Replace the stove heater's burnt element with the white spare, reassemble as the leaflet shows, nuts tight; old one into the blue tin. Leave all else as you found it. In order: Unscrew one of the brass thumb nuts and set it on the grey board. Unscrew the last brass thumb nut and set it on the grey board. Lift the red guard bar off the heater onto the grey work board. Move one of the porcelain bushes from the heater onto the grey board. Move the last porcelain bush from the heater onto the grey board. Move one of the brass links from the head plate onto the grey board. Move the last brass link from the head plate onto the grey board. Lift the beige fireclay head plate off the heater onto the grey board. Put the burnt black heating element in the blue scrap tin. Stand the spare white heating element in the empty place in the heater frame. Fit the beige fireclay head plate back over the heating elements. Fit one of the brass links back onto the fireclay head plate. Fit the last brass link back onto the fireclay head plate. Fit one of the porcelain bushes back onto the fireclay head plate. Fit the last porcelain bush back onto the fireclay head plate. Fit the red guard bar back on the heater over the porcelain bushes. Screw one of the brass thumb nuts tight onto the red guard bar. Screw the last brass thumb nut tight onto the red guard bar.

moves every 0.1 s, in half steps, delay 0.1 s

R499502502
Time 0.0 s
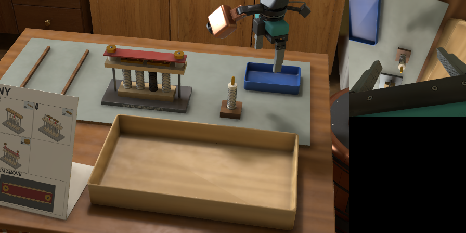C539 R560714568500600500528500404110

E510500
E535500
E568500
E595500
E604500
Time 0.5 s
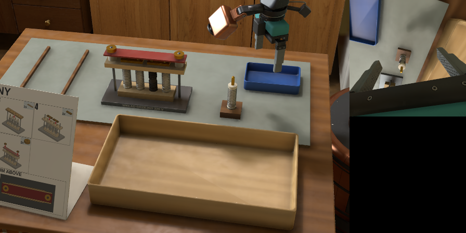C539 R560714568500600500528500404110

E591500
E561500
hold
hold
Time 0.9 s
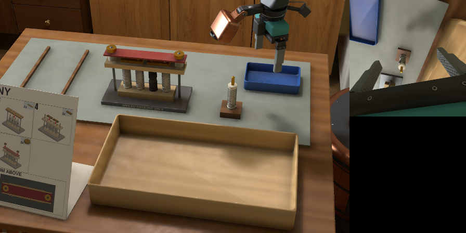C539 R560714568500600500528500404110

hold
hold
hold
hold
B500501500
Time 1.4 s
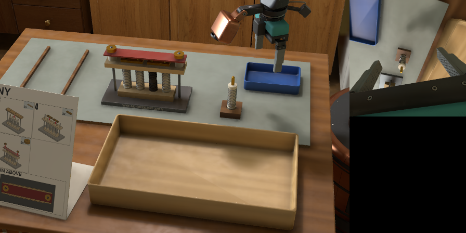C539 R560714568500600500528500404110

B503508500
B507521501
B512537502
B516549503
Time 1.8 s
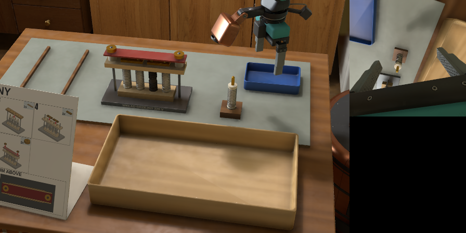C539 R560714562500600500528500404110

B518555503
B519556503
R497502503 B517551502
B514542502
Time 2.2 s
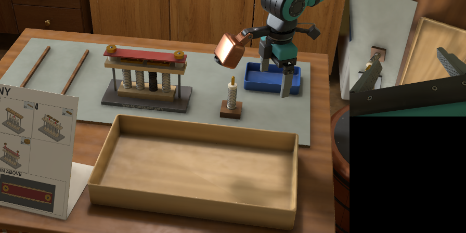C539 R560714537500600500529500404110

B509528502
B504513501
B504507501
B508512501
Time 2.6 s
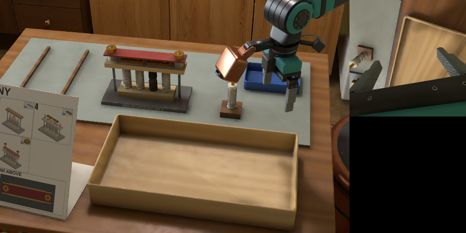C539 R560714526500600500529500404110

B515524502
B521534502
B527543503
B531549504
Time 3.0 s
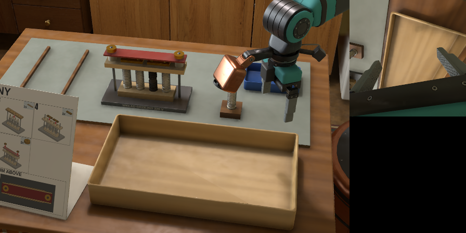C539 R558714513500600500530500405110

B535555504
B536558504
B537559505
B536558505
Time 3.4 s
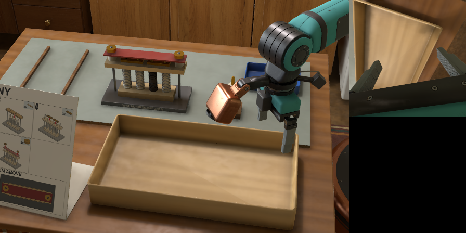C539 R552714486500600500531500405110

B535555505
B533551504
B529545504
B524538503
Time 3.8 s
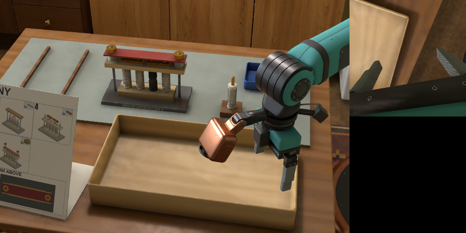C539 R547714458500600500532500405110

B518529502
B512519501
hold
hold
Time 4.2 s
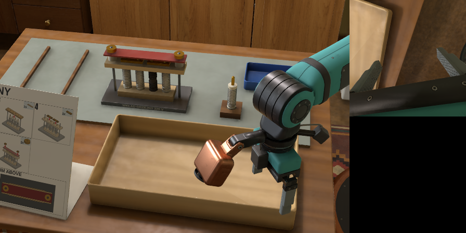C539 R544714445500600500533500406110

hold
B500501500 E494500
E474500
E443500
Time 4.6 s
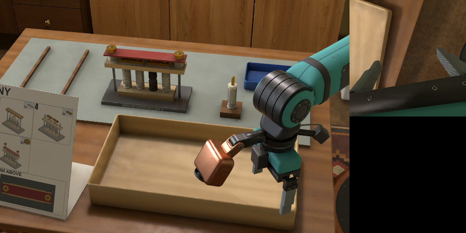C539 R544714445500600500533500406110

E408500
E378500
E359500
E353500
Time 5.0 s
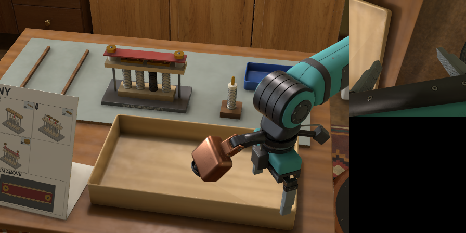C539 R544714445500600500533500406110

E362500
E383500
E415500
hold
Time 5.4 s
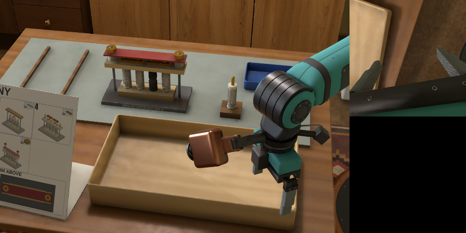C539 R544714445500600500533500406110

hold
hold
hold
hold
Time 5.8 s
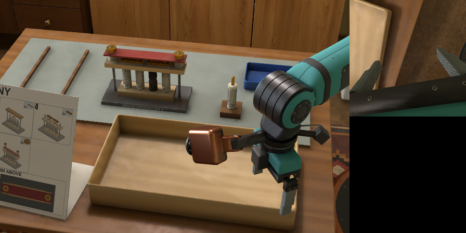C539 R544714445500600500533500406110

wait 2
E505500
E523500
E553500
E588500
E619500
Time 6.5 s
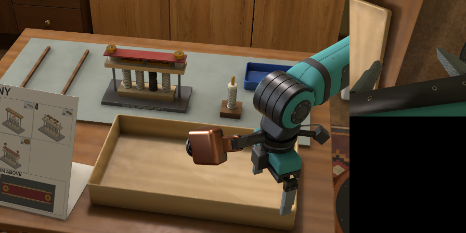C539 R544714445500600500533500406110

E639500
E647500
E640500
E620500
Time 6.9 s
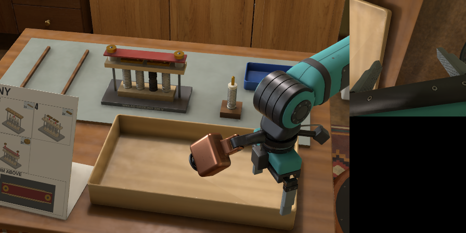C539 R544714445500600500533500406110

E589500
hold
hold
hold
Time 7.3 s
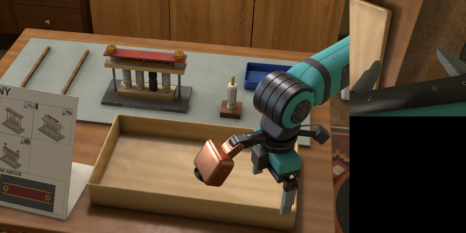C539 R544714445500600500533500406110

hold
hold
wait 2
R492490510500506500500
R486482523500514500460
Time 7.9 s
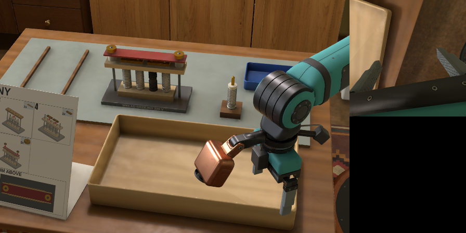C539 R544714445500600500533500406110

R466480556500534500460
R448488586500554500460
R431496612500570500466
R424500623500578500500
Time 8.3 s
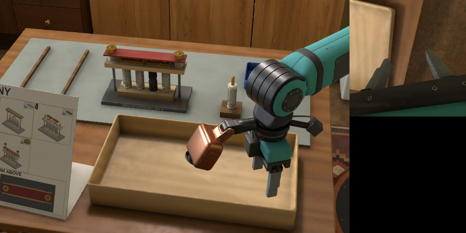C539 R540711452500600500517500402062

R421502627500580500500
R420502630500580500500
R420502629500580500500
R421502629502580499500
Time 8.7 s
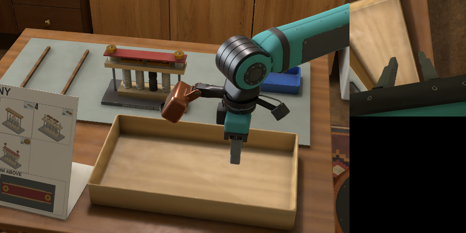C539 R528710472500600499472499404042

R422502628502580499500
R422502629503580501500
R421502630503580500500
R420502629503582500500
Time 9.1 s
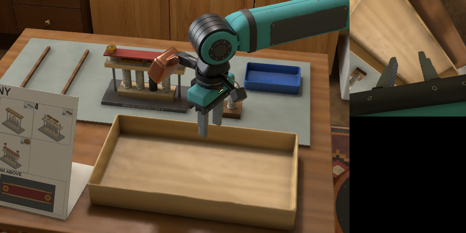C539 R515710493500600499432499427042

R421504630501582498500
R421502630502582501500
R419502630502580501500
R422502629502580501500
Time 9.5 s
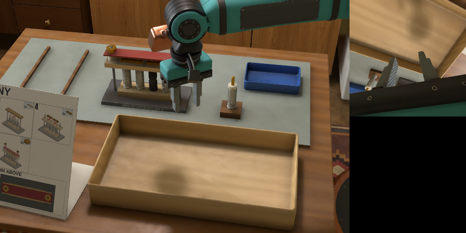C539 R502710515500600499406500466042

R421502628500580500500
R421504628500580500500
R423502629500580500500
R422502629502580500500
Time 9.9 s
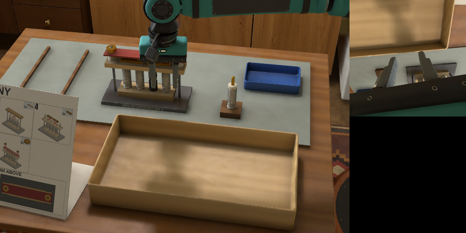C539 R489710536500600499401500513042

R423502629502580500500
R422502628502580499500
R424502627500580500500
R424502627500580500500
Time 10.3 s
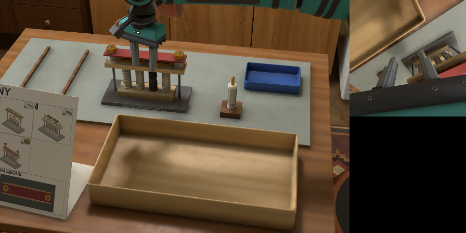C539 R476709557500600500417500556042

R423502628500580500500
R423502627500580500500
R425502626500578500500
R430502619500574500500
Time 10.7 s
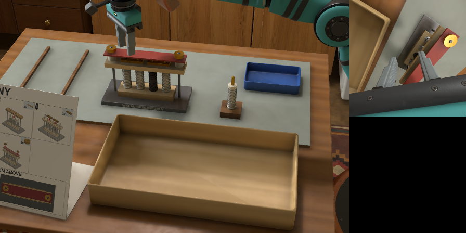C539 R463709578500600500452500588042

R444504596500560500500
R460504570500542500500
R477502538500524500500
hold
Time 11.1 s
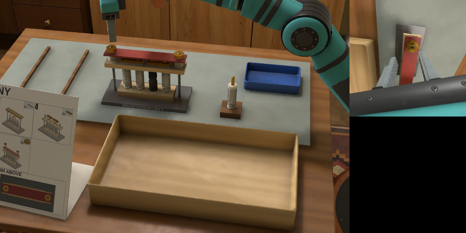C539 R452709595500600500488500599042

hold
hold
hold
R502514500
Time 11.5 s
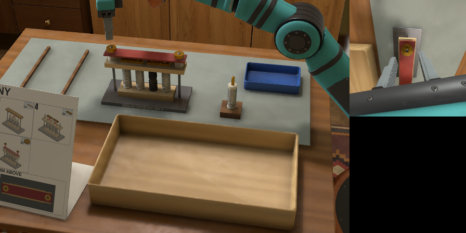C539 R451709598500600500493500600042

R504530498
R504552498502502502500
R504564498
R502562500
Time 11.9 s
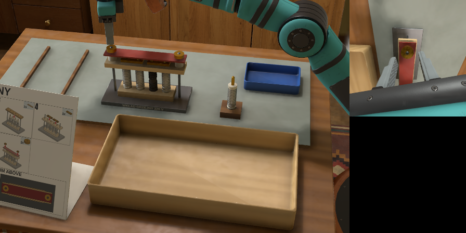C539 R451715597500600500493500600042

R502548500500502500500
R502530500
R502518500
hold
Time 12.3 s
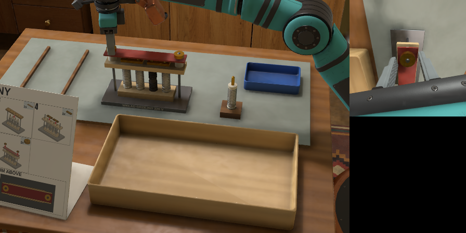C539 R452722597500600500494500600042

hold
hold
R500502502500500500480
hold
hold
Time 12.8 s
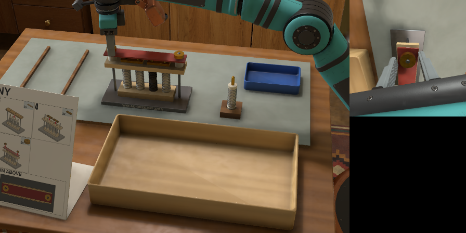C539 R452723597500600500494500600034

hold
hold
R502502502500500500493
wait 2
R502502502500454500500
R500502502500410500500
R502502502500372500500
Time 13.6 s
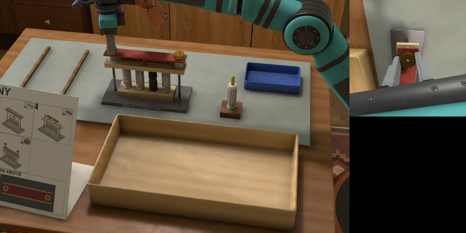C539 R452723597500600500490500599028

R502502501500362500500
R502502501500360500500
R502502501500360500500
R501502502500362500500
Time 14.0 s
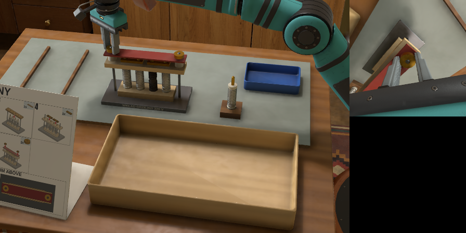C539 R451723597500600500424500565028

R501502502500362500500
R501502502500360500500
R502502502500360500500
R502502500500360500500
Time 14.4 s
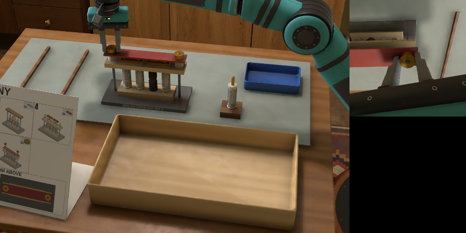C539 R451723597500600500401500489028

R502502501500360500500
R502502501500360500500
R502502501500360500500
R501502502500362500500
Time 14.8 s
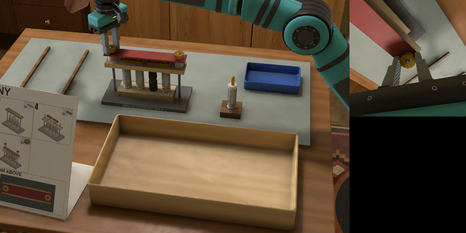C539 R451723597500600500440500420028

R503502501500362500500
R502502501500362500500
R502502502500360500500
R502502502500360500500
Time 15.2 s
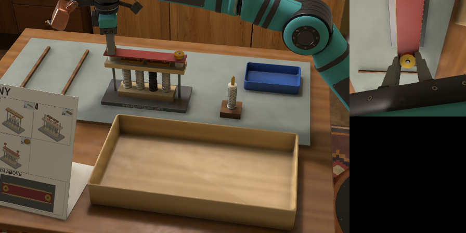C539 R451723597500600500516500401028

R502502501500360500500
R502502501500360500500
R501502501500360500500
R501502502500360500500
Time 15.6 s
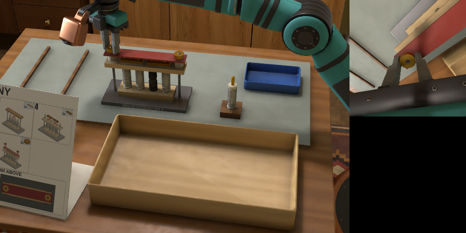C539 R451723597500600500583500444028

R501502502500362500500
R502502502500362500500
R502502502500360500500
R502502502500360500500
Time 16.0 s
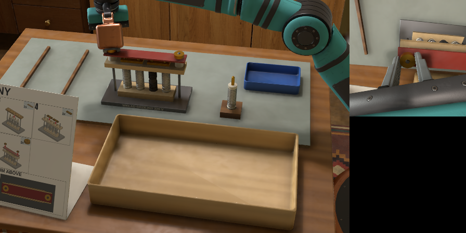C539 R451722597500600500598500522028

R501502503500368500500
R502502501500406500500
R501502501500450500500
hold
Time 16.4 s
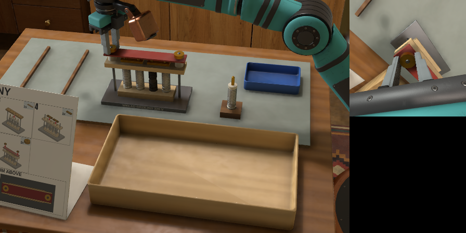C539 R452722597500600500556500583028

hold
hold
R501502502500500500510
R501502502500510500508
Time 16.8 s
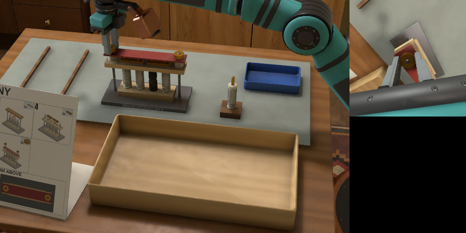C539 R452722597500600500550500587028

R501502502500548500500
R501502502500592500500
R501500502500624500500
R501500501500636500500
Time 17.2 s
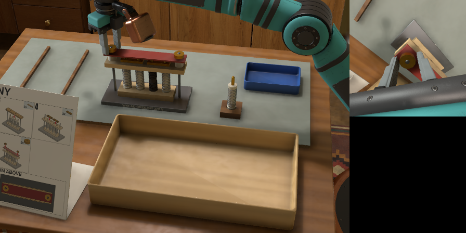C539 R451723597500600500574499567036

R502500501500640500500
R502502501499640502500
R502502500500640502500
R502500500500640502500
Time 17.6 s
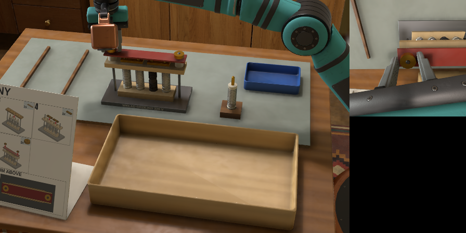C539 R451723597501600500600499492036

R502500500500640500500
R500502500500640500500
R501502502500640500500
R501502501501640501500
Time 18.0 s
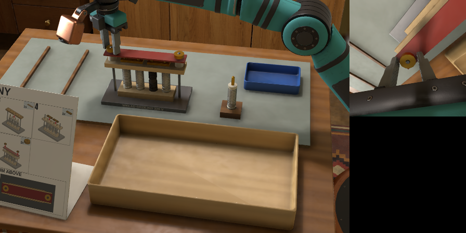C539 R451723597501600500562499422036

R502500501502640501500
R502500501502640501500
R502502500500640500500
R502502500500640500500
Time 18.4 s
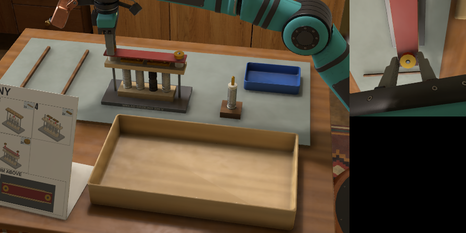C539 R452722597501600500485500401036

R500502500500640500500
R500500500500640500500
R501502502501640502500
R502502501502640501500
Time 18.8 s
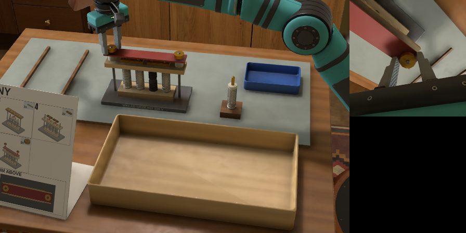C539 R451723597500600499418499443036

R502502501501640498500
R500502500501640498500
R500502502500640498500
R500500502500640500500
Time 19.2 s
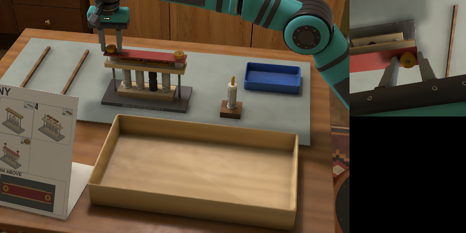C539 R451723597500600500402500521036

R501500502500640500500
R503502501500640500500
R503502500499640499500
R502502501498634499500
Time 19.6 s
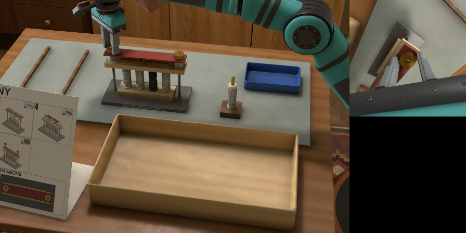C539 R451723597499600501449499586036

R502500501498596499500
R500502502500546500486
R500502500500474500500
R500502502500414500500
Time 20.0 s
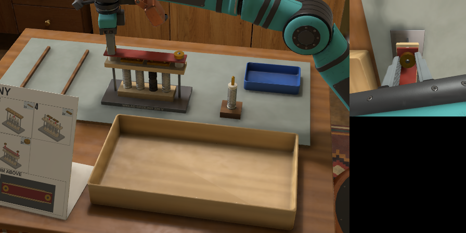C539 R452722597500600500497500600028

R500502502500376500500
R500502502500360500493
R502502501500358500500
R502502501500358500500
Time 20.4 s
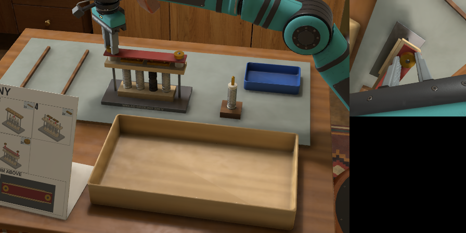C539 R452722597500600500435500576028

R501502501500360500500
R501502502500360500500
R501502502500360500500
R502502500500358500500
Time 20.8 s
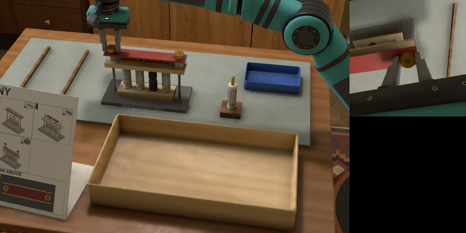C539 R451722597500600500400500504028

R502502500500358500500
R502502501500358500500
R502502501500360500500
R502502501500360500500
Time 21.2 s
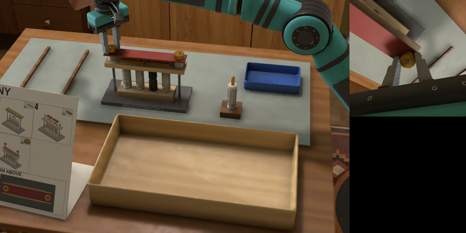C539 R451722597500600500430500429028

R503502500500360500500
R503502501500358500500
R502502501500358500500
R502502502500360500500
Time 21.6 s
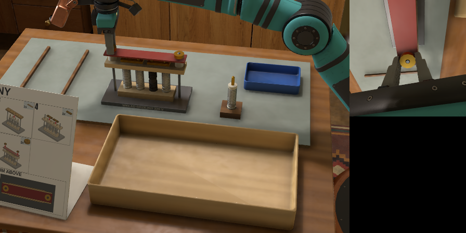C539 R451722597500600500504500400028

R502502502500360500500
R502502501500360500500
R502502501500358500500
R501502501500358500500
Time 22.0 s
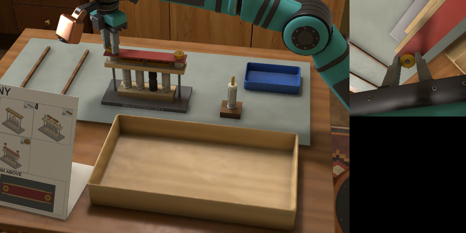C539 R451722597500600500576500435028

R501502502500360500500
R501502502500360500500
R502502502500360500500
R502502502500358500500
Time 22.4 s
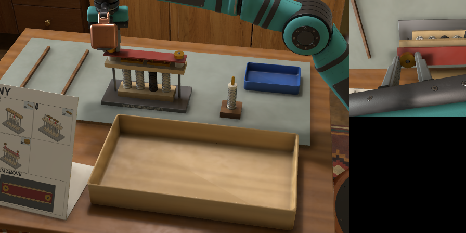C539 R451722597500600500599500511028

R502502502500358500500
R501502503500366500500
R500502503500406500500
R501502501500450500500
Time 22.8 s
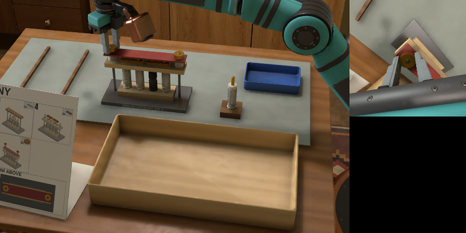C539 R452722597500600500561500579028

hold
R501502502
hold
hold
R501502502500500500510
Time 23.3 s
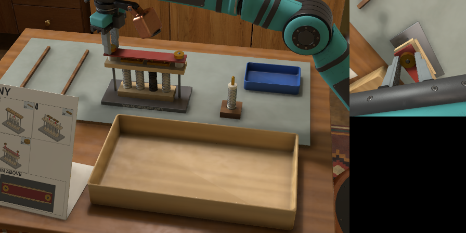C539 R452722597500600500550500587028

R501502502500510500508
R501502502500548500500
R501502502500592500500
R501502502500624500500
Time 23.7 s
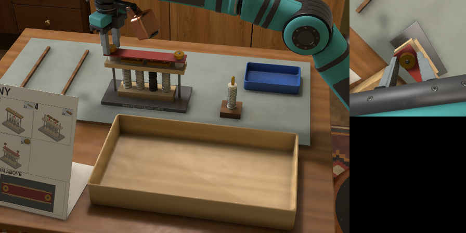C539 R452722597500600500561500579036

R501502501500636500500
R502500501500640500500
R502500501500640500500
R502500500500640502500
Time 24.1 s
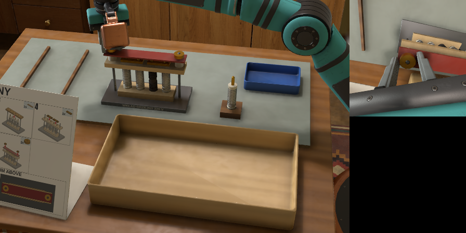C539 R452722597501600500599499513036

R502500500500640502500
R502500500500640502500
R500502500500640500500
R500502500500640500500
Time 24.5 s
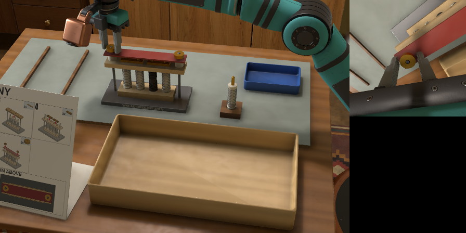C539 R452722597501600500577500436036

R501502501500640500500
R502500501502640501500
R502500501502640501500
R502500500502640500500
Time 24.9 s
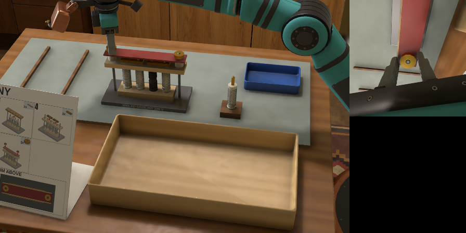C539 R452722597501600500506500400036

R502502500500640502500
R500502502500640502500
R501502502500640500500
R501502502500640500500
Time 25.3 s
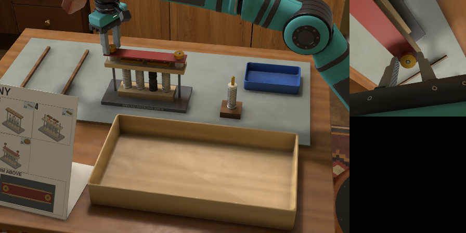C539 R452722597500600500431499427036

R500502500500640500500
R502500501500640500500
R500502500501640498500
R502502502500640498500
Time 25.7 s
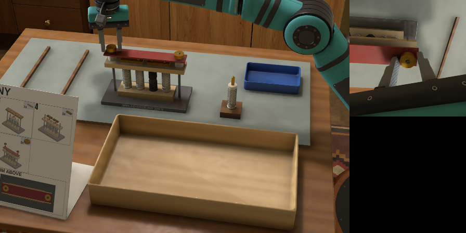C539 R452722597499600500400499501036

R500502500500640498500
R501502502500640500500
R501502502500640500500
R501502501500640500500
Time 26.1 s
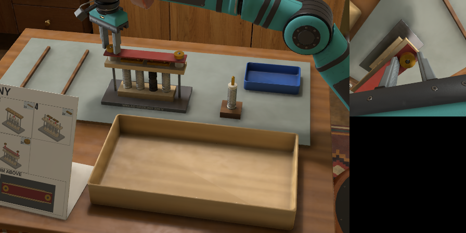C539 R451722597499600500432499574036

R502500501500634500500
R502500501498596499500
R502502500498546500486
R502502500498474500500
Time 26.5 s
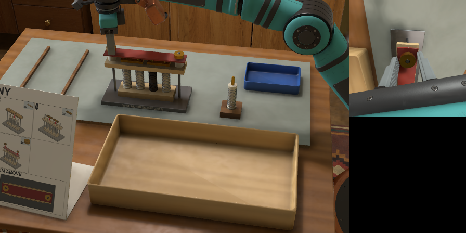C539 R452722597500600501495499600033

R500502502500414500500
R500502502500376500500
R502502502500362500492
R502502501500360500500
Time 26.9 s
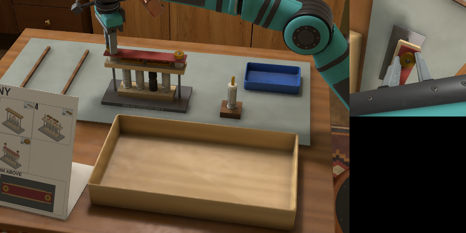C539 R452722597500600500452500588028

R502502501500360500500
R501502501500358500500
R501502502500358500500
R501502502500358500500
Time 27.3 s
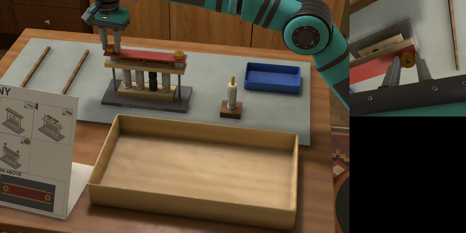C539 R451722597500600500403500524028

R502502500500360500500
R502502500500360500500
R502502501500360500500
R502502501500358500500
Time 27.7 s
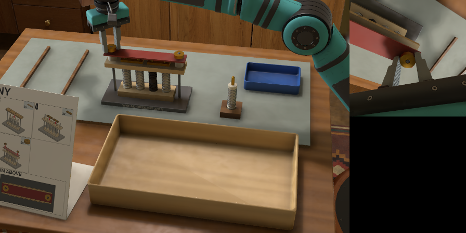C539 R451722597500600500416500445028

R502502501500358500500
R501502502500358500500
R503502501500360500500
R502502501500360500500
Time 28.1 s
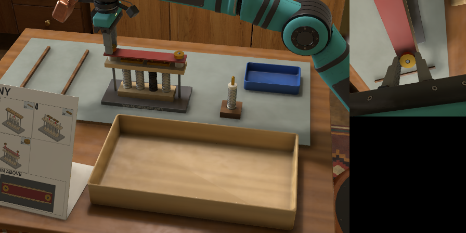C539 R451722597500600500484500401028

R502502502500360500500
R502502502500360500500
R502502501500358500500
R502502501500358500500
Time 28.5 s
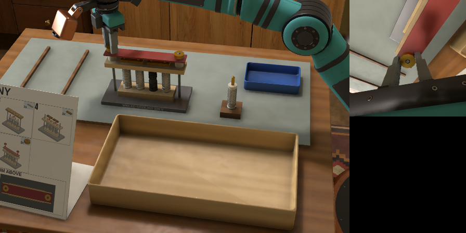C539 R451722597500600500561500421028

R501502501500358500500
R501502502500360500500
R501502502500360500500
R502502502500360500500
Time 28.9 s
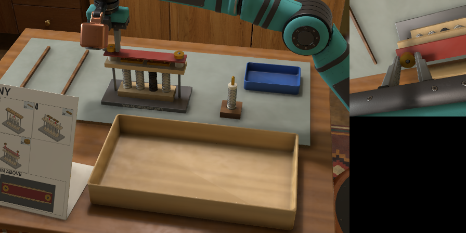C539 R451722597500600500600500491028

R502502502500360500500
R502502502500358500500
R501502503500366500500
R502502501500404500500
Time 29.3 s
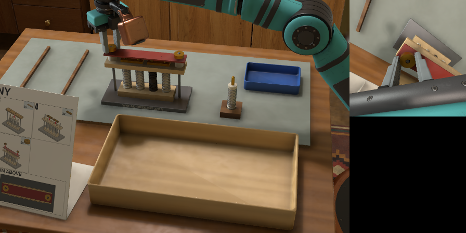C539 R452722597500600500575500567028

hold
R501502502
R501502502500496500500
hold
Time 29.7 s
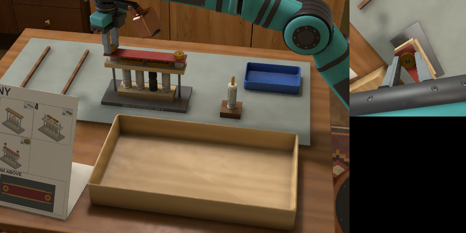C539 R452722597500600500550500587028

hold
hold
R501502502500502500510
R501502502500510500508
R501502502500548500500
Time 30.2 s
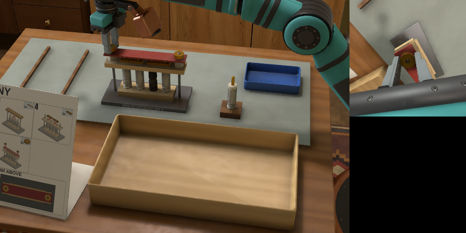C539 R452722597500600500550500587029

R501502502500590500500
R501502502500624500500
R501502501500636500500
R502502501500640500500
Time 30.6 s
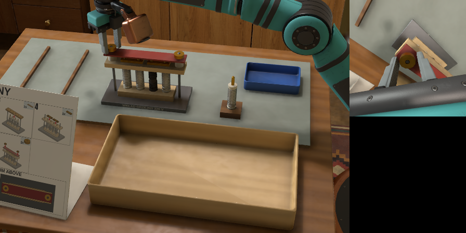C539 R452722597500600501580500560036

R502500501500640500500
R502500500500642502500
R502500500500640502500
R502500500500640502500
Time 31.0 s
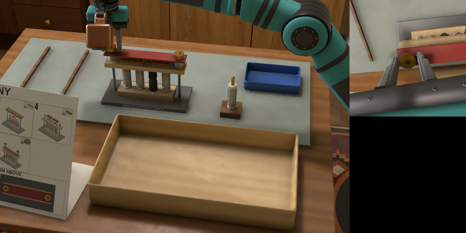C539 R451722597501600501598499482036

R500502500498640501500
R501502502498640501500
R501502501500640500500
R502500501502640501500
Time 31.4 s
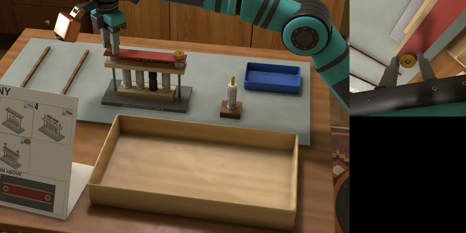C539 R451722597501600499554499416036

R502500501502640501500
R502502500502640500500
R502502500500640500500
R500502500500640500500
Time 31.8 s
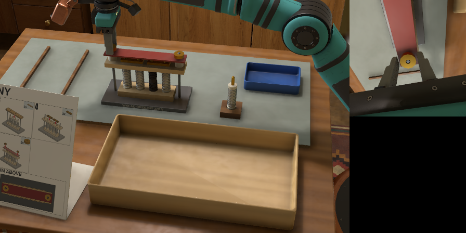C539 R452722597500600500476500403036

R500500500500640500500
R501500502500640500500
R502502501500640500500
R502502501500640500500
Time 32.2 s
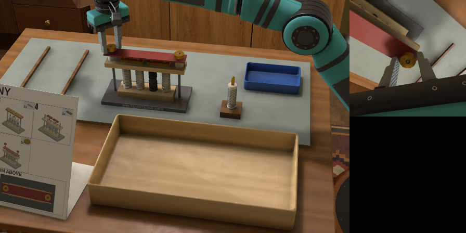C539 R451722597500600499412500452036

R500502500501640498500
R500502500500640498500
R500502502500640498500
R501502502500640500500
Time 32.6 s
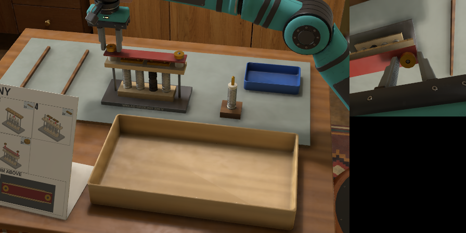C539 R451722597500600500405500531036

R501502502500640500500
R501502501500640500500
R502502501500634500500
R502500501500596500500
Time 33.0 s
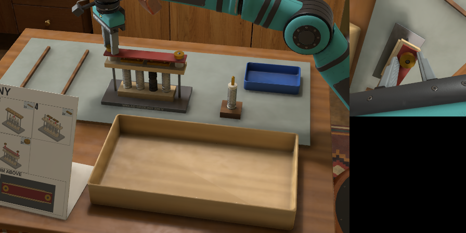C539 R451722597499600500458499591036

R502500500499546498486
R502502500498474498500
R502502502500414498500
R500502502500376500500
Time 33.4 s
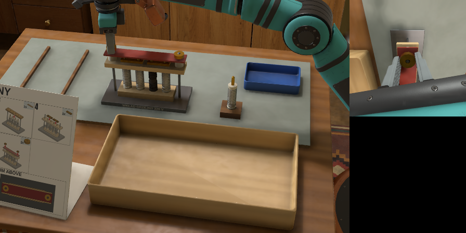C539 R452722597500600500494500600029

R502502502500362500492
R502502501500360500500
R502502501500358500500
R501502501500358500500
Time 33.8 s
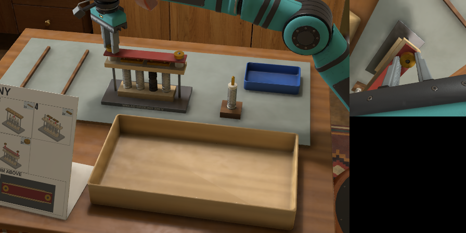C539 R452722597500600500427500569028

R501502502500358500500
R501502502500360500500
R502502500500360500500
R502502500500360500500
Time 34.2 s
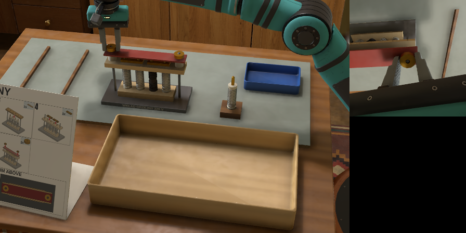C539 R451722597500600500400500493028

R502502501500360500500
R502502501500358500500
R502502501500358500500
R501502502500358500500
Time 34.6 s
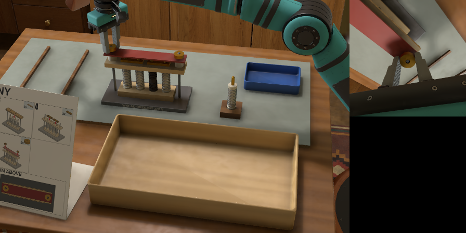C539 R451722597500600500437500422028

R503502501500360500500
R502502501500360500500
R502502502500360500500
R502502502500360500500
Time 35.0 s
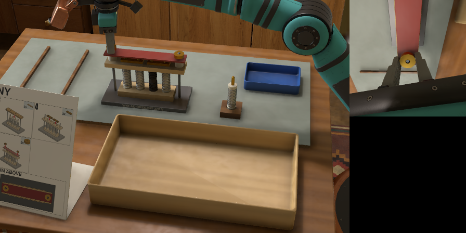C539 R451722597500600500514500401028

R502502501500358500500
R502502501500358500500
R501502501500358500500
R501502502500360500500
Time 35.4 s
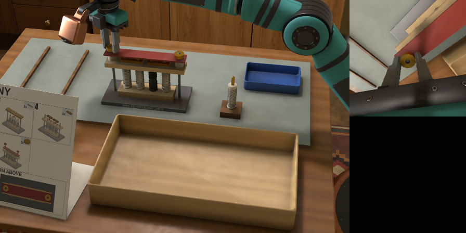C539 R451722597500600500582500443028

R501502502500360500500
R502502502500360500500
R502502502500360500500
R502502502500358500500
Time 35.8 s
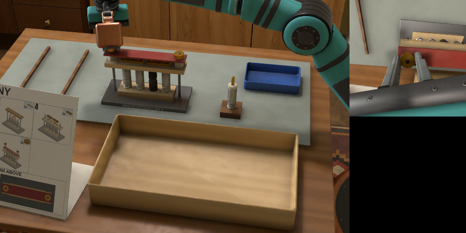C539 R451722597500600500598500521028

R501502503500366500500
R502502501500404500500
hold
R501502502
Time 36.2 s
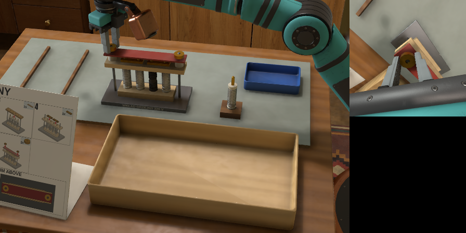C539 R452722597500600500556500583028

R501502502500496500500
hold
hold
hold
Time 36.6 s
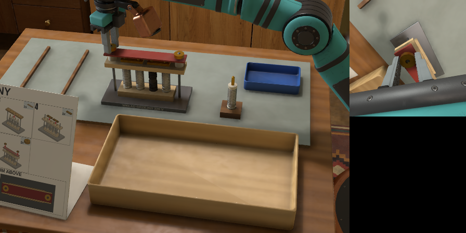C539 R452722597500600500550500587028

R501502502500502500510
R501502502500510500507
R501502502500546500500
R501502502500586500500
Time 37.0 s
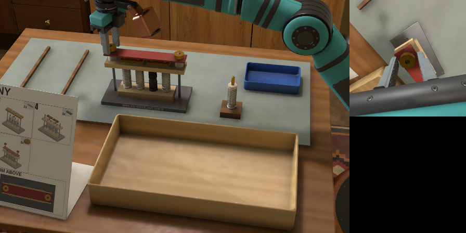C539 R452722597500600500552500585035

R501502502500618500500
R501502501500630500500
R503500500500632500500
R502500501500634500500
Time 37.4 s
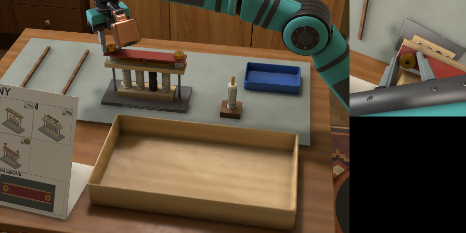C539 R451722597500600500593500536035

R502500501500634500500
R500502500500634500500
R502502500500632502500
R502502499501632502500
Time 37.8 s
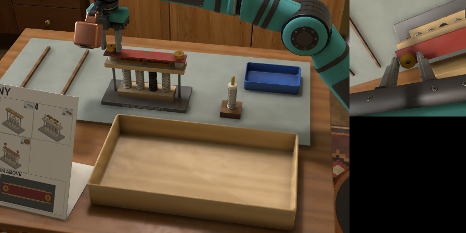C539 R451722597501600500591499460035

R503500501501634502500
R501500502500634500500
R500502503500634500500
R502502501500632500500
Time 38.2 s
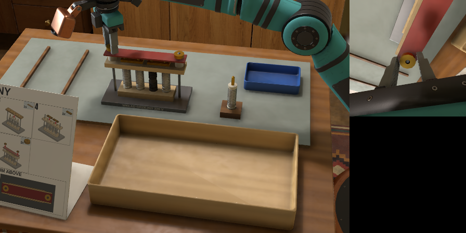C539 R452722597501600500537500407035

R502502501500632500500
R502500500502626500500
R500500500502592502500
R500502500501544502486
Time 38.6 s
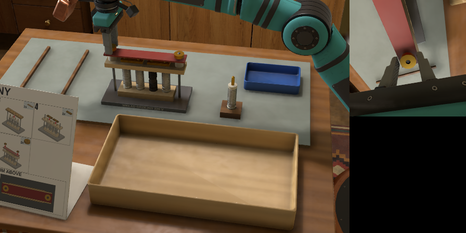C539 R452722597501600499463500407035

R500502500500474500500
R501502502500418500500
R501502502500382500500
R501500502500368500492
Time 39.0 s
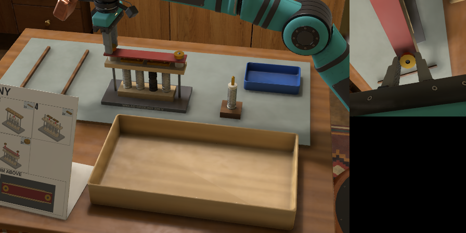C539 R452722597500600500477500403028

R500500502500366500500
R502500502500366500500
R502500501500366500500
R502500501500366500500
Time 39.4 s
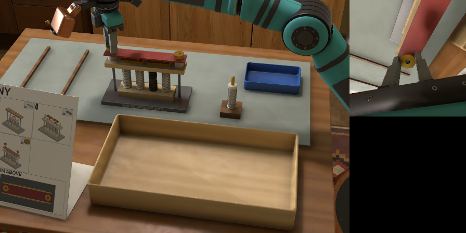C539 R452722597500600500552500415028

R502500501500366500500
R501498501500366500500
R501498502500364500500
R501498502500364500500
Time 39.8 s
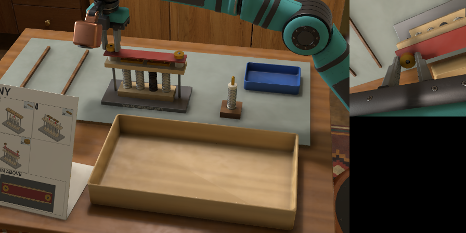C539 R451722597500600500597500476028

R502498502500366500500
R502498500500366500500
R502498501500366500500
R502500501501372498500
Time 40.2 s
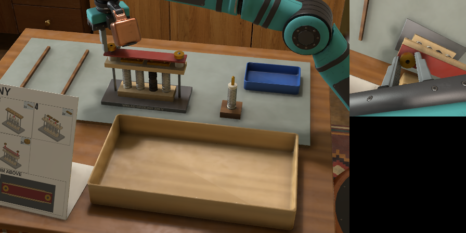C539 R452721597499600500585500552028

R502500501501410498500
R501500501501452499500
R501502502500484500500
hold
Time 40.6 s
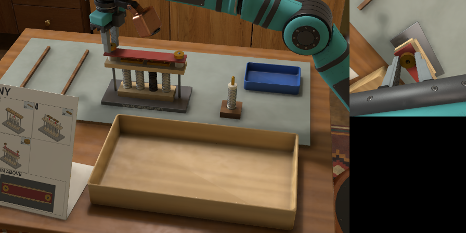C539 R452721597500600501550499586028

hold
hold
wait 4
R502484503
R502468503500506500500
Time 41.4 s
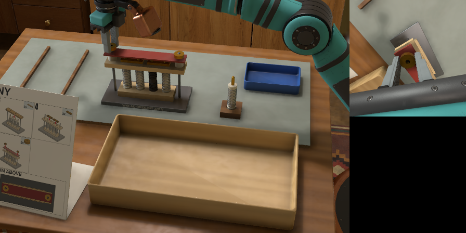C539 R451721597500600500550500587028

R503452514500532500500
R505450525500562500500
R507468538500596500500
R509494544500616500500
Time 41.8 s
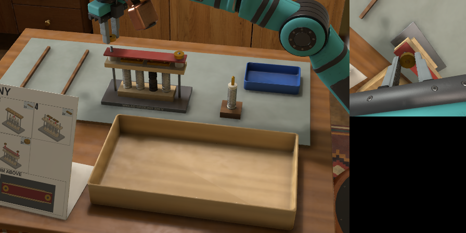C539 R452714600500600501567500574028

R510516548500628500500
R510526550500630500500
R510528549499632502500
R509528549500632502500
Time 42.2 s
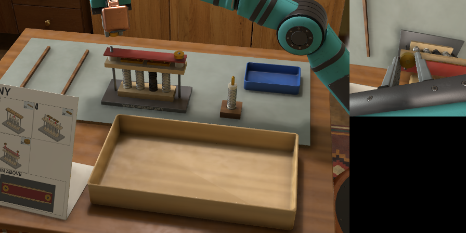C539 R453715607501600500599499510028

R510528550500632502500
R509530549500632500500
R509534550500632500500
R508540549500632500500
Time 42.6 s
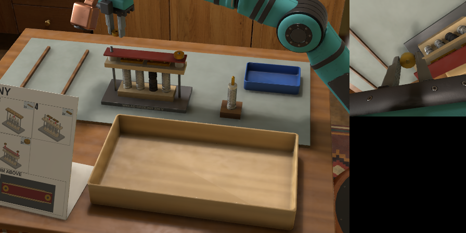C539 R455720615501600500578499438028

R509550550501632501500
R508566547502628501500
R508592541502614501500
R506614534500592500500
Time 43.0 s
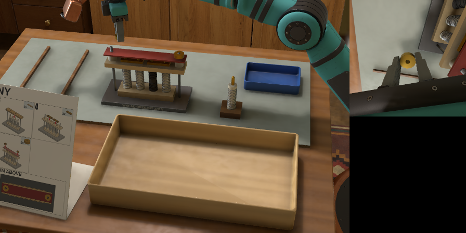C539 R456729623500600500514499401028

R505632522500558500500
R503634510
R502618502
R502592500
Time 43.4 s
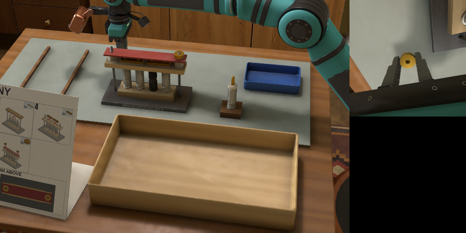C539 R456750627501600499480499402028

R502562500
R502542500
hold
hold
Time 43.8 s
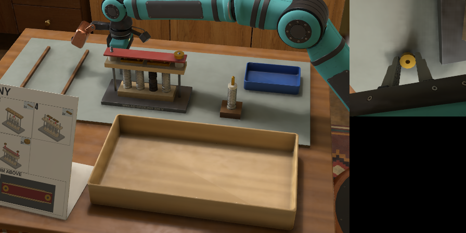C539 R456761627500600499480500402028

R500504500
hold
hold
R500504500500500500513
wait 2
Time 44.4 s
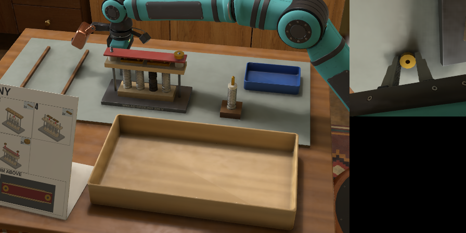C539 R456762627500600500480500402038

hold
R502492500
R502478500
R502450500500502500500
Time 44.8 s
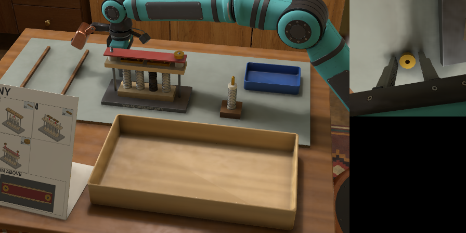C539 R456761627501600500480500402041

R502416500
R509390494500514500500
R521376483500534500500
R536382469500564500500
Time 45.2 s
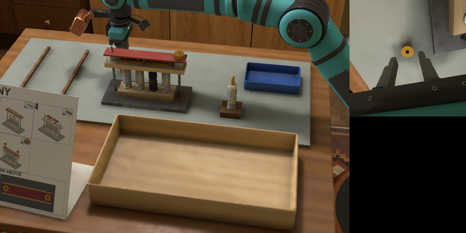C539 R457747627501600500476500403041

R550396455500592500500
R561418447500612500500
R568442442500624500500
R569456439500628500500
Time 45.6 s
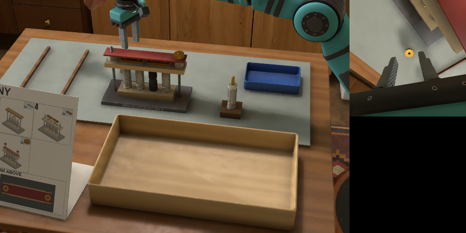C539 R465730619500600499431500428041

R571464440500628500500
R570466439501628498500
R570466440501628498500
R568468439500628498500
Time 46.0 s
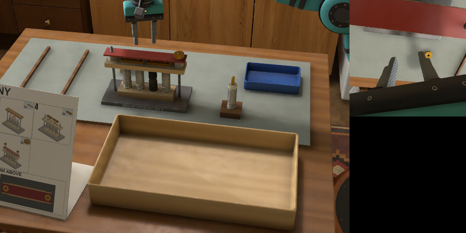C539 R477724609499600500400499495041

R568468439500628500500
R568468439500626500500
R569466439500626500500
R569468441499628498500
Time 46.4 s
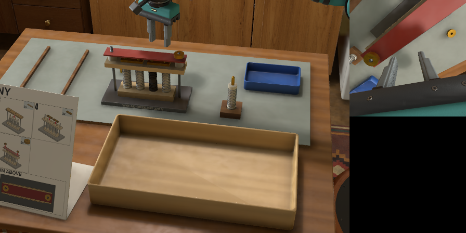C539 R488718598499600501423499564041

R568470441499628499500
R557482449498610499500
R539504465498576499500
R521518483498540500500
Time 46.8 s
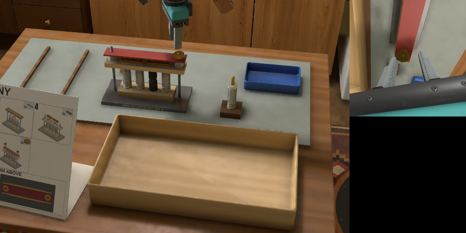C539 R499713589499600501482499598041

R507520495498516498500
hold
hold
hold
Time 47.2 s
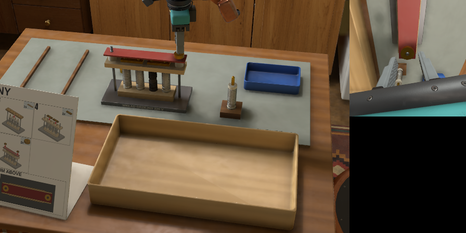C539 R501715587500600501494499600041

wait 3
R498504502
hold
hold
R498518502
R498532502
R498544502
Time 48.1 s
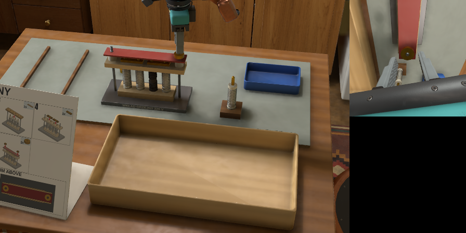C539 R501716587500600500494500600041

R498542502
R500534502
hold
R500512502
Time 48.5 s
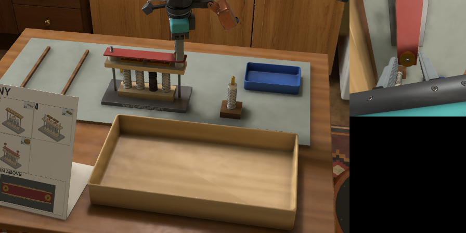C539 R500722587500600500494500600041

hold
R500504502500500500480
hold
hold
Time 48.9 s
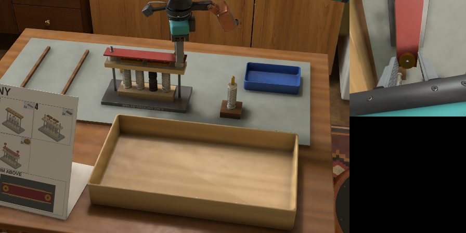C539 R500723587500600500494500600030

hold
hold
R500502502500500500493
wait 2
R500502504500456500500
R500502504500410500500
R500502504500374500500
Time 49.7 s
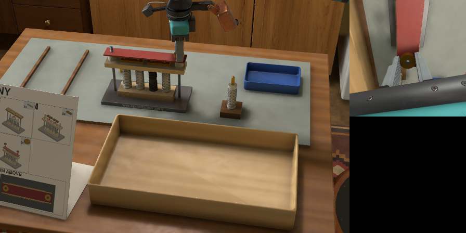C539 R500723587500600500489500599028

R499502504500362500500
R498502504500360500500
R498502503500360500500
R500502503500360500500
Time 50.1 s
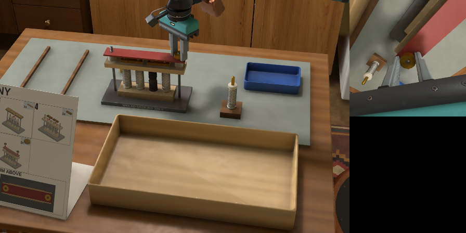C539 R500723587500600500424500565028

R499502503500360500500
R499502503500360500500
R498502504500360500500
R500502504500360500500
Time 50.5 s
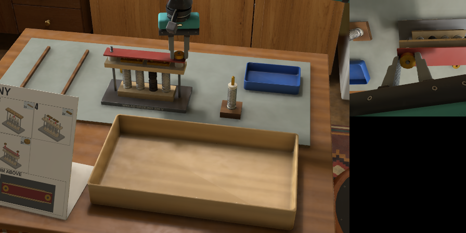C539 R500723587500600500400500490028

R499502504500360500500
R498502504500360500500
R499502504500360500500
R498502504500360500500
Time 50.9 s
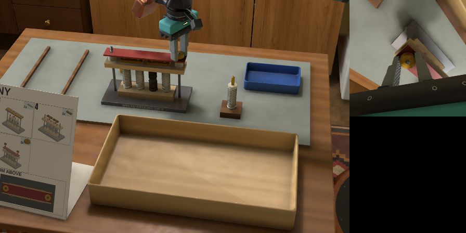C539 R501723587500600500439500421028

R499502503500360500500
R499502502500360500500
R498502504500360500500
R499502504500360500500
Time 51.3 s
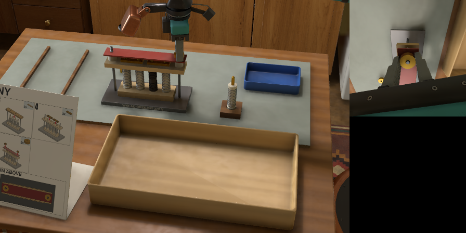C539 R501723587500600500515500401028

R499502504500360500500
R498502503500360500500
R499502504500360500500
R499502503500360500500
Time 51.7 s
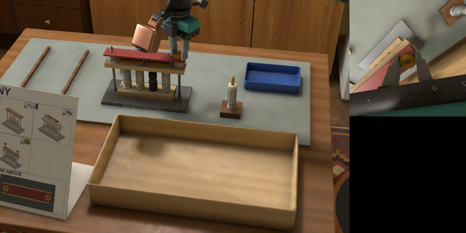C539 R501723587500600500582500443028

R499502503500360500500
R498502502500360500500
R498502504500362500500
R499502504500362500500
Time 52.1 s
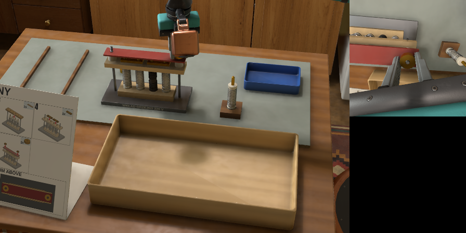C539 R500723587500600500598500521028

R498502504500370500500
R498502503500406500500
hold
R500502503500482500500
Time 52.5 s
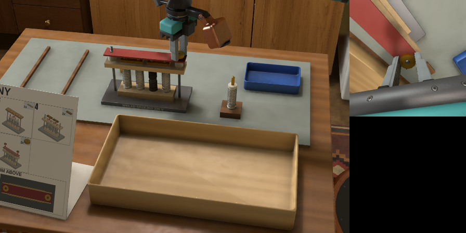C539 R500723587500600500558500582028

hold
hold
hold
R499502503500504500510
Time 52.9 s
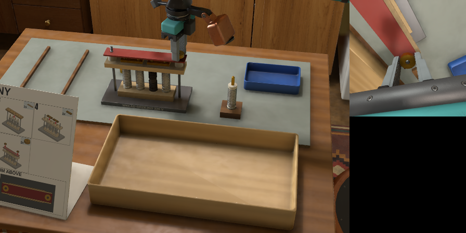C539 R500723587500600500551500586028

R499502503500512500508
R499504503500550500500
R499504503500592500500
R498504501500624500500
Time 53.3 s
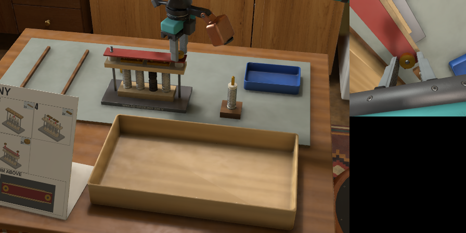C539 R500723587500600500557500582036

R499502501500636500500
R499504502499640502500
R499504502499640502500
R500504502500640502500
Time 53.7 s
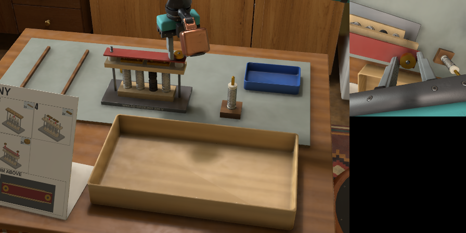C539 R500723587501600500598499521036

R500502502500640500500
R500502502500640500500
R500504500500640500500
R498504501500640500500
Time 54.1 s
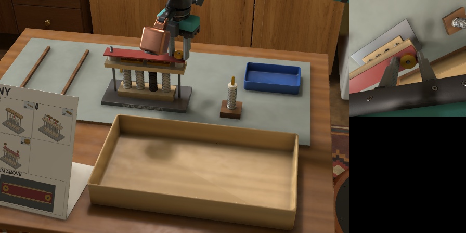C539 R500723587501600500582500443036

R499504501500640500500
R499502502500640500500
R499502502502640501500
R500502502502640500500
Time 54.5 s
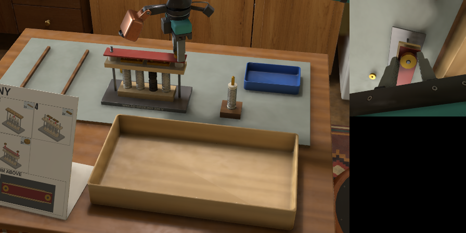C539 R500723587501600499514499401036

R500504502502640500500
R498504501500640500500
R498504501500640500500
R498502501500640500500
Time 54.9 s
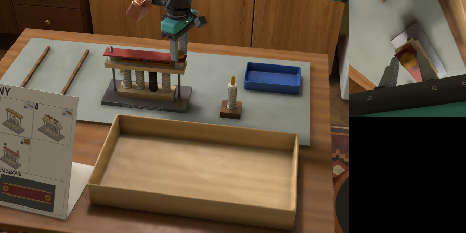C539 R500723587500600500437500422036

R499502502500640500500
R499502502500640500500
R499504502501640498500
R500504502500640498500
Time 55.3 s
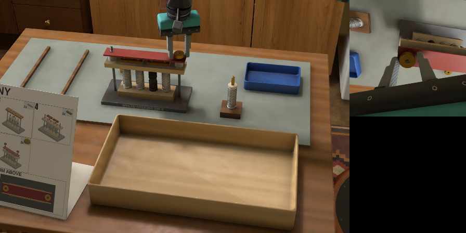C539 R500723587499600499400499492036

R500504502500640498500
R500504500500640500500
R498504501500640500500
R499504501500640500500
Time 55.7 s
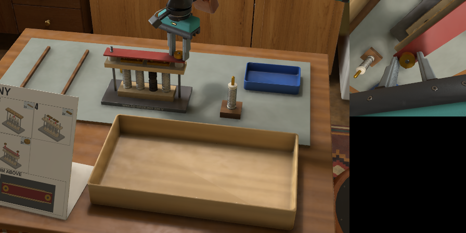C539 R501723587499600500426500568036

R499502502498634499500
R499502502498596499500
R500502502498546500486
R500504502500474500500
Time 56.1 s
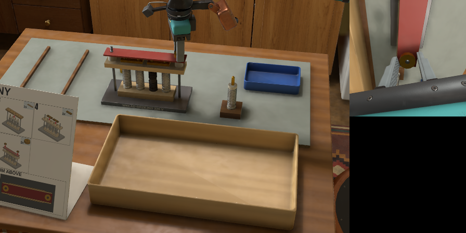C539 R500723587499600500493500600036

R500504504500414500500
R500504502500376500500
R500504502500362500493
R499504504500358500500
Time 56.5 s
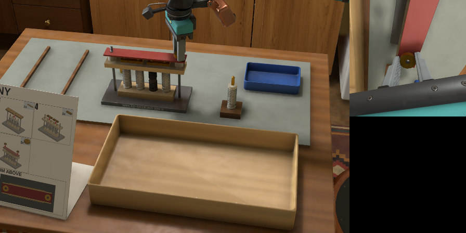C539 R500723587499600500463500593028

R498504503500358500500
R500504503500358500500
R499504503500360500500
R499504503500360500500
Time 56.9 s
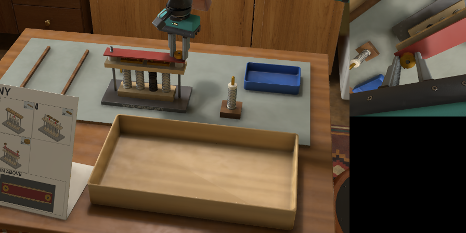C539 R500723587500600499406500535028

R499504504500360500500
R500504504500358500500
R499504504500358500500
R498504504500358500500
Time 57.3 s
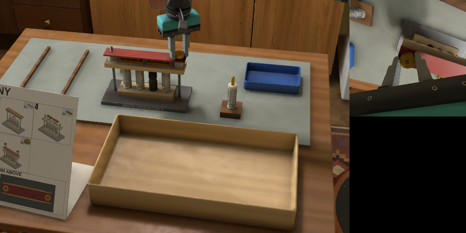C539 R500723587500600499410500456028

R498504503500360500500
R498504504500360500500
R499504503500360500500
R499504502501360502500
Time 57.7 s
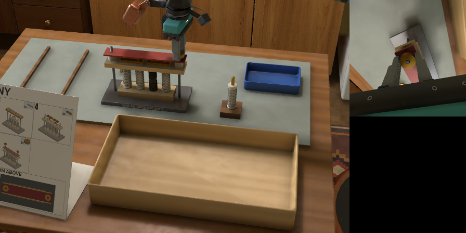C539 R501723587501600500472500404028

R498504504500358500500
R500504504500358500500
R499504504500358500500
R498504503500360500500
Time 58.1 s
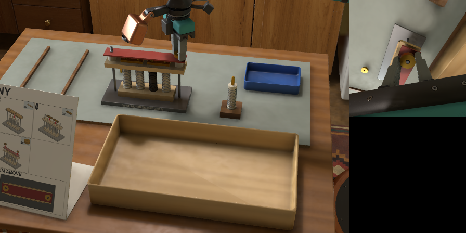C539 R501722587500600500551500414028

R499504504500360500500
R500504503500360500500
R499504503500360500500
R498504502500360500500
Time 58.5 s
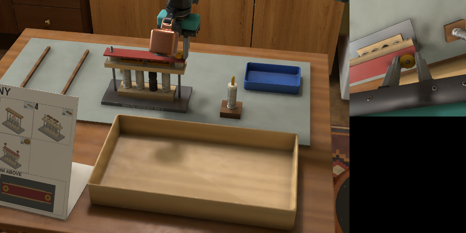C539 R500722587500600500598500479028

R498504502500358500500
R499504504500358500500
R498504504500366500500
R498504503500406500500
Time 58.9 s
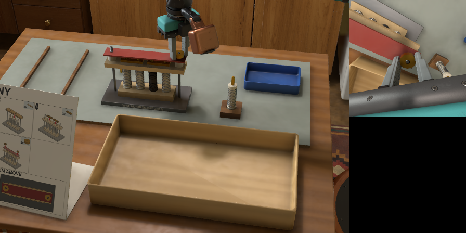C539 R500722587500600500582500557028

R500504503500450500500
R500504503
hold
hold
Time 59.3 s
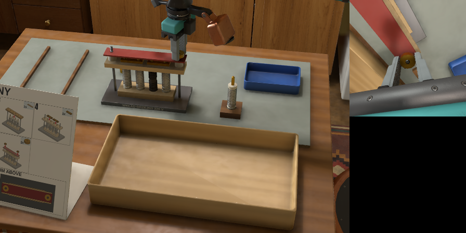C539 R500722587500600500552500586028

hold
R499504503500502500510
R499504503500510500508
R499504503500548500500
R498504501500592500500
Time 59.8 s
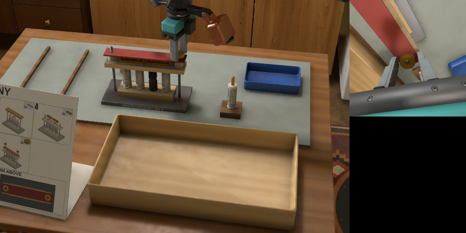C539 R500722587500600500552500585036

R498502501500624500500
R499502501500636500500
R500502503500640500500
R499504502498640499500
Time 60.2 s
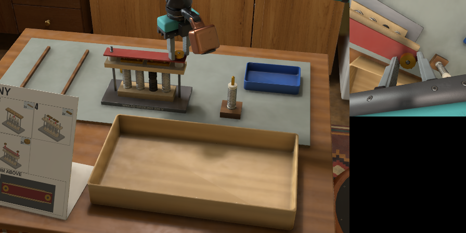C539 R500722587500600501591500541036

R500504502498640500500
R500504502500640502500
R500504502500640502500
R500502500501640502500
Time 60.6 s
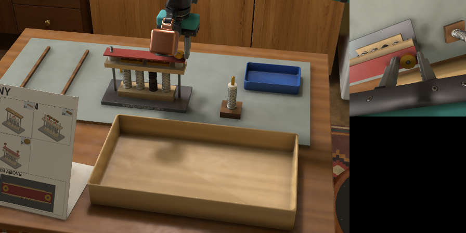C539 R500723587501600500592499461036

R498502501500640500500
R499502501500640500500
R499504502500640500500
R499504502500640500500
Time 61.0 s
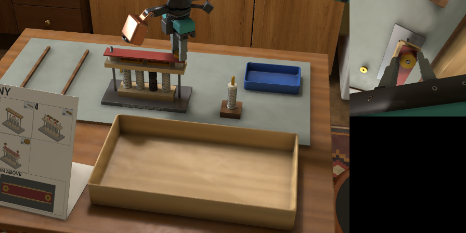C539 R500722587501600500534500406036

R500504502500640500500
R498504502500640500500
R498502501502640499500
R498502501502640499500
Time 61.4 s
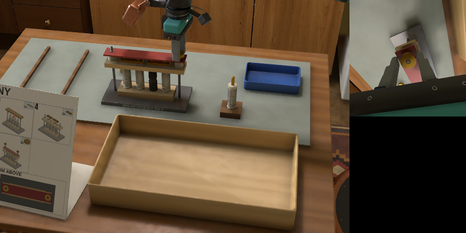C539 R500723587500600499455499411036

R500502500502640499500
R499504502500640500500
R499504502500640500500
R499504502500642500500
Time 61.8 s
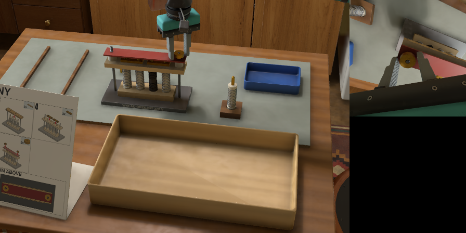C539 R500722587500600499404500472036

R500504502500642500500
R500502502500640498500
R499502503499640498500
R498502501499640498500
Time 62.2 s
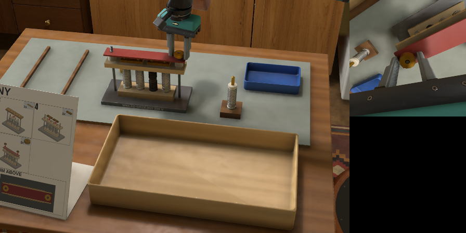C539 R500723587499600500414499552036

R499504501500640500500
R499504502500632500500
R499504502500596500500
R500504502498546500486
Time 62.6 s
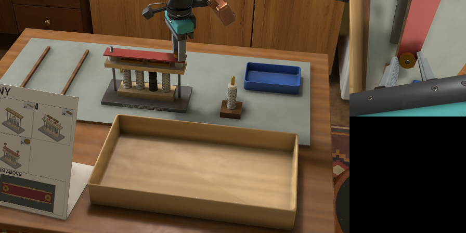C539 R500722587499600500478499598036

R500504502498474498500
R500504502500414498500
R500502502500376500500
R500502502500360500492
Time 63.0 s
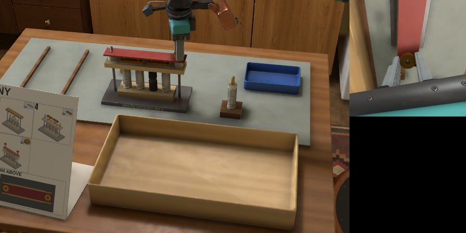C539 R500722587500600500482500598028

R499502504500358500500
R498502503500358500500
R500502503500360500500
R499502503500360500500
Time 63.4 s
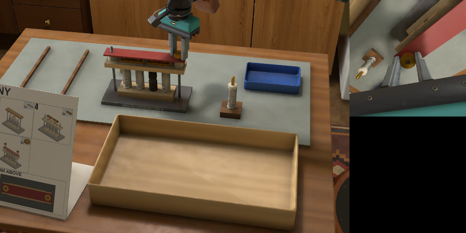C539 R500722587500600500416500554028

R499502503500360500500
R499502504500358500500
R500502504500358500500
R499502504500358500500
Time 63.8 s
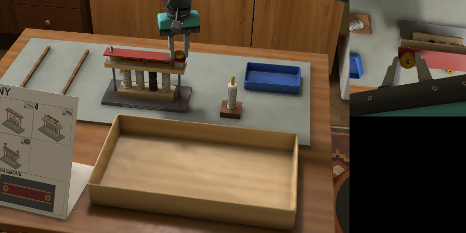C539 R500722587500600500403500475028

R498502504500360500500
R498502503500360500500
R498502504500360500500
R499504503500358500500
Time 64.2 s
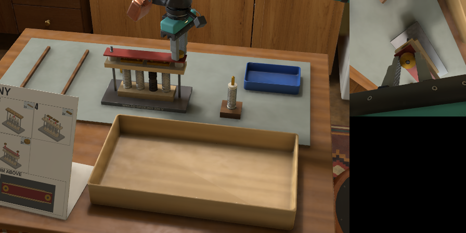C539 R501722587501600500452500412028

R499504502500358500500
R498502504500358500500
R498502504500360500500
R499502504500360500500
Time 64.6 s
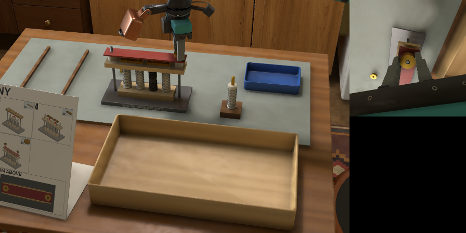C539 R501722587501600500533500405028

R498502503500360500500
R497502503500360500500
R500502503500360500500
R499502503500358500500
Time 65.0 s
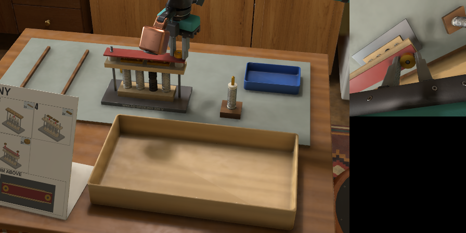C539 R501722587500600501591500459028

R498502502500358500500
R498502502500358500500
R500502502500360500500
R499504502500368500500
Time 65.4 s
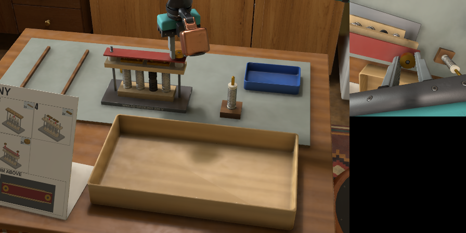C539 R500722587500600501592500539028

R499504502500406500500
R500504503500448500500
hold
hold
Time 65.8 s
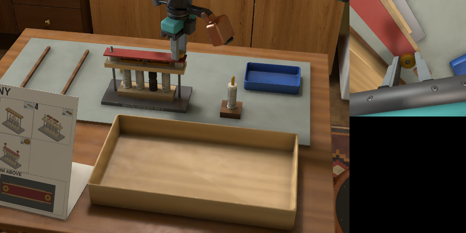C539 R500722587499600500553500585028

hold
hold
R499504503499502498510
R499504503499510498508
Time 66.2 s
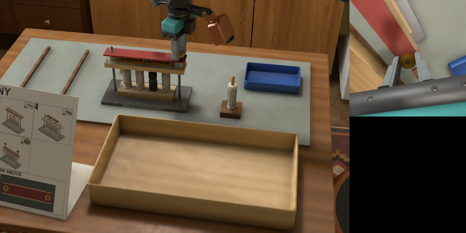C539 R500722587499600500551500586030

R499504503500548500500
R498502501500592500500
R498502501500624500500
R499502501500638500500
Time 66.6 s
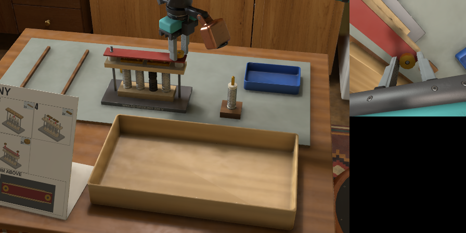C539 R500722587500600500575500566036

R499504502500640500500
R499504502500640500500
R500504502500640500500
R500502502500640500500
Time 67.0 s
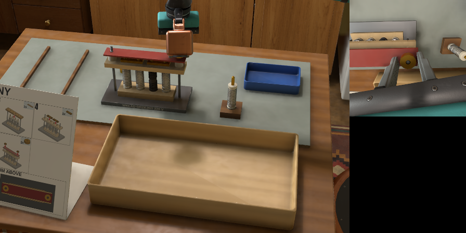C539 R500722587501600501600499491036

R500502502500640502500
R501502502501640502500
R498504501501640502500
R499504501500640500500
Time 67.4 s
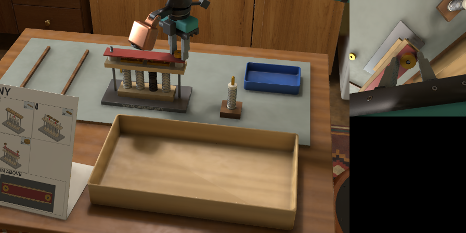C539 R501722587501600500561500421036

R499504502499640502500
R499502502499640502500
R500502502500640500500
R500504500500640500500
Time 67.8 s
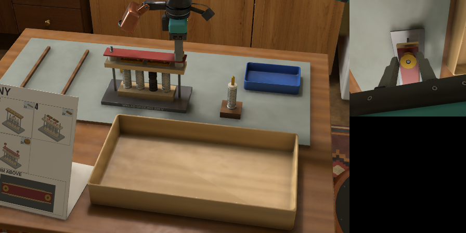C539 R500722587500600499484499401036

R498504501500640500500
R498504501502640499500
R498502501502640499500
R499504502501640498500
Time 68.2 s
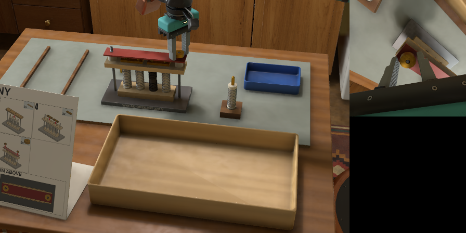C539 R500722587500600499417500444036

R499502502500640500500
R499504502500640500500
R500502502500640500500
R500504502500640498500
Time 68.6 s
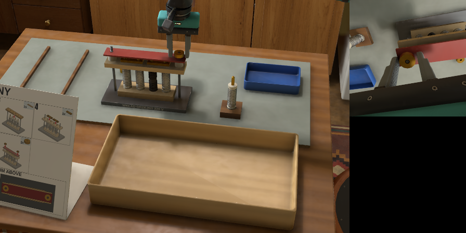C539 R500722587499600500403499523036

R501504502499640498500
R498504501499640498500
R499504501500640500500
R499502502500634500500
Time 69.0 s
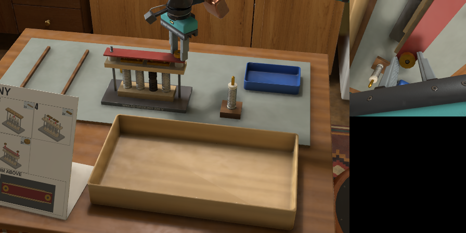C539 R500722587500600500450500587036

R499502502500596500500
R500502502498546500486
R498504502498474500500
R500504502498416500500
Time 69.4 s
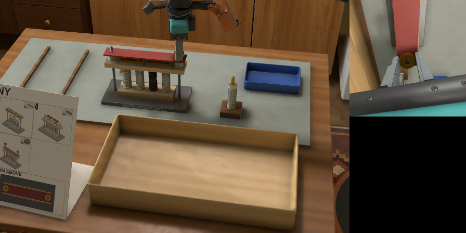C539 R500722587500600500499500600029

R500504502500376500500
R500504502500360500500
R499504502500358500492
R499504502500358500500
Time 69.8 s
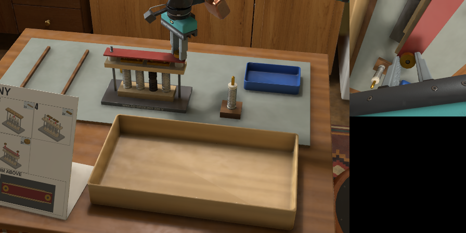C539 R500722587500600500436500577028

R500504503500358500500
R499504503500358500500
R499504503500360500500
R499504504500360500500
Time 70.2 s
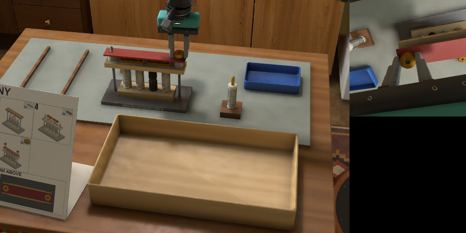C539 R500722587500600499400500505028

R498504504500360500500
R499504504499358502500
R498504504501358503500
R498504503500360503500
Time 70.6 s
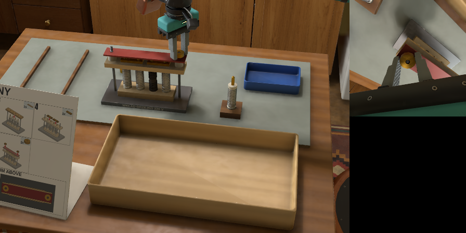C539 R501722587501600499428500430028

R500504503500360500500
R499504503500360500500
R499504502500358500500
R498504502500358500500
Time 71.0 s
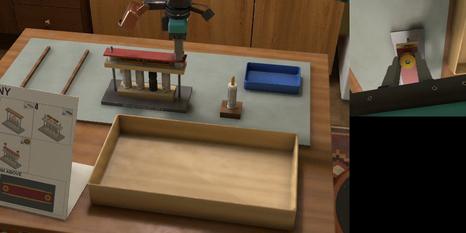C539 R501722587500600500502500400028

R500504504500360500500
R499504504500360500500
R498504503500360500500
R499504504500358500500
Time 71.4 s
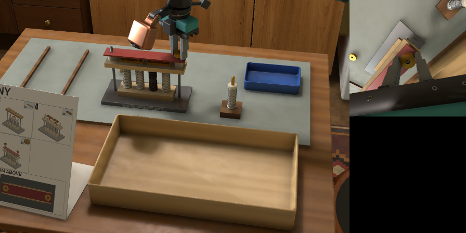C539 R501722587500600500575500433028

R500504503500358500500
R499504503500360500500
R498504502500360500500
R498504502500360500500
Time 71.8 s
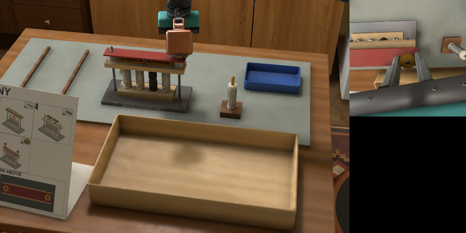C539 R500722587500600500600500509028

R499504504500358500500
R498504504500366500500
R498504503500404500500
hold
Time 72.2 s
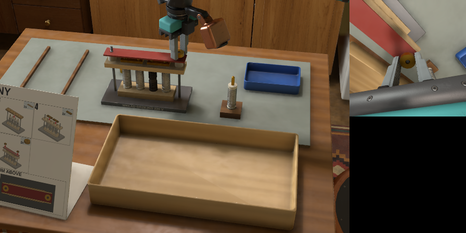C539 R500722587500600500562500578028

R500504503
hold
R499504503500500500500
hold
R499504503500500500510
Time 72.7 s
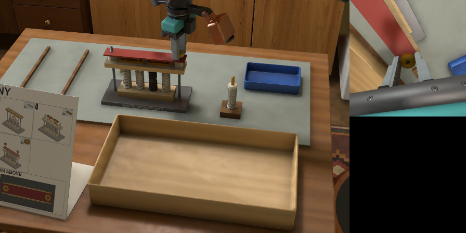C539 R500722587500600500551500586028

R499504503500502500508
R499504503500526500500
R499504503500568500500
R498504501500606500500
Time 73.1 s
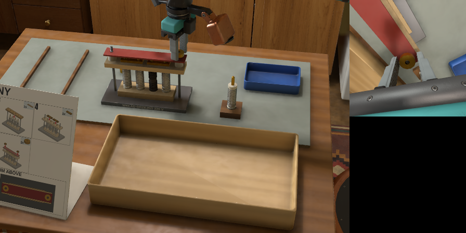C539 R500722587500600500557500582036

R498504501500626500500
R499502501500632500500
R499502502500634500500
R499502502500634500500
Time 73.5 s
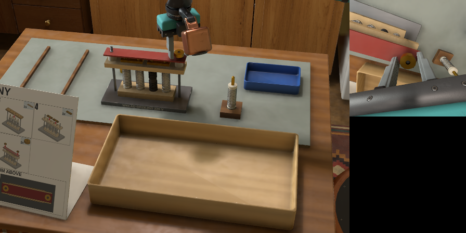C539 R500722587500600501597500525036

R500504502498634500500
R500504502498632502500
R500504502500634502500
R500502500501634502500
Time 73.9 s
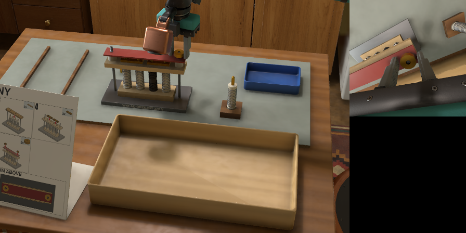C539 R500722587501600500586500450036

R498502501500634500500
R499502501500632500500
R499504502500632500500
R499504502500632500500
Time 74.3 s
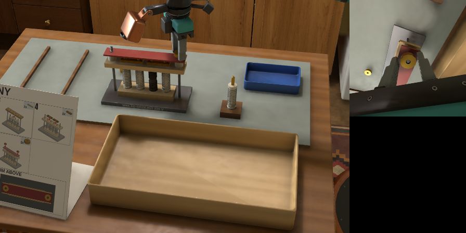C539 R500722587501600500526500403036

R500504502500634500500
R500502502500612500500
R498502500502572500500
R498502501503508501486
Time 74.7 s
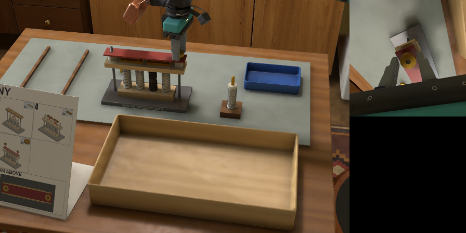C539 R501722587500600499455499410036

R498504501501444502500
R499504503500396500500
R501502502500372500500
R501502502500366500500
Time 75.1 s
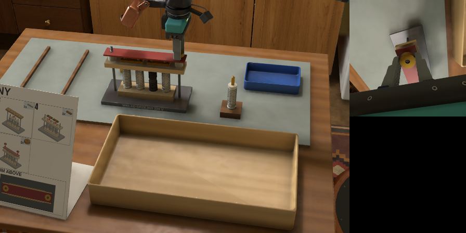C539 R500722587500600500484500401028

R500502502500364500492
R500502502500364500500
R501502503500364500500
R501502503500364500500
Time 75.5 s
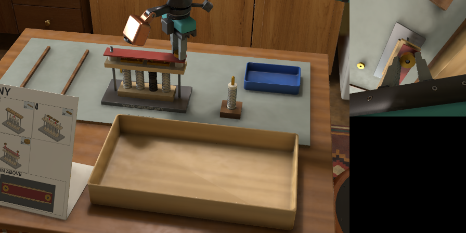C539 R500722587500600500559500419028

R500500503501366499500
R500500503502366499500
R500500504500366500500
R499500504499364498500
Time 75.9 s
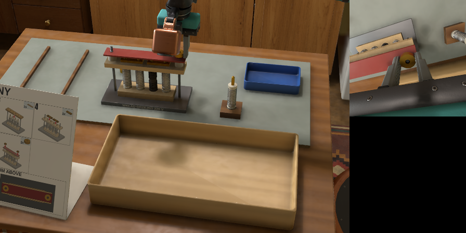C539 R500722587500600501599500484028

R498500504500364498500
R499500504500364498500
R499502504500366500500
R498502503500390500500
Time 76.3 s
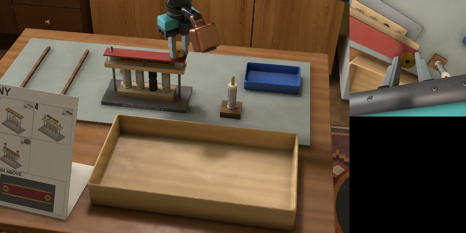C539 R501721587500600500581500559028

R499502504500430500500
hold
hold
hold
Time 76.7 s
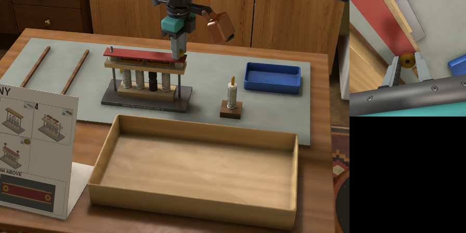C539 R501721587500600500551500586028

hold
R498502504503502501510
R498502504501512502507
R498502501500550500500
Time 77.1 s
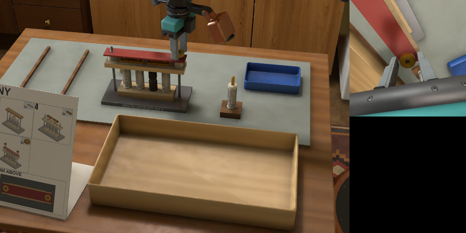C539 R500721587500600500551500586038

R500504500500594500500
R500504500500626500500
R499506501500638500500
R499506502500640500500
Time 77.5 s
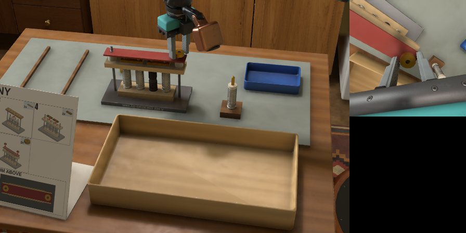C539 R500721587500600501587500549035

R499506502500642500500
R500506502500642500500
R500504502500642502500
R498504502500642502500
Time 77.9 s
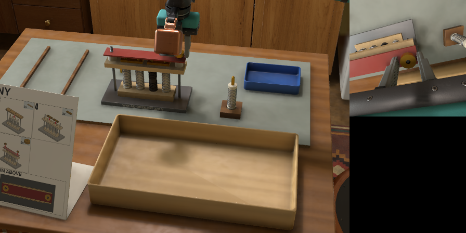C539 R500722587501600501595499469035

R499502503501634502500
R498504501498596501500
R499504501499546501486
R499504502500480500500
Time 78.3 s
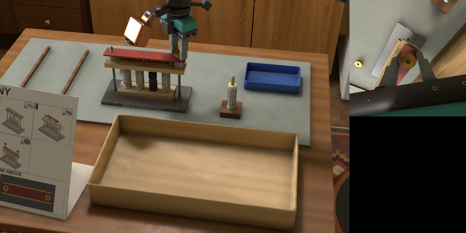C539 R500722587500600500552500415035

R499502502500428500500
R499502502500396500500
R500500503500382500492
R500500503500380500500
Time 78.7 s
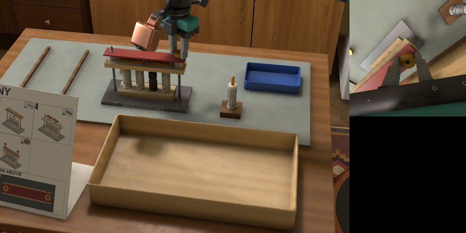C539 R500722587500600500580500440028

R499502503500380500500
R499502503500382500500
R498502502500382500500
R498502502500382498500
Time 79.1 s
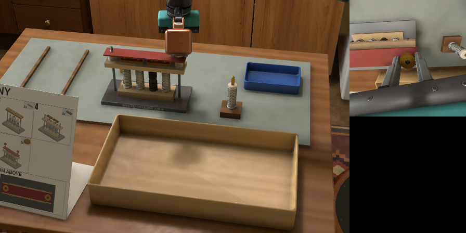C539 R500721587500600500600500506028

R500502502500380498500
R499502502501380498500
R499502502500386500500
R499502502500420500500
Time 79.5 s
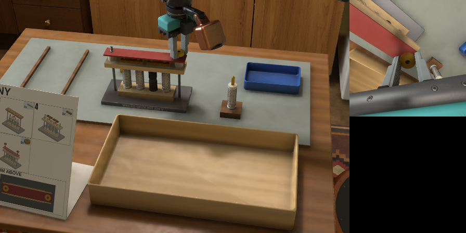C539 R500721587500600500572500569028

R499502501500458500500
hold
hold
hold
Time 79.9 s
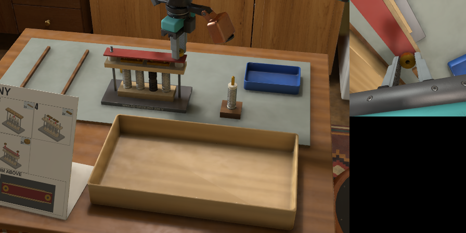C539 R500721587500600500552500586028

R499486503
R502470503500504500500
R512452512500530500500
R524450520500562500500
R537470531500596500500
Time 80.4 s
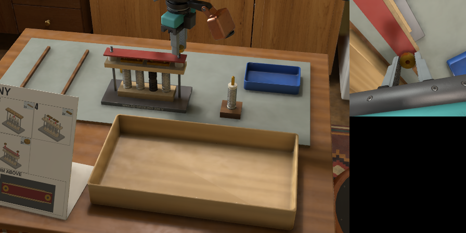C539 R501717588500600500555500584028

R546496537500616500500
R550520540500626500500
R552528542500630500500
R552530542500632500500
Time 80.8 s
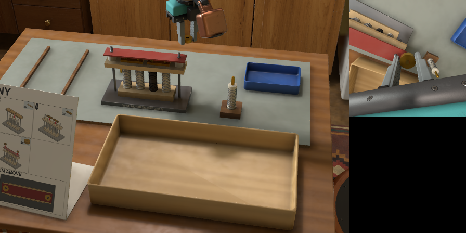C539 R508714593500600500593500537028

R551530540500632500500
R552530542500634500500
R551530541500632500500
R552534541500634500500
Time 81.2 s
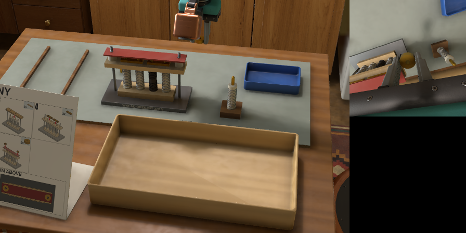C539 R517718600501600500592500461028

R551540540500632500500
R552552541501632501500
R550568541502628501500
R542596535502612501500
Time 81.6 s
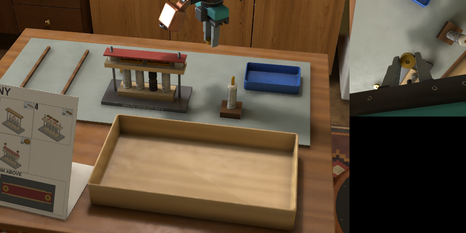C539 R526724606500600499539499408028

R531620527500588500500
R519636517500554500500
R509638509
R503620504
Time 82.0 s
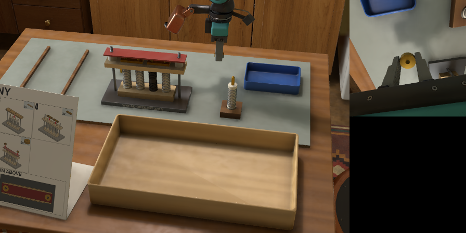C539 R532742611500600499483499401028

R498596500
R498566500
R498544500
R500526500
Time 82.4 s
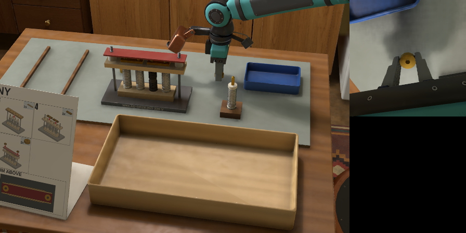C539 R532759611500600500480500402028

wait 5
R498506500
hold
hold
R498506500500500498513
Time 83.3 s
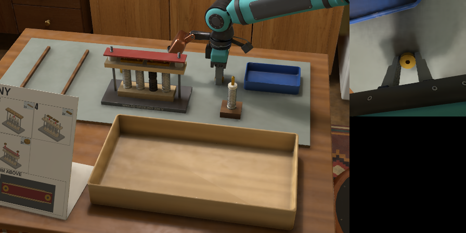C539 R532762611500600500480500402028

hold
hold
hold
R498496500
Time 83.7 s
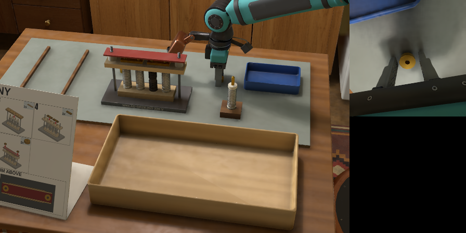C539 R532762611501600500480500402041

R498482500
R498456500
R498426502
R498400502
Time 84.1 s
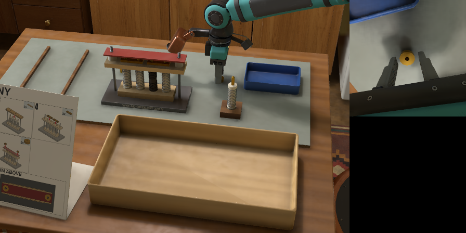C539 R532758611500600500480500402041

R498382502
R491374498
R476374493
R452384485500500500514
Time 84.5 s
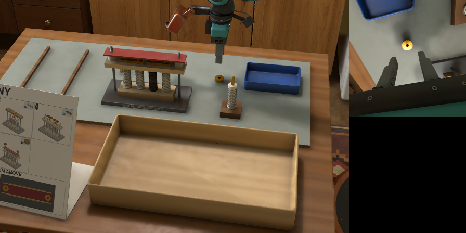C539 R532738611500600500480500402041

R424404476
R400430469
R382456462
R374474460
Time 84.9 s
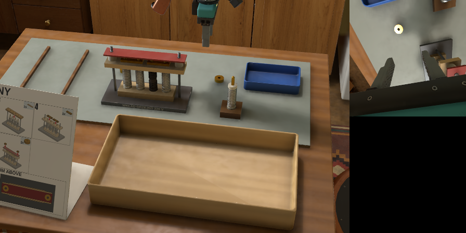C539 R520721607500600500480500402055

R369482457
R367486457
R369486457
R371488457
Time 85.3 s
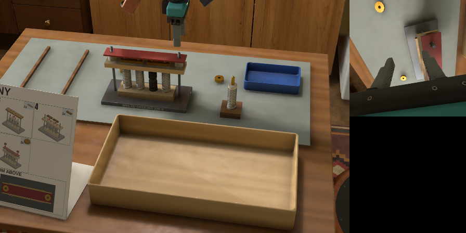C539 R498717600501600500480500402055

R376488460
R397498466
R431516479
R467524490
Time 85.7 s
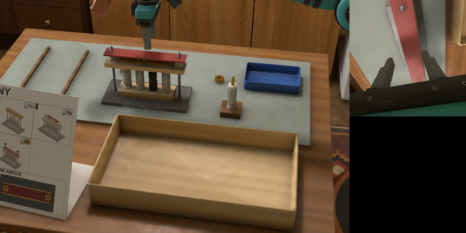C539 R478715593501600500480500402055

R489520498
hold
R500504500
hold
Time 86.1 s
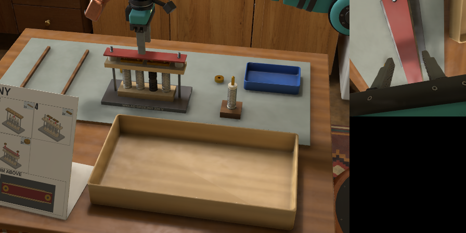C539 R476718592500600500480500402055

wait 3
R502500502
hold
hold
R500502502
hold
hold
R500516502
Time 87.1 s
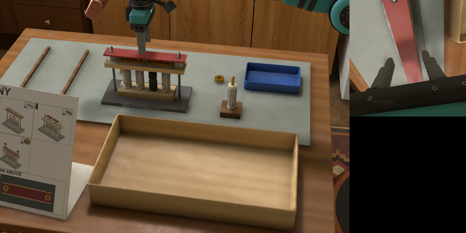C539 R476717592500600500480500402055

R500530502
R500540502
R500542500
R500532500
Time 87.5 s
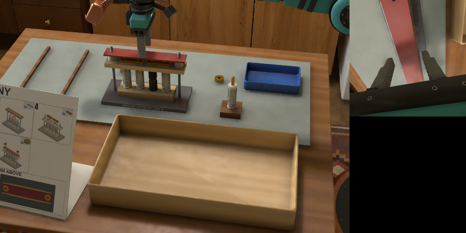C539 R476722592500600500480500402055

R500520500
hold
hold
hold
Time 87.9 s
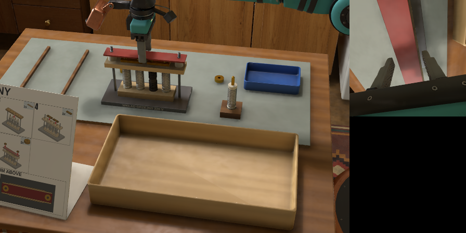C539 R476725592500600500480500402055

R500502502500502500474
hold
hold
hold
hold
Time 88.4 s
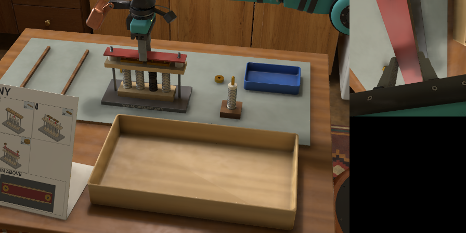C539 R476725592500600500480500402039

hold
R500488502
R500470502
R500446502
R505432505
R525438521
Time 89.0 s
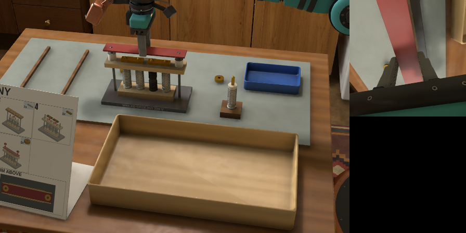C539 R476719592500600500480500402039

R552460544
R579488567
R597512582
R604522587
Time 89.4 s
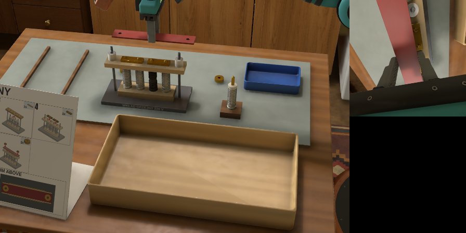C539 R485713600500600500480500402039

R607528590
R607528590
R607528590
R606530588
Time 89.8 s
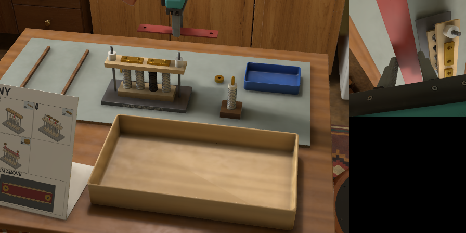C539 R502718614500600500480500402039

R606530588
R606530588
R604534589
R597550582
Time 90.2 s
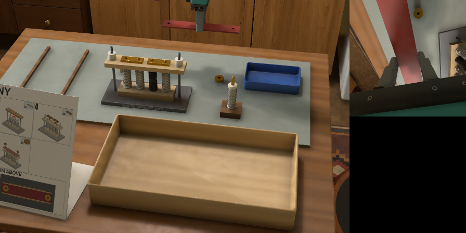C539 R520723629500600500480500402039

R587570574
R565598556
R543618540
R521632520
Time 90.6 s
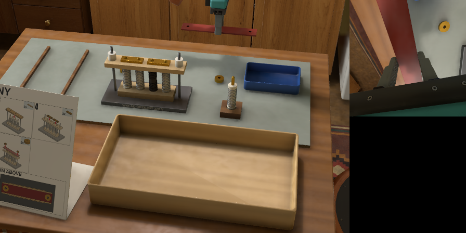C539 R534735641500600500479500402039

R508632509
R500612502
R500586500
R498560500
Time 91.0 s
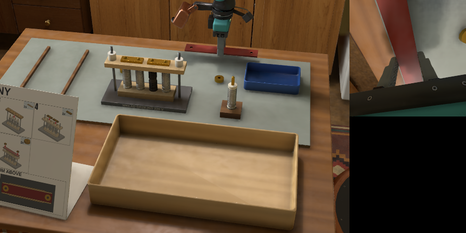C539 R536756643500600500480500402039

R500540500
R498522500
hold
hold
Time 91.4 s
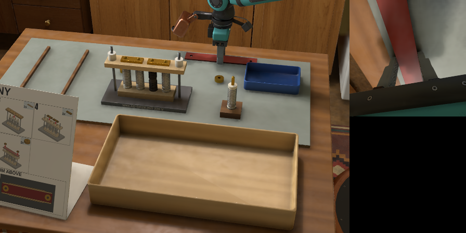C539 R536762643500600500480500402039

hold
hold
R500504500500500500516
hold
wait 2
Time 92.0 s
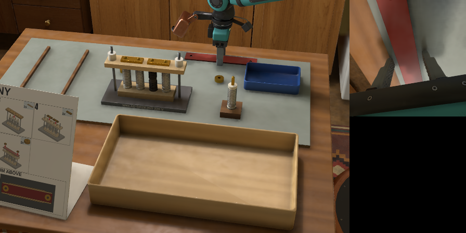C539 R536762643500600500479500402055

R498502500
R498488500
R493470497500500500482
R470448486
R440434470
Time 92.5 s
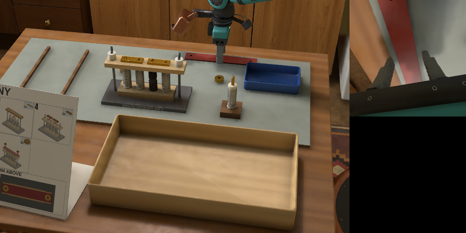C539 R536759642500600500479500402045

R410432453
R392436443
R383442439
R381444437
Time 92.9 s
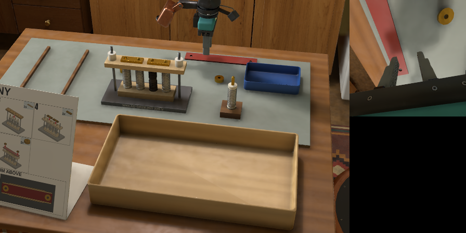C539 R522747635500600500479500402037

R381444437
R381444437
R381442437
R383442439
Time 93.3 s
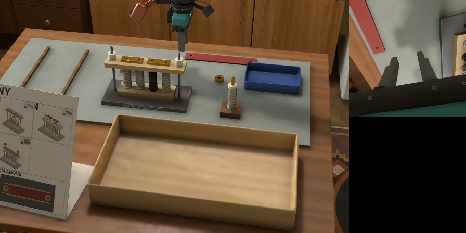C539 R502737624500600500480500402037

R383442439
R383444439
R381444437
R382444437
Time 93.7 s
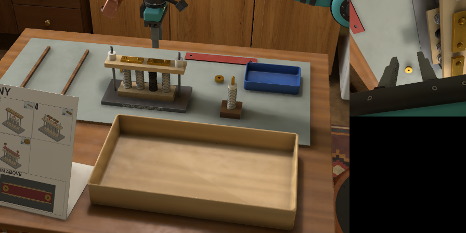C539 R482727614500600500479500402037

R383442439
R385448438
R390468441
R401496449
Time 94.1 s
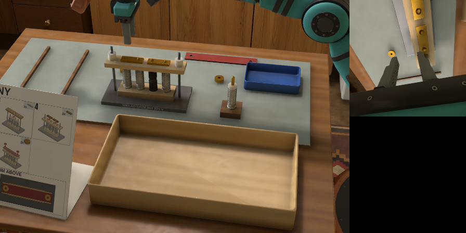C539 R462717603500600500479500402037

R434524467
R466540485
R491534496
hold
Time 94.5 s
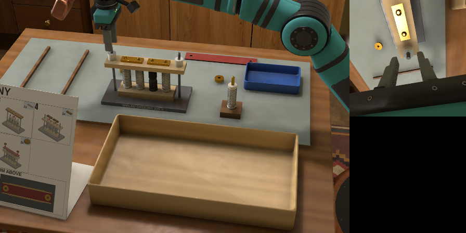C539 R451720597501600500479500402037

hold
R502502502
hold
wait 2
R502514502
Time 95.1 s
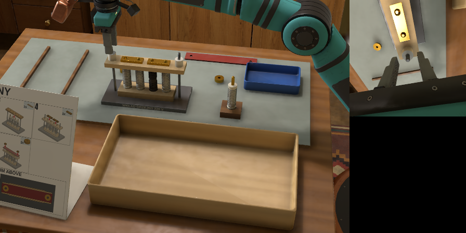C539 R451721597500600500479500402037

R502528502
R502540500
R500540500
R500530500
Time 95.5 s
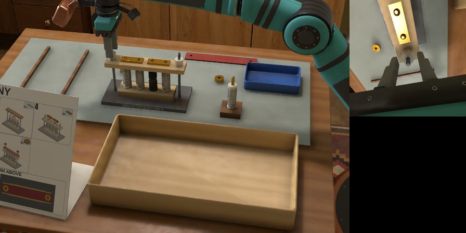C539 R451726597500600500479500402037

R500520502
hold
hold
hold
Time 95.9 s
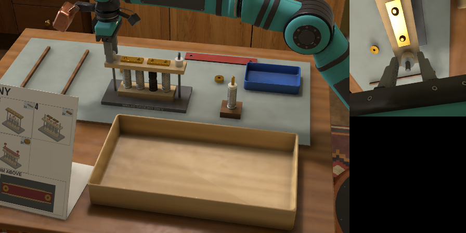C539 R451729597500600500479500402037

R502502500500500500480
hold
hold
hold
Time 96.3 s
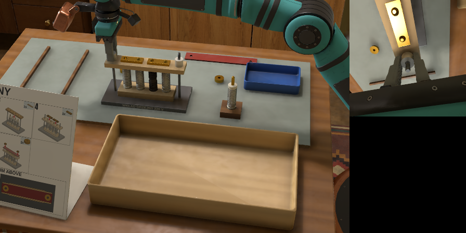C539 R451729597500600500479500402023

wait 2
R500484502
R500466502
R500444502
R502428502
R505420503
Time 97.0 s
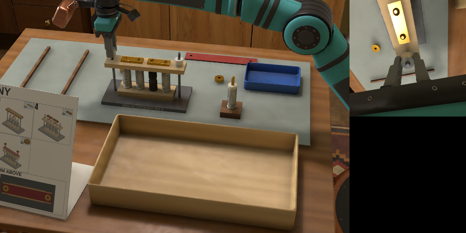C539 R451724597500600500479500402023

R508422511
R527462539
R548506572
R565546595
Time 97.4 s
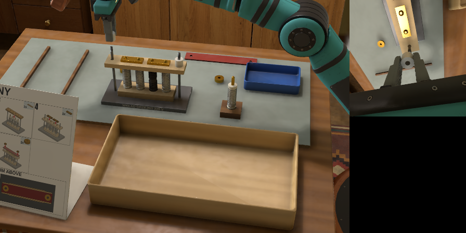C539 R452712599500600500480500402023

R573564603
R567582596
R559598586
R544616564
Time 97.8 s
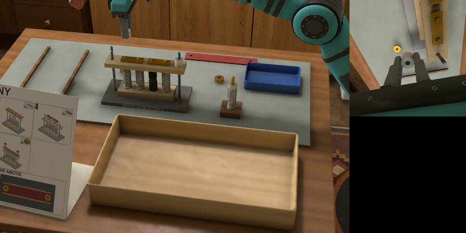C539 R463721615500600500479500402023

R532630544
R517636525
R508634511
R502616502
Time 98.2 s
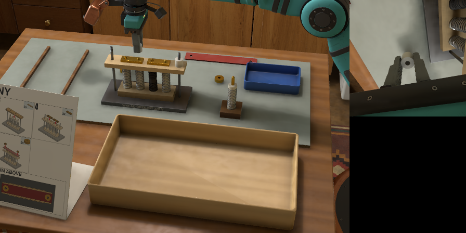C539 R469741624500600500480500402023

R500592500
R500564500
R500542500
R502524500
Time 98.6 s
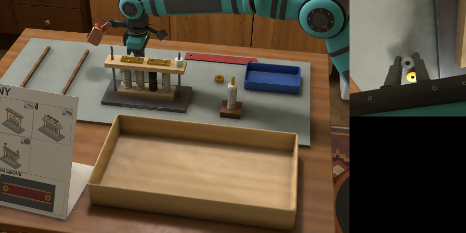C539 R470758624500600500479500402023

hold
hold
R500504502
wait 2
R500504500500498500515
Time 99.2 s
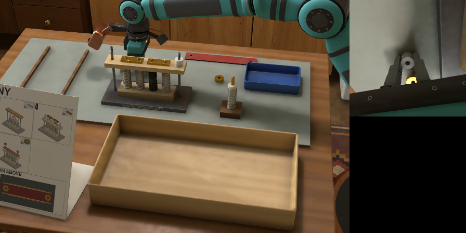C539 R470761624500600500479500402023

hold
hold
hold
R500492502
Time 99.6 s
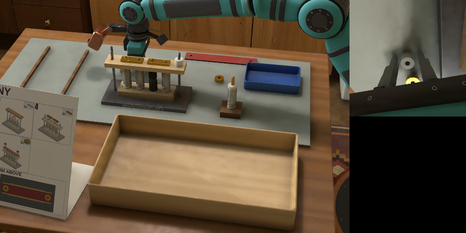C539 R470761624500600500480500402038

R500476502
R504446499
R507414493
R518390478
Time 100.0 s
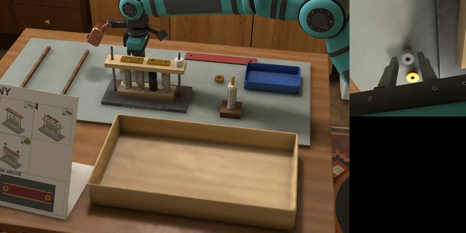C539 R470756624500600500480500402038

R533380461
R551386441
R564400424
R574414414
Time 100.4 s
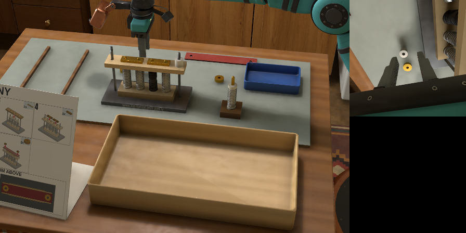C539 R475737617500600500480500402038

R578424409
R579426407
R579426405
R578440409
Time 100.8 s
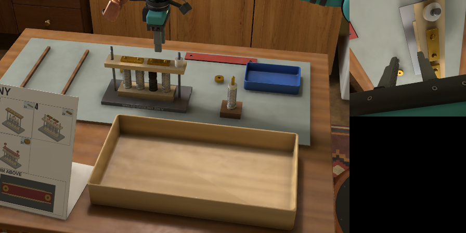C539 R488723602500600500480500402038

R573466414
R556500436
R533528461
R511536485
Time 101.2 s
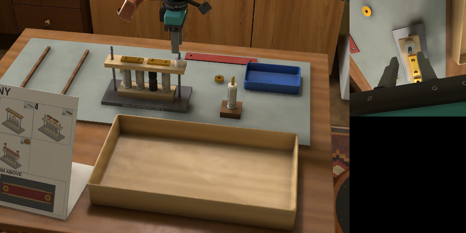C539 R500717588500600500480500402038

R502528498
hold
hold
hold
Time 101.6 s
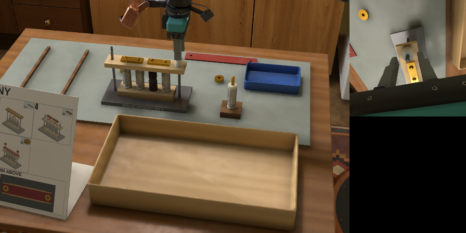C539 R501721587500600500480500402038

R498516502
R498532502
R498542502
R498542502
R498532502
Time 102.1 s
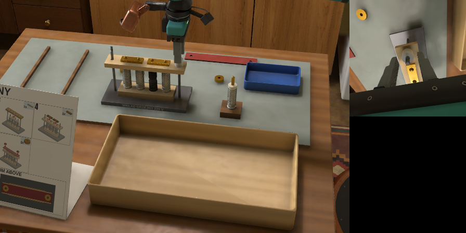C539 R501725587500600500480500402038

R498522502
hold
hold
hold
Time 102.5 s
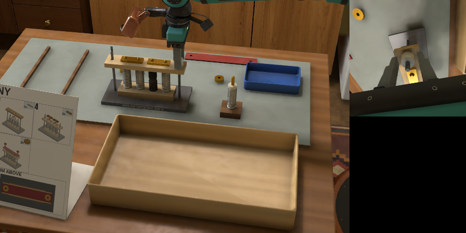C539 R500729587500600500480500402038

R500502502500500500480
hold
hold
hold
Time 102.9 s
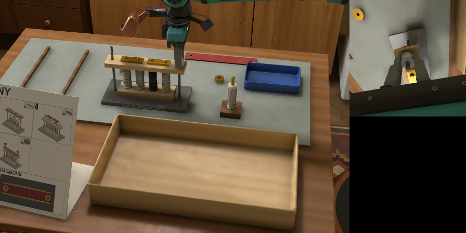C539 R501728587500600500480500402023

hold
R498504500500500500494
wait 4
R498504502
hold
hold
R498488502
R498470502
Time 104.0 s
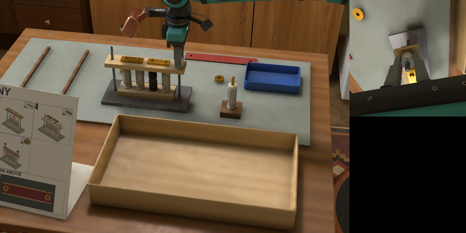C539 R500729587500600500480500402023

R500446502
R500430502
R501420504
R504424511
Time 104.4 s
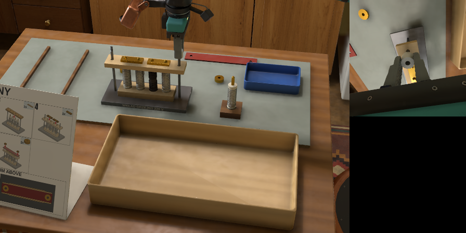C539 R501719587500600500480500402023

R524462540
R547508572
R564548595
R569568602
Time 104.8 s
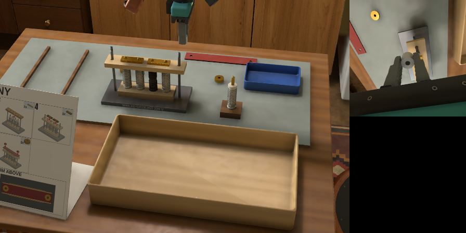C539 R505713594500600500480500402023

R564584597500502500500
R556598587
R542616565
R530630545
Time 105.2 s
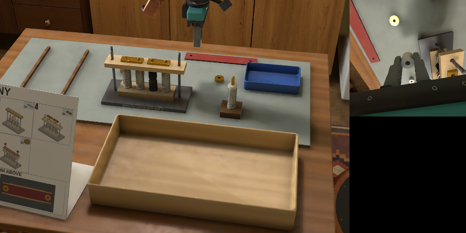C539 R516727610500600499479499402023

R515640523
R506638511
R501618504
R500592502
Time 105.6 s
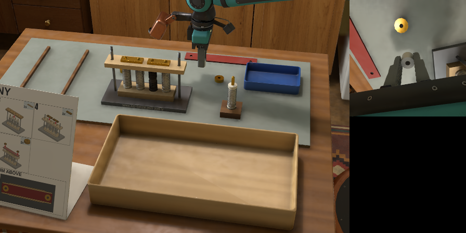C539 R519749614500600500479500402023

R500564500
R498544500
R498526500
hold
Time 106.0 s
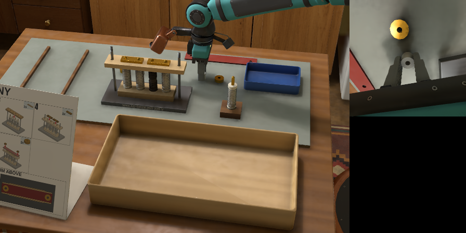C539 R519760614500600500479500402023

hold
hold
R500506500500500500515
hold
hold
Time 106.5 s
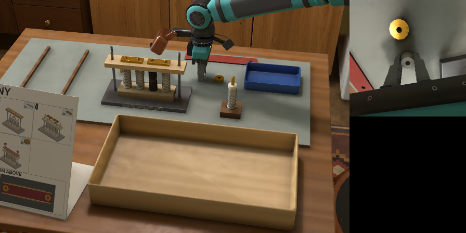C539 R519761614500600500479500402033

hold
R498494500
R498480502
R498456502
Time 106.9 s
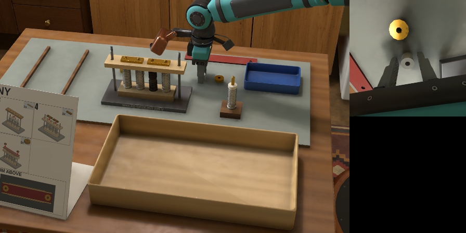C539 R519760614500600500479500402038

R500430502
R498404498
R493386495
R479382486
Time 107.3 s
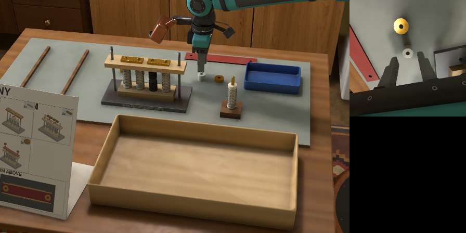C539 R519748614500600500479500402038

R460386474
R438404456500500500497
R419426443
R404446432
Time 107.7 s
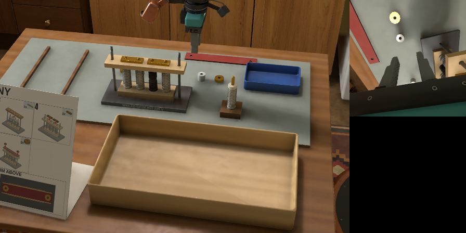C539 R512729609500600500479500402035

R395462428
R395470426
R397478428
R416490440
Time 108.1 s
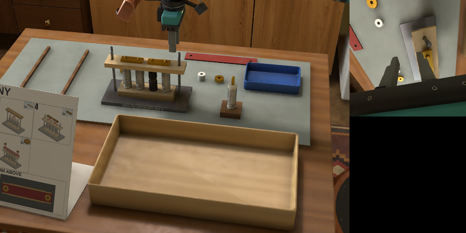C539 R495721597500600501479501402035

R445510461
R472522481
R491518496498500500500
hold
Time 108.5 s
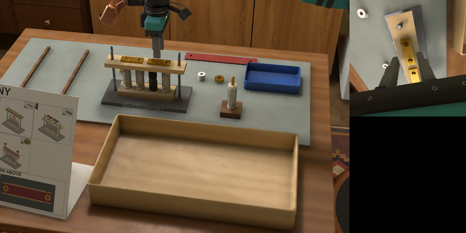C539 R486722590500600501479500402035

hold
hold
R500518502
R500532502
R500542502
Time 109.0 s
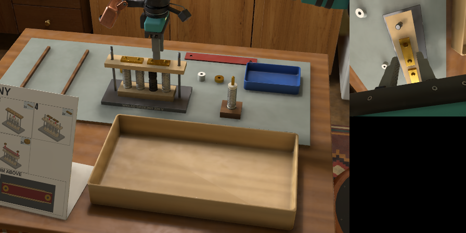C539 R486723590500600500480500402035

R500540500
R500532500
R500520500
R500510502
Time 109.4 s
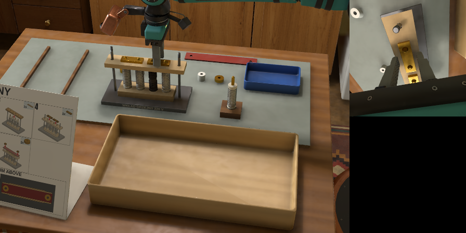C539 R486729590500600500480500402035

hold
hold
R500504502500498500480
hold
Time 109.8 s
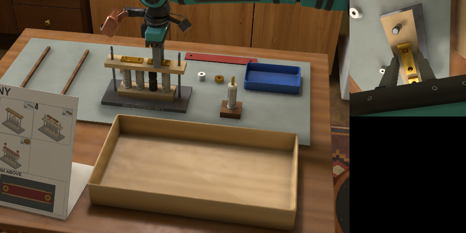C539 R486730590500600500480500402035

hold
hold
hold
R498502500500500500493
hold
hold
R500502502
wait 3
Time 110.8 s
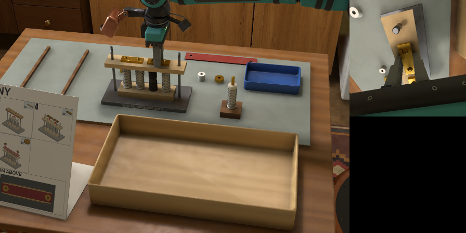C539 R486730590500600500480500402021

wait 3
R500488502
R500472502
R500448502
R505438507
R520462531
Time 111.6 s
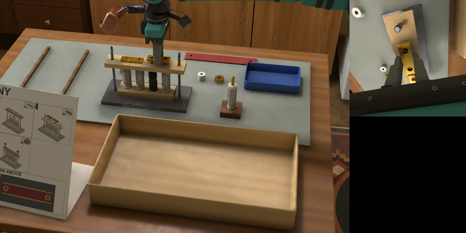C539 R486726590500600500480500402021

R543498561
R558534586
R566552595
R566568595
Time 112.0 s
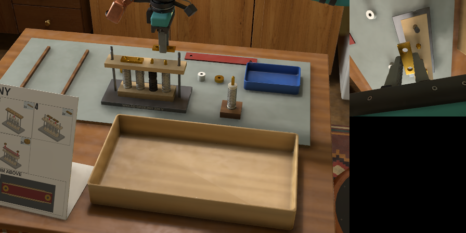C539 R491723598500600500480500402021

R560580588
R549596574
R540610557
R523622534
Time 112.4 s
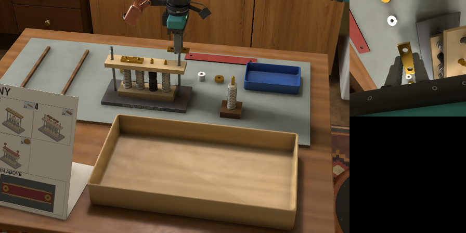C539 R501735613500600500480499402021

R511622516
R503604505
R500580502
R500554502
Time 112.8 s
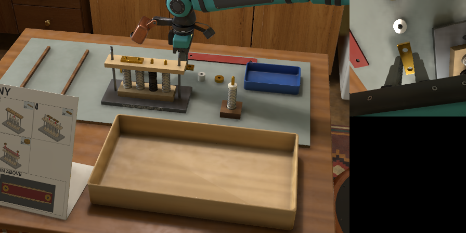C539 R504754617500600500480500402021

R500538500
R500522500
R500512500
hold
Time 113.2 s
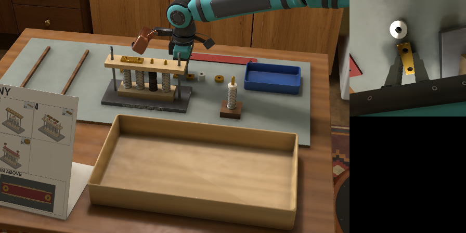C539 R504762617500600500480500402021

hold
R500502500500500500515
hold
hold
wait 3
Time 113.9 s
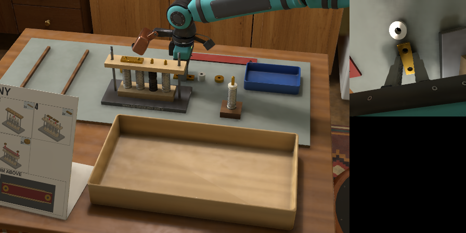C539 R505762617500600500480500402029

R498504502
hold
R500496502
R500482500
R500454500
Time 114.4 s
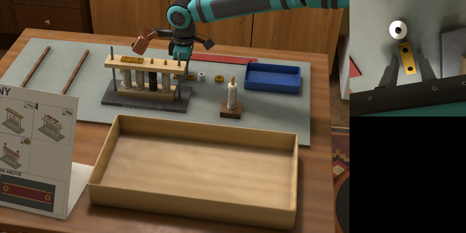C539 R504762617500600500480500402036

R498424500
R491398496
R480384490
R461386477
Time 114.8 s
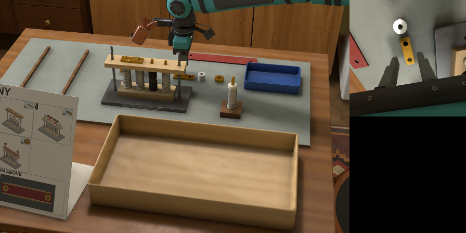C539 R504751617500600500480500402036

R438396465
R419416451
R403436444
R396450439
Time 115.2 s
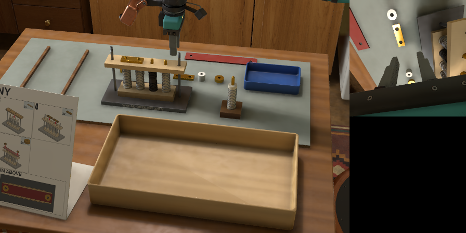C539 R496732612500600500480500402036

R391456436
R391460436
R394462438
R412478448
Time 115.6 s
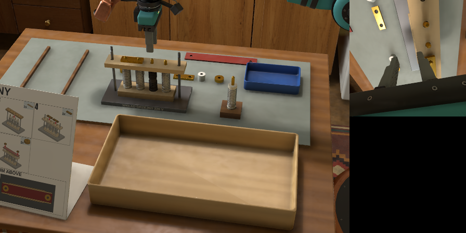C539 R478723601500600500480500402036

R442502467
R473518485
R491518496
hold
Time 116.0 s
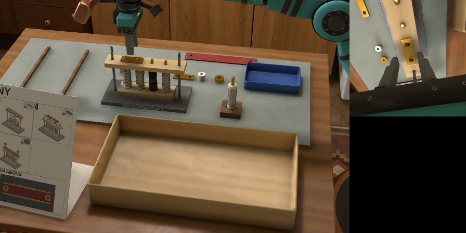C539 R467721595500600500480500402036

hold
hold
hold
R500516500
R500530500
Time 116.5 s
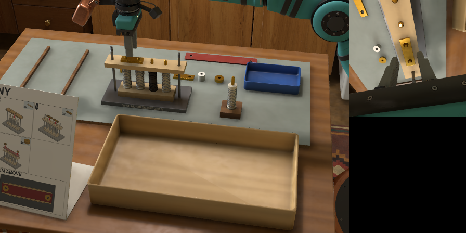C539 R466722594500600500480500402036

R500542500
R500540502500502500500
R500530502
R500520502
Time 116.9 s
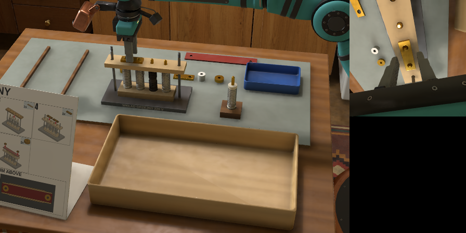C539 R466728594500600500480500402036

hold
hold
hold
R500502500500500500479
hold
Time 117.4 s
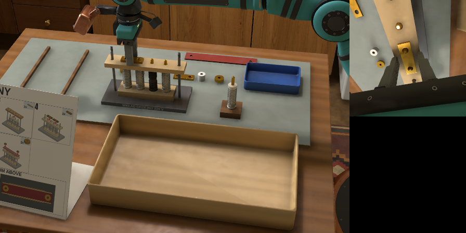C539 R466730594500600500479500402036

hold
hold
hold
R502502502500500500493
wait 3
R500488502
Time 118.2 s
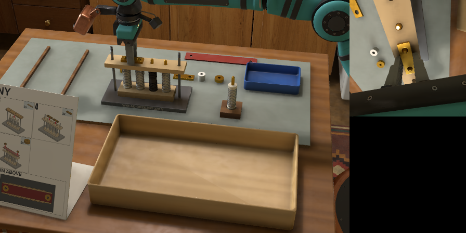C539 R466730594500600500479500402021

R500472502
R500448502
R504440507
R521462530
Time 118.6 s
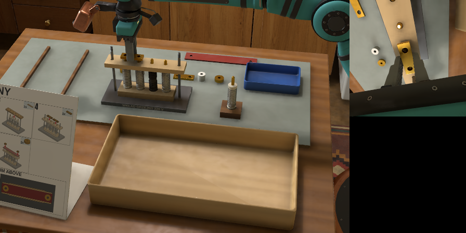C539 R466726594500600500479500402021

R539496561
R557532586
R563552597
R563568595
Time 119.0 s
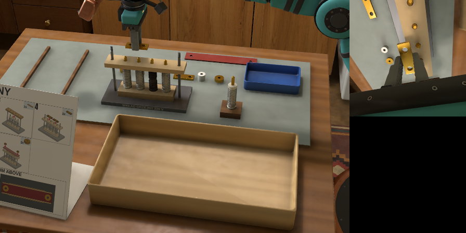C539 R471723602500600500479500402021

R560580590
R551596575
R539610557
R522622534
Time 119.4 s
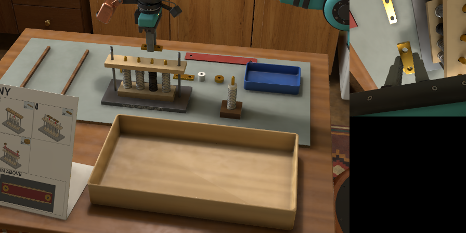C539 R481735617500600500479500402021

R512620516
R503602505
R502578500
R500554500
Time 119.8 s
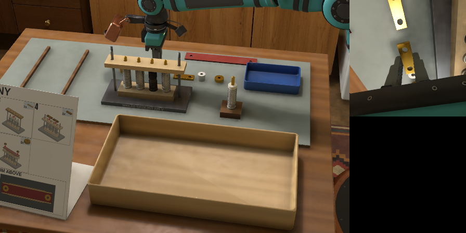C539 R484754621500600500479500402021

R500536500
R500520500
R500510500
hold
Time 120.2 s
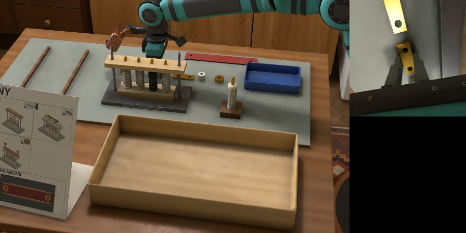C539 R484762621500600500479500402021

hold
hold
R500504500500500500515
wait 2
R500502502
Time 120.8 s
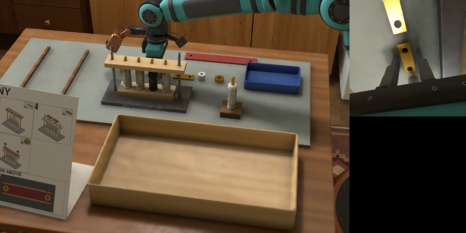C539 R484762621500600500480500402036

R500500502
R500488502
R500470500
R500438500
R500408500
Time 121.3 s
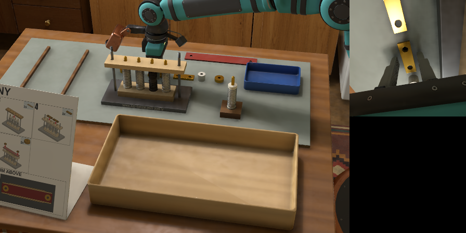C539 R484760621500600500479500402036

R500386498
R498376492
R492378473
R488386451500500500530
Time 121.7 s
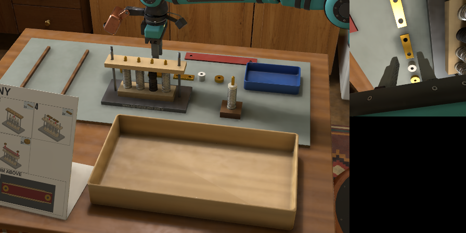C539 R484743621500600500480500402036

R480408424
R474430403
R469454390
R469468390
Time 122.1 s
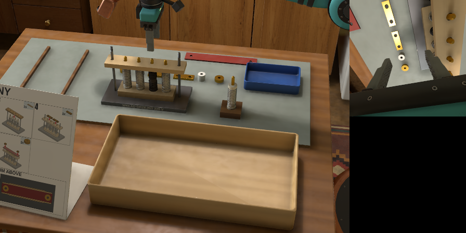C539 R481726610500600500479500402066

R475480411
R483488436
R491494465
R497500486498500500500
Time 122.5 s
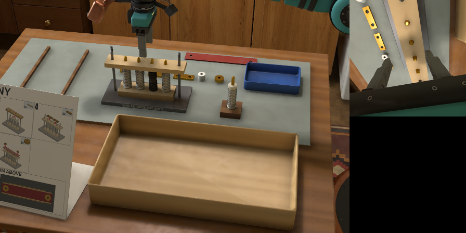C539 R476721594500600501480501402066

hold
hold
R500516502
R500530502
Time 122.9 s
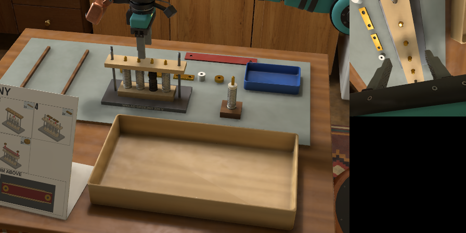C539 R476720592500600500480500402066

R500550500
R498560500
R500558500
R500546502
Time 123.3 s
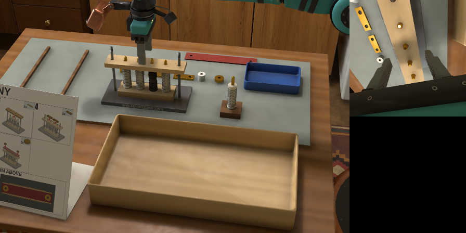C539 R476727592500600500480500402066

R500530502
R500518502
hold
hold
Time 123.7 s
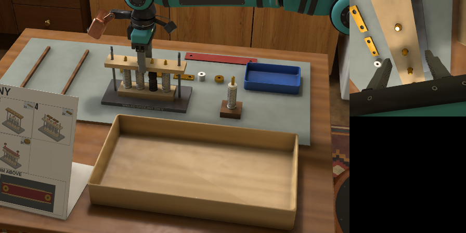C539 R476733592500600500480500402066

hold
R500502500500500500475
hold
hold
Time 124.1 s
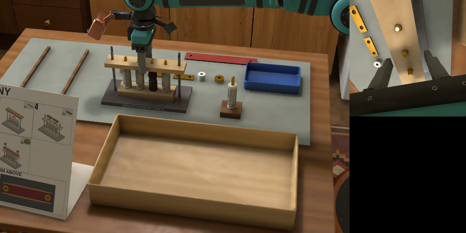C539 R476733592500600500480500402052

hold
R500502502
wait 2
R500486502
R500470502
R500444502
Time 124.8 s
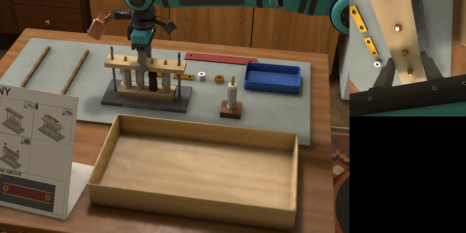C539 R476732592500600500480500402049

R500430500
R500416500
R501418504
R510430520
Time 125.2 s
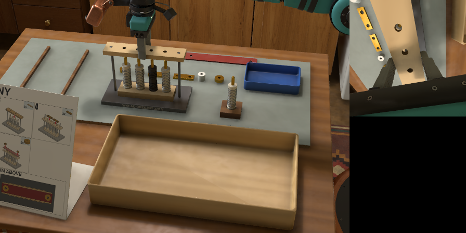C539 R476720592500600500480500402049

R521450541
R535484572
R547514599
R555536615
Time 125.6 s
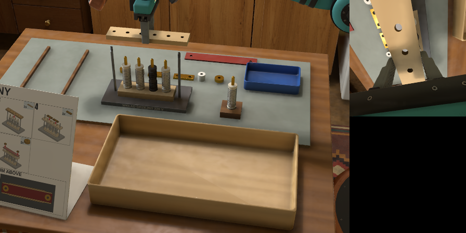C539 R480713599500600500480500402049

R560544620
R559546618
R559550616
R555566607
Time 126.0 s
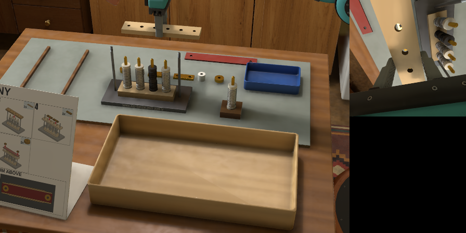C539 R489720619500600500480499402049

R549584596
R535606570
R524622548
R511632524
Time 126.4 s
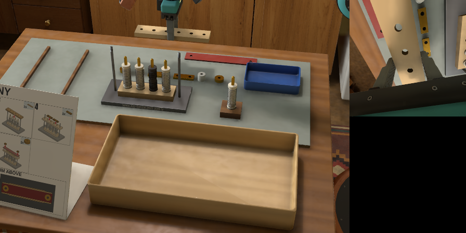C539 R497734634500600500480499402049

R506630511
R500610502
R500586498
R500558498
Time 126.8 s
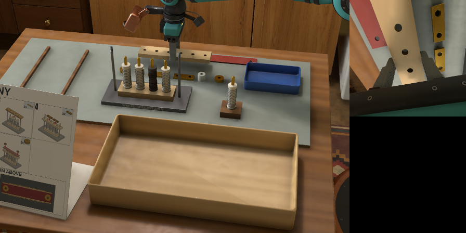C539 R498755636500600500480500402049

R500540500
hold
R500510500
R500502500
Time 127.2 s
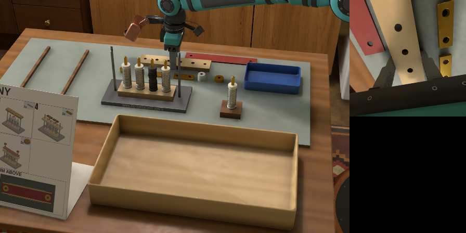C539 R498761636500600500480500402049

hold
hold
R500504500500500500516
hold
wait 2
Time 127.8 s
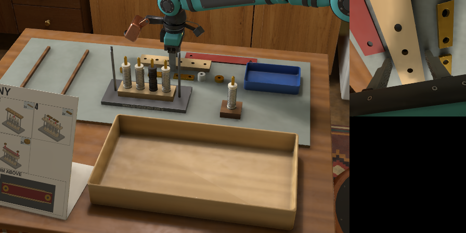C539 R498762636500600500480500402065

R500494500
R500480500
R496458489500500500474
R488434470
R478420443
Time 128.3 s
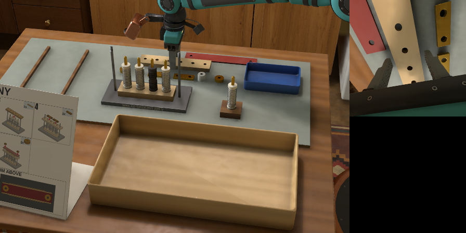C539 R498759636500600500480500402053

R472414422
R467414409
R464416403
R463416401
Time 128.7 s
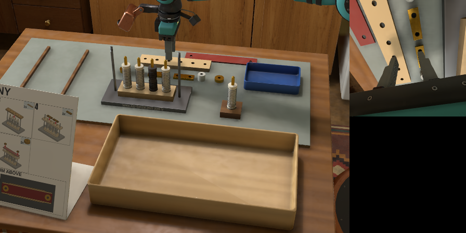C539 R493745625500600500480500402039

R461416402
R463416401
R463416401
R464434407
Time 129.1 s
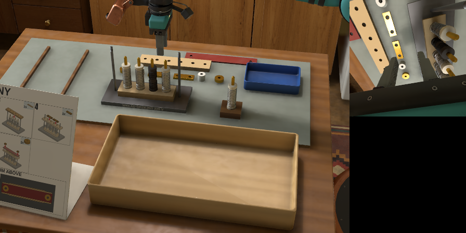C539 R487730608500600500480500402039

R468462413
R474498434
R486524460
R493532485
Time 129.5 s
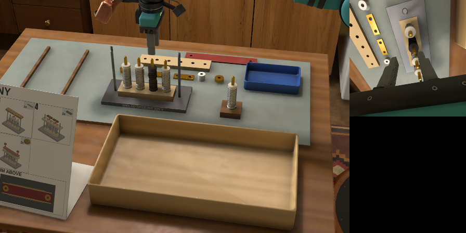C539 R482721593500600500480500402039

hold
hold
hold
hold
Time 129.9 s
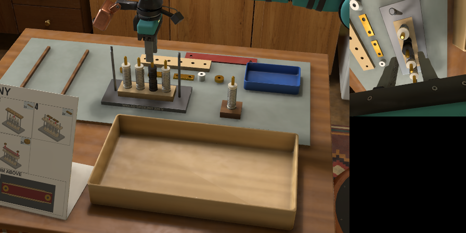C539 R481725591500600500480500402039

R500516502
R500532502
R500552502
R500564502
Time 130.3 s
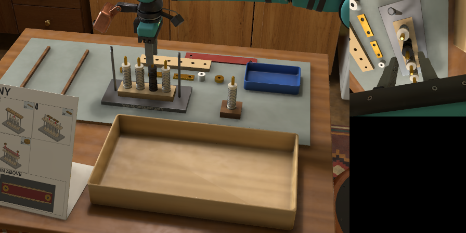C539 R481728591500600500480500402039

R500560502
R500550502
R500532502
hold
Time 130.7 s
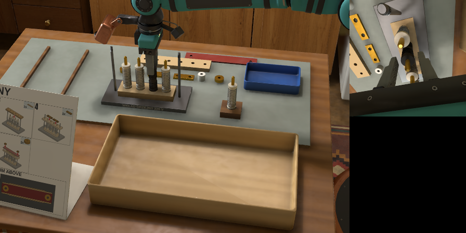C539 R481737591500600500480500402039

R500508500
hold
R500504500500500500482
hold
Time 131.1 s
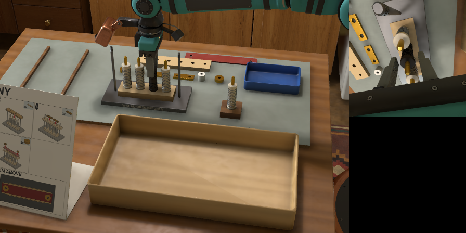C539 R481738591500600500480500402039

R500502502
hold
hold
R500502502500500500496
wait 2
R500486502
R500466502
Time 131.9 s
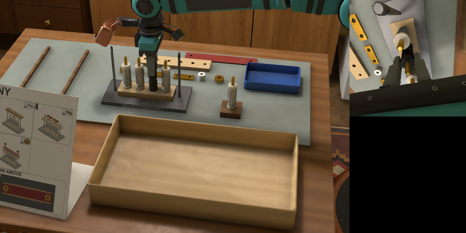C539 R481738591500600500480500402025

R502432510
R507412523
R524428556500500502500
R544462583501500506500
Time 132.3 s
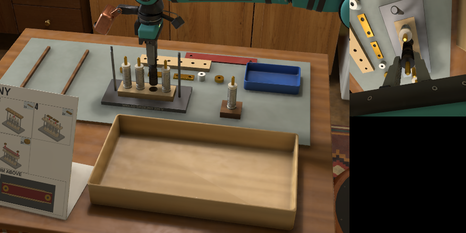C539 R481727593500600500480500402025

R578494580503500514500
R607508555504500522500
R628512528506500529500
R638514514507500531500
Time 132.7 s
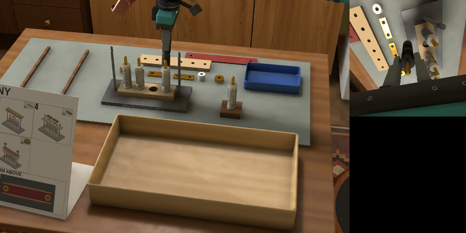C539 R494725605491600501480499402025

R637514509506500531500
R636514507506500531500
R637514509508500529500
R636514507508500529500
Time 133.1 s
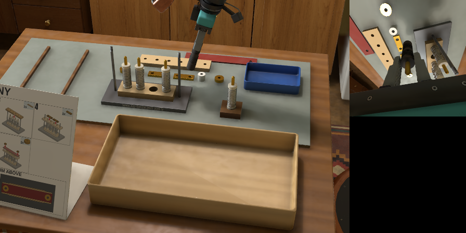C539 R517727606473596505480499402025

R636514507508500529500
R634514507506500531500
R634514507506500531500
R635514509506500529500
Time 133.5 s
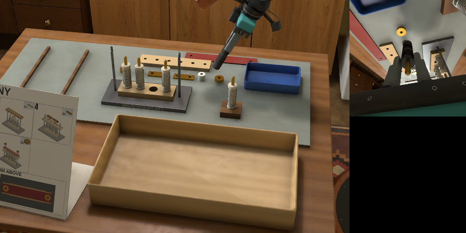C539 R540728607456589509480500402025

R632514508506500529500
R626512507506500527500
R601510506504500522500
R572508504505500515500
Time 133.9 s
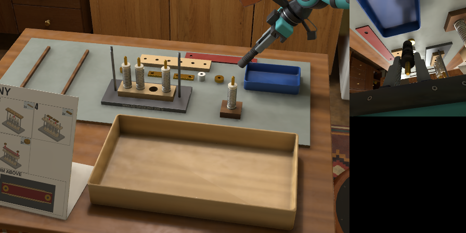C539 R563730608440580511480499402025

R537508503
hold
hold
hold
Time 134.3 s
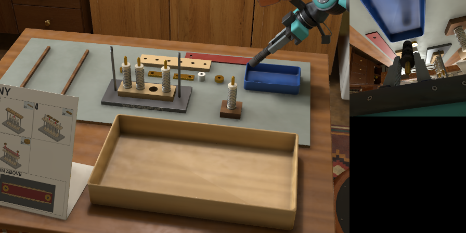C539 R570731609437576513481500402025

hold
hold
hold
R496504501
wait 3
R496516501
R496532503
R496554503
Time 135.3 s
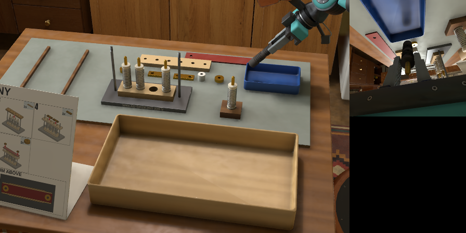C539 R570731609437576513480500402025

R498564502
R498558500498502500500
R500544500498502498500
R506532499498502490500
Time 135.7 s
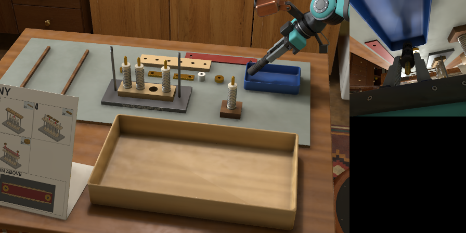C539 R569740609437576513480500402025

R514530497496500482500
R522532496494500471500
R527536494492500463500
R530538496491500455500
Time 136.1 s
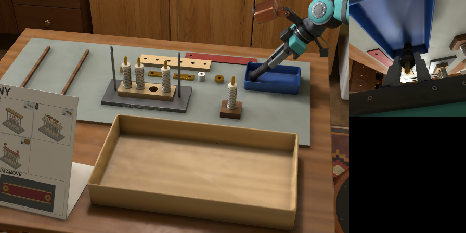C539 R572744608443581512480500402026

R530540496491500455500
R528542496490500453500
R523544495490500453500
R520544496490500453506
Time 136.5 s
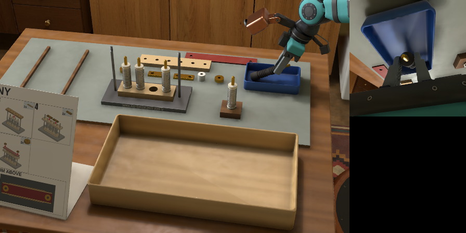C539 R577750607464593507480500402025

R518546496491500455505
R514544499491500459500
R510540500492500463500
R506528501495500475500
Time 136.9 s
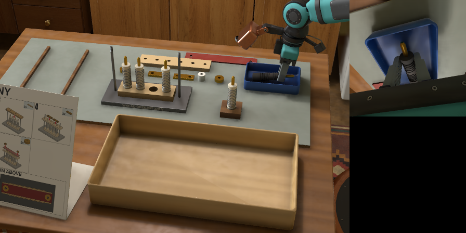C539 R580757606489599502480500402025

R502516500
hold
hold
hold
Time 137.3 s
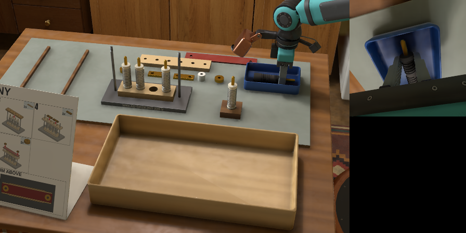C539 R581759606499600500480500402025

hold
R498504500500500500500
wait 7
R498504500500500500515
hold
hold
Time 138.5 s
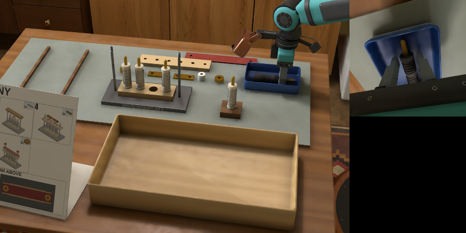C539 R581759606499600501480500402040

hold
R498500502
R498490500498500498500
R498472500
R496444499
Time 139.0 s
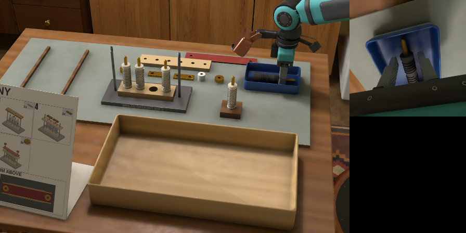C539 R581758606499600500479500402040

R489420494
R462416473500502500500
R432428449500506498500
R409442429500508498500
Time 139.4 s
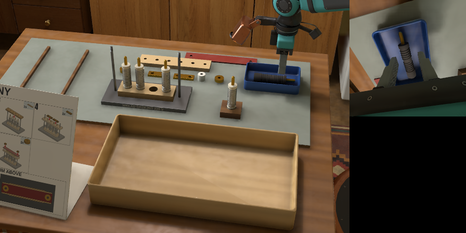C539 R578745604499600500479500402040

R399448422500508500500
R397450419500508500500
R395452419500508500500
R394452418498510500500
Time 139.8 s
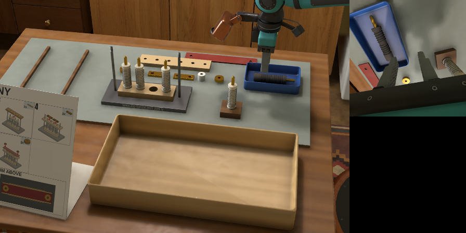C539 R562736591500600501474501403040

R395454419498510501500
R398456419498510501500
R405464427498508501500
R431488447
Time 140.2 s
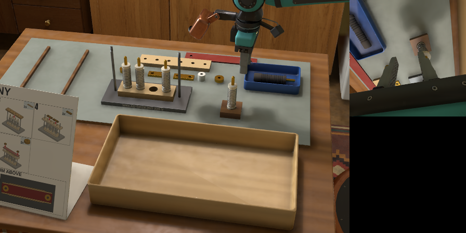C539 R545727577500600500469500405040

R456510468
R481518487
R492514496
R498508501500502500500
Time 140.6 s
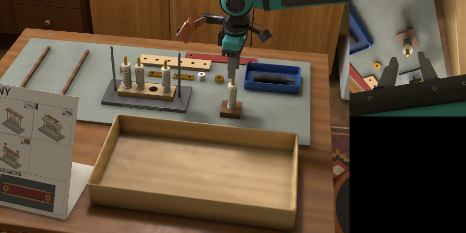C539 R538727572500600500468500405040

hold
hold
R496506501
R496518501
R499532503
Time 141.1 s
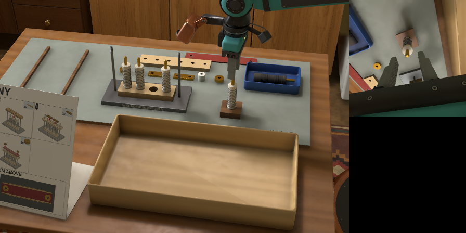C539 R538728572500600500467500406040

R499554503
R499566503
R498566501
R498552501
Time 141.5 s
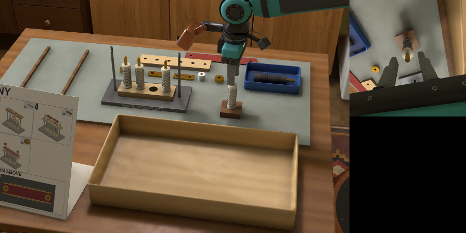C539 R538734572500600500467500406040

R498534501
hold
R499510503
hold
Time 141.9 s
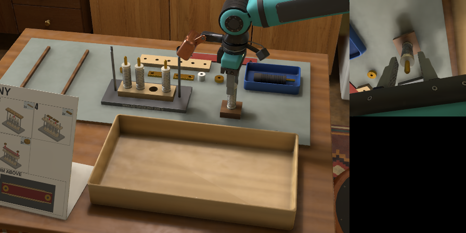C539 R538741572500600500467500406040

R499504503500500500481
hold
hold
hold
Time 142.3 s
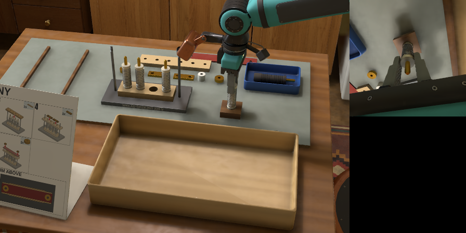C539 R538741572500600500467500406025

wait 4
R500504500
hold
hold
R500486500
R498466501
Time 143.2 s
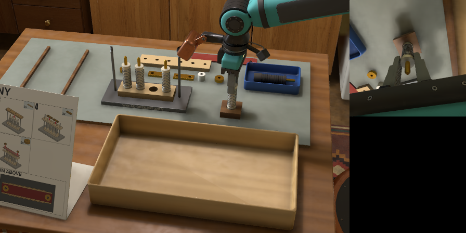C539 R538741572500600500467500406025

R490432501
R476412504
R439420507
R400444512
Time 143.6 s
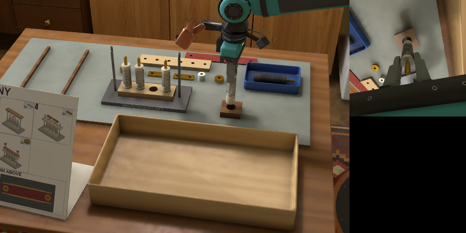C539 R536730572500600500467500406025

R367474515
R355490515
R352496514
R352496514
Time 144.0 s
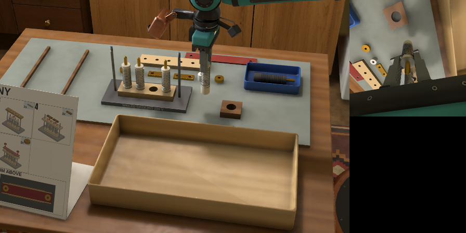C539 R516724574500600500467500406025

R353496515
R357496520
R369496537498494501500
R387500559498486501500
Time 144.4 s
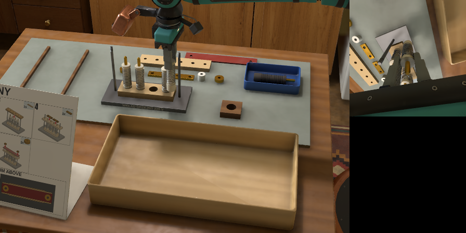C539 R491723577500600500467500406025

R430518579500480500500
R470540585501478502500
R499552563501484502500
R505552536
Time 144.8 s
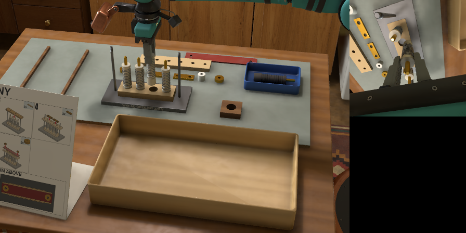C539 R480726589500600500478500403025

R503538512
hold
hold
hold
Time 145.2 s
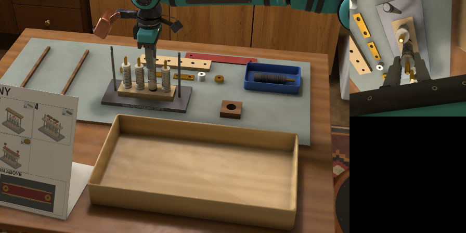C539 R480732591500600500480500402025

hold
hold
hold
R502500500
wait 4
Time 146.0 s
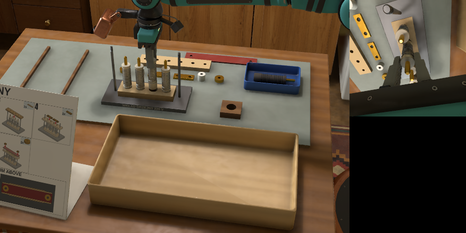C539 R481731591500600500480500402025

R500504502
R500508502
R500512502
R500516502
R500516502
R500516502
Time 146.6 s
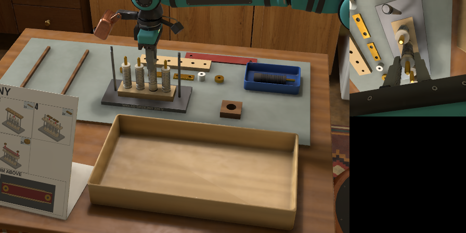C539 R481733591500600500480500402025

R500516502
R500518502
R500518502
R500516502
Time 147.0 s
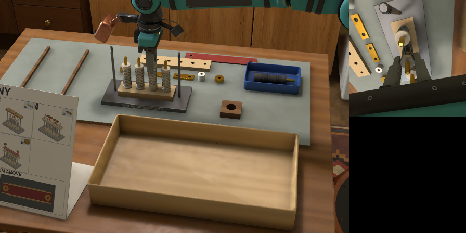C539 R481735591500600500480500402025

R500516500
R500514500
R500512500
hold
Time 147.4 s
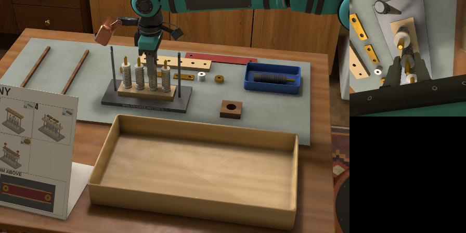C539 R481738591500600500480500402025

hold
R500506502500500500515
hold
hold
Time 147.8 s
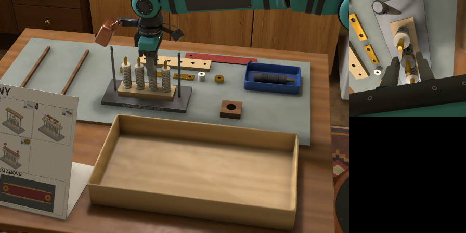C539 R481738591500600500480500402040

hold
R500500500
R500486500
R500466502
R500434502
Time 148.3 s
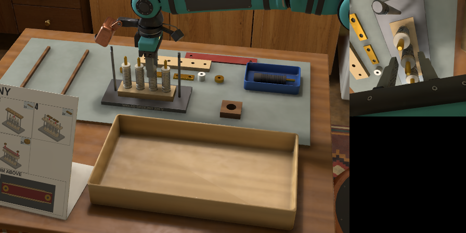C539 R481738591500600500480500402040

R503410504
R513400516
R528412535500500498526
R548460564
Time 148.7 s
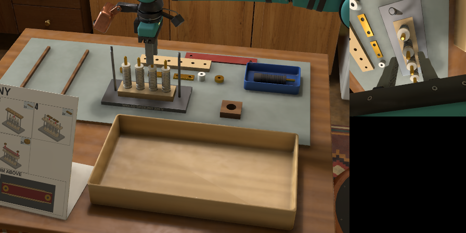C539 R481725592500600500480500402040

R565512587
R576550601500500500500
R583564605
R583568605
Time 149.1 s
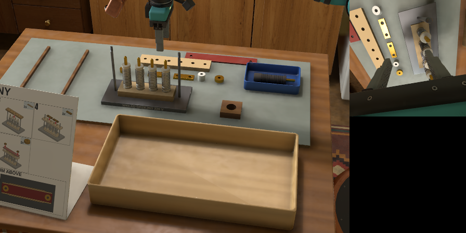C539 R491722604500600500480500402066

R583568605
R581568604
R576566599
R561554579
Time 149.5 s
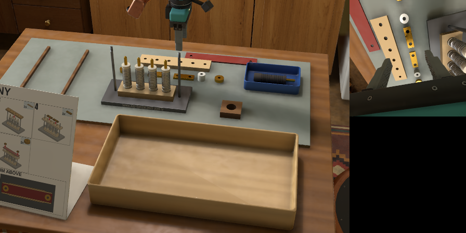C539 R504733621500600499480499402066

R547538558
R525522532
hold
hold
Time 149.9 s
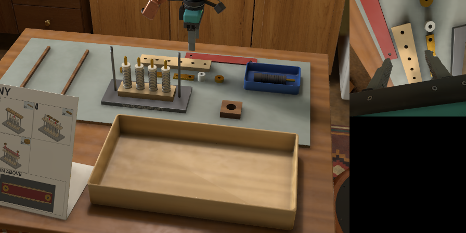C539 R513740632500600500480500402066

R500504502
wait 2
R488510502
R475520505
R451534510
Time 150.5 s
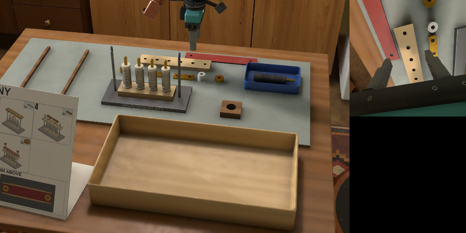C539 R514740633500600500480500402066

R434546516
R426558517
R430566517
R451570510
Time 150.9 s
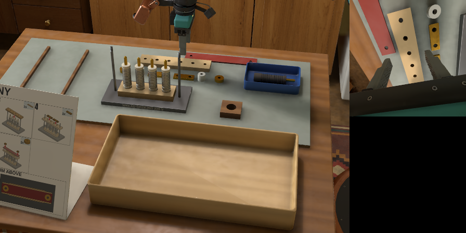C539 R504746635500600500480500402066

R471570506
R488560502
R496548501
R500532500
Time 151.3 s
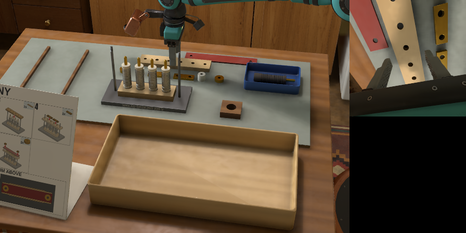C539 R498757636500600500480500402066

hold
R500508500
R500504500
R500504500500500500475
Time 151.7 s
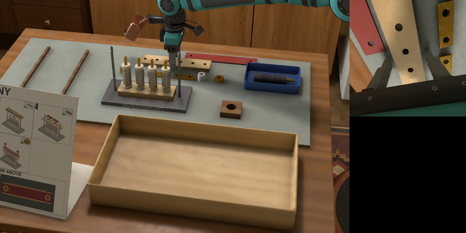C539 R498761636500600500480500402066

hold
hold
hold
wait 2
R500484502
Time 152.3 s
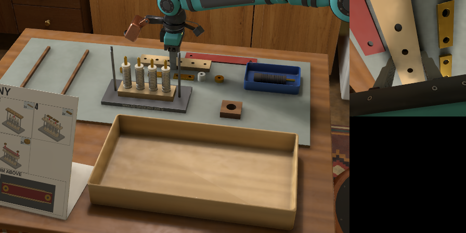C539 R498761636500600500480500402049

R498464498
R493428485
R485402468
R472390443
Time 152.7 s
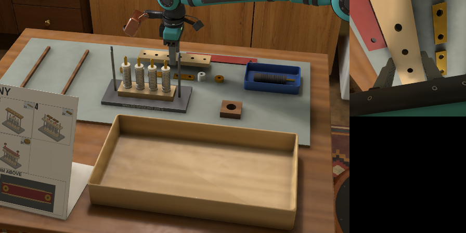C539 R497755635500600500480500402049

R461394422
R454402407
R451404402
R451404402
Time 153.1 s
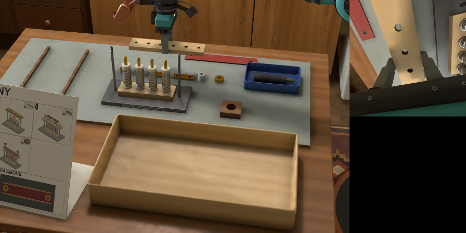C539 R491737622500600500480500402049

R451404402
R453406402
R453410402
R454432406
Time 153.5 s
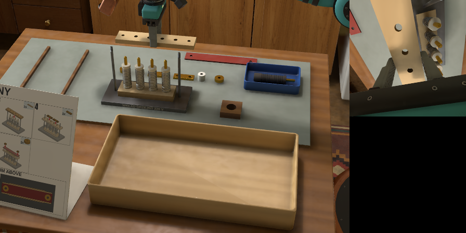C539 R483720606500600500480500402049

R458460415
R471500441
R486524470
R496528493
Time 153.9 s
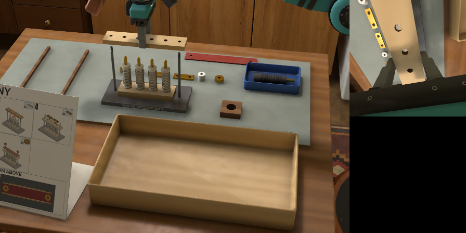C539 R476714593500600500480500402049

hold
hold
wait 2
R500502502
R500506502
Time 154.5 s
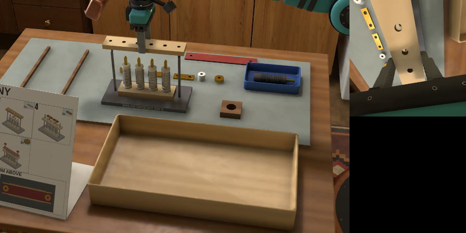C539 R476717592500600500480500402049

R500510502
R500512502
R500514502
R500514502
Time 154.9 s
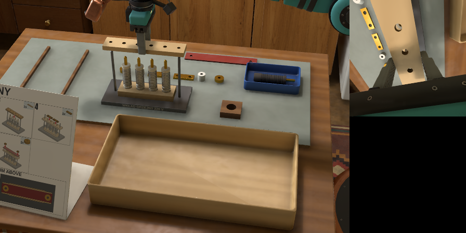C539 R476718592500600500480500402049

R500516502
R502514500
R502514500
R500514500
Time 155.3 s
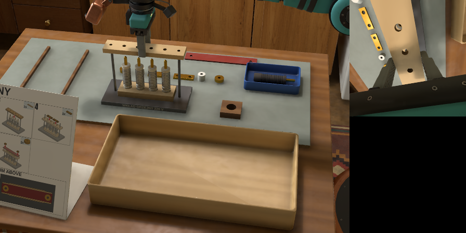C539 R476721592500600500480500402049

R500514502
R500516502
R500514502
R500514502
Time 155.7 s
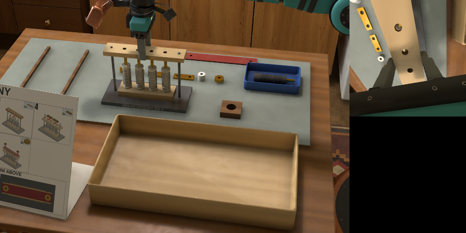C539 R476723592500600500480500402049

R500514502
R500514502
R500514500
R500514500
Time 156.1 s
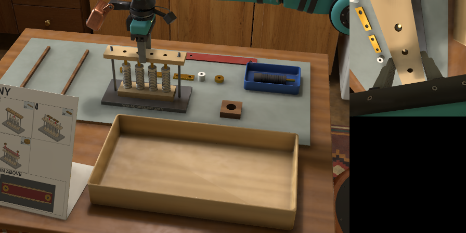C539 R476726592500600500480500402049

R500514500
R500514502
R500516502
R502516502
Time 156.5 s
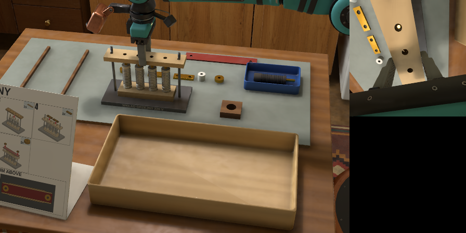C539 R476728592500600500480500402049

R502516500
R502514500
R500514500
R500514502
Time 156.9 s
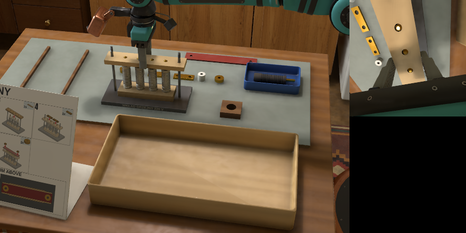C539 R476731592500600500480500402049

R500514502
R500512502
R500510502
hold
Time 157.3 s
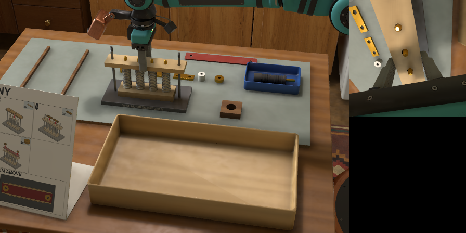C539 R476733592500600500480500402049

hold
R500500502
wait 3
R500502500500500500516
hold
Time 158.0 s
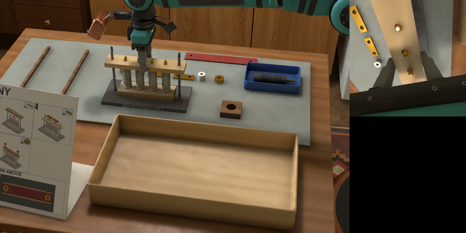C539 R476733592500600500480500402053

hold
hold
hold
R500490502
R500474502
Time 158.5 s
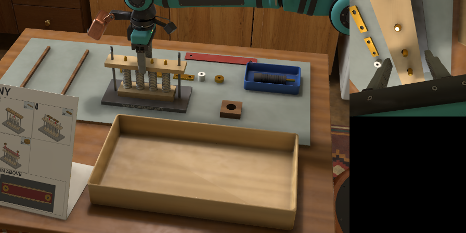C539 R476733592500600500480500402065

R508444507
R517422515500500500470
R543440538
R570484563
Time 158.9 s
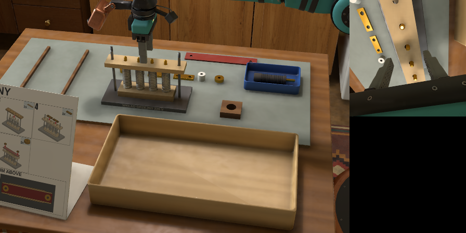C539 R478723593500600500480500402049

R591528583
R600550589500498500500
R600564587
R594576581
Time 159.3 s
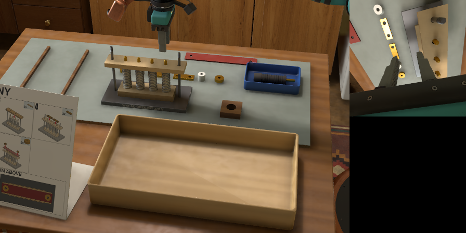C539 R492726606500600500480500402035

R574596563
R549612543
R525606524
R510584510
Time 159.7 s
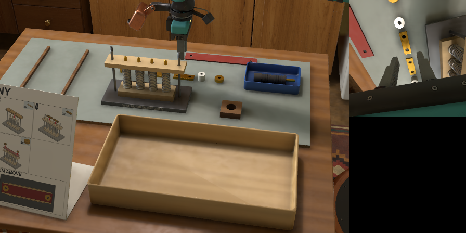C539 R504742616500600500480500402035

R503552504
hold
hold
hold
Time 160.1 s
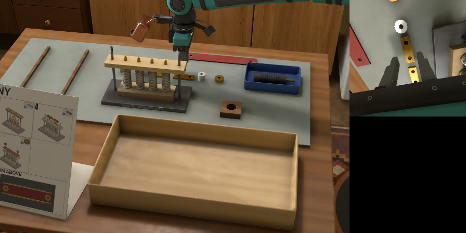C539 R505750617500600500480500402035

R498514502
R498528502
R500546500
R500556500
R500554500
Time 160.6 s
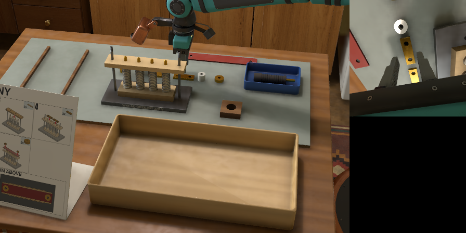C539 R505754617500600500480500402035

R498544500
R498526500
R500516500
hold
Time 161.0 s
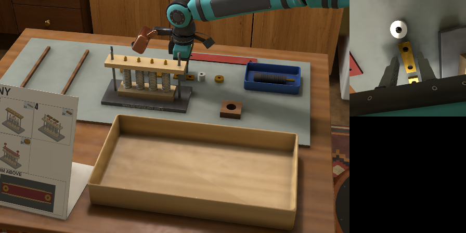C539 R504761617500600500480500402035

hold
hold
R500502500500500500479
hold
hold
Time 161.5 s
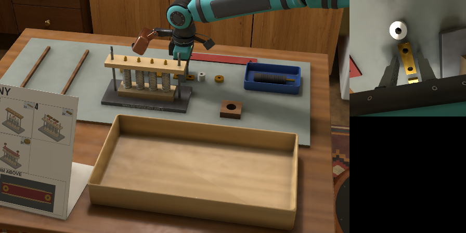C539 R505762617500600500480500402035

R498504502
hold
R498504502500500500493
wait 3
R500488500
R500470500
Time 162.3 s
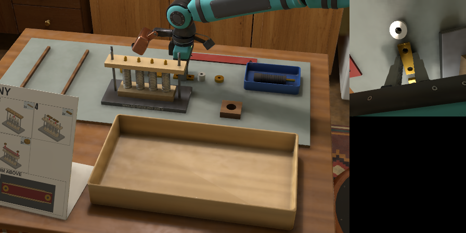C539 R505762617500600500480500402021

R500434500
R498404500
R495380493
R486374482
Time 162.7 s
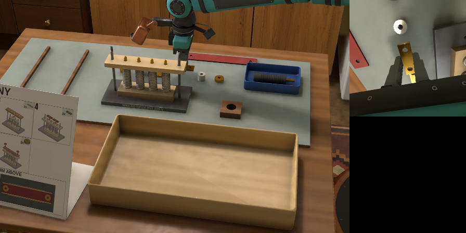C539 R504750617500600500480500402021

R474382462
R458396441
R443420420
R433440407
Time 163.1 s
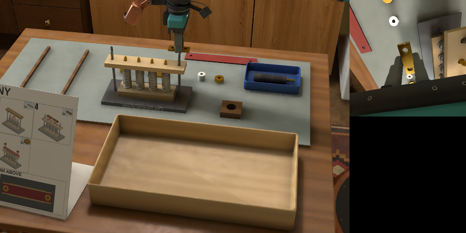C539 R500730610500600500480500402021

R429458400
R432470403
R449494429
R469514457
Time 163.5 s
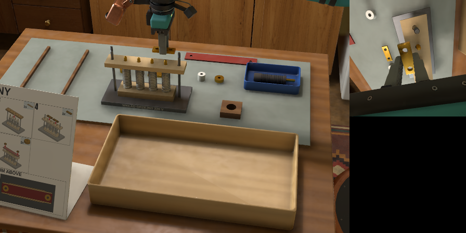C539 R488722594500600501481501402021

R487520484
hold
hold
R500504500
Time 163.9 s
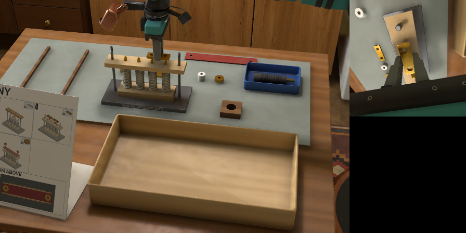C539 R486725590500600500480500402021

hold
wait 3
R500506502
R500510502
R500514502
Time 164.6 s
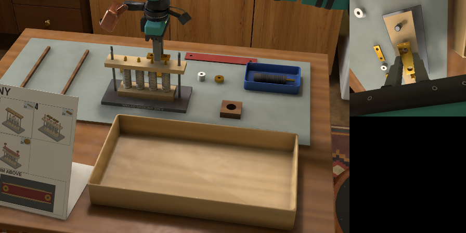C539 R486725590500600500480500402021

R500514502
R500516502
R500516502
R500516502
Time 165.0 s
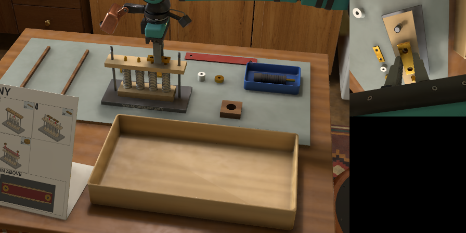C539 R486727590500600500480500402021

R500516502
R500514502
R500514500
hold
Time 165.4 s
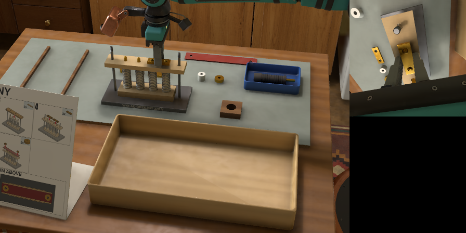C539 R486729590500600500480500402021

hold
hold
R500506502500502500515
hold
hold
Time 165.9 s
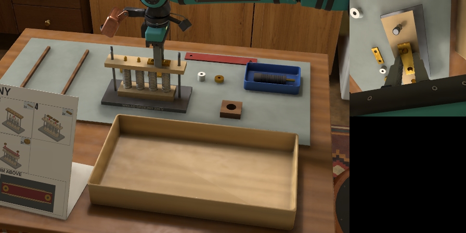C539 R486730590500600500480500402031

hold
R498496502
R498484502
R498464511
R499444525
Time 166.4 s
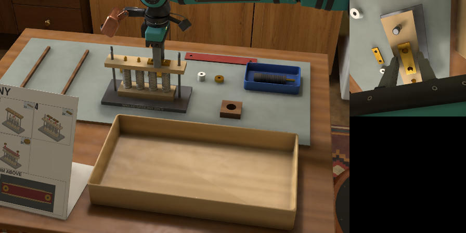C539 R486729590500600500480500402036

R496454552
R494490581
R493532604
R493556612
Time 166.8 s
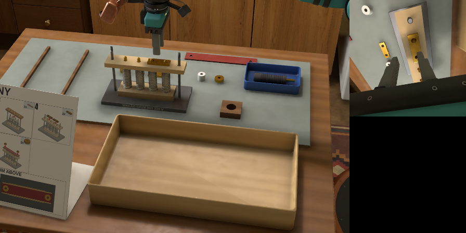C539 R486722597500600500480500402036

R494570609
R494582599
R496594577
R496604550
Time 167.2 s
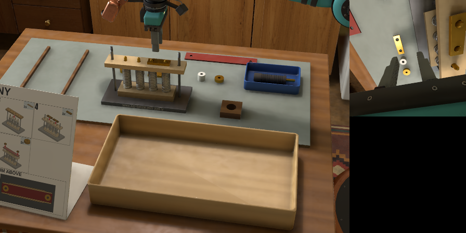C539 R484732615500600500480500402036

R499596525
R500578510
R501550504
R500526500
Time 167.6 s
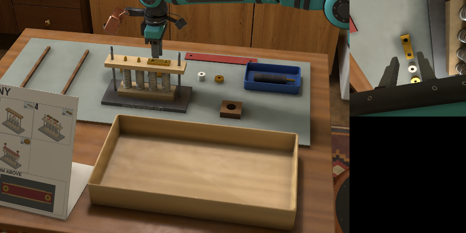C539 R484748621500600500480500402036

hold
hold
hold
R500514500
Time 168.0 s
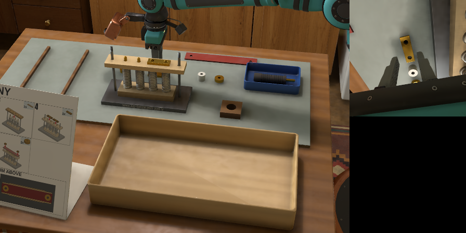C539 R484751621500600500480500402036

R500528500
R502546500
R502554500
R502550500
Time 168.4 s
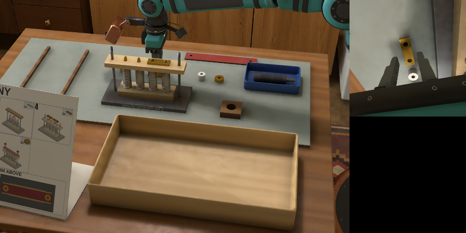C539 R484755621500600500480500402036

R500542502
R500528502
R500516502
hold
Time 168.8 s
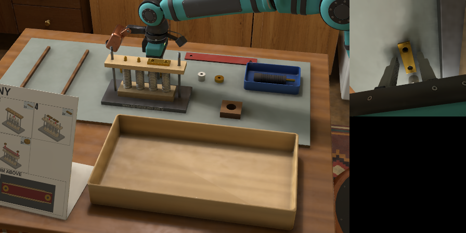C539 R484761621500600500480500402036

hold
R500502500498500500479
hold
hold
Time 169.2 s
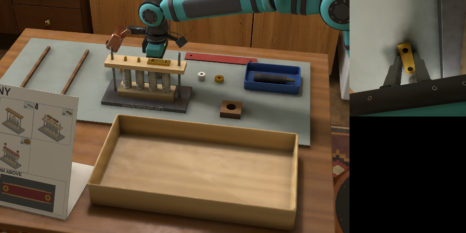C539 R484762621500600500480500402021

hold
hold
R500502500500500500493
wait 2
R500488500
R500468500
R500434502
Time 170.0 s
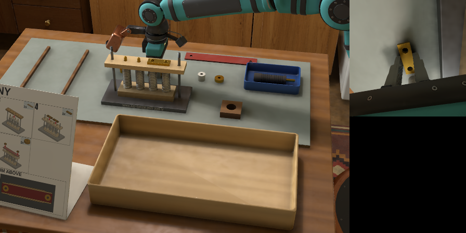C539 R484761621500600499480499402021

R500404500
R496382493
R488374482
R474380463
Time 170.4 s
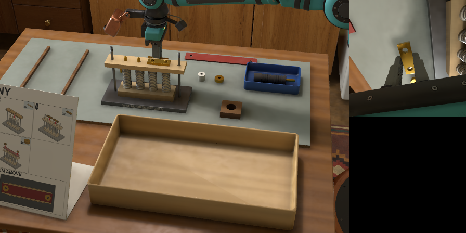C539 R484745621500600499480499402021

R461394443
R446418419
R437440405
R432458398
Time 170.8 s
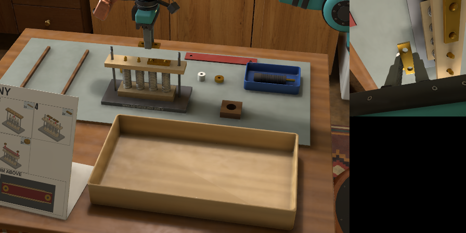C539 R477727611500600500480500402021

R435470403
R452494426
R471514457
R489518484
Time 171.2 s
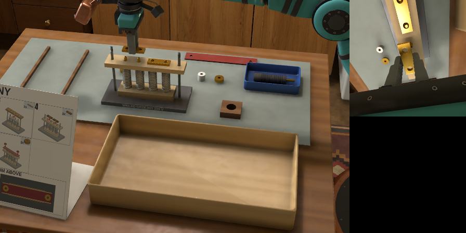C539 R467723595500600500480500402021

hold
R500506500
hold
hold
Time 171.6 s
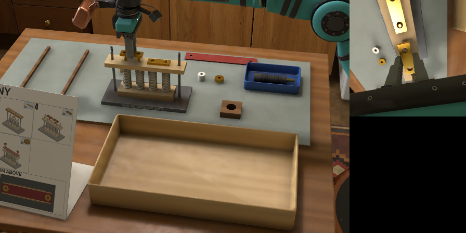C539 R466725594500600499480499402021

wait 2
R500506502
R500510502
R500514502
R500514500
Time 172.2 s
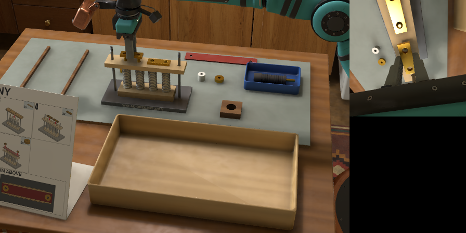C539 R466726594500600499480500402021

R502516500
R502516500
R502516502
R500514502
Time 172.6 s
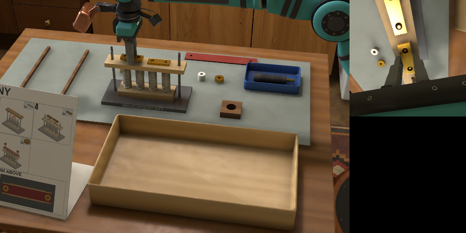C539 R466728594500600499480500402021

R500512502
R500510500502498502500
hold
hold
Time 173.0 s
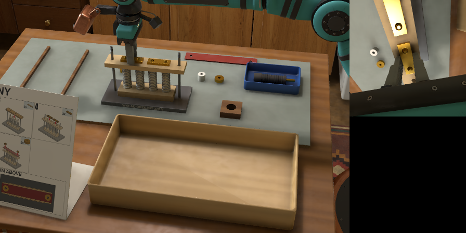C539 R466730594500600500480500402021

R500504502500500500500
hold
hold
R500504502500500500515
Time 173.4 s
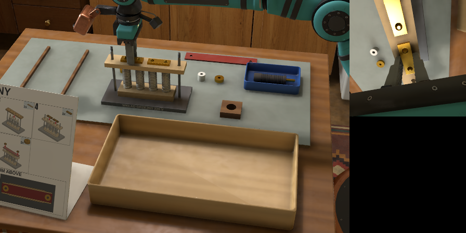C539 R466730594500600500480500402021

hold
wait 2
R500500500
R500486500
R507470503
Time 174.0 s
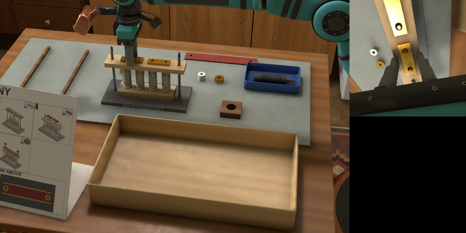C539 R466730594500600500480500402036

R531456512
R562454524
R595474536
R615500546
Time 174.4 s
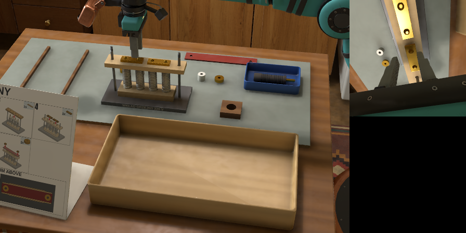C539 R472723596500600500480500402036

R626522550
R631532551
R631534551
R630536549
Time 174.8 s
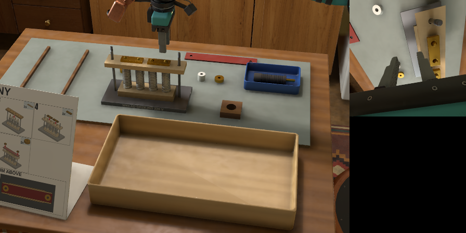C539 R493726604500600500480500402036

R626544548
R617558546
R589584535
R558602523
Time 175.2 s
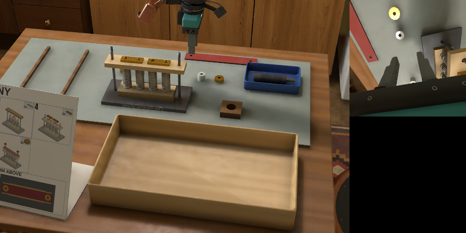C539 R513733612499600500480500402036

R527598513
R509576506
R500544502
R498522500
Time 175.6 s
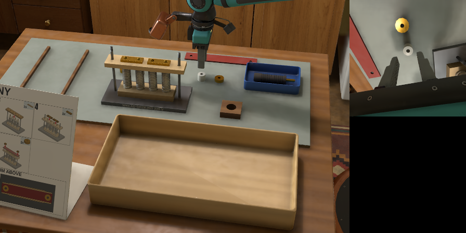C539 R519748614500600500480500402036

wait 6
R498504500
hold
hold
R498516502
R498528502
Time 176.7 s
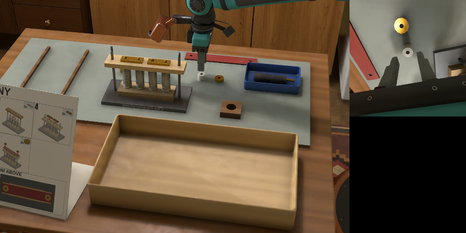C539 R519749614500600500480500402036

R498546500
R498556500
R498554500
R500544502
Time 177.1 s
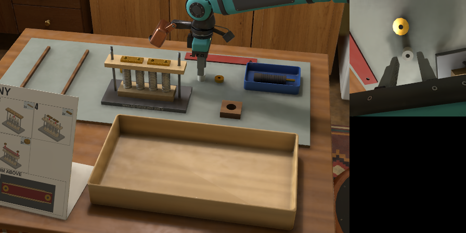C539 R518755614500600500480500402036

R500528500
hold
R498508500
hold
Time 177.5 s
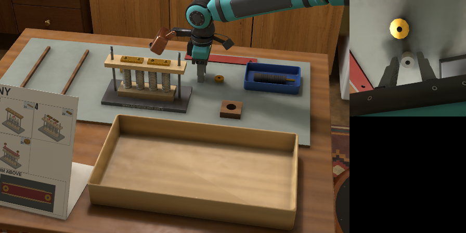C539 R519760614500600500480500402036

R498504502498502500482
hold
hold
R500504500500500500500
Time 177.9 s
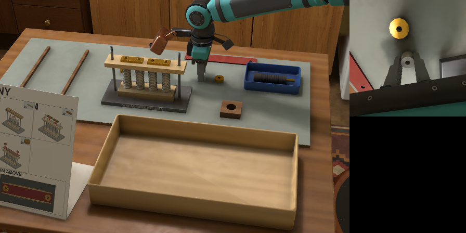C539 R518761614500600500480500402023

hold
R500504500500500500494
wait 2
R500488500
R500466500
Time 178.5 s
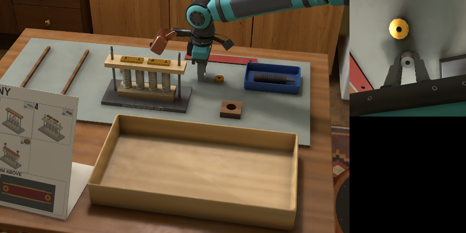C539 R518761614499600500480500402023

R498428502
R498396500
R493374495
R488366484
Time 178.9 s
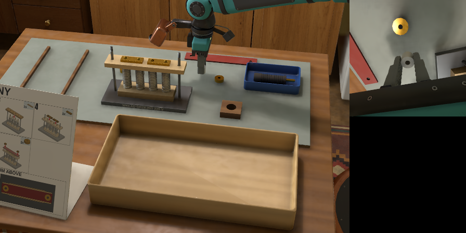C539 R518751614499600500480500402023

R474372465
R462382445
R445404424
R436422407
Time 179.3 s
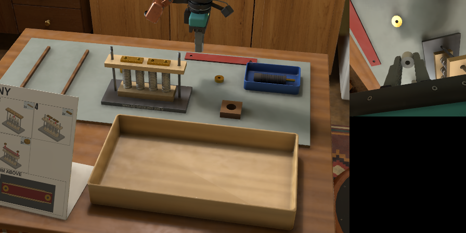C539 R515728609499600500480500402023

R430438398
R432450400
R448478425
R468504454
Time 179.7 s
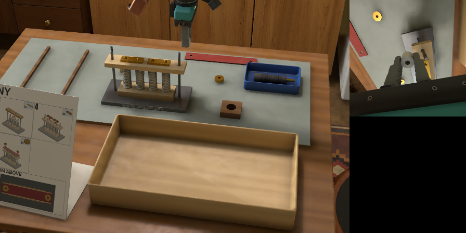C539 R504716593500600500479500402023

R484516481
hold
R498508500500500500500
hold
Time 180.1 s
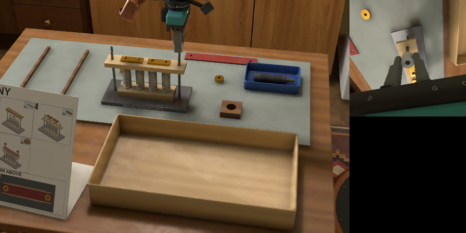C539 R500716587500600500480500402023

R500504502
hold
R498504502
R498508502
R498512502
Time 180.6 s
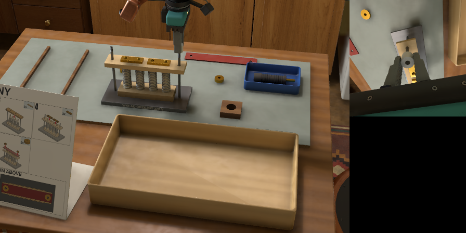C539 R500716587500600500480500402023

R500516502
R500518502
R500518502
R498518502
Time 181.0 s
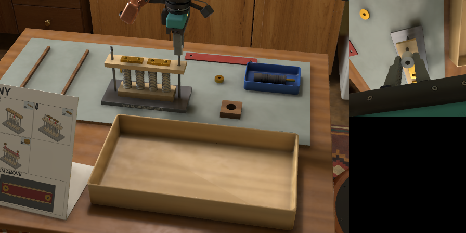C539 R500718587500600500480500402023

R498518502
R498518502
R500516502
R500516502
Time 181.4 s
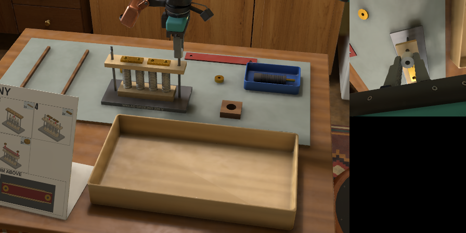C539 R500721587500600500480500402023

R500516502
R498518500
R498518500
R498518500
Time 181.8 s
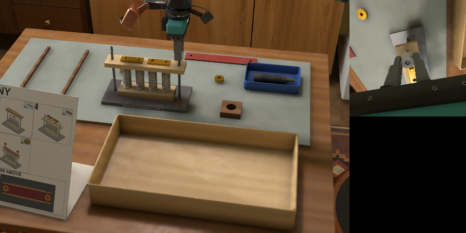C539 R500723587500600500480500402023

R500518502
R500518502
R498516502
R498516502
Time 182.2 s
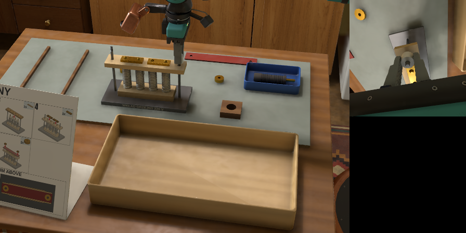C539 R500726587500600500480500402023

R498516502
R500518502
R500516502
R500514500
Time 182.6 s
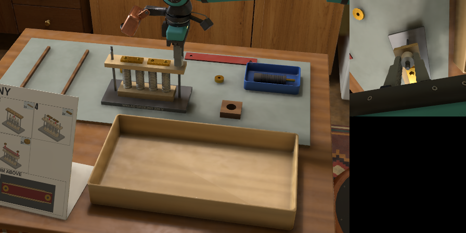C539 R500728587500600500480500402023

hold
hold
hold
R498504502
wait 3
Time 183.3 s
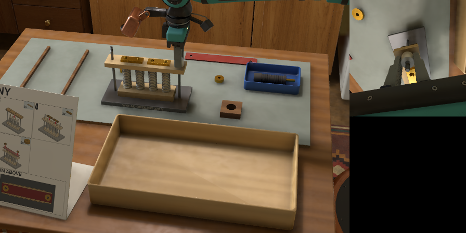C539 R500729587500600500480500402023

R500504500500500500515
hold
hold
R498502502
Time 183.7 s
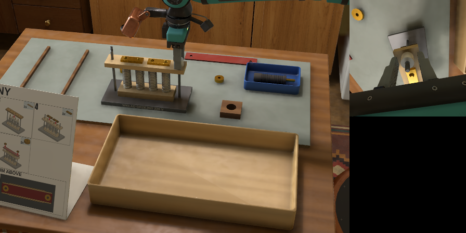C539 R500729587500600500480500402038

R498498502
R498484502
R498462502
R495432505
R486426519
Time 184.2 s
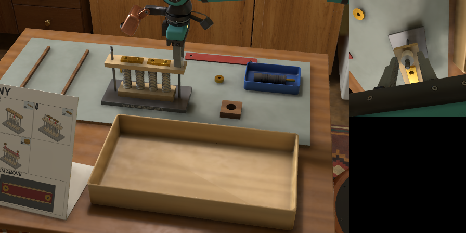C539 R500726587500600500480500402038

R461458547
R440504576
R423548592
R420566596
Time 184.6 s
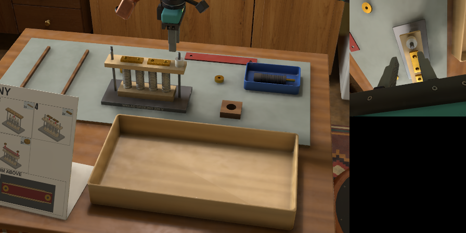C539 R496717593499600500480500402038

R420574596
R420574596
R422576598
R427580591
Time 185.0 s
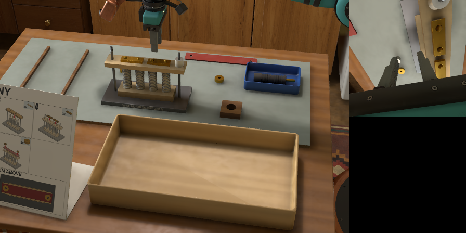C539 R482728609500600500480500402038

R438590576
R453594557
R472582532
R489560515
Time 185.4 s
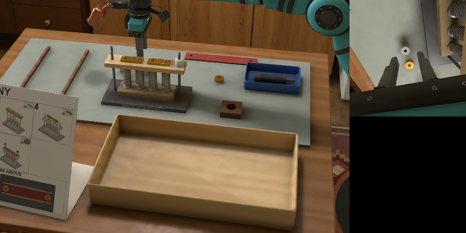C539 R471742622500600500480500402038

R499532504
hold
hold
hold
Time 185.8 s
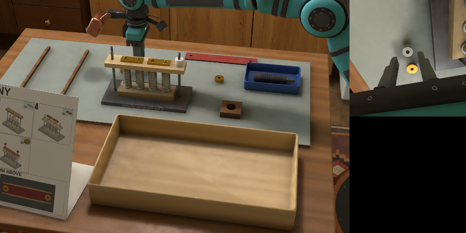C539 R470750624500600500480500402038

hold
hold
R502500500
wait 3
R500514500
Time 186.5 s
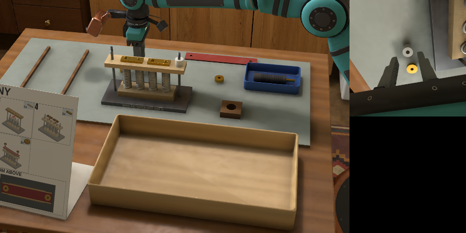C539 R470749624500600500480500402038

R500526500
R502546500
R502554500
R502552500
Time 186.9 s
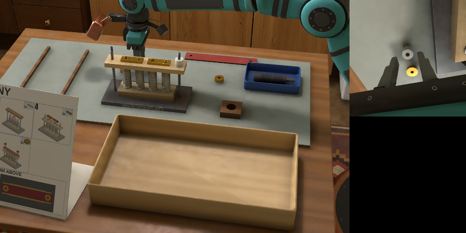C539 R470754624500600500480500402038

R500540502
R500526502
R500516502
R500508500
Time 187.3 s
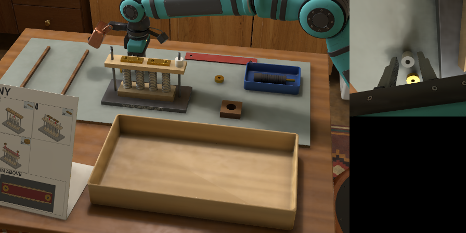C539 R470760624500600500480500402038

hold
hold
R500502500500500500480
hold
hold
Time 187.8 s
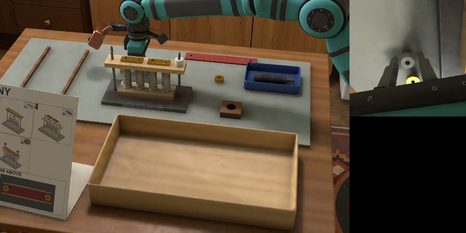C539 R470760624500600500480500402035

hold
hold
R502502502500500500494
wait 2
R500502500
R500500500
R500486500
R500464500
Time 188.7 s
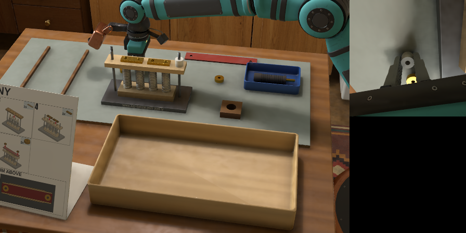C539 R470760624500600500480500402023

R500428500
R500396500
R497372495
R490364484
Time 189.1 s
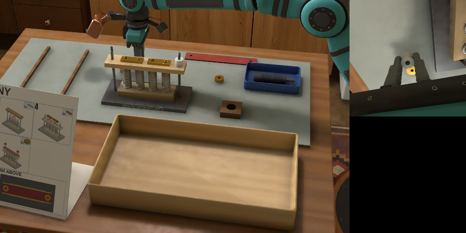C539 R470748624500600500480500402023

R478370464
R464382444
R449402421
R438420407
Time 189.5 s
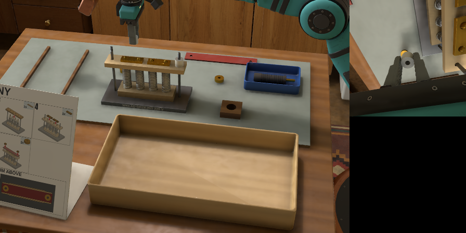C539 R466726618500600500480500402023

R430436398
R432450400
R447476423
R467504452
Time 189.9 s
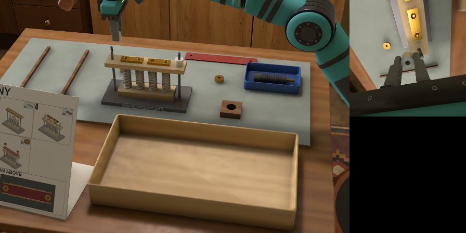C539 R454715601500600500480500402023

R486516480
hold
hold
hold
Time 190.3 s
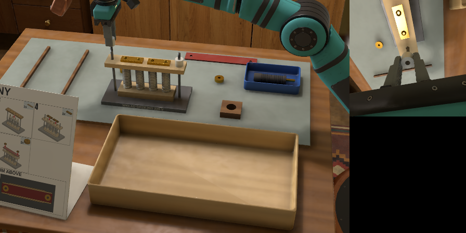C539 R451716597500600500480500402023

hold
R502504502
R500508502
R500512500
R500514500
R502516500
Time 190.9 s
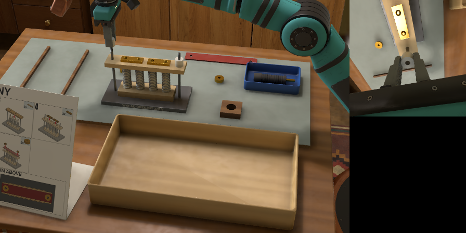C539 R451717597500600500480500402023

R502516502
R502516502
R500514502
R500516502
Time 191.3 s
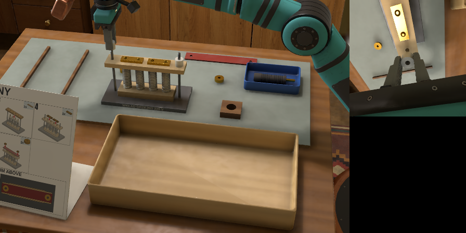C539 R451719597500600500480500402023

R500516500
R502516500
R502514500
R502514502
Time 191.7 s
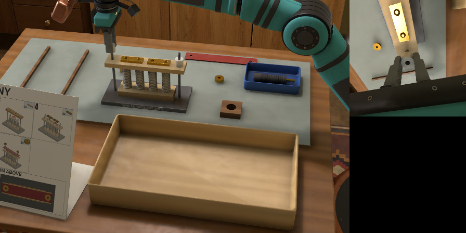C539 R451722597500600500480500402023

R500516502
R500516502
R500516502
R502516502
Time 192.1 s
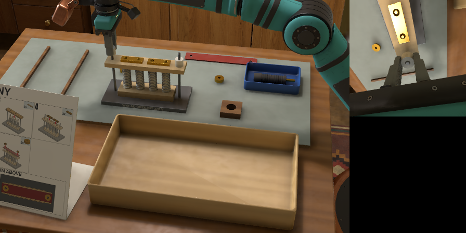C539 R451724597500600500480500402023

R502516502
R502516500
R500516500
R500514500
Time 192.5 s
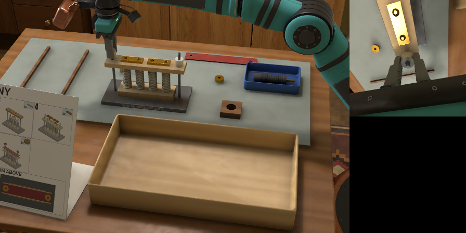C539 R451727597500600500480500402023

R500514502
R502510502
hold
hold
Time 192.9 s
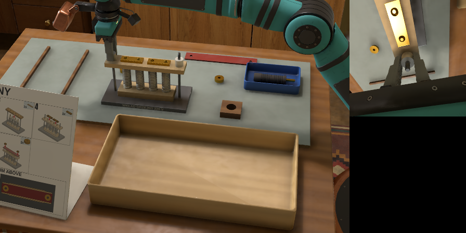C539 R451729597500600500480500402023

hold
R500506500500500500515
hold
hold
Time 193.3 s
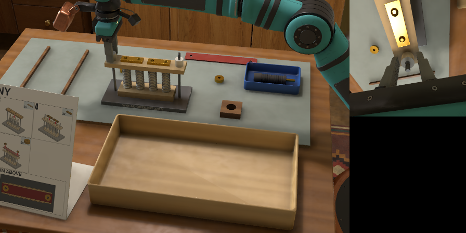C539 R451729597500600500480500402038

hold
R502492502
R502476502
R505448503
R509418504
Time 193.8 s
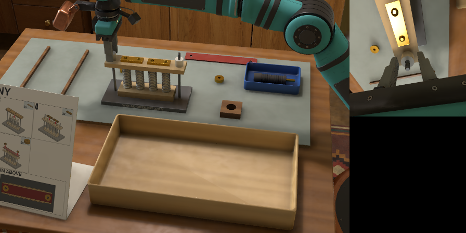C539 R451727597500600500480500402038

R531416514500500500518
R570444530
R605482545
R627510553
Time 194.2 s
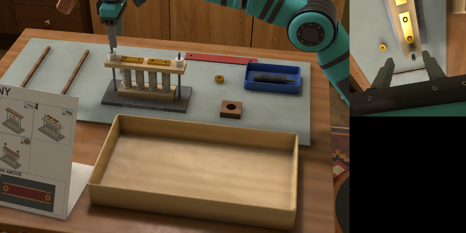C539 R458715600500600500480500402056

R634526556
R634534554
R634534556
R632534556
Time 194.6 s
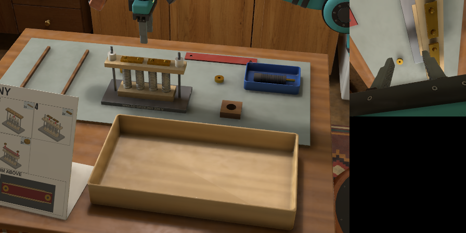C539 R480719609500600500480500402056

R632534556
R632534556
R632534554
R632534554
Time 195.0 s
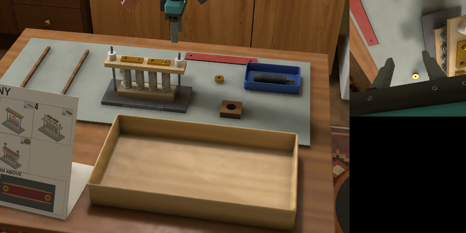C539 R502724618500600500480500402056

R630536557
R630536557
R630536557
R630536555
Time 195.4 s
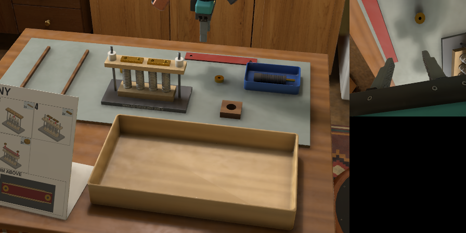C539 R524730627499600500480500402056

R628536555
R626536554
R604538546
R570542530
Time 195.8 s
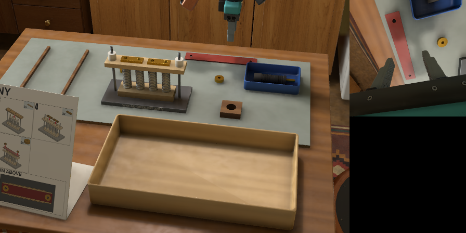C539 R546735636499600500480500402056

R534538515
R509526506
hold
hold
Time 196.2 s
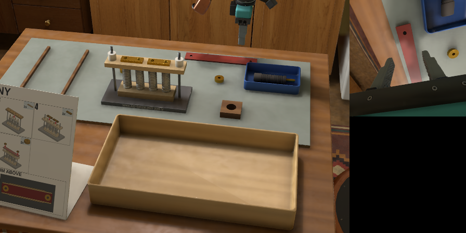C539 R553740639500600500480500402056

hold
hold
hold
R496506503
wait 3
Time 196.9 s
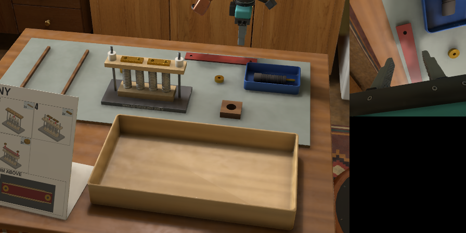C539 R552741639500600500480500402056

hold
R486512503
R473520506
R449536511
R431548514
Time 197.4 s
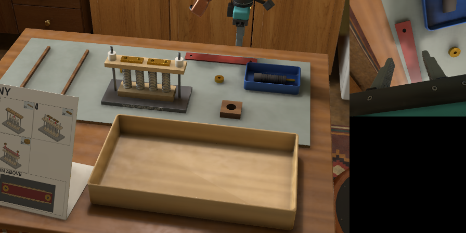C539 R550742640500600500480500402056

R424560516
R428564515
R449568511
R471572506
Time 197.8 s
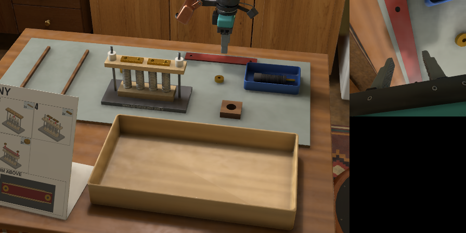C539 R538751642500600500480500402056

R488562502
R496550501
R498532500
hold
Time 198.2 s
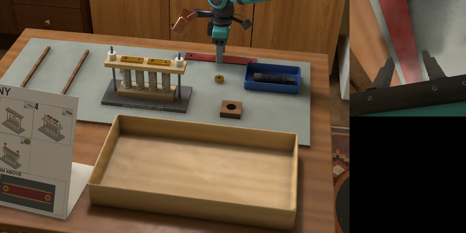C539 R536761643500600500480500402056

R498510500
hold
R500504502500500500474
R500504502
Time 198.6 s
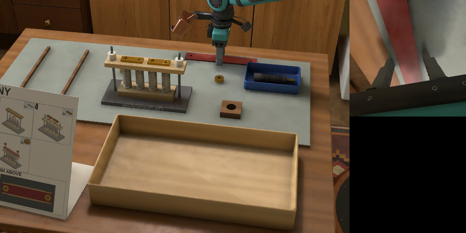C539 R536762643500600500480500402056

hold
R498504500
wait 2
R498488500
R498466500
R495428497
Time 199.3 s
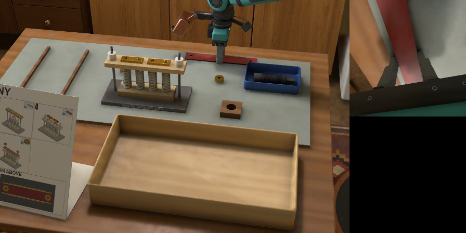C539 R536762643500600500480500402039

R490396492
R471378477
R451380461
R428402441
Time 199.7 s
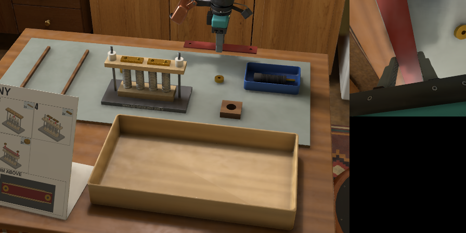C539 R534747642500600500479500402039

R412424429
R401444417
R394454412
R393458410
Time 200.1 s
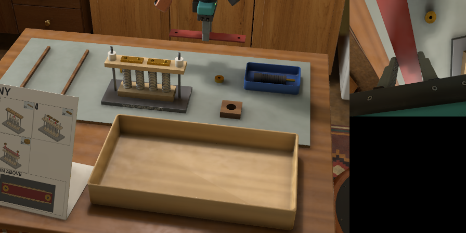C539 R521732631500600500479500402039

R394460412
R394460412
R394460412
R394460412
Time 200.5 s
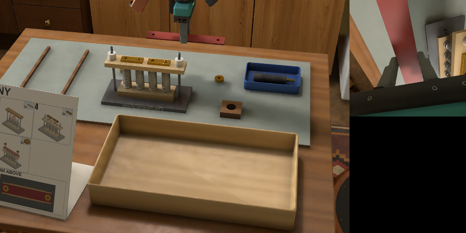C539 R503725616500600501480501402039

R394460412
R394462414
R401466419498498500500
R426488440
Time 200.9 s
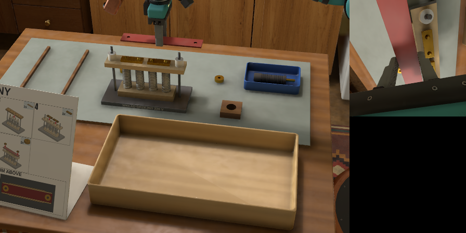C539 R486718601500600500479501402039

R456510464
R483518485
hold
hold
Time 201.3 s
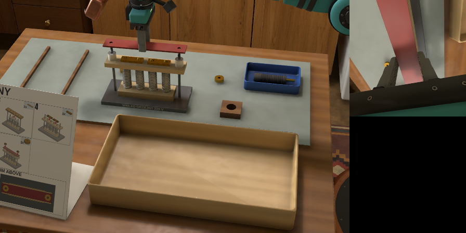C539 R476718592500600500480500402039

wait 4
R502498502
hold
hold
R502502502
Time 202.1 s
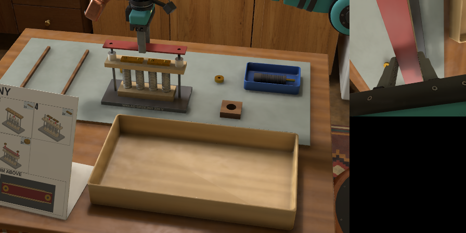C539 R476718592500600500480500402039

R502506502
R500508502
R500510502
R500512502
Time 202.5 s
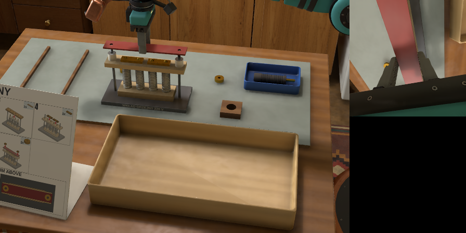C539 R476719592500600500480500402039

R502514500
R502514500
R500514500
R500512502
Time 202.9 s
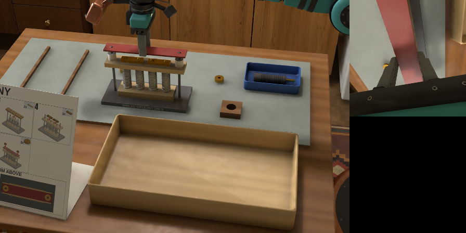C539 R476721592500600500480500402039

R500512502
R500512502
R500512502
R502512500
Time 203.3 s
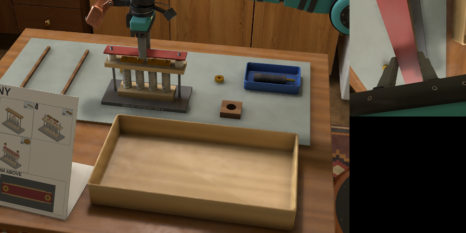C539 R476723592500600500480500402039

R502512500
R502510500
hold
R500500502
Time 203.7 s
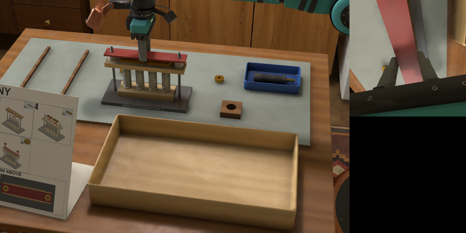C539 R476725592500600500480500402039

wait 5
R500500500500500500516
R502502502
hold
R500504502
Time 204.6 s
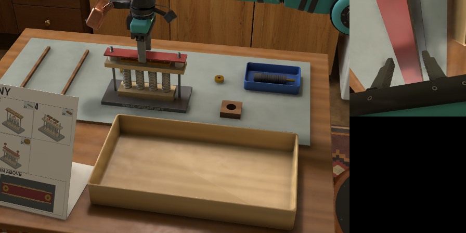C539 R476724592500600500480500402055

hold
R500492500
R500476502500500500486
R491464518
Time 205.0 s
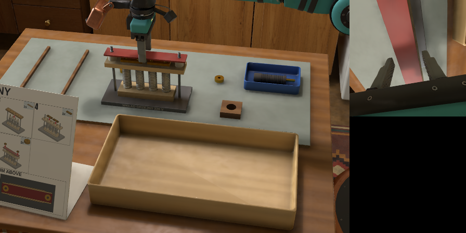C539 R476724592500600500480500402052

R476462545
R456482578
R442506606
R434532619
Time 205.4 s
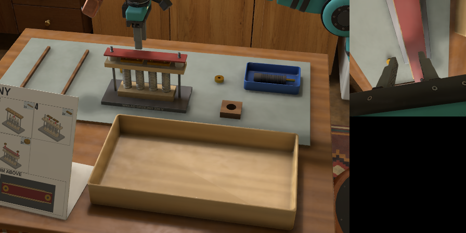C539 R472718600500600500480500402041

R431546626
R438564617
R445586603502500500500
R462610573
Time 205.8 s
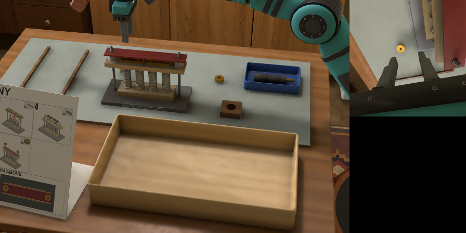C539 R461726620500600500480500402041

R478626543
R491618518
R499594504
R500560500
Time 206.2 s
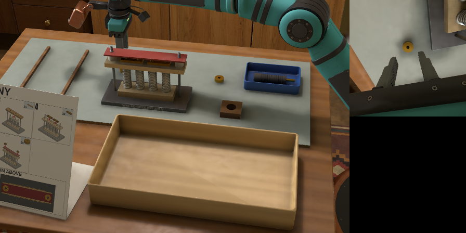C539 R456745627500600500480500402041

R502530500
hold
hold
hold
hold
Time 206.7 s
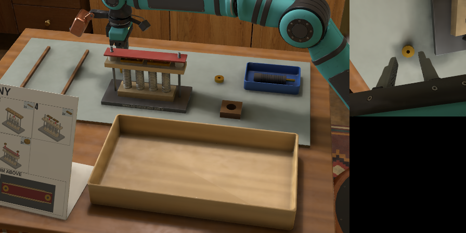C539 R457750627500600501480501402041

hold
hold
R502500498
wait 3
R500504502500502500500
R500514502500506500500
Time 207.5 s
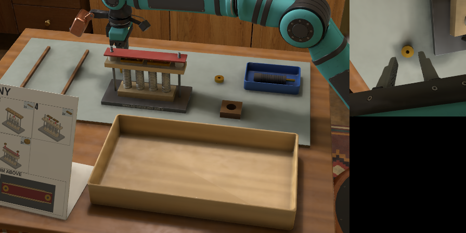C539 R457750627500600501480501402041

R500526502500512500500
R500542500500516500500
R500552500500516500500
R500550500
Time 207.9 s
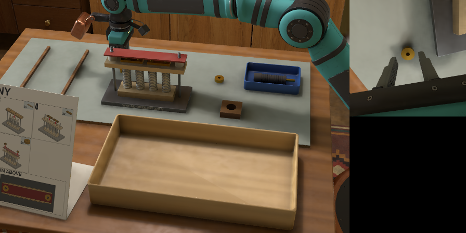C539 R456755627500600501474501404041

R500542500
R502526499
R502514499
hold
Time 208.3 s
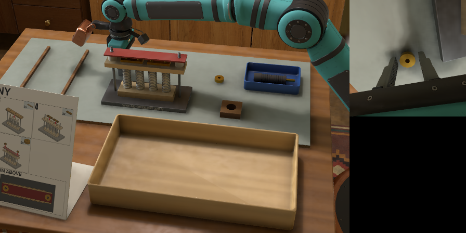C539 R456761627500600500471501404041

hold
R501502502498500501480
hold
hold
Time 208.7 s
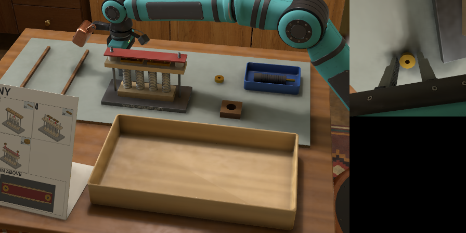C539 R456761627500600500471500404028

R502502499500500500500
hold
R502502499500500500493
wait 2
R500486500
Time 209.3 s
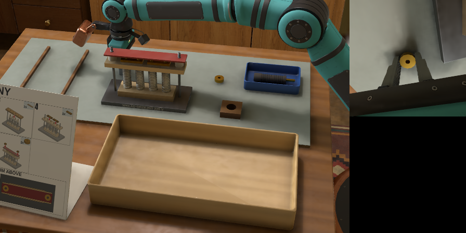C539 R456761627500600500471500404028

R500464500
R500426500
R502396499500498500500
R501372496500488500500
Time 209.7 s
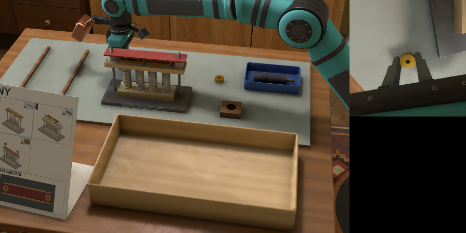C539 R456754627500600500471500404028

R500364492500472500500
R498374478500440500500
R496392466500406500500
R495418456500382500500
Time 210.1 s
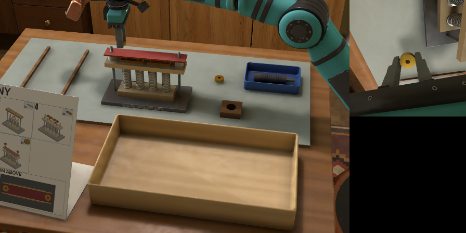C539 R456732625500600500492500400028

R494440454500372500500
R494458454500368500500
R493470452500366500500
R494476454498366499500
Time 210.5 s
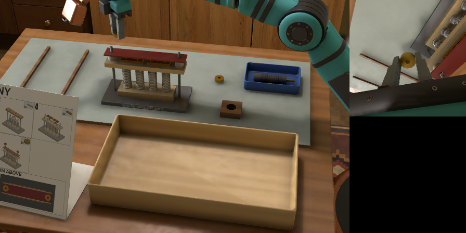C539 R455722617500600501561501421028

R495480453499368499500
R494482453499368498500
R492482453500368500500
R493482452500366500500
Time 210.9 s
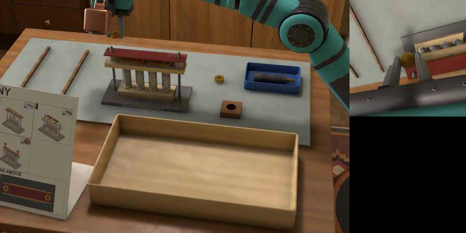C539 R453718609500600500599500487028

R492482454500366500500
R493482452500366498500
R493486455501372498500
R496502465500400500500
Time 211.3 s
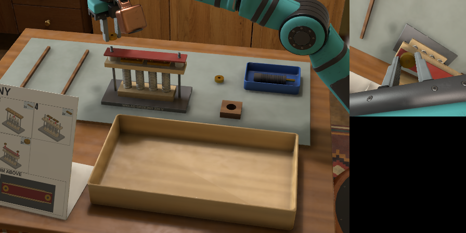C539 R452715601500600500580500561028

R498518476500434500500
R500520487500466500500
hold
hold
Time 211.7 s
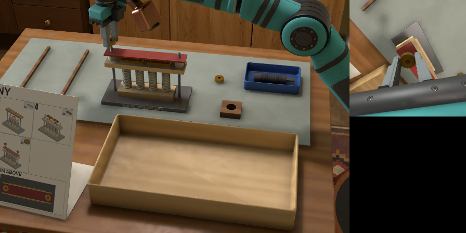C539 R451717597500600500551500586028

R501502502
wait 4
R503504501
R503508501
R503510501
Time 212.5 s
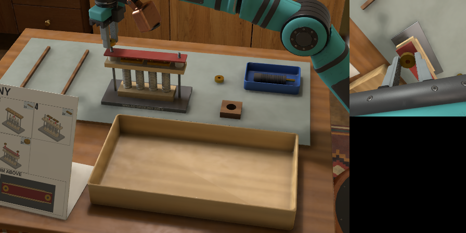C539 R451717597500600500550500587028

R501512502
R501512502
R501514502
R503514501
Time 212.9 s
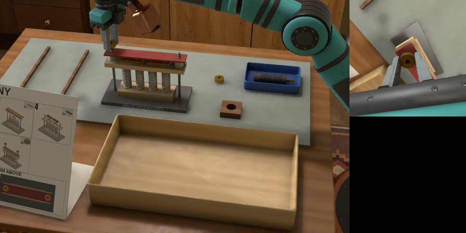C539 R451719597500600500550500587028

R503514501
R501514502
R501512502
hold
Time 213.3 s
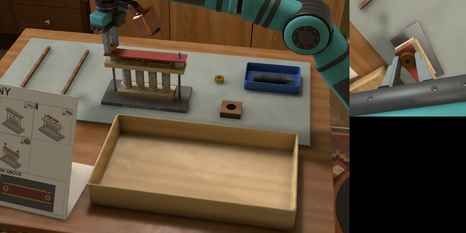C539 R452721597500600500550500587028

hold
hold
R501506502500546500500
R501506502500592500500
R501506502500628500500
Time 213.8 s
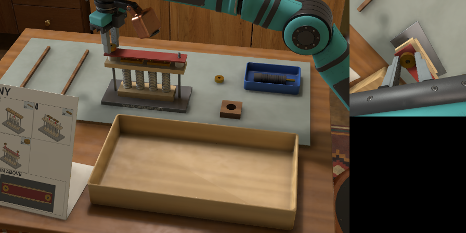C539 R451721597500600500560500580028

R501506501500638500500
R502504501500642500500
R502504501500642500500
R502504500500642500500
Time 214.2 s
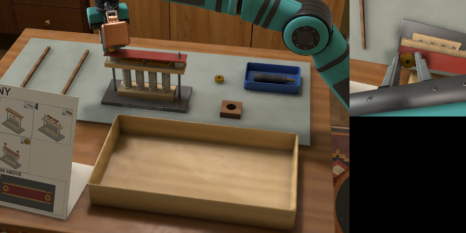C539 R451722597500600500599500514028

R502504502500642500500
R502504502500642500500
R503504501500642500500
R501504502500642500500
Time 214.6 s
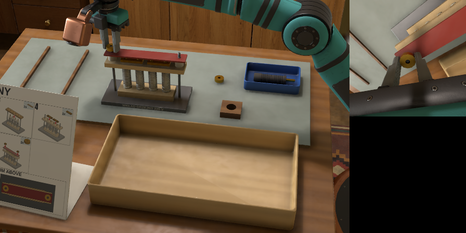C539 R451722597500600500577500437028

R501504501500642500500
R502504501500642500500
R502504501500642500500
R502504500500644500500
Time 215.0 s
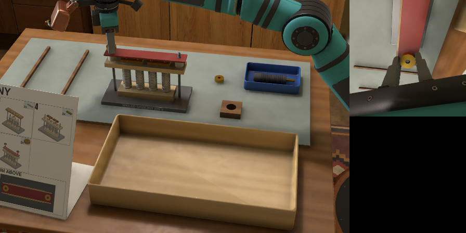C539 R451722597500600500507500400028

R502504502500644500500
R502504501500642500500
R503504501500642500500
R503504500500642500500
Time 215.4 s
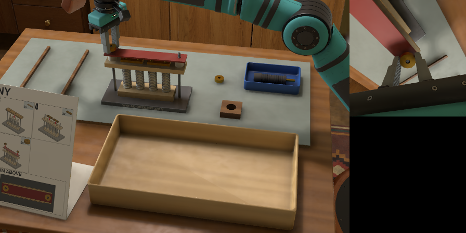C539 R451722597500600500431500428028

R502504501500642500500
R502504501500642500500
R502504501500642500500
R502504500500642500500
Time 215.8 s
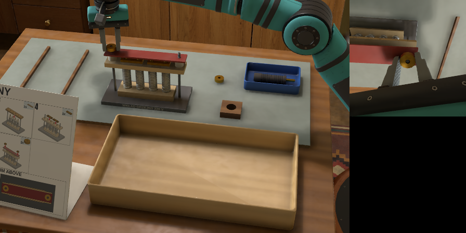C539 R451722597500600500400500501028

R502504500500642500500
R503504501500642500500
R503504501500642500500
R501504501500642500500
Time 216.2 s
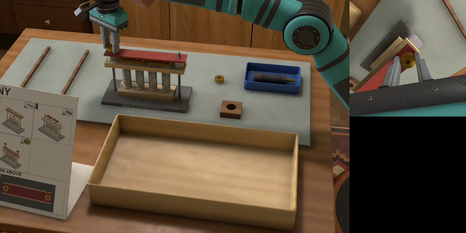C539 R452722597500600500433500574028

R502504501500636500500
R502504501500598500500
hold
hold
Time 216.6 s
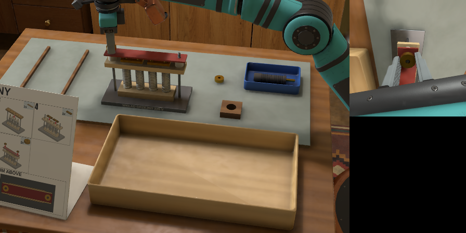C539 R452722597500600500497500600028

hold
hold
R502502500
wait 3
R502502500500498500510
R502504500500490500508
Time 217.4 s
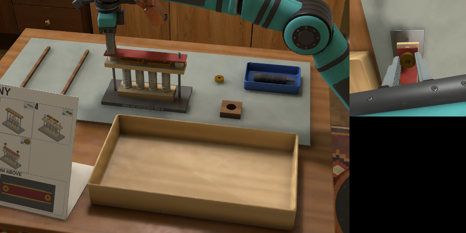C539 R452722597500600500500500600028

R502504500500452500500
R502502502500410500500
R500502502500376500500
R502500502500364500500
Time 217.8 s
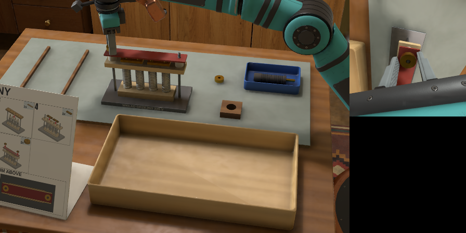C539 R452722597500600500469500595036

R500502500500360500500
R502500501500360500500
R501502501500360500500
R501502502500360500500
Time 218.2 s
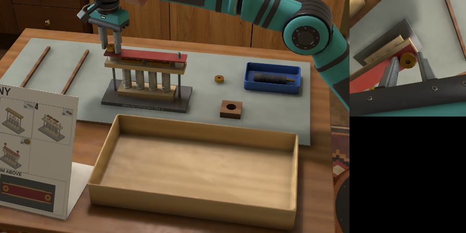C539 R452722597500600500410500543036

R503502501500360500500
R502500500500360502500
R502500500500360502500
R502500501499360502500
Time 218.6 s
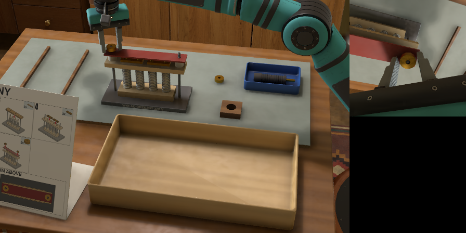C539 R452722597501600500407501464036

R502502501500358500500
R502502501500358500500
R501500502500360500500
R501500502498360501500
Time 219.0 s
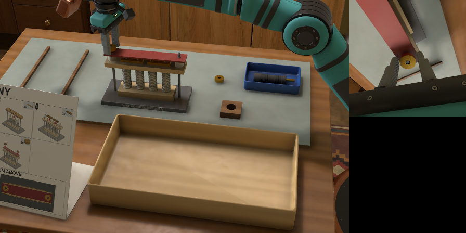C539 R452722597501600500464501407036

R501500502498360501500
R500502502498360500500
R500502502500360500500
R500502500500360500500
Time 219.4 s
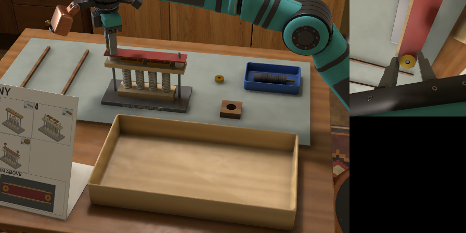C539 R452722597500600500543500410036

R502500501500360500500
R501500501499360499500
R501502502499360498500
R501502502499360498500
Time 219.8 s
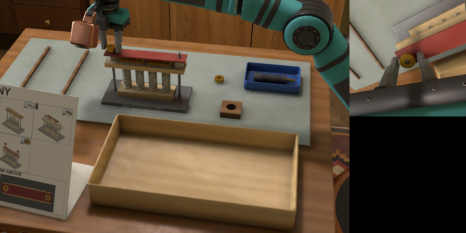C539 R452722597500600501595500470036

R500502500500360500500
R502500500500360500500
R502502500500360500500
R502502501498368499500
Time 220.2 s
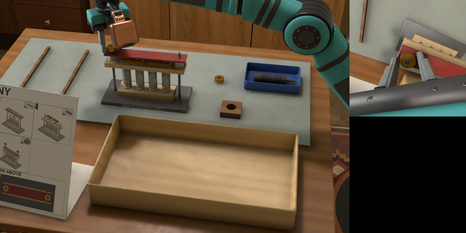C539 R452722597499600501587500549036

R502502501498404499500
R501502501500454500486
R501502502502526499500
R501502502502586499500
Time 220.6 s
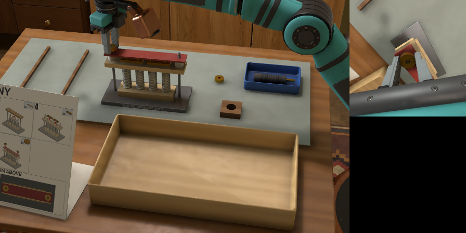C539 R452722597499600500553501585028

R501502502500624500500
R501502501500638500492
R502502501500640500500
R502502501500642500500
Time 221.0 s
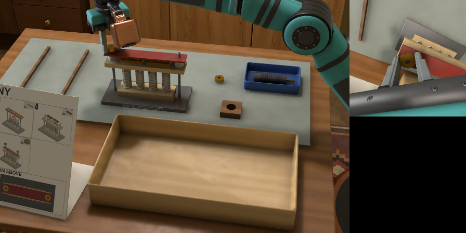C539 R451722597500600500594500533028

R502502500500642500500
R502502502500642500500
R502502502500640500500
R503502501500640500500
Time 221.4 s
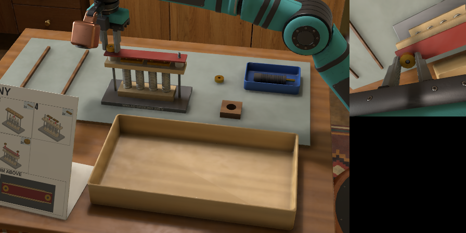C539 R451722597500600500588500453028

R501502502500640500500
R501502501500640500500
R502502501500642500500
R502502501500642500500
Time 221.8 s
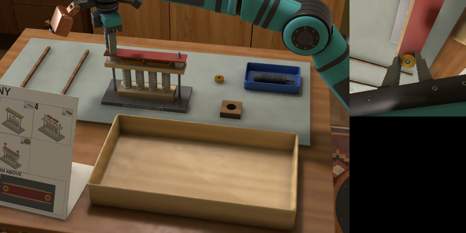C539 R451722597500600500526500403028

R502502500500642500500
R502502500500640500500
R502502501500640500500
R503502501500640500500
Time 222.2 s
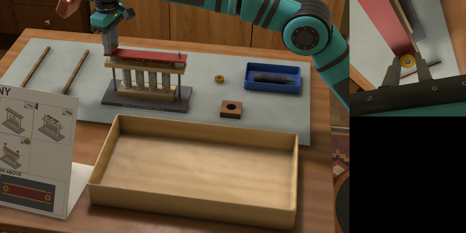C539 R451722597500600500447500415028

R503502500500640500500
R502502501500642500500
R502502501500642500500
R502502501500642500500
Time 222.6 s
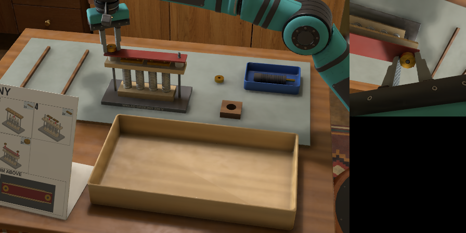C539 R451722597500600500402500482028

R502502500500640500500
R502502500500640500500
R502502499500640500500
R501502502500640500500
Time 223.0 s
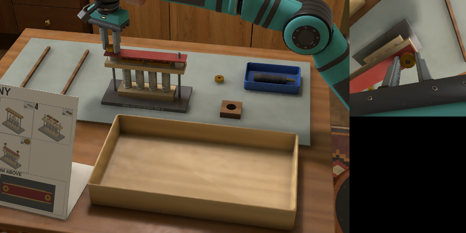C539 R452722597500600500420500559028

R501502501500640500500
R502502501500634500500
R502502501500596500500
R502502500500552500500
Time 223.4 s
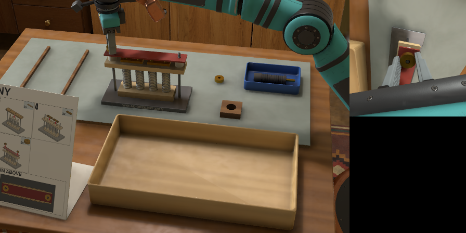C539 R452722597500600500487500599028

hold
hold
hold
hold
R502502500500498500510
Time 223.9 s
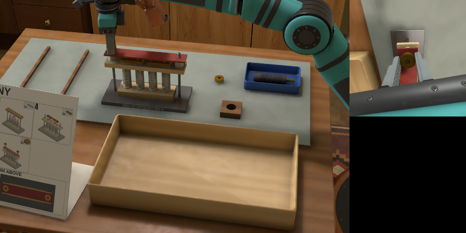C539 R452722597500600500500500600028

R502502500500490500508
R500500500500452500500
R500500502500410500500
R500500502500376500500
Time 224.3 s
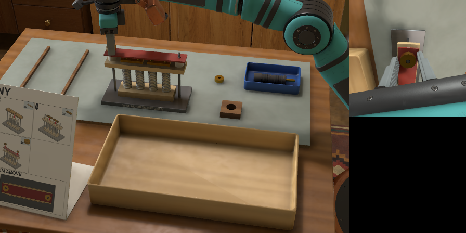C539 R452722597500600500486500599036

R502502502500364500500
R502502501500360500500
R502502501500360500500
R501502501500360500500
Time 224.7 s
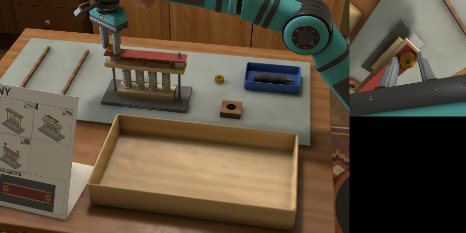C539 R452722597500600499421500561036

R501500502501360502500
R502500499501360502500
R502500500500360502500
R502502500500360500500
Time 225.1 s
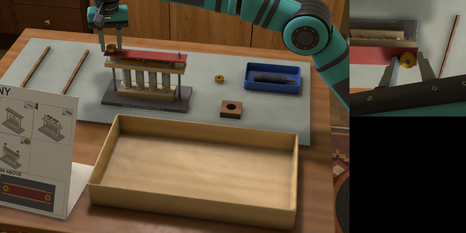C539 R452722597500600500401500483036

R501502502500360500500
R502502501500358500500
R502500501499360502500
R501500502498360501500
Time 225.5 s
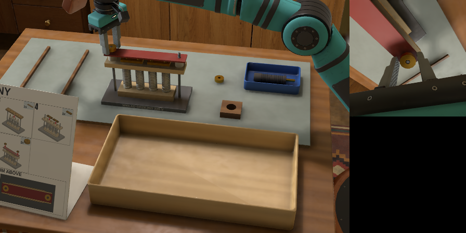C539 R452722597501600500445501416036

R501500502498360501500
R501502502500360500500
R502502500500360500500
R502502500500360500500
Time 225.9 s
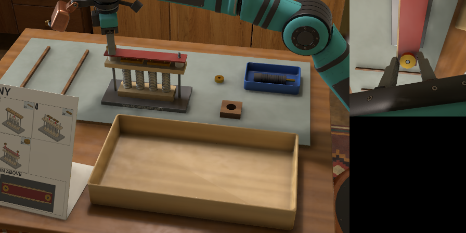C539 R452722597500600501523500403036

R502502501498360499500
R501502503498360499500
R500502503499360499500
R501502502500360500500
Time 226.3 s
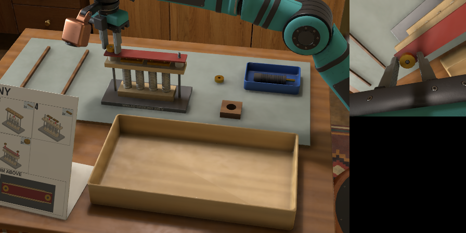C539 R452722597500600501587500451036

R500502500498360501500
R502500500498360500500
R500500502500360500500
R502502502500360500500
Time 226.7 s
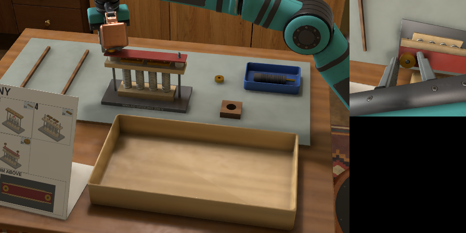C539 R452722597499600500595501530036

R502502501501366498500
R502502501501404498500
R500502500501454499486
R500502500500526500500
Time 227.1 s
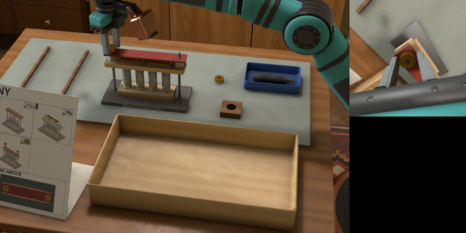C539 R452722597500600500554500584036

R501502502500586500500
R501502502500624500500
R501502501500638500492
R502502501500640500500
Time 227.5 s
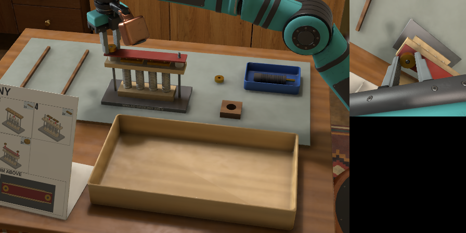C539 R451722597500600500586500552028

R502502501500642500500
R502502500500642500500
R502502500500642500500
R502502502500640500500
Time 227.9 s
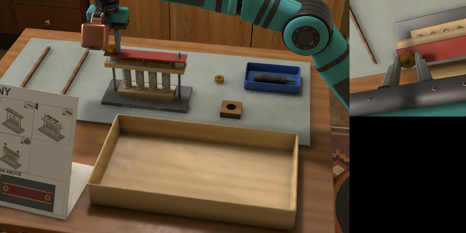C539 R451722597500600500596500472028

R503502501500640500500
R501502502500640500500
R501502501500640500500
R502502501500642500500
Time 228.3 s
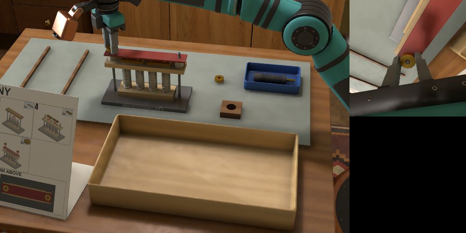C539 R451722597500600500545500411028

R502502501500642500500
R502502500500642500500
R502502500500640500500
R502502501500640500500
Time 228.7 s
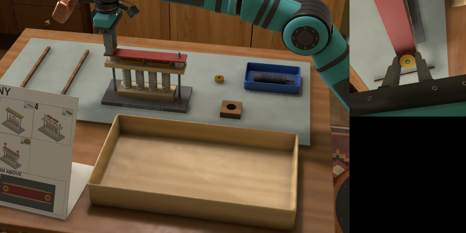C539 R451722597500600500465500406028

R503502501500640500500
R501502502500640500500
R502502501500642500500
R502502501500642500500
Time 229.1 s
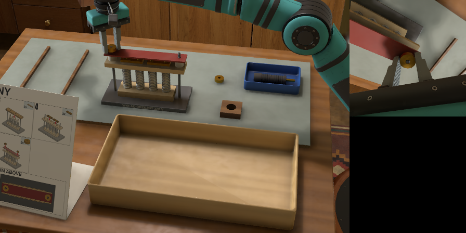C539 R451722597500600500408500462028

R502502501500642500500
R502502500500640500500
R502502500500640500500
R503502501500640500500
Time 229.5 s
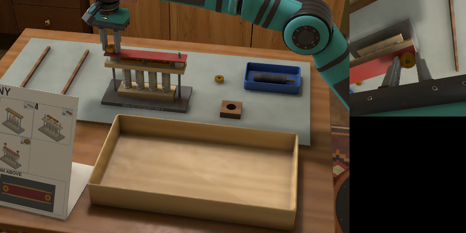C539 R451722597500600500409500542028

R501502502500640500500
R501502501500640500500
R502502501500634500500
R502502501500596500500
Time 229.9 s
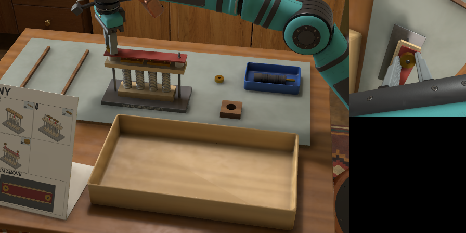C539 R451722597499600500468500595028

R502502500500552500500
hold
hold
hold
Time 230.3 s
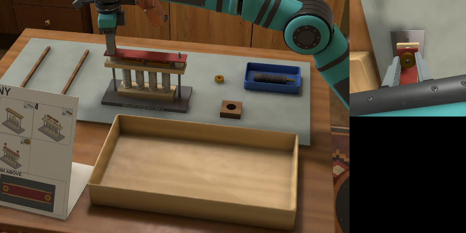C539 R451722597499600500500500600028

hold
R502502500500498500510
R502502500500490500508
R502502500500452500500
R502500502500410500500
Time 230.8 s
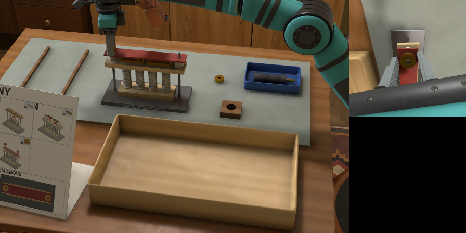C539 R452723597499600500497500600036

R500500502500376500500
R500502502500364500500
R500502500500360500500
R502502501500360500500
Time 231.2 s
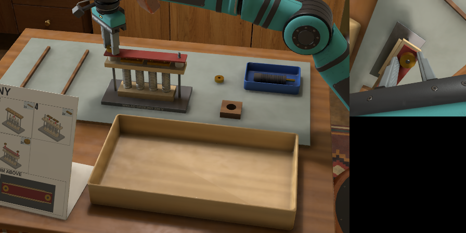C539 R451722597500600499435500576036

R501500501500358500500
R501502502501360502500
R503502501501360502500
R502500500500360502500
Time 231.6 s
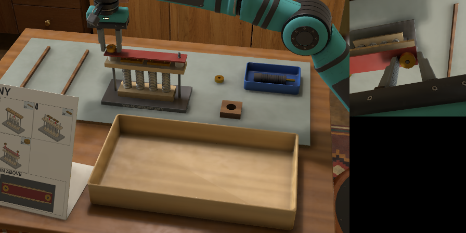C539 R451723597500600499400500504036

R502500500500360500500
R502502501500360500500
R502502501500360500500
R502500501499360502500
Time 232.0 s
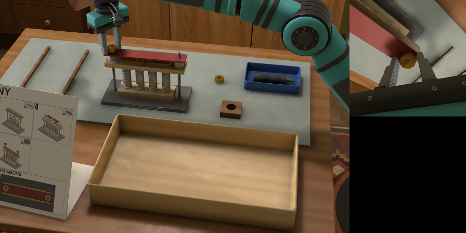C539 R452723597501600500429501430036

R501500502498360501500
R501502502498360501500
R501502502500360500500
R500502502500360500500
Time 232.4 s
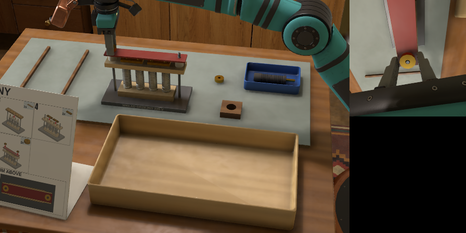C539 R452722597501600500503500400036

R502500502500360500500
R502500501498360499500
R502500501497360501500
R501502501497360500500
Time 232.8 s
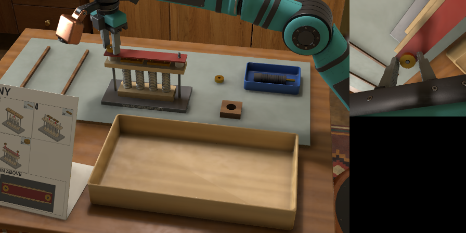C539 R452722597500600501575500434036

R501502502500360500500
R501502502500360500500
R500502500500360500500
R500502500500360498500
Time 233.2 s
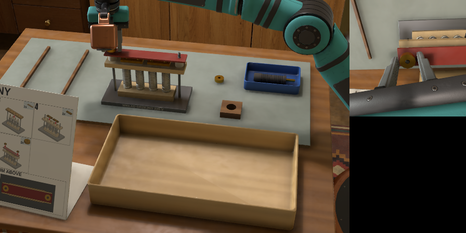C539 R452722597499600500600500510036

R502502500500360498500
R502502501500366500500
R502502501500404500500
R501502501500454500486
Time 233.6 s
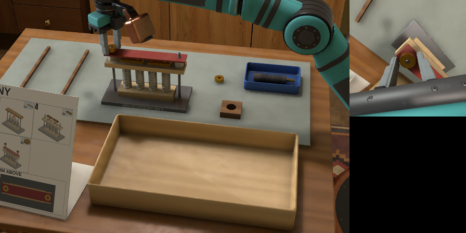C539 R452722597499600500562500578036

R500502500500526500500
R501502502500586500500
R501502502500624500500
R501502501500638500500
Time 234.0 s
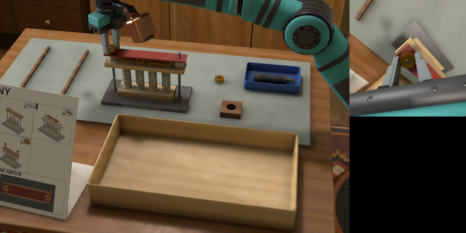C539 R452722597499600500574500568028

R502502501500640500492
R502502501500642500500
R502502500500642500500
R502502502500642500500
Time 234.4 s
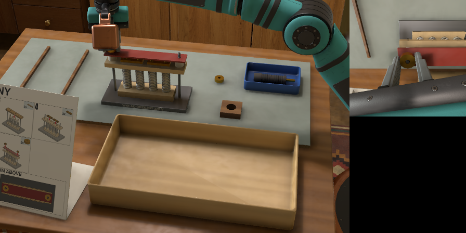C539 R451723597500600501600500492028

R502502502500640500500
R503502501500640500500
R501502502500640500500
R501502501500642500500
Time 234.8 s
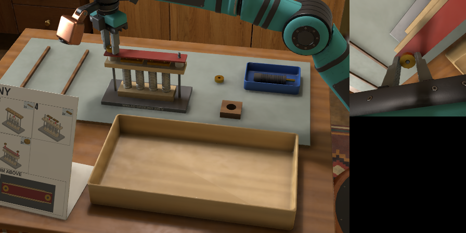C539 R451723597500600501562500422028

R502502501500642500500
R502502501499642502500
R502502500500640502500
R502502500500640500500
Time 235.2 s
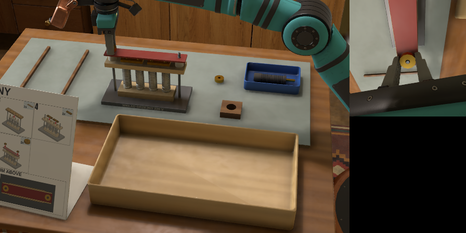C539 R451723597500600500485500401028

R502502501500640500500
R503502501500640500500
R503502500500640500500
R502502501500642500500
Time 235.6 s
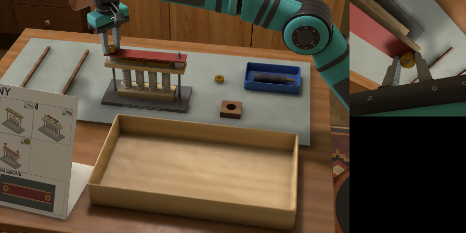C539 R451723597500600500417500444028

R502502501500642500500
R502502501500642500500
R502502500500640500500
R502502500500640500500
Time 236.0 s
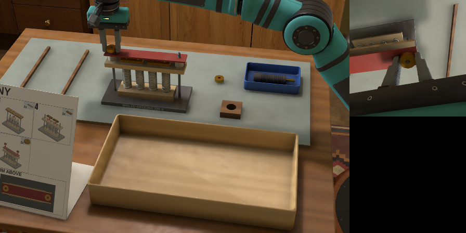C539 R451723597500600500403500523028

R502502499500640500500
R501502502499640498500
R501502501499642499500
R502502501498634499500
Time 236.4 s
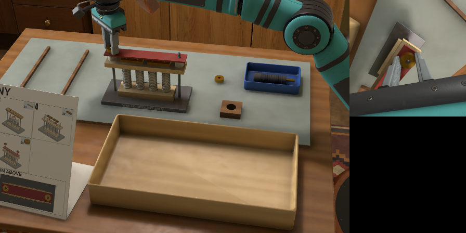C539 R452723597500600500450500587028

R502502501500596500500
hold
R502502500498516500500
hold
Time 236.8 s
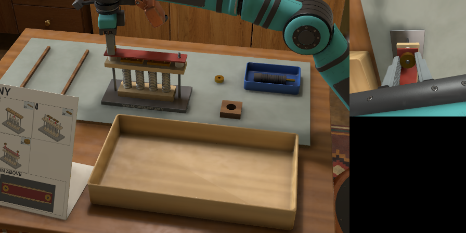C539 R452723597500600500499500600028

hold
hold
R502502500500500500510
R502502500500492500507
R502502500500454500500
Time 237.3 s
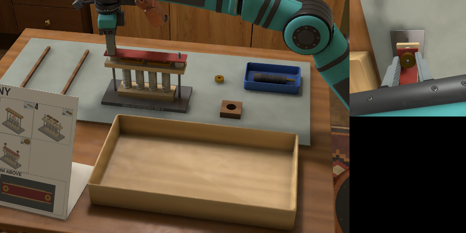C539 R452723597500600500500500600037

R500500502498414500500
R500500502498382500500
R500500502500370500500
R502502501500366500500
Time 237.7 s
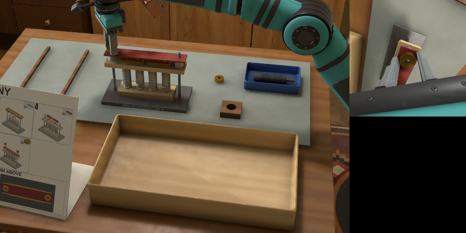C539 R451723597500600499454501589035

R502502501502366501500
R501502501500366500500
R501502502501366502500
R502500499500366500500
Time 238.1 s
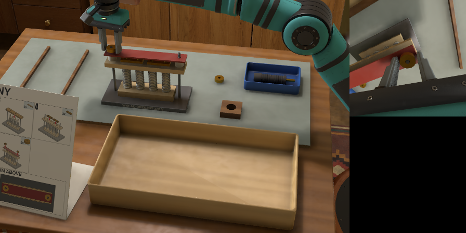C539 R452723597501600500405501530035

R502500500500368502500
R502500500500368500500
R502502502500368502500
R501502503500366500500
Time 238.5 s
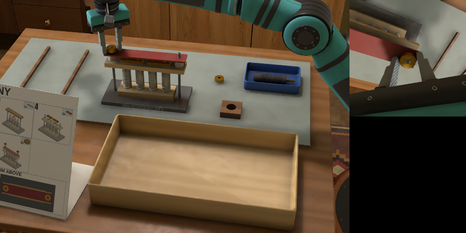C539 R452723597501600500411501454035

R502502501499366502500
R501502501500366500500
R501502502498374501500
R501500502500410500500
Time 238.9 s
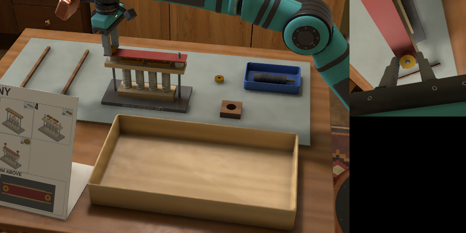C539 R452723597500600501469501405035

R500500502498456500464
R502500500500524500500
R502502500500578500500
R502502500500612500500
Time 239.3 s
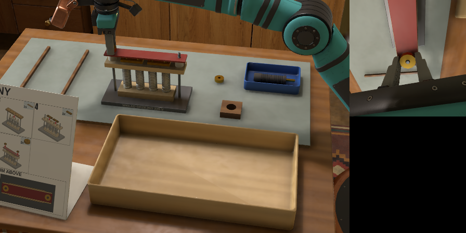C539 R452723597500600500488500401028

R502502502500624500500
R501502502500628500500
R501502502500628500500
R501502501500628500500
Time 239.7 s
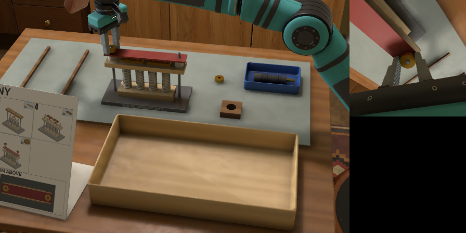C539 R452723597500600500426500433028

R502502501500628500500
R502502501500628500500
R502502501500628500500
R502502500500626500500
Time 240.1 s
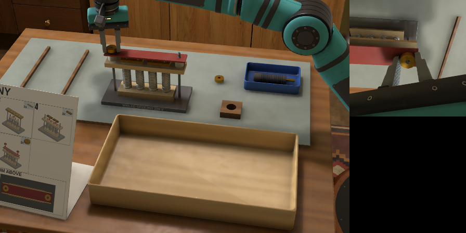C539 R452723597500600500400500501028

R502502502500626500500
R502502501500626500500
R501502502500628500500
R501502502500628500500
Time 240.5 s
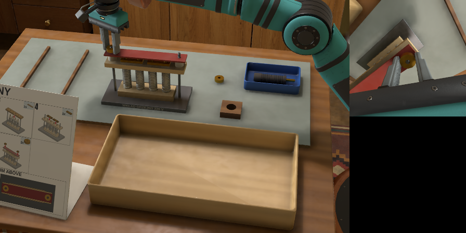C539 R451723597500600500427500568028

R501502501500622500500
R502502501500586500500
R502502501500546500500
hold
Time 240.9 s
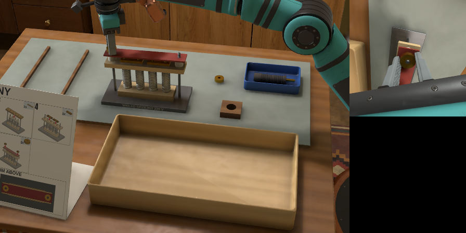C539 R451723597500600500481500598028

hold
hold
R502502500500500500513
hold
hold
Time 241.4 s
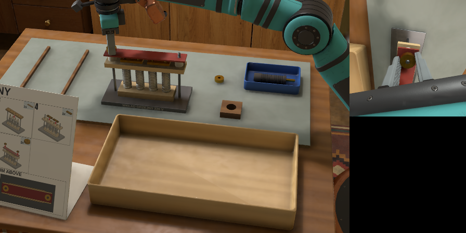C539 R451723597500600500484500599034

hold
R502498502
R502484502
R502464502
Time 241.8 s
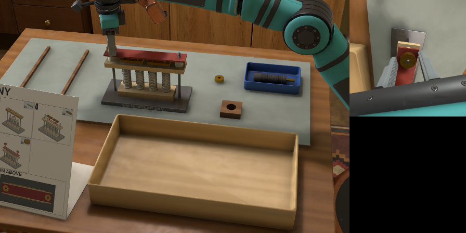C539 R452723597500600500484500599041

R506430501500494500500
R520406503500482500500
R553414509500450500500
R591442516500414500500
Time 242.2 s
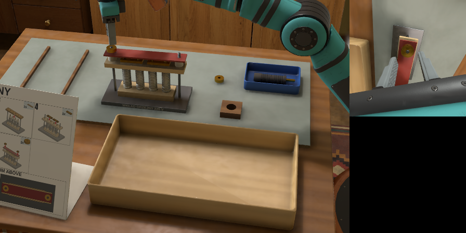C539 R453711597500600500478500598041

R618488522500386500500
R633522524500372500500
R636546526500368500500
R638554524500368500500
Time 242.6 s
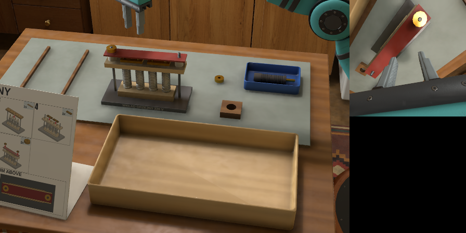C539 R472709601500600499424501565041

R636554524501368502500
R636554525501368502500
R633554525502368502500
R631554526502372500500
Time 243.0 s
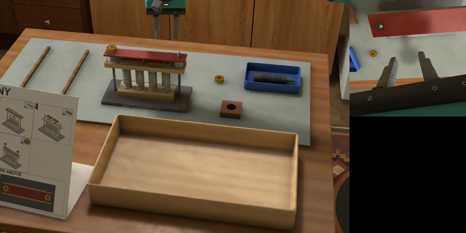C539 R495718605500600499400500494041

R628554523502372500500
R628554523500374500500
R624562522500376500500
R619574522500382500500
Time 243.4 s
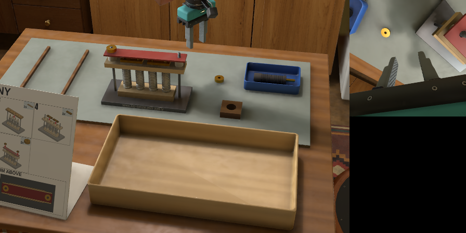C539 R516726608500600500431500428041

R593594518500406500500
R564612513500434500500
R532606507499466498500
R514586505
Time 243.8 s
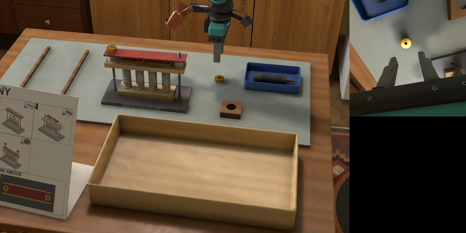C539 R532742611500600500477500403041

R503552503
R498528502500500500500
hold
R498504500
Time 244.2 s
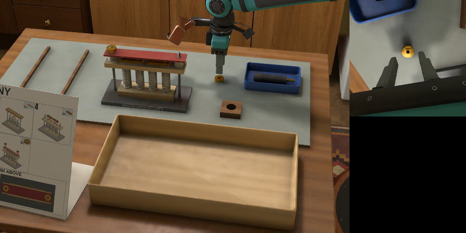C539 R533750611500600500480500402041

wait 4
R496506503
hold
hold
hold
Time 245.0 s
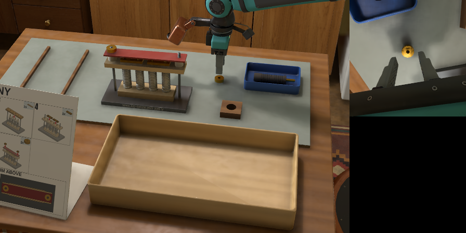C539 R533750611500600500480500402041

R498516500500504500500
R498528500500510500500
R498548500500514500500
R498556500500512500500
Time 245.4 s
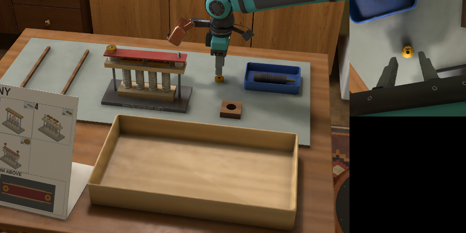C539 R532752611500600500478500402041

R498554500500508500500
R498542501
R498528501
R499516502
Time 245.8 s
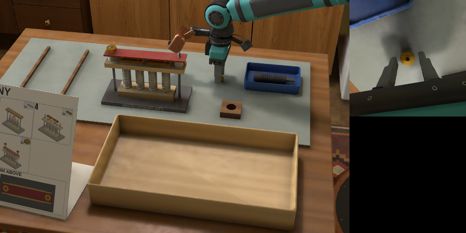C539 R532760611500600500472500404041

R499510502
hold
R498504501500500500480
hold
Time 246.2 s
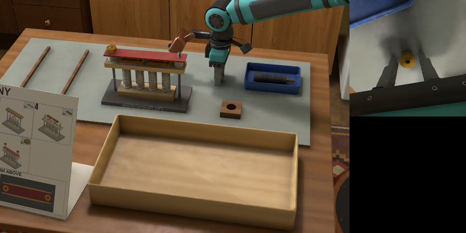C539 R532762611500600500472500404041

hold
hold
hold
R500504500500500500493
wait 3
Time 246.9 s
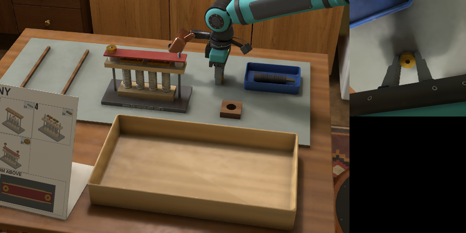C539 R532762611500600500472500404028

R499486502
R499466502
R499428502
R498398501
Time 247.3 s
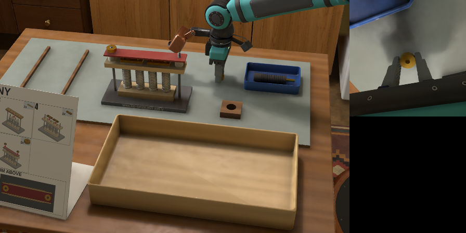C539 R532758611500600500472500404028

R495374497500490500500
R490366493499476498500
R477376484499442498500
R463392476500410498500
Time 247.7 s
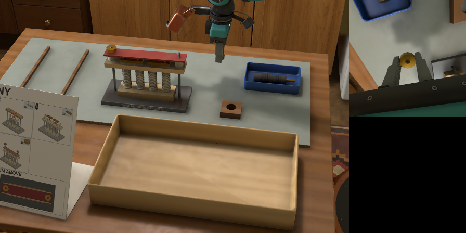C539 R531737611500600500480500402028

R453418469500384500500
R448442464500372500500
R448464463498368500500
R448476463498368499500
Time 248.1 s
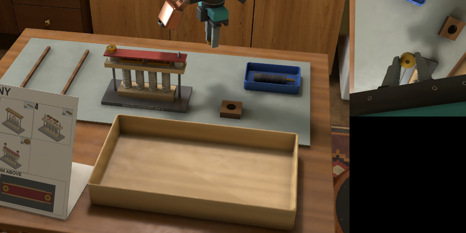C539 R524723605500600501544501410028

R446482462498368499500
R448484462500368500500
R447484462500366500500
R447486463500366500500
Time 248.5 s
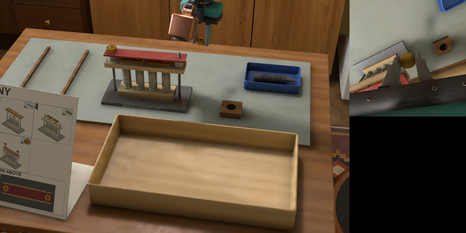C539 R516719599500600501594501467028

R445486462500366498500
R446486462500368498500
R447486462500368498500
R450490463498372499500
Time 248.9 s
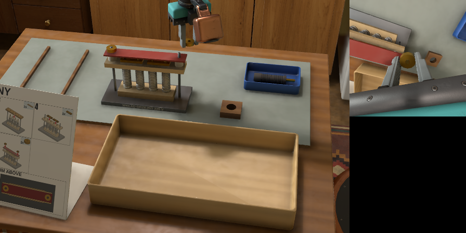C539 R507716592500600500590500543028

R461504472500400500500
R473520482500434500500
R486522493500466500500
R494514499
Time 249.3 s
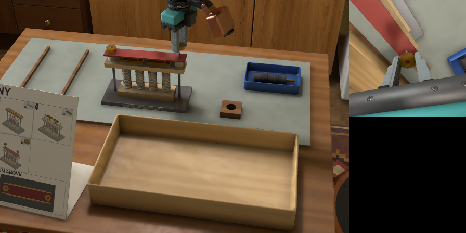C539 R501717587500600500554500584028

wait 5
R501502502
hold
hold
R499504503
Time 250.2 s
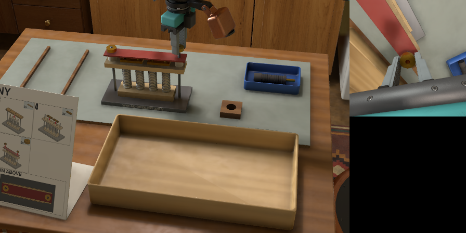C539 R501717587500600500551500586028

R499508503
R499512503
R501514502
R501516502
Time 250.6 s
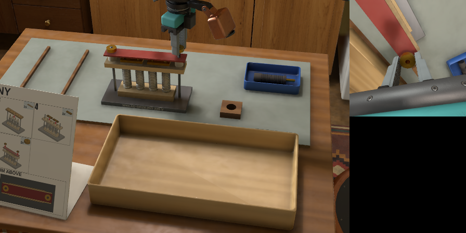C539 R501718587500600500551500586028

R501516502
R498516501
R498514501
R498514501
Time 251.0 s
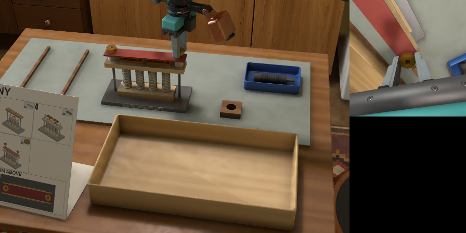C539 R501720587500600500551500586028

R499514503
R499512503
hold
hold
R499506503500546500500
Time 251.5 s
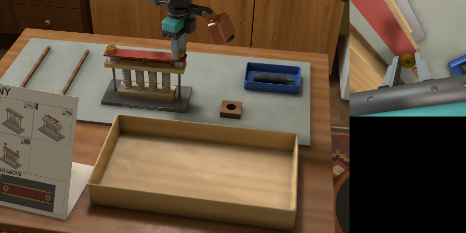C539 R501722587500600500551500586028

R499506503500592500500
R498506501500630500500
R499506501500640500500
R499506502500642500500
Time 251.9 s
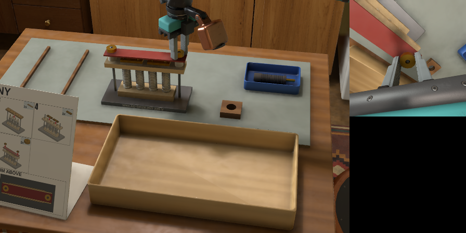C539 R501722587500600500581500559028

R499506502500642500500
R500506502500642500500
R498506502500642500500
R498506502500642500500
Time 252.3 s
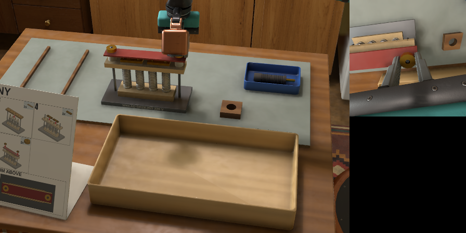C539 R500722587500600500598500481028

R499506503500642500500
R499506503500642500500
R500506503500642500500
R500506504500642500500
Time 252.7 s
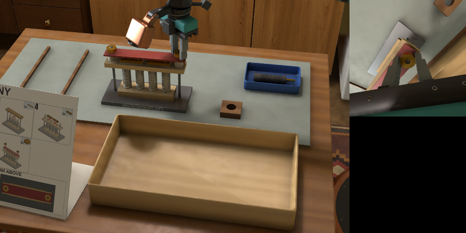C539 R500722587500600500553500415028

R499506504500642500500
R499506504500642500500
R500506502500642500500
R501506502500642500500
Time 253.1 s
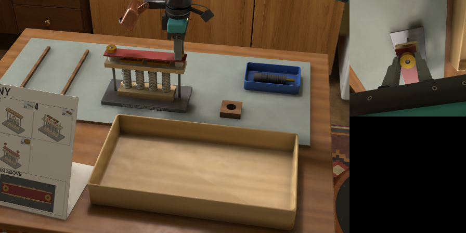C539 R500722587500600500474500403028

R499506503500644500500
R500506503500644500500
R500506503500642500500
R501506503500642500500
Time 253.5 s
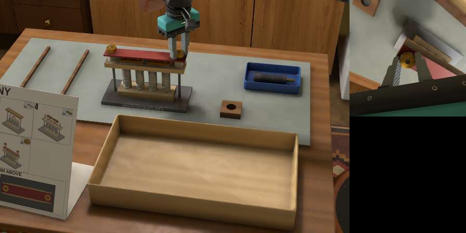C539 R500722587500600500411500454028

R501506502500642500500
R500506502500642500500
R500506502500642500500
R501506502499642498500
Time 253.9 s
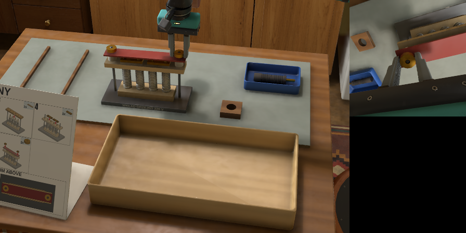C539 R501722587500600500406500533028

R501506502499642498500
R501506501500642500500
R500506503500636500500
R499506502498598499500
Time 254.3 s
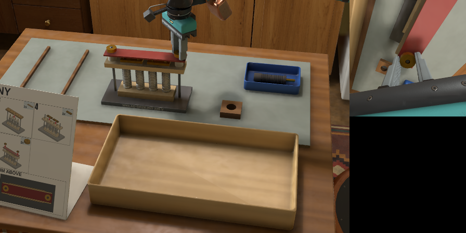C539 R501722587500600500460500592028

hold
hold
R500506502500504500500
hold
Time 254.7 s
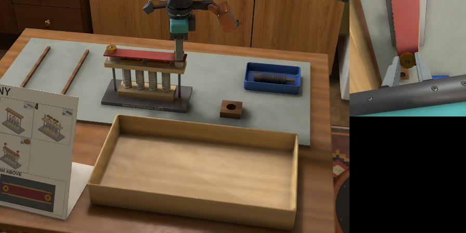C539 R501722587500600500501500600028

hold
hold
R500504502
hold
hold
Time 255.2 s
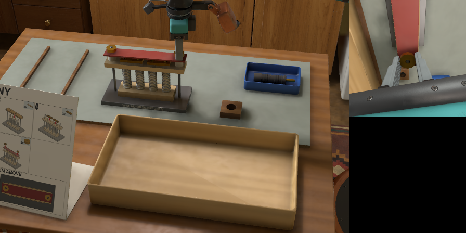C539 R501722587500600500502500600028

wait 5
R500504502500498500510
R500506502500490500508
R500506502500452500500
R500504502500410500500
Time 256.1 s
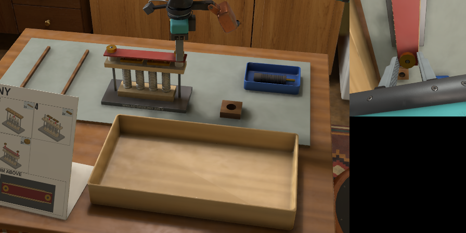C539 R501722587500600500498500600036

R500502502500376500500
R500502502500364500500
R499502502500360500500
R499504502500360500500
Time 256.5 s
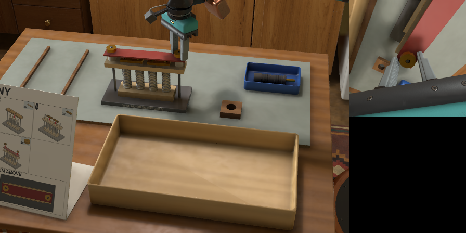C539 R501722587500600500436500576036

R499504501500360500500
R498502501500360500500
R498502501500360500500
R498502502500360500500
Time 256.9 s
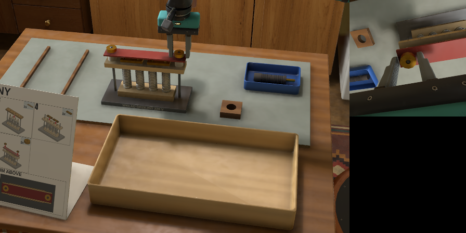C539 R501722587501600500400501505036

R500504502500360502500
R499502502499360502500
R499502502499360502500
R499502502500360500500
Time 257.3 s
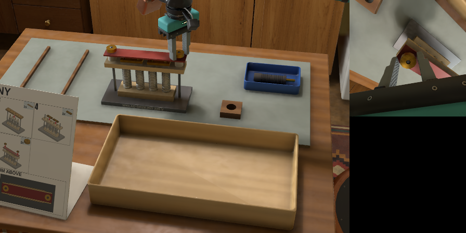C539 R501722587500600500428500431036

R498504501500360500500
R498504501500360500500
R499502502498360501500
R500502502498360500500
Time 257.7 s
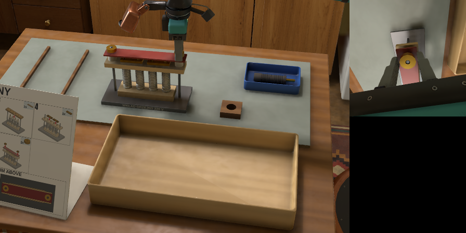C539 R501722587500600501502501400036

R500502502498360500500
R499502502500360500500
R499502502500360500500
R499502501500360500500
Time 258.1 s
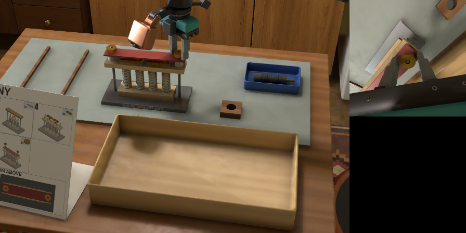C539 R501722587500600501574501433036

R498504501499360498500
R499504503499360498500
R498504502500360498500
R500502502500360500500
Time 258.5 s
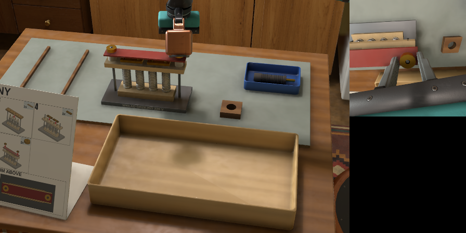C539 R501722587500600500600500508036

R500502502500360500500
R499504502500366500500
R499504502499404497500
R499504501500454497486
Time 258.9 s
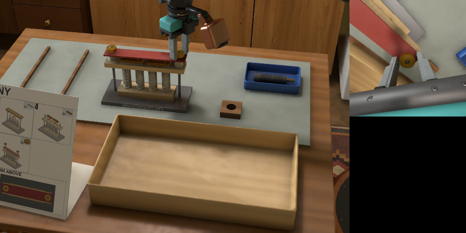C539 R501722587499600500563501577036

R498504501499526498500
R498504501500586500500
R499504503500624500500
R500504503500638500493
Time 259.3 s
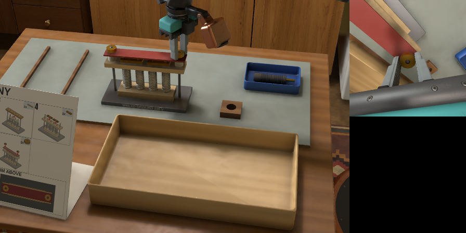C539 R500722587500600500575500567028

R499504502500640500500
R499504502500642500500
R500504502500642500500
R500504502500642500500
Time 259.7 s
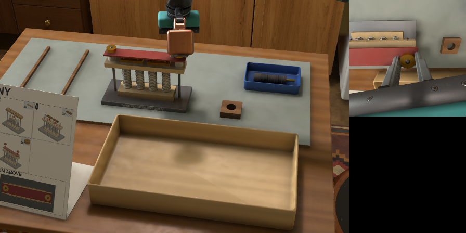C539 R501722587500600500600500491028

R500504502500640500500
R499504503500640500500
R499504503500640500500
R500504503500642500500
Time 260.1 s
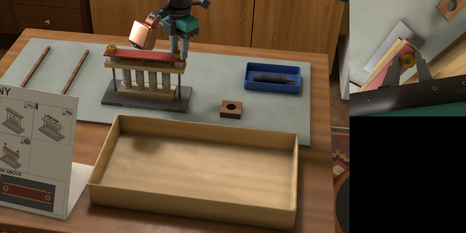C539 R501722587500600500561500421028

R499504502500642500500
R499504502500642500500
R500504502500640500500
R500504502500640500500
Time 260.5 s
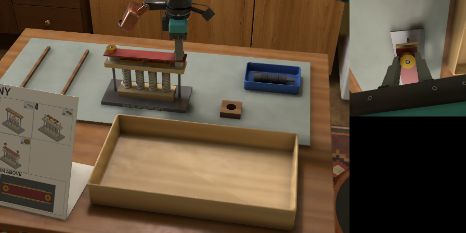C539 R501722587500600500483500401028

R499504502500640500500
R499504503500640500500
R500504503500642500500
R500504503500642500500
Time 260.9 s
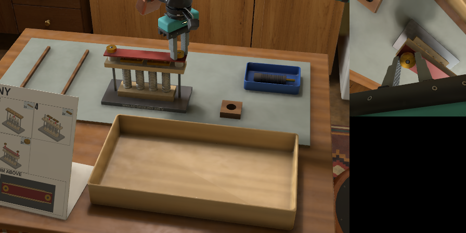C539 R501722587500600500417500445028

R499504502500642500500
R499504502500640500500
R500504502500640500500
R500504502500640500500
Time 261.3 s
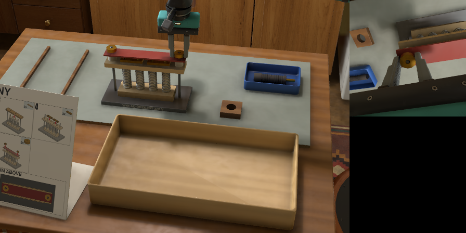C539 R501722587500600500403500524028

R499504503500640500500
R499504503500642500500
R500504503500642500500
R500504503500634500500
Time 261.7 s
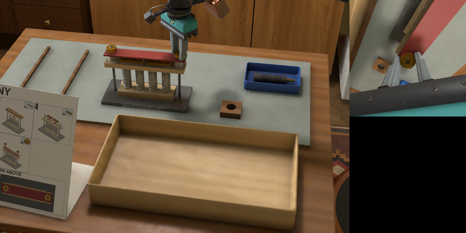C539 R500722587500600500452500587028

R499504502500594500500
R500504502500550500500
hold
hold
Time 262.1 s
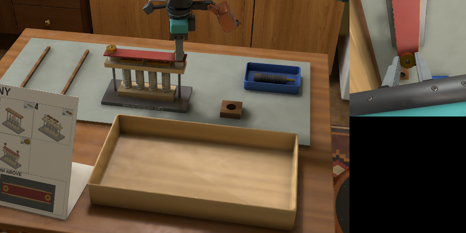C539 R500722587500600500501500600028

hold
hold
R500504502500500500510
R500504502500490500508
R500504502500452500500
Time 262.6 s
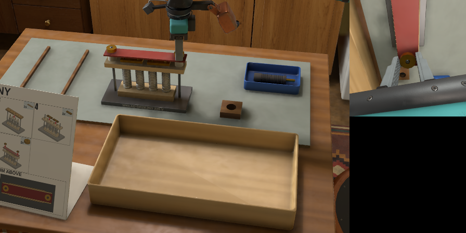C539 R501722587500600500502500600038

R500502502500408500500
R500502502500376500500
R500502502500364500500
R499504502500360500500
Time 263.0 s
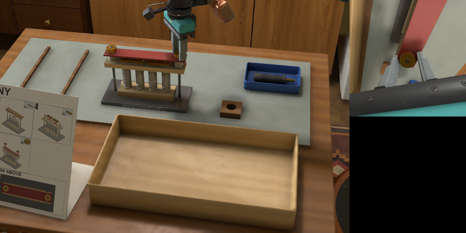C539 R501722587500600500452500588036

R499504502500360500500
R499504501500360500500
R498502501500360500500
R498502501501360502500
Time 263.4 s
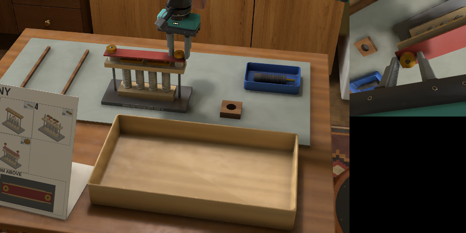C539 R501722587500600499403501525036

R498502502500360502500
R500504502500360502500
R499504502500360500500
R499504502500360500500
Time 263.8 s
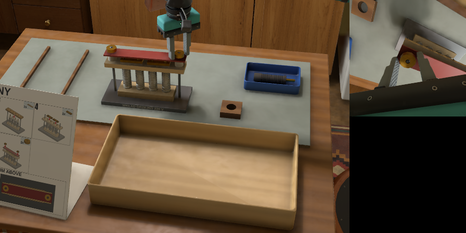C539 R501722587500600500415500447036

R499502502500360500500
R500502503500360500500
R499502503498360501500
R501504502498360501500
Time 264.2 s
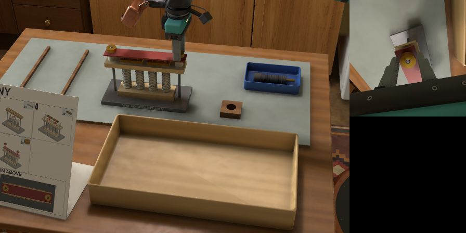C539 R501722587501600501481501402036

R500504502498360500500
R500504500500360500500
R499504502500360500500
R499504502500360500500
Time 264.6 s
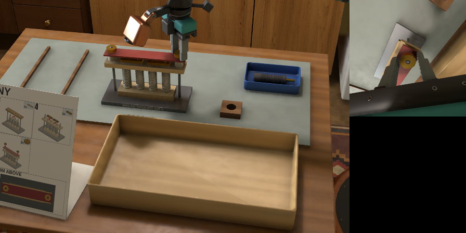C539 R501722587500600501559501419036

R499502501499360499500
R498502501499360498500
R498502501499360498500
R498504502500360500500
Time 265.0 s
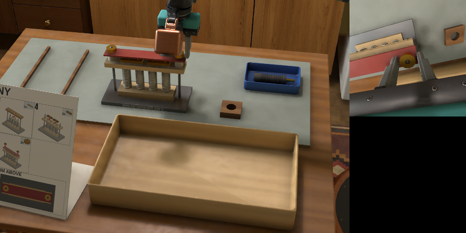C539 R501722587500600500599500488036

R500504502500360500500
R500504502500360500500
R499504502501366498500
R499504502499404497500
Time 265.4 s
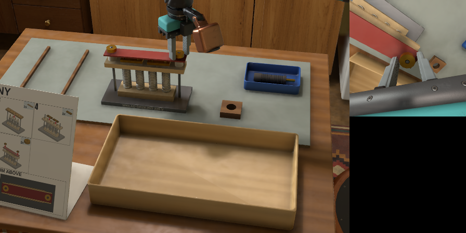C539 R501722587499600500577501564036

R499504501500454497486
R498502501499528498500
R499502503500586500500
R499504503500624500500
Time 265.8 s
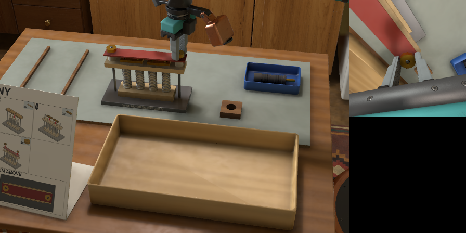C539 R501722587500600500562500578028

R500504503500638500492
R499502502500640500500
R499502502500640500500
R500502502500640500500
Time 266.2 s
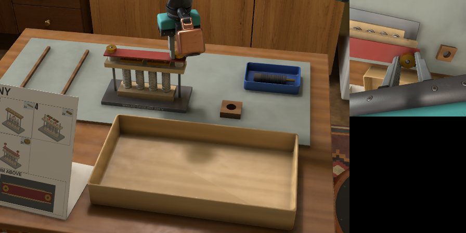C539 R501722587500600500599500511028

R500502502500642500500
R500502502500642500500
R499502503500642500500
R499502503500640500500
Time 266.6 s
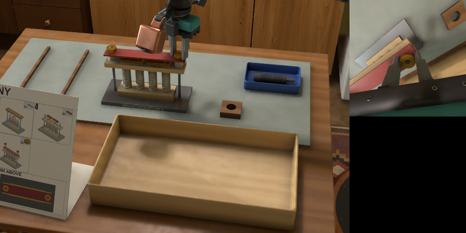C539 R501722587500600500576500435028

R500504503500640500500
R499504502500640500500
R499504502500642500500
R500502502500642500500
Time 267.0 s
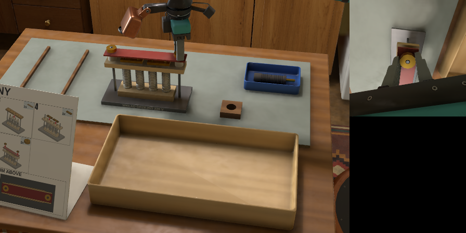C539 R501722587500600500504500400028

R500502502500642500500
R501502502500640500500
R499502503500640500500
R500502503500640500500
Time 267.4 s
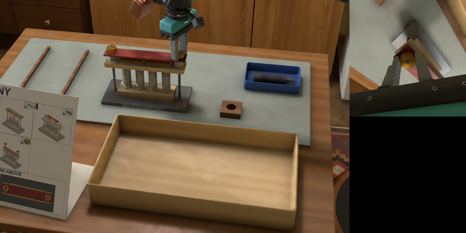C539 R501722587500600500429500429028

R500502503500640500500
R499502502500640500500
R499502502500642500500
R500504502500642500500
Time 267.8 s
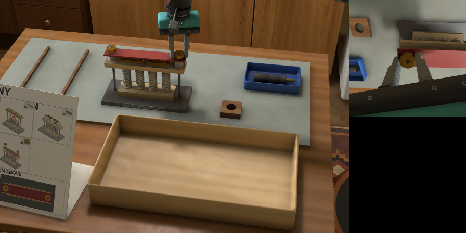C539 R501722587500600500400500503028

R500504502500642500500
R499504503500640500500
R499504503500640500500
R500502503500640500500
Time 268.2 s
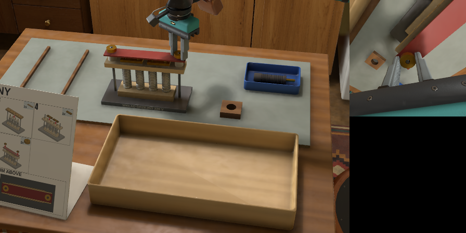C539 R501722587500600500435500576028

R499502502500634500500
R499502502500596500500
hold
hold
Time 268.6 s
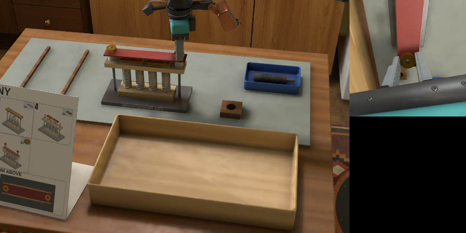C539 R500722587500600500498500600028

R500502502500504500500
hold
hold
hold
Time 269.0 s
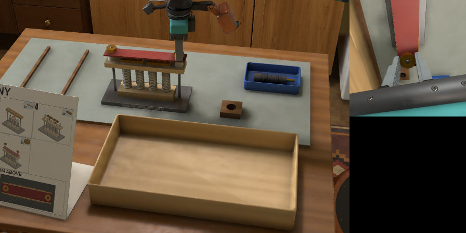C539 R501723587500600500502500600028

R500502502500498500510
R500502502500490500508
R500504502500452500500
R498504502500410500500
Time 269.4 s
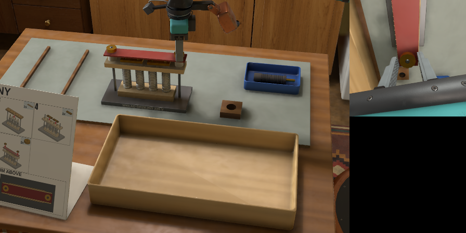C539 R501722587500600500499500600036

R498504502500376500500
R500504502500364500500
R499504502500360500500
R499504502500360500500
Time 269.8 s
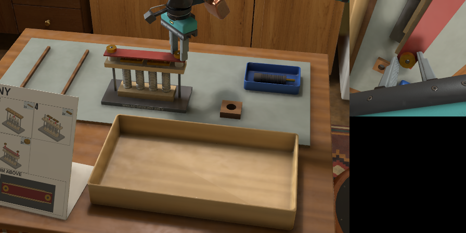C539 R501722587500600500436500577036

R499502501500358500500
R500502500500360500500
R501502502501360502500
R500504502500360502500
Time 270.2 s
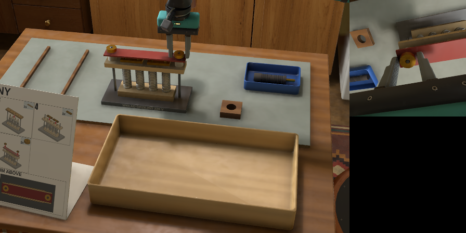C539 R501722587501600499400501505036

R500504502500360502500
R499504502500360500500
R499504502500360500500
R499502502500360500500
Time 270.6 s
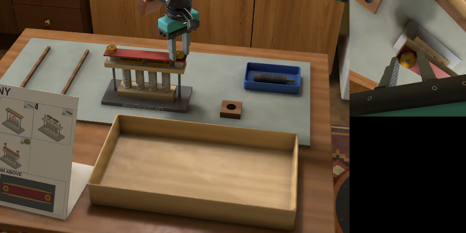C539 R501722587501600500428500431036

R498502501500360500500
R498502501498360501500
R499504502498360501500
R500504502498360500500
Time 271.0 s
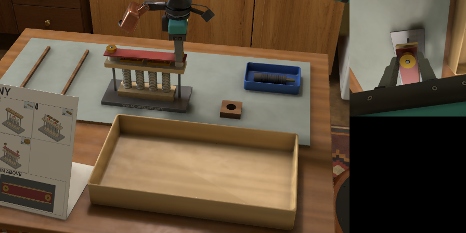C539 R501722587500600500501500400036

R500504502500360500500
R499502502500360500500
R499504502500360500500
R499504501499360499500
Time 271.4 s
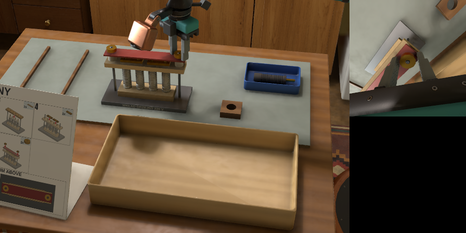C539 R501722587500600501574501433036

R498504501499360498500
R499502503499360498500
R498502502500360500500
R500504502500360500500
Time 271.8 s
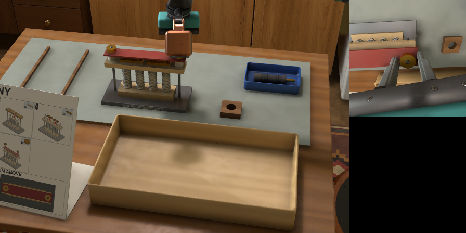C539 R501722587500600500600500508036

R500504502500360500500
R499504502499366497500
R499502502499404497500
R499504501499454499486
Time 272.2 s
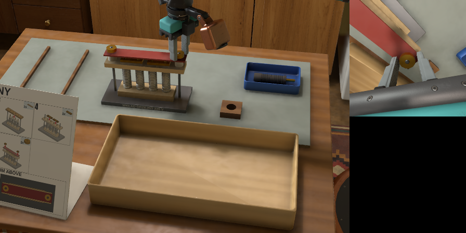C539 R501722587499600500564500577036

R498504501500526500500
R498504501500586500500
R498504501500624500500
R500504503500638500500
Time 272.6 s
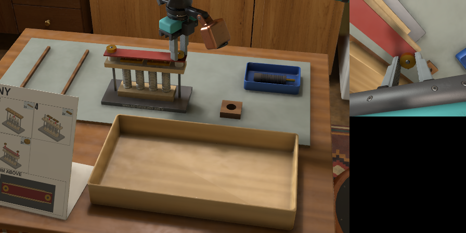C539 R500723587500600500575500566029

R499504502500640500500
R499504502500640500492
R500504502500640500500
R500504502500640500500
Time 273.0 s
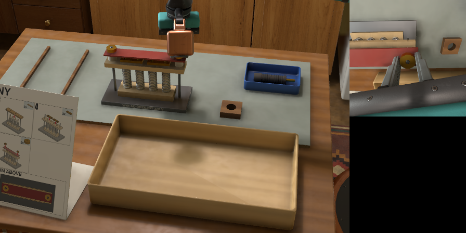C539 R501723587500600500600500491029

R500504502500642500500
R499504503500642500500
R498504501500642500500
R499504501500640500500
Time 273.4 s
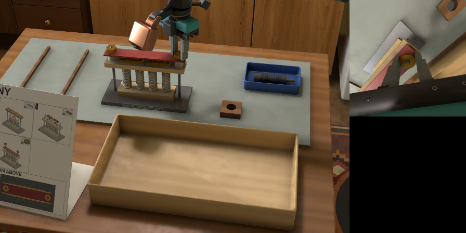C539 R501723587500600500561500421029

R499504502500640500500
R499502502500640500500
R500502502500642500500
R498504502500642500500
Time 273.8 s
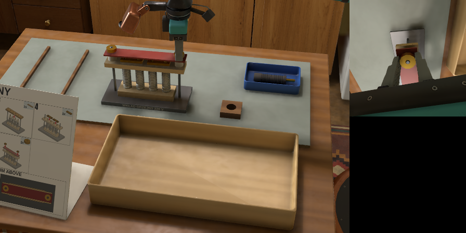C539 R501723587500600500484500401029

R499504502500642500500
R499504503500640500500
R500504503500640500500
R499504502500640500500
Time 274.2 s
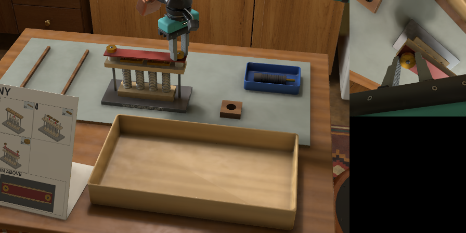C539 R501723587500600500416500445029

R499504502500642500500
R499504502500642500500
R500504502500642500500
R500504502500640500500
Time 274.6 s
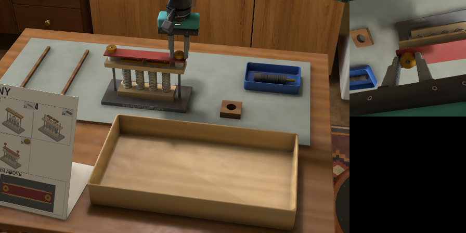C539 R500723587500600500403500524029

R499504503500640500500
R499502503500640500500
R500502503500642500500
R500502503500634500500
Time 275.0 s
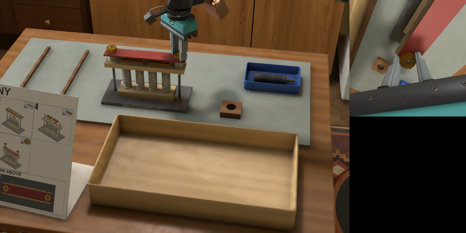C539 R500723587500600500451500587029

R501502503500596500500
R500502502500552500500
hold
hold
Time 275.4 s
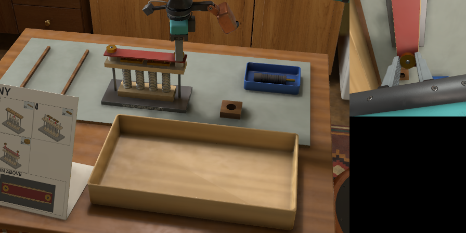C539 R500723587500600500501500600029

hold
hold
R500502502500498500510
R500502502500490500507
R500502502500452500500
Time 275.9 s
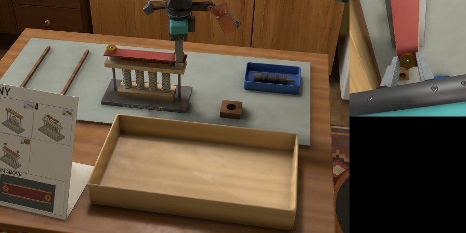C539 R500723587500600500501500600039

R500504502500410500500
R500504502500378500500
R500504502500366500500
R499504502500362500500
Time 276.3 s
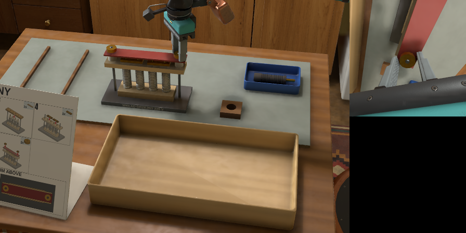C539 R501723587500600500453500588036

R499504502500362500500
R499504501500362500500
R498502501500362500500
R500502500500362500500
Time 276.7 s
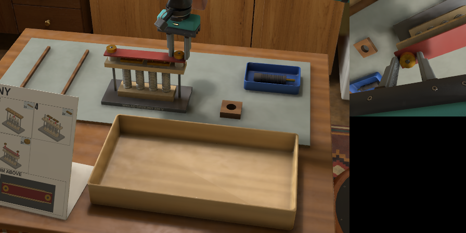C539 R501723587500600499404500527036

R500502502500362500500
R500504502500362500500
R500504502500360502500
R499504502499360502500
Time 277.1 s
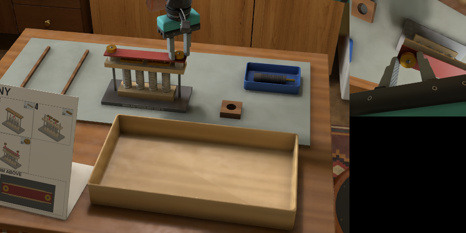C539 R501723587501600500414501449036

R499502502499362502500
R499502501500362500500
R498504501500362500500
R499504503500362500500
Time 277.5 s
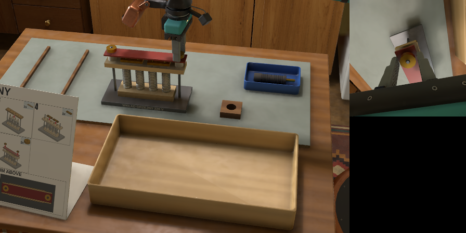C539 R501723587501600500478501403036

R500504502498368500500
R500502502498406500500
R499504502498454499464
R499504502500526500500
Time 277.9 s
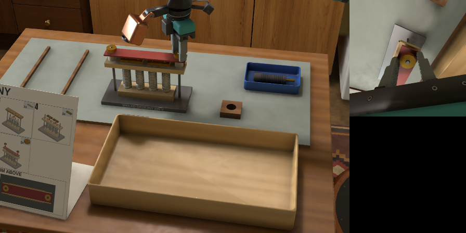C539 R501723587500600500545500411036

R499504502500582500500
R499504502500620500500
R499504502500634500500
R500504502500636500500
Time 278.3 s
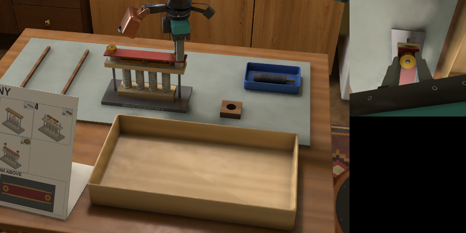C539 R501723587500600500502500400029

R500504502500636500500
R499504502500636500500
R499504503500636500500
R500504503500638500500
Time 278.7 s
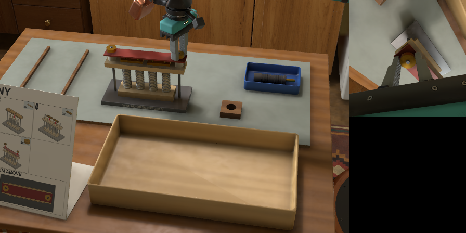C539 R501723587500600500431500428029

R499504502500638500500
R499504502500638500500
R499504502500636500500
R500504502500636500500
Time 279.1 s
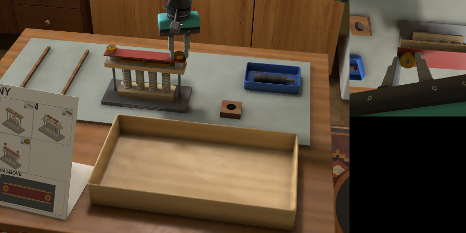C539 R501723587500600500400500499029

R500504502500636500500
R501504502499638498500
R499504503499630498500
R498504501499594498500
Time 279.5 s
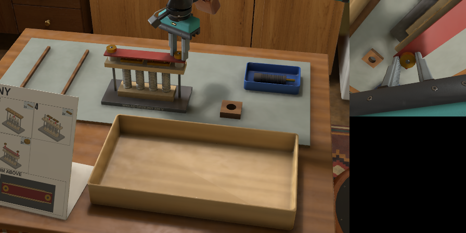C539 R501723587500600500429500570030

R499504502500552500500
hold
hold
hold
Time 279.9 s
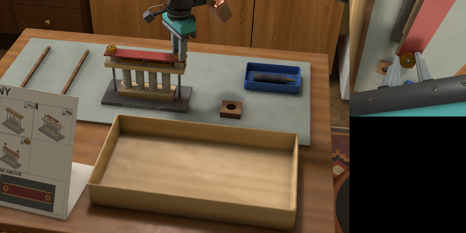C539 R501723587500600500454500589028

hold
R499504502500502500514
hold
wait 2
R499494502
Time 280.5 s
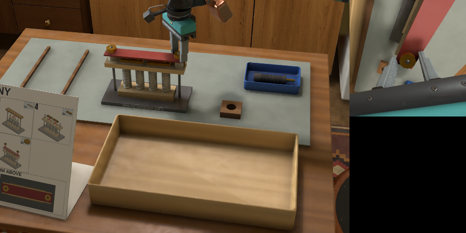C539 R501723587500600500454500589042

R499480502
R496456503500498500500
R489432503500492500500
R464434508500472500500
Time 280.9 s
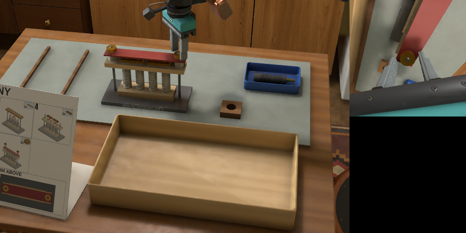C539 R501720587500600500454500589042

R425460517500442500500
R389494524498414499500
R368514527498398499500
R362520528500394500500
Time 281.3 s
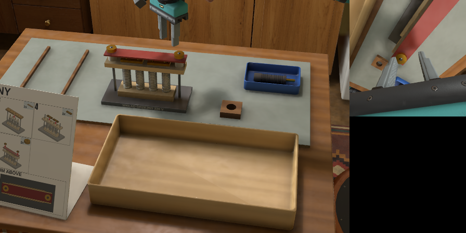C539 R491711589500600500432500574042

R364520529501392502500
R366520528501394502500
R370520528500398500500
R386520524500412500500
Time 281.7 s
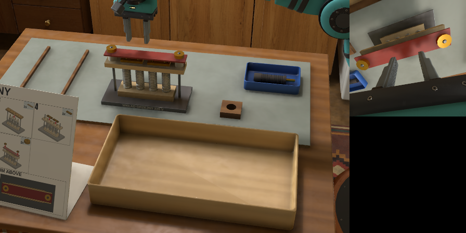C539 R469713594500600500402500521042

R415516519500434502500
R447512510500458502500
hold
R491504502
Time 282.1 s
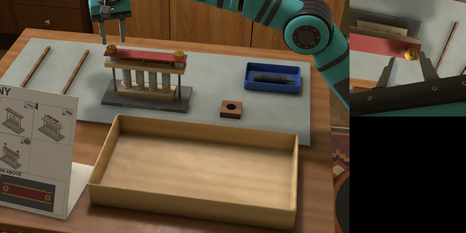C539 R453715597501600500403501478042

R499500502499498502500
hold
hold
R500516500
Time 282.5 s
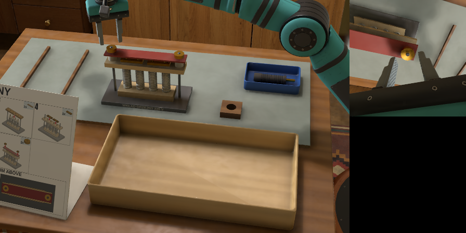C539 R451716597500600500403500474042

R500530500500498500500
R500540500
R502540501
R502530501
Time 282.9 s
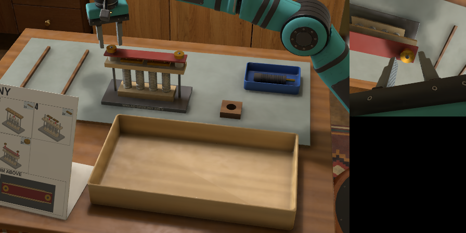C539 R451719597500600500404500473042

R502520501
hold
hold
hold
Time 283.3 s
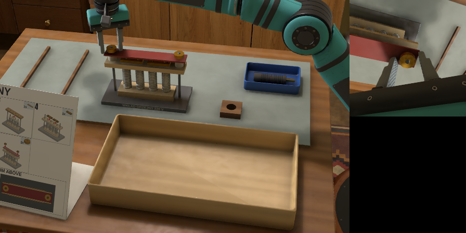C539 R451723597500600500404500473042

R501502502500500500480
hold
hold
hold
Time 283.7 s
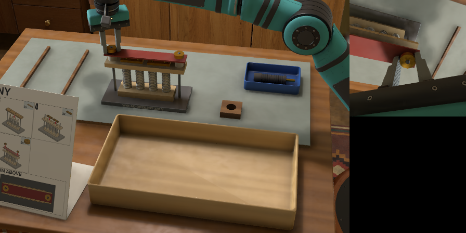C539 R451723597500600500404500473028

hold
R500502500500500500493
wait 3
R499502502500516500490
R499502502500528500500
R500502500500530500500
hold
hold
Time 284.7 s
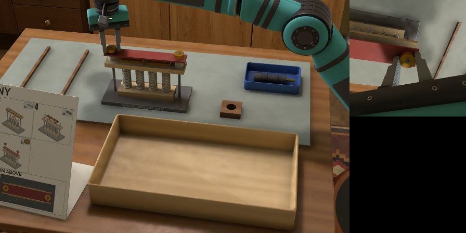C539 R451723597500600500402500483029

R500502500
hold
hold
R500502500500502500513
hold
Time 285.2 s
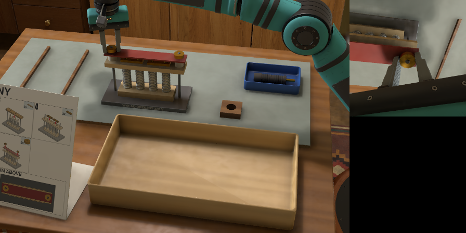C539 R451723597500600500401501486028

hold
hold
R502494500
R502482500
R502462500500500502538
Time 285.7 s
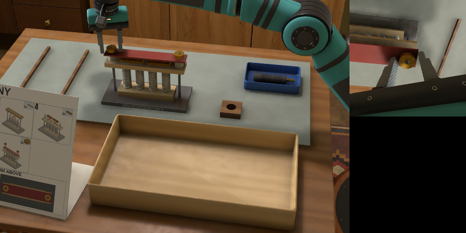C539 R451723597501600500401501486041

R502440502
R502420502
R502406502
R502412500
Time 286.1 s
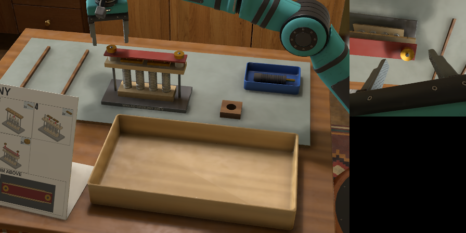C539 R451714597500600500401500486079

R502432500
R502458500
hold
hold
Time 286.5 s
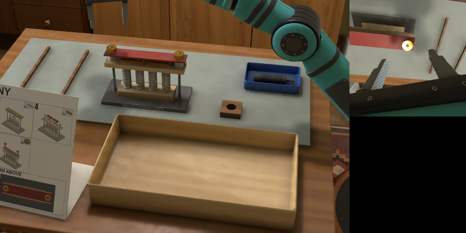C539 R451701597500600500401500486079

hold
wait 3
R502498500
hold
hold
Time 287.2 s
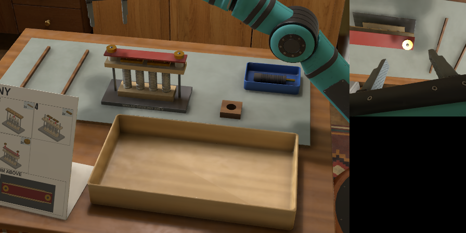C539 R451701597500600500401500486079

hold
hold
hold
hold
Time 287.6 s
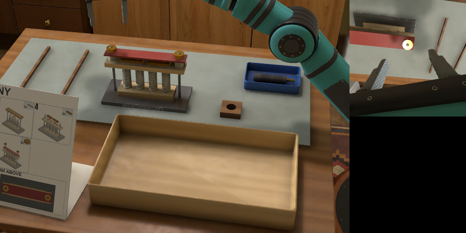C539 R451700597500600500401500486079

hold
hold
hold
hold
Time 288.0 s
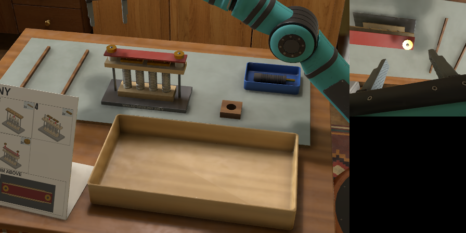C539 R451700597500600500401500486079

done
